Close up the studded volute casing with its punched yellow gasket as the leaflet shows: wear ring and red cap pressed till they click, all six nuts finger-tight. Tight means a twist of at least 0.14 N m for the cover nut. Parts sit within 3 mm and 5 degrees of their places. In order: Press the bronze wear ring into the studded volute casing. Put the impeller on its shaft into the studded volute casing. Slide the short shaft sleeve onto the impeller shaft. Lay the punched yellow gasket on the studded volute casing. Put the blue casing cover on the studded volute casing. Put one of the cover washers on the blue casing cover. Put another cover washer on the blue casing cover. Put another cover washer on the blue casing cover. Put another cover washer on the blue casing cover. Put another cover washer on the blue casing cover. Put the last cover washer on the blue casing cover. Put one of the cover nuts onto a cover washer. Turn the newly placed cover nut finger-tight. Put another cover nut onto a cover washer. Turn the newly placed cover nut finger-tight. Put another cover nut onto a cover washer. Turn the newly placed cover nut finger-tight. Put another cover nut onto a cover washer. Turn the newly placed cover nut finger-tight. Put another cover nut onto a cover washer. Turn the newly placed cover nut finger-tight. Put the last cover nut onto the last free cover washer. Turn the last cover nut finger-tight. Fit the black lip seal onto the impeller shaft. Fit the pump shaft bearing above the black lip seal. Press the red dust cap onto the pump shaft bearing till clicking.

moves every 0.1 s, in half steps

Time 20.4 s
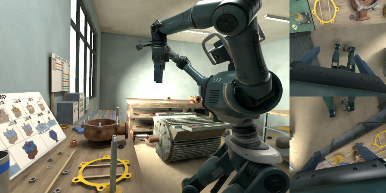C504 R525491475500600500487500401110e571449533 L514493401500600501513499599110e555452340

hold
B500499502
B501496506
B503493513
B505489520
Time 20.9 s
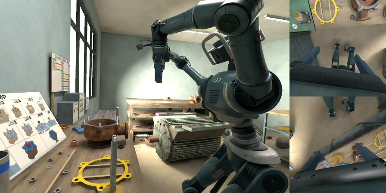C504 R524491474500600500489500401110e569449533 L514493401500600501511499599110e556452340

B507486526
B508482532
B509479537
B510476543
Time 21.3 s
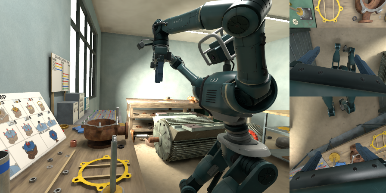C504 R518491473500600500499500400110e557449536 L515493399500600501501499600110e563452342

B512474548
B513472552
B514470556
B515467560
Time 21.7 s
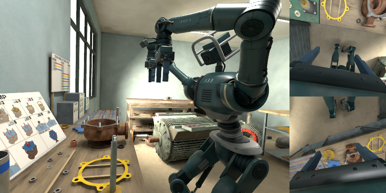C504 R509491469500600500515500401110e538449537 L518494395499600501485499599110e574452347

B516466563
B517465564
B517464566
B517463568
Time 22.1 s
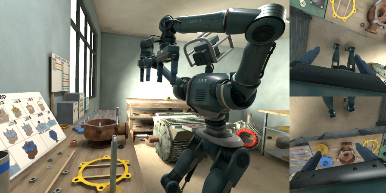C504 R498491462500600500534500406110e513449535 L522494392499600501466499594110e587452356

B518463568
B518463568
B517464567
B517464566
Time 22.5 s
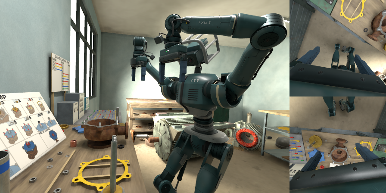C504 R489491453500600500553500415110e488449527 L527494389499600500447499585110e598452368

B516465563
B515467561
B515469558
B514471554
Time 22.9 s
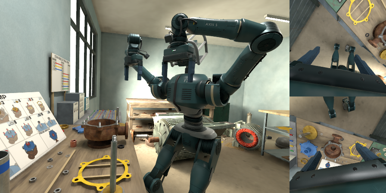C504 R482491443500600500568500427110e468449516 L532493388499600500432499573110e605452380

B512473550
B511475545
B510478540
B508481534
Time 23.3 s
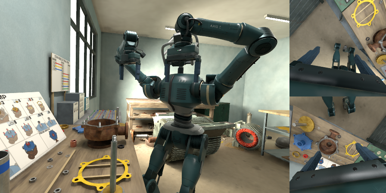C504 R479491435500600500578500437110e454449505 L535493387499600500422499563110e609452390

B507484528
B505488522
B504491516
B502495510
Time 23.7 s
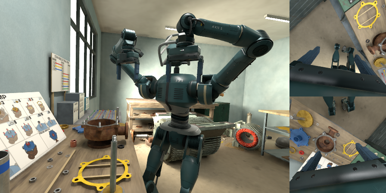C504 R477491431500600500582500443110e447449499 L537493387499600500418499557110e611452395

hold
hold
hold
hold
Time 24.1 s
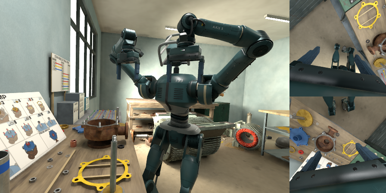C504 R478491430500600500583500444110e447449498 L538493387499600500417499556110e611452396

R497502500
R489506505500504500500
R477514514500508500500
R456526523499512501500
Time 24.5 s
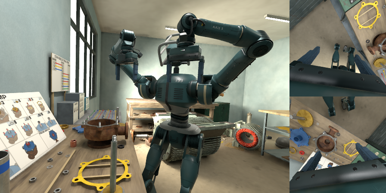C504 R475493432500600500581500441110e445450500 L538494387499600500417499556110e611452396

R437538532499518501500
R424546539499522501500e465528559
R417550543497524503500e467532564
R414548546497524503500e467538564
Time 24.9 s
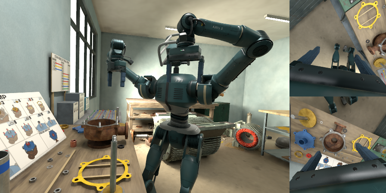C504 R459502440498600498570500429110e437456512 L538494387499600500417499556110e611452396

R414550546498524504500e470542562
R414552546500526503500e476542559
R415550545500526503500e480544555
R415550545498526504500e485542553
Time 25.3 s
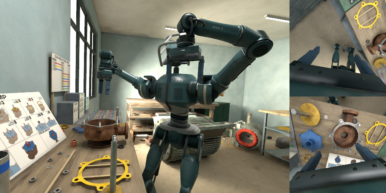C504 R440513449496600497555500417110e432466525 L538494387499600500417499556110e611452396

R414550546498524504500
R414550546498524504500
R414552546500526503500
R415550545500526503500
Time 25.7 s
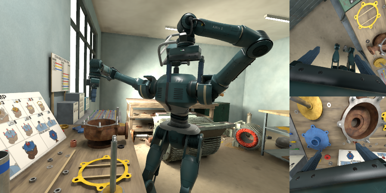C504 R420525459493600497538499408110e429476536 L538493387499600500417499556110e611452396

R415550545500524506500
R414550546500524506500
R414550546498526504500e497544523
R414550546498526504500
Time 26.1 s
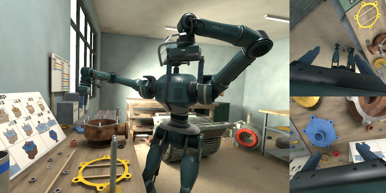C504 R401536469490599498519499402110e428485542 L538493387499600500417499556110e611452396

R415550547501524504500
R417550546501524504500
R415550545500524506500
R414550546500526506500
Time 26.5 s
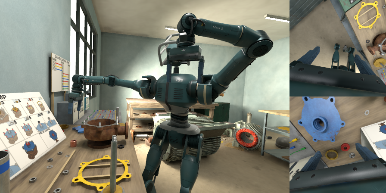C504 R382547479487599500500500400110e428490543 L538494387499600500417499556110e611452396

R414548546501526504500
R415548545501524504500
R417550543500522506500
R424550539500522506500
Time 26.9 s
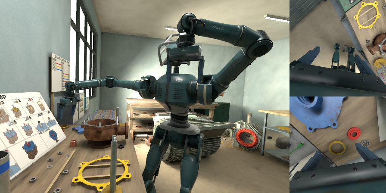C504 R363559490485599503481501402110e426492538 L538493387499600500417499556110e611452396

R437548530500520506500
R461540515500516503500
R484526504500510503500
R496512498500506503500
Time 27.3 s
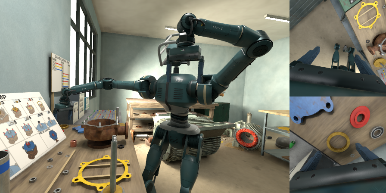C504 R354568494484599505469500405110e425496530 L538494387499600500417499556110e611452396

hold
hold
hold
R500500500
R500502500
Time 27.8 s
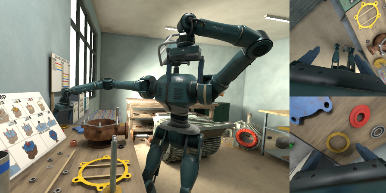C504 R354568494483598506468500405110e425496530 L538493387499600500417499556110e611452396

R502514496
R502526493499498499500
R502534496
R501534499500500500500
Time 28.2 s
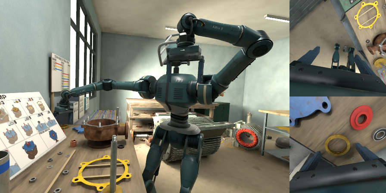C504 R354573493484599505469500405110e424498528 L538494387499600500417499556110e611452396

R500524500
R500512500
hold
hold
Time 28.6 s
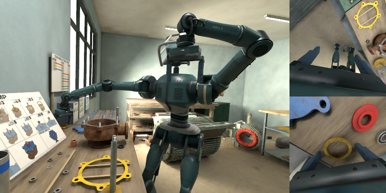C504 R354576493484599505469500405110e424500527 L538493387499600500417499556110e611452396

R499500499500500500460
R500500500500500500460
R501500499500500500460
R500500500500500500460
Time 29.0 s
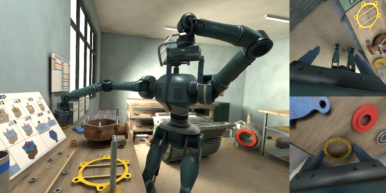C504 R354576493484599505469500405086e424500527 L538493387499600500417499556110e611452396

R500500500500500500460
R500500500500500500490
R500500500500500500490
R500500500500500500490
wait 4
R500492500
R501482499
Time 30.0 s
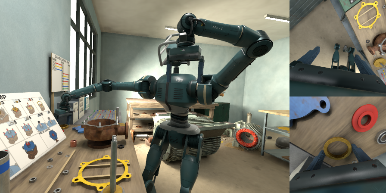C504 R354576493484599505469500405086e424499528 L537494387499600500417499556110e611452396

R510464493
R522446485
R543436470
R560434459
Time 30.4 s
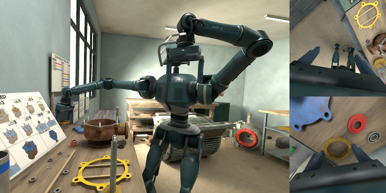C504 R359566490484599505469500405086e425495533 L537493387499600500417499556110e611452396

R569436454
R575438451
R575440448
R575440451e504478504
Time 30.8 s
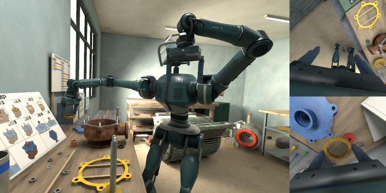C504 R375552479483598506469500405086e427491538 L538493387499600500417499556110e611452396

R575440448e503472494
R576442447
R578448448
R581452445
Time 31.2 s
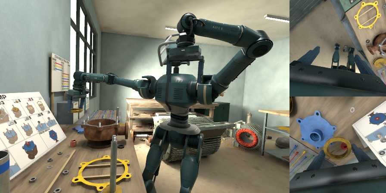C504 R392540468483598506469500405086e427486536 L538494387499600500417499556110e611452396

R583460443
R585470441
R588484441e500476456
R588496441e501474452
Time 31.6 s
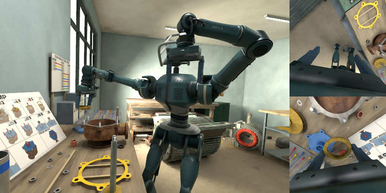C504 R411533456484598506469500405086e427480528 L538493387499600500417499556110e611452396

R588502441e503476448
R588508441e504480441
R588514441e507482435
R586518443499500501500e510486432
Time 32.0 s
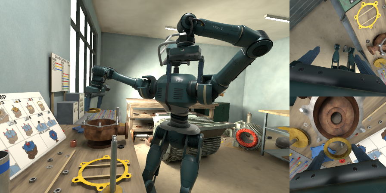C504 R431535443484598506469501405086e428476514 L538494387499600500417499556110e611452396

R576532450e510496435
R559542460e508504442
R532536478e504508466
R510526493e500508489
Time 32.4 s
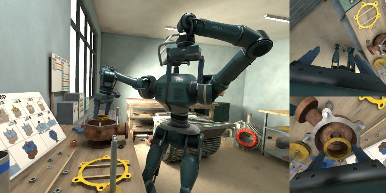C504 R444543435483598506469500405086e430476502 L538493387499600500417499556110e611452396

R500528500e497512497
R499538501e496516496
R499542501e497516491
R500542500
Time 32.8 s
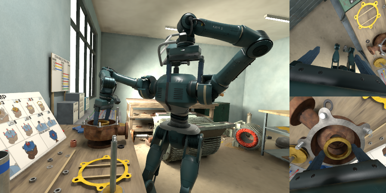C504 R444551435483598505469500405086e429479501 L537493387499600500417499556110e611452396

R500534500
R500524500
hold
R501500501
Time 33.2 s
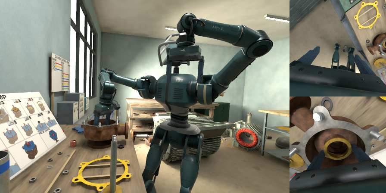C504 R444557435483598505469500405086e429482500 L538494387499600500417499556110e611452396

hold
R500498500
R500500500
R503506503
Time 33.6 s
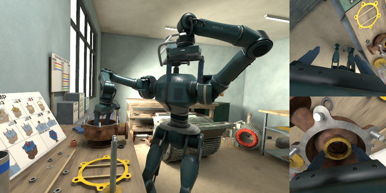C504 R444557435483598505469500405086e429482500 L538494387499600500417499556110e611452396

R504512507501500499500
R503514506
R501512501
R500510500
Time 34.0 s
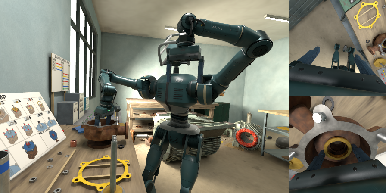C504 R445561436484599506469501405086e428483500 L538494387499600500417499556110e611452396

R500510500
R500508500
R500506500
hold
hold
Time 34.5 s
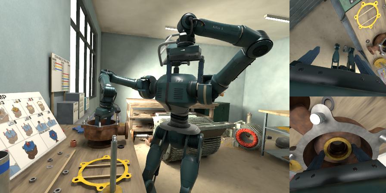C504 R445562436484599506469500405086e428484499 L538493387499600500417499556110e611452396

R500506500500500500510
hold
hold
hold
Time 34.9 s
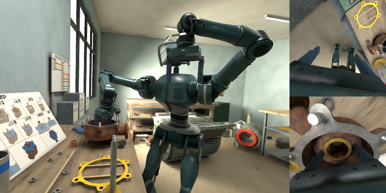C504 R445563436484599506469500405096e428484499 L538494387499600500417499556110e611452396

R500498500499500499500
R500496500497500494500
R500494500495500489500
R500492500493500481500
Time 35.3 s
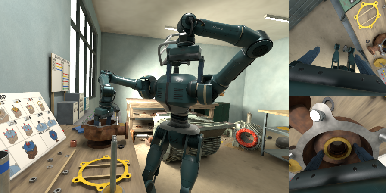C504 R445562436488599504469500405096e427485502 L538494387499600500417499556110e611452396

R500492500492500480500
R500494500493500484500
R501496501497500491500
hold
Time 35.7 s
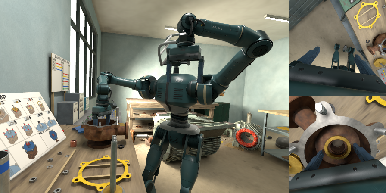C504 R445560436500600499469499405096e426486507 L538493387499600500417499556110e611452396

R500500500
R500500500500500500469
hold
hold
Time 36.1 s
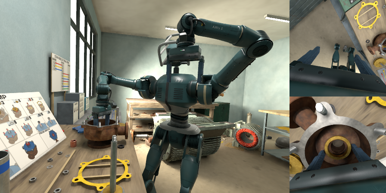C504 R445560436500600499469499405081e426486507 L538493387499600500417499556110e611452396

hold
hold
hold
R500502500
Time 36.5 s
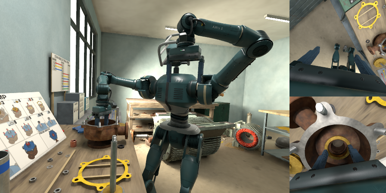C504 R445560436500600499469499405065e426486507 L538493387499600500417499556110e611452396

R500508500
R500514500
R500518500
R500526500
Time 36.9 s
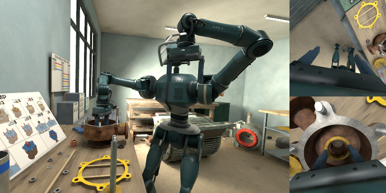C504 R445561436500600499469499405065e426487507 L538493388499600500417499556110e611452396

R500532500
R500536500
R500538500
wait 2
R500530500
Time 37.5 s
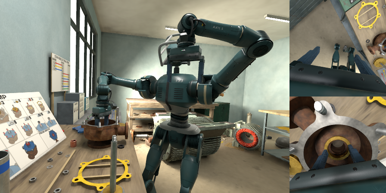C504 R445561436500600499469499405065e426487506 L538493388499600500417499556110e611452396

R500520500e500500500
R500500500e501492501
R501478501500498500481e501486507
R503458509499486496500
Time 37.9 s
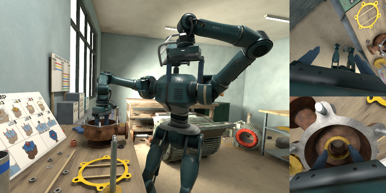C504 R445560436500600500469500405062e426486507 L537494387499600500417499556110e611452396

R505448523497476494500
R509452550499470493500
R510452571500468492500
R512456582499466490500
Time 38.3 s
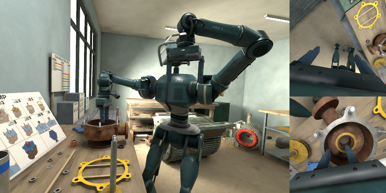C504 R446548446506600499490500400046e425484519 L538493387499600500417499556110e611452396

R512462585499466490500
R512466585502466490500
R512466585503464492500
R512464585503464492500
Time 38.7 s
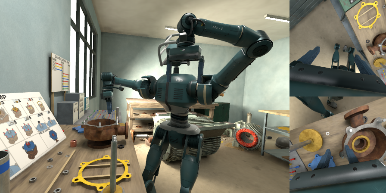C504 R449540465512599501517499401046e427488538 L538493387499600500417499556110e611452396

R512464585504466490500
R512464585504466490500
R511464587504466490500
R512464591506466492500
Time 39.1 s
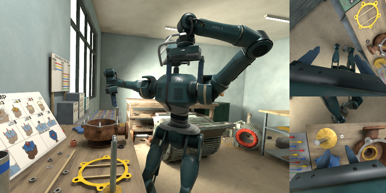C504 R451532484517598507542499409046e432494553 L538493387499600500417499556110e611452396

R512468588506466492500
R510484571507468493500
R506500550506472494500
R502508526504480496500
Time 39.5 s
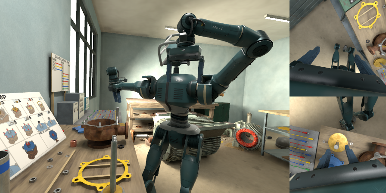C504 R453529500519597514562499422046e436500562 L538493387499600500417499556110e611452396

R501510510503488497500
hold
hold
hold
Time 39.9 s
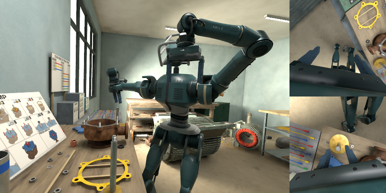C504 R453530501519597517566500425046e437500563 L538493387499600500417499556110e611452396

R496518498
R493536498503500500500
R497546500
R500550500
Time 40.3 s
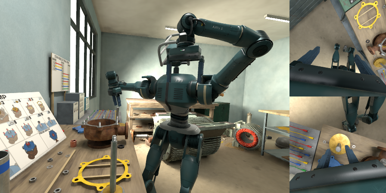C504 R452536501520596518566501425046e437501564 L538493387499600500417499556110e611452396

R500550500
R500544500
R500528500
R500514500
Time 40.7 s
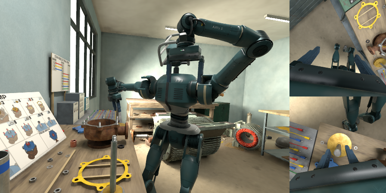C504 R452545501520596518566500425046e438502565 L538493387499600500417499556110e611452396

hold
hold
R500500500500500500460
R500500500500500500460
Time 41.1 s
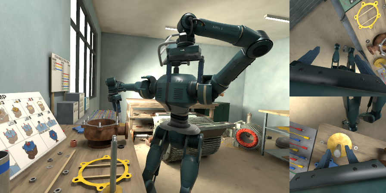C504 R452546501519596518566500425041e439502565 L538493387499600500417499556110e611452396

R500500500500500500460
hold
hold
hold
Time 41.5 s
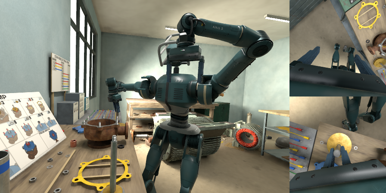C504 R452546500520596518566500425020e439502565 L538493387499600500417499556110e611452396

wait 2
R499492501
R500482500
R497456491
R493432481
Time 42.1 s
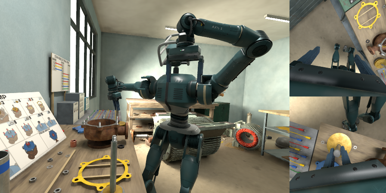C504 R452541500520596518566501425020e438501564 L537493387499600500417499556110e611452396

R487414466
R481398451
R479394443
R477402439e476436434
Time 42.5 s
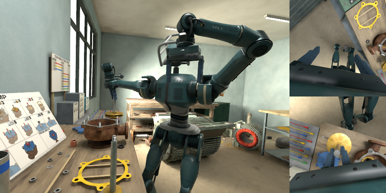C504 R448520489520596518567500425020e431493552 L537493387499600500417500556110e611452396

R479410434e486424439
R482414429e495418433
R489428416499500501500e498428425
R494444406e501438414
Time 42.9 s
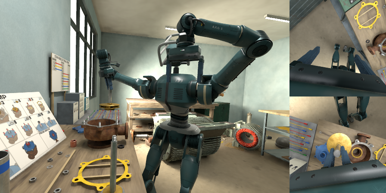C504 R444504472520596518566500425020e429476536 L537493387499600500417500556110e611452396

R500468398e504450408
R505488393e508462404
R507504391e512474403
R503514395e514486407
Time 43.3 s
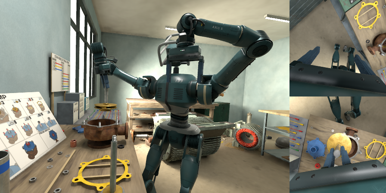C504 R445504448520596518567500425020e431468515 L537494387499600500417500556110e611452396

R499532412e510502421
R497546433e507510441
R497538465e502514468
R499522490e499508490
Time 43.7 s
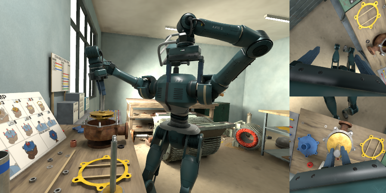C504 R445513436520596517567500425020e432469501 L537494387499600500417499556110e611452396

R500528503e496510501
R500542503e493516504
R499542501e493518504
R501530501e494514503
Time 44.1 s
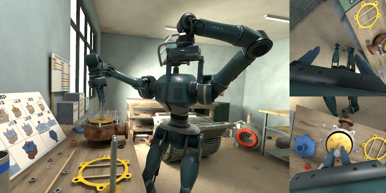C504 R445523436520596517566500425020e431473502 L537494387499600500417499556110e611452396

R501510501e497508500
R501496501500500500500
hold
hold
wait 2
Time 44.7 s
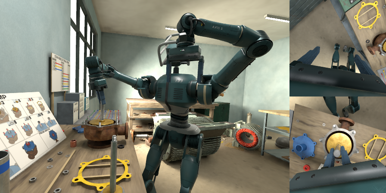C504 R445525436520597517566500425020e430474502 L537494387499600500417499556110e611452396

R503490500
hold
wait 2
R500500500
R500508500501500499500
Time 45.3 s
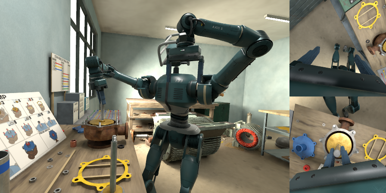C504 R445525436520597517566500425020e430474502 L537494387499600500417499556110e611452396

R500510500
R500506500
R501504501
R501504501
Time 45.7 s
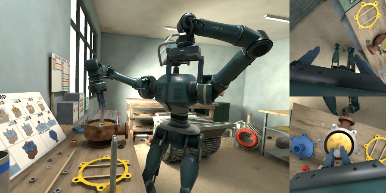C504 R445529436520596518566500425020e430476502 L537494387499600500417499556110e611452396

R500504500
R500506500e501496501
R501504501
R501500501
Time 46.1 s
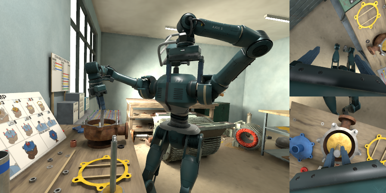C504 R445532436520596518566500425020e430476502 L537494387499600500417499556110e611452396

hold
hold
hold
R503500500500500500520
hold
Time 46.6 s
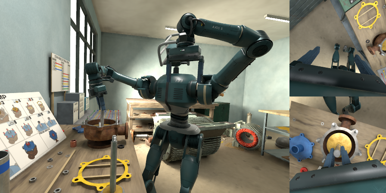C504 R445532436520596517566500425023e429477502 L537493387499600500417499556110e611452396

hold
R499502501
hold
hold
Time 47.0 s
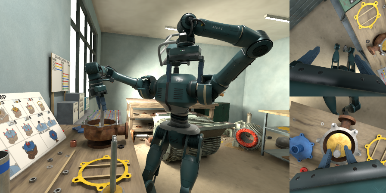C504 R445532436520596518566500425040e430477502 L538494387499600500417499556110e611452396

R500496500
R500488500
R500476500
R500462500
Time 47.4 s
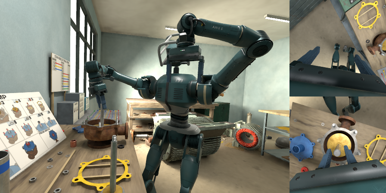C504 R445529436520596518566500425040e430476502 L538494387499600500417499556110e611452396

R493454496501506499508
R478456491503518497500
R455466482504526496500
R433480473503528494500
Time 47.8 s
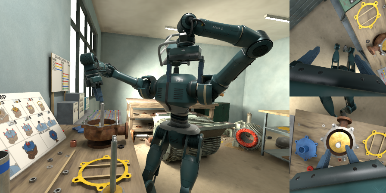C504 R440520434524596517557500418048e431474500 L538493387499600500417499556110e611452396

R424502470504530493500
R430522473504530493500
R441544476503532494500
R450564479503532494500e502536468
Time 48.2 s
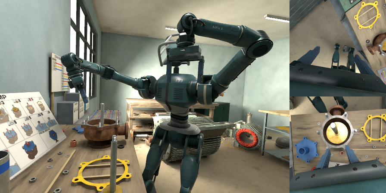C504 R425524428533593513536500407048e432479491 L538494387499600500417499556110e611452396

R458582482503530494500e502540470
R465592484502528496500
R472594488500526494500
R479596490500524494500
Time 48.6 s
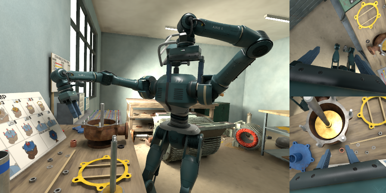C504 R417543424541591506515500401048e433489485 L538494387499600500417499556110e611452396

R483592491500524494500
R487580493500524494500
R493560496500520497500
R497536497499514499500
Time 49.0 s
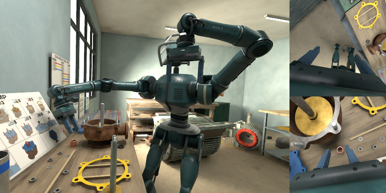C504 R414561422545589499498501400048e433500483 L537494387499600500417499556110e611452396

R499516499499508499500
R500506500
R500502500
hold
hold
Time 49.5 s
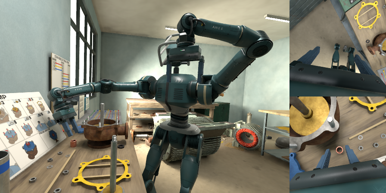C504 R414563422546589497494500400048e433501484 L538494387499600500417499556110e611452396

hold
hold
R499500499
hold
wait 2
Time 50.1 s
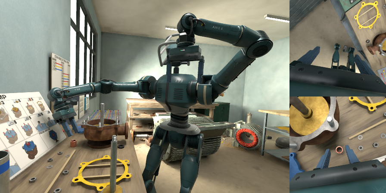C504 R414563422546589497494500400048e433502483 L538494387499600500417499556110e611452396

R501516499
R500534497
R500548497
R499550499
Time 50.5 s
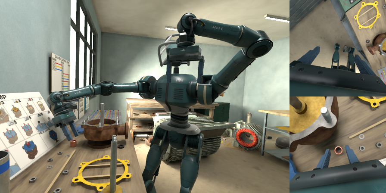C504 R414570422546589497494500400048e435506481 L538494387499600500417499556110e611452396

R499536499
R500518500
hold
hold
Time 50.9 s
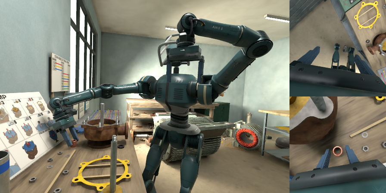C504 R414575422546589497494500400048e436509479 L538493387499600500417499556110e611452396

hold
R500500500501500501460
R500500500500500500460
R500500500500500500460
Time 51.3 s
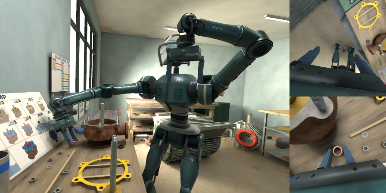C504 R414575422545589497494500400030e436509479 L538493387499600500417499556110e611452396

R500500500500500500466
hold
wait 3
R500492500
R500482500
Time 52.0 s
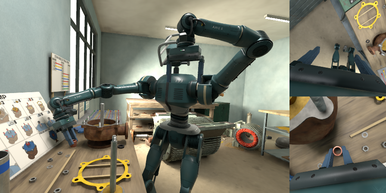C504 R414574422545589498494500400027e436508480 L538494387499600500417499556110e611452396

R500460500
R500440500
R500418500
R500404500
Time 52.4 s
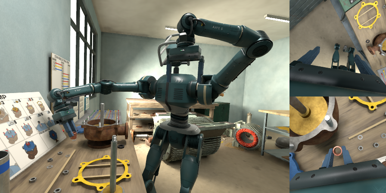C504 R414562422545589497494500400027e433501483 L538494387499600500417499556110e611452396

R500398500e498444507
R501398499e506444503
R503396500
R504396502
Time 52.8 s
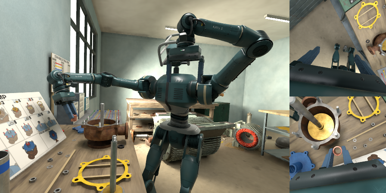C504 R414539422545589497494500400027e433489484 L538493387499600500417499556110e611452396

R514400506
R527404511
R548416521
R566434528
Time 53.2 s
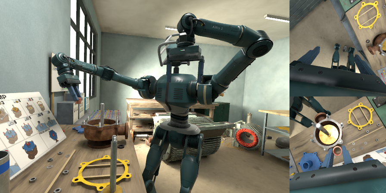C504 R420518424545589498494500400027e433479490 L538494387499600500417499556110e611452396

R581460536
R590482539e485480583
R585500537500500497500e488490569
R573512533e492498552
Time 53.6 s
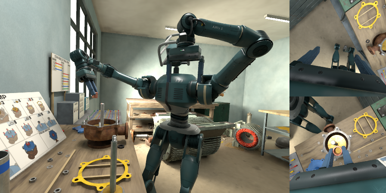C504 R439513433544590498494500400027e429474507 L538493387499600500417499556110e611452396

R548520521e494506534
R522522509
R507516502
hold
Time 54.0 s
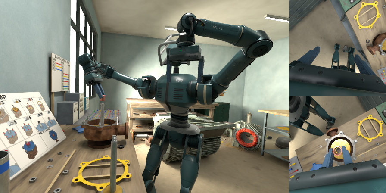C504 R445516436545589498495500400027e428475512 L538494387499600500417499556110e611452396

hold
hold
R499506501
R499512501497500500500
R501514501
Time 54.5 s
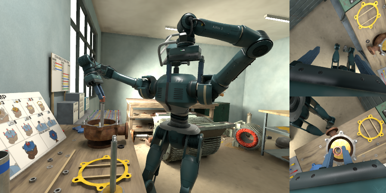C504 R445518436545589497494499400027e428476512 L538494387499600500417499556110e611452396

R500512500
R500512500
R500514500
R500526500
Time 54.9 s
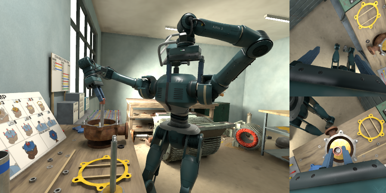C504 R445521436545589497494499400027e427477513 L538493387499600500417499556110e611452396

R500538500
R499548501
R499554501
R500554500
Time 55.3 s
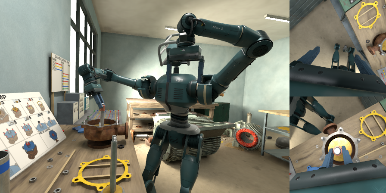C504 R445531436545589497494499400027e426481513 L538493387499600500417499556110e611452396

R500554500e497512500
R500556500
R500554503
R500550503
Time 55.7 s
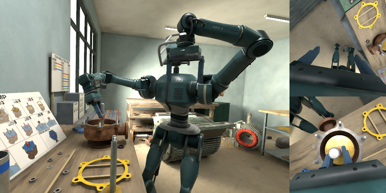C504 R445543436546589497494499400027e425485513 L538493387499600500417499556110e611452396

R499542501
R499528501
R499514501
R499506501
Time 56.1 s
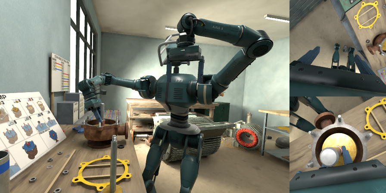C504 R445550436546589496494499400027e425488512 L538494387499600500417499556110e611452396

hold
hold
L503508503
R499502501501500501523 L510520507
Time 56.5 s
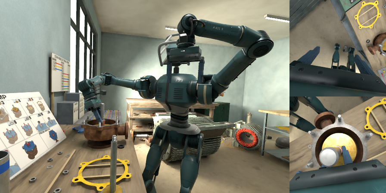C504 R445550436546589496494499400027e425488512 L538495388499600500417499556110e611452396

L520538512
R500498500 L528552515
R497488500 L535566519
R492478500 L540576525e543530495
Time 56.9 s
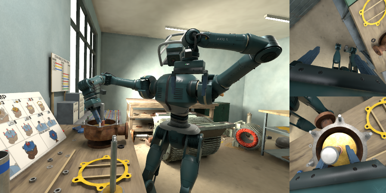C504 R444549436545589497494499400050e425488512 L545508391499600500417500556110e618457394

R482462501 L540580525e540530498
R472446502500502500478 L538580525501500499500
R459430498500512503500e505472509 L531578521
R452422493500524508500e507464507 L524568513
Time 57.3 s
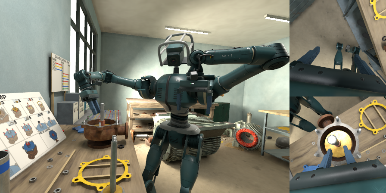C504 R437536436543590494488499401032e426484513 L552525396500600500417500556110e626465393

R451422486503530511500 L514526509
R455428476503532511500 L506484503
R480442453504532513500 L500478500
R507460432505534511500
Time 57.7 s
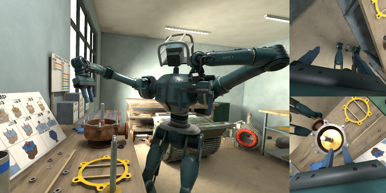C504 R431521428532594487464499407028e428476510 L553524397500600500417500556110e628466393

R533480416505532511500
R549494409505530511500e529470429
R559508411504532510500e533472424
R563522418504534510500
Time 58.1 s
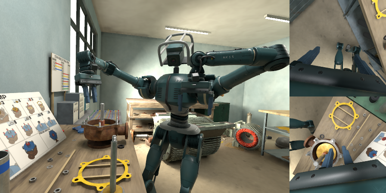C504 R442521409521596484442500418028e434470495 L553525397500600500417500556110e628466393

R565536427507532510500
R567546434508530509500
R568556441507530507500
R566564448507530507500
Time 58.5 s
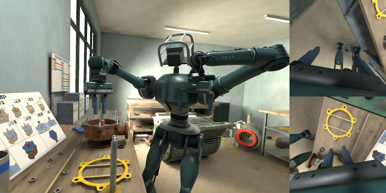C504 R457532395512598487425500434028e443470479 L553525397500600500417500556110e628466393

R566568454507530507500e548510435
R568570455507528507500e552514436
R568570458508528506500e557524435
R566570459507530504500
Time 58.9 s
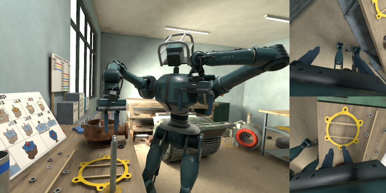C504 R472548386505600492412500453028e455474464 L553525397500600500417500556110e628466393

R566570459507530504500
R566570459507526504500
R559570466508524503500
R546566473508524503500e555572462
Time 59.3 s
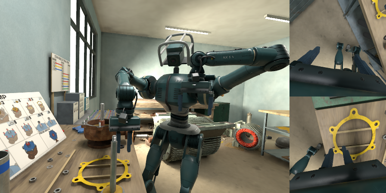C504 R486564378501600498404500472028e470485451 L553525397500600500417500556110e628466393

R526548484504518502500
R509528495501512501500
R500510500501506501500
hold
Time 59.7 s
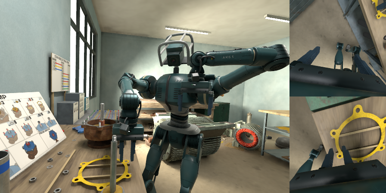C504 R488569376500600500402500480028e475493447 L553525397500600500417500556110e628466393

R500500500
hold
R500502500
R501518499
R501532499e499530501
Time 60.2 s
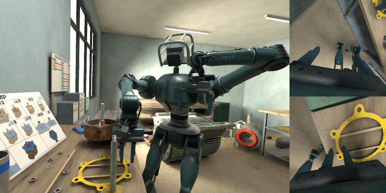C504 R488572376500600500402500479028e475494447 L553525397500600500417500556110e628466393

R500534500e494532503
R499528501
R500520500 L500500500
R501514499
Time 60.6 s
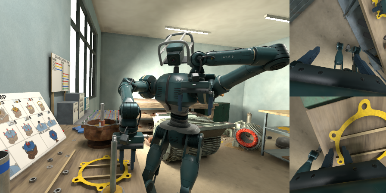C504 R488577376500600500402500480028e475500447 L553525397500600500417500556110e628465393

hold
hold
R501500501497502500472
hold
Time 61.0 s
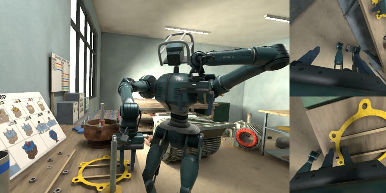C504 R488578376500600499402500480023e475500447 L553524397500600500417500556110e628465393

R497500500500500500500
hold
hold
R503500500
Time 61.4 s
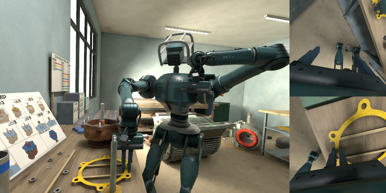C504 R488578376500600499402500480010e475500447 L553524397500600500417500556110e628465393

hold
hold
hold
R500492500
R499482501
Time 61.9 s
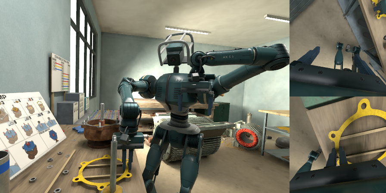C504 R488576376500600499402500480010e475500447 L553524397500600500417500556110e628465393

R497462503
R497444508
R495424515
R491412522
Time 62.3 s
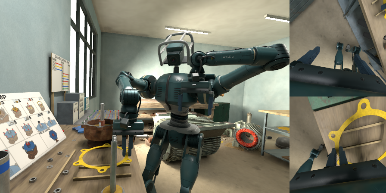C504 R487562379500600499402500480010e470491449 L553524397500600500417500556110e628465393

R489406527
R489404529501500499500
R489404532
R488406534
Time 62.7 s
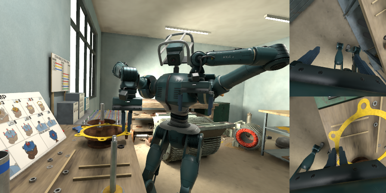C504 R485541385500600499402500480010e463477456 L553524397500600500417500556110e628465393

R485412542
R480418552
R477428563e467448559
R473442573
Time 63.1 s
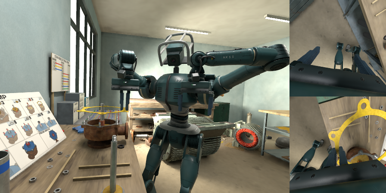C504 R480524398500600499402500480010e456465467 L553525397500600500417500556110e628466393

R470458584
R467472590
R465488594
R465498594
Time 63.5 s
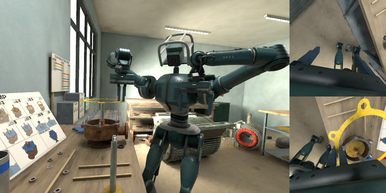C504 R473519418500600499402499480010e445459485 L553524397500600500417500556110e628466393

R465502594
R465506594e464502590
R470520584e470510581
R474532569e474520563
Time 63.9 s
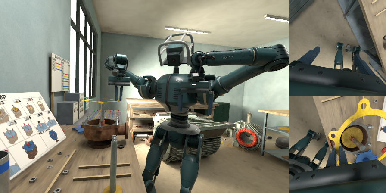C504 R466521437500600499402499480010e437460505 L553524397500600500417500556110e628466393

R485530539
R495526513501500499500
R500536500
R499550499
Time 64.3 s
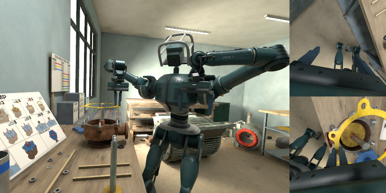C504 R464529440500600500402500480010e434464509 L553524397500600500417500556110e628466393

R500556500
R500554500
R500546500
R500536500e499506490
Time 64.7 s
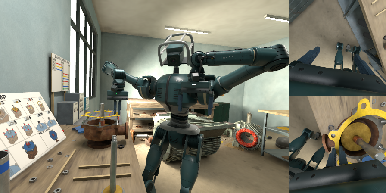C504 R464540440500600500402500480010e432468506 L553524397500600500417500556110e628466393

R500518500
R500504500
hold
hold
R501506501501500501500
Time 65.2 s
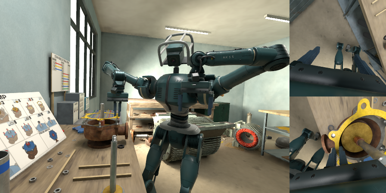C504 R464542440500600499402500480010e432468506 L553524397500600500417500556110e628466393

R500510503
R499512501
R500512500
R500512500
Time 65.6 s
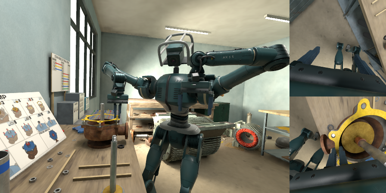C504 R464544440500600500402500480010e432469505 L553524397500600500417500556110e628466393

R500512500
R500518500
R500524500
R500520500
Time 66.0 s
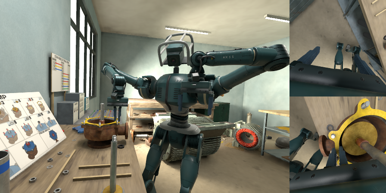C504 R464549440500600500402500480010e431470504 L553524397500600500417500556110e628466393

R500512500499502501500
hold
R500502500500500500500
hold
hold
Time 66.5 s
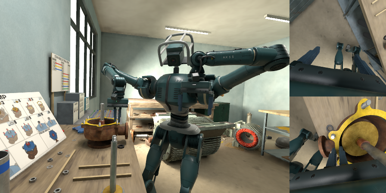C504 R464549440499600500402499481010e431471504 L553524397500600500417500556110e628466393

R500502500500500500512
hold
hold
hold
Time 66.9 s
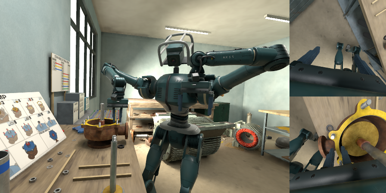C504 R464550440500600500402499481022e431471504 L553524397500600500417500556110e628466393

R500490500
R500470500
R497454511500500500540
R495444530500500500540
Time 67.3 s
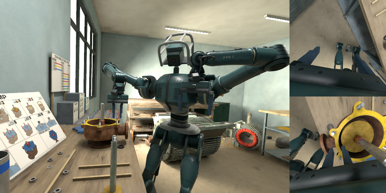C504 R464542442499600499402499480030e431469506 L553524397500600500417500556110e628466393

R487446556500500500540
R478460582501500499540e492504599
R467476595501500499537e493524612
R451492594e494546616
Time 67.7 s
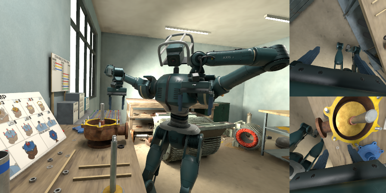C504 R458534460500600499402499480062e430471527 L553524397500600500417500556110e628466393

R436506583e496572606
R423518573e501586593
R415528564503498500500e509574579
R408534557
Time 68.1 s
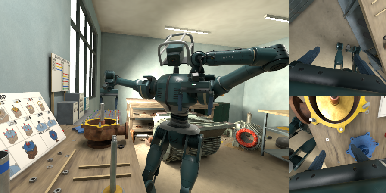C504 R440538475500600499402500480080e430487548 L553524397500600500417500556110e628466393

R407538550503500500500
R408540549
R405538549
R405538549
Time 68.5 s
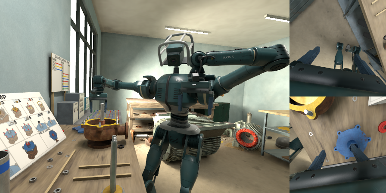C504 R420546485500600500402500480080e434498558 L553524397500600500417500556110e628466393

R410542544
R420544540
R440542530
R466536516
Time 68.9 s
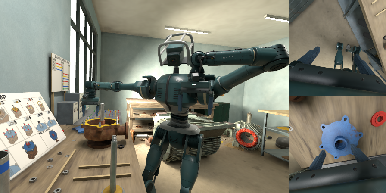C504 R405555492500600500402500480080e436501561 L553524397500600500417500556110e628466393

R486524508
hold
R499502501500500500500
R499500499
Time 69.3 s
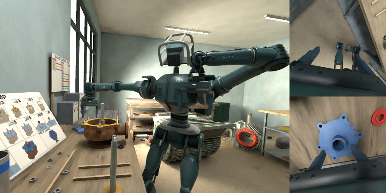C504 R404557493500600500402500480080e436501561 L553524397500600500417500556110e628466393

hold
R499506499
R496520496
R494534494
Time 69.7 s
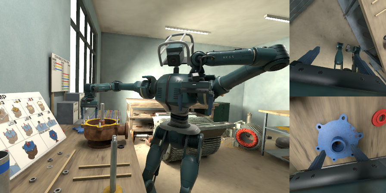C504 R403560492500600500402500480080e435501561 L553524397500600500417500556110e628466393

R497546497
R500550500
R500548500
R500538500
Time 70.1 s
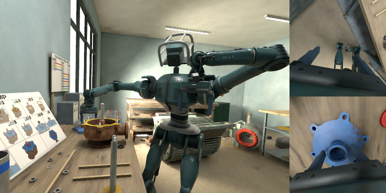C504 R403571492500600500402500480080e434500559 L553524397500600500417500556110e628466393

R500522500
R500508500
hold
hold
R500500500500500500460
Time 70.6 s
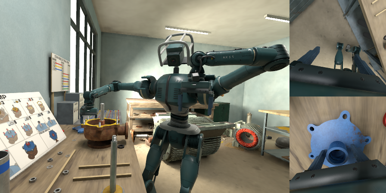C504 R403573492500600500402500480080e434500558 L553524397500600500417500556110e628466393

R500500500500500500460
R500500500500500500460
R501500499500500500460
R501500499500500500460
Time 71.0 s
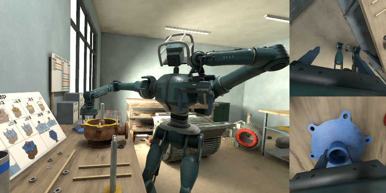C504 R403573492500600500402500480056e434500558 L553524397500600500417500556110e628466393

R499500499500500500490
R499498499500500500490
R499494499500500500490
R499490499
R499484499
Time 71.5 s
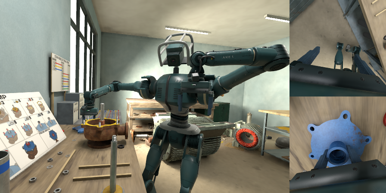C504 R403573492500600500402500480056e434500559 L553524397500600500417500556110e628466393

R499478499
R499472499
R502466496
R500464494
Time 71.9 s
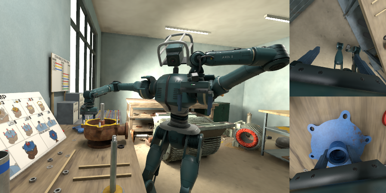C504 R403571492500600500402500480056e434500559 L553524397500600500417500556110e628466393

R502454496
R501460499
R501470499
hold
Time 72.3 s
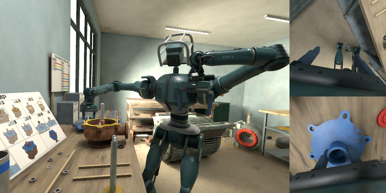C504 R403567492500600500402500480056e435501560 L553524397500600500417500556110e628466393

hold
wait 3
R503482497
R504482496
hold
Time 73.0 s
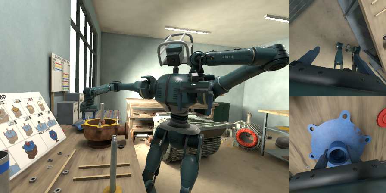C504 R403567492500600500402500480056e435500560 L553524397500600500417500556110e628466393

hold
hold
R503474500
R501464499
R504454496500496500500
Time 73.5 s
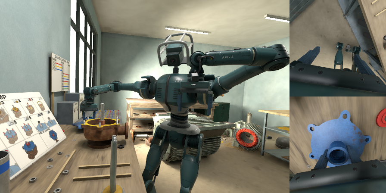C504 R403565492500600500402500480056e435500560 L553524397500600500417500556110e628466393

R506448492500494500500
R510438485499494501500
R515428478499494501500
R522422471499492501500
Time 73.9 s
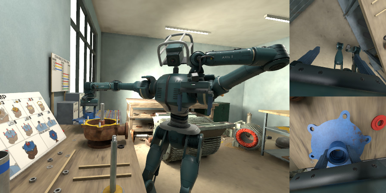C504 R405555489500600500403501475055e434499559 L553524397500600500417500556110e628466393

R525420465499492501500
R526418461499492501500
R529416461500490500500
R529416461500490500500
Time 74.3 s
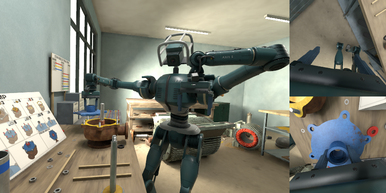C504 R411541482500600501405500469055e431495553 L553524397500600500417500556110e628466393

R529416461500492500500
R529418461499492501500
R529420461497490503500
R531422457499490501500
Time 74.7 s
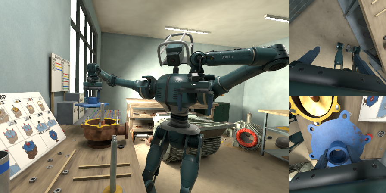C504 R417526473500600501407500462056e429488546 L553524397500600500417500556110e628466393

R534426454499490501500
R539432449499490501500
R541438447499490501500
R542444443499490501500
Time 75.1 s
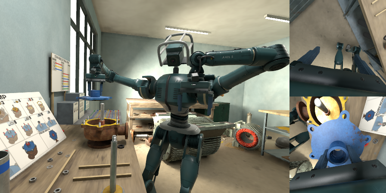C504 R425515463500600501411500455056e428480535 L553525397500600500417500556110e628466393

R545452440499490501500e503460442
R548462438500490500500e506462442
R548470438500490500500e507468438
R548478438499490501500e509474439
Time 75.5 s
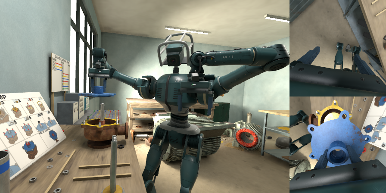C504 R435509449500600501414501448056e429473521 L553525397500600500417500556110e628466393

R548486438499492501500e511476439
R542502446499490501500e510484446
R534514457501488501500e507494458
R519514476e503500477
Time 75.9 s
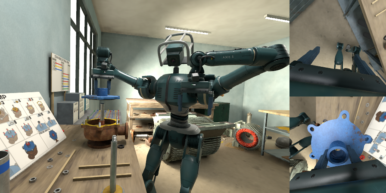C504 R444513437500600501419500442055e430470509 L553525397500600500417500556110e628466393

R506508494e500504494
R501514504e497508506
R501528504e494512506
R501536501e493516504
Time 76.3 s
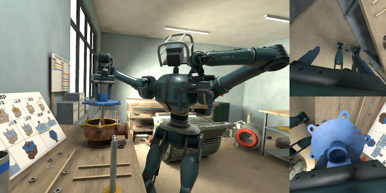C504 R445520436500600501419500441056e429473509 L553524397500600500417500556110e628466393

R501534501e494514503
R501532501e496512501
R501530501e496512501
R501524501e497508503
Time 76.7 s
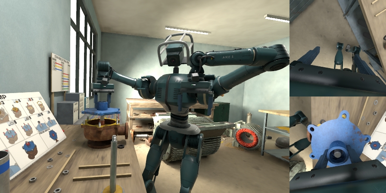C504 R445531436500600501419500441056e428477509 L553525397500600500417500556110e628466393

R503516503e499506501
R504504502e499502501
R503494500e500498500
R503488500e501494501
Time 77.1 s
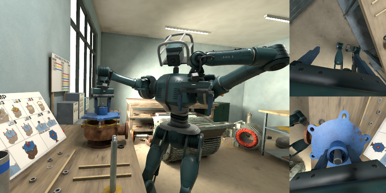C504 R445537436500600501419500441056e427479509 L553524397500600500417500556110e628466393

Re501496501
hold
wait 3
R501484501
R503482503
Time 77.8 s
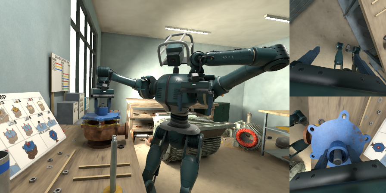C504 R445537436500600501419501441056e427479509 L553525397500600500417500556110e628466393

hold
hold
hold
R500486500499502501500
R500488500496504501500
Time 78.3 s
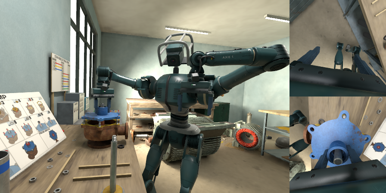C504 R445537436499600501419500442056e427479509 L553525397500600500417500556110e628466393

R501492501
R504494502
R503494500
R503496500
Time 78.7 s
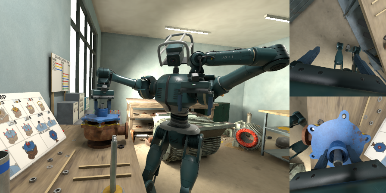C504 R445539436499600500418499443056e427480509 L553525397500600500417500556110e628466393

R501504501
R501510501e500502497
R501506501e500500497
R503494500e502496496
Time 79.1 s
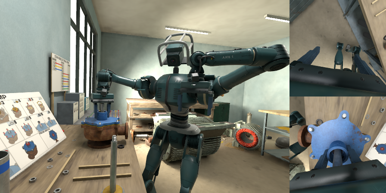C504 R445544436500600500418499443055e427482509 L553525397500600500417500556110e628466393

R501488501e501498499
Re501496501
hold
hold
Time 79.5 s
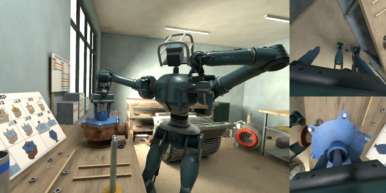C504 R445544436500600500418500443056e427482509 L553525397500600500417500556110e628466393

R503500500499500501521
hold
hold
hold
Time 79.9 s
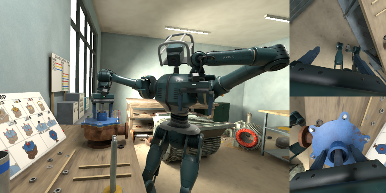C504 R445543436499600499418499443077e427482509 L553525397500600500417500556110e628466393

R500502503
R500492503
R500480500
R500464500
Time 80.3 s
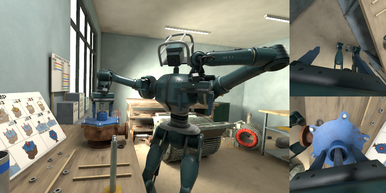C504 R445542436499600499418499443077e427481509 L553525397500600500417500556110e628466393

R496450501501500499460
R472440505500498500460
R445440509500496500460
R418454512501496499500e501488518
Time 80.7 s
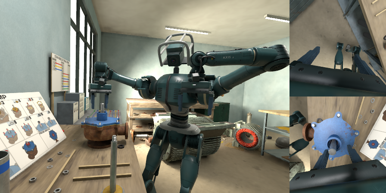C504 R438529437499600499419499442054e427478512 L553525397500600500417500556110e628466393

R401472515501496499500
R395484514500496500500
R396498516500496500500
R409528515501494501500
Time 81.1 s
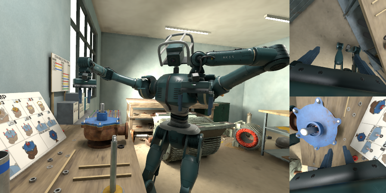C504 R416525440500600499421500439032e427479514 L553525397500600500417500556110e628466393

R429564512501494501500
R455590507499494501500
R476604504499496501500
R490608501501496501500e496530496
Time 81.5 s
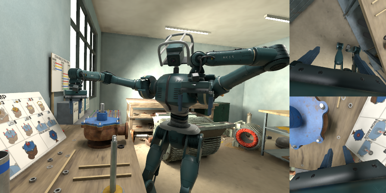C504 R405543442500600500423500436032e425487514 L553524397500600500417500556110e628466393

R499608499
R501600499500498500500
R501590501500496500500
R499564501
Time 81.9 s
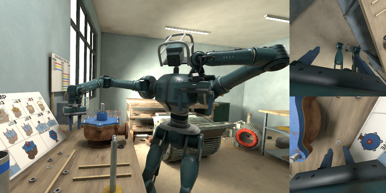C504 R405566441500600501425501434032e424494512 L553524397500600500417500556110e628466393

R500538500
R501516499
R500506500
R500500500
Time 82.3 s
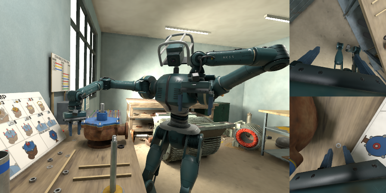C504 R405571441500600500425500434032e424496511 L553524397500600500417500556110e628466393

hold
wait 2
R499500499
hold
hold
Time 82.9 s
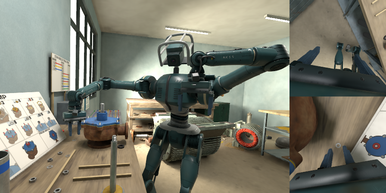C504 R404571441500600500425500434032e424496511 L553524397500600500417500556110e628466393

R500502500
hold
hold
R499516499499498501500
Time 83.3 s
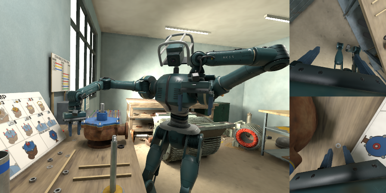C504 R404572441500600500425500434032e424496511 L553524397500600500417500556110e628466393

R497532497
R499534499
R499524499
R500516500
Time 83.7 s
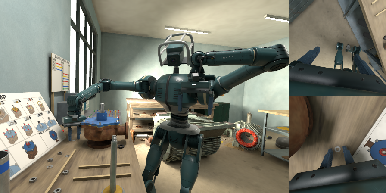C504 R404578441500600500426500433032e425499509 L553524397500600500417500556110e628466393

R500510500
hold
R500504500
R500504500500500500468
hold
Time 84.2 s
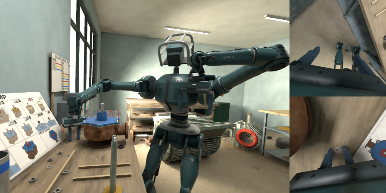C504 R404579441500600500426500433027e425499509 L553524397500600500417500556110e628466393

hold
hold
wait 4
R500496500
R500486500
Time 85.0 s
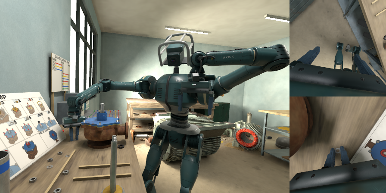C504 R404578441500600500426500433018e425499509 L553524397500600500417500556110e628466393

R500466500
R500446500
R500428500
R500414500e501464510
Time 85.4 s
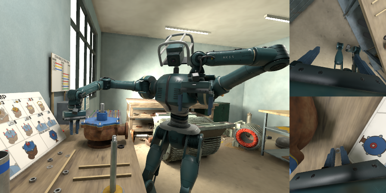C504 R404567441499600499426499433018e424495512 L553524397500600500417500556110e628466393

R501406501e503460509
R504406502e504462510
R510406502500500497500
R517410503
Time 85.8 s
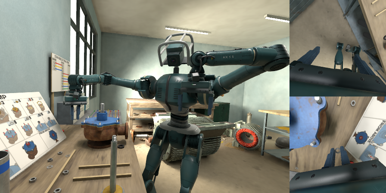C504 R405546441500600499426499433018e425487514 L553524397500600500417500556110e628466393

R538424505
R556442510
R566474512
R561506511
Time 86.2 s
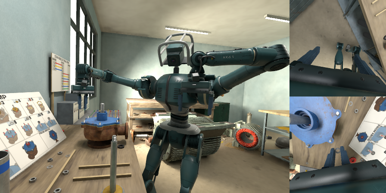C504 R416534443500600499426499433018e426483518 L553524397500600500417500556110e628466393

R539520507
R517522503
R506514500
hold
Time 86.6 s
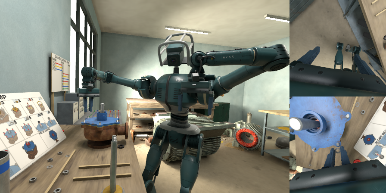C504 R422538444500600500426500433018e425484520 L553524397500600500417500556110e628466393

hold
R501506499
R503514494
R503520492
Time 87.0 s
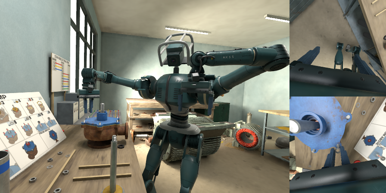C504 R422540444500600500426500433018e425484519 L553524397500600500417500556110e628466393

R503520492499500501500
R503518494
R501514499e500500497
R500512500e501494499
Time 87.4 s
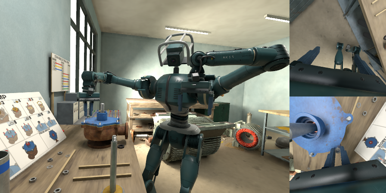C504 R423543443500600499426499433018e425485518 L553524397500600500417500556110e628466393

R500512500
R500512500
R500512500
R500508500
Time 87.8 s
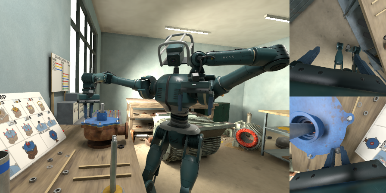C504 R423546443500600499426499433018e425485518 L553524397500600500417500556110e628466393

R500504500
hold
hold
R500500500500500500510
hold
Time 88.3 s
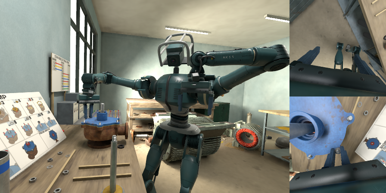C504 R423546442500600499426499433018e425486518 L553524397500600500417500556110e628466393

hold
hold
R500498500
R500490500
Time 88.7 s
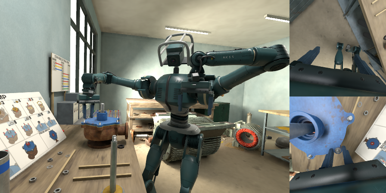C504 R423546443500600499426499433028e425485518 L553524397500600500417500556110e628466393

R500478500500502500500
R500464500497510497500
R501454499496520496504
R497458503493528496500
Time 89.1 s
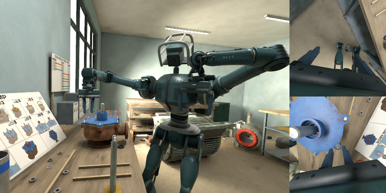C504 R423538442502600497419499441032e426484519 L553524397500600500417500556110e628466393

R493468507492532494500
R481480524492534494500
R466488540492534497500
R452494557492534497500
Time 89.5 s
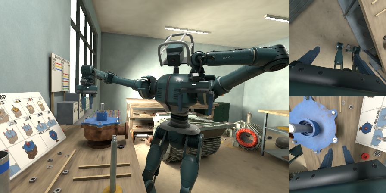C504 R417533449503599489407499464032e426485528 L553524397500600500417500556110e628466393

R445496567492532497500
R448502561492532497500
R452504548490534498500
R452508540490536498500
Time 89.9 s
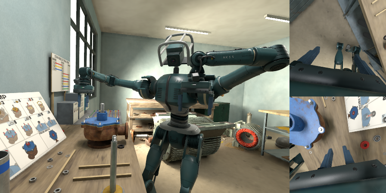C504 R405534461502598481401500490032e428490541 L553524397500600500417500556110e628466393

R450510537492534500500
R445514535490534501500
R441518534490534501500
R437522530491534503500
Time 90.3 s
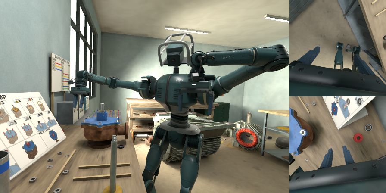C504 R393537469496596474401500516032e430494549 L553524397500600500417500556110e628466393

R434526527491534503500
R431530527491534503500
R427530525490536504500
R427530522491536505500e503498500
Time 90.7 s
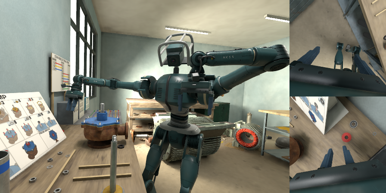C504 R377544474486594469409501542032e430496551 L553524397500600500417500556110e628466393

R430530520491534505500
R430528517491534508500
R432532518493534507500
R433530517493534507500
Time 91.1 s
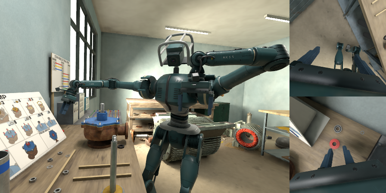C504 R361550478474591469423500564032e429496549 L553524397500600500417500556110e628466393

R432530518493534507500
R432530518493534510500
R432528518494534511500
R432528518496534510500
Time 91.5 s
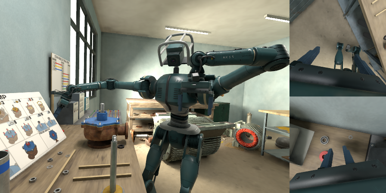C504 R346557482461588473443500582032e427497543 L553524397500600500417500556110e628466393

R430530520496536510500
R429536521496536510500
R429538521496534510500
R443536516496530510500
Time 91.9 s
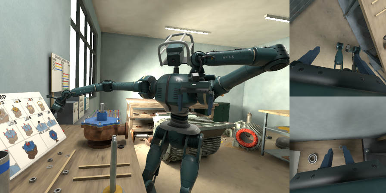C504 R331565487450584481466501594032e425500531 L553524397500600500417500556110e628466393

R464530509498528510500
R483522505498520507500
R496514501498512504500
hold
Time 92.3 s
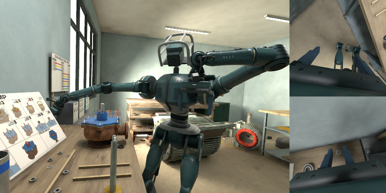C504 R327570488444582487479501598032e424504525 L553524397500600500417500556110e628466393

R499502499
hold
R500500500
R501502499
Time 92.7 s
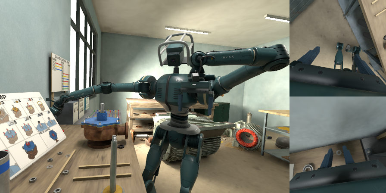C504 R327570488444582487479501598032e424504524 L553524397500600500417500556110e628466393

R501518499503502500500
R500534497
R499534496
R499526499
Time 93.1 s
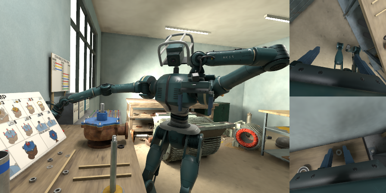C504 R327576487444582489480500598032e424507521 L553524397500600500417500556110e628466393

R500516500
R501510499
hold
hold
R500502500500500500469
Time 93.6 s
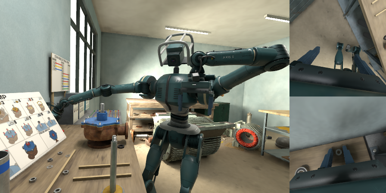C504 R327578487444582489480500598032e424509520 L553524397500600500417500556110e628466393

hold
hold
hold
hold
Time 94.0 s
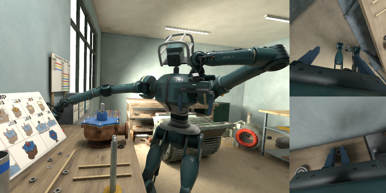C504 R327578487444582489480500598017e424509520 L553524397500600500417500556110e628466393

hold
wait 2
R500494500
R501484499
R510464493500506500500e495462515
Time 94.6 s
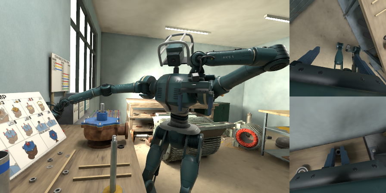C504 R327576487444582489480500598017e424508521 L553524397500600500417500556110e628466393

R522450485500512500500
R543442473500514500500e502448540
R562440458499516499500e503464544
R569440451500516500500e503476533
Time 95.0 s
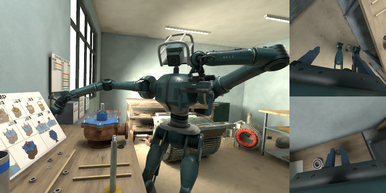C504 R336564481443582494490500600017e424497529 L553524397500600500417500556110e628466393

R572442448500516500500
R573444447500518500500
R573444447501518499500
R575444445500518497500
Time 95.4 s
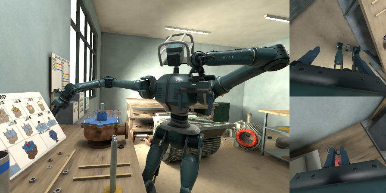C504 R353551470442582502503500600017e425492531 L553524397500600500417500556110e628466393

R575444445499518499500
R578448445500516500500
R579452444501516499500e501468458
R581460443501518499500e503466448
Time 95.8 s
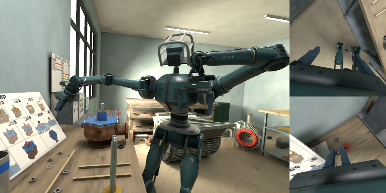C504 R370539459443582509516500599017e425486525 L553524397500600500417500556110e628466393

R584466440501518499500
R585474438499518499500
R585480438499518499500
R588486438501516499500e517470425
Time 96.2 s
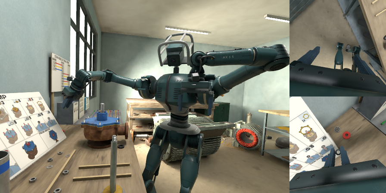C504 R389533446445582516529501596017e426482511 L553524397500600500417500556110e628466393

R588494438501516499500
R588496438500518500500
R588500438500518500500
R588500438500516500500
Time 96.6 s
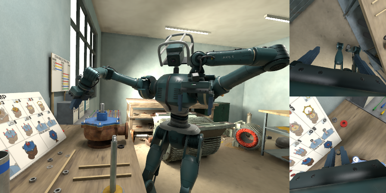C504 R408532432448582524542500591017e432478494 L553524397500600500417500556110e628466393

R586502440500516500500
R579506444500514500500e543490426
R569514451499512499500e545486435
R545518469497512500500
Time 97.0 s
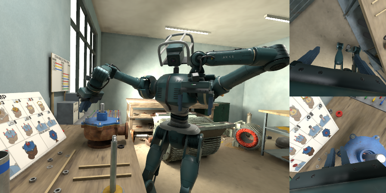C504 R426533420451582530551500586017e441476477 L553525397500600500417500556110e628466393

R520522486500510500500
R506514497
hold
R500500500
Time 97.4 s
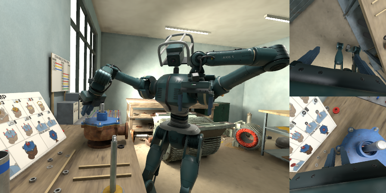C504 R429536419452582532555499583017e443478474 L553524397500600500417500556110e628466393

hold
hold
hold
R496506504
R488514508
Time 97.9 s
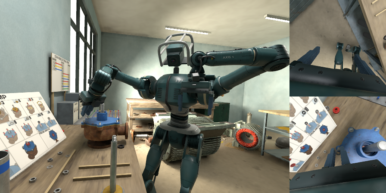C504 R428537419452582532555500583017e443478474 L553524397500600500417500556110e628466393

R484520512
R484522512
R490520507
R497516503
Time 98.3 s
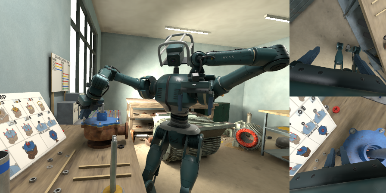C504 R426542421452582532555499583017e441480476 L553524397500600500417500556110e628466393

R500512500
R500512500
R500514500
R500514500
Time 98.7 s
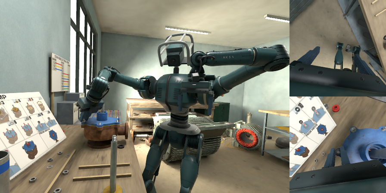C504 R426545421452582532555499583017e440482476 L553524397500600500417500556110e628466393

R500508500
hold
hold
R500500500500500500511
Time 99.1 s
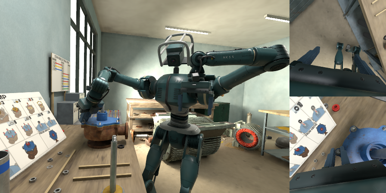C504 R426545421452582532555500583018e440482476 L553524397500600500417500556110e628466393

hold
hold
hold
R500492500
R500474500
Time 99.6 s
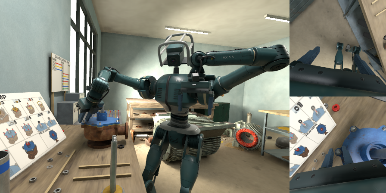C504 R426545421452582532555500583028e440482476 L553524397500600500417500556110e628466393

R500462500
R500460500
R500468500
R500486500
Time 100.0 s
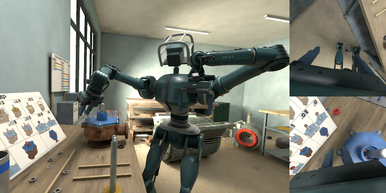C504 R426537421452582532555500583028e441478477 L553524397500600500417500556110e628466393

hold
hold
hold
R500498500 L500498500
R500488500e500486500 L500490500e499486501
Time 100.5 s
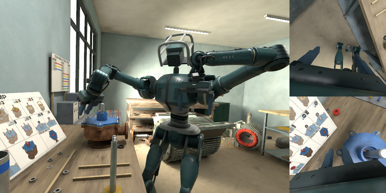C504 R426536421452582532555499583028e441478477 L553524397500600500417500556110e628466393

R500472500e500470500 L500474500e499470501
R500460500e500460500 L500460500e500460500
R500456500e500456500 L500454500e500458500
R500458500e500456500 L500458500e500458500
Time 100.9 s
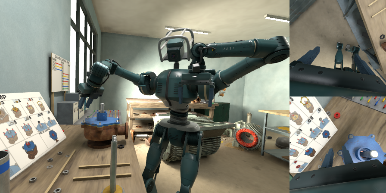C504 R426527421452582532555500583028e441470477 L553515397500600500417500556110e628458393

R500468500e500464500 L500468500e499462499
R500484500 L500484500
hold
hold
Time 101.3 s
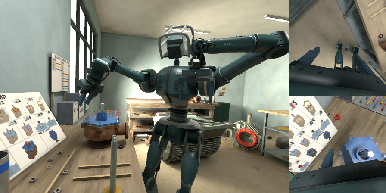C504 R426524421452582532555499583028e441465477 L553512397500600500417500556110e628453393

hold
hold
hold
B500502498
B501504495
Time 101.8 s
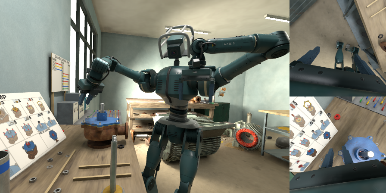C504 R425524421452582532555500583028e441465477 L553512397500600500417500556110e628453393

B503507492
B505511488
B506514484
B507517481
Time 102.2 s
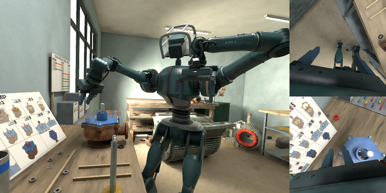C504 R425524422454582534558500581028e443465477 L552512393500600500419500559110e627453386

B508520478
B509523474
B511526471
B512528469
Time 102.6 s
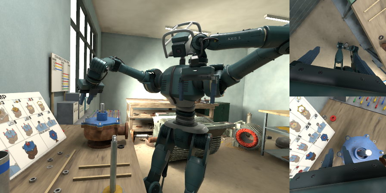C504 R426524423456582537564500576028e447465477 L550512384500600500424500565110e624453372

B513530467
B513531464
B514533462
B515535460
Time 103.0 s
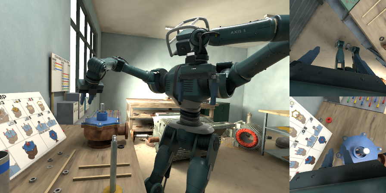C504 R426524425461582542572500569028e454465476 L545512373500600500432500573110e617453353

B516536459
B516537458
B516537458
B516538457
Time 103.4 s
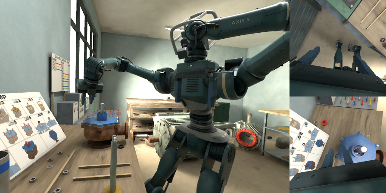C504 R427524427466582546581500559028e461465474 L538512360500600500442500581110e607453331

B516538457
B516537458
B516536459
R500500500 B516536459
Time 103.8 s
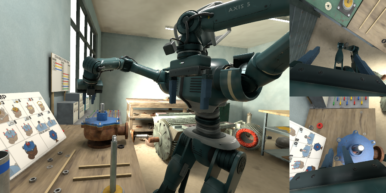C504 R428524429473582550588500548028e468465471 L529512348500600500453500588110e594453310

B515535460
B514533462
B514532464
B513530466
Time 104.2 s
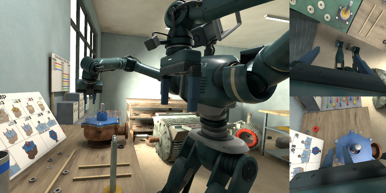C504 R429524431479582553593500537028e473465468 L520512338500600500464500593110e579453292

B512528469
B510525472
B509522475
B508519478
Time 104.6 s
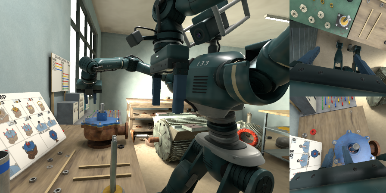C504 R430524432484582555596500529028e477465465 L512512331500600500473500596110e568453281

B507517481
B506514484
B504511488
B503507492
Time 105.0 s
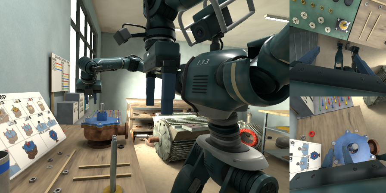C504 R431524432487582556597500524028e480465463 L508512328500600500477500597110e560453275

B501504496
hold
hold
hold
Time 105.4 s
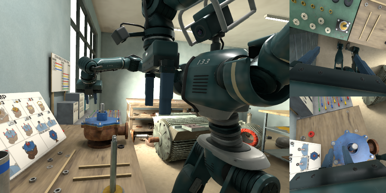C504 R431524432487582556597500523028e480465462 L507512327500600500478500598110e560453274

hold
hold
hold
R496496510497500500504
R491490522496500498500
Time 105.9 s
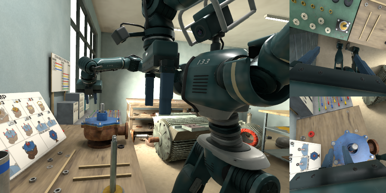C504 R430523433487582555597500523030e480465463 L507512327500600500478500598110e560453274

R489484544490500498500
R491482563486502497500
R502486581483502497500
R518494588482500495500
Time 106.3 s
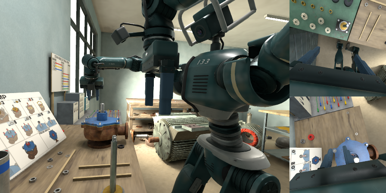C504 R429520446489587547597500522032e484464477 L507512327500600500478500598110e560453274

R532512586478500494500
R543532577476502495500
R549554563479502495500
R548570551480502494500
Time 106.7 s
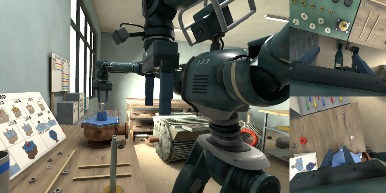C504 R438526463493595532598500522032e494469499 L507512327500600500478500598110e560453274

R549580539482502495500
R547584532483500497500
R546586528483500497500e543532545
R546586525483502497500
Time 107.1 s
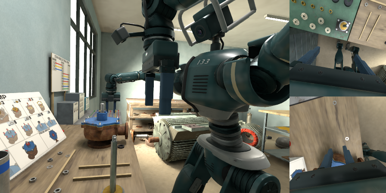C504 R448545471496598519598500521032e504478511 L507512327500600500478500598110e560453274

R548586524483502497500
R545586524485500495500
R538582522486500497500
R531572515486502497500
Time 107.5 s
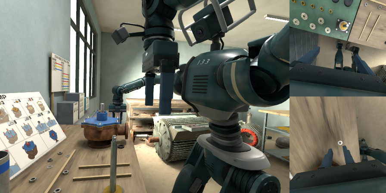C504 R457564476499600507598500520032e513485518 L507512327500600500478500598110e560453274

R518552508487502498500
R507532504492500500500
R503514500
R501504499499500499500
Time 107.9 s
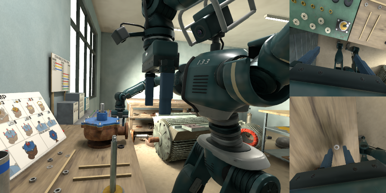C504 R460572477500600500598500520032e515487520 L507512327500600500478500598110e560453274

R500500500
hold
R497502500
R494514497
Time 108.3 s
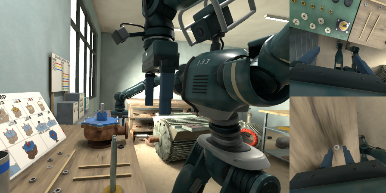C504 R460572477500600500598500520032e514487519 L507512327500600500478500598110e560453274

R492526494
R494528497
R497524500
R499516501
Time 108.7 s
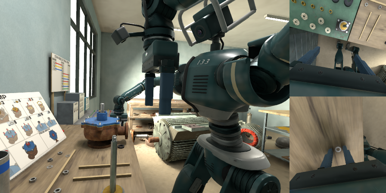C504 R458578476500600500598500520032e511488518 L507512327500600500478500598110e560453274

R500510500
hold
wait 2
R501504501500500500468
hold
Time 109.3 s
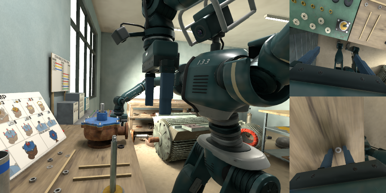C504 R458579476499600500598501520031e511489517 L507512327500600500478500598110e560453274

hold
R503502500
hold
hold
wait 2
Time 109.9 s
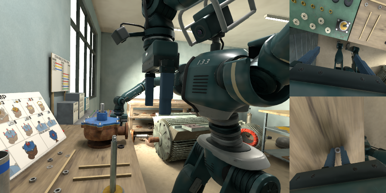C504 R458579476499600500598501520018e511489518 L507512327500600500478500598110e560453274

R501496501e497494500
R500484500e501490501
R494458494e508488503
R492436491e513486507
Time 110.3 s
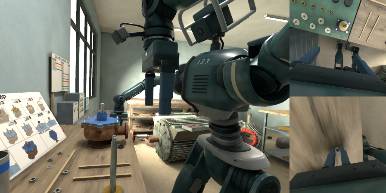C504 R458574476500600500598500520018e512487518 L507512327500600500478500598110e559453274

R486416486e504482502
R479404478e497476497
R474398472
R470398471
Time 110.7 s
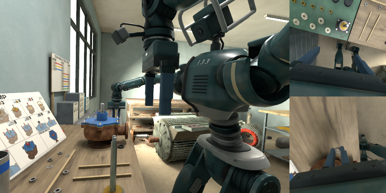C504 R454554472500600500598500520018e512482518 L507512327500600500478500598110e560453274

R465402467
R459412459
R450444451
R446480446
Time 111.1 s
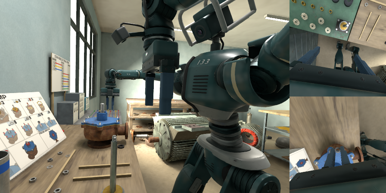C504 R445535463500600500598500520018e503476510 L507512327500600500478500598110e560453274

R463510464e460490461
R482522484e483496483
R494516497
hold
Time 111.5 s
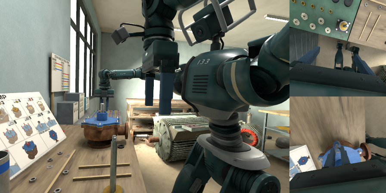C504 R440538458500600500598500520018e498475505 L507512327500600500478500598110e559453274

hold
R496514501497500500500
R493528504
R496526504
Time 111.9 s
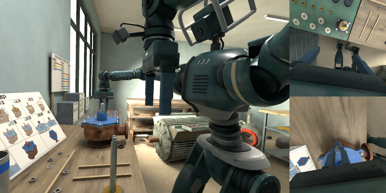C504 R439541458500600499598500520018e498476505 L507512327500600500478500598110e560453274

R499516501
R500512500
R500512500
R500514500
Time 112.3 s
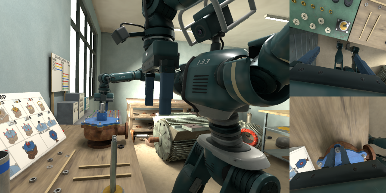C504 R439544458500600499598500520018e497477505 L507512327500600500478500598110e560453274

R500514500
hold
hold
hold
R500500500500500500511
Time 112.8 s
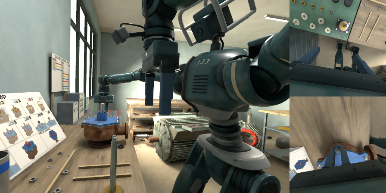C504 R439546458500600499598500520018e497478505 L507512327500600500478500598110e560453274

hold
hold
hold
R500496500
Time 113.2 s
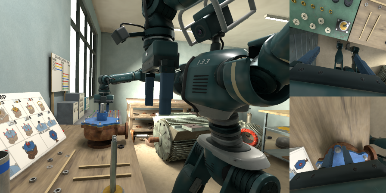C504 R439546458500600499598500520029e497478505 L507512327500600500478500598110e560453274

R501486501
R499476499500494500504
R493472496500486500500
R479468484503476500500
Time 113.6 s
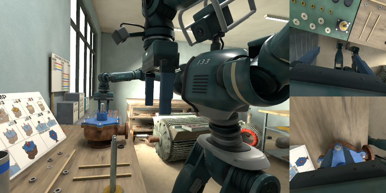C504 R438542458500600499597500525033e497477505 L507512327500600500478500598110e560453274

R460466469503470500500
R447470456503466500500
R445478453504466502500
R446484449503466503500
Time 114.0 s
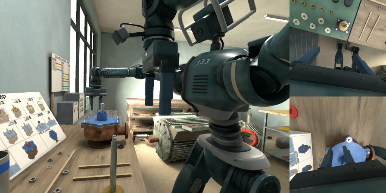C504 R428535449500600502588499548033e489474493 L507512327500600500478500598110e560453274

R450490442503464503500
R454494434503464503500
R455494427503466503500
R458496421503466503500
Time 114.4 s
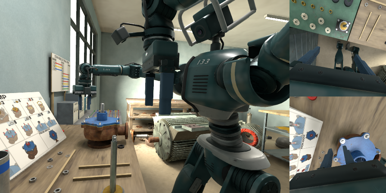C504 R418534435498600503572500570033e481475476 L507512327500600500478500598110e559453274

R461498416501466504500
R467502419501466504500
R475510427501466504500
R482518437501464504500
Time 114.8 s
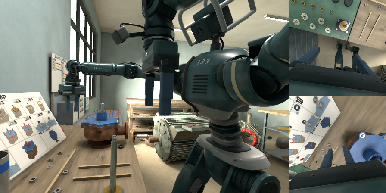C504 R411534417495600503551500586033e477478456 L507512327500600500478500598110e559453274

R489528445501464504500
R496536449501466504500
R501546455501466504500
R509556461501466504500
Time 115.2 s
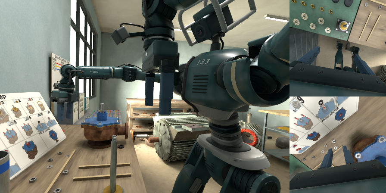C504 R410542406491600502526500597033e476482447 L507512327500600500478500598110e559453274

R516564465501464504500
R520574472500466503500
R525584477500468503500
R525582479500468503500
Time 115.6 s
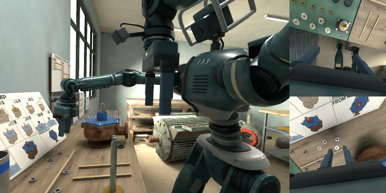C504 R414559399488599500500500600033e476490448 L507512327500600500478500598110e560453274

R519568485498470504500e500522506
R512548492500476503500e503518506
R506528497499484501500e499512501
R501514499499492501500e499506501
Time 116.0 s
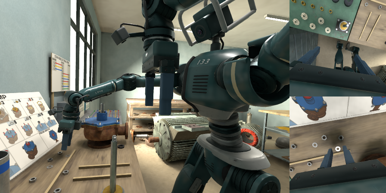C504 R417570397487599497481500598033e477494448 L507512327500600500478500598110e560453274

hold
hold
hold
R501518499
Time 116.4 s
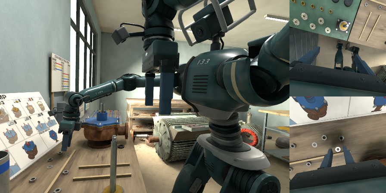C504 R417571397486599497480500598033e477494449 L507512327500600500478500598110e560453274

R504536496501498499500
R504536496
R501524499500500500500
R499516501
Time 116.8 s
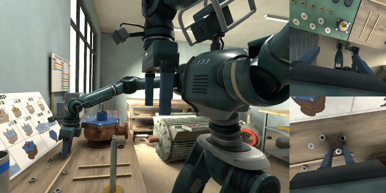C504 R418578396487599497480500598033e477498446 L507512327500600500478500598110e560453274

R500512500
hold
hold
R500502500500500500468
hold
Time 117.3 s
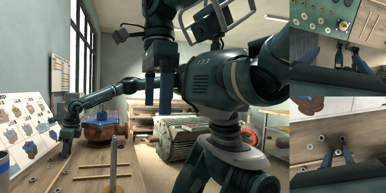C504 R418578396487599497480500598029e477499446 L507512327500600500478500598110e559453274

hold
hold
hold
hold
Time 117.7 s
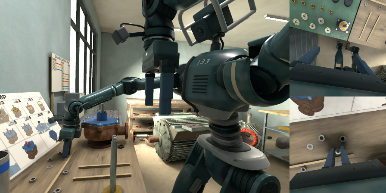C504 R418578396486599497480500598018e477499446 L507512327500600500478500598110e559453274

hold
hold
R500494500
R501484501
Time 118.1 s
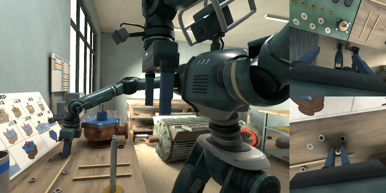C504 R418578396487599497480500598018e477499446 L507512327500600500478500598110e560453274

R506464500
R514446503
R527430508
R539420512
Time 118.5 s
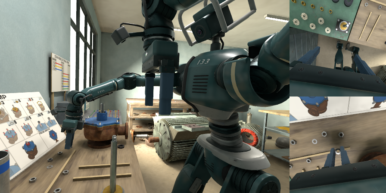C504 R421567397486599497479500598017e476491453 L507512327500600500478500598110e560453274

R549416514
R553418515
R555418517
R555418520
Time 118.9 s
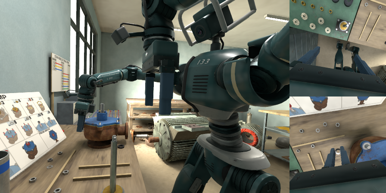C504 R432548401486599497479500598017e478478466 L507512327500600500478500598110e560453274

R556422524
R557430528
R551458539
R543488548
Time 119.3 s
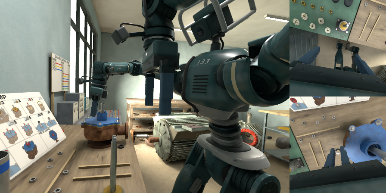C504 R444534408485599498479499598017e482470478 L507512327500600500478500598110e560453274

R526512533499502499500e515498536
R510520513
R503514503
hold
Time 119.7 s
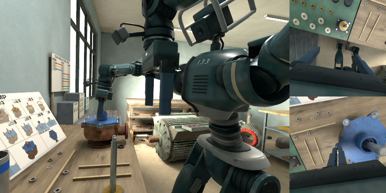C504 R448537412486599497480500598001e484471483 L507512327500600500478500598110e560453274

hold
hold
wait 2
R500500500500500500532
hold
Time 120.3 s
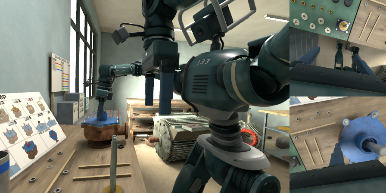C504 R448537412486599497480500598001e484471483 L507512327500600500478500598110e560453274

hold
hold
hold
hold
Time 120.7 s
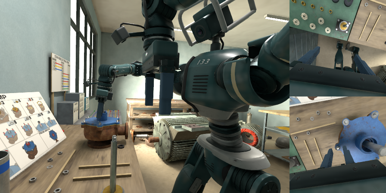C504 R448537412486599497480500598032e484471483 L507512327500600500478500598110e560453274

hold
hold
R500502500498500504500
R501502501497498508500
R503504503495496515500
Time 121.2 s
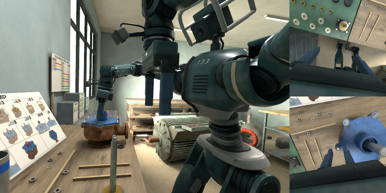C504 R448537413483598496480501598032e485471484 L507512327500600500478500598110e560453274

R504506502495494524500
R504508502492494530500
R504508502492492532500
R506508503491492534500
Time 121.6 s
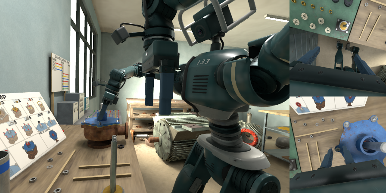C504 R449539413463592489475501597032e488472490 L507512327500600500478500598110e560453274

R507508502491492534500
R506508500492492532500
R506506500491492531500
R507504502491492531500e512520522
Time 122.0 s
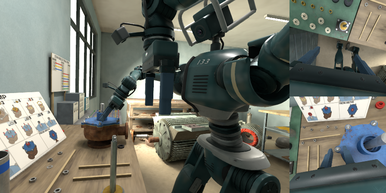C504 R450541413442579480469501595032e490476496 L507512327500600500478500598110e560453274

R507504502492494527500
R504502499495496518500
R501502499497496511500
R500500500498498507500
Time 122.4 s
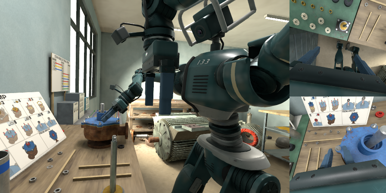C504 R451541413432569474465500594032e492480499 L507512327500600500478500598110e560453274

hold
hold
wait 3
R499502501
hold
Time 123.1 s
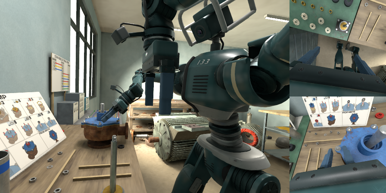C504 R451541413431568474465500594032e492480499 L507512327500600500478500598110e560453274

hold
hold
R494508497
R490516496500498500500
R490516496
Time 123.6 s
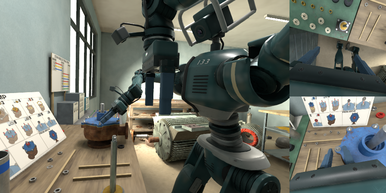C504 R450543413431568474464500593032e491481498 L507512327500600500478500598110e560453274

R493510496
hold
R497500500
R499500501500500500468
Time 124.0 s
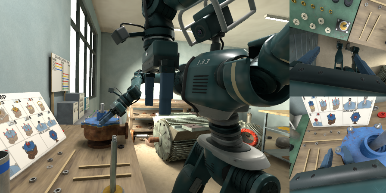C504 R449544412431568473464500593032e491482498 L507512327500600500478500598110e560453274

hold
R500500500
hold
hold
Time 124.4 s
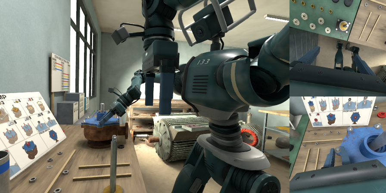C504 R449544412431568473464500593019e491482498 L507512327500600500478500598110e560453274

hold
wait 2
R504494502500500497500
R507490502502500496500
R504494502505500487500
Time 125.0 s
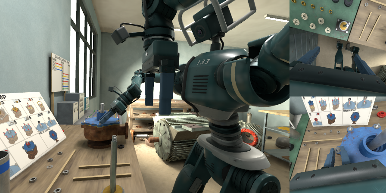C504 R450543413433570474464500593019e491481498 L507512327500600500478500598110e560453274

R501496501508500479500e496470487
R499496501511500473500
R499496499512500466500
R499494499514500465500
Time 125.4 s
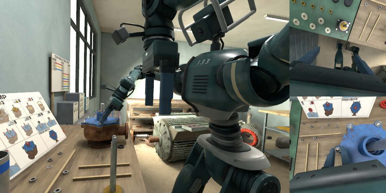C504 R450542413451585481464500593019e490474495 L507512327500600500478500598110e560453274

R500492500512500466500
R501492499512500466500
R501494499514500465500
R500494500514500465500
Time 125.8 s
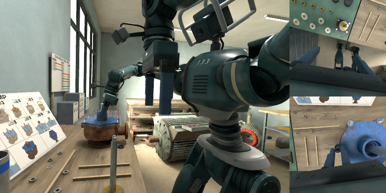C504 R450541413474596490463500593019e487470488 L507512327500600500478500598110e560453274

R500492500512502466500
R501492501512502469500
R501492499509500472500e487494466
R501494499506500480500
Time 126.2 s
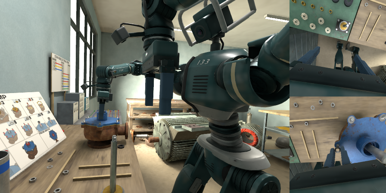C504 R450539412497600498464500593019e484469481 L507512327500600500478500598110e560453274

R500496500506500489500
R500500500503500494500
R500500500
hold
hold
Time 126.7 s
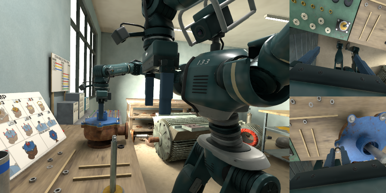C504 R450539412500600500464500593019e483469478 L507512327500600500478500598110e560453274

R496514501499500501500
R494526500496500501500
R496526501
R499518501
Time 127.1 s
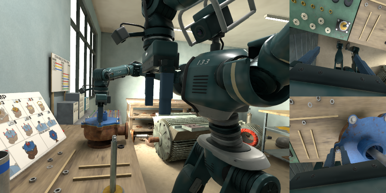C504 R449543413500600498464502593019e483472479 L507512327500600500478500598110e560453274

R500512500
R500512500
R500514500
R500514500
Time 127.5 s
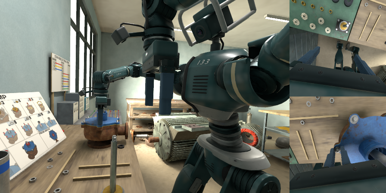C504 R449546412500600498464502593019e482473479 L507512327500600500478500598110e560453274

R500508500
hold
hold
R500502500500500500510
R500502500500500500509
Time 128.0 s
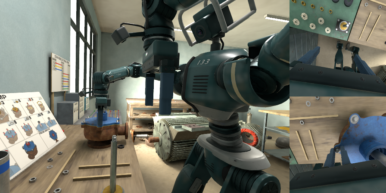C504 R449546412500600498464501593020e482473479 L507512327500600500478500598110e560453274

hold
hold
R499498501
R499488501
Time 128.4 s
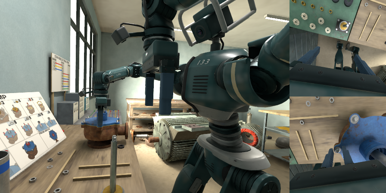C504 R449546413500600499464501593028e482473479 L507512327500600500478500598110e560453274

R504468502500500500504
R513446502500502500500
R522434515
R536432535501504499500
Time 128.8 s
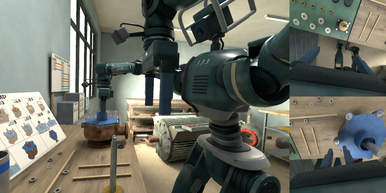C504 R453534415499600499465501594032e484469482 L507512327500600500478500598110e560453274

R540446562501506499500
R532468588e549490580
R522486604499504499500e557504586
R517496608
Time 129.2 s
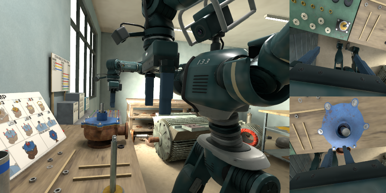C504 R459527435499600498468502595032e495466499 L507512327500600500478500598110e560453274

R514500608501502499500
R510502609501504499500
R507508609501504499500
R504516609501504499500
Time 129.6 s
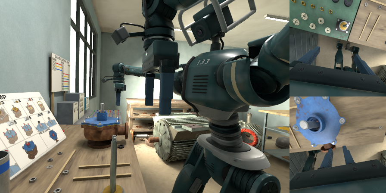C504 R461528459500600498471501596032e509474515 L507512327500600500478500598110e560453274

R497524607
R490532603501504499500
R486542599
R481550596503504500500
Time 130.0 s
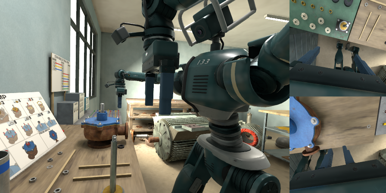C504 R458536482500600499473501596032e520481522 L507512327500600500478500598110e560453274

R474556591
R471560586501504501500
R470562584500504500500e497502497
R468562583501504501500
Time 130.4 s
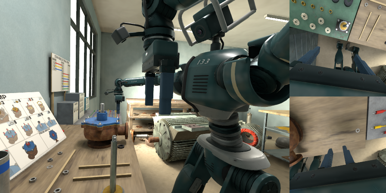C504 R451550501501600499476501597032e522484523 L507512327500600500478500598110e560453274

R467560581501504501500
R468562583
R468562577501502501500
R471562569501504501500
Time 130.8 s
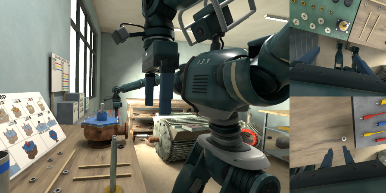C504 R444564518501600499478501598032e517485521 L507512327500600500478500598110e559453274

R478554549
R487540524501502501500
R496524507
R499510501
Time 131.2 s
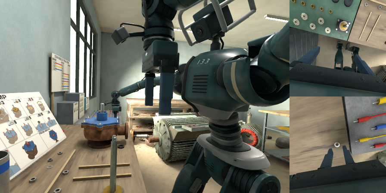C504 R442572524501600500480500598032e511488517 L507512327500600500478500598110e559453274

hold
hold
hold
hold
R494514497
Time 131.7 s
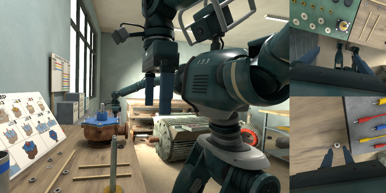C504 R442572524500600500480500598032e511488517 L507512327500600500478500598110e559453274

R492530494
R494530497
R497522500
R500516500
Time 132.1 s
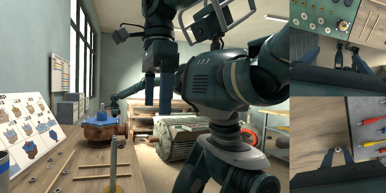C504 R441578523500600500480500598032e508490515 L507512327500600500478500598110e559453274

R500510500
R500506500
R500502500
hold
R500502500500500500468
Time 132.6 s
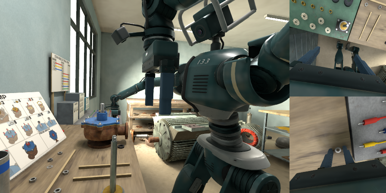C504 R441579523500600500480500598032e508491515 L507512327500600500478500598110e559453274

hold
hold
hold
hold
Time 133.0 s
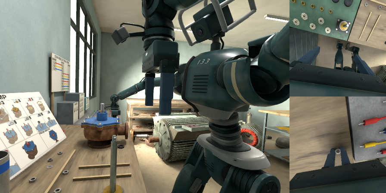C504 R441579523500600499480501598018e508491515 L507512327500600500478500598110e559453274

hold
hold
hold
R501494501
R500484500
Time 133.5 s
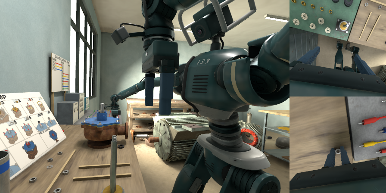C504 R441578523500600500480500598018e508491515 L507512327500600500478500598110e559453274

R502466487
R506452472
R515448447
R522448424
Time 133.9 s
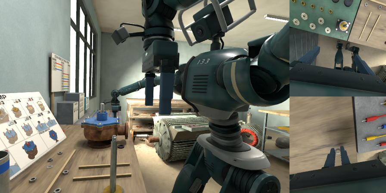C504 R443568514500600500480500598018e513487519 L507512327500600500478500598110e559453274

R525450413
R526452412
R526452412
R525454410
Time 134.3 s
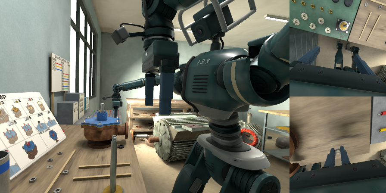C504 R449556495500600500480500598018e518485521 L507512327500600500478500598110e559453274

R525454410
R525454410
R525454410e485480490
R525452410e479476487
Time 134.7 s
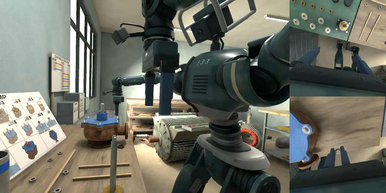C504 R455546475500600500480500598018e516482520 L507512327500600500478500598110e560453274

R525452410e471478481
R526456412e467478477
R525464416e468476475
R520472426
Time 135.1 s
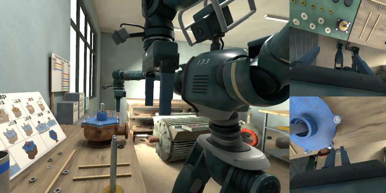C504 R461537456500600500480500598018e509477515 L507512327500600500478500598110e559453274

R514492451
R508510476
R503512492
hold
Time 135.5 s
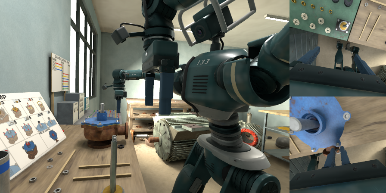C504 R463538451500600500480500598018e506476512 L507512327500600500478500598110e560453274

hold
R496506498
R492514500499500501500
R489520500
R489522500
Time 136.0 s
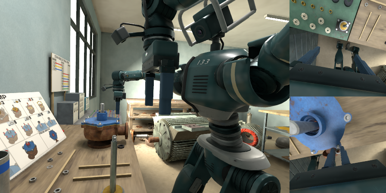C504 R461541451500600499480501598018e505476512 L507512327500600500478500598110e560453274

R492518500499500501500
R496514498
R500512500
R500512500
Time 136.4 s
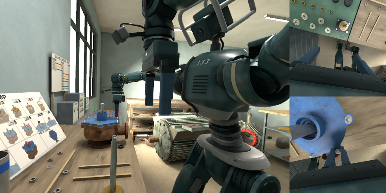C504 R460544451499600499480501598018e504477512 L507512327500600500478500598110e560453274

R500514500
R500514500
hold
hold
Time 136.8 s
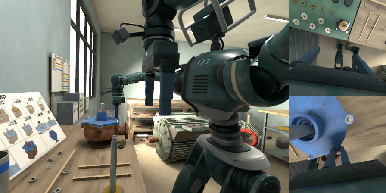C504 R460546451499600499480501598018e504478511 L507512327500600500478500598110e560453274

hold
R500502500500500500510
hold
hold
hold
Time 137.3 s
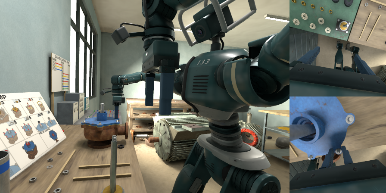C504 R460546450499600499480501598027e504478511 L507512327500600500478500598110e560453274

R501496501
R501486501
R500464500
R499440499
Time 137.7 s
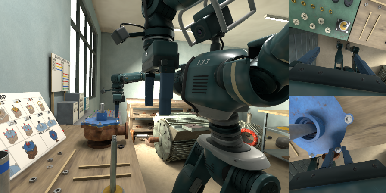C504 R460543451499600499480501598028e505477512 L507512327500600500478500598110e560453274

R499420499e506474500
R500408500e506466497
R500408500
R499416499
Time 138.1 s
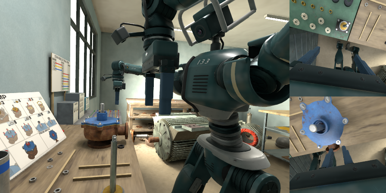C504 R460523451499600499480501598028e506471512 L507512327500600500478500598110e559453274

R499434499
R500456500
R500476500
R500492500
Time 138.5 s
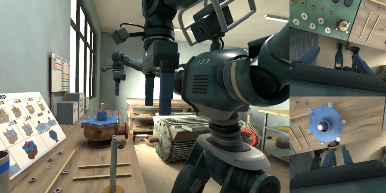C504 R460513451499600499480501598028e506468511 L507512327500600500478500598110e559453274

hold
hold
B500500505
B501499518
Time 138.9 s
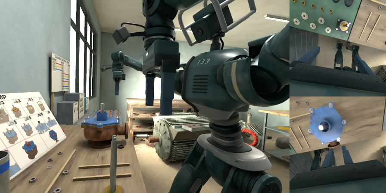C504 R460513449499600499478501598028e505468510 L508512327500600500477500597110e560453274

B503498536
B505498550
B505498557
B505498556
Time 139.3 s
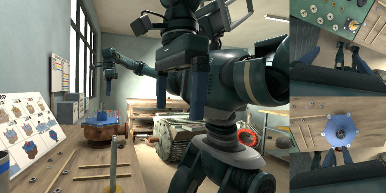C504 R451513431499600499464501593028e489468499 L518512317500600500462500593110e576453273

B504498548
B503499534
B501500515
hold
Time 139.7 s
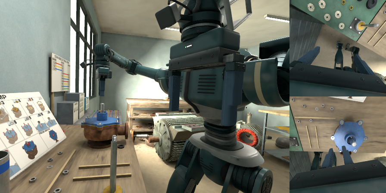C504 R448513420500600499456501590028e477468489 L524512312500600500455500589110e588453273

hold
hold
hold
hold
hold
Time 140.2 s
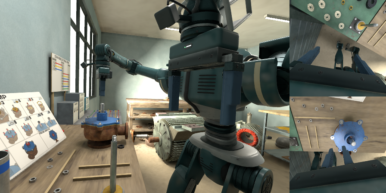C504 R448513420499600499456501590028e478468490 L524512312500600500455500589110e588453273

R494508494500504500504
R488520484500508500500
R477538470500514500500
R467552457500520500500
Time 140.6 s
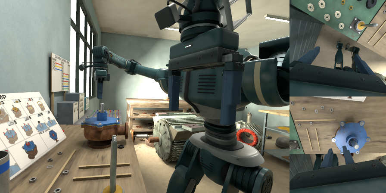C504 R445517417500600499462501592032e475468486 L524512312500600500455500589110e588453273

R459564448501524501500
R456570442501526501500
R455572441500528500500
R455572441500528500500
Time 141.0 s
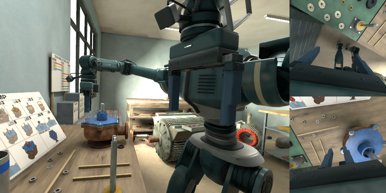C504 R436532404500600500481500598032e467471473 L524512312500600500455500589110e588453273

R455574441500528503500e472522427
R455572441500528503500e475524422
R453570442499528501500e479530420
R453572442499528501500
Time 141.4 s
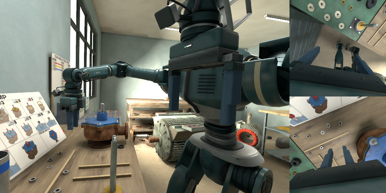C504 R426548391500600500502500600032e462477455 L524512312500600500455500589110e588453273

R453574439501528501500
R455572441501526501500
R462568448499524501500
R470562460499524501500
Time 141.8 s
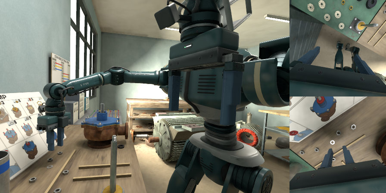C504 R417564378501600500522500598032e461489435 L524512312500600500455500589110e588453273

R482546478500518503500
R492528491500512503500
R496512498
hold
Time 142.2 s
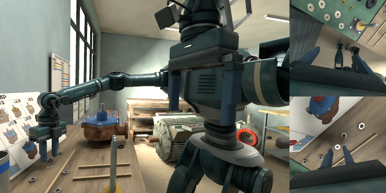C504 R414571375500600500532500595032e463494428 L524512312500600500455500589110e588453273

hold
R503516497
R506532494499500499500
R504534496
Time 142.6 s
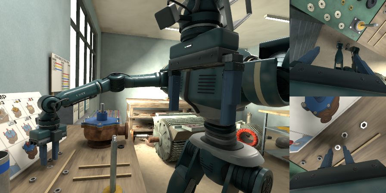C504 R415575375500600500532500595032e463496427 L524512312500600500455500589110e588453273

R500524500
R500516500
R500510500
hold
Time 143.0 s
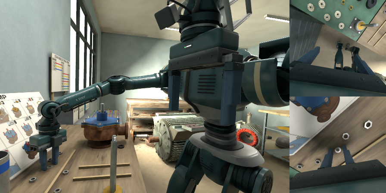C504 R415579375500600500532500595031e464499426 L524512312500600500455500589110e588453273

hold
R500502500500500500469
hold
hold
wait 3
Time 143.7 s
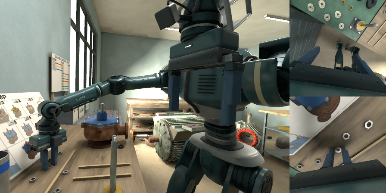C504 R415579374500600499532501595020e464499426 L524512312500600500455500589110e588453273

hold
hold
hold
hold
R501494501
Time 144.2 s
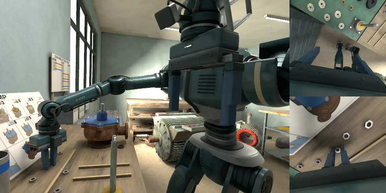C504 R415579374500600499532501595018e464499426 L524512312500600500455500589110e588453273

R503484503
R508462506
R522446515
R542434529
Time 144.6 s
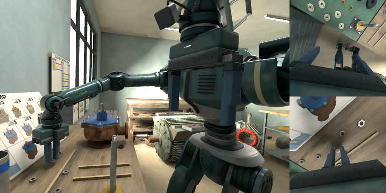C504 R418571376500600500532500595018e462493433 L524512312500600500455500589110e588453273

R560432540
R570432547
R574436548
R574436548e514450578
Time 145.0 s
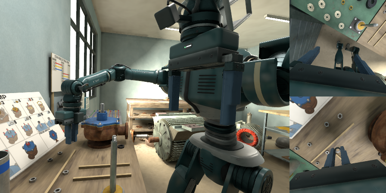C504 R432557386499600499531501595018e461480453 L524512312500600500455500589110e588453273

R575436550e519452575
R574436551
R572438556
R571444560
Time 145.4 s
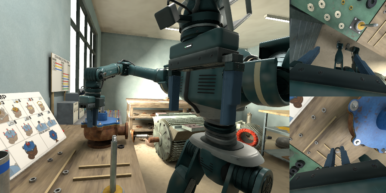C504 R448543398499600499531501595018e466471470 L524512312500600500455500589110e588453273

R569450567
R563460575
R556474585
R545494587500500497500
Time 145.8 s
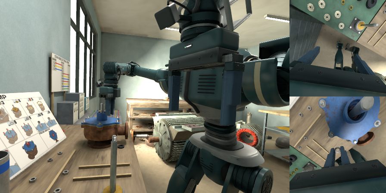C504 R462534415499600500531501595018e476472489 L524512312500600500455500589110e588453273

R535510580
R521520554
R511522526
R503514509
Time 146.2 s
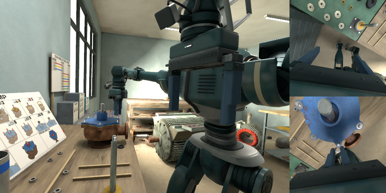C504 R467537427500600499531501595018e485478501 L524512312500600500455500589110e588453273

hold
hold
R500500500
R500502500
R500506500
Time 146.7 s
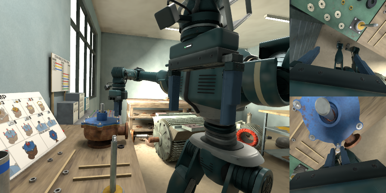C504 R467538428500600500531500595018e485479501 L524512312500600500455500589110e588453273

R499512501
R497520503
R497522503499500501500
R499520501
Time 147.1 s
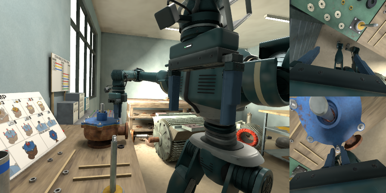C504 R467542428500600499532501595018e485480501 L524512312500600500455500589110e588453273

R500514500
R500512500
R500512500e497494494
R500514500
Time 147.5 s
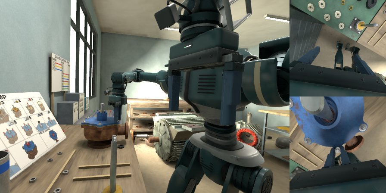C504 R467545428500600499531501595018e485480501 L524512312500600500455500589110e588453273

R499512499
R500510500
hold
hold
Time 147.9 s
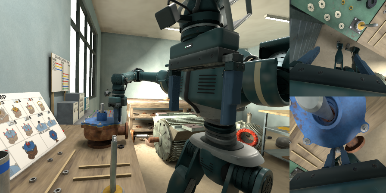C504 R466546428500600499531501595018e484480501 L524512312500600500455500589110e588453273

R500504500500500500510
hold
hold
hold
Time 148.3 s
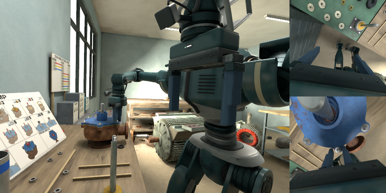C504 R466546428499600499531501595027e484479500 L524512312500600500455500589110e588453273

R500498503
R500490503
R499478496500496500503
R496472484500486503500
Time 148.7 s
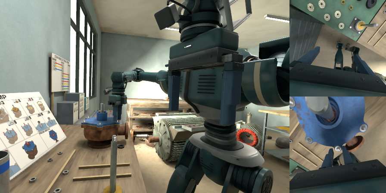C504 R466543427499600499529501596031e484479501 L524512312500600500455500589110e588453273

R487482460501478504500
R476500432501474504500
R471516412501472504500
R470524407501472504500
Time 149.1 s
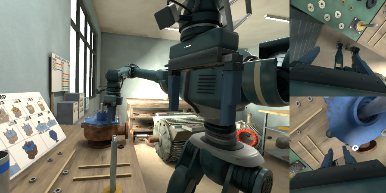C504 R461544412496600500509500600031e474474487 L524512312500600500455500589110e588453273

R470530407500472503500
R470530407498472504500e458494404
R470530404498470504500
R470530404498470504500
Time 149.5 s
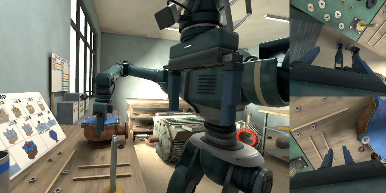C504 R455551391494600499487500599031e465473466 L524512312500600500455500589110e588453273

R470530404497472506500
R468530406497472506500
R468530406497472506500
R468528406498470504500
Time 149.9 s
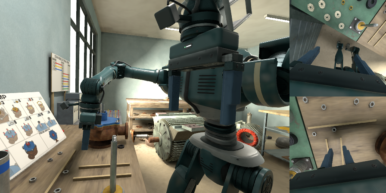C504 R449557370492600497466500594031e461478445 L524512312500600500455500589110e588453273

R470530407498472504500
R471530406497474506500
R472532413497474506500
R476538429497474506500
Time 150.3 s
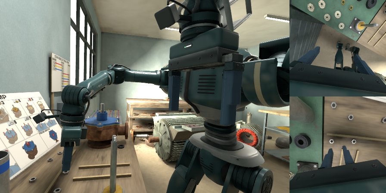C504 R443564350490599494447500585031e463486426 L524512312500600500455500589110e588453273

R483536453498478504500
R489526477497486503500
R494514494497492503500
hold
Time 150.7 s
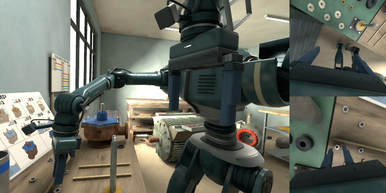C504 R442569345489599491439500579031e465491419 L524512312500600500455500589110e588453273

R500502500500500500500
R500500500
R500500500
R501508499
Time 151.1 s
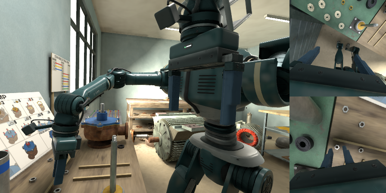C504 R442569345489599491439500579031e465491419 L524512312500600500455500589110e588453273

R504524496
R506534494
R502534496
R499526499
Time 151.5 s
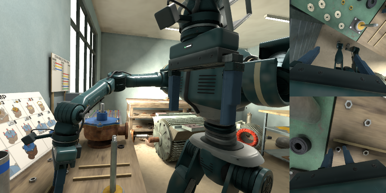C504 R442576344489599491439500579031e466495417 L524512312500600500455500589110e588453273

R500518500
R500508500
hold
hold
R501500501500500500469
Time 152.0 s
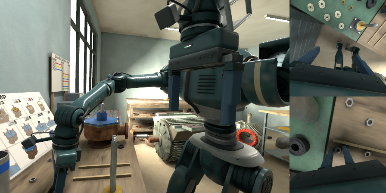C504 R442578344489599491439500579031e466496417 L524512312500600500455500589110e588453273

hold
hold
hold
hold
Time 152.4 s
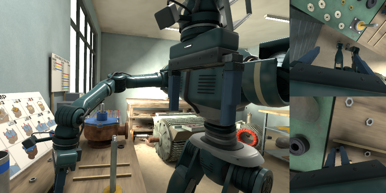C504 R442578344489599491439500579016e466496417 L524512312500600500455500589110e588453273

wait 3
R500492500
R499482501
R500468511
R504454524e487460529
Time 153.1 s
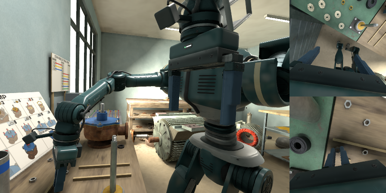C504 R442574345489599491439500579016e465494419 L524512312500600500455500589110e588453273

R506448550
R510448571
R509450582501502499500
R511452587
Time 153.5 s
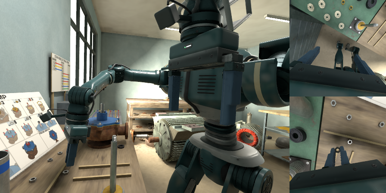C504 R444562359488599491439500580016e461483434 L524512312500600500455500589110e588453273

R512454588
R512454588
R511454589
R511454589
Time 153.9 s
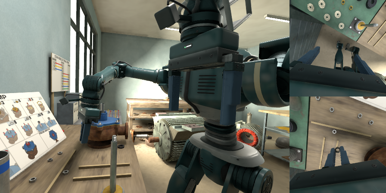C504 R446552379488599491440500580016e462476455 L524512312500600500455500589110e588453273

R511454587500500497500
R511454587e529480588
R511454589
R512456588
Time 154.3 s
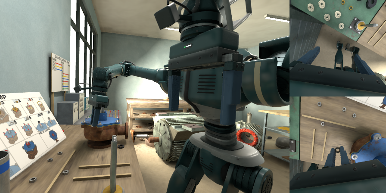C504 R448542398489599491440500580016e468472476 L524512312500600500455500589110e588453273

R511464581
R508476570
R506496547
R502510523
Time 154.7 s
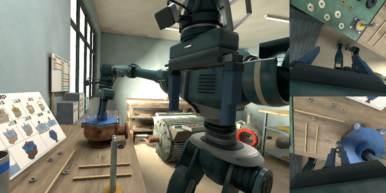C504 R450536413489599491440500580016e476474490 L524512312500600500455500589110e588453273

R500510508
R500504503
hold
hold
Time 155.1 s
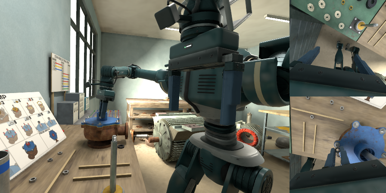C504 R450538414489599492440500580016e477475491 L524512312500600500455500589110e588453273

R497506497
R496510496
R493514493
R493518493
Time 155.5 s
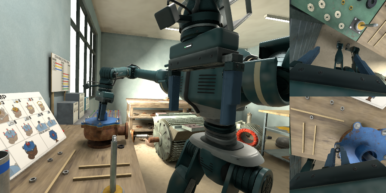C504 R449540413489599492440500580016e476475490 L524512312500600500455500589110e588453273

R496518496
R499514499
R500512500
R500510500
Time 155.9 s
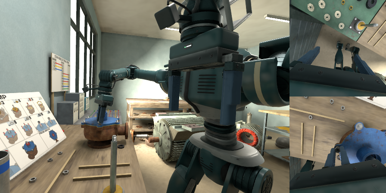C504 R449543412489599491440500580016e475476489 L524512312500600500455500589110e588453273

R500508500
hold
hold
R500504500500500500513
hold
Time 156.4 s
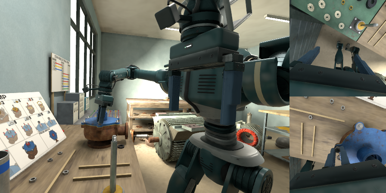C504 R449544412489599491440500580019e475476489 L524512312500600500455500589110e588453273

R500504500
hold
hold
R500500500503500497500
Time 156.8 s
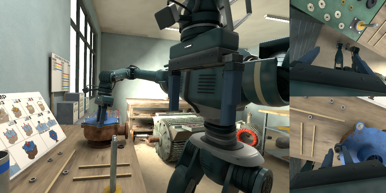C504 R449544412489599492440500580029e475476489 L524512312500600500455500589110e588453273

R500502500504500493500
R499502499507500490500
R499502499509500486500e486486474
R500500500507500487500
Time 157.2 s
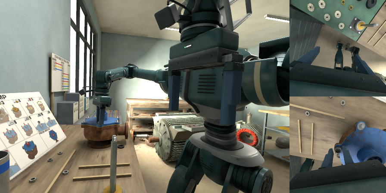C504 R449545412498600497440501580029e473475485 L524512312500600500455500589110e588453273

R500500500504500493500
hold
hold
hold
R500500500500454500500
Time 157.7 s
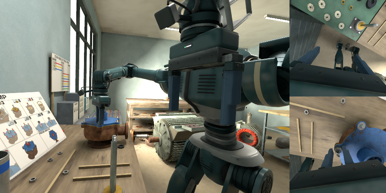C504 R449545412500600499440501580029e472474483 L524512312500600500455500589110e588453273

R500500500500408500500
R499500501500392500500
R500500500500392500500
R500500500500392500500e500500500
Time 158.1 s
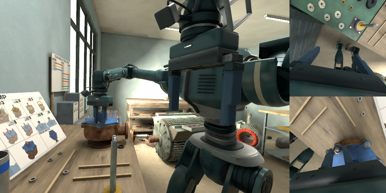C504 R449545412500600499401500516029e472476483 L524512312500600500455500589110e588453273

R500500500500390500500
R500500500500390500500
R500500500500392500500e500500500
R500500500500392500500
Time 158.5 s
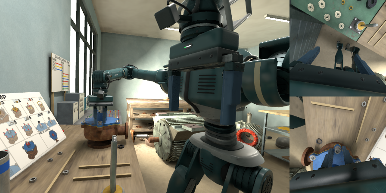C504 R449545413500600499422499438029e472476483 L524512312500600500455500589110e588453273

R501500499500390500500
R500500500500392500500e500500500
R500500500500392500500
R500500500500390500500
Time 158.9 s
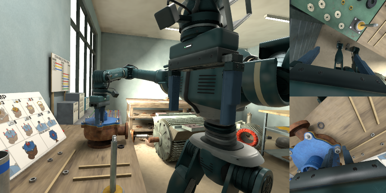C504 R449545412500600499493499400029e472476483 L524512312500600500455500589110e588453273

R500500500500394500500
R500500500500414500500e500498500
R500500500500436500500
R500500500500464500500
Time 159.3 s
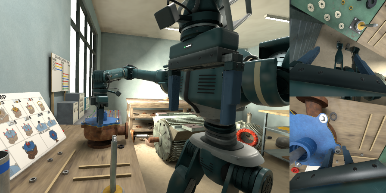C504 R449545412500600499556499417029e472477484 L524512312500600500455500589110e588453273

hold
R500500500
R500500500500500500471
hold
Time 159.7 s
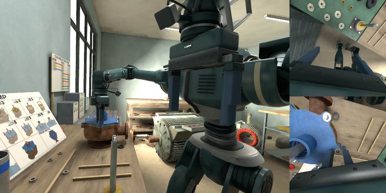C504 R449545412500600499560499420023e472477484 L524512312500600500455500589110e588453273

hold
hold
hold
R500502500
R500504500500508500500
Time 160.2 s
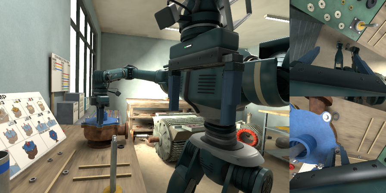C504 R449545412500600499560499420016e472477484 L524512312500600500455500589110e588453273

R500504500500546500500
R500504500500586500500
R500504500500602500500e501494501
R500504500500606500500
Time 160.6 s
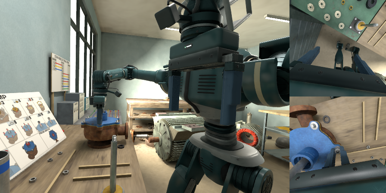C504 R449545412500600499512499401016e472477484 L524512312500600500455500589110e588453273

R500504500500608500500
R500504500500608500500
R500504500500606500500e500498500
R500504500500606500500
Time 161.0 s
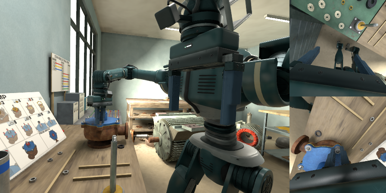C504 R449545412500600499436499423016e472476483 L524512312500600500455500589110e588453273

R500504500500608500500e499496496
R500504500500608500500
R500502500500608500500
R499502499500608500500e499496496
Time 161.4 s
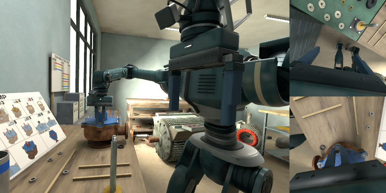C504 R449545412500600499400500494016e472476483 L524512312500600500455500589110e588453273

R499502499500606500500
R499502499500606500500
R499502499500608500500e501492501
R499502499499606501500
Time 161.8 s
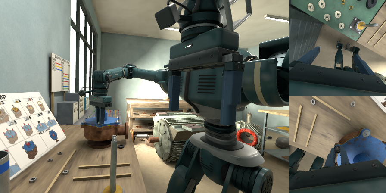C504 R449545412500600499427500568016e472475483 L524512312500600500455500589110e588453273

R499502499500606500500
R499502499500606500500
R499502499500606500500e501492501
R499502499500606500500
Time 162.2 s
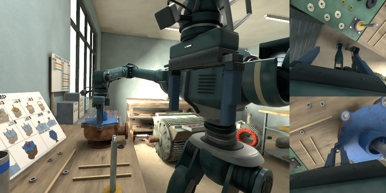C504 R449545412500600499499501600016e472474483 L524512312500600500455500589110e588453273

R499502499500606500500
R499502499500606500500
R499502499500606500500
R499502499500606500500e500492497
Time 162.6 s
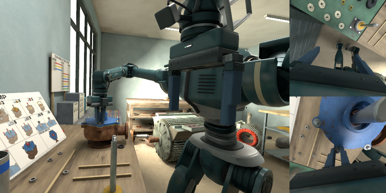C504 R449545412500600499572500570016e472474483 L524512312500600500455500589110e588453273

R500502500500606500500
R500502500500598500500
R500502500500560500500
R500502500500520500500
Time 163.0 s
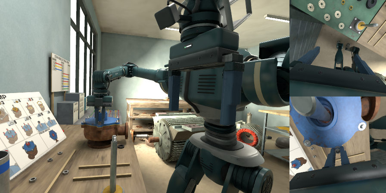C504 R449545412500600499599500511016e472473483 L524512312500600500455500589110e588453273

hold
hold
R500502500500500500510
hold
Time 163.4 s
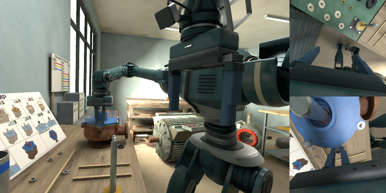C504 R449545412500600499600500510021e472473483 L524512312500600500455500589110e588453273

hold
hold
R500498500500476500500
R500498500500432500500
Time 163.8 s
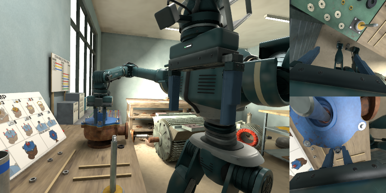C504 R449545412500600499599500517026e472473483 L524512312500600500455500589110e588453273

R499500501500400500500e500500500
R497500500500392500500
R499500499499392501500
R501500499499390501500e500504500
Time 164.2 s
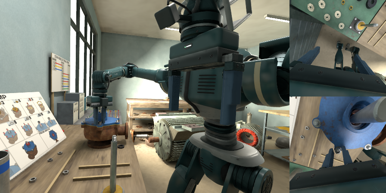C504 R449545412500600499557501582026e472474483 L524512312500600500455500589110e588453273

R500500500500390500500
R500500500500390500500
R500500500500392500500e500500500
R501500501501392501500
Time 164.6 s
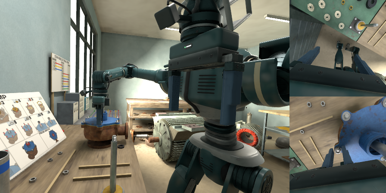C504 R449545412500600499478501597026e472475483 L524512312500600500455500589110e588453273

R500500500500390500500
R500502500500390500500
R499500501499392501500e501500501
R500500500500392500500
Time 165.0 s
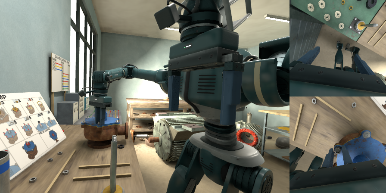C504 R449545412500600499413500549026e472475483 L524512312500600500455500589110e588453273

R500500500500390500500
R500500500500390500500
R500500500500392500500e500498500
R500500500500392500500
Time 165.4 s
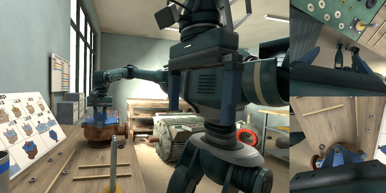C504 R449545412500600499405499468026e472476483 L524512312500600500455500589110e588453273

R500500500500390500500
R500500500500390500500
R500500500500392500500e500502500
R500500500500392500500
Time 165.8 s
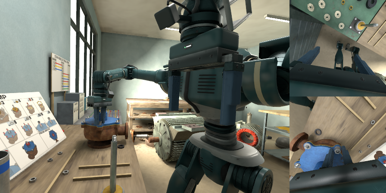C504 R449545412500600499460499408026e472477484 L524512312500600500455500589110e588453273

R500500500500390500500
R500500500500390500500e500500500
R500500500501402501500
R500500500501424501500
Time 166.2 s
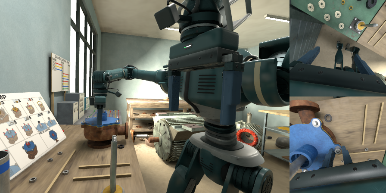C504 R449545412499600499538499408026e472477484 L524512312500600500455500589110e588453273

R500500500500450500500
R500500500500478500500
hold
hold
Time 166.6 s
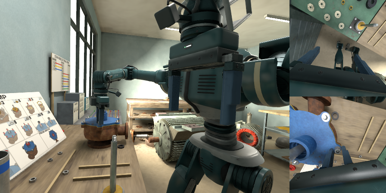C504 R449545412499600499558500419026e472478484 L524512312500600500455500589110e588453273

R500500500500500500474
hold
hold
hold
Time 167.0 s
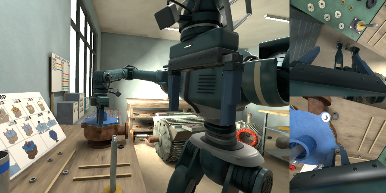C504 R449545412499600499559500419016e472478484 L524512312500600500455500589110e588453273

R500500500500526500500
R500500500500568500500e500490497
R500500500500596500500
R500500500500604500500
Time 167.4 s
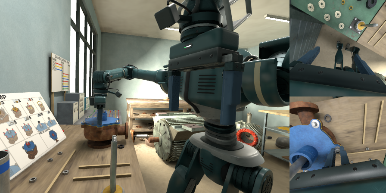C504 R449545412499600499518499402016e472476483 L524512312500600500455500589110e588453273

R500500500499604499500
R500500500500604500500
R500500500500606500500e499496496
R500500500500606500500
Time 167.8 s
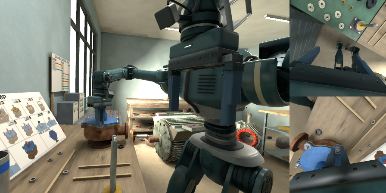C504 R449545412500600499442499419016e471477483 L524512312500600500455500589110e588453273

R500500500500606500500
R500500500500606500500e501494501
R500500500500604500500
R500498500500604500500
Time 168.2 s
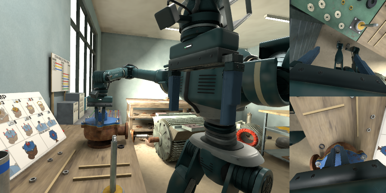C504 R449545412500600499401500485016e471476483 L524512312500600500455500589110e588453273

R499498499500606500500e500496500
R499498499500606500500
R499498499499606501500
R500498500500606500500e500494497
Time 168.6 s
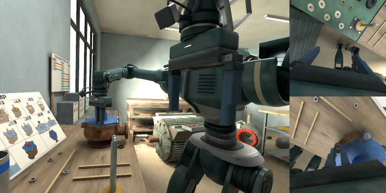C504 R449545412500600499421500562016e472476483 L524512312500600500455500589110e588453273

R500498500500606500500
R499498499500604500500
R499498499500604500500e500492497
R499498499500606500500
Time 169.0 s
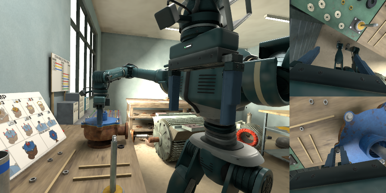C504 R449545412500600499490501599016e472474483 L524512312500600500455500589110e588453273

R500498500500606500500
R500498500500606500500
R500498500500606500500
R499498499500604500500e500490497
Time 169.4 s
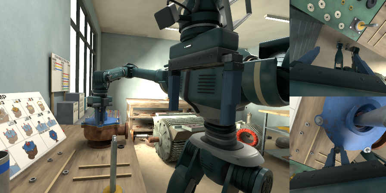C504 R449546412500600499565501576016e472474483 L524512312500600500455500589110e588453273

R499498499500604500500
R500498500500606500500
R500498500500582500500
R500498500500538500500
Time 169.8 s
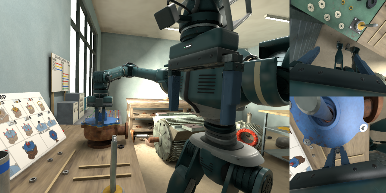C504 R449546412500600499599500513016e472473483 L524512312500600500455500589110e588453273

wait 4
R500496500
hold
R500494500
hold
hold
R500494500500500500510
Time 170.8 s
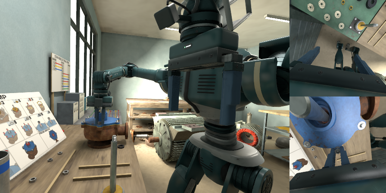C504 R449546412500600499600500510016e472473483 L524512312500600500455500589110e588453273

hold
hold
hold
R500504500501476499500
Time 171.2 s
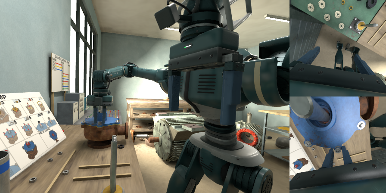C504 R449545412500600499599500512026e472473483 L524512312500600500455500589110e588453273

R500502500500432500500e499500496
R501500499500402500500
R503500500500392500500
R501502501500390500500e500502500
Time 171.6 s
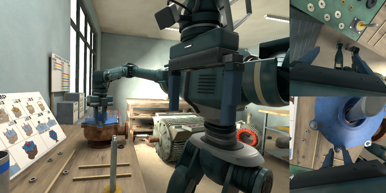C504 R449545412500600499566501575026e472474483 L524512312500600500455500589110e588453273

R499500501500390500500
R500498500500390500500
R500500500500392500500
R500502500500392500500e500498500
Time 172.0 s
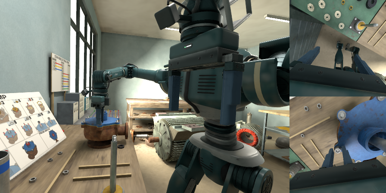C504 R449545412500600499488501599026e472475483 L524512312500600500455500589110e588453273

R500500500499390501500
R500498500499390501500
R500500500500392500500
R500500500500392500500e500500500
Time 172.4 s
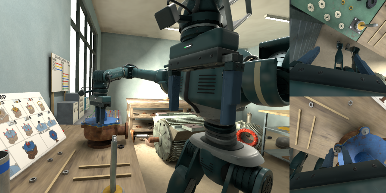C504 R449545412500600499419501558026e472475483 L524512312500600500455500589110e588453273

R500500500500390500500
R500500500500390500500
R500500500500392500500
R500500500500392500500e500500500
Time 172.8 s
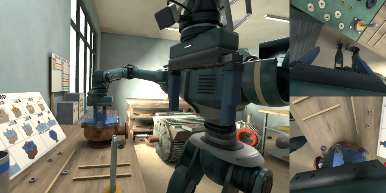C504 R449545412500600499402500479026e472476483 L524512312500600500455500589110e588453273

R500500500500390500500
R500500500500390500500
R500502500500392500500e500498500
R500500500500392500500
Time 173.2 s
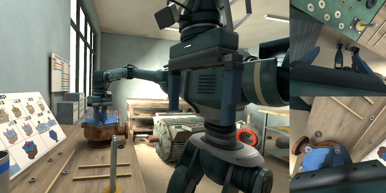C504 R449545412500600499450499413026e472476483 L524512312500600500455500589110e588453273

R500498500500390500500
R500500500500390500500
R500502500500392500500
R500500500500402500500e500498500
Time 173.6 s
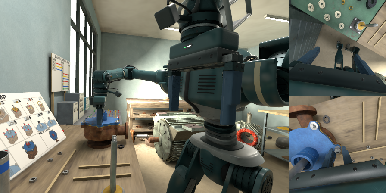C504 R449545412500600499530499405026e472478484 L524512312500600500455500589110e588453273

R500500500500422500500
R500500500500450500500
R500500500500478500500
hold
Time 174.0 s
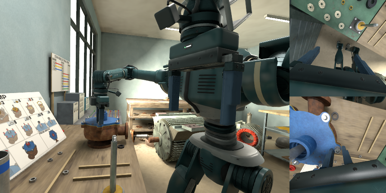C504 R449545412500600499558499419026e472477484 L524512312500600500455500589110e588453273

R500500500
R500500500500502500474
hold
hold
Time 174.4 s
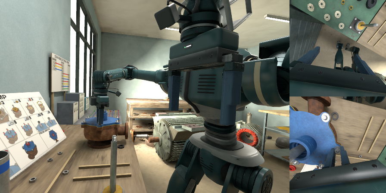C504 R449545412500600499558499418017e472477484 L524512312500600500455500589110e588453273

hold
R500500500500524500500
R500500500500566500500
R500500500500596500500e500494497
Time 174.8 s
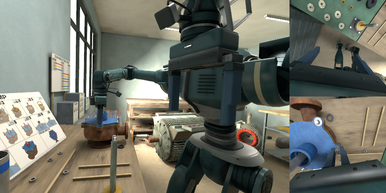C504 R449545412500600499528499404016e472477484 L524512312500600500455500589110e588453273

R500500500500604500500
R500500500500604500500
R500500500500606500500
R500500500500606500500e499494496
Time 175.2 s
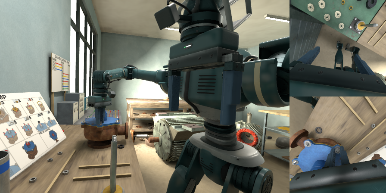C504 R449545412500600499450499413016e472477484 L524512312500600500455500589110e588453273

R500500500500604500500
R500500500500604500500
R500500500500606500500
R500500500500606500500e501494501
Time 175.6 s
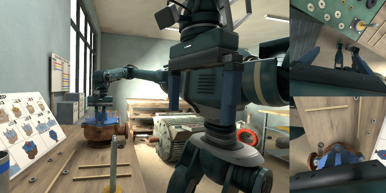C504 R449545412500600499403500476016e472476483 L524512312500600500455500589110e588453273

R500500500500606500500
R500500500500606500500
R500500500500604500500e501494501
R500498500500604500500
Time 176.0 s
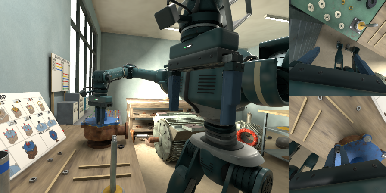C504 R449545412500600499415500553016e472475483 L524512312500600500455500589110e588453273

R500498500500606500500
R500498500500606500500
R500498500500606500500e500492497
R500498500500606500500
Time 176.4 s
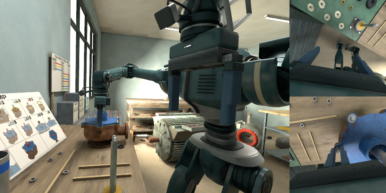C504 R449545412500600499480501598016e472475483 L524512312500600500455500589110e588453273

R500498500500604500500
R500498500500604500500
R500498500500606500500e500492497
R500498500500606500500
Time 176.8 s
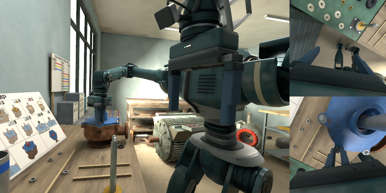C504 R449545412500600499557501582016e472474483 L524512312500600500455500589110e588453273

R500498500500604500500
R500498500500604500500
R500498500500606500500e500492497
R500498500500582500500
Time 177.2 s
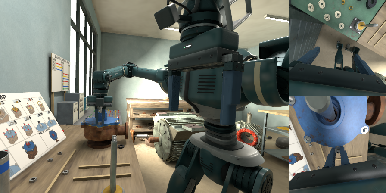C504 R449545412500600499598501519016e472473483 L524512312500600500455500589110e588453273

R500498500500538500500
hold
hold
R500498500500500500510
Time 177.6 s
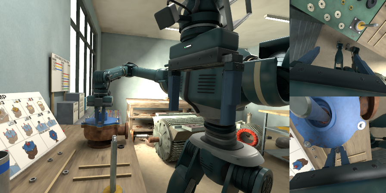C504 R449545412500600499600500510017e472473483 L524512312500600500455500589110e588453273

hold
hold
hold
R500500500500492500500
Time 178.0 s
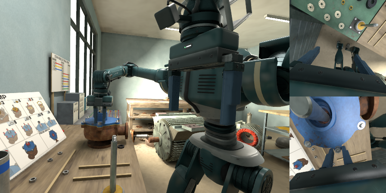C504 R449545412500600499599501510026e472473483 L524512312500600500455500589110e588453273

R500500500500454500500
R500500500500412500500
R500500500500394500500
R500500500500392500500e500500500
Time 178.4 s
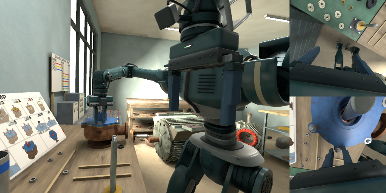C504 R449545412500600499573501568026e472474483 L524512312500600500455500589110e588453273

R500500500500392500500
R500500500500390500500
R500500500500390500500
R500502500500392500500e500500500
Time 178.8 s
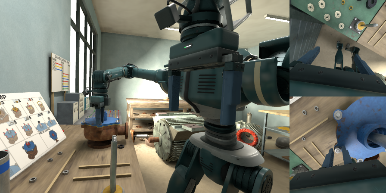C504 R449545412500600499498501600026e472475483 L524512312500600500455500589110e588453273

R500500500500392500500
R500498500500390500500
R500500500500390500500e500500500
R500500500499392501500
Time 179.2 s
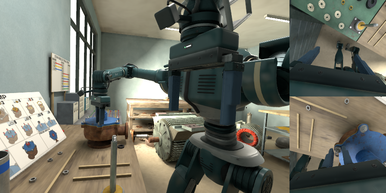C504 R449545412500600499425501566026e472475483 L524512312500600500455500589110e588453273

R500500500499392501500
R500500500500390500500
R500500500500390500500e500500500
R500500500500392500500
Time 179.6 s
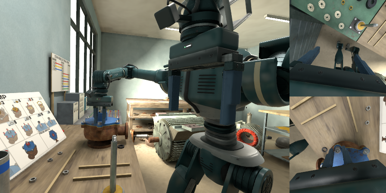C504 R449545412500600499401500488026e472476483 L524512312500600500455500589110e588453273

R500500500500392500500
R500502500500390500500
R500500500500390500500e500500500
R500500500500390500500
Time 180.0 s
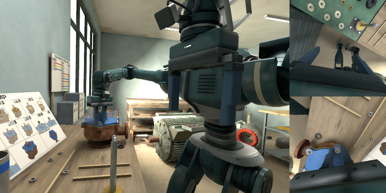C504 R449545412500600499442499418026e472477484 L524512312500600500455500589110e588453273

R500500500500392500500
R500500500500392500500e500500500
R500500500500390500500
R500500500501394501500
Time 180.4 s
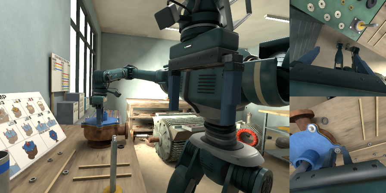C504 R449545412500600499521499402026e472477484 L524512312500600500455500589110e588453273

R500500500500412500500
R500500500500436500500e501494501
R500500500500466500500
R501500499500488500500
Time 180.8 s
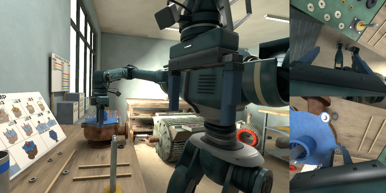C504 R449545412500600499558499419026e472477484 L524512312500600500455500589110e588453273

R500500500
R500500500500500500474
hold
hold
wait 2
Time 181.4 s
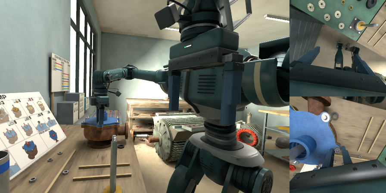C504 R449545412500600499558499419020e472477483 L524512312500600500455500589110e588453273

hold
hold
hold
R500500500500508500500
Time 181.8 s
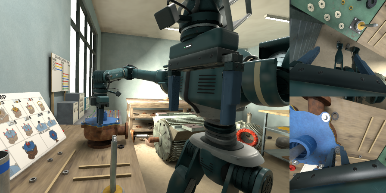C504 R449545412500600499558499418016e472477484 L524512312500600500455500589110e588453273

R500500500500546500500
R500500500500584500500
R500500500500602500500
R500500500500606500500e500498500
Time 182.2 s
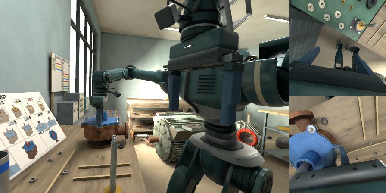C504 R449545412500600499498499400016e472477484 L524512312500600500455500589110e588453273

R500500500500604500500
R500500500500604500500
R500500500500606500500e501494501
R500500500500606500500
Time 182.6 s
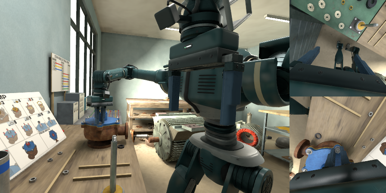C504 R449545412500600499427499432016e472476483 L524512312500600500455500589110e588453273

R500500500500606500500
R500498500500604500500e501492501
R500498500500604500500
R500498500500606500500
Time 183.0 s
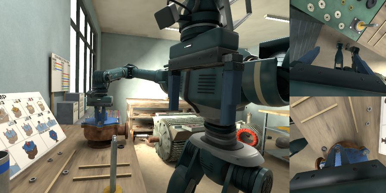C504 R449545412500600499400500505016e472475483 L524512312500600500455500589110e588453273

R500498500500606500500
R500498500500606500500e500494497
R500498500500606500500
R500498500500604500500
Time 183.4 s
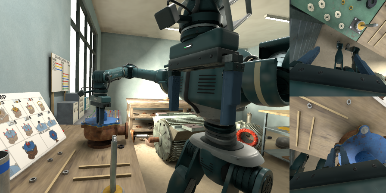C504 R449545412500600499435501576016e472475483 L524512312500600500455500589110e588453273

R500498500500604500500
R500498500500606500500e500492497
R500498500500606500500
R500498500500606500500
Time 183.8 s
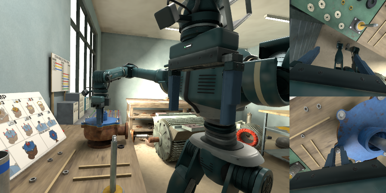C504 R449545412500600499510501600016e472474483 L524512312500600500455500589110e588453273

R500498500500604500500
R500498500500604500500e500492497
R500498500500606500500
R500498500500606500500
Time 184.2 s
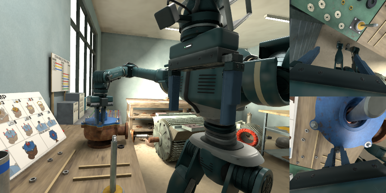C504 R449545412500600499578501562016e472473483 L524512312500600500455500589110e588453273

R500498500500606500500
R500498500500598500500e500492497
R500498500500560500500
R500498500500520500500
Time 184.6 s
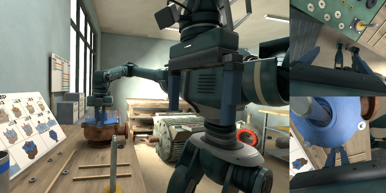C504 R449545412500600499599501510016e472473483 L524512312500600500455500589110e588453273

hold
hold
R500498500500500500510
hold
R500498500
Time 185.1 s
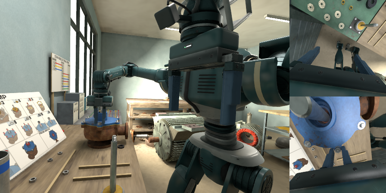C504 R449545412499600499600501510026e472473483 L524512312500600500455500589110e588453273

hold
R500500500500474500500
R500500500500430500500
R501500501500402500500
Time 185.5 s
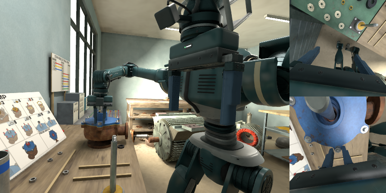C504 R449545412500600499594501534026e472473483 L524512312500600500455500589110e588453273

R500500500500394500500
R500500500500390500500e499500496
R500502500501390501500
R500500500501392501500
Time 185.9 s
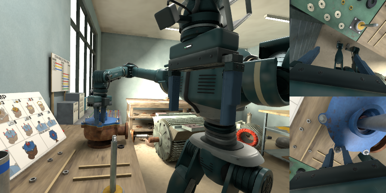C504 R449545412500600499539501592026e472474483 L524512312500600500455500589110e588453273

R500500500500392500500
R500500500500390500500e500500500
R500500500500390500500
R500500500500390500500
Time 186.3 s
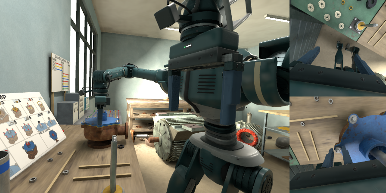C504 R449545412500600499457501591026e472475483 L524512312500600500455500589110e588453273

R500500500500392500500
R500500500500392500500e501496501
R500500500500390500500
R500500500500390500500
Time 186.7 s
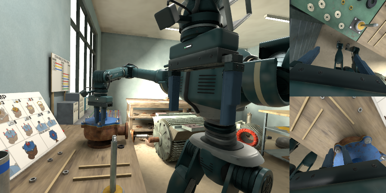C504 R449545412500600499404500529026e472475483 L524512312500600500455500589110e588453273

R500500500500392500500
R500500500500392500500
R500500500500390500500e500498500
R500500500500390500500
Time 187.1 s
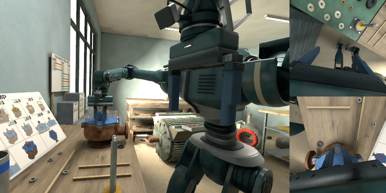C504 R449545412500600499414499449026e472476483 L524512312500600500455500589110e588453273

R500500500500392500500
R500500500500392500500
R500500500500390500500e500500500
R500500500500390500500
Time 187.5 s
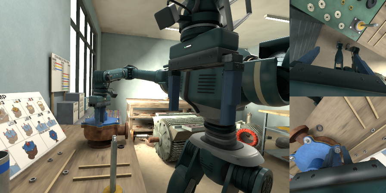C504 R449545412500600499480499402026e472477484 L524512312500600500455500589110e588453273

R500500500500392500500
R500500500501402501500
R500500500501422501500e499496496
R500500500500450500500
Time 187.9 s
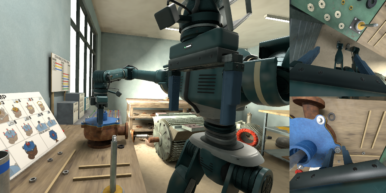C504 R449545412499600499550500414026e471477484 L524512312500600500455500589110e588453273

hold
R500500500500496500500
hold
R500500500500500500474
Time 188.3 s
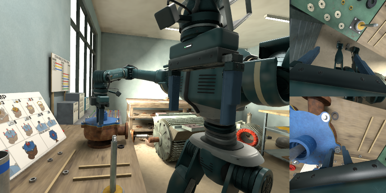C504 R449545412499600499558499419026e472477484 L524512312500600500455500589110e588453273

hold
hold
hold
hold
hold
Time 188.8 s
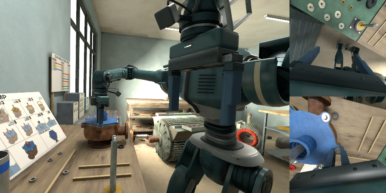C504 R449545412499600499558499419016e472477484 L524512312500600500455500589110e588453273

R500500500500524500500
R500500500500566500500
R500500500500592500500
R500500500500600500500e500492497
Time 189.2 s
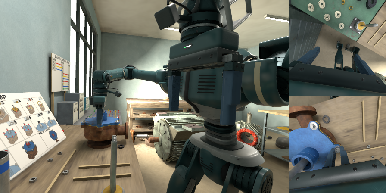C504 R449545412499600499510499401016e472477484 L524512312500600500455500589110e588453273

R500500500500602500500
R501500499500604500500
R501500499500604500500
R501500499500602500500
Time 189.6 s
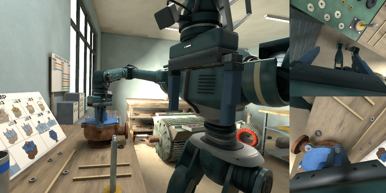C504 R449545412500600500436499423016e471477483 L524512312500600500455500589110e588453273

R501500499500602500500e500494500
R500500500499602499500
R501500499499602499500
R501500499500604500500e500494497
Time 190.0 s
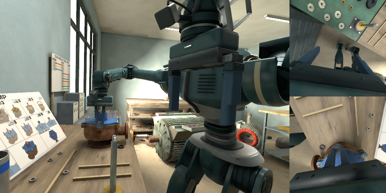C504 R449545413500600499400500490016e471476483 L524512312500600500455500589110e588453273

R501500499500602500500
R500500500500602500500
R500500500500602500500
R500500500500604500500e500492497
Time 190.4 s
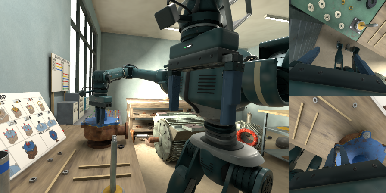C504 R449545412500600499422501563016e472476483 L524512312500600500455500589110e588453273

R499498499500604500500
R499498499500602500500
R500498500500602500500
R500498500500602500500
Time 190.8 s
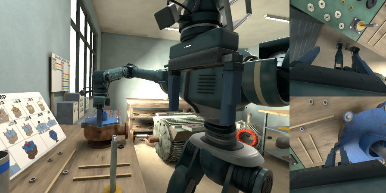C504 R449545412500600499490501599016e472475483 L524512312500600500455500589110e588453273

R500498500500602500500e500492497
R500498500500604500500
R500498500500604500500
R500498500500604500500
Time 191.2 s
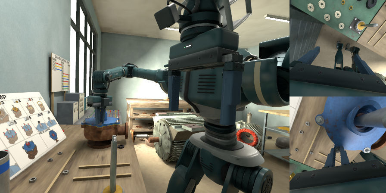C504 R449545412500600499563501578016e472474483 L524512312500600500455500589110e588453273

R500498500500580500500
R500498500500540500500
hold
hold
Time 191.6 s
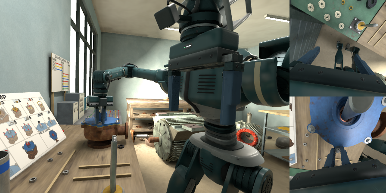C504 R449545412500600499581501559017e472474483 L524512312500600500455500589110e588453273

R500498500500502500510
hold
hold
hold
hold
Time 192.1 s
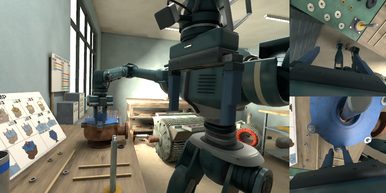C504 R449545412500600499581501558027e472474483 L524512312500600500455500589110e588453273

R500494500
R499484499500500500504e502486496
R496468487501500501500
R489462471504498502500
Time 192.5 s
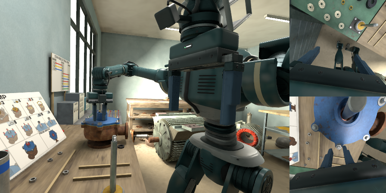C504 R448540410499600500581501558031e472472482 L524512312500600500455500589110e588453273

R469486453507496504500
R448518439508496506500
R432542443507496504500
R425552453504496504500
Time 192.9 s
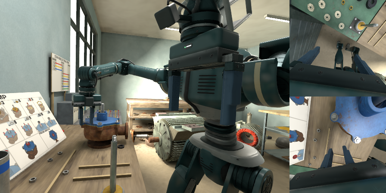C504 R436545398496600505579500561031e465471466 L524512312500600500455500589110e588453273

R422556461503498503500
R422556464503498503500
R420558466504496504500
R420558466504496507500
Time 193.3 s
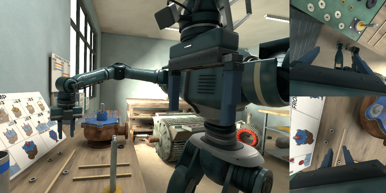C504 R419557390495600508578499562031e461479449 L524512312500600500455500589110e588453273

R430558470503496506500
R444556476504498504500
R465544486504498504500
R483530494
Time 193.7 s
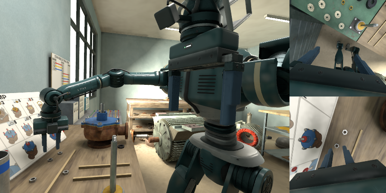C504 R409568385492599511577499564031e462490433 L524512312500600500455500589110e588453273

R493516501
hold
hold
hold
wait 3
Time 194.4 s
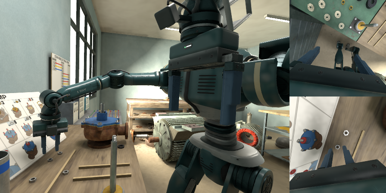C504 R409569385492599511577500564031e462491432 L524512312500600500455500589110e588453273

R499502499
hold
hold
hold
R500516500501496501500
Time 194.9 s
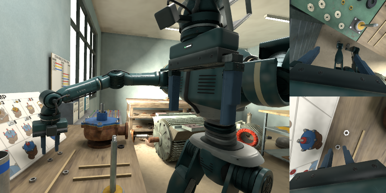C504 R408569385492599511577500564031e462492432 L524512312500600500455500589110e588453273

R500532500501492501500
R500538500
R499532499
R499522499
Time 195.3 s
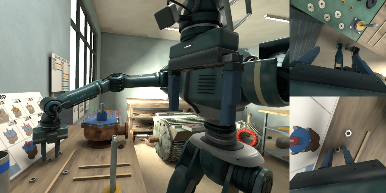C504 R408577385491599511575500566031e463496430 L524512312500600500455500589110e588453273

R500512500
hold
hold
R500500500500500500469
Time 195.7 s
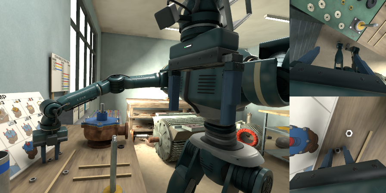C504 R408578385491599511575500566031e463497429 L524512312500600500455500589110e588453273

hold
hold
hold
hold
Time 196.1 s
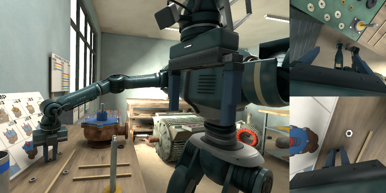C504 R408578385491599511575500566016e463497429 L524512312500600500455500589110e588453273

hold
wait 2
R500492500
R500482500
R500462508
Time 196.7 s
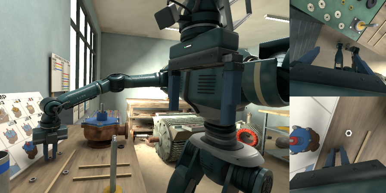C504 R408575385491599511575500566016e463496430 L524512312500600500455500589110e588453273

R501444521
R498428541e489444555
R499420557e496436568
R500418566
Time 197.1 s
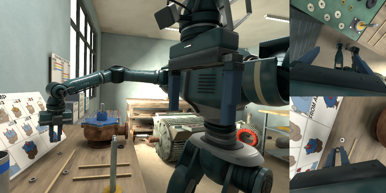C504 R408559395490599511575501567016e461484442 L524512312500600500455500589110e588453273

R501420571
R504424574
R509428577
R521436580499502499500
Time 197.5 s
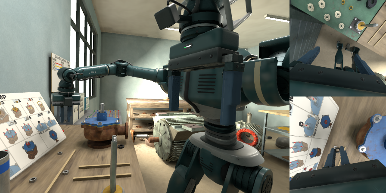C504 R409542412490599510575501567016e463474459 L524512312500600500455500589110e588453273

R530446584
R542460587
R552472586
R559482585
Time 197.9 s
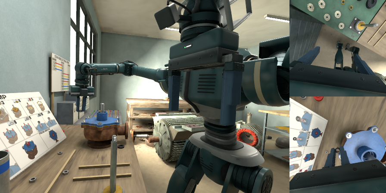C504 R419534431490599510575501566016e471471481 L524512312500600500455500589110e588453273

R566492584
R570500582502500496500
R569502581
R563508575
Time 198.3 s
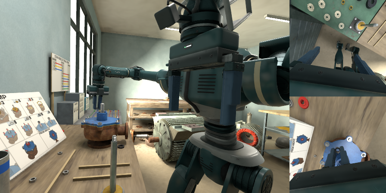C504 R434533449490599510575500566016e484477500 L524512312500600500455500589110e588453273

R555516564
R536520540
R518522519
R506516506
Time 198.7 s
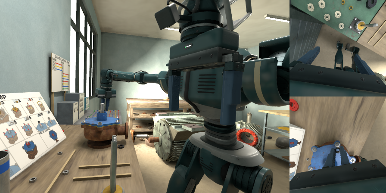C504 R441538457491599511575500566016e494483509 L524512312500600500455500589110e588453273

hold
hold
hold
R493512507
R488524511
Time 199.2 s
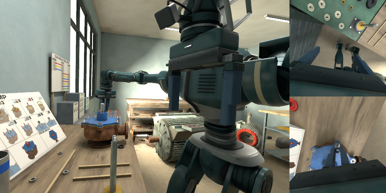C504 R440539458491599511575500566016e494484509 L524512312500600500455500589110e588453273

R491522508
R497516503
R500512500
R500510500
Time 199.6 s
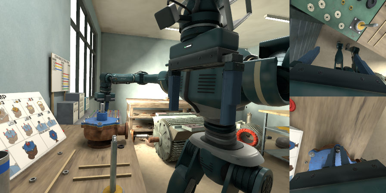C504 R439543459491599511575500566016e494484509 L524512312500600500455500589110e588453273

R500506500
R500504500
hold
hold
R500504500500500500513
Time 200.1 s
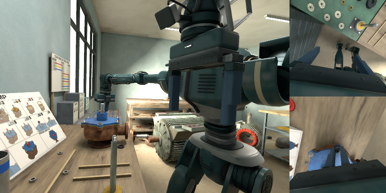C504 R439544459491599511575500566016e494484509 L524512312500600500455500589110e588453273

hold
hold
hold
R500498500497500500500
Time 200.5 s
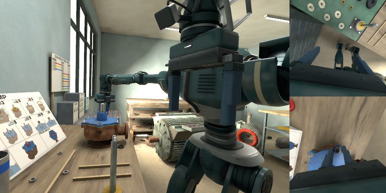C504 R439544459491599510575500566029e494484509 L524512312500600500455500589110e588453273

R500500500494500497500
R500502500492500494500
R500502500488500490500
R500502500486500491500
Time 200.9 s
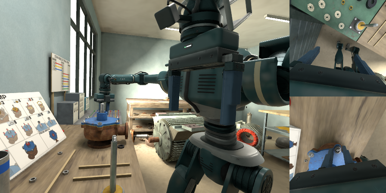C504 R439544458496600503575501566029e494485509 L524512312500600500455500589110e588453273

R500502500490500493500
R500502500494500494500
hold
hold
hold
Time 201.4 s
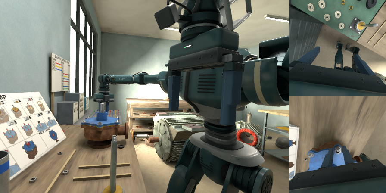C504 R439545458500600499575501566029e495485509 L524512312500600500455500589110e588453273

R500500500500456500500
R500500500499412501500
R500500500499398501500
R500500500501396501500
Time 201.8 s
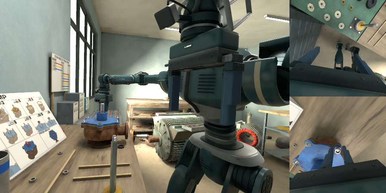C504 R439545458499600498532502595029e495485510 L524512312500600500455500589110e588453273

R500500500501396501500
R500500500500396500500
R501500501500396500500
R500500500500396500500
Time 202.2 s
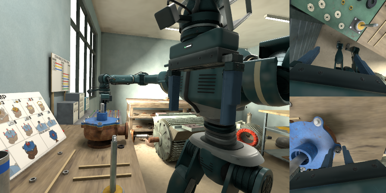C504 R439545459499600499454501589029e495486510 L524512312500600500455500589110e588453273

R500500500500396500500
R500500500500396500500
R500500500500398500500
R500500500500398500500
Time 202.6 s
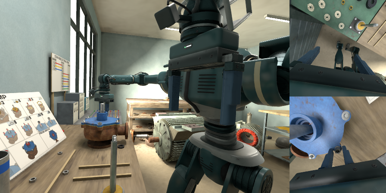C504 R439545459499600499405500530029e495486510 L524512312500600500455500589110e588453273

R500500500499396501500
R500500500500396500500
R500500500500396500500
R500500500500396500500
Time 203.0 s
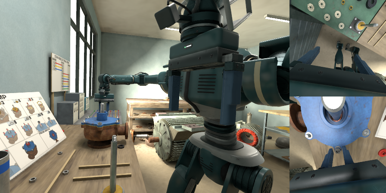C504 R439545459499600499412499453029e495486510 L524512312500600500455500589110e588453273

R500500500500398500500
R500500500500398500500
R500500500500396500500e500492500 Le501500501
R500500500500398500500
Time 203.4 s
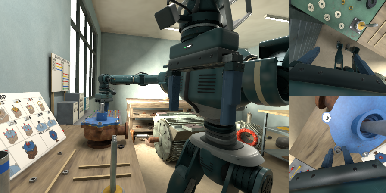C504 R439545459500600499468499405029e495486510 L524512312500600500455500589110e588453273

R499498499499408501500
R500500500500434500500
R501500501500464500500
hold
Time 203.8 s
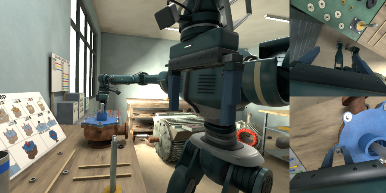C504 R439545458499600499520499402029e495485510 L524512312500600500455500589110e588453273

hold
R500500500500502500471
hold
hold
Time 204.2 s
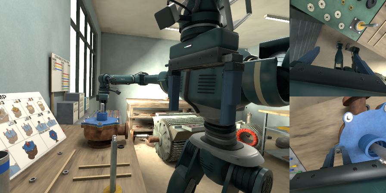C504 R439545459499600499520499402019e495485510 L524512312500600500455500589110e588453273

hold
hold
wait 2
R499502501
R499504501500506500500
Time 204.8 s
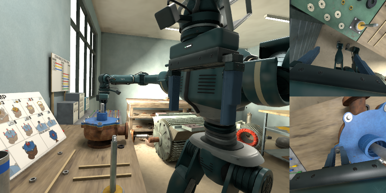C504 R439545458499600498519499402016e495485510 L524512312500600500455500589110e588453273

R499504501500544500500
R499504501500586500500
R499504501501606499500
R499504501501608499500
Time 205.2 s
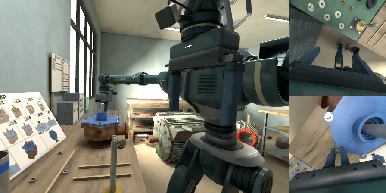C504 R439545458499600499457499410016e495486510 L524512312500600500455500589110e588453273

R499504501500608500500
R499504501500610500500
R499504501500610500500
R499504501500608500500
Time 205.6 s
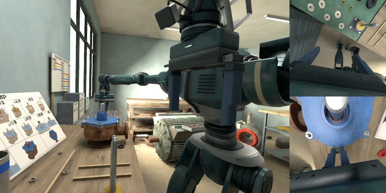C504 R439545458499600499405499470016e495486510 L524512312500600500455500589110e588453273

R499504501500608500500
R499504501500608500500
R499504501499608499500
R499504501499610499500e500494500
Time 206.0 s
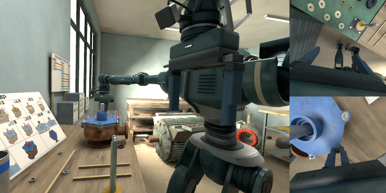C504 R439545458499600499413500549016e495486510 L524512312500600500455500589110e588453273

R500504503500610500500
R500504503501608499500
R500502500500608497500
R500502500500608500500
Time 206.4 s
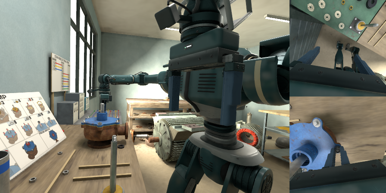C504 R439545458499600499477501597016e495485510 L524512312500600500455500589110e588452273

R500502500500608500500
R500502500499608499500
R500502500499608499500
R500502500499608499500
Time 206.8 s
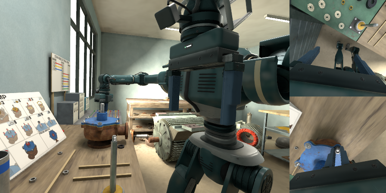C504 R439545458499600499556502583016e495486510 L524512312500600500455500589110e588452273

R500502500500606500500
R500502500500606500500
R500502500499608499500
R500502500499608499500
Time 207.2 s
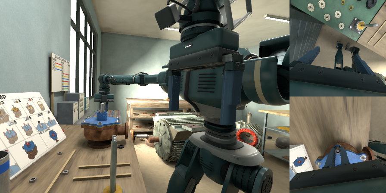C504 R439545458499600499599501516016e495486510 L524512312500600500455500589110e588452273

R500502500499608499500
R500502500499600499500
R500502500500562500500
hold
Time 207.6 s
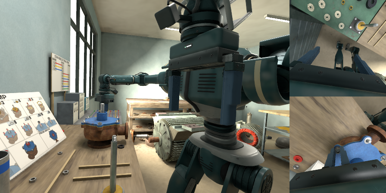C504 R439545458499600499591501459016e495486510 L524512312500600500455500589110e588452273

hold
hold
R500502500500500500510
hold
hold
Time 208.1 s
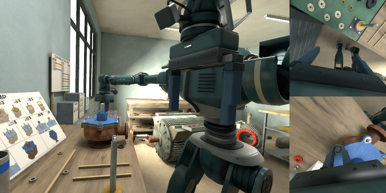C504 R439545458499600499591501459026e495486510 L524512312500600500455500589110e588452273

hold
R500500500500474500500
R500500500500430500500
R500500500500402500500
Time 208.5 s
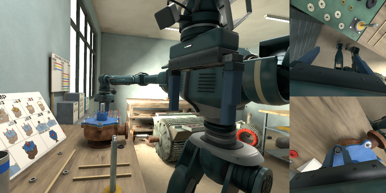C504 R439545458499600499598501483026e495486510 L524512312500600500455500589110e588452273

R500498500500392500500
R500498500500390500500
R500500500500392500500
R499500499501392501500
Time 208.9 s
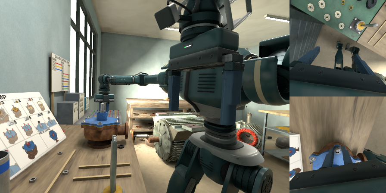C504 R439545459500600499580501561026e495486510 L524512312500600500455500589110e588452273

R499500499501390501500
R500500500500390500500
R499500501499392501500
R500500500499392501500
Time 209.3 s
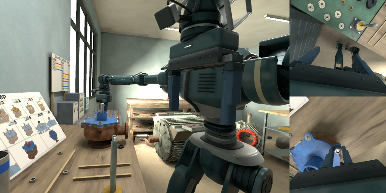C504 R439545458499600499508501600026e495487510 L524512312500600500455500589110e588452273

R500500500500390500500
R500500500500390500500
R500500500500392500500
R500500500500392500500
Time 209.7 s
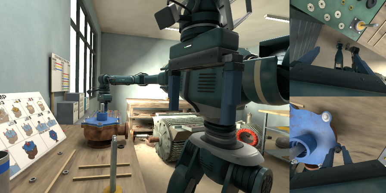C504 R439545458500600499432501573026e495487510 L524512312500600500455500589110e588452273

R500500500500390500500
R500500500499390501500
R500500500499390501500
R500500500501392501500
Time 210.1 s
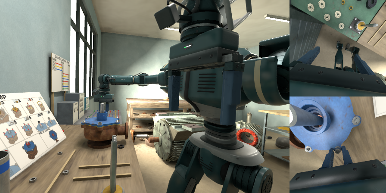C504 R439545458499600498400499498026e495487510 L524512312500600500455500589110e588452273

R500500500501392501500
R500500500500390500500
R500500500500390500500e500492500 Le499500501
R500500500500392500500
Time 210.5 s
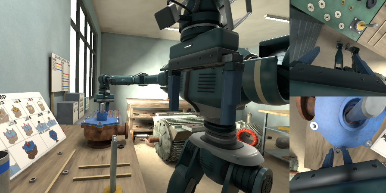C504 R439545459499600499433499426026e495487510 L524512312500600500455500589110e588452273

R499498499500386500500
R501502501500400500500
R501502501500424500500
R500500500500450500500
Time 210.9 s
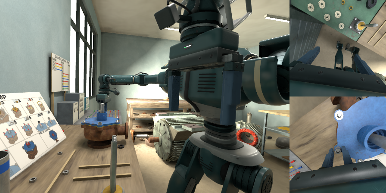C504 R439545459499600499500499400026e495486510 L524512312500600500455500589110e588452273

R500500500500478500500
hold
hold
R500500500500500500474
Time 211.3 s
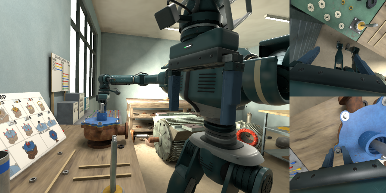C504 R439545459499600499510499401026e495486510 L524512312500600500455500589110e588452273

hold
hold
hold
hold
hold
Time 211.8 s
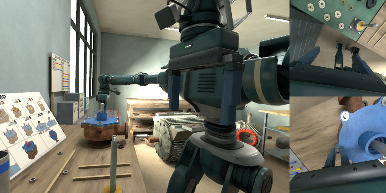C504 R439545458499600499510499401016e495486510 L524512312500600500455500589110e588452273

R499500501500524500500
R499500501500568500500
R499500501500596500500
R499500501500604500500
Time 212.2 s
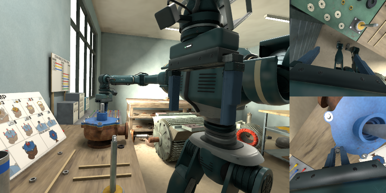C504 R439545458499600499458498409016e495486510 L524512312500600500455500589110e588452273

R499500501500606500500
R499500501500606500500
R499500501500606500500
R499500501500606500500
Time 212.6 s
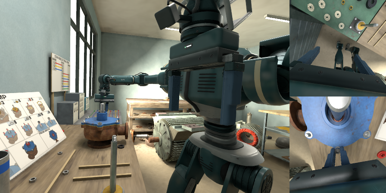C504 R439545458499600499405499468016e495487510 L524512312500600500455500589110e588452273

R499500501500606500500
R499500501499604499500
R499500501499604499500
R499500501500606500500
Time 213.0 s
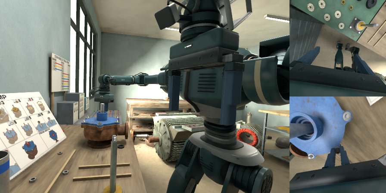C504 R439545458499600498411500545016e495487510 L524512312500600500455500589110e588452273

R499498501501606499500
R500498500501606499500
R500498500500606500500
R500498500500604500500
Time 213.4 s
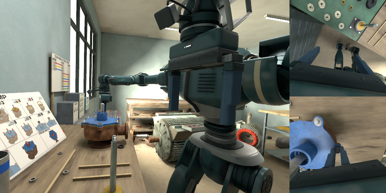C504 R439545458499600499471501596016e495487510 L524512312500600500455500589110e588452273

R500498500500604500500
R500498500500606500500
R500498500500606500500e500492500 Le499500501
R500498500500604500500
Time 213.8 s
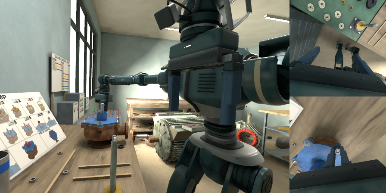C504 R439545458499600499547501588016e495487510 L524512312500600500455500589110e588452273

R500498500500610500500
R500498500500608500500
R500498500499604499500
R500498500499604499500
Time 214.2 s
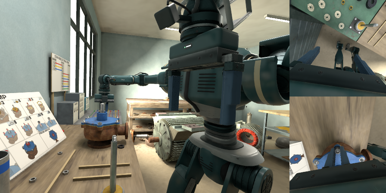C504 R439545458499600499597501525016e495486510 L524512312500600500455500589110e588452273

R500498500500606500500
R500498500500606500500
R500498500500582500500
R500498500500538500500
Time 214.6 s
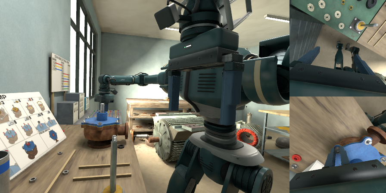C504 R439545458499600499592501460016e495487510 L524512312500600500455500589110e588452273

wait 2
R500498500500500500500
hold
R500498500500500500510
hold
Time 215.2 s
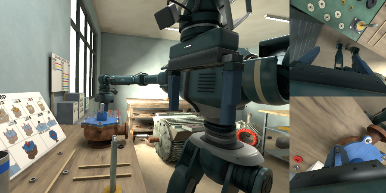C504 R439545458499600499591501459022e495486510 L524512312500600500455500589110e588452273

hold
hold
R500500500500476500500
R500500500500432500500
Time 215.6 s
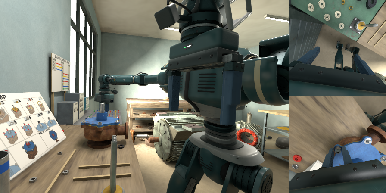C504 R439545458499600499594501466026e495486510 L524512312500600500455500589110e588452273

R500500500500400500500
R500500500500392500500
R500500500500390500500
R500500500500390500500
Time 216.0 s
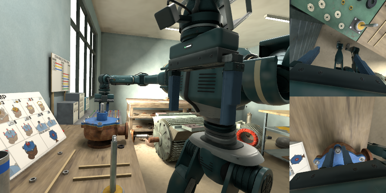C504 R439545458499600499590501543026e495487510 L524512312500600500455500589110e588452273

R500500500500392500500
R500500500501392501500
R500500500501390501500
R500500500500390500500
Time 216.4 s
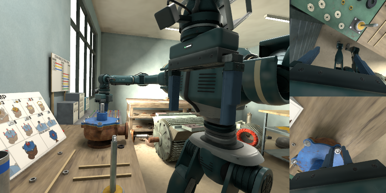C504 R439545458499600499528501596026e495487510 L524512312500600500455500589110e588452273

R500500500499392501500
R500500500499392501500
R500500500500390500500
R500500500500390500500
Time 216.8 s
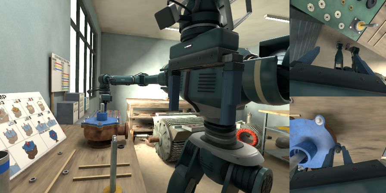C504 R439545458499600499448501585026e495487510 L524512312500600500455500589110e588452273

R500500500500392500500e500492500 Le500502500
R500500500500392500500
R500498500499384501500
R501502501500388500500
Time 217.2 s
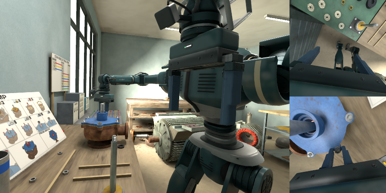C504 R439545458499600498402500519026e495486510 L524512312500600500455500589110e588452273

R500502500501390501500
R500500500501390501500
R500498500500392500500
R500500500500392500500
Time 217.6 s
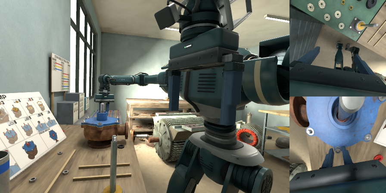C504 R439545458499600499420499440026e495486510 L524512312500600500455500589110e588452273

R500500500500390500500
R500500500500390500500
R500500500500402500500
R500500500500424500500
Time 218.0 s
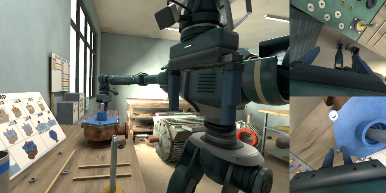C504 R439545458499600499488499401026e495487510 L524512312500600500455500589110e588452273

R500500500500450500500
R500500500500478500500
hold
hold
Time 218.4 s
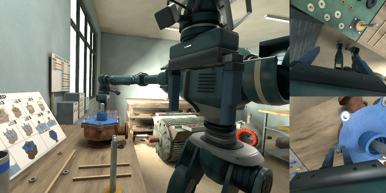C504 R439545458499600499511499401026e495487510 L524512312500600500455500589110e588452273

R500500500500500500474
hold
hold
hold
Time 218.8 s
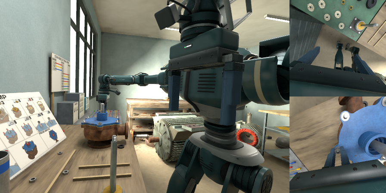C504 R439545458500600499511499401017e495487510 L524512312500600500455500589110e588452273

hold
hold
R499500501500526500500
R499500501500568500500
R499500501500596500500
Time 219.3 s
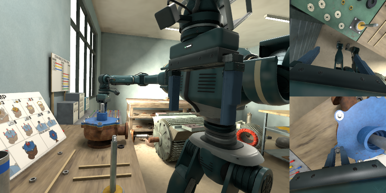C504 R439545458499600499487499401016e495487510 L524512312500600500455500589110e588452273

R499500501500604500500
R499500501500606500500
R499500501500606500500
R499500501500606500500
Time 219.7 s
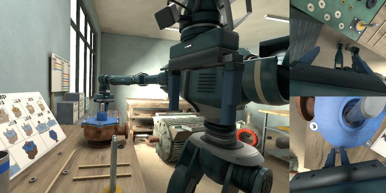C504 R439545458499600499420499440016e495487510 L524512312500600500455500589110e588452273

R499500501500606500500
R499500501500606500500
R499500501500606500500
R499498501500604500500
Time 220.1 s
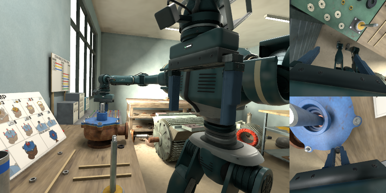C504 R439545458499600499402499517016e495487510 L524512312500600500455500589110e588452273

R499498501500604500500e500492500 Le499500501
R499498501500606500500
R499498501500610500500
R501498501499608499500
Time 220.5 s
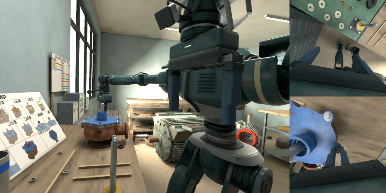C504 R439545458499600499444500583016e495486510 L524512312500600500455500589110e588452273

R501498501499606499500
R500498500500606500500
R500498500501604499500
R500498500500604497500
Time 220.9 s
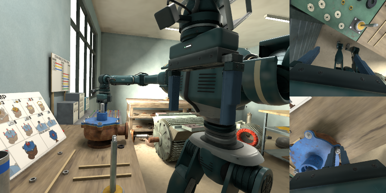C504 R439545458499600499521501598016e495486510 L524512312500600500455500589110e588452273

R500498500500606500500
R500498500500606500500
R500498500500606500500
R500498500500606500500
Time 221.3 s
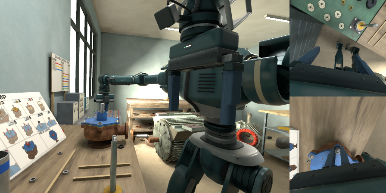C504 R439545458499600499585501552016e495487510 L524512312500600500455500589110e588452273

R500498500500604500500
R500498500500604500500
R500498500499606499500
R500498500499582499500
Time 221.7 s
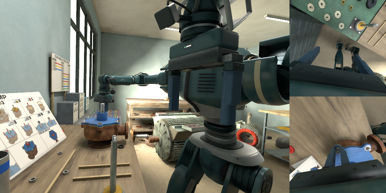C504 R439545458499600499597501475016e495487510 L524512312500600500455500589110e588452273

R500498500500538500500
hold
hold
R500498500500500500500
hold
R500496500
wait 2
R500496500500500500510
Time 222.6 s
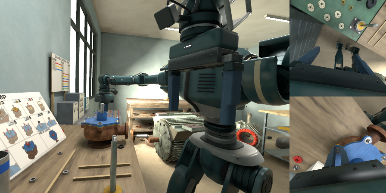C504 R439546458499600499591500459016e495487510 L524512312500600500455500589110e588452273

hold
hold
hold
R500500500500476500500
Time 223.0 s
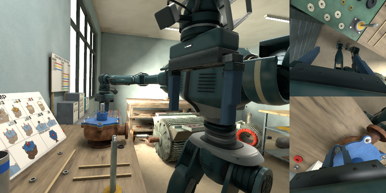C504 R439545458499600499591500459026e495487510 L524512312500600500455500589110e588452273

R500500500500430500500
R500500500500400500500
R500500500500392500500
R500500500500392500500
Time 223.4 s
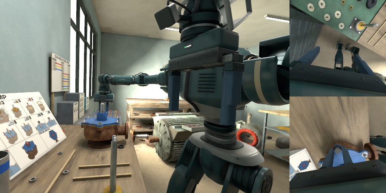C504 R439545458499600499597501523026e495487510 L524512312500600500455500589110e588452273

R500500500501392501500
R500500500501390501500
R500500500500390500500
R500500500500392500500
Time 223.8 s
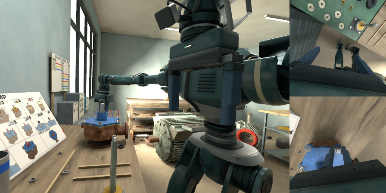C504 R439545458499600499548501588026e495487510 L524512312500600500455500589110e588452273

R500500500500392500500
R500500500500390500500
R500500500499390501500
R500500500499390501500
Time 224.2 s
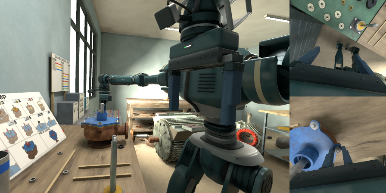C504 R439545458499600499467501594026e495487510 L524512312500600500455500589110e588452273

R500500500500392500500
R500500500500392500500
R500500500500390500500
R500500500500390500500
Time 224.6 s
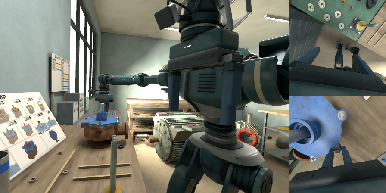C504 R439545458500600499408500539026e495487510 L524512312500600500455500589110e588452273

R500500500500392500500
R500500500499392501500
R500500500499390501500
R500500500501390501500
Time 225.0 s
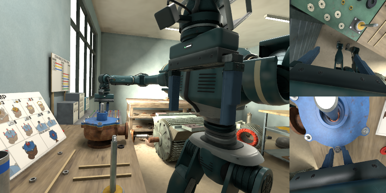C504 R439545458499600498409499458026e495488510 L524512312500600500455500589110e588452273

R500500500501392501500
R500500500500392500500
R500500500500390500500
R500500500500402500500e500492500 Le499500501
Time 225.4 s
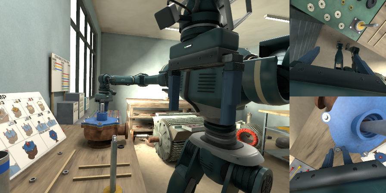C504 R439545458499600499470499404026e495488510 L524512312500600500455500589110e588452273

R500500500500422500500
R500498500500446500500
R501502501500478500500
R500500500500496500500
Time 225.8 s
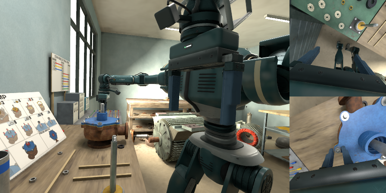C504 R439545458499600499510499401026e495487510 L524512312500600500455500589110e588452273

R500500500
R500500500500500500474
hold
hold
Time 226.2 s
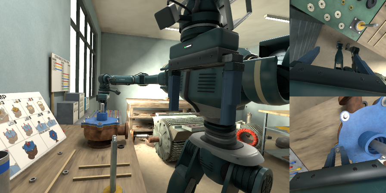C504 R439545458499600499511499401017e495487510 L524512312500600500455500589110e588452273

hold
hold
hold
R500500500500526500500
R500500500500568500500
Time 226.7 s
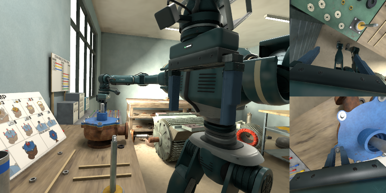C504 R439545458499600499495499400016e495487510 L524512312500600500455500589110e588452273

R500500500500594500500
R500500500500604500500
R500500500500606500500
R500500500500604500500
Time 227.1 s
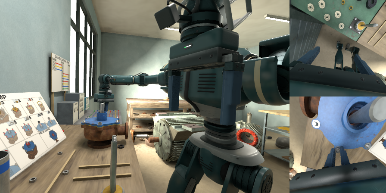C504 R439545458499600499426498433016e495487510 L524512312500600500455500589110e588452273

R500500500499604499500
R500500500499606499500
R500500500500606500500
R500500500500606500500
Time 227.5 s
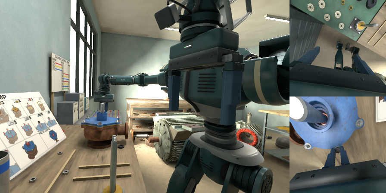C504 R439545458499600499400499507016e495487510 L524512312500600500455500589110e588452273

R500500500500606500500
R500500500499604499500
R500500500499604499500
R500500500501606499500
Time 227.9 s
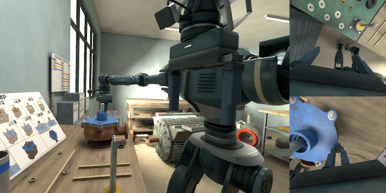C504 R439545458499600499436500577016e495487510 L524512312500600500455500589110e588452273

R500500500501606499500
R500500500500606500500
R500498500500604500500
R500498500500604500500
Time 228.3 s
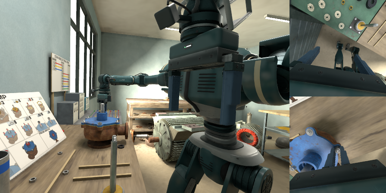C504 R439545458499600499511501599016e495488510 L524512312500600500455500589110e588452273

R500498500499606499500
R500498500499606499500
R500498500500606500500
R500498500500606500500
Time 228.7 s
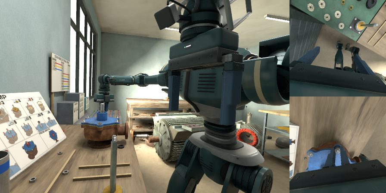C504 R439545458499600499580501561016e495488510 L524512312500600500455500589110e588452273

R500498500500604500500
R500498500500604500500
R500498500500606500500e500492500 Le499500501
R500498500500606500500
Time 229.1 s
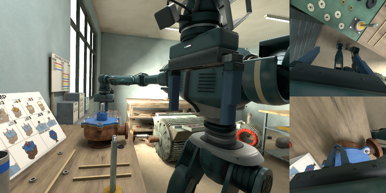C504 R439545458499600499599501487016e495487510 L524512312500600500455500589110e588452273

R500498500500586500500
R500498500500540500500
hold
hold
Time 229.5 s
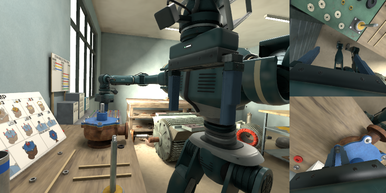C504 R439545458499600499591501459016e495487510 L524512312500600500455500589110e588452273

R500498500500500500510
hold
hold
hold
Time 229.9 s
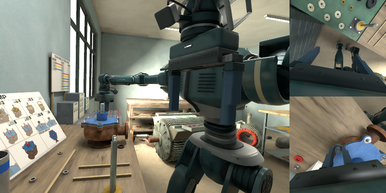C504 R439545458499600499591501459026e495487510 L524512312500600500455500589110e588452273

R500500500499492499500
R500500500500454500500
R500500500500412500500
R500500500500394500500
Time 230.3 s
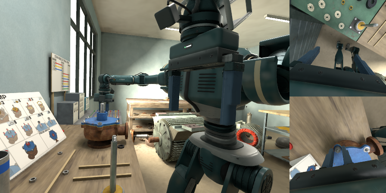C504 R439545458499600498600501503026e495487510 L524512312500600500455500589110e588452273

R500500500500392500500
R500500500501390501500
R500500500501390501500
R500500500500392500500
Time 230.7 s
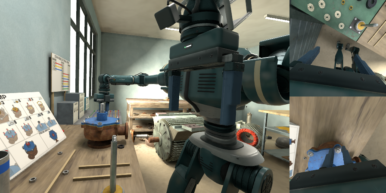C504 R439545458499600499565501576026e495487510 L524512312500600500455500589110e588452273

R500502500500392500500
R500502500500390500500
R500500500500390500500
R500498500499392501500
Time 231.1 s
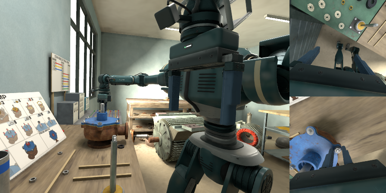C504 R439545458500600499487501599026e495487510 L524512312500600500455500589110e588452273

R500500500499392501500
R500500500500390500500
R500500500501390501500
R500500500500392500500
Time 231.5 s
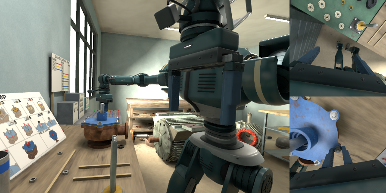C504 R439545458499600499418500557026e495487510 L524512312500600500455500589110e588452273

R501500501500392500500
R500500500500390500500
R500500500500390500500
R500500500500392500500
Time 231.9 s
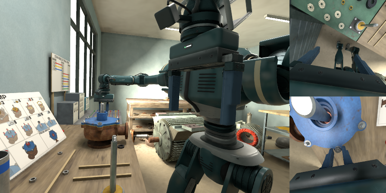C504 R439545458500600499403499478026e495488510 L524512312500600500455500589110e588452273

R500500500500392500500
R500500500500390500500
R500500500500390500500
R500500500499390501500
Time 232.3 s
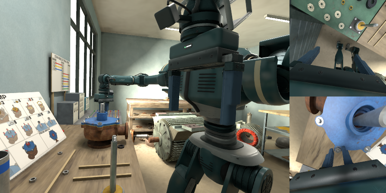C504 R439545458499600499451499413026e495488510 L524512312500600500455500589110e588452273

R500500500499394501500e501492501 Le500502500
R500500500500414500500
R499498499500432500500
R500502500500462500500
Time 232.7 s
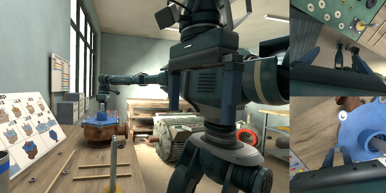C504 R439545458500600499508499400026e495487510 L524512312500600500455500589110e588453273

hold
hold
R500500500500500500474
hold
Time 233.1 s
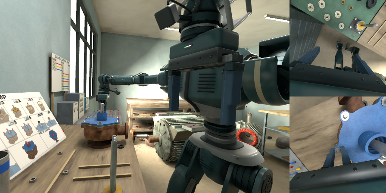C504 R439545458499600498511498401017e495487510 L524512312500600500455500589110e588453273

hold
hold
R500500500500508500500
R500500500500544500500
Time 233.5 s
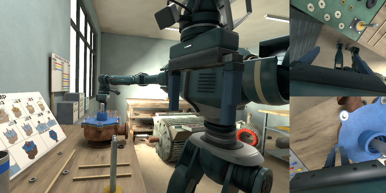C504 R439545458499600498503498400016e495487510 L524512312500600500455500589110e588453273

R500500500501582499500
R500498500501598499500
R500498500500600500500
R500498500500600500500
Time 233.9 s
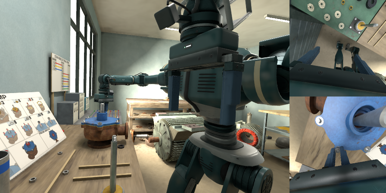C504 R439545458499600499435499424016e495487510 L524512312500600500455500589110e588453273

R500498500500600500500
R500498500500602500500
R500498500500602500500
R500498500500602500500
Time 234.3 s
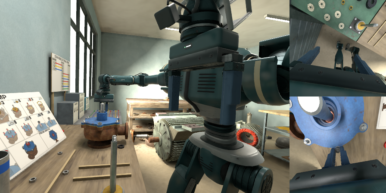C504 R439545458499600499400499491016e495487510 L524512312500600500455500589110e588453273

R500498500500600500500
R500498500500600500500
R500498500500602500500
R500498500499602499500
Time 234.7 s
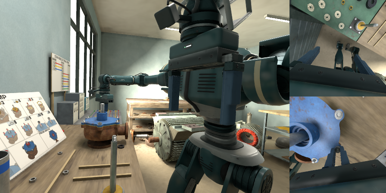C504 R439545458499600499422500563016e495487510 L524512312500600500455500589110e588452273

R500498500499600499500
R500498500500602500500
R500498500500602500500
R500498500500600500500
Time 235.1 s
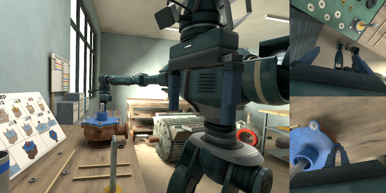C504 R439545458499600499488501599016e495488510 L524512312500600500455500589110e588453273

R500498500500600500500
R500498500500602500500
R499498501499602499500
R499498501499602499500
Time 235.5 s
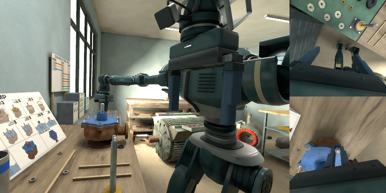C504 R439545458499600498561502579016e495488510 L524512312500600500455500589110e588453273

R499498501500602500500
R499498501501602499500
R499498501501596499500e499492499 Le499500501
R500498500500560500500
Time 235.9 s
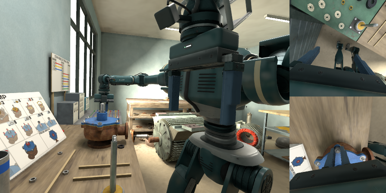C504 R439545459500600499597501523017e495487510 L524512312500600500455500589110e588452273

hold
R500498500500508500500
hold
hold
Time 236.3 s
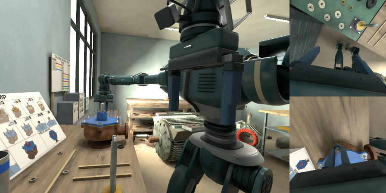C504 R439545458499600499598501518018e495487510 L524512312500600500455500589110e588452273

R500498500500502500510
hold
hold
hold
R500498500
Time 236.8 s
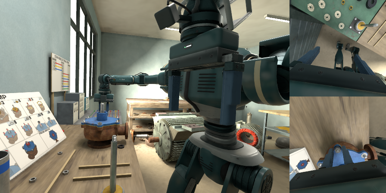C504 R439545459499600499599501517028e495487510 L524512312500600500455500589110e588452273

R500492500
R499484499500498500504
R497474494500490500500
R490466484500482500500
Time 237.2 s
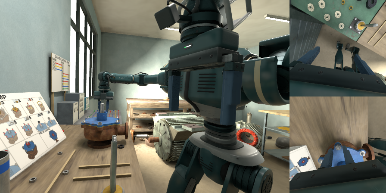C504 R438540458499600499598501522032e495487509 L524512312500600500455500589110e588452273

R475460463500474500500
R460456441500470500500
R451458425500470500500
R450466418500468500500
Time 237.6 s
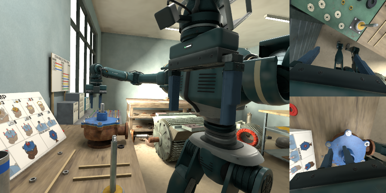C504 R430531444500600499590501543032e484485500 L524512312500600500455500589110e588452273

R454472414500466500500
R458476413500466500500
R467482416500466500500
R478490422501466501500
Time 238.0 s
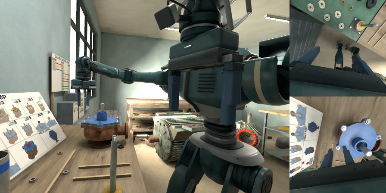C504 R422527425501600499576500565032e471484484 L524512312500600500455500589110e588452273

R488500426501466501500e473492446
R496510429499464501500e479492451
R505524427500464500500
R509536422500466500500
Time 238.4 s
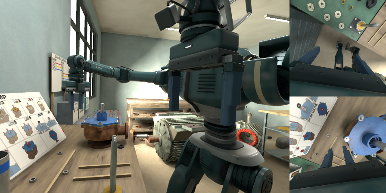C504 R422530408501600500555500584032e465483471 L524512312500600500455500589110e588453273

R515548420500466500500
R520558420499466501500
R523562423499468501500
R524564424500470500500
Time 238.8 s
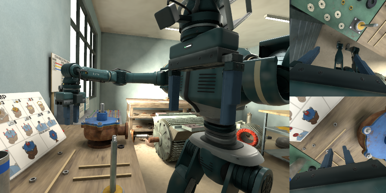C504 R426543391500600500532500595032e462488459 L524512312500600500455500589110e588453273

R524566427500468500500
R524568427500466500500
R524568427500466503500
R524566430499468501500
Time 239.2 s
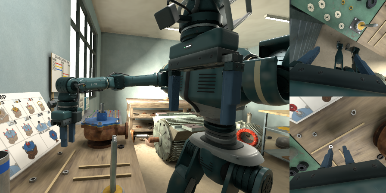C504 R432558374500600500507500600032e461495445 L524512312500600500455500589110e588453273

R520562445500470500500
R515556461500472500500
R506540478499480501500
R502522493499488501500
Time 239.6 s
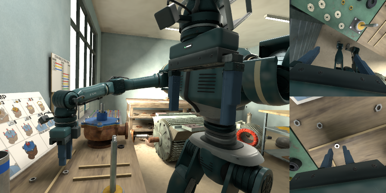C504 R435569367500600500489500599032e462500436 L524512312500600500455500589110e588453273

R501508499
hold
hold
R500516497500504500500
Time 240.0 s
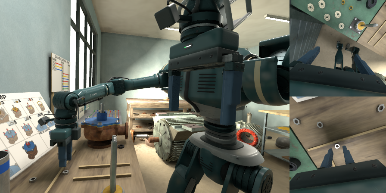C504 R435569367500600500488500599032e463501436 L524512312500600500455500589110e588453273

R502532496500506500500
R503538497
R501532499
R500522500
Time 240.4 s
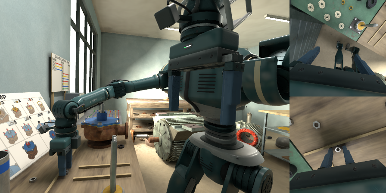C504 R435577366500600500490500600032e464505434 L524512312500600500455500589110e588453273

R500512500
R500506500
hold
hold
R500500500500500500469
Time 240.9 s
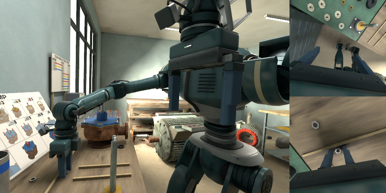C504 R435578366500600500490500600032e464505434 L524512312500600500455500589110e588453273

hold
hold
hold
hold
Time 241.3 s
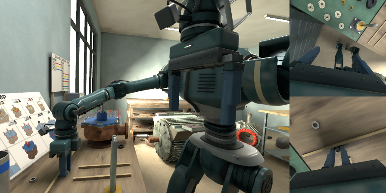C504 R435578366500600500490500600019e464505434 L524512312500600500455500589110e588453273

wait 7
R500494500
R500486500500498500500
R500480500500490500500
R500478503501482499500
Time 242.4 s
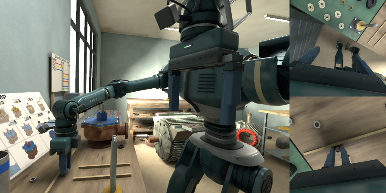C504 R435576366500600500487500599019e463504434 L524512312500600500455500589110e588453273

R498474510501474499500
R497466514500466500500
R497462523500464500500
R495460530499464499500
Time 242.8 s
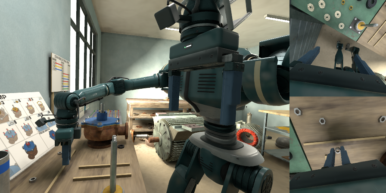C504 R435568370500600500464500593019e462500438 L524512312500600500455500589110e588453273

R493458537500464497500
R493460539501464499500
R492462538500464500500
R493464537500464500500
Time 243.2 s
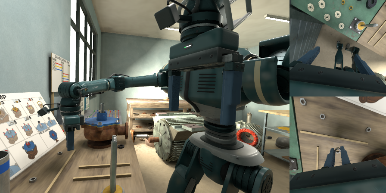C504 R433560378500600500439500580019e461496447 L524512312500600500455500589110e588453273

R492466535501464499500
R492466535501464499500
R494466534499464499500
R495466535499466499500
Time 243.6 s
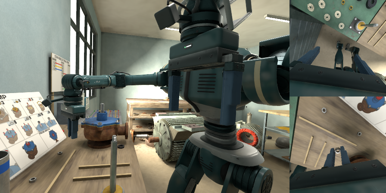C504 R431552386500600500420500560019e461492455 L524512312500600500455500589110e588453273

R493468537501466499500
R493470537501464499500
R493472537500464500500
R492472538500464500500
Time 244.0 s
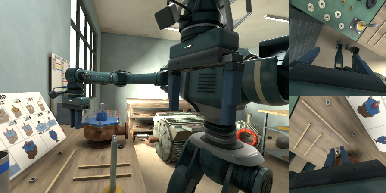C504 R430545394500600500407500536019e462489462 L524512312500600500455500589110e588453273

R493474539500464500500
R493476539501464499500
R493478539500464497500
R492480541499464499500
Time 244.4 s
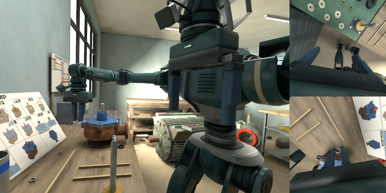C504 R428539403500600500400500508019e464487468 L524512312500600500455500589110e588453273

R493482542500464500500
R493484542500464500500e512488530
R492486541500464500500e513490531
R492488544501464499500e512496527
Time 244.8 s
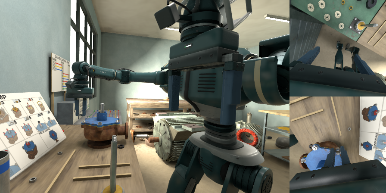C504 R426536412500600500402500480019e467485476 L524512312500600500455500589110e588452273

R492490546501464499500e515496530
R490492545500464500500
R492494546500464500500
R490494548500466500500
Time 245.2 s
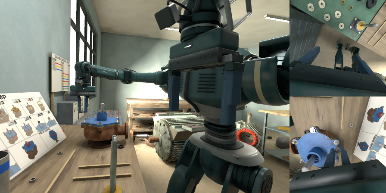C504 R424534422500600500411500454019e470484482 L524512312500600500455500589110e588453273

R490496548500464500500
R490498548501464499500
R490502554501464499500
R490504559500464500500
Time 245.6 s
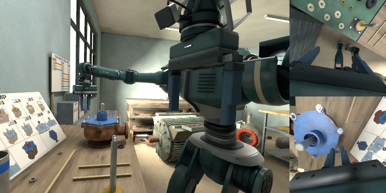C504 R422534433500600501427500431019e473485488 L524512312500600500455500589110e588453273

R492508552499464499500
R493512539499464499500
R495514524500466500500
R497514514501472501500
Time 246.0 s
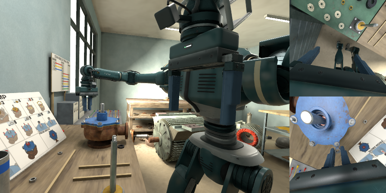C504 R420536442500600500449500414019e476486492 L524512312500600500455500589110e588453273

R500512508500480500500
R500510503500488500500
R500506500500494500500
hold
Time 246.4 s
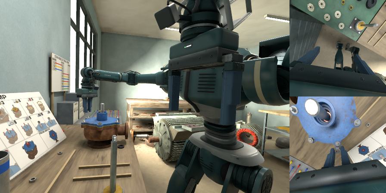C504 R420538443500600500458500409019e477486493 L524512312500600500455500589110e588453273

hold
hold
R506512497
R509524495497500500500
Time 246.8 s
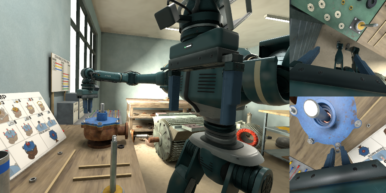C504 R421540443500600500458500409019e477487493 L524512312500600500455500589110e588453273

R507524496
R504516499499500501500
R500512500
R499510501
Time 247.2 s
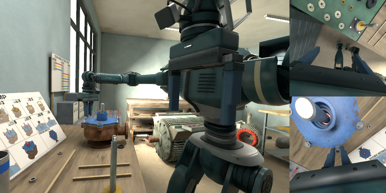C504 R422543443499600499458499409019e478488494 L524512312500600500455500589110e588453273

R500506500
R500504500
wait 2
R500502500500500500511
hold
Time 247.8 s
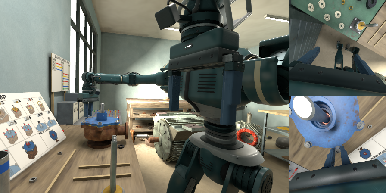C504 R422544443499600499458499409019e478488494 L524512312500600500455500589110e588453273

hold
hold
R500500500500502500500
R500500500500506500500
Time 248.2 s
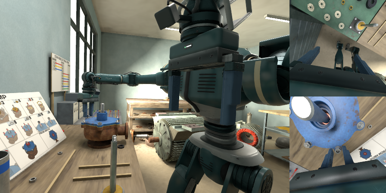C504 R422544443499600499458499409030e478488494 L524512312500600500455500589110e588453273

R500500500500512500500
R500500500500518500500
R500500500500526500500
R499502501500532500500
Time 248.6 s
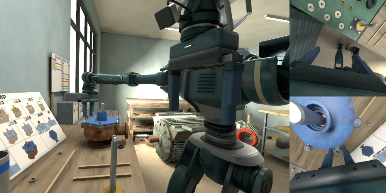C504 R422544443499600499445499416030e478488494 L524512312500600500455500589110e588453273

R499502501500532500500
R500500500500532500500
R500500500500532500500e497490500
R500500500500528500500
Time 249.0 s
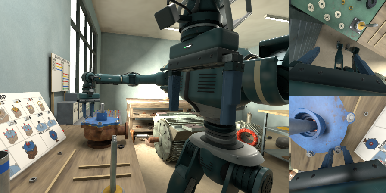C504 R422545443499600499426499432030e478487494 L524512312500600500455500589110e588453273

R500500500500522500500
R500500500500514500500
R500500500500508500500
hold
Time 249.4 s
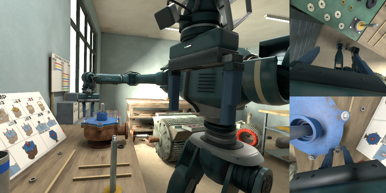C504 R421545443499600499419499442030e478487494 L524512312500600500455500589110e588452273

hold
R500500500500454500500
R500500500500408500500
R500500500500394500500
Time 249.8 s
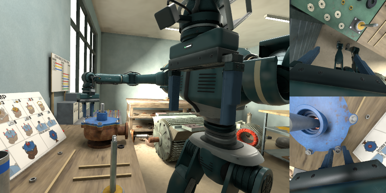C504 R421544443499600499443499418030e478487494 L524512312500600500455500589110e588452273

R500500500500396500500
R500500500500412500500
R500500500500436500500
R500500500500466500500
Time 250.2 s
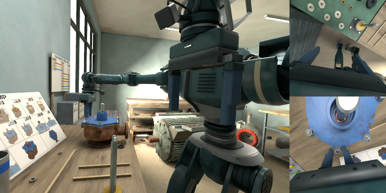C504 R422545443500600499505499400030e478488494 L524512312500600500455500589110e588452273

hold
R500500500500498500500
R500500500500500500471
hold
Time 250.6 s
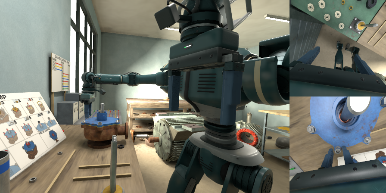C504 R422545443500600499510499400030e478488494 L524512312500600500455500589110e588452273

hold
hold
hold
hold
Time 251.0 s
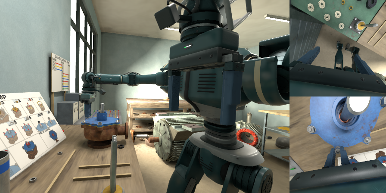C504 R422545443500600499509499400016e478488494 L524512312500600500455500589110e588452273

hold
R500502500
R500504500500508500500
R500504500500544500500
R500504500500584500500
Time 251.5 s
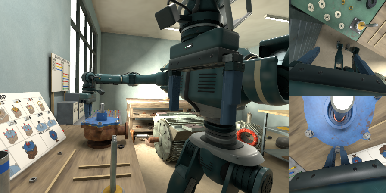C504 R422545443499600499486499401016e478488494 L524512312500600500455500589110e588452273

R500504500500602500500
R500504500500606500500e497494500
R500504500500606500500
R500504500500606500500
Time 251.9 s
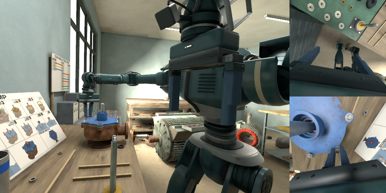C504 R422545443499600499420499441016e478487494 L524512312500600500455500589110e588453273

R500504500500606500500
R500504500500606500500
R500504500500606500500
R500504500499606499500
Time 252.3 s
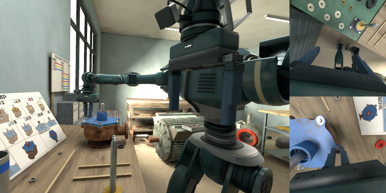C504 R421545443499600499401499517016e478488494 L524512312500600500455500589110e588453273

R500504500499606499500
R500504500500608500500e499492501
R500504500500608500500
R500502500500606500500
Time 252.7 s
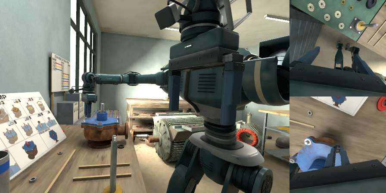C504 R421545443499600499444500583016e478487494 L524512312500600500455500589110e588453273

R500502500500604500500
R500502500499606499500
R500502500499606499500
R500502500500604500500
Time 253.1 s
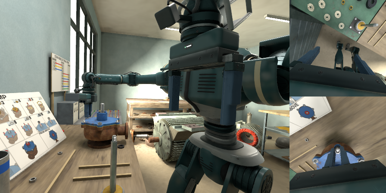C504 R421545443499600499521501598016e478488494 L524512312500600500455500589110e588453273

R500502500500604500500
R500502500499606499500
R500502500499606499500e497492500
R500502500500606500500
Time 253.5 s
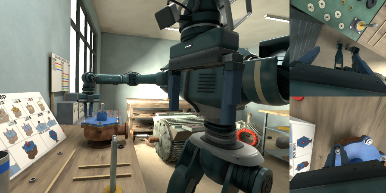C504 R421545443499600499585501552016e478488494 L524512312500600500455500589110e588453273

R500502500500606500500
R500502500499604499500
R500502500499604499500
R500502500500598500500
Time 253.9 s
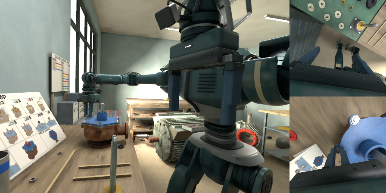C504 R421545443499600499597501476016e478488494 L524512312500600500455500589110e588453273

R500502500500560500500
R500502500500520500500
R500502500500504500500
hold
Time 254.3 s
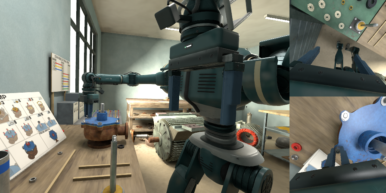C504 R421545443499600499591500458016e478488494 L524512312500600500455500589110e588453273

hold
R500502500500498500510
hold
hold
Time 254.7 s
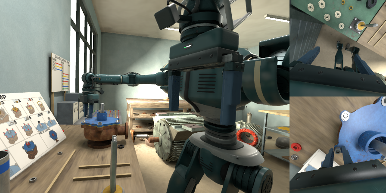C504 R422545443499600499591500459026e478488494 L524512312500600500455500589110e588453273

hold
R500498500500492500500
R500498500500454500500
R499500499500412500500
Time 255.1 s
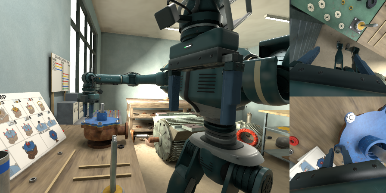C504 R422545443499600499598501482026e478488494 L524512312500600500455500589110e588453273

R500502500500394500500
R500500500500392500500
R500500500500392500500e501496501
R500500500500390500500
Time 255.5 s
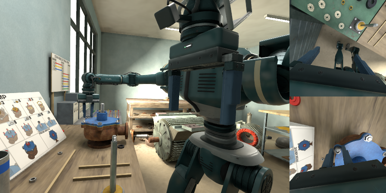C504 R421545443499600499580501561026e478488494 L524512312500600500455500589110e588452273

R500500500500390500500
R500500500500392500500
R500500500500392500500
R500500500501390501500e499494501
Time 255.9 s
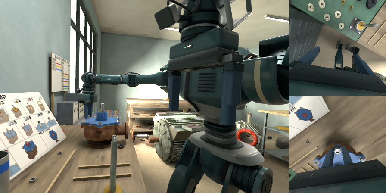C504 R422545443500600499509501600026e478488494 L524512312500600500455500589110e588452273

R500500500499390501500
R500498500500392500500
R500500500500392500500
R500502500500390500500
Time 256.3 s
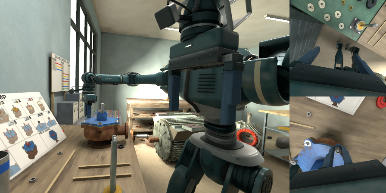C504 R422545443500600499432500573026e478488494 L524512312500600500455500589110e588453273

R500500500500390500500
R500500500500392500500
R500500500500392500500e501496501
R500500500500390500500
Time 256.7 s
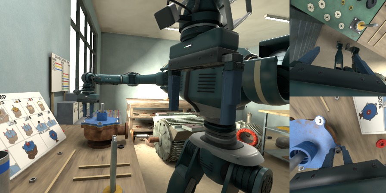C504 R422545443499600499400499499026e478488494 L524512312500600500455500589110e588452273

R500500500500390500500
R500500500500392500500
R500500500500392500500
R500500500500390500500
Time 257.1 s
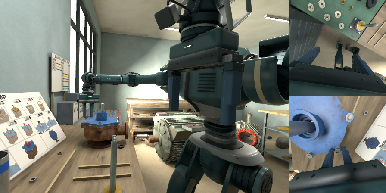C504 R422545443499600499434499425026e478488494 L524512312500600500455500589110e588452273

R500500500500390500500e499492501
R500500500500394500500
R500500500500412500500
R500500500500436500500
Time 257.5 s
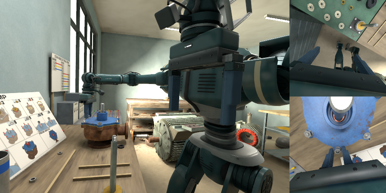C504 R422545443499600499500499400026e478488494 L524512312500600500455500589110e588453273

R499500501500466500500
hold
R500500500500498500500
R500500500500500500474
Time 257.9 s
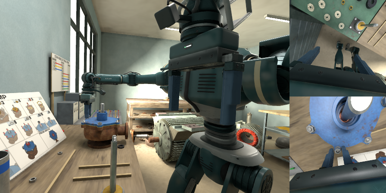C504 R421545443499600499510499401026e478488494 L524512312500600500455500589110e588453273

hold
hold
hold
R500500500500508500500
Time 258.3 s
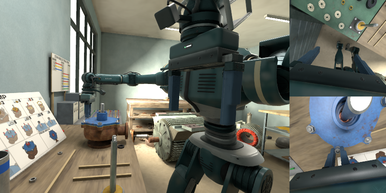C504 R421545443499600499509499400016e478488494 L524512312500600500455500589110e588453273

R500500500500544500500
R500500500500584500500
R500500500500602500500
R500500500500604500500
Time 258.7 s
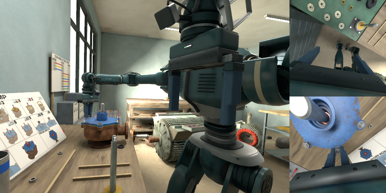C504 R421545443499600499449499414016e478488494 L524512312500600500455500589110e588453273

R500500500500604500500
R500500500500606500500e499492501
R500500500500606500500
R500500500500604500500
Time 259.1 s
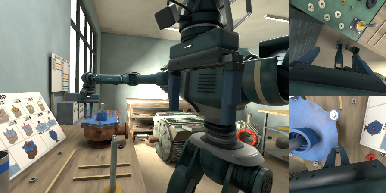C504 R421545443499600499403499477016e478487494 L524512312500600500455500589110e588453273

R500500500500604500500
R500500500500606500500
R500500500500606500500
R500500500500606500500
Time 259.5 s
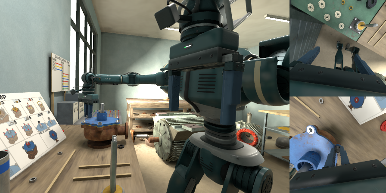C504 R422545443499600499416500554016e478488494 L524512312500600500455500589110e588453273

R500500500500604500500
R499500499500604500500
R499500499500606500500e501496501
R500500500499606501500
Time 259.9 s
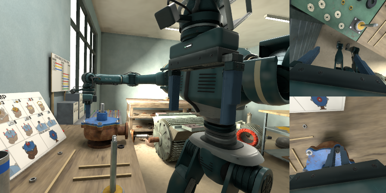C504 R422545443500600499481501598016e478488494 L524512312500600500455500589110e588452273

R500500500500606500500
R500498500500604500500
R500498500500604500500
R500498500500606500500e497494500
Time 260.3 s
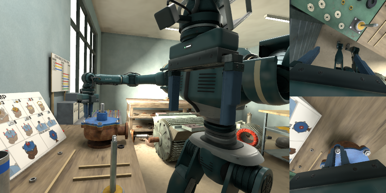C504 R422545443500600499557501582016e478488494 L524512312500600500455500589110e588452273

R500498500500606500500
R500498500500604500500
R500498500500604500500
R500498500500606500500
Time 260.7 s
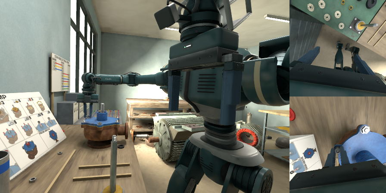C504 R421545443499600499599501516016e478488494 L524512312500600500455500589110e588453273

R500498500500606500500
R500498500500598500500
R500498500500560500500
R500498500500520500500
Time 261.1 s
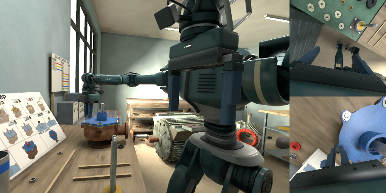C504 R421545443499600499592500460016e478489494 L524512312500600500455500589110e588453273

hold
hold
R500498500500500500500
R500498500500500500510
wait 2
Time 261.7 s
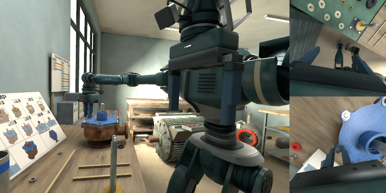C504 R421545443499600499591500460026e478489494 L524512312500600500455500589110e588453273

hold
R500500500500492500500
R500500500500454500500e499490501
R501500501500414500500
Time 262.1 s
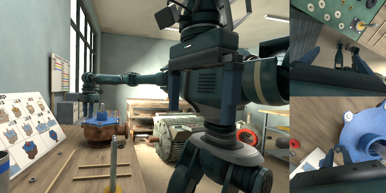C504 R421545443499600499597500474026e478488494 L524512312500600500455500589110e588453273

R500500500500394500500
R500502500500390500500
R500500500500392500500
R500500500500392500500
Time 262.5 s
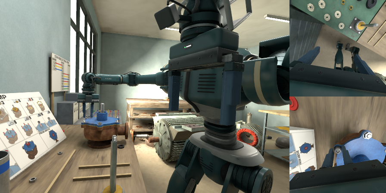C504 R421545443500600499585501553026e478488494 L524512312500600500455500589110e588453273

R500500500500390500500
R500500500500390500500
R500500500500392500500
R500500500499392501500e500492503
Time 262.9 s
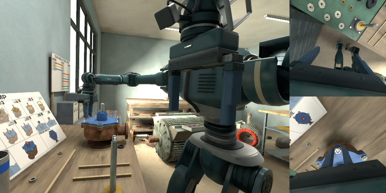C504 R421545443500600499518501598026e477488494 L524512312500600500455500589110e588453273

R500500500499390501500
R500498500501390501500
R500500500501392501500
R500500500500392500500
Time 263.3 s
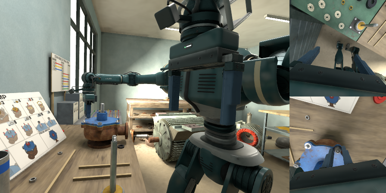C504 R421545442499600499439500579026e478488494 L524512312500600500455500589110e588453273

R500500500500390500500
R500500500500390500500
R500500500500392500500
R500500500500392500500e499492501
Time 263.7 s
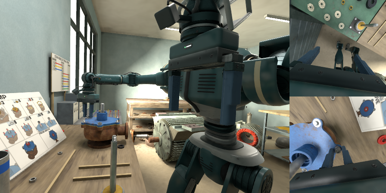C504 R421545443499600499400499508026e478488494 L524512312500600500455500589110e588453273

R500500500500390500500
R500500500500390500500
R500502500500392500500
R500500500500392500500
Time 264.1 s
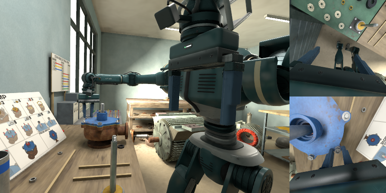C504 R421545443499600499427499432026e478488494 L524512312500600500455500589110e588453273

R500500500500390500500
R500500500500394500500
R499500501500412500500
R500500500500436500500
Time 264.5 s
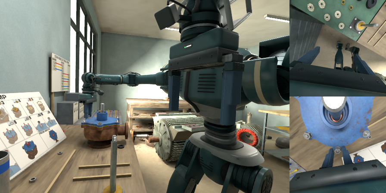C504 R421545443499600499495499400026e478488494 L524512312500600500455500589110e588453273

R500500500500466500500
R500500500500488500500
hold
R500500500500500500474
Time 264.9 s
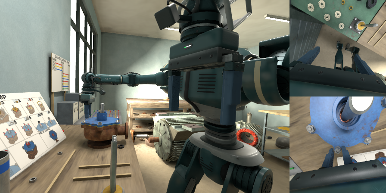C504 R421545443499600499511499401026e478488494 L524512312500600500455500589110e588453273

hold
hold
hold
R500500500500508500500
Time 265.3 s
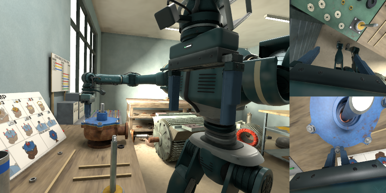C504 R421545443499600499511499401016e478488494 L524512312500600500455500589110e588453273

R500500500500546500500
R500500500500586500500e499492501
R500500500500602500500
R500500500500604500500
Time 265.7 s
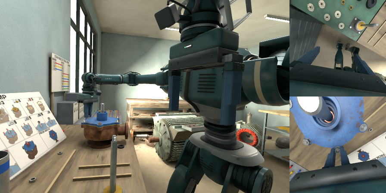C504 R421545443499600499458499409016e478487494 L524512312500600500455500589110e588453273

R500500500500606500500
R500500500500606500500
R500500500500604500500
R500500500500606500500
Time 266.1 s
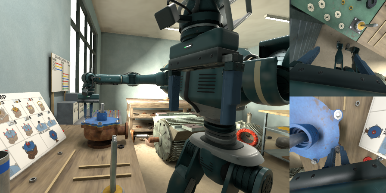C504 R421545443499600499406499467016e478488494 L524512312500600500455500589110e588453273

R500500500500606500500
R500500500500606500500e499492501
R500500500500606500500
R499500499500604500500
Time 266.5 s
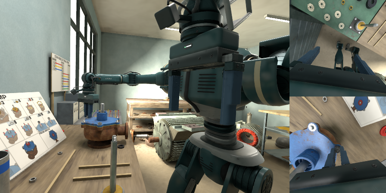C504 R422545443499600499411500546016e478487494 L524512312500600500455500589110e588453273

R499498499500604500500
R499498499500606500500
R500498500500606500500
R500498500500606500500
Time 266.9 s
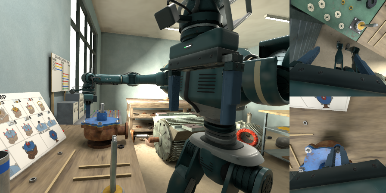C504 R422545443500600499471501596016e478488494 L524512312500600500455500589110e588453273

R500498500500606500500
R500498500500606500500
R500498500500606500500e501496501
R500498500500606500500
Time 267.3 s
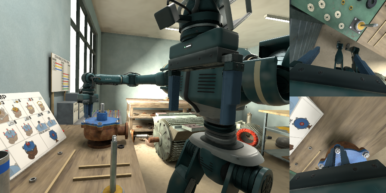C504 R422545443500600499550501587016e478488494 L524512312500600500455500589110e588452273

R500498500500604500500
R500498500500604500500
R500498500500606500500
R500498500500606500500e497494500
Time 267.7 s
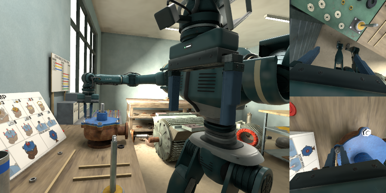C504 R421545443499600499597501525016e478488494 L524512312500600500455500589110e588452273

R500498500500606500500
R500498500500598500500
R500498500500560500500
R500498500500522500500
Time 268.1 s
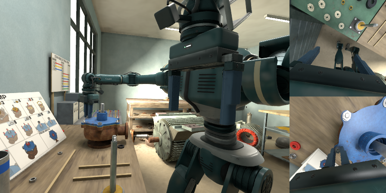C504 R421545443499600499592500460016e478488494 L524512312500600500455500589110e588453273

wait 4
R500496500
hold
hold
R500496500500500500510
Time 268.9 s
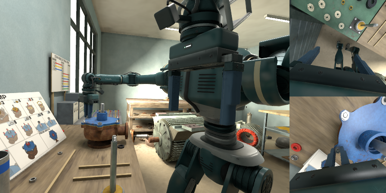C504 R421545443499600499591500458016e478488494 L524512312500600500455500589110e588453273

hold
R501498501
hold
R500502500500474500500
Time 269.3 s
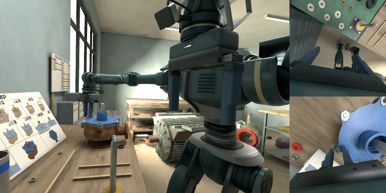C504 R421545443499600499592500461026e478488494 L524512312500600500455500589110e588453273

R500500500500430500500
R500500500500400500500
R500500500500392500500
R500500500500392500500e501496501
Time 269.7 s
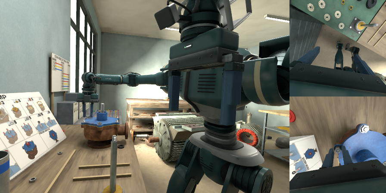C504 R421545443499600498594501533026e478488494 L524512312500600500455500589110e588453273

R500500500500392500500
R500500500501390501500
R500502500501390501500
R501500501500390500500
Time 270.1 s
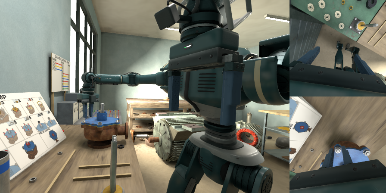C504 R421545443499600499539501592026e478488494 L524512312500600500455500589110e588452273

R500500500500392500500
R500500500500392500500e497494500
R500500500500390500500
R500498500500390500500
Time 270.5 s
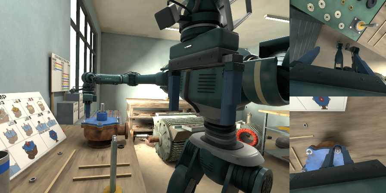C504 R421545443500600499458501591026e478488494 L524512312500600500455500589110e588453273

R500500500500392500500
R500502500500392500500
R500500500500390500500
R500498500500390500500
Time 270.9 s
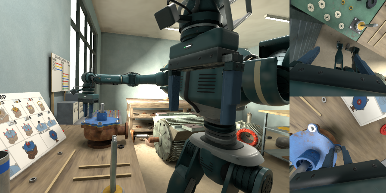C504 R421545443500600499404500529026e478488494 L524512312500600500455500589110e588453273

R500500500500392500500e503496503
R500502500500392500500
R500500500500390500500
R500500500500390500500
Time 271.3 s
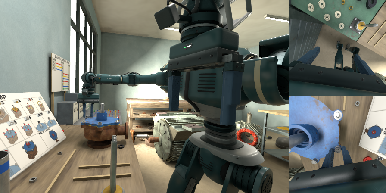C504 R421545443499600499414499449026e478488494 L524512312500600500455500589110e588452273

R500500500500392500500
R500500500500392500500
R500500500500390500500e499492501
R500500500500402500500
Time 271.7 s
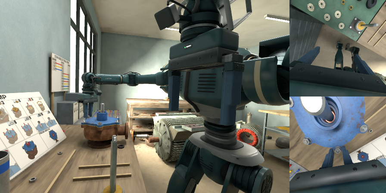C504 R421545443499600499479499402026e478488494 L524512312500600500455500589110e588453273

R500498500500424500500
R500500500500450500500
R500500500500478500500
hold
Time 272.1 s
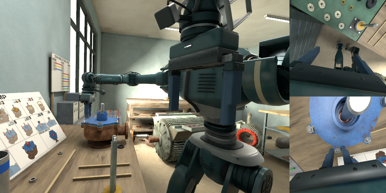C504 R421545443499600499510499400026e478487494 L524512312500600500455500589110e588453273

hold
R500500500500500500474
hold
hold
hold
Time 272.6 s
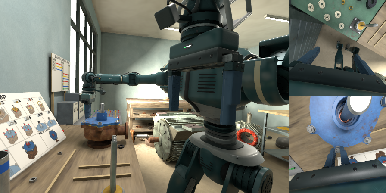C504 R421545443499600499510499400016e478487494 L524512312500600500455500589110e588453273

hold
hold
R500500500500524500500
R500500500500568500500
R500500500500596500500
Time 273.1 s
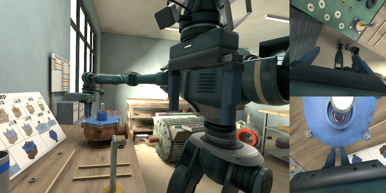C504 R421545443499600499486499401016e478488494 L524512312500600500455500589110e588453273

R500500500500604500500
R500500500500604500500
R500500500500604500500
R500500500499606499500e499492501
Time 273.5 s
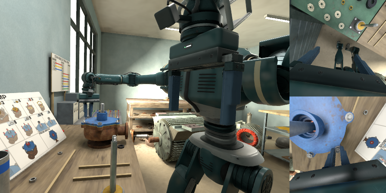C504 R421545443499600499419499441016e478488494 L524512312500600500455500589110e588453273

R500500500500606500500
R500500500500604500500
R500500500500604500500
R500500500500606500500
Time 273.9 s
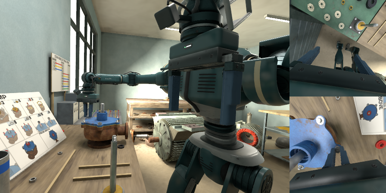C504 R421545443500600499401500517016e478488494 L524512312500600500455500589110e588453273

R500500500500606500500
R500500500500606500500
R500500500500604500500
R500500500500604500500
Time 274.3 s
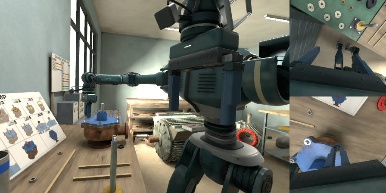C504 R421545443499600499444500583016e478488494 L524512312500600500455500589110e588453273

R500500500500606500500e499492501
R500500500500606500500
R500500500500604500500
R500500500500604500500
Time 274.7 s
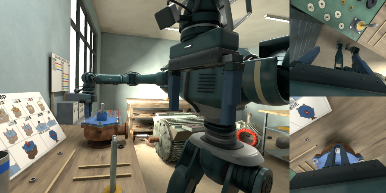C504 R421545443499600499521501598016e478487494 L524512312500600500455500589110e588453273

R500500500500606500500
R500500500500606500500
R500500500500604500500
R500498500500604500500
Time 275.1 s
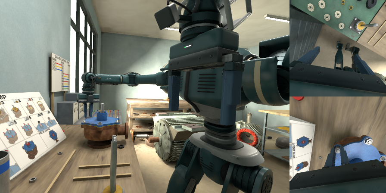C504 R421545443499600499585501553016e478488494 L524512312500600500455500589110e588453273

R500498500500606500500
R500498500500606500500e501496501
R500498500500606500500
R500498500500582500500
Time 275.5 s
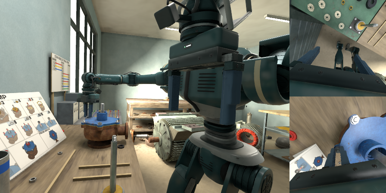C504 R421545443499600499597500475016e478488494 L524512312500600500455500589110e588452273

R500498500500538500500
hold
hold
R500498500500500500510
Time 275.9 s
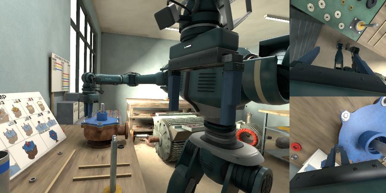C504 R421545443499600499591500459016e478488494 L524512312500600500455500589110e588452273

hold
hold
hold
R500502500500492500500
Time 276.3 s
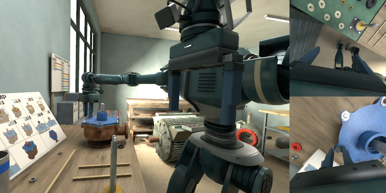C504 R421545443499600499591500459026e478488494 L524512312500600500455500589110e588452273

R500502500500454500500
R500500500500412500500
R500500500500394500500
R500500500500392500500e499492501
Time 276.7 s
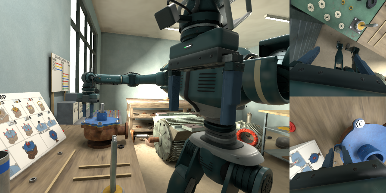C504 R421545443499600499599501513026e478488494 L524512312500600500455500589110e588452273

R500500500500390500500
R500498500500390500500
R501500501500392500500
R500502500500392500500
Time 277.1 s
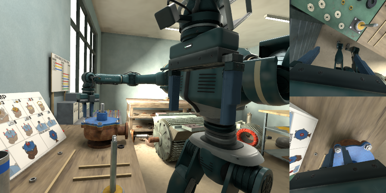C504 R421545443500600499557501582026e478488494 L524512312500600500455500589110e588453273

R500500500500390500500
R500500500500390500500
R500500500500392500500
R500500500500392500500e503496503
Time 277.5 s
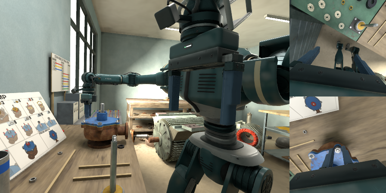C504 R422545443500600499477501597026e478488494 L524512312500600500455500589110e588453273

R500500500499390501500
R500500500499390501500
R500500500500392500500
R500500500500392500500
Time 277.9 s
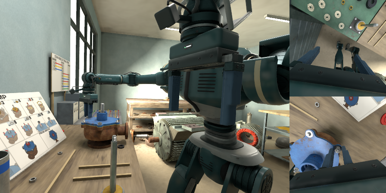C504 R422545443500600499412500548026e478488494 L524512312500600500455500589110e588452273

R500500500500390500500
R500500500501390501500e499492501
R500500500500390500500
R500498500500392500500
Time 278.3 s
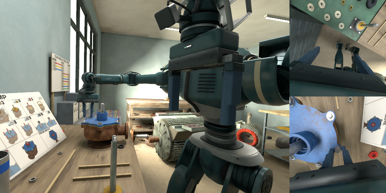C504 R422545443499600499406499467026e478487494 L524512312500600500455500589110e588453273

R500500500500392500500
R500502500500390500500
R500500500500390500500
R500500500500394500500
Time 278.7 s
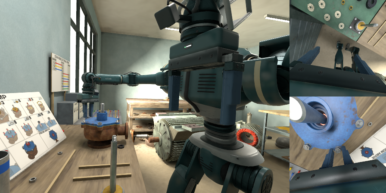C504 R422545443499600499461499408026e478488494 L524512312500600500455500589110e588453273

R500500500500414500500
R500500500500436500500
R500500500500464500500
hold
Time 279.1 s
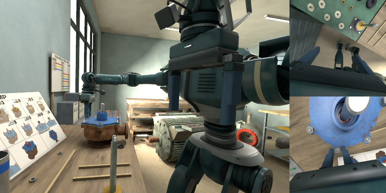C504 R422545443499600499510499401026e478488494 L524512312500600500455500589110e588453273

hold
R500500500500500500474
hold
hold
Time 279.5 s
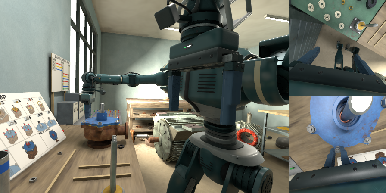C504 R422545443499600499511499401017e478488494 L524512312500600500455500589110e588453273

R500500500
R500500500500508500500
R500500500500544500500e499490501
R500500500500584500500
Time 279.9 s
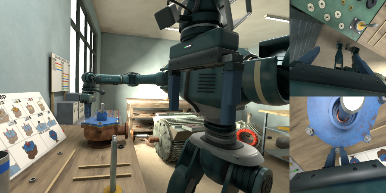C504 R422545443499600499496499400016e478487494 L524512312500600500455500589110e588453273

R500500500500600500500
R500500500500602500500
R500500500500604500500
R500500500500604500500
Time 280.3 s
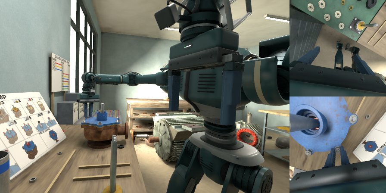C504 R422545443499600499427499432016e478488494 L524512312500600500455500589110e588453273

R500500500500604500500
R500500500500604500500
R500500500500604500500
R500500500500602500500e499492501
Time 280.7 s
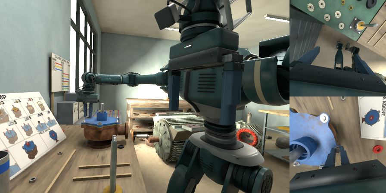C504 R421545443499600499400499504016e478488494 L524512312500600500455500589110e588453273

R500500500500602500500
R500500500500604500500
R500500500500604500500
R500498500500604500500
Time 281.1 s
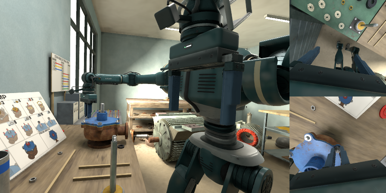C504 R421545443499600499432500574016e478488494 L524512312500600500455500589110e588453273

R500498500500604500500
R500498500500604500500
R500498500500604500500
R500498500500602500500
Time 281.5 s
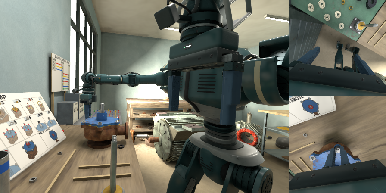C504 R421545443499600499505501600016e478488494 L524512312500600500455500589110e588453273

R500498500500602500500e503496503
R500498500500604500500
R500498500500604500500
R500498500500604500500
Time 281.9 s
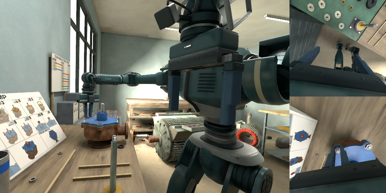C504 R421545443500600499575501567016e478488494 L524512312500600500455500589110e588452273

R500498500500604500500
R500498500500596500500e499492501
R500498500500562500500
hold
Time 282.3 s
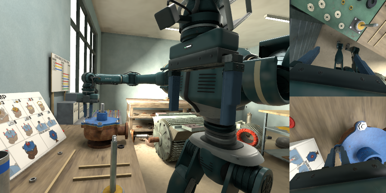C504 R421545443500600499600500509017e478487494 L524512312500600500455500589110e588453273

hold
hold
R500498500500502500510
hold
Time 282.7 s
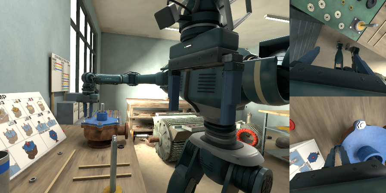C504 R421545443500600499600500507022e478487494 L524512312500600500455500589110e588453273

R500500500500502500500
hold
R500496500
R501488499
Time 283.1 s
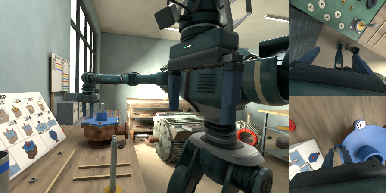C504 R421544443500600499600500507027e478487494 L524512312500600500455500589110e588453273

R500480494500494500504
R499472487503486500500
R497470462506478500500
R495478425507470502500
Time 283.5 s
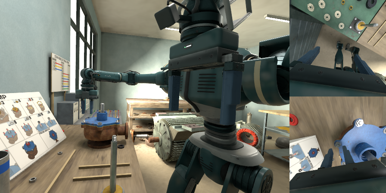C504 R421539439499600501599500516031e475486491 L524512312500600500455500589110e588453273

R492488402507468502500
R491496395508466503500
R493504394508466503500
R493512394508466503500
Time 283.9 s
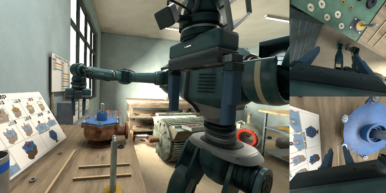C504 R420538416497600507591500541031e466485473 L524512312500600500455500589110e588453273

R491518395507464504500
R491524395507464504500
R491534398506466506500
R491542401506466506500
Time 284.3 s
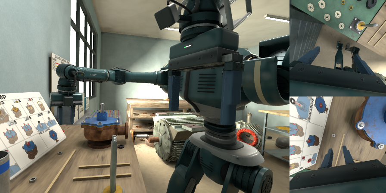C504 R418543393491599511577500564031e461487452 L524512312500600500455500589110e588453273

R491546404506464506500
R491550406504464507500
R491556406504466507500
R491558406504468507500
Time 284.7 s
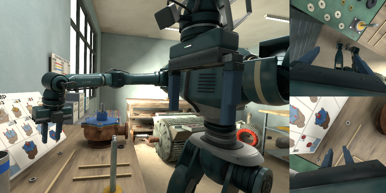C504 R417554371484598512557500582031e462492430 L524512312500600500455500589110e588453273

R492558416504470507500
R492556430501472507500
R494548453501476507500
R496534479501482504500
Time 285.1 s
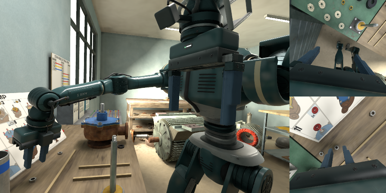C504 R416567356478597510538499592031e469499412 L524512312500600500455500589110e588453273

R496518496500490503500
R497506500
hold
hold
hold
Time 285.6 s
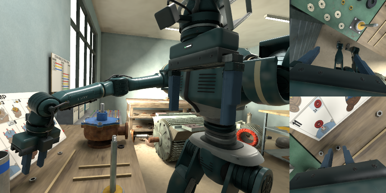C504 R415569355476597509534500594031e470500411 L524512312500600500455500589110e588453273

hold
R499502501
hold
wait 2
R500514497500496500500
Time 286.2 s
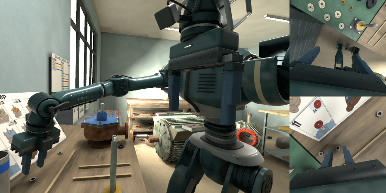C504 R415569355476597509534500594031e470500411 L524512312500600500455500589110e588453273

R500530497500492500500
R501536499
R501532499
R500522500
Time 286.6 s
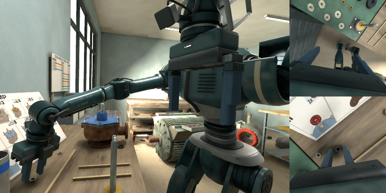C504 R415576355476597508531500595031e472504409 L524512312500600500455500589110e588453273

R500514500
hold
hold
R499500501500500500469
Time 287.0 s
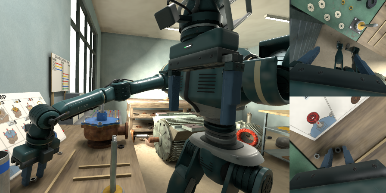C504 R415578355476597508531500595031e472505408 L524512312500600500455500589110e588453273

hold
R500500500
hold
hold
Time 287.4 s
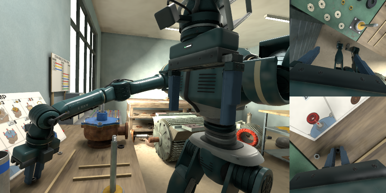C504 R415578355476597508531500595016e472505408 L524512312500600500455500589110e588453273

hold
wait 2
R500492500
R501480501500502500500
R505462509500508500500
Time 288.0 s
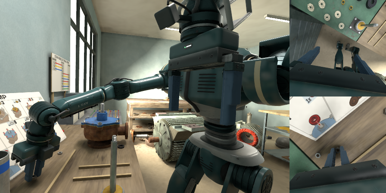C504 R416575355476597508532500595016e471504410 L524512312500600500455500589110e588453273

R514446520500514500500
R529434539500518500500
R541428555500520500500
R546428566500522497500e471450591
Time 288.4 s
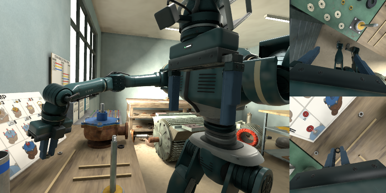C504 R422560365476596511545501589016e464496425 L524512312500600500455500589110e588453273

R549430569500522497500
R551430568501524499500
R552432569501524499500
R555438572501524499500
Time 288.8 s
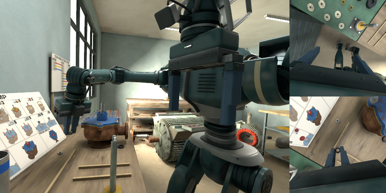C504 R433544380478596515560501580016e461486443 L524512312500600500455500589110e588453273

R558444575500524497500
R560454581500524497500
R563462584501524499500
R564472585501524499500
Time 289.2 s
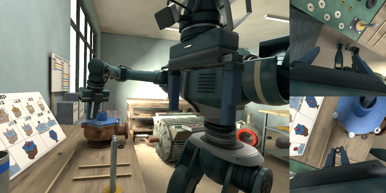C504 R447535398481597518573501568016e462482461 L524512312500600500455500589110e588453273

R563480586501524499500
R564490588502524496500
R567498588500522497500e535498580
R563508581501520499500
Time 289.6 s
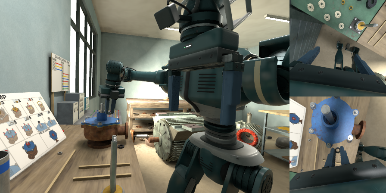C504 R461533417485597521584501555016e469481479 L524512312500600500455500589110e588453273

R553516571501520499500
R534520545501516499500
R515520519501512499500
R504514504
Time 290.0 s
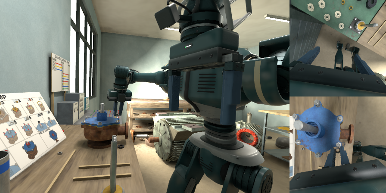C504 R467537426488597523589500545016e474483488 L524512312500600500455500589110e588453273

hold
hold
hold
R498506504
R498512510
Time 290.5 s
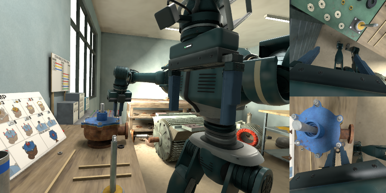C504 R467538426488597523589500545016e474484489 L524512312500600500455500589110e588453273

R497516514
R497518514
R498516510
R500512503
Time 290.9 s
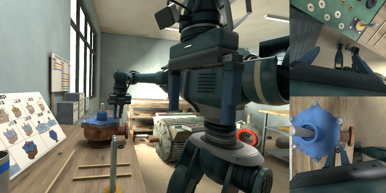C504 R466541429488597523589500545016e476485491 L524512312500600500455500589110e588453273

R500512500
R500512500
R500508500
hold
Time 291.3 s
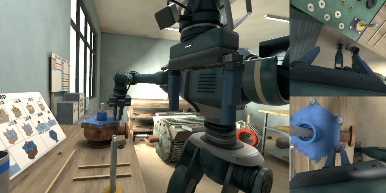C504 R466543429488597523589500545016e476486491 L524512312500600500455500589110e588453273

hold
R500504500500500500513
hold
hold
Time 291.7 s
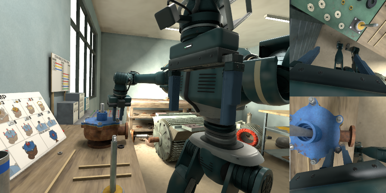C504 R466544429488597523589500545029e476486491 L524512312500600500455500589110e588453273

hold
R500498500499500499500
R500500500494500497500
R500502500487500495500
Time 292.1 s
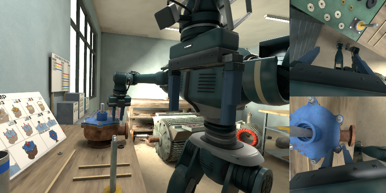C504 R466544429490597520589500546029e476486492 L524512312500600500455500589110e588453273

R500504500482500492500
R500504500476500490500
R501504499475498488500
R501502499480498491500
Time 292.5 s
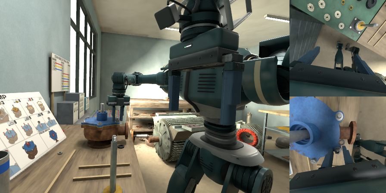C504 R466545428497600503589501546029e483487499 L524512312500600500455500589110e588453273

R500500500486500494500
R500500500492500497500
hold
hold
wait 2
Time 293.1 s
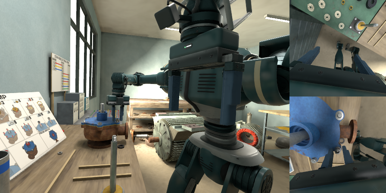C504 R466545428499600498589501546029e485487502 L524512312500600500455500589110e588453273

R500500500500454500500
R500500500500408500500
R500502500500392500500
R500500500500390500500e496494498
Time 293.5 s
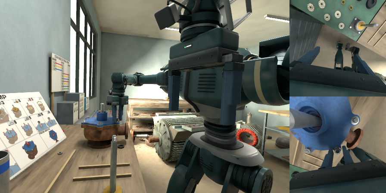C504 R466545428500600498551501586029e485487502 L524512312500600500455500589110e588453273

R500500500500390500500
R500500500499392501500
R500500500499392501500
R500500500499390501500
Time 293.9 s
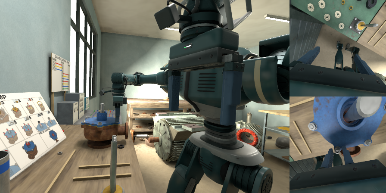C504 R466545428500600498471502596029e485487502 L524512312500600500455500589110e588452273

R500500500500390500500
R499500499501392501500
R500500500499392501500e497494500
R500500500499390501500
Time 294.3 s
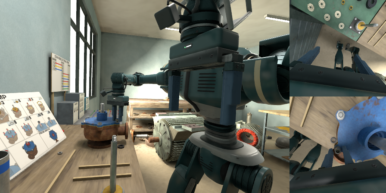C504 R466545428500600499409501542029e485487502 L524512312500600500455500589110e588452273

R500500500499390501500
R500500500500390500500
R500500500500392500500
R500500500500392500500
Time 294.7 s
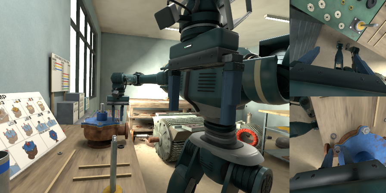C504 R466545428500600499408500461029e485487502 L524512312500600500455500589110e588452273

R500500500499390501500
R500500500499390501500e499496501
R500500500500392500500
R500498500500392500500
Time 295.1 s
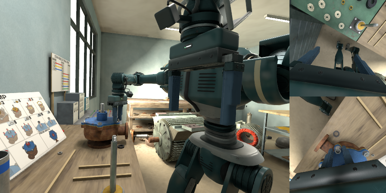C504 R466545428500600498467499406029e485487502 L524512312500600500455500589110e588452273

R500500500499390501500
R500502500499390501500
R500500500501392501500
R500500500501396501500e499494499 Le501500501
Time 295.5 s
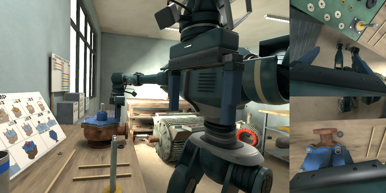C504 R466545428500600499548499412029e485487502 L524512312500600500455500589110e588452273

R500500500500412500500
R500498500500434500500
R500500500500464500500
hold
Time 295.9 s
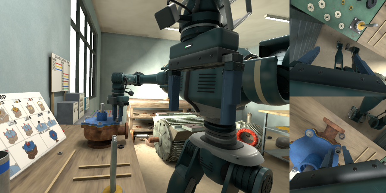C504 R466545428500600499584499446029e485486502 L524512312500600500455500589110e588452273

hold
R500500500500502500471
hold
R500500500500500500500
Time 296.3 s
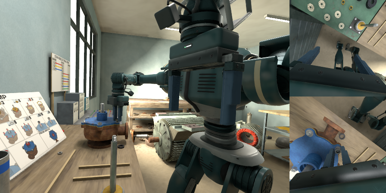C504 R466545428500600499584499446017e485486502 L524512312500600500455500589110e588452273

hold
hold
R500502500
R500504500500508500500
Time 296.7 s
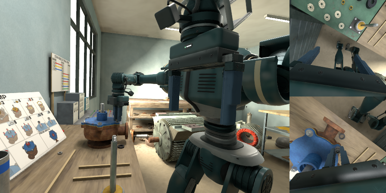C504 R466545428500600499584499446016e485486502 L524512312500600500455500589110e588452273

R499504501500544500500
R499504501500582500500
R499504501500600500500
R499504501501606499500
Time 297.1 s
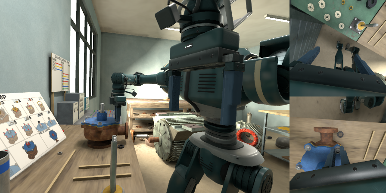C504 R466545428500600498538499407016e485487502 L524512312500600500455500589110e588452273

R499504501501606499500
R499504501500606500500e500496500
R499504501500606500500
R499504501500604500500
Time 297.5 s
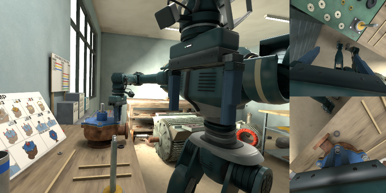C504 R466545428500600499460499408016e485487502 L524512312500600500455500589110e588452273

R499504501500604500500
R499504501500606497500
R499504501500606497500
R500502503500606500500e499496501
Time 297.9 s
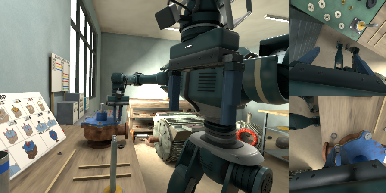C504 R466545428500600498407499464016e485487502 L524512312500600500455500589110e588452273

R500502503500604500500
R500502503501604499500
R500502503501606499500
R500502503501606499500
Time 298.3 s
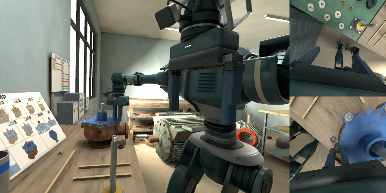C504 R466545428499600498409500542016e485487502 L524512312500600500455500589110e588452273

R500502503501604499500
R500502503501604499500e497496500
R500502503500606497500
R501502501500606497500
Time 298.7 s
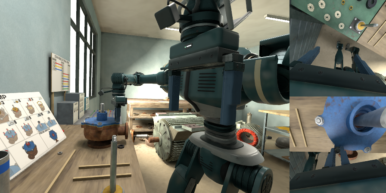C504 R466545428500600498466502594016e485487502 L524512312500600500455500589110e588452273

R501502501501604499500
R501502501501604499500
R501502501501604499500
R501502501500604497500
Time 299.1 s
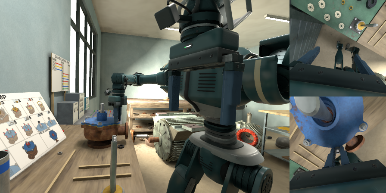C504 R466545428499600498544502590016e485487502 L524512312500600500455500589110e588452273

R501502501500604497500e497496500
R501502501501604499500
R500502500501604499500
R500502500500596497500
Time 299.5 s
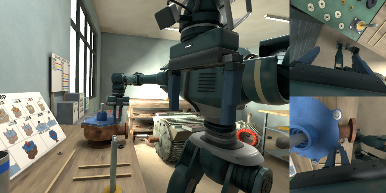C504 R466545428500600499595501532016e485487502 L524512312500600500455500589110e588452273

R500502500500558500500
R500502500500520500500
hold
hold
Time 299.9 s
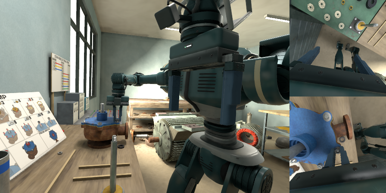C504 R466545428500600498599501515016e485487502 L524512312500600500455500589110e588452273

R500500500500500500510
hold
hold
hold
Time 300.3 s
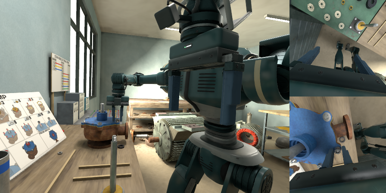C504 R466545428500600499599501515026e485487502 L524512312500600500455500589110e588452273

R500500500500492500500
R500500500500452500500
R500500500500412500500
R500500500500394500500e497494500
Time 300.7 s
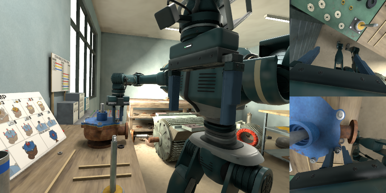C504 R466545428500600499582501557026e485488502 L524512312500600500455500589110e588452273

R500500500500392500500
R500500500499392501500
R500502500499390501500
R499500501499390501500
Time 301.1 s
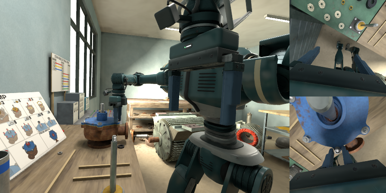C504 R466545428500600498513502599026e485487502 L524512312500600500455500589110e588452273

R500500500500390500500
R500500500500392500500
R500500500499392501500e497494500
R500500500499390501500
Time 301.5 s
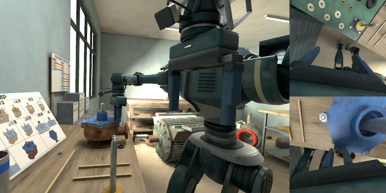C504 R466545428500600498435501576026e485487502 L524512312500600500455500589110e588452273

R500500500499390501500
R500500500500392500500
R500500500501392501500
R500500500499390501500
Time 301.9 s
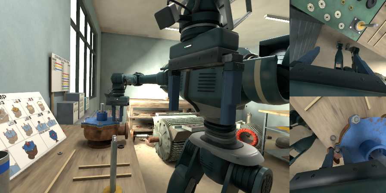C504 R466545428500600499400500503026e485487502 L524512312500600500455500589110e588452273

R500500500499390501500
R500500500500392500500e500494500 Le501500501
R500500500500392500500
R499498499499390501500
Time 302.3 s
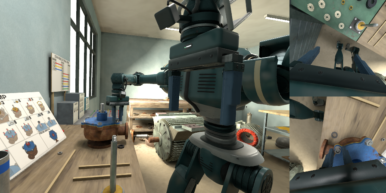C504 R466545428500600498431499428026e485487502 L524512312500600500455500589110e588452273

R500500500500390500500
R501500501500392500500
R500500500499392501500
R500500500499390501500
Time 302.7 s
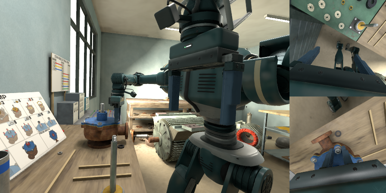C504 R466545428500600498507498400026e485487502 L524512312500600500455500589110e588452273

R500500500501394501500e496494498
R500500500501412501500
R500500500500436500500
R500502500500466500500
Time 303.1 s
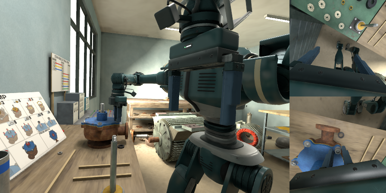C504 R466545428500600499561499421026e485487502 L524512312500600500455500589110e588451273

R500500500500488500500
R500500500
R500500500500500500474
hold
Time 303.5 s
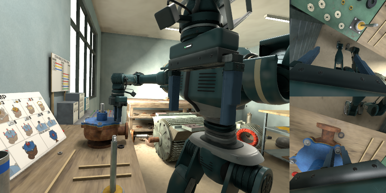C504 R466545428500600498563499423018e485487502 L524512312500600500455500589110e588451273

hold
hold
R499500501500508500500
R499500501500546500500
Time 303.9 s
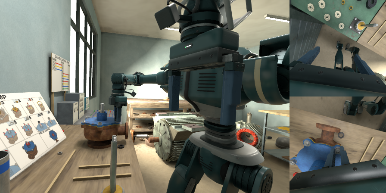C504 R466545428500600498558499418016e485487502 L524512312500600500455500589110e588451273

R499500501500586500500
R499500501500602500500
R499500501501606499500
R499500501501606499500
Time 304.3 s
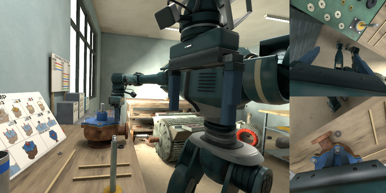C504 R466545428500600499485499401016e485487502 L524512312500600500455500589110e588451273

R499500501500606500500e499494501
R499500501500606500500
R499500501500606500500
R499500501500606500500
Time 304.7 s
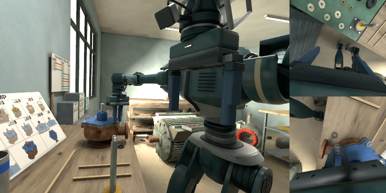C504 R466545428500600498419499442016e485487502 L524512312500600500455500589110e588451273

R500500503501606499500
R500498503501608499500
R500498503500608500500
R500498503500606500500e499496501
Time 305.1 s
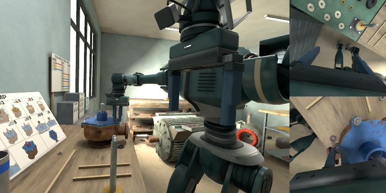C504 R466546428499600498402500519016e485487502 L524512312500600500455500589110e588451273

R500498503500606497500
R500498503500606497500
R500498503501606499500
R500498503501606499500
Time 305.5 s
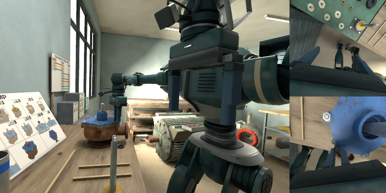C504 R466546428500600498445501584016e485487502 L524512312500600500455500589110e588452273

R500498503501606499500
R501498501501606499500e497494500
R501498501501606499500
R501498501501606499500
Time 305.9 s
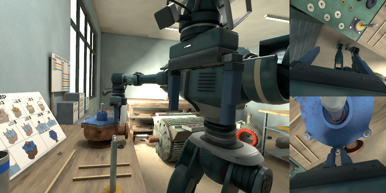C504 R466546428500600498523502597016e485487502 L524512312500600500455500589110e588451273

R501498501501606499500
R501498501501606499500
R501498501500606497500
R501498501500604497500
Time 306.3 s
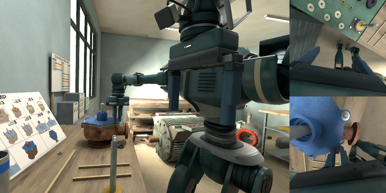C504 R466546428500600498586501551016e485487502 L524512312500600500455500589110e588451273

R500498500501598499500e500494500 Le501500501
R500498500500560500500
R500498500500520500500
hold
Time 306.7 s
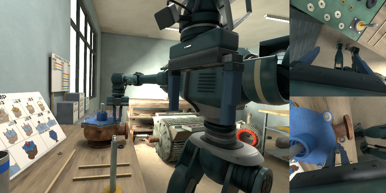C504 R466546428500600498599500516016e485487502 L524512312500600500455500589110e588451274

hold
hold
hold
R500496500
hold
hold
R500496500500500500510
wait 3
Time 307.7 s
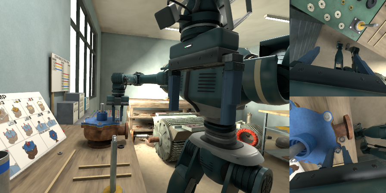C504 R466545428500600498599501516026e485487502 L524512312500600500455500589110e588451274

R500500500500476500500
R500500500500432500500
R501500499500400500500
R501502499500392500500
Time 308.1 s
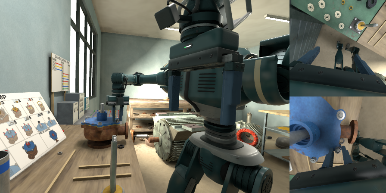C504 R466545428500600498582501558026e485487502 L524512312500600500455500589110e588451274

R501502501500392500500
R499500501499390501500
R500498500499390501500e499494501
R500500500499392501500 Le500508497
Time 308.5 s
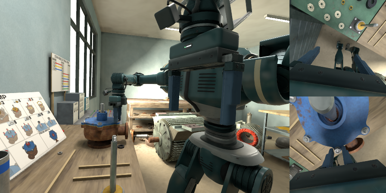C504 R466545428500600498512501599026e485487502 L524512312500600500455500589110e588451273

R500500500499392501500
R500500500501390501500
R500500500501390501500
R500500500500390500500e499496501
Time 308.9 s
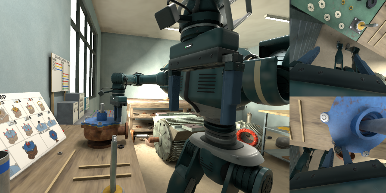C504 R466545428500600499435501576026e485487502 L524512312500600500455500589110e588452273

R500500500499392501500
R500500500499392501500
R500500500500390500500
R500500500500390500500
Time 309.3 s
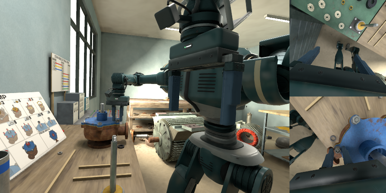C504 R466545428500600499400500502026e485487502 L524512312500600500455500589110e588452273

R500500500500392500500e497494500
R500500500500392500500
R500500500499390501500
R500500500499390501500
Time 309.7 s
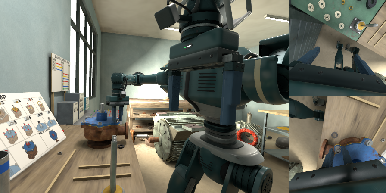C504 R466545428500600498431499427026e485487502 L524512312500600500455500589110e588452273

R500500500500392500500
R500500500500392500500
R500500500499390501500
R500500500499390501500e497496500
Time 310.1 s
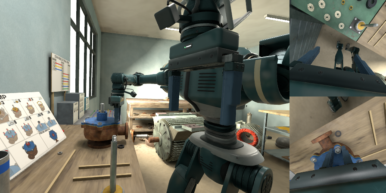C504 R466545428500600498508498400026e485487502 L524512312500600500455500589110e588452273

R500500500501402501500
R500498500501424501500
R500500500500450500500
hold
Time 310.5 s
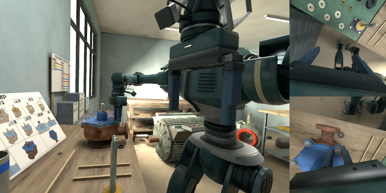C504 R466545428500600499562499422026e485487502 L524512312500600500455500589110e588452273

R500500500500496500500
hold
R500500500500500500474
hold
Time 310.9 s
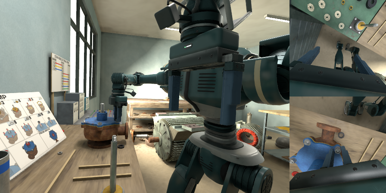C504 R466545428500600499564499423019e485487502 L524512312500600500455500589110e588452273

hold
hold
hold
hold
R500500500500524500500
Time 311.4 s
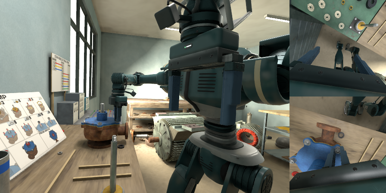C504 R466545428500600499562499421016e485487502 L524512312500600500455500589110e588452273

R500500500500568500500
R500500500500596500500
R500500500501604499500
R500500500500604497500e497496500
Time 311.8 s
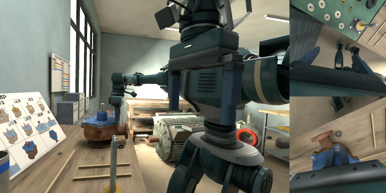C504 R466545428500600499495499400016e485487502 L524512312500600500455500589110e588452273

R500500500499606499500
R500500500500606500500
R500500500500606500500
R500500500500606500500
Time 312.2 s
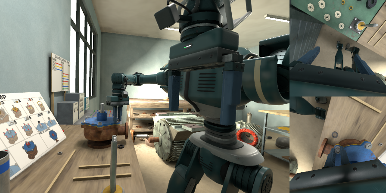C504 R466545428500600498424499435016e485487502 L524512312500600500455500589110e588452273

R500500500501604499500
R501500501501604499500e500494500 Le501500501
R501500501500606500500
R501500501500606500500
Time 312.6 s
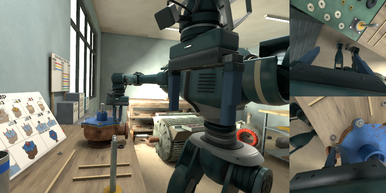C504 R466545428499600499400500509016e485487502 L524512312500600500455500589110e588452273

R501500501500606497500
R501500501500606497500
R501500501501606499500
R501500501501604499500
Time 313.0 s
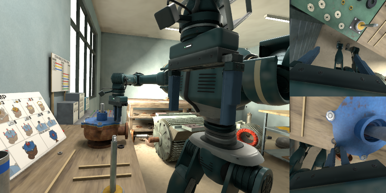C504 R466545428500600499438501578016e485487502 L524512312500600500455500589110e588452273

R501498501500604500500e499494501
R501498501501606499500
R501498501500606497500
R501498501499606499500
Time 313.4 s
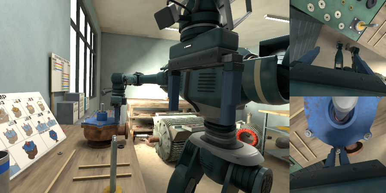C504 R466545428500600498514502599016e485487502 L524512312500600500455500589110e588452273

R501498501500606500500
R501498501501606499500
R501498501501604499500
R500498500501604499500e499494499 Le500502500
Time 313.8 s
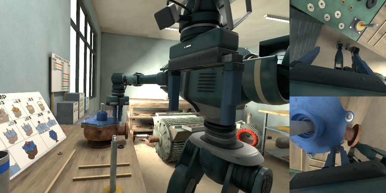C504 R466545428500600498581501559016e485488502 L524512312500600500455500589110e588452273

R500498500501606499500
R500498500500582500500
R500498500500538500500
hold
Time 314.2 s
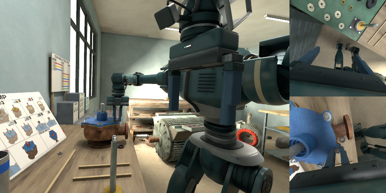C504 R466545428500600499599501516016e485487502 L524512312500600500455500589110e588452273

hold
R500498500500500500510
hold
hold
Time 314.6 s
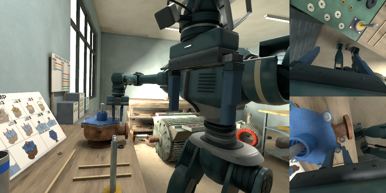C504 R466545428499600499599501515026e485487502 L524512312500600500455500589110e588452273

hold
R500500500500492500500
R500500500500454500500
R500500500500412500500
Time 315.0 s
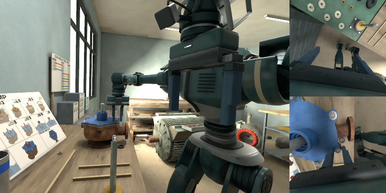C504 R466545428500600499592501539026e485487502 L524512312500600500455500589110e588452273

R501500501500394500500
R500500500500392500500
R500500500500392500500e497496500
R500500500499390501500
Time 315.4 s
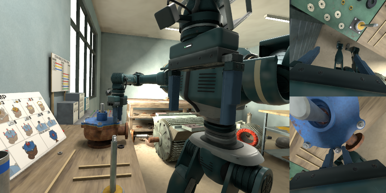C504 R466545428500600499533501594026e485487502 L524512312500600500455500589110e588452273

R500500500499390501500
R500502500500392500500
R500500500500392500500
R500498500499390501500
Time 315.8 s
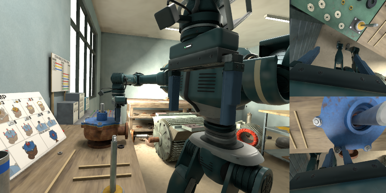C504 R466545428500600499453501588026e485487502 L524512312500600500455500589110e588452273

R500500500499390501500e499494501
R500502500500392500500
R500500500499392501500
R500500500499390501500
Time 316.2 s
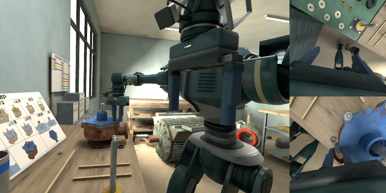C504 R466545428500600498403500524026e485487502 L524512312500600500455500589110e588452273

R500500500500390500500
R500500500501392501500
R500500500499392501500
R500500500499390501500e499494501
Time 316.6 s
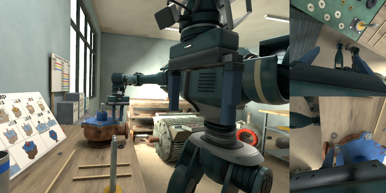C504 R466545428500600498417499444026e485487502 L524512312500600500455500589110e588452273

R500500500500390500500
R500498500500390500500
R500500500500392500500
R500500500499392501500
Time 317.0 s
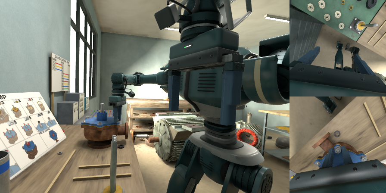C504 R466545428500600498486499401026e485487502 L524512312500600500455500589110e588452273

R500500500499390501500
R500500500500394500500
R500500500501412501500
R500500500500436500500e497494500
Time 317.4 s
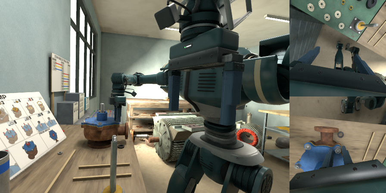C504 R466545428500600499555499416026e485487502 L524512312500600500455500589110e588452273

R500500500500466500500
hold
R500500500500498500500
R500500500500500500474
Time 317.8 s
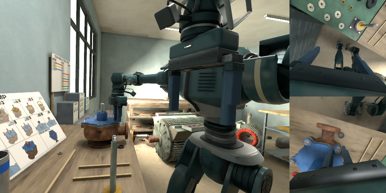C504 R466545428500600498563499422026e485486502 L524512312500600500455500589110e588452273

hold
hold
hold
R500500500500508500500
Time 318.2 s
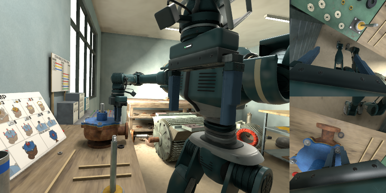C504 R466545428500600498562499422016e485486502 L524512312500600500455500589110e588452273

R500500500500544500500
R500500500500584500500
R500500500500602500500
R500500500501604499500
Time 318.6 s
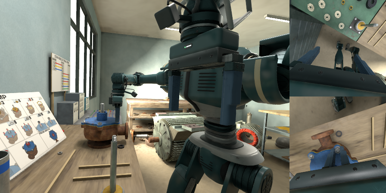C504 R466545428500600499504499400016e485487502 L524512312500600500455500589110e588452273

R500500500501604499500
R500500500500606500500
R500500500500606500500e501494501 Le501500501
R500500500500606500500
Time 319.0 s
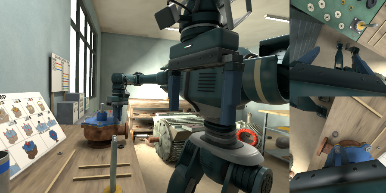C504 R466545428500600499431499428016e485487502 L524512312500600500455500589110e588452273

R500500500499606499500
R500500500499604499500
R501500501501604499500
R501500501501606499500
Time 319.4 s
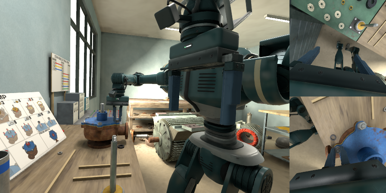C504 R466545428500600498400500500016e485487502 L524512312500600500455500589110e588452273

R501500501501606499500
R501500501501604499500e497494500
R501500501501604499500 Le499506499
R501498501500606497500
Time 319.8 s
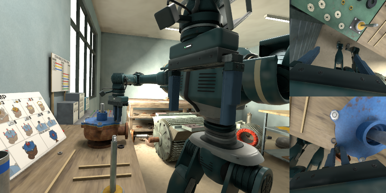C504 R466545428500600499430501572016e485487502 L524512312500600500455500589110e588452273

R501498501500606497500
R501498501500606500500e499496501
R501498501500604500500
R501498501501604499500
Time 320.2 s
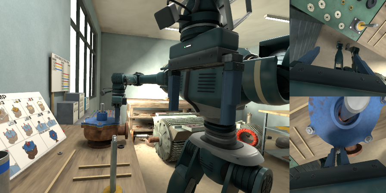C504 R466545428499600498503502600016e485487502 L524512312500600500455500589110e588452273

R501498501501606499500
R501498501500606497500
R501498501500604497500
R500498500501604499500e497494500
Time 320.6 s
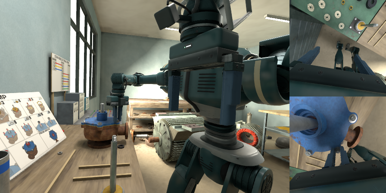C504 R466545428500600498574501567016e485488502 L524512312500600500455500589110e588452273

R500498500501606499500
R500498500501598499500
R500498500500560500500
R500498500500522500500
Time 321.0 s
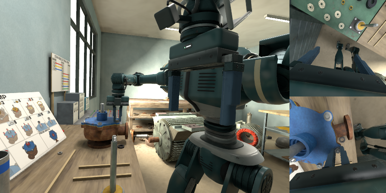C504 R466545428500600498599500516016e485487502 L524512312500600500455500589110e588452273

hold
hold
R500498500500498500510
hold
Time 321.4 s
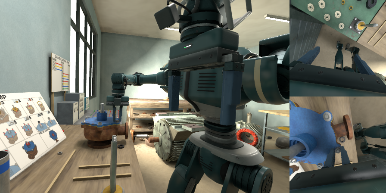C504 R466545428500600498599501516023e485487502 L524512312500600500455500589110e588452273

R500498500500500500500
hold
R501500501500492500500
R501500501500454500500
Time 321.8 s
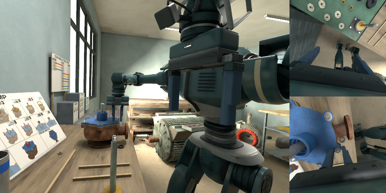C504 R466545428500600498597501523026e485487502 L524512312500600500455500589110e588452273

R500500500500412500500
R500500500500394500500
R500500500500392500500
R500500500499392501500e497494500
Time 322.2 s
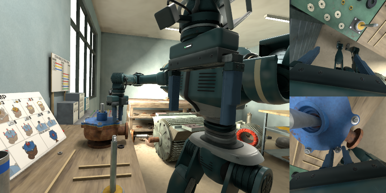C504 R466545428500600499552501585026e485487502 L524512312500600500455500589110e588452273

R500502500499390501500
R500500500499390501500
R500500500500392500500
R500500500501392501500
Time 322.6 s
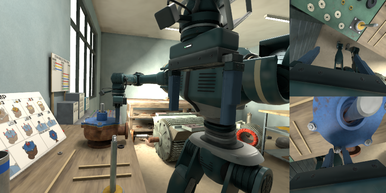C504 R466545428500600499472501596026e485487502 L524512312500600500455500589110e588452273

R500500500499390501500
R500500500499390501500
R500500500500392500500e500494500 Le501500501
R500500500500392500500
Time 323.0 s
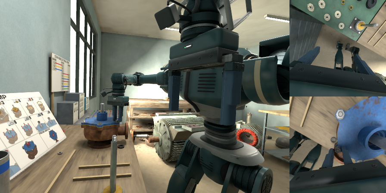C504 R466545428500600499410501543026e485487502 L524512312500600500455500589110e588452273

R499498499499390501500
R500500500499390501500
R500500500500392500500
R500500500500392500500
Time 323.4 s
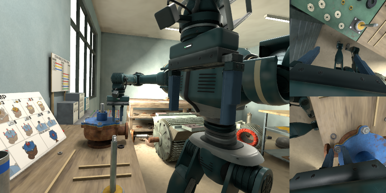C504 R466545428500600499407500462026e485487502 L524512312500600500455500589110e588452273

R500500500500390500500
R500500500499390501500e500494500
R500500500499392501500
R500500500499392501500
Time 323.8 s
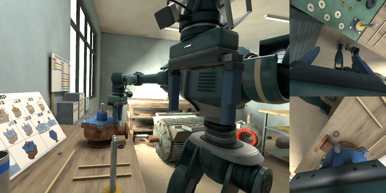C504 R466545428500600498466498406026e485486502 L524512312500600500455500589110e588451273

R500502500501390501500
R500500500501390501500
R500500500500394500500
R500500500500412500500
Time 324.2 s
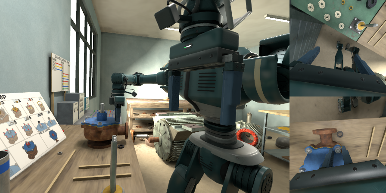C504 R466545428500600499544499410026e485487502 L524512312500600500455500589110e588451273

R500500500500436500500
R500500500500466500500
hold
R500500500500498500500
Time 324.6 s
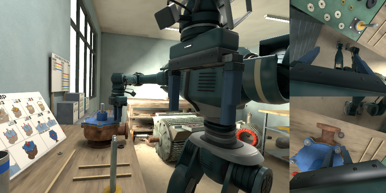C504 R466545428500600499563499422026e485487502 L524512312500600500455500589110e588451273

R500500500500500500474
hold
hold
hold
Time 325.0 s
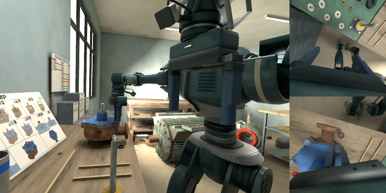C504 R466545428500600499563499422016e485487502 L524512312500600500455500589110e588451273

R500500500500508500500
R500500500500544500500e500492500 Le501500501
R500500500500584500500
R500500500500602500500
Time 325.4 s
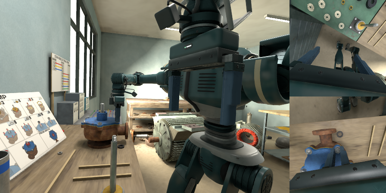C504 R466545428500600499525499403016e485486502 L524512312500600500455500589110e588452273

R500498500500604500500
R500498500500604500500
R500498500501606499500
R500498500500606497500
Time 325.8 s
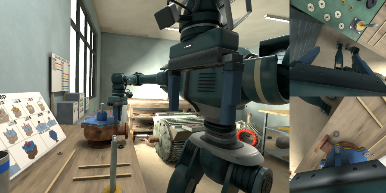C504 R466545428500600499447499415016e485487502 L524512312500600500455500589110e588451273

R500498500500604500500
R500498500500604500500e501494501 Le501500501
R500498500500606500500 Le500508497
R501498501500606500500
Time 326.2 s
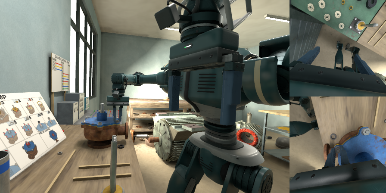C504 R466545428500600498402499479016e485487502 L524512312500600500455500589110e588452273

R501498501501604499500
R501498501501604499500
R501498501501606499500
R501498501500606500500
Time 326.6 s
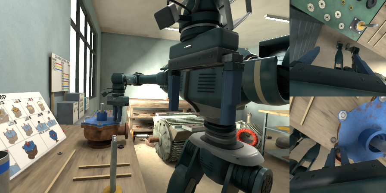C504 R466545428500600499417500556016e485487502 L524512312500600500455500589110e588452273

R501498501499604499500
R501498501500604497500e499494501
R501498501501606499500
R501498501501606499500
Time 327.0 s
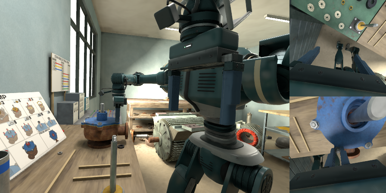C504 R466545428500600498483502598016e485487502 L524512312500600500455500589110e588452273

R501498501501604499500
R501498501501604499500
R501498501501598499500
R500498500500564500500
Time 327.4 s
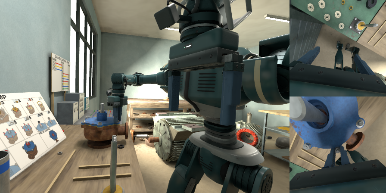C504 R466545428500600499552501586017e485487502 L524512312500600500455500589110e588452273

hold
hold
hold
R501498501500502500510
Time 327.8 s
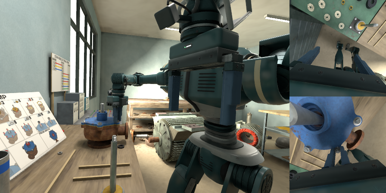C504 R466545428500600499555501583019e485487502 L524512312500600500455500589110e588452273

hold
hold
hold
R499496499
R500488500
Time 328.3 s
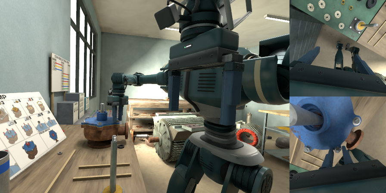C504 R466545428500600499556501583027e485487502 L524512312500600500455500589110e588452273

R497480497500496500504
R495476491503488503500
R485474476503478506500e474486475 Le501500501
R467476454504472507500
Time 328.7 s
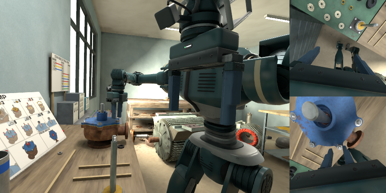C504 R465540426497600500548501588031e483486499 L524512312500600500455500589110e588452273

R455484435505468509500
R450494424504466510500
R448498420503468511500
R448500420503468511500
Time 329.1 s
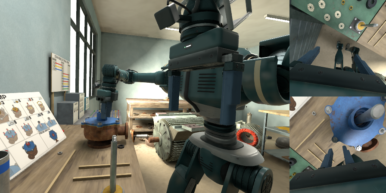C504 R454538410490599502525501597031e471484483 L524512312500600500455500589110e588452273

R448502420503466511500
R447506421501466513500e471496429
R448512422501466513500e476494432
R450514424500466511500
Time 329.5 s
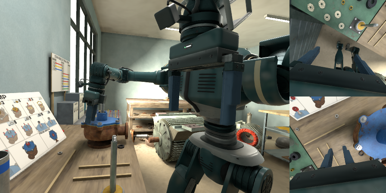C504 R443539392481598500499500600031e464484467 L524512312500600500455500589110e588452273

R451518422498466513500
R451524422497466511500
R451530425497466511500
R452534427495466513500
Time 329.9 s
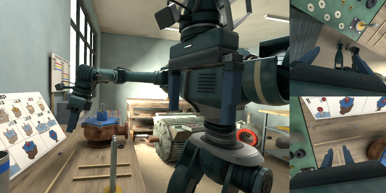C504 R433544375475596493473500596031e461486452 L524512312500600500455500589110e588452273

R454536425495466513500
R455540427494466511500
R455544427494466511500
R454544428494466511500
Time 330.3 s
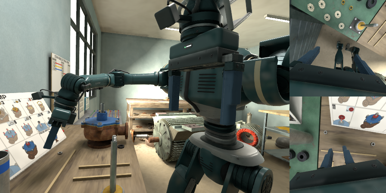C504 R423552358470594482450500586031e461492439 L524512312500600500455500589110e588452273

R454546425493468510500
R454548422491468508500
R461548433491470508500
R470544451493472510500
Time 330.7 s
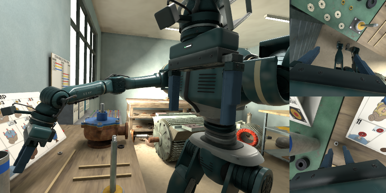C504 R414563342470591470430500572031e465500423 L524512312500600500455500589110e588452273

R481536471494476508500
R490526487496484504500
R496514496496492501500
hold
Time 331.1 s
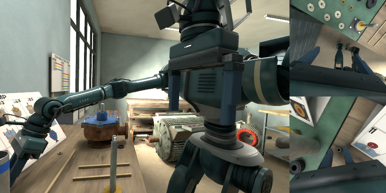C504 R411568337471589464421500562031e467504419 L524512312500600500455500589110e588452273

R499502501499500501500
hold
hold
hold
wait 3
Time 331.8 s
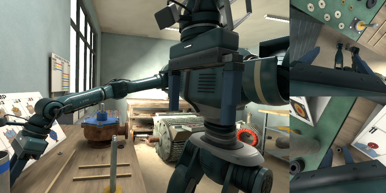C504 R411568337471588463421500562031e467504419 L524512312500600500455500589110e588452273

R499516499500504500500
R497530497500508500500
R500536497
R501532499
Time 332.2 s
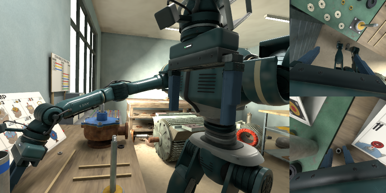C504 R411574337470588464424500565031e469507417 L524512312500600500455500589110e588452273

R500522500
R500512500
hold
hold
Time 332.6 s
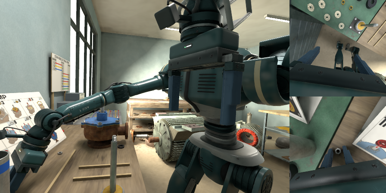C504 R411577337470588464424500565031e470509415 L524512312500600500455500589110e588452273

R500500500500500500469
hold
hold
hold
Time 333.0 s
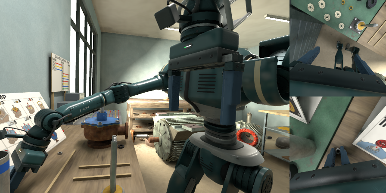C504 R411577337470588464424500565017e470509415 L524512312500600500455500589110e588452273

hold
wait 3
R500492500
R501482501500498500500
R501470510500490500500
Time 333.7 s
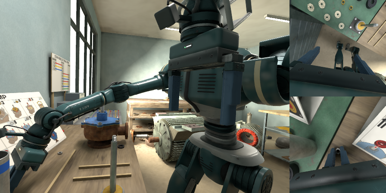C504 R411575337470588464423500564016e469508416 L524512312500600500455500589110e588452273

R505460523501482499500
R510452551501476499500
R514450578499472499500
R515452594499470499500
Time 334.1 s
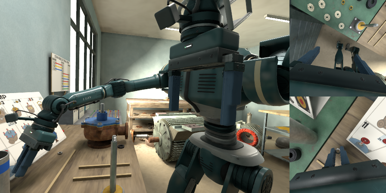C504 R413565348476588459414500550016e463503434 L524512312500600500455500589110e588452273

R517456597500470497500
R519460595500468497500
R517460597500468497500
R519460598501468499500
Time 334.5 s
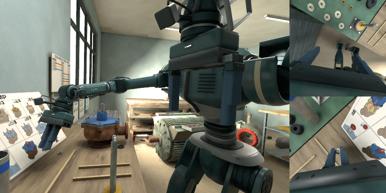C504 R416555369486588455404500529016e463499458 L524512312500600500455500589110e588452273

R519458598501468499500e518476585
R516458598500468497500
R516460598500468497500
R517460599499468499500
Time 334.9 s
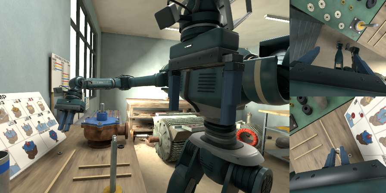C504 R420546391497588453400500505016e467495476 L524512312500600500455500589110e588452273

R517458599499468499500
R517458599501470499500
R517460597501472499500
R515472585500472497500
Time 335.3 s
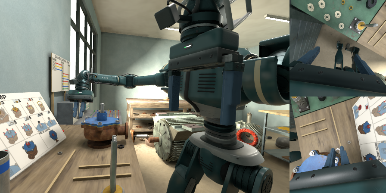C504 R424537412508588454402499483016e474491489 L524512312500600500455500589110e588452273

R512488571500472497500
R506504544500478500500
R504512518500486500500
hold
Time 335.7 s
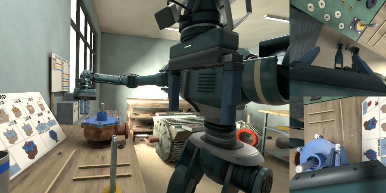C504 R425537423515588456406500467016e477491492 L524512312500600500455500589110e588452273

R500504500
hold
hold
R503504494
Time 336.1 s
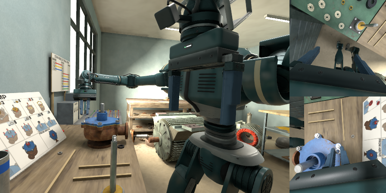C504 R425537423516588456406500466016e477491492 L524512312500600500455500589110e588452273

R505508487
R506514480
R506516480
R505514487
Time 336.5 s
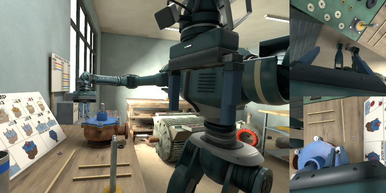C504 R427540419516588456406500466016e476492491 L524512312500600500455500589110e588452273

R502512496
R500512500
R500510500
R500508500
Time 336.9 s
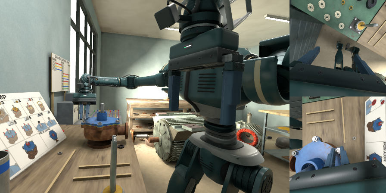C504 R427542419516588456406500466016e476493491 L524512312500600500455500589110e588452273

hold
hold
R500502500500500500513
hold
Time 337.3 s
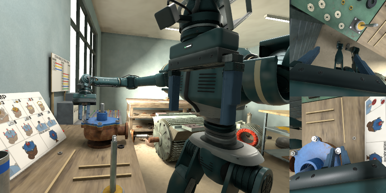C504 R427543419516588456406500466024e476493491 L524512312500600500455500589110e588452273

hold
hold
R500500500503500500500
R500500500504500502500
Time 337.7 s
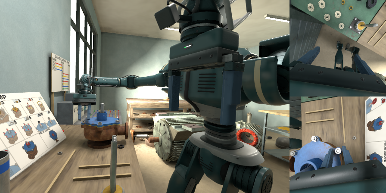C504 R427543419515589457406500466029e476493491 L524512312500600500455500589110e588452273

R500500500510500504500
R499502501517500506500
R499504501524500508500
R500504503528500509500
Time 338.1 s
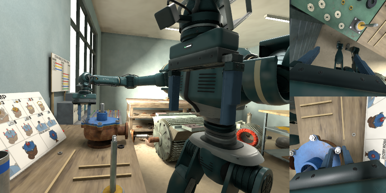C504 R427544419511595470406500466029e475492489 L524512312500600500455500589110e588452273

R501504501529498511500e488482484
R500502503529500511500
R497500503527500511500
R499502501525500509500
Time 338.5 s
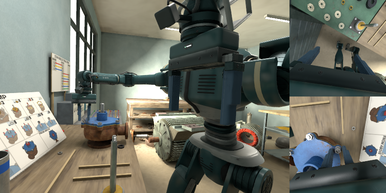C504 R426544420503600491406499466029e471489485 L524512312500600500455500589110e588453273

R499502501520500506500
R500500500513500505500
R501500501
R500500500501500501500
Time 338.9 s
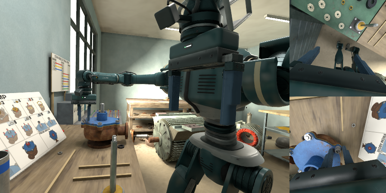C504 R427544420500600499406499466029e470489482 L524512312500600500455500589110e588453273

hold
R500500500
hold
R500500500500474500500
R500502500500430500500
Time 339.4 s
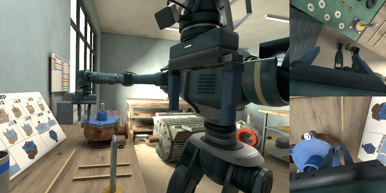C504 R426544420499600499409499459029e470489482 L524512312500600500455500589110e588453273

R500502500501402499500
R500500500500394500500
R500498500500404500500
R500500500500424500500
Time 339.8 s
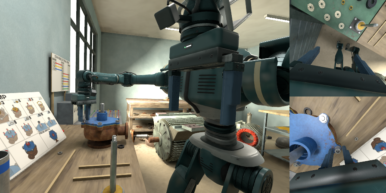C504 R426544420499600499461499408029e470489482 L524512312500600500455500589110e588453273

R500500500500450500500
hold
R500500500500496500500
hold
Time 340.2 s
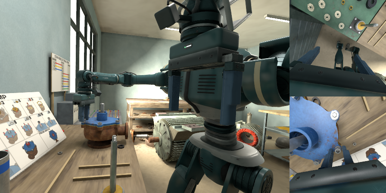C504 R426544420499600499483499402029e470489482 L524512312500600500455500589110e588453273

R500500500500500500471
hold
hold
hold
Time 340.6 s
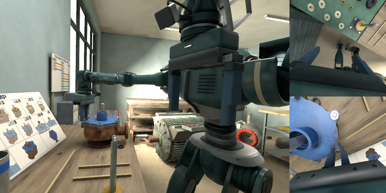C504 R426544420499600499483499401017e470489482 L524512312500600500455500589110e588453273

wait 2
R500502500
hold
R500504500500524500500
R500504500500566500500
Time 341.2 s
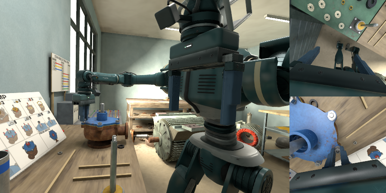C504 R426544420499600499469499405016e470489482 L524512312500600500455500589110e588453273

R500504500500594500500e500494500
R500504500500602500500
R500504500500604500500
R500504500500604500500
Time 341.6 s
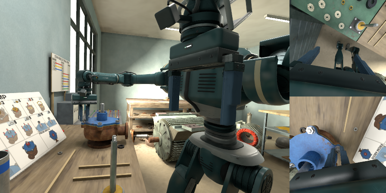C504 R426544420499600499411499454016e470489482 L524512312500600500455500589110e588452273

R500504500500604500500
R500504500500602500500
R500504500500602500500
R500504500500604500500
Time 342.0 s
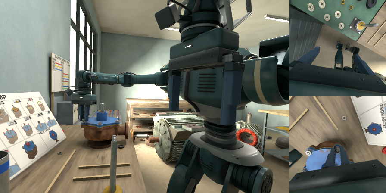C504 R426544420499600499405500530016e470490482 L524512312500600500455500589110e588452273

R500504500500604500500e500498500
R500504500500604500500
R500504500500604500500
R500504500500602500500
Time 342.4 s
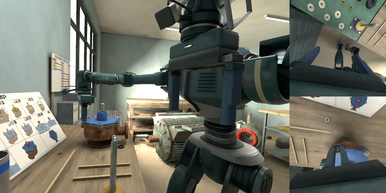C504 R426545420500600499455500589016e470489482 L524512312500600500455500589110e588452273

R500504500500602500500
R500504500500604500500
R500502500500604500500e500498500
R500502500500604500500
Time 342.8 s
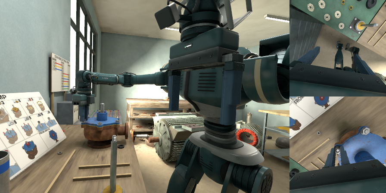C504 R426545420500600499531501595016e470490482 L524512312500600500455500589110e588452273

R500502500501602501500
R500502500501602501500
R500502500500604500500e501498504
R500502500500604500500
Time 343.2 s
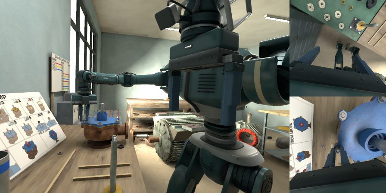C504 R426545420499600499590501544016e470490482 L524512312500600500455500589110e588452273

R500502500500602500500
R500502500500602500500
R500502500500580500500
R500502500500538500500
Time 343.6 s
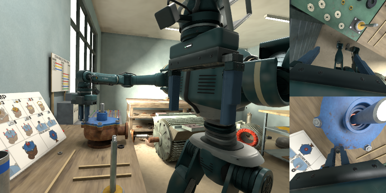C504 R426545420500600499598500482016e470490482 L524512312500600500455500589110e588453273

hold
hold
R500502500500500500510
hold
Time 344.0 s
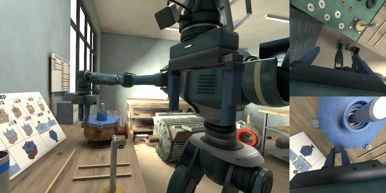C504 R426545420500600499598500480023e470490482 L524512312500600500455500589110e588453273

hold
hold
R500498500500492500500
R500500500500452500500
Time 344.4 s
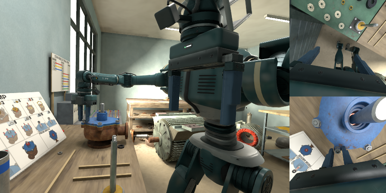C504 R426545420500600499599500487026e470490482 L524512312500600500455500589110e588453273

R500500500500412500500
R500500500500394500500
R500500500500392500500
R500500500500392500500
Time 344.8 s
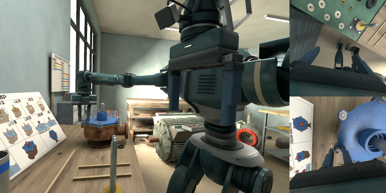C504 R426545420500600499579501562026e470491482 L524512312500600500455500589110e588453273

R500500500500390500500
R500500500500390500500e500496500
R500500500500392500500
R500500500500392500500
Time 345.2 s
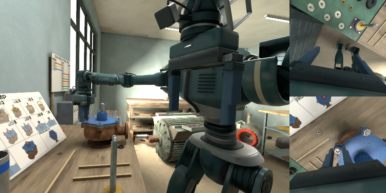C504 R426545420499600499507501600026e470490482 L524512312500600500455500589110e588452273

R500502500500390500500
R500500500500390500500
R500500500500390500500
R500500500500392500500e499494499
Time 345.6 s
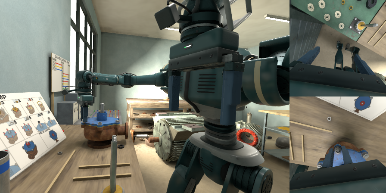C504 R426545420499600499430500572026e470491482 L524512312500600500455500589110e588452273

R500500500500392500500
R500500500500390500500
R500500500501390499500
R500500500501392499500
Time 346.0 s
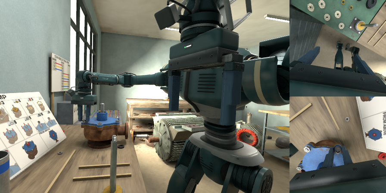C504 R426545420499600500400499496026e470490482 L524512312500600500455500589110e588452273

R500500500500392500500
R500500500500390500500
R500500500500390500500e500494503
R500500500500392500500
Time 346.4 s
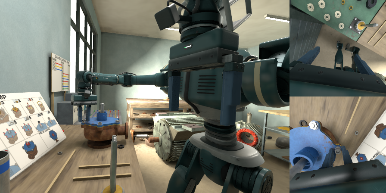C504 R426545420499600499436499423026e470490482 L524512312500600500455500589110e588453273

R500498500501392499500
R500498500501390499500
R500502500500394500500
R500500500500412500500
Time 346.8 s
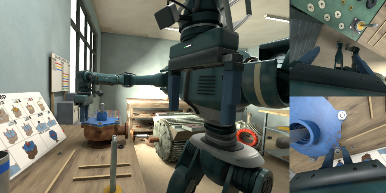C504 R426545420499600499510499401026e470490482 L524512312500600500455500589110e588454274

R500500500500436500500
R500500500500466500500
hold
R500500500500498500500
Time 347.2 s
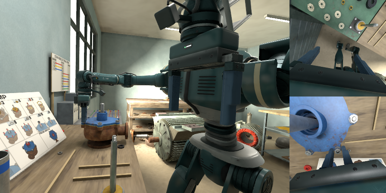C504 R426545420499600499532500405026e470490482 L524512312500600500455500589110e588454274

R500500500500500500474
hold
hold
hold
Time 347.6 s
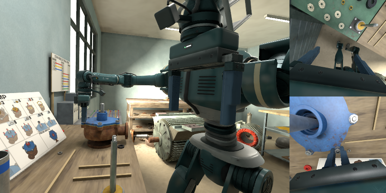C504 R426545420499600499532500405016e470490482 L524512312500600500455500589110e588454274

R500500500500508500500
R500500500500544500500e500492500
R500500500500584500500
R500500500500602500500
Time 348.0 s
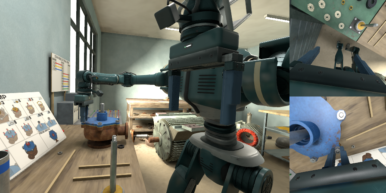C504 R426545420499600499489499401016e470489482 L524512312500600500455500589110e588453273

R500500500500604500500
R500500500500606500500
R500500500500606500500
R500500500499606501500
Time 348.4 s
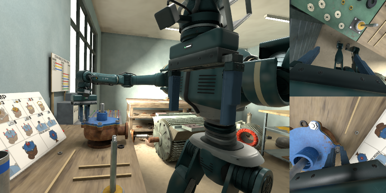C504 R426545420499600500421499439016e470490482 L524512312500600500455500589110e588453273

R500500500499606501500e501494504
R500500500500604500500
R500500500500604500500
R500500500499606501500
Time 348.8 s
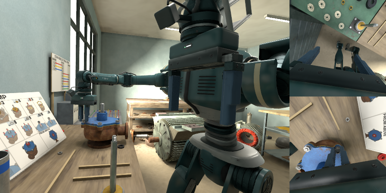C504 R426545420500600499401500515016e470490482 L524512312500600500455500589110e588454274

R501500501500606500500
R501498501500606500500
R501498501500606500500
R501498501500604500500
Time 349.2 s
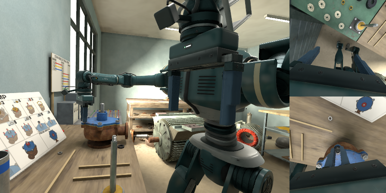C504 R426545420500600499442501582016e470491482 L524512312500600500455500589110e588453274

R500498500500604500500e500494500
R500498500500606500500
R501498501501606501500
R501498501501606501500
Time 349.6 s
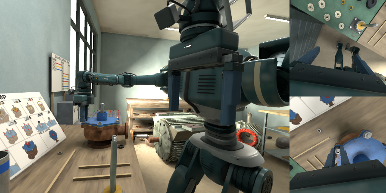C504 R426545420499600499519501598016e470490482 L524512312500600500455500589110e588453273

R501498501500606500500
R500498500500604500500
R500498500500604500500
R500498500500606500500e499494499
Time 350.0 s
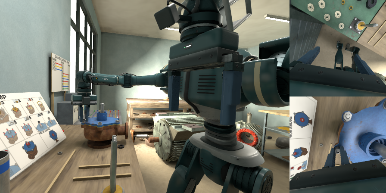C504 R426545420500600499584501555016e470491482 L524512312500600500455500589110e588453273

R500498500500606500500
R500498500500606500500
R500498500500598500500
R500498500500560500500
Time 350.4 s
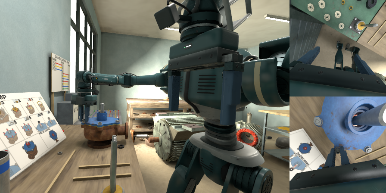C504 R426545420500600499599500484016e470491482 L524512312500600500455500589110e588453273

R500498500500520500500
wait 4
R500496500
hold
hold
R501496499500500500510
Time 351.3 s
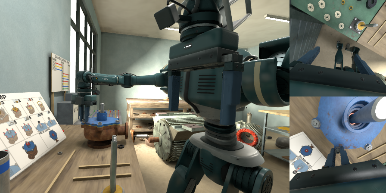C504 R426545420500600499598500480017e470491482 L524512312500600500455500589110e588453273

hold
hold
hold
R500502500500476500500
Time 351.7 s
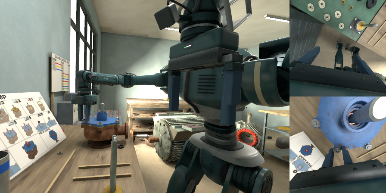C504 R427545420500600499598500483026e470491482 L524512312500600500455500589110e588453273

R500500500500432500500
R500500500500400500500
R501500501500392500500
R501500501500392500500e499496499
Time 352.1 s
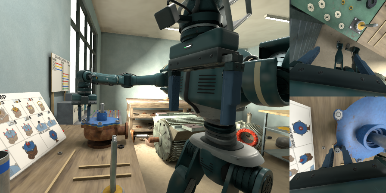C504 R427545420500600499585501553026e470491482 L524512312500600500455500589110e588453273

R499500501500390500500
R500500500500390500500
R500500500500392500500
R500500500500392500500
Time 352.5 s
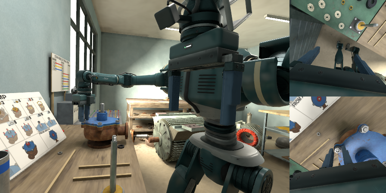C504 R427545420500600499518501598026e470491482 L524512312500600500455500589110e588453273

R500500500500390500500e499496499
R500500500500390500500
R500500500500392500500
R500500500500392500500
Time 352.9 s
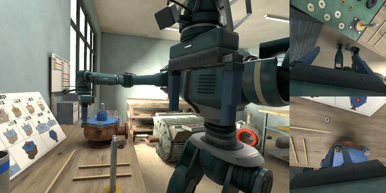C504 R427545420500600500439500579026e470490482 L524512312500600500455500589110e588453273

R500500500500390500500
R500500500500390500500e500496500
R500500500500392500500
R500500500500392500500
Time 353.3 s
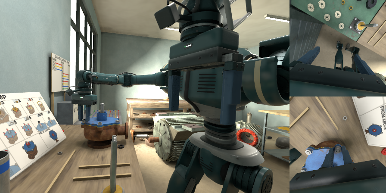C504 R427545420499600499400499508026e470490482 L524512312500600500455500589110e588452273

R500500500500390500500
R500500500500390500500
R500500500501392499500
R500500500501392499500e497494497
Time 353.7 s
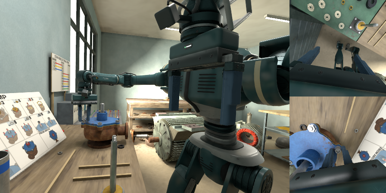C504 R427545420499600500427499431026e470490482 L524512312500600500455500589110e588452273

R500500500499390499500
R499500501500390500500
R500500500500392500500
R501500499500402500500
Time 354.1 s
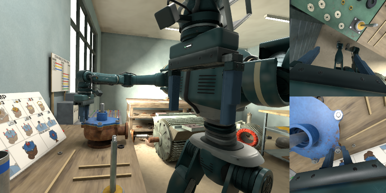C504 R427545420499600499501499400026e470490482 L524512312500600500455500589110e588453273

R500500500500422500500
R500500500501450499500
R500500500501480499500
R500500500500496500500
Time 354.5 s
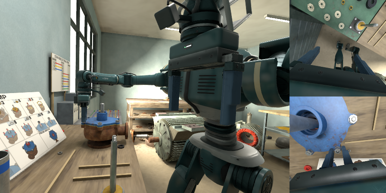C504 R427545420500600499532499405026e470490482 L524512312500600500455500589110e588453273

hold
R500500500500500500474
hold
hold
R500500500
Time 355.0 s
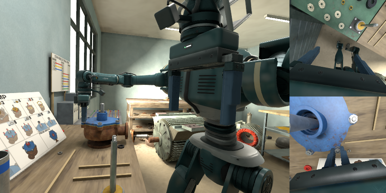C504 R427545420500600499532500405017e470490482 L524512312500600500455500589110e588453273

hold
hold
R500500500500524500500
R500500500500568500500e499494499
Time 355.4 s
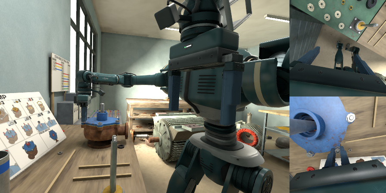C504 R427545420500600499518499402016e470490482 L524512312500600500455500589110e588453273

R500500500500596500500
R500500500500604500500
R500500500500606500500
R500500500500606500500
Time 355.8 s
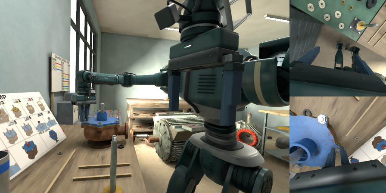C504 R427545420500600499442499419016e470490482 L524512312500600500455500589110e588453273

R500500500500604500500
R500500500501604501500
R500500500501606501500e500496500
R501500501500606500500
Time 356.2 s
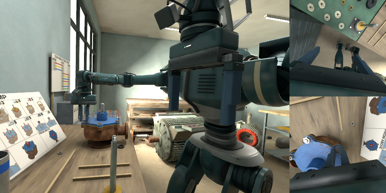C504 R426545420500600499401500485016e470490482 L524512312500600500455500589110e588453273

R501500501499606501500
R501500501500606500500
R501500501500604500500
R501498501500604500500e499496499
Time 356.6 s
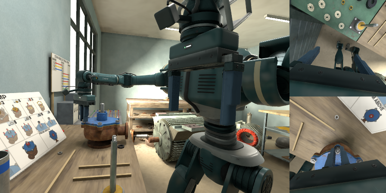C504 R426545420499600499421500561016e470491482 L524512312500600500455500589110e588453273

R501498501500606500500
R501498501500606500500
R501498501500606500500
R503498500500606500500
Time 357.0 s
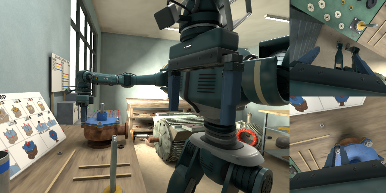C504 R426545420499600499490501599016e470491482 L524512312500600500455500589110e588452273

R503498500500606500500e499498499
R503498500500604500500
R503498500500604500500
R503498500500606500500
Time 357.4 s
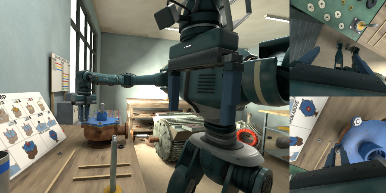C504 R426545420499600499564501576016e470491482 L524512312500600500455500589110e588453273

R503498500500606500500e499498499
R501498499500604500500
R501498499500604500500
R501498499500606500500
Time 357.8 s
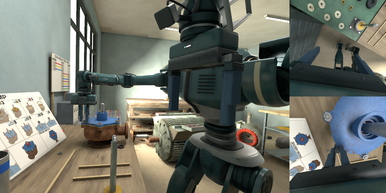C504 R426545420499600500600501507016e470491482 L524512312500600500455500589110e588453273

R501498499500582500500
R501498499499538501500
hold
hold
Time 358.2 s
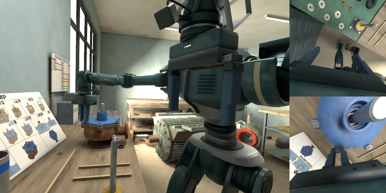C504 R426545420499600499598501479016e470491482 L524512312500600500455500589110e588453273

R501498499500500500510
hold
R500498500
hold
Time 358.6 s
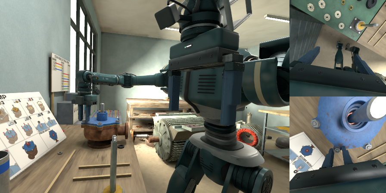C504 R427545420499600500598501479026e470491482 L524512312500600500455500589110e588453273

R499500501500492500500e499494499
R500500500500454500500e499494499
R500500500500412500500
R500500500500394500500
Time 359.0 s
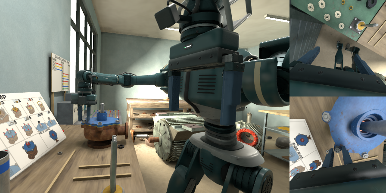C504 R427545420499600499597501524026e470491482 L524512312500600500455500589110e588453273

R500500500500392500500
R500500500500390500500
R500502500501390499500e499492499
R500502500501392499500
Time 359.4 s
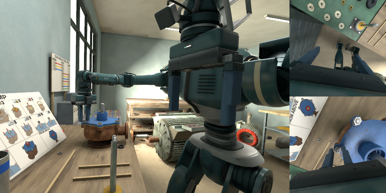C504 R427545420500600500547501588026e470490482 L524512312500600500455500589110e588453273

R500498500500392500500
R501500501500390500500
R500500500500390500500
R500500500500392500500
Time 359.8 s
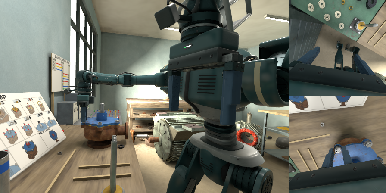C504 R427545420499600499466500594026e470490482 L524512312500600500455500589110e588453273

R500500500500392500500
R499500501500390500500
R499500501500390500500
R500500500500392500500e499496499
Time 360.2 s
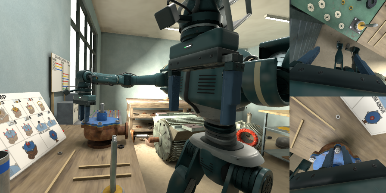C504 R426545420499600499408500538026e470491482 L524512312500600500455500589110e588453273

R500500500500392500500
R500498500500390500500
R500500500501390499500
R500500500501392499500
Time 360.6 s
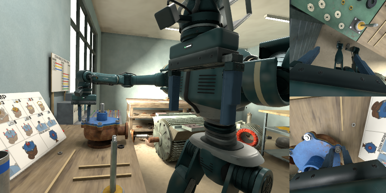C504 R427545420500600500410499457026e470490482 L524512312500600500455500589110e588453273

R500500500500392500500e499496499
R500500500500390500500
R500500500500390500500
R500500500500390500500
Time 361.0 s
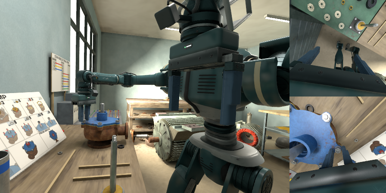C504 R426545420499600499471499404026e470490482 L524512312500600500455500589110e588453273

R500500500500394500500
R500500500501414499500
R500500500501436499500
R500500500500464500500e499494499
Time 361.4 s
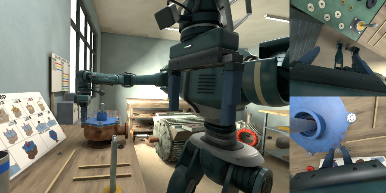C504 R427545420500600500530500404026e470490482 L524512312500600500455500589110e588453273

R500500500
hold
R500500500500500500474
hold
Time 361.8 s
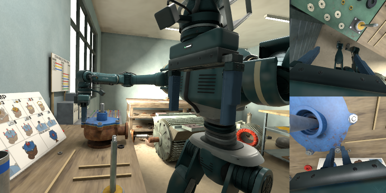C504 R426545420499600499532500405018e470490482 L524512312500600500455500589110e588453273

R500500500
hold
R500500500500508500500
R500500500500546500500
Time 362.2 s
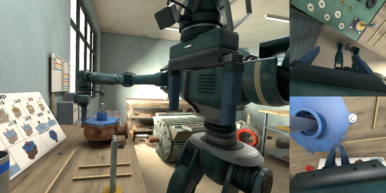C504 R426545420499600499525500403016e470490482 L524512312500600500455500589110e588453273

R500500500500584500500
R500500500500602500500
R500500500500604500500
R500500500500604500500e500498500
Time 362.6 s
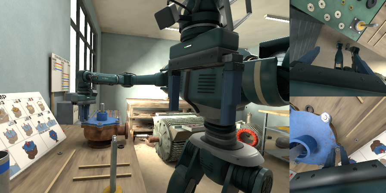C504 R426545420500600500451499413016e470490482 L524512312500600500455500589110e588453273

R500500500500606500500
R500500500499606501500
R500500500499604501500
R501500501500604500500
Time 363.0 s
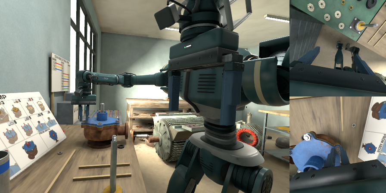C504 R426545420500600499403499475016e470490482 L524512312500600500455500589110e588452273

R501500501500606500500e499496499
R501500501500606500500
R501500501500606500500
R501500501500604500500
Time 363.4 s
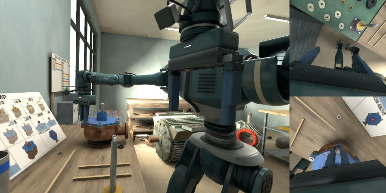C504 R426545420500600499415500553016e470490482 L524512312500600500455500589110e588452273

R501500501500604500500
R501500501500606500500e499498499
R501500501500606500500
R501500501500604500500
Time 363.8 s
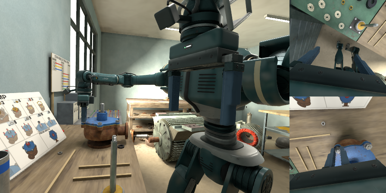C504 R426545420499600499479501598016e470490482 L524512312500600500455500589110e588452273

R501500501500604500500
R503498500500606500500
R503498500500606500500e499496499
R503498500500604500500
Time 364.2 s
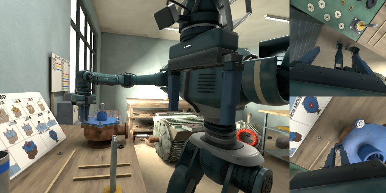C504 R426545420499600499556501583016e470491482 L524512312500600500455500589110e588452273

R503498500500604500500
R501498499500606500500
R501498499500606500500
R501498499500604500500e499496499
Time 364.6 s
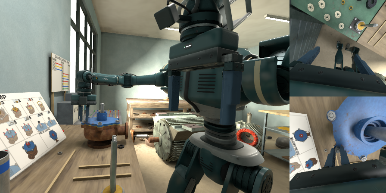C504 R426545420499600499599501517016e470491482 L524512312500600500455500589110e588452273

R501498499500598500500
R500498500500560500500
R500498500500520500500
hold
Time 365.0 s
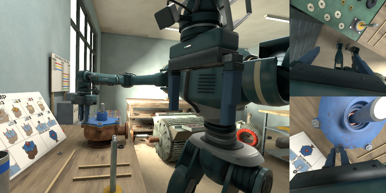C504 R426545420500600500598500480016e470491482 L524512312500600500455500589110e588453273

hold
R501498499500500500510
hold
hold
hold
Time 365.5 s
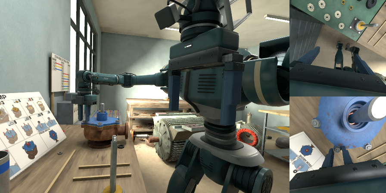C504 R427545420500600499598500480026e470491482 L524512312500600500455500589110e588453273

R499502501500492500500
R499500501500454500500
R501500501500412500500
R501500501500394500500
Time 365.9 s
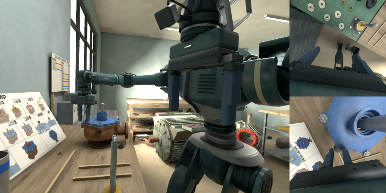C504 R427545420499600499599501515026e470491482 L524512312500600500455500589110e588453273

R500500500500392500500
R500500500500392500500e499496499
R500500500500390500500
R500500500500390500500
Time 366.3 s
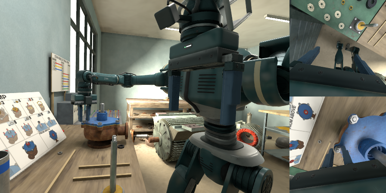C504 R427545420499600499555501583026e470490482 L524512312500600500455500589110e588453273

R500500500500392500500
R500500500500392500500
R500500500500390500500e497496497
R500500500500390500500
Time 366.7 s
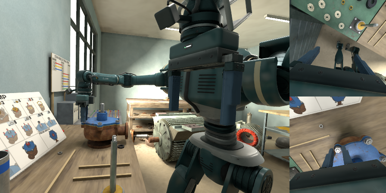C504 R427545420499600499475501597026e470490482 L524512312500600500455500589110e588453273

R500500500500392500500
R500500500500392500500
R500500500500390500500
R500500500500390500500e499494499
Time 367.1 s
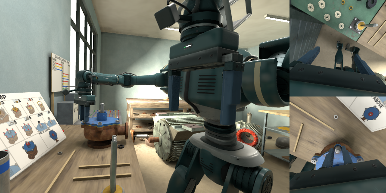C504 R427545420499600499412500547026e470491482 L524512312500600500455500589110e588453273

R500500500500392500500
R500500500500392500500
R500500500500390500500
R500500500500390500500
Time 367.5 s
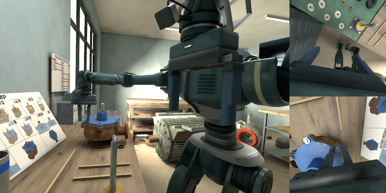C504 R427545420499600499406499466026e470490482 L524512312500600500455500589110e588453273

R500500500501392499500
R500500500501392499500
R500500500500390500500e499496499
R500500500500390500500
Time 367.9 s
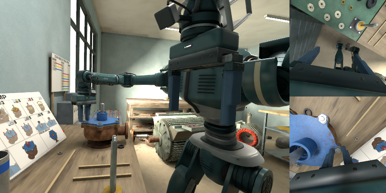C504 R427545420500600499462499407026e470490482 L524512312500600500455500589110e588453273

R500498500500394500500
R500500500500412500500
R500502500500436500500
R500500500500466500500
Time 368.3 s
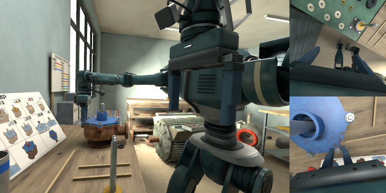C504 R427545420499600499527499404026e470490482 L524512312500600500455500589110e588453273

R500500500500488500500
hold
R500500500500502500474
hold
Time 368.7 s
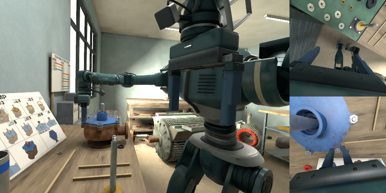C504 R427545420499600499532499405025e470490482 L524512312500600500455500589110e588453273

hold
hold
R500500500500506500500
R500500500500544500500
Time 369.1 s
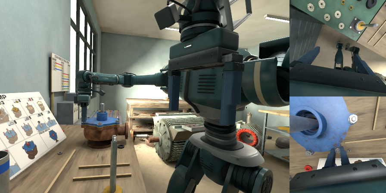C504 R427545420499600499530499405016e470490482 L524512312500600500455500589110e588453273

R500500500500584500500e499496499
R500500500500602500500
R500500500500606500500
R500500500500606500500
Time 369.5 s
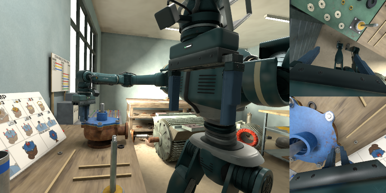C504 R427545420500600499460499408016e470490482 L524512312500600500455500589110e588453273

R500500500500606500500
R500500500499606501500e501496504
R500498500499604501500
R501498501500604500500
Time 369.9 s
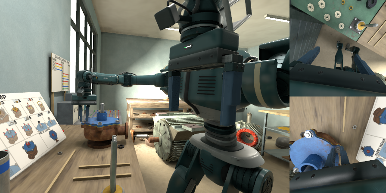C504 R426545420499600499406499465016e470490482 L524512312500600500455500589110e588454274

R501498501500606500500
R501498501500606500500
R501498501500606500500
R501498501500606500500
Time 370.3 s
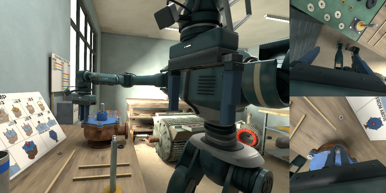C504 R426545420499600499410500544016e470491482 L524512312500600500455500589110e588454274

R501498501500604500500e500494500
R501498501500604500500
R501498501500606500500
R503498500500606500500
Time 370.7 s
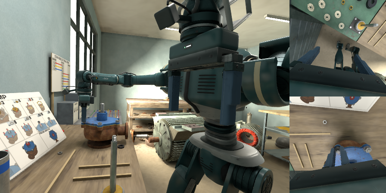C504 R426545420499600499469501595016e470490482 L524512312500600500455500589110e588453273

R503498500500606500500
R503498500500606500500
R503498500500604500500
R503498500500604500500e499496499
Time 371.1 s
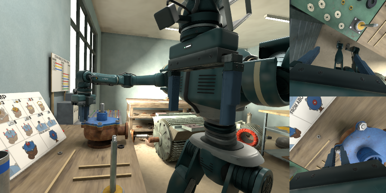C504 R426545420499600499548501588016e470491482 L524512312500600500455500589110e588453273

R503498500500606500500
R503498500500606500500
R501498499500606500500
R501498499500606500500
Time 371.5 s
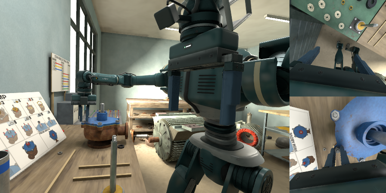C504 R426545420499600500596501526016e470491482 L524512312500600500455500589110e588453273

R501498499499598501500e499498499
R501498499499562501500
hold
hold
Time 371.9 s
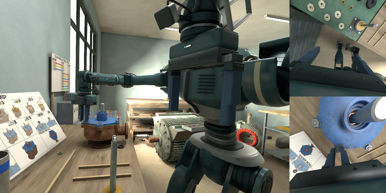C504 R426545420499600499598501481017e470491482 L524512312500600500455500589110e588453273

hold
R501498501501504499510
hold
R501498501500502500500
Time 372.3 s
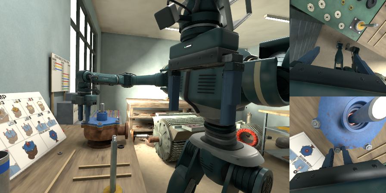C504 R427545420499600500598501480027e470491482 L524512312500600500455500589110e588453273

hold
R499494499
R500484500
R500466500
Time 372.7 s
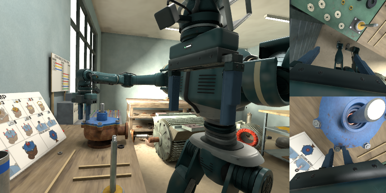C504 R427542420499600499598501480027e470490482 L524512312500600500455500589110e588453273

R500446500
R499446499
R499460499
R500478500
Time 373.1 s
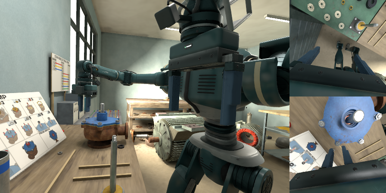C504 R426532420499600499598501480027e470487481 L524512312500600500455500589110e588453273

hold
R500498500
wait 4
R500502500
hold
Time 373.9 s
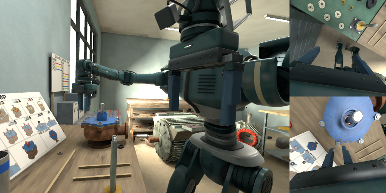C504 R426532420499600499598501480027e469487481 L524512312500600500455500589110e588453273

R500502500
hold
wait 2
B499498502
B496495506
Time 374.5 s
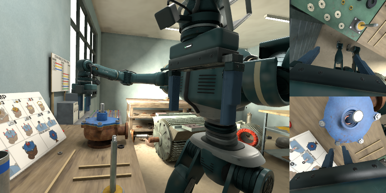C504 R426532420499600500598501480027e469487481 L524512312500600500455500589110e588453274

B493491511
B491488515
B488484519
B486481523
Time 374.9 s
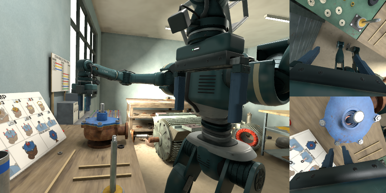C504 R427532419499600500599501484027e467487483 L529512317500600500451500587110e595453281

B484478527
B482475531
B480472534
B478470537
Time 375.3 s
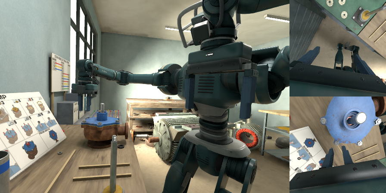C504 R427532419499600500600501494027e462487486 L539512326500600500443500582110e608453297

B477468539
B476466542
B474464544
B473462545
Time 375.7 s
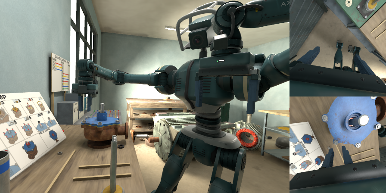C504 R429532418499600499600501506027e454487489 L551512340500600500433500574110e623453320

B473461546
B473461547
B473461548
B473461548
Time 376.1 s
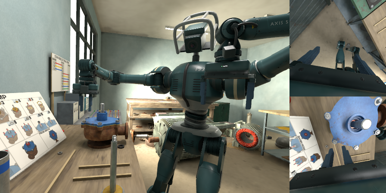C504 R430532418499600499598501521027e445487491 L562512359500600500423500563110e637453349

B473461547
B473462546
B473463545
B475465543
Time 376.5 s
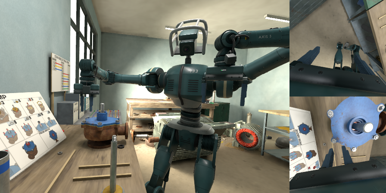C504 R431532417500600499594501535027e435487492 L571512378500600500414500552110e646453379

B476466541
B477468539
B479471536
B481474532
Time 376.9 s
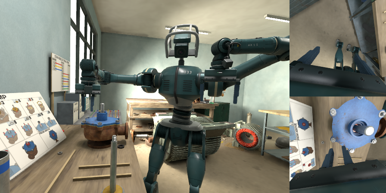C504 R432532417500600499589501546027e427487492 L576512395500600500409500541110e650453405

B483476529
B485479526
B487482522
B489486518
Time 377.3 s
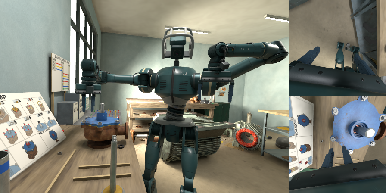C504 R433532417500600499585501553027e422487491 L578512407500600500406500533110e651453423

B492489514
B494493509
B497496504
hold
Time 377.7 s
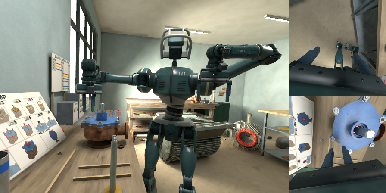C504 R433532417500600499583501555027e420487491 L578512411500600500405500530110e651453429

hold
hold
hold
hold
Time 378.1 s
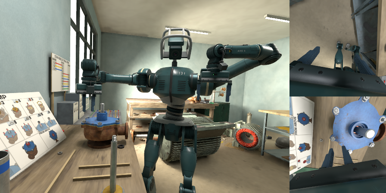C504 R433532417500600499583501555027e420487491 L578512411500600500405500530110e651453429

R495500491500496500504
R489502480501492501500
R480508467504484502500
R468518458506478503500
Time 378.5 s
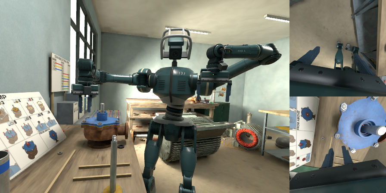C504 R430533412499600501578500563027e421487487 L578512411500600500405500530110e651453429

R457536455506472506500
R449554458506468506500
R446570466506470506500
R447580476504472507500
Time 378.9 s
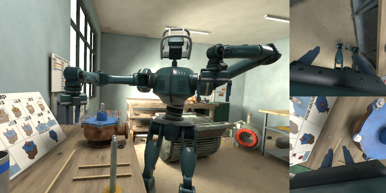C504 R419546403494600505562499578031e426490476 L578512411500600500405500530110e651453429

R449584485503474506500
R454586489503476506500
R461582493503478506500
R470570495501478507500
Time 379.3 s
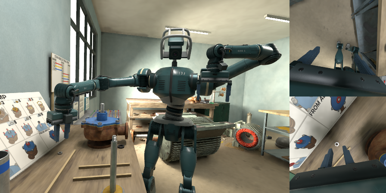C504 R410564401490599506547499588031e431497471 L578512411500600500405500530110e651453429

R483548497500484506500
R493526498500490503500
R497510500
R500504500500498500500
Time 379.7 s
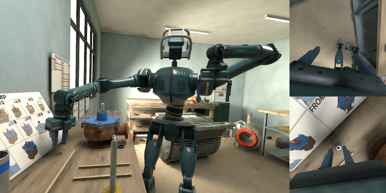C504 R408569401487599506541500591031e432500469 L578512411500600500405500530110e651453429

hold
hold
R504514499500504500500
R507530499499508501500
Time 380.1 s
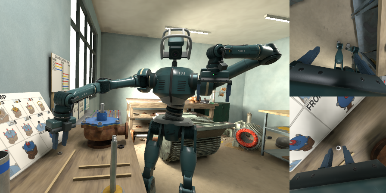C504 R409572400488599506542500591031e433501469 L578512411500600500405500530110e651453429

R506536500
R501532499500502500500
R500522500
R500512500
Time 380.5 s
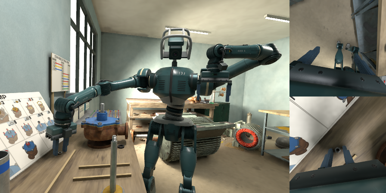C504 R409578400488599506544500590031e434504468 L578512411500600500405500530110e651453429

hold
hold
R500500500500500500469
hold
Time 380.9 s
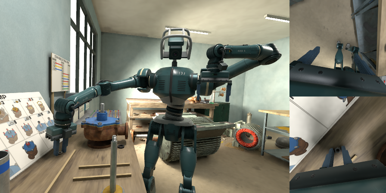C504 R409578400487599506544500590021e435505468 L578512411500600500405500530110e651453429

R500500500
hold
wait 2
R500492500
R500482500
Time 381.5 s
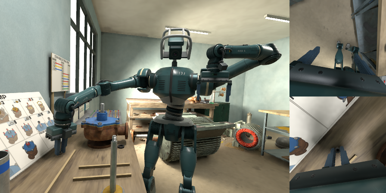C504 R409577400488599506544500590016e434504468 L578512411500600500405500530110e651453429

R501462504500498500500
R505442509500496500500
R511424520500496500500
R515410530501496499500
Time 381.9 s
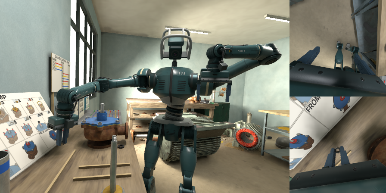C504 R411565403487599505542501591016e429498473 L578512411500600500405500530110e651453429

R516404534501496499500
R518404536501494499500
R517406539501494499500
R519406540501494499500e479460539
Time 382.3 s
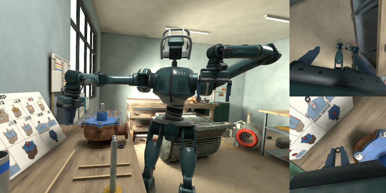C504 R414544411487599505538501593016e423490483 L578512411500600500405500530110e651453429

R523406542501494499500e485460539
R530410543501494499500
R538420549501494499500
R550430555501494499500
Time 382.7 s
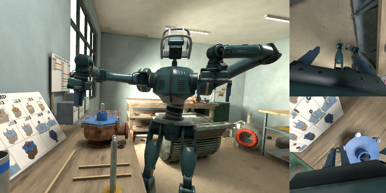C504 R421524421486599504533501594016e420483492 L578512411500600500405500530110e651452429

R562448562501494499500
R571464565501494499500
R576482566501494499500
R582498563501494499500
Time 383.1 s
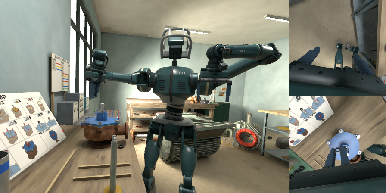C504 R435516435486599503529501596016e418481501 L578512411500600500405500530110e651452429

R586512562501494499500
R585524557503494497500
R580544546503494497500
R571562531501492499500e502508493
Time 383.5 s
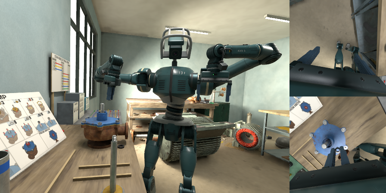C504 R453521448486599503524501597016e417483505 L578512411500600500405500530110e651452429

R559572518501492499500
R545570510
R525556506501498499500
R511536503499496499500
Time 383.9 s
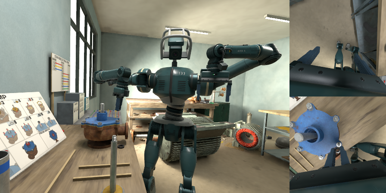C504 R463536451486599503521500598016e417486502 L578512411500600500405500530110e651453429

R503516500
R500504500500500500500
hold
hold
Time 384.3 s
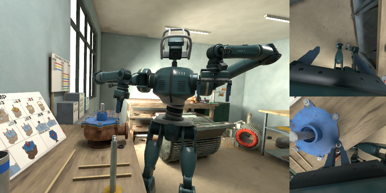C504 R463538451486599503520500598016e417487502 L578512411500600500405500530110e651453429

R499504501
R494510503
R493516504
R494518506
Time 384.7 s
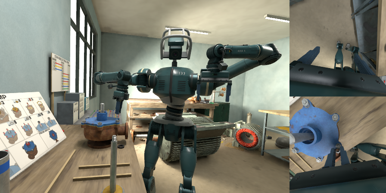C504 R462540451486599503520500598016e417488503 L578512411500600500405500530110e651453429

R496516504
R499514501
R500514500
R500512500
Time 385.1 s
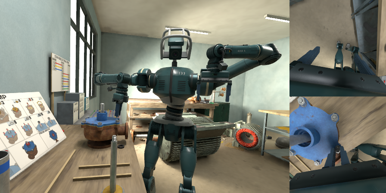C504 R462543452486599503520500598016e417489504 L578512411500600500405500530110e651453429

hold
R500504500
hold
hold
R501506499500500500513
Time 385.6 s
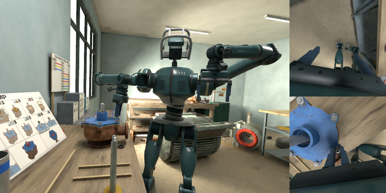C504 R462544452486599503520500598016e417489504 L578512411500600500405500530110e651453429

hold
hold
hold
R499498501499500499500
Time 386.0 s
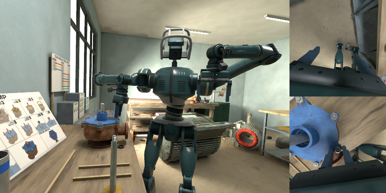C504 R462544452486599503520500598029e417489504 L578512411500600500405500530110e651453429

R499500501497500494500
R500502500497500489500
R501502499496500484500
R500502500495500483500
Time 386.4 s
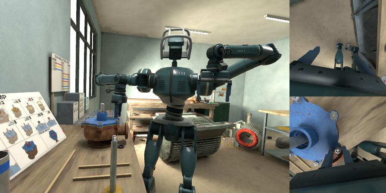C504 R462545452495600500520501598029e417489508 L578512411500600500405500530110e651453429

R500502500496500487500
R500502500497500491500
hold
hold
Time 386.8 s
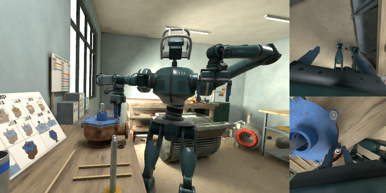C504 R462545452501600499520501598029e416489513 L578512411500600500405500530110e651453429

hold
R500500500500454500500
R500500500500406500500
R500500500500392503500
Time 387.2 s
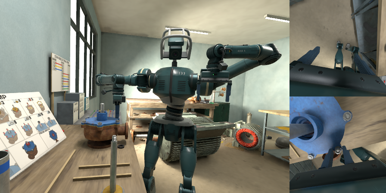C504 R462545452501600499475501597029e416490513 L578512411500600500405500530110e651453429

R500500500499392501500e502494496
R500500500500390500500
R500500500500390500500
R500500500500392500500
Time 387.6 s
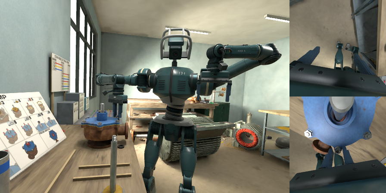C504 R462545452501600499411501546029e416489512 L578512411500600500405500530110e651453429

R500500500499392501500
R500500500499390501500
R500500500500390500500e499496501
R500500500500392500500
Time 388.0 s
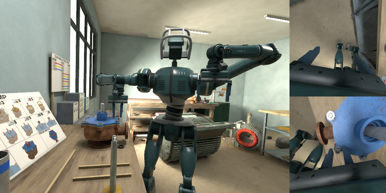C504 R462545452501600499406500465029e416489512 L578512411500600500405500530110e651453429

R500500500500392500500
R500500500500390500500
R500500500500390500500
R500500500499392501500e499494501
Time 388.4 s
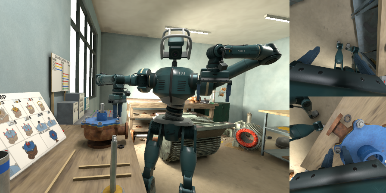C504 R462545452501600499463499407029e416490512 L578512411500600500405500530110e651453429

R500500500499392501500
R500500500500390500500
R500500500501390501500
R500500500501392501500
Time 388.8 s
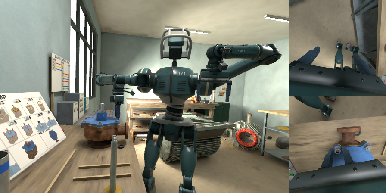C504 R462545452500600499544499410029e416489512 L578512411500600500405500530110e651453429

R500500500500392500500
R500500500500390500500
R500500500500390500500e499492499
R500500500500390500500
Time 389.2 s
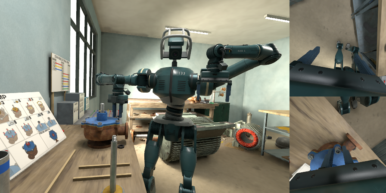C504 R462545452501600499596499472029e416489512 L578512411500600500405500530110e651453429

R500500500499394501500
R500500500500414500500
R500500500500436500500
R500500500500464500500
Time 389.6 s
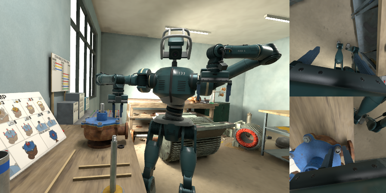C504 R462545452501600499595500531029e416489512 L578512411500600500405500530110e651453429

hold
hold
R500500500500502500471
hold
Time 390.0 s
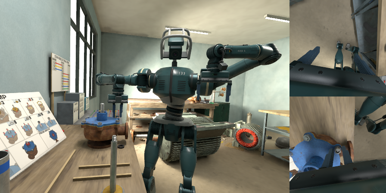C504 R462545452501600499595500532022e416489512 L578512411500600500405500530110e651453429

hold
hold
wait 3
R500502500
R500504500500506500500
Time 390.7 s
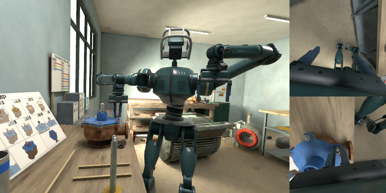C504 R462545452501600499595500532016e416489512 L578512411500600500405500530110e651453429

R500504500500544500500
R500504500500584500500
R500504500500600500500
R500504500500604500500e499494499
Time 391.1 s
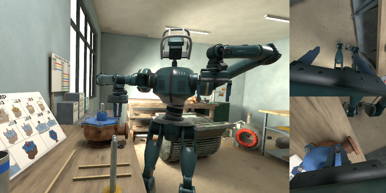C504 R462545452500600499598499481016e416489512 L578512411500600500405500530110e651453429

R500504500500604500500
R500504500501604499500
R500504500501606499500
R500504500500606500500
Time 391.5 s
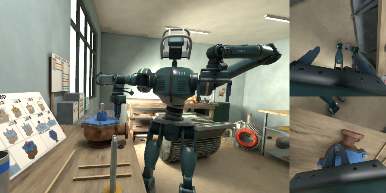C504 R462545452500600499555499417016e416489512 L578512411500600500405500530110e651453429

R500504500500604500500
R500504500499604499500
R500504500499606499500
R500504500500606500500e499494499
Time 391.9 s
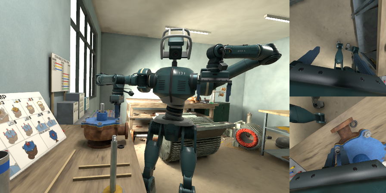C504 R462545452500600499479499402016e416490512 L578512411500600500405500530110e651453429

R500504500500606500500
R500504500500604500500
R500504500500604500500
R500502500499606499500
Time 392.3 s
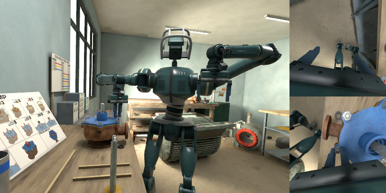C504 R462545452500600499416499446016e416489512 L578512411500600500405500530110e651453429

R500502500499606499500
R500502500500604500500
R500502500501604499500
R500502500500604497500e501496499
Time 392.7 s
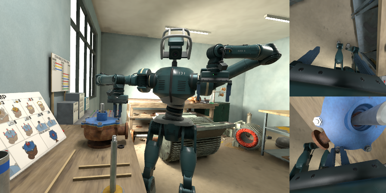C504 R462545452500600499403500523016e416490512 L578512411500600500405500530110e651453429

R499502499500604500500
R499502499500604500500
R499502499500604500500
R499502499500604500500
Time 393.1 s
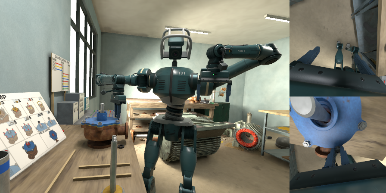C504 R462545452500600499448501586016e416490512 L578512411500600500405500530110e651453429

R500502500499604499500
R500502500500604500500e499498501
R500502500500604500500
R499502499500596500500
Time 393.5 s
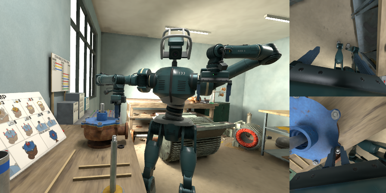C504 R462545452500600499525501597016e416490512 L578512411500600500405500530110e651453429

R500502500500560500500
hold
hold
hold
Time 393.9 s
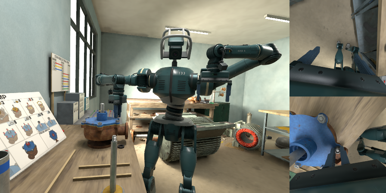C504 R462545452500600499550501587016e416490512 L578512411500600500405500530110e651453429

R500502500500500500510
hold
hold
hold
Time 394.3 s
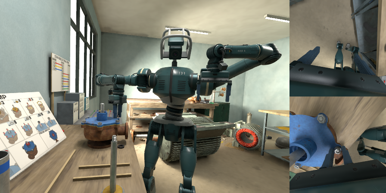C504 R462546452500600499550501587026e416490512 L578512411500600500405500530110e651453429

R500500500500474500500
R500500500500430500500
R500500500500400500500e499494501
R500500500500392500500
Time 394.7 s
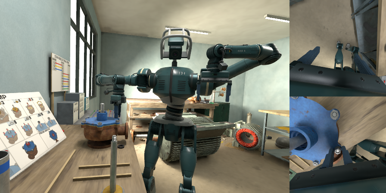C504 R462546452500600499507501600026e416490512 L578512411500600500405500530110e651453429

R499498499500392500500
R500500500500392500500
R500500500500390500500
R500500500500390500500
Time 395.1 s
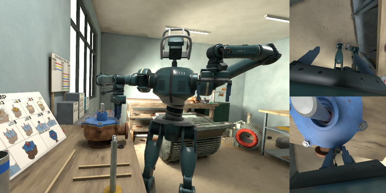C504 R462545452500600499431501572026e416490512 L578512411500600500405500530110e651453429

R500500500500390500500e499496501
R500500500499390501500
R500500500499392501500
R500500500500392500500
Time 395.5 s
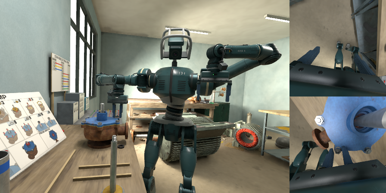C504 R462545452500600499400500497026e416490512 L578512411500600500405500530110e651453429

R500500500500390500500
R500500500500390500500e499494501
R500500500500392500500
R500500500500392500500
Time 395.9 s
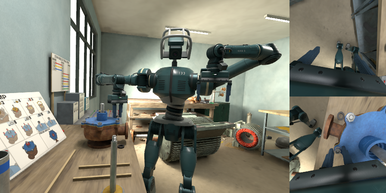C504 R462545452501600499435499424026e416489512 L578512411500600500405500530110e651453429

R500500500500390500500
R500500500500390500500
R500500500499392501500
R500500500499392501500e500494497
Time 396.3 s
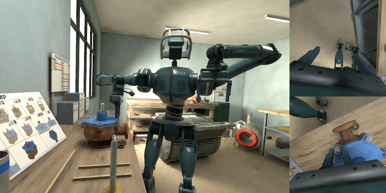C504 R462545452500600498513498401026e416490512 L578512411500600500405500530110e651453429

R500500500500390500500
R499500499500390500500
R499500501501392501500
R500500500501392501500
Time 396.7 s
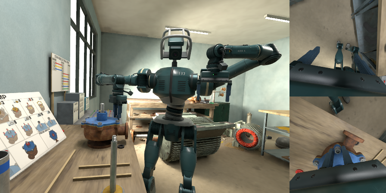C504 R462545452500600499582499443026e416489512 L578512411500600500405500530110e651453429

R501500499500402500500
R500500500500422500500
R499500501500450500500
R500500500500478500500
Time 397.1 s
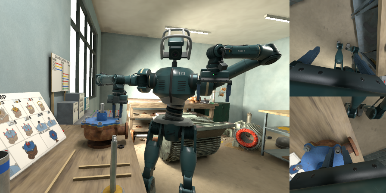C504 R462545452501600499600499499026e416490512 L578512411500600500405500530110e651453429

hold
hold
R500500500500502500474
hold
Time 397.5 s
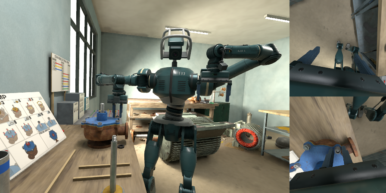C504 R462545452501600499600499501022e416490512 L578512411500600500405500530110e651453429

hold
hold
hold
hold
R500500500500524500500e499494501
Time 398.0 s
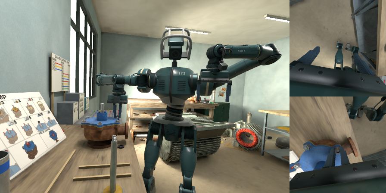C504 R462545452501600499600499501016e416490512 L578512411500600500405500530110e651453429

R500500500500566500500
R500500500500594500500
R500500500500604500500
R500500500500606500500
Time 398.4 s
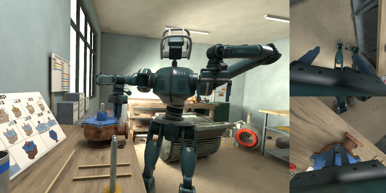C504 R462545452500600499581499441016e416489512 L578512411500600500405500530110e651453429

R500500500500606500500e499498501
R500500500500604500500
R500500500500604500500
R500500500500606500500
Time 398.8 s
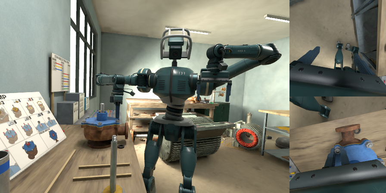C504 R462545452500600499514499401016e416489512 L578512411500600500405500530110e651453429

R500500500500606500500
R500500500499604499500e500496503
R500500500499604499500
R500500500500606500500
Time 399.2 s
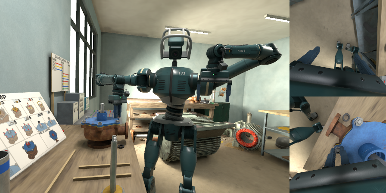C504 R462546452500600499439499421016e416489513 L578512411500600500405500530110e651453429

R500500500500606500500
R500500500500604500500
R500500500500604500500e500496497
R499498499500606500500
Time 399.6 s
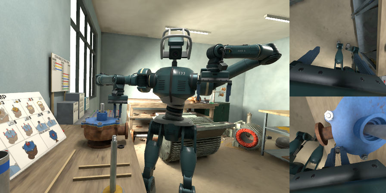C504 R462546452500600499401500489016e416489512 L578512411500600500405500530110e651453429

R499498499500606500500
R499498499499604499500
R499498499499604499500
R499498499500606500500
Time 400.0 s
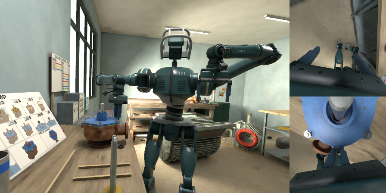C504 R462546452501600499423501564016e416490512 L578512411500600500405500530110e651453429

R499498499500606500500e499492499
R499498499500606500500
R499498499500606500500
R499498499500604500500
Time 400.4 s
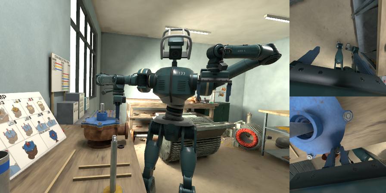C504 R462546452500600499494501600016e416489512 L578512411500600500405500530110e651453429

R499498499500604500500
R499498499500582500500
R500498500500538500500
R500498500500510500500
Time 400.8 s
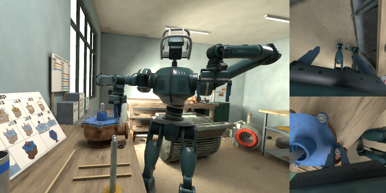C504 R462546452500600499548501588016e416490512 L578512411500600500405500530110e651453429

hold
hold
R500498500500498500510
hold
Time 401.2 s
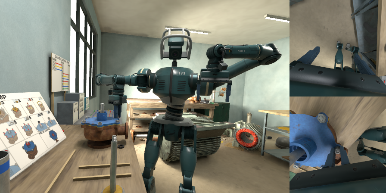C504 R462546452500600499548501588020e416490512 L578512411500600500405500530110e651453429

R500498500500500500500
hold
R500500500500476500500
R500502500500430500500
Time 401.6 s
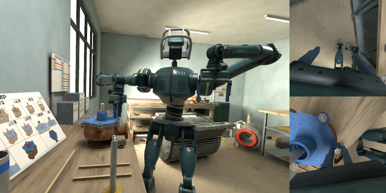C504 R462545452500600499542501591026e416490512 L578512411500600500405500530110e651453429

R499502501500400500500
R499500501500392500500e500492500
R500500500500392500500
R501500499500392500500
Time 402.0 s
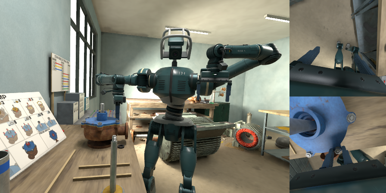C504 R462545452501600499465501594026e416489512 L578512411500600500405500530110e651453429

R500500500500390500500
R500500500499390501500
R500500500499392501500
R500500500500392500500
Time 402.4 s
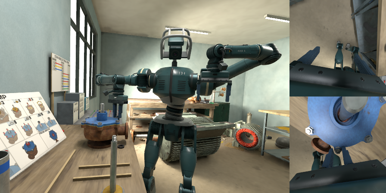C504 R462546452500600499407501537026e416490512 L578512411500600500405500530110e651453429

R500500500500390500500e499494501
R500500500500390500500
R500498500500390500500
R500500500500392500500
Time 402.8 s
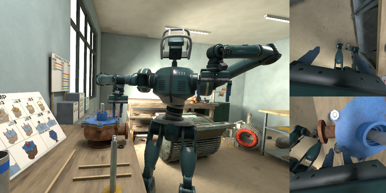C504 R462545452500600499411500455026e416489512 L578512411500600500405500530110e651453429

R500500500500392500500
R500500500500390500500
R500500500500390500500
R500500500499392501500e500496500
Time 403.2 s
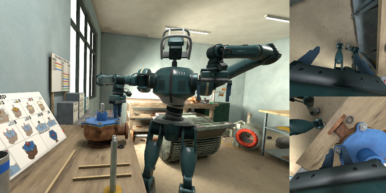C504 R462545452501600499473499404026e416490512 L578512411500600500405500530110e651453429

R500500500499392501500
R500500500500390500500
R500500500500390500500
R500500500500392500500
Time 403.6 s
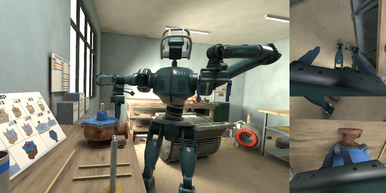C504 R462545452501600498553498416026e416489513 L578512411500600500405500530110e651453429

R500500500501392501500e500494497 Le500500500
R500500500501390501500
R500500500500402500500
R500500500500424500500
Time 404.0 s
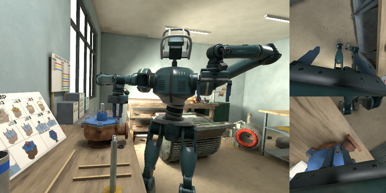C504 R462545452500600499598499479026e416489512 L578512411500600500405500530110e651453429

R500500500500450500500
R500500500500478500500
hold
hold
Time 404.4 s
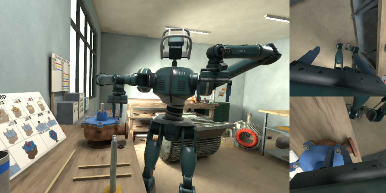C504 R462545452501600499600499502026e416489512 L578512411500600500405500530110e651453429

R500500500500500500474
hold
hold
hold
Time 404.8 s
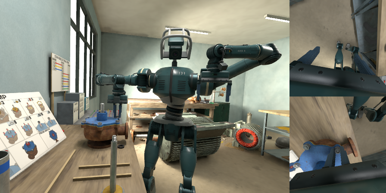C504 R462545452501600499600499502016e416489512 L578512411500600500405500530110e651453429

hold
hold
R500500500500524500500
R500500500500568500500
R500500500500596500500
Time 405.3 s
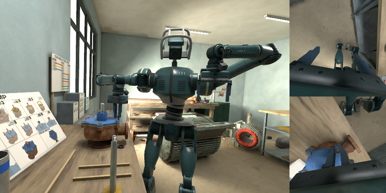C504 R462545452500600499595499469016e416489512 L578512411500600500405500530110e651453429

R500500500500604500500e499494499
R500500500500604500500
R500500500500604500500
R500500500500606500500
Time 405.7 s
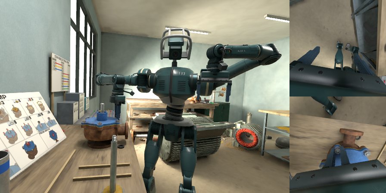C504 R462545452500600499544499410016e416489512 L578512411500600500405500530110e651453429

R500500500500606500500
R500500500500606500500
R500500500499606499500
R500500500499604499500e500496503
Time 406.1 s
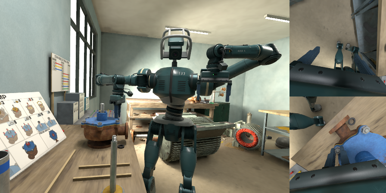C504 R462546452500600499465499406016e416490512 L578512411500600500405500530110e651453429

R500500500500604500500
R500500500500606500500
R500500500500606500500
R500500500500606500500
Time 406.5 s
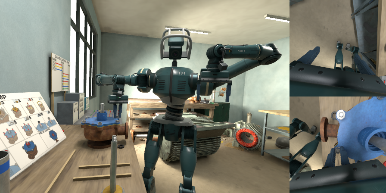C504 R462546452500600499408500460016e416490512 L578512411500600500405500530110e651453429

R500498500499606499500e501496499
R500498500499606499500
R500498500500604500500
R500498500500604500500
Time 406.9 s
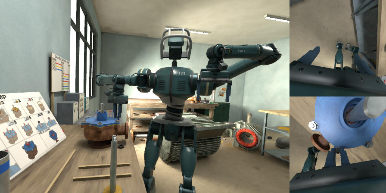C504 R462546452500600499408501538016e416489512 L578512411500600500405500530110e651453429

R500498500499606499500
R500498500500606500500
R500498500500606500500e499492499
R500498500500606500500
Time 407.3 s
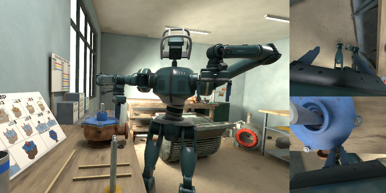C504 R462546452500600499464501593016e416489512 L578512411500600500405500530110e651453429

R500498500500604497500
R500498500499604499500
R500498500500606500500
R500498500500582500500
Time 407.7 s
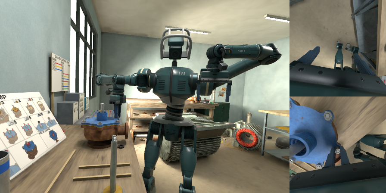C504 R462546452500600499540501592016e416490512 L578512411500600500405500530110e651453429

R500498500500538500500
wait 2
R500498500500500500500
hold
R500498500500500500510
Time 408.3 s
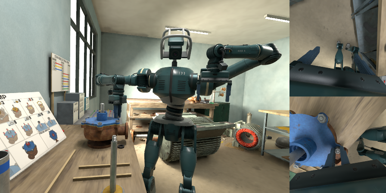C504 R462546452500600499548501587016e416490512 L578512411500600500405500530110e651453429

hold
hold
hold
R500500500500476500500
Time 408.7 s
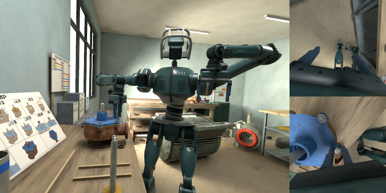C504 R462545452500600499548501587026e416490512 L578512411500600500405500530110e651453429

R500500500500432500500
R500500500500400500500
R500500500500392500500e499494501
R500500500500392500500
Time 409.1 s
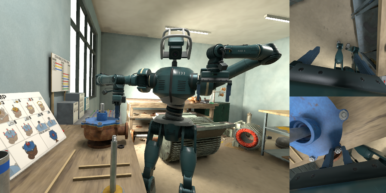C504 R462545452501600499485501599026e416489512 L578512411500600500405500530110e651453429

R500500500500390500500
R500500500499390501500
R500500500499390501500
R500500500500392500500
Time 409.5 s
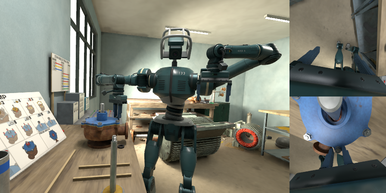C504 R462545452501600498416501555026e416490513 L578512411500600500405500530110e651453429

R500500500500392500500e500494497
R500500500499390501500
R500500500499390501500
R499500501501392501500
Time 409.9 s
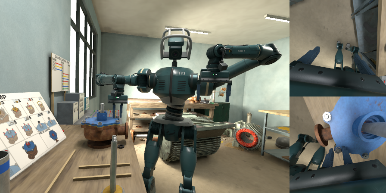C504 R462545452500600498403500475026e416489512 L578512411500600500405500530110e651453429

R500500500500392500500
R500500500500390500500
R500500500500390500500e499496501
R500500500500392500500
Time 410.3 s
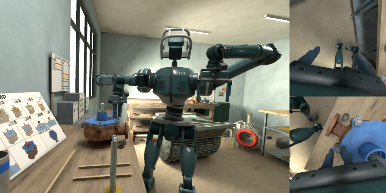C504 R462545452501600499454499411026e416489512 L578512411500600500405500530110e651453429

R500500500500392500500
R500500500500390500500
R500500500500390500500
R500500500499392501500e499494501
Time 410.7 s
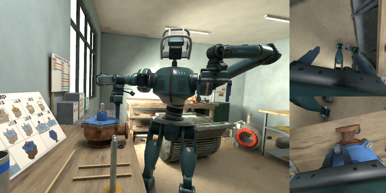C504 R462545452501600499535499406026e416490512 L578512411500600500405500530110e651453429

R500500500499392501500
R500500500500390500500
R500500500501390501500
R499500499500402500500
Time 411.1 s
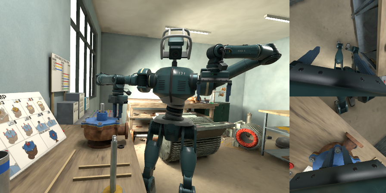C504 R462545452500600499593499463026e416489512 L578512411500600500405500530110e651453429

R500500500500424500500
R500500500500450500500
R500500500500478500500
hold
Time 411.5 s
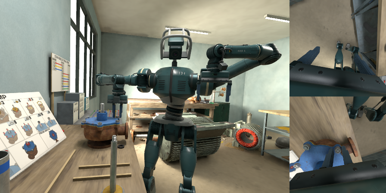C504 R462545452501600499600499502026e416489512 L578512411500600500405500530110e651453429

hold
R500500500500500500474
hold
hold
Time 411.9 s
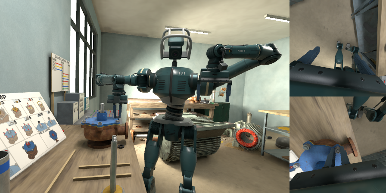C504 R462545452501600499600499502017e416489512 L578512411500600500405500530110e651453429

hold
hold
hold
R500500500500524500500
R500500500500568500500
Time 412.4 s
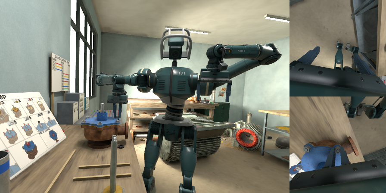C504 R462545452501600499599499487016e416489513 L578512411500600500405500530110e651453429

R500500500500596500500e500494497
R500500500500604500500
R500500500500606500500
R500500500500606500500
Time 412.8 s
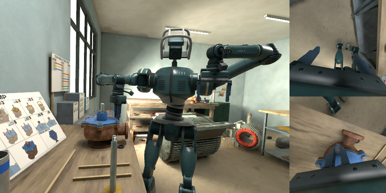C504 R462545452500600499560499420016e416489512 L578512411500600500405500530110e651453429

R500500500500604500500
R500500500501604499500
R500500500500606497500
R500500500500606500500e499496501
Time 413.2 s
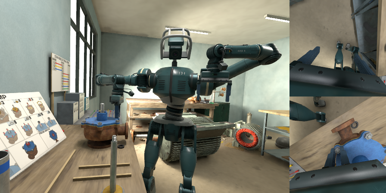C504 R462546452501600499484499401016e416490512 L578512411500600500405500530110e651453429

R500500500500606500500
R500500500500606500500
R500500500500604500500
R500498500500604500500
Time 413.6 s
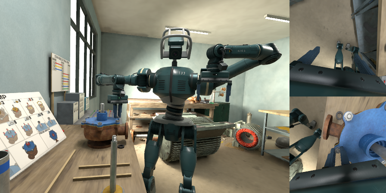C504 R462546452500600499418500443016e416490512 L578512411500600500405500530110e651452429

R500498500500606500500e499494499
R500498500500606500500
R499498499500606500500
R499498499500606500500
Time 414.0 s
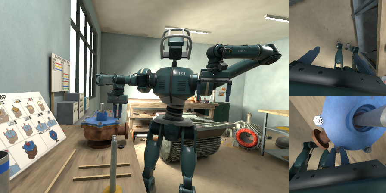C504 R462546452500600499402501520016e416489512 L578512411500600500405500530110e651453429

R499498499500606500500
R499498499500604500500
R499498499500604500500
R499498499500606500500e500494497
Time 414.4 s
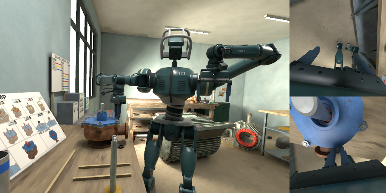C504 R462546452500600499446501584016e416490512 L578512411500600500405500530110e651453429

R499498499500606500500
R499498499500606500500
R499498499500606500500
R499498499500606500500
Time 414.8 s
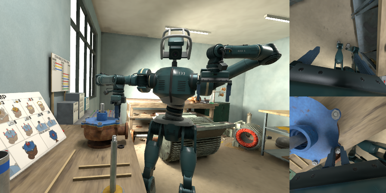C504 R462546452500600499524501597016e416490512 L578512411500600500405500530110e651453429

R499498499500582500500
R500498500500538500500
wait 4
R500496500
hold
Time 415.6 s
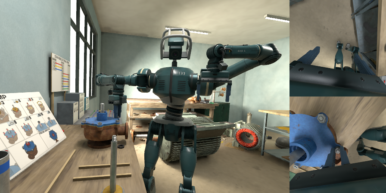C504 R462546452500600499549501587016e416490512 L578512411500600500405500530110e651453429

hold
R500496500500500500510
hold
R500496500
hold
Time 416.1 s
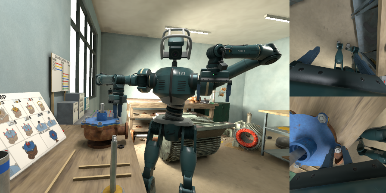C504 R462545452500600499549501587026e416490512 L578512411500600500405500530110e651453429

R500500500500476500500
R500500500500432500500
R500500500500400500500e499496501
R500500500500392500500
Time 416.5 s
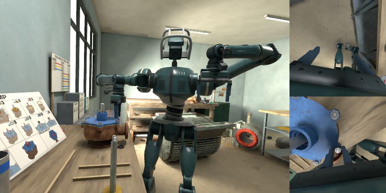C504 R462545452501600499506501600026e416490512 L578512411500600500405500530110e651453429

R500500500499392501500
R500502500499390501500
R500500500500390500500e499496501
R500500500500392500500
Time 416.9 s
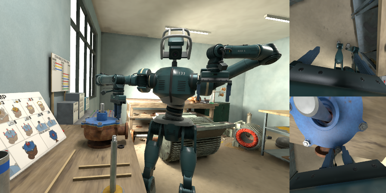C504 R462545452500600499430501571026e416489512 L578512411500600500405500530110e651453429

R500500500500392500500
R500500500500390500500
R500500500500390500500
R500500500499390501500e500496500
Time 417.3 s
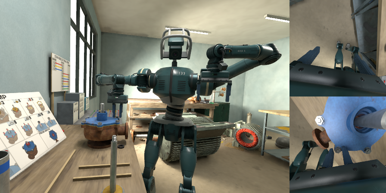C504 R462545452501600499400501496026e416490512 L578512411500600500405500530110e651453429

R500500500499390501500
R500500500500392500500
R500500500500392500500
R500500500500392500500
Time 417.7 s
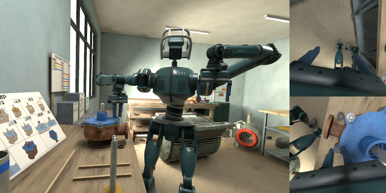C504 R462545451501600499436499423026e416489512 L578512411500600500405500530110e651453429

R500500500500390500500e500494497
R500500500500390500500
R500498500499392501500
R500500500500392500500
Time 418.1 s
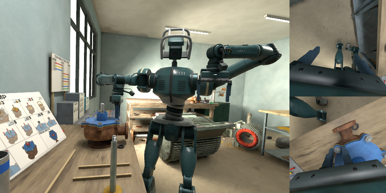C504 R462545452500600498514498401026e416489512 L578512411500600500405500530110e651453429

R500500500501390501500
R500500500500390500500
R500500500500390500500
R500500500499392501500e499494501
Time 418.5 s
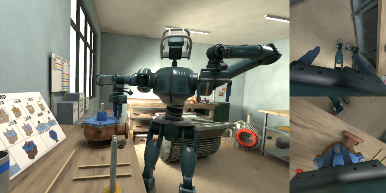C504 R462545452501600499583499444026e416490512 L578512411500600500405500530110e651453429

R500500500499404501500
R500500500500422500500
R500500500501450501500
R500500500500478500500
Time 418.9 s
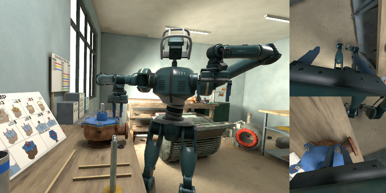C504 R462545452500600499600500499026e416489512 L578512411500600500405500530110e651453429

hold
hold
R500500500500502500474
hold
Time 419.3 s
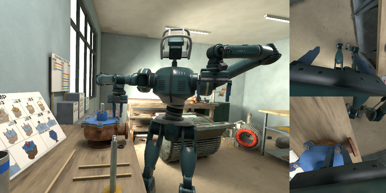C504 R462545452501600498600499501021e416489512 L578512411500600500405500530110e651453429

hold
R500500500
R500500500500524500500
R500500500500566500500
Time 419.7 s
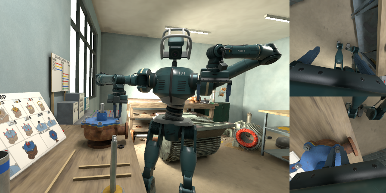C504 R462545452500600498600499494016e416489512 L578512411500600500405500530110e651453429

R500500500500596500500
R500500500501604499500
R500500500501604499500e499494499
R500500500500606500500
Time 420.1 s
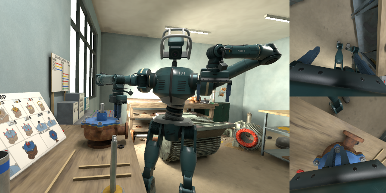C504 R462545452500600499568499427016e416489512 L578512411500600500405500530110e651453429

R500500500500606500500
R500500500500604500500
R501500499500604500500
R501500499500606500500
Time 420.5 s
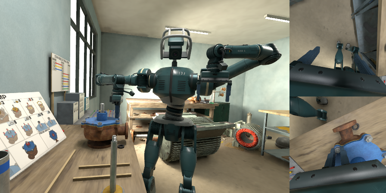C504 R462545452500600499494499400016e416489512 L578512411500600500405500530110e651453429

R501500499499606499500
R501500499499604499500e500494500
R501498499500604500500
R501498499500606500500
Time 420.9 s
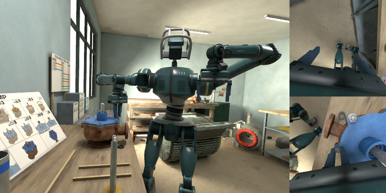C504 R462545452500600499424500435016e416489512 L578512411500600500405500530110e651453429

R501498499499606499500
R501498499499606499500
R501498499500606500500
R500498497500604500500
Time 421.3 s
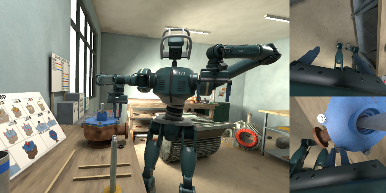C504 R462545452500600499401500510016e416490512 L578512411500600500405500530110e651453429

R500498497500604500500e499494499
R499498499500606500500
R499498499500606500500
R499498499500606500500
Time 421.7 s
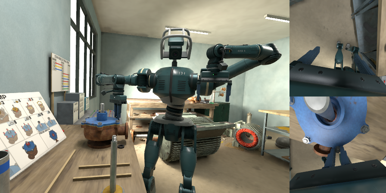C504 R462545452500600499438501578016e416489512 L578512411500600500405500530110e651453429

R499498499500582500500
R500498500500540500500
R500498500500514500500
hold
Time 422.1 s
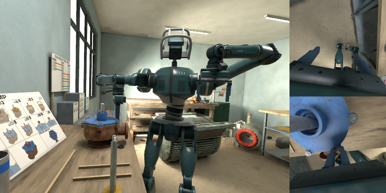C504 R462545452501600499470501595017e416490512 L578512411500600500405500530110e651453429

hold
R501498499500502500510
hold
hold
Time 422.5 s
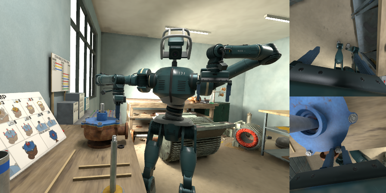C504 R462545451500600499470501596027e416490512 L578512411500600500405500530110e651453429

hold
R499496501
R499490501
R503484500499496499500
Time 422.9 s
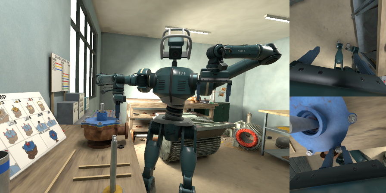C504 R462544452500600499471501596027e416489512 L578512411500600500405500530110e651453429

R504482499502486496500
R509480495503478494521
R517480489503470492500
R524482482504466490500
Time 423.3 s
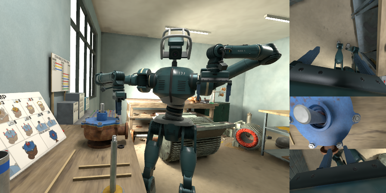C504 R464540450505600501456501590040e416489510 L578512411500600500405500530110e651453429

R533486474506466492500e504492449 Le500500500
R542492468506466492500
R545496466506466492500
R545500466509466492500
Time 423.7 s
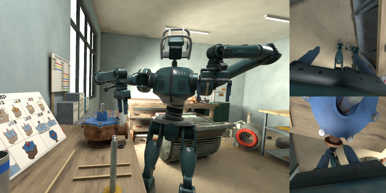C504 R473538444510599508434501575048e418488497 L578512411500600500405500530110e651453429

R543500467509466492500
R540502467507466493500
R539504468507466493500
R533506471509466495500
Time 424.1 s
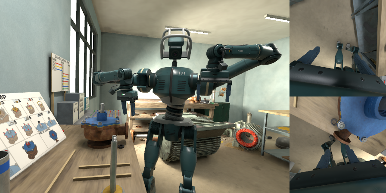C504 R482538437512598517416501555048e424489482 L578512411500600500405500530110e651453429

R528508474509466495500
R523510475509466495500
R519514476510466496500
R515516478509466497500
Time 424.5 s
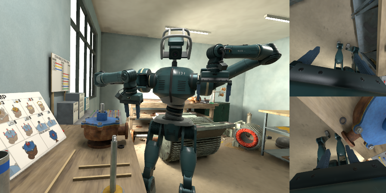C504 R487540431510596528405501531048e430491470 L578512411500600500405500530110e651453429

R509518480509466497500
R505520485510466499500
R500522486510466499500e526500470
R493526487511466500500e526486470
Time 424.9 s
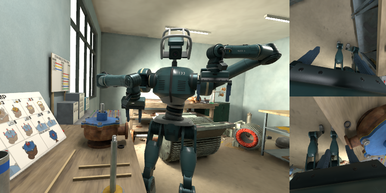C504 R489545427502593537400501505048e436493463 L578512411500600500405500530110e651452429

R489528488510466502500e525480471
R485528490508466500500e522486476 Le500502500
R479530492510466502500e520496481
R473538495510466502500e520494481
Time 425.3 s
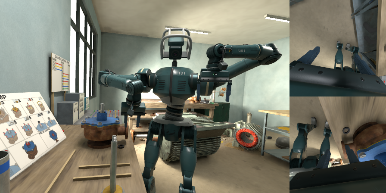C504 R485551425491590543402500478048e442490457 L578512411500600500405500530110e651453429

R468550495508466503500e519496482
R465550492510466504500
R468548495510466504500
R475542497507468504500
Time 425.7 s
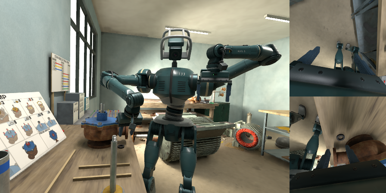C504 R478562424476586546411500454048e446491454 L578512411500600500405500530110e651454429

R483534497507470504500
R490524498507476504500
R494514500503484503500
R499506499500492503500
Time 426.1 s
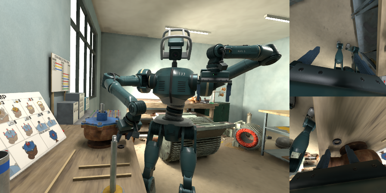C504 R476568423466583544421500438048e449494452 L578512411500600500405500530110e651454429

R500502500
R500502500500500500500
hold
hold
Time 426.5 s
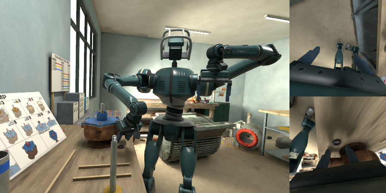C504 R475568423465583544422500437048e449494452 L578512411500600500405500530110e651454429

hold
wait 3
R500508503
R498518507
R490532515
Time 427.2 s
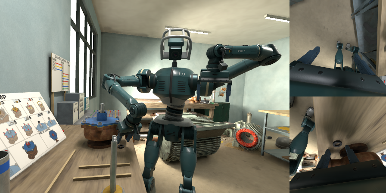C504 R475571424465583544422500438048e449495452 L578512411500600500405500530110e651454429

R482540522
R487532518
R493516510
hold
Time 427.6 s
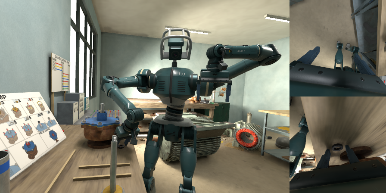C504 R473577428465583544422500438048e447498454 L578512411500600500405500530110e651454429

hold
R500500500500500497460
R500500500500500500460
R500500500500500500460
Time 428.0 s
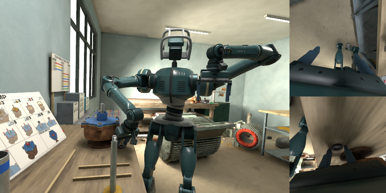C504 R473577428465583544422500438035e447498454 L578512411500600500405500530110e651454429

R501500499500500500461
hold
hold
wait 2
R503492497
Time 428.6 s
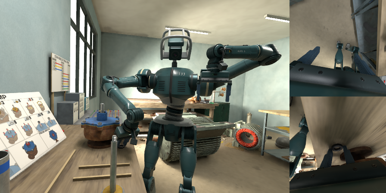C504 R473577428465583544422500438034e447498454 L578512411500600500405500530110e651454429

R507482490
R513468482
R516454476500498500500
R509432472500492500500e512458489
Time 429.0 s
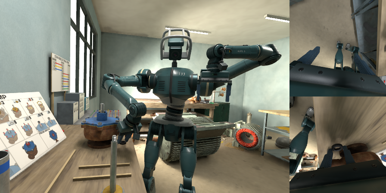C504 R475568423465583543423500436034e448495452 L578512411500600500405500530110e651454429

R495414469500486500500e509432489
R481406471500484500500e504424496
R469402477503484500500e498420507
R462398478501484499500e495418515
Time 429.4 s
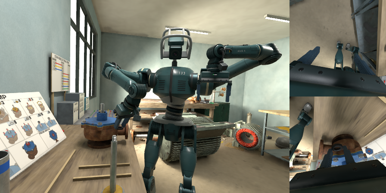C504 R471547417460583539431500427034e449479452 L578512411500600500405500530110e651453429

R459400481500484500500e497416523
R456402486500484500500e495428524
R455402490500482500500e494430531
R449408507500480500500e485432545
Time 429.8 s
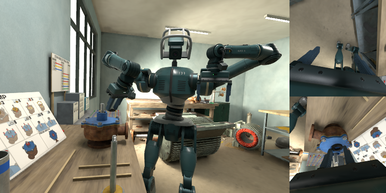C504 R461525415455583532442500419034e448462458 L578512411500600500405500530110e651453429

R444418528501480501500e469444560
R442442555501478501500
R442468575501478501500
R449492579500482500500
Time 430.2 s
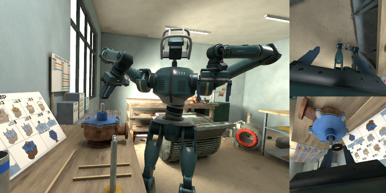C504 R448514428450583524456500410034e437453474 L578512411500600500405500530110e651453429

R460510574500486500500
R475522549501490501500
R488524522503492500500
R497514506
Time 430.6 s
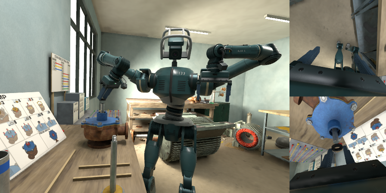C504 R443518437448583521464500407034e430455485 L578512411500600500405500530110e651453429

hold
R500502500
hold
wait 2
R501506501497500500500
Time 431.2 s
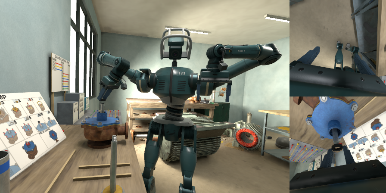C504 R443518437448583521464500407034e429456485 L578512411500600500405500530110e651453429

R500514503496500501500
R499516501
R500514500
R500512500
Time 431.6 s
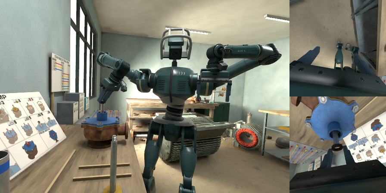C504 R443522437448583519463499407034e429457485 L578512411500600500405500530110e651453429

R500514500
R500528500
R500542500e500510489
R500546500
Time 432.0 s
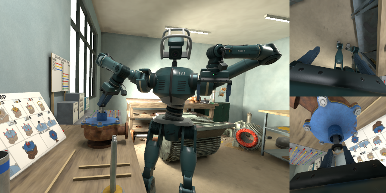C504 R443528437448583519463499407034e429459483 L578512411500600500405500530110e651453429

R500544500
R500530500
R500514500
hold
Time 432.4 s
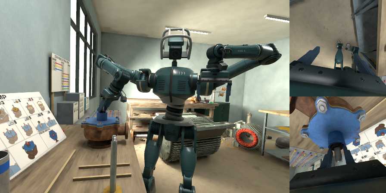C504 R443534437448583519463498407034e429461481 L578512411500600500405500530110e651453429

R500502500
hold
hold
R500500500500500500514
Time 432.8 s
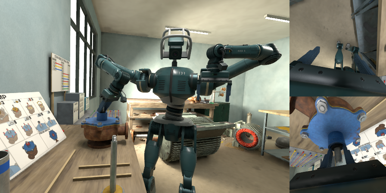C504 R443535437448583519463498407035e429462481 L578512411500600500405500530110e651453429

hold
hold
hold
R500498500
R500490500
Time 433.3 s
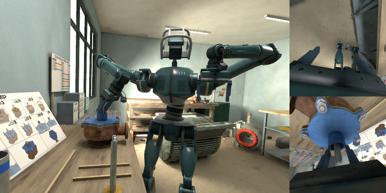C504 R443534437448583519463499407048e429462481 L578512411500600500405500530110e651453429

R500480500
R500464500
R496450501499502499512
R484450510496512493500
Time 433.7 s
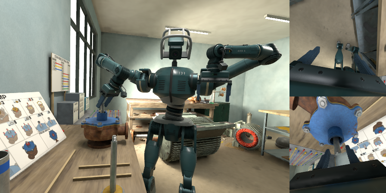C504 R443527437448583519463498407054e428459484 L578512411500600500405500530110e651453429

R466460522495522486500
R437476532493528484500
R416490542492528486500e467526587
R407500547490528484500e471534591
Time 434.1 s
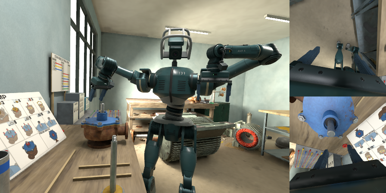C504 R430521443462590523446499416060e422462500 L578512411500600500405500530110e651453429

R405502549489530486500e477542586
R405502549488530487500e484542576
R407502547488530487500e490540568
R407502544488530487500
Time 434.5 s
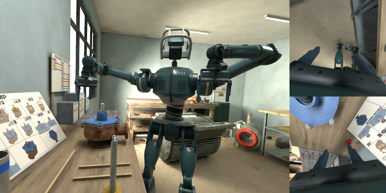C504 R409521454478595521428499431060e418471517 L578512411500600500405500530110e651453429

R406502543486530488500
R406502543485530490500
R404502544485528493500
R403500543485528493500
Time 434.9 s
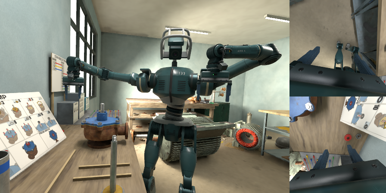C504 R387521463491599513414499449060e418479526 L578512411500600500405500530110e651453429

R404502542485530493500
R406506537483530494500
R409512532482532495500
R417522521480532497500
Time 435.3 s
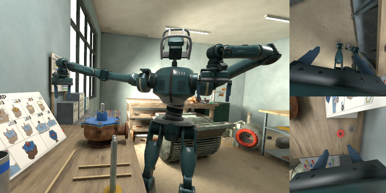C504 R367523472500600501404500471060e417479525 L578512411500600500405500530110e651453429

R428536511480532500500
R438550498480532500500
R448564486480530500500
R460578472480530502500
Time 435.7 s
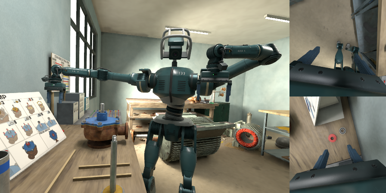C504 R353534473501599486400501495060e417480519 L578512411500600500405500530110e651453429

R470590462479530504500
R478596457480530502500
R483598453482528504500
R487594457483526505500
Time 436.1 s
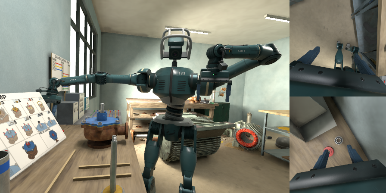C504 R347555465495596472402500517060e416488512 L578512411500600500405500530110e651453429

R490582466484522504500
R495558477487518504500
R499534487493512504500
hold
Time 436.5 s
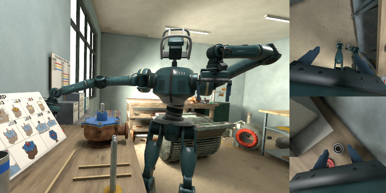C504 R346568460488593465405500531060e417493510 L578512411500600500405500530110e651453429

R501504499
hold
hold
hold
hold
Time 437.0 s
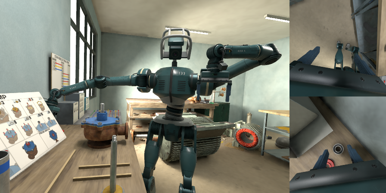C504 R346568460488593465405500531060e417493510 L578512411500600500405500530110e651453429

R502516493499500499500
R502530490
R500532494
R499526499
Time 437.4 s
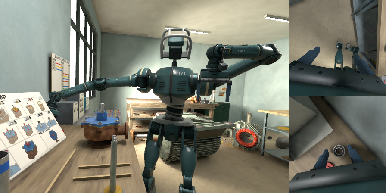C504 R346574458489593464405501531060e417497506 L578512411500600500405500530110e651453429

R500520500499500501500
R500512500
hold
hold
R500500500500500500460
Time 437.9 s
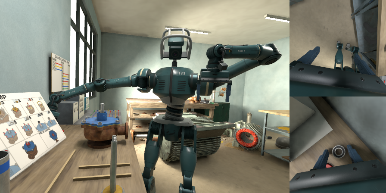C504 R346576458488592464405500531060e418500505 L578512411500600500405500530110e651453429

R500500500500500500460
R500500500500500500460
R500500500500500500460
R500500500500500500460
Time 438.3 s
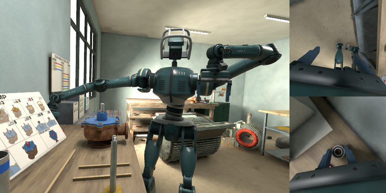C504 R346576458488592464405500531041e418500505 L578512411500600500405500530110e651453429

R500500500500500500490
R500500500500500500490
R500500500500500500490
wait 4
R500494500
R501482501
R504460502
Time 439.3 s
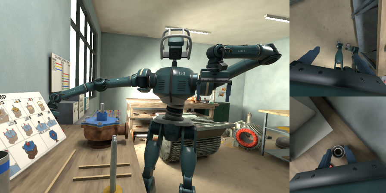C504 R346574458488592464405500531041e417498507 L578512411500600500405500530110e651453429

R508438503501500499500
R518416505
R528402506
R532398508499500499500
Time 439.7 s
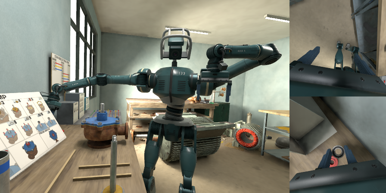C504 R350557459488593464405500531041e416488520 L578512411500600500405500530110e651453429

R534398506
R534396504
R538396502
R548402498
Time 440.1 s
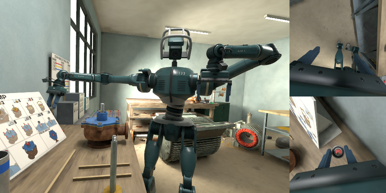C504 R357533461488592464405500531041e418487533 L578512411500600500405500530110e651453429

R560410493
R575424483
R588440477
R597462471
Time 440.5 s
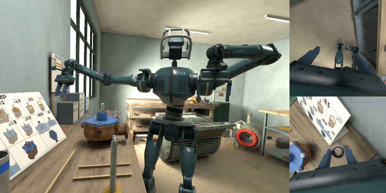C504 R373516458487592464405499532041e420488538 L578512411500600500405500530110e651453429

R603478466
R606490463
R607498462
R608502463
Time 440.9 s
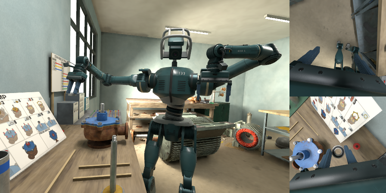C504 R396513451487592464405499532041e420489540 L578512411500600500405500530110e651453429

R608502463
R607500462
R607500462
R607500462
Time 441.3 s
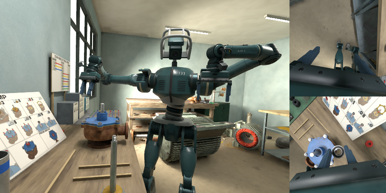C504 R419513443488592464405500532041e419486534 L578512411500600500405500530110e651453429

R603502463e490468452 Le500500500
R597506466
R586510471
R557522482
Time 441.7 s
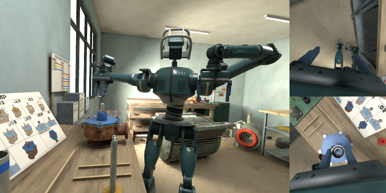C504 R441515436488593464405500531041e417479523 L578512411500600500405500530110e651453429

R526522489
R509514497
hold
hold
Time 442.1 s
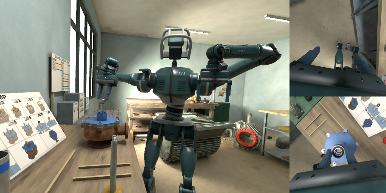C504 R444518435489593464405500531041e417479521 L578512411500600500405500530110e651453429

hold
R497504497500500503500
R496508496
R500510497500500503500
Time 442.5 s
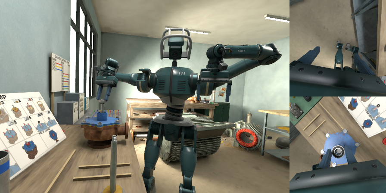C504 R444519434488592464405499531041e417479521 L578512411500600500405500530110e651453429

R500510500
R500512500
R500514500
R500520500
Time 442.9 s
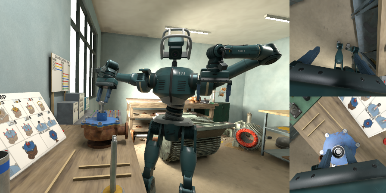C504 R444522434487592464405498531041e417479521 L578512411500600500405500530110e651453429

R500530500
R500534500
R500538500
R500536500
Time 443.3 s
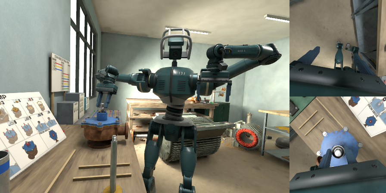C504 R444530434487592464405499531041e417481521 L578512411500600500405500530110e651453429

R500530500
R501520499
R501512499
hold
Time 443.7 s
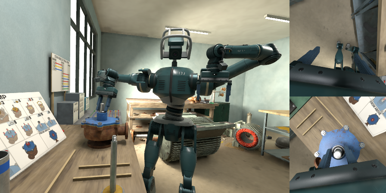C504 R444534434487592464405499531041e417482521 L578512411500600500405500530110e651453429

hold
R500502500
hold
R501502499500500500510
R501502499500500500507
hold
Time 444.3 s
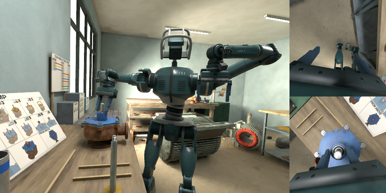C504 R444534434487592464405499531048e417482521 L578512411500600500405500530110e651453429

hold
hold
R499498501503500497500
R500498503507502496500
R501498501514502495500
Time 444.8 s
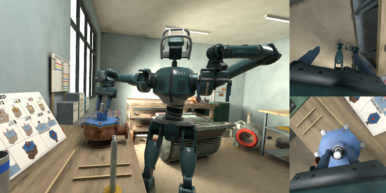C504 R444534435488593466405499532048e417482520 L578512411500600500405500530110e651453429

R501498501521500493500
R500498503527500491500e501476463
R501498504529500489500
R501496504527500491500
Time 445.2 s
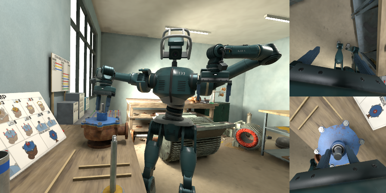C504 R444534435494599485405499532048e417478512 L578512411500600500405500530110e651453429

R503496503524500491500
R503498503517500495500
R501500501511500497500
hold
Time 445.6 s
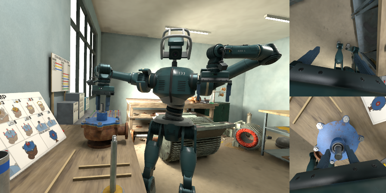C504 R445533436499600499405499531048e418476506 L578512411500600500405500530110e651453429

R500500500
hold
R499500501500500500479
hold
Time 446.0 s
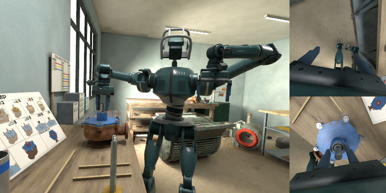C504 R445533436499600500405499531042e418475506 L578512411500600500405500530110e651453429

R500500500
hold
hold
hold
R500504500
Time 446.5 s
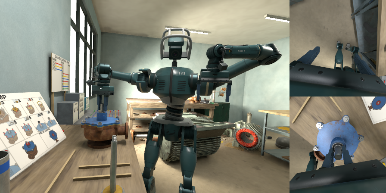C504 R445533436499600500405499531027e418475506 L578512411500600500405500530110e651453429

R500512500
R500518500
R500518500
R500512500
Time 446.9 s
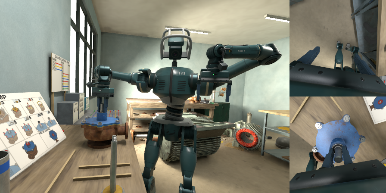C504 R445536436499600499405499531026e418476506 L578512411500600500405500530110e651453429

R499512501
hold
hold
R500498500
R500478500
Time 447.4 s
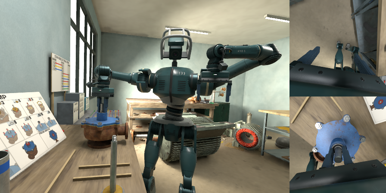C504 R445536436500600500405500531027e418476506 L578512411500600500405500530110e651453429

R500442500
R496418504499502501526
R473426521500508500500
R445446538501514499500
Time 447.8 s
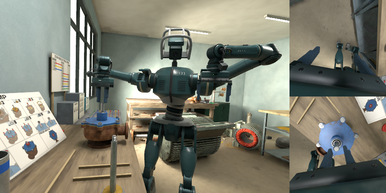C504 R442521438499600499406499534039e418474509 L579512411500600500405500530110e651453429

R428472549501514499500
R421492556500512500500
R417500557500512500500
R415502559500512500500
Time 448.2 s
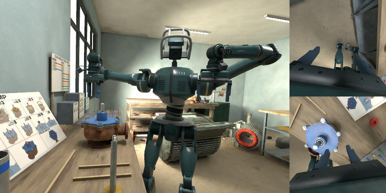C504 R425517449500600499410500543053e417480523 L578512411500600500405500530110e651453429

R415510556501514501500
R415518553501514501500
R415530547500514500500
R417540540500514500500
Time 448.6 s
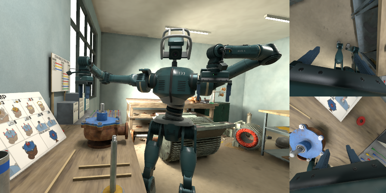C504 R406521461500600499415500553053e418486533 L578512411500600500405500530110e651453429

R421550533501514501500
R424560528501514501500
R429568521501512501500
R432574515500512500500
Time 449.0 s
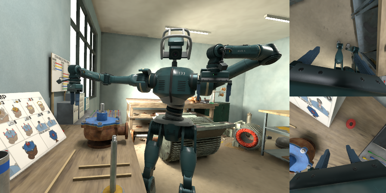C504 R389534467500600500421500561053e419488535 L578512411500600500405500530110e651453429

R435578510499512501500
R436578508499512501500
R438578507501512501500
R439578508500512503500e490490454 Le499500499
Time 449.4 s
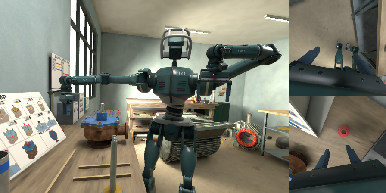C504 R374551469501600500427500568053e418487530 L578512411500600500405500530110e651453429

R446574507499510501500e491492453
R456564503499510501500e493504455
R476550501499508501500
R490532498499506501500
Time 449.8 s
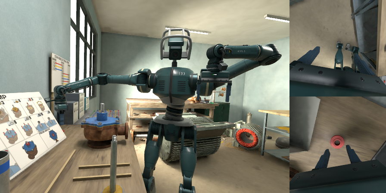C504 R365566471501600500432501574053e416487520 L578512411500600500405500530110e651453429

R496514498
R500504497
hold
R500500500
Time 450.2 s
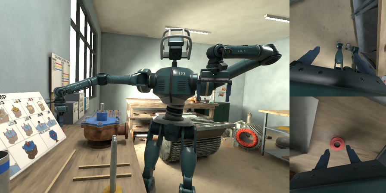C504 R365568470500600500433500575053e416488519 L578512411500600500405500530110e651453429

R500504500
R499518496
R496532493
R497534494501500501500
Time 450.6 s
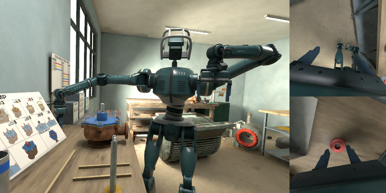C504 R364572470500600500433501575053e416489516 L578512411500600500405500530110e651453429

R499528499
R500518500
R500510500
R500506500
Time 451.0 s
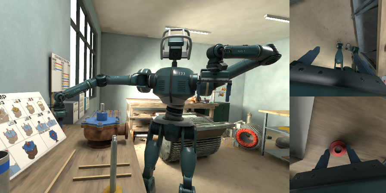C504 R364576469500600500433500575053e416490514 L578512411500600500405500530110e651453429

R500502500
hold
R500500500500500500460
R500500500500500500460
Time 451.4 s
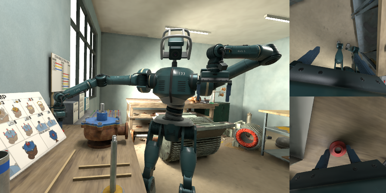C504 R364576469500600500433500575049e416490514 L578512411500600500405500530110e651453429

R500500500500500500460
R500500500500500500460
hold
hold
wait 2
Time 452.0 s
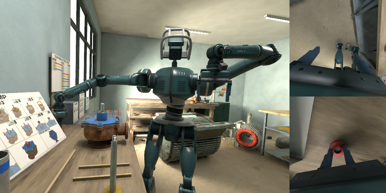C504 R364576469500600500433500575033e416490514 L578512411500600500405500530110e651453429

R500492500
R501482501
R510464499
R520448495
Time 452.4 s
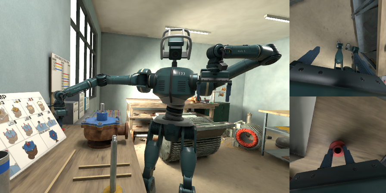C504 R365572469500600500433500575033e416489517 L578512411500600500405500530110e651453429

R538434491
R556426486500502497500
R566426482
R570426480
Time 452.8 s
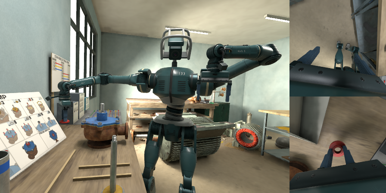C504 R376556467500600500434500575033e417487528 L578512411500600500405500530110e651453429

R571426482
R571426482
R571428482
R571428482
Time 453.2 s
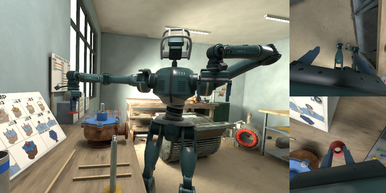C504 R392540463499600500434500575033e419488534 L578512411500600500405500530110e651453429

R571426482
R571426482
R573428481
R574428479
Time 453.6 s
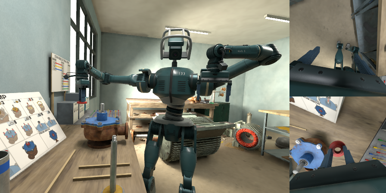C504 R407523460499600500434500575033e418486532 L578512411500600500405500530110e651453429

R577432476
R580438471e497464462
R583452462
R585470455
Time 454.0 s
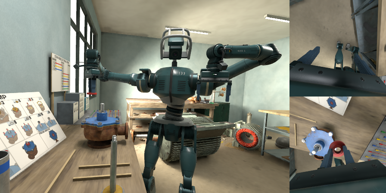C504 R425510453499600500434500575033e417479524 L578512411500600500405500530110e651453429

R582494444
R574510435
R561526436
R545538446
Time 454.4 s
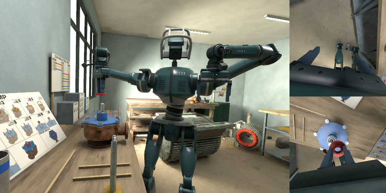C504 R441511441500600501434499575033e418472510 L578512411500600500405500530110e651453429

R523536467
R509528486
R502516496
hold
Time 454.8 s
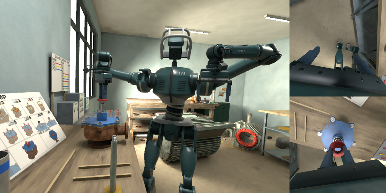C504 R445518436501600500434500575033e418473506 L578512411500600500405500531110e651453429

hold
hold
R500506500500500503500
R500514500
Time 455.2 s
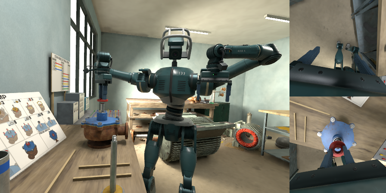C504 R445519436499600500434499575033e418473506 L578512411500600500405500530110e651453429

R500516500
R500514500
R500512500
R499514501499500501500
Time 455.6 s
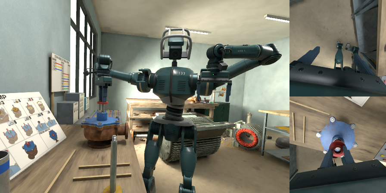C504 R445522436499600500434500575033e418474506 L578512411500600500405500530110e651453429

R499526501e498502507
R500540500
R500542500
R500540500
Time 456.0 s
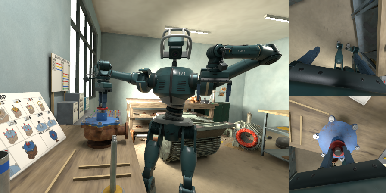C504 R444530436499600500434499575033e418475506 L578512411500600500405500530110e651453429

R500528500
R500516500
hold
hold
R500508500
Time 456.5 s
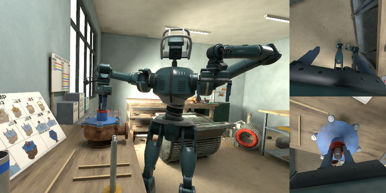C504 R444533436499600499434500575033e417477506 L578512411500600500405500530110e651453429

R500514500
R500520500
R500524500
hold
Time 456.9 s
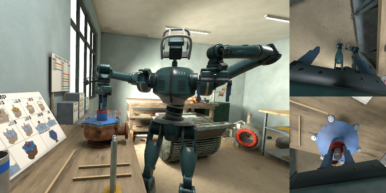C504 R444533436498600499434500575033e417477506 L579512412500600500405500530110e651453429

hold
R500516500
R500508500
R500500500
R500494500
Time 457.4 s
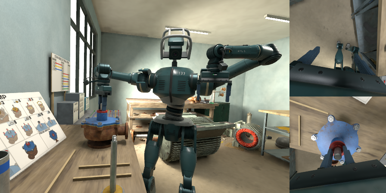C504 R444533436499600499434500575033e417477507 L578512411500600500405500530110e651453429

R501492499
hold
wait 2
R500492500500500500520
hold
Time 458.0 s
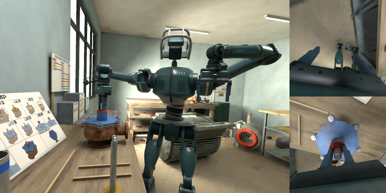C504 R444533436499600499434500575035e417477507 L578512411500600500405500530110e651453429

hold
hold
hold
hold
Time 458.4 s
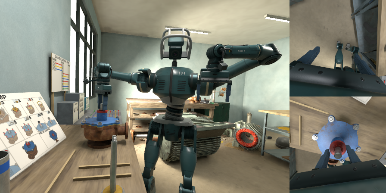C504 R444532436499600499434500575053e417477506 L578512411500600500405500530110e651453429

R501496501
R500488500
R500476500
R500462500
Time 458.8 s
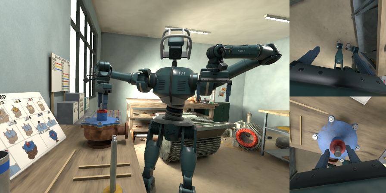C504 R444529436499600500434500575053e417476507 L578512411500600500405500530110e651453429

R513450502
R535440505e506472492
R559440510
R580450515
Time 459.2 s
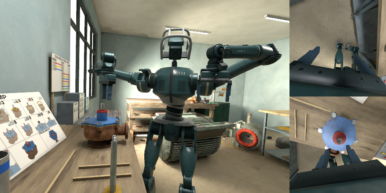C504 R452517437499600499434500575053e419471505 L578512411500600500405500530110e651453429

R594458518
R597462518
R596462519e521458461
R596462519500500497500e528452460
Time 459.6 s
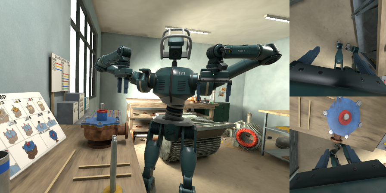C504 R473508442498600499434499575053e422463497 L578512411500600500405500530110e651453429

R593474516
R586494515
R561496511
R527478505
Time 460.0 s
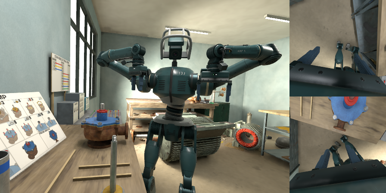C504 R490505446499600500434500575053e428455488 L578512411500600500405500530110e651453429

R506474500
hold
R500498500
hold
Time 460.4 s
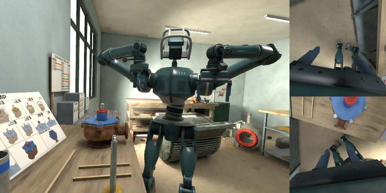C504 R491501446500600500434500575053e429454488 L578512411500600500405500530110e651453429

hold
hold
hold
hold
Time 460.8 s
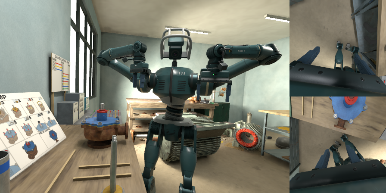C504 R491501446500600500434500575053e429454488 L578512411500600500405500530110e651453429

hold
hold
hold
hold
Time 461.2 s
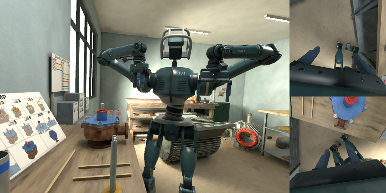C504 R491501446500600500434500575053e429454488 L578512411500600500405500530110e651453429

done
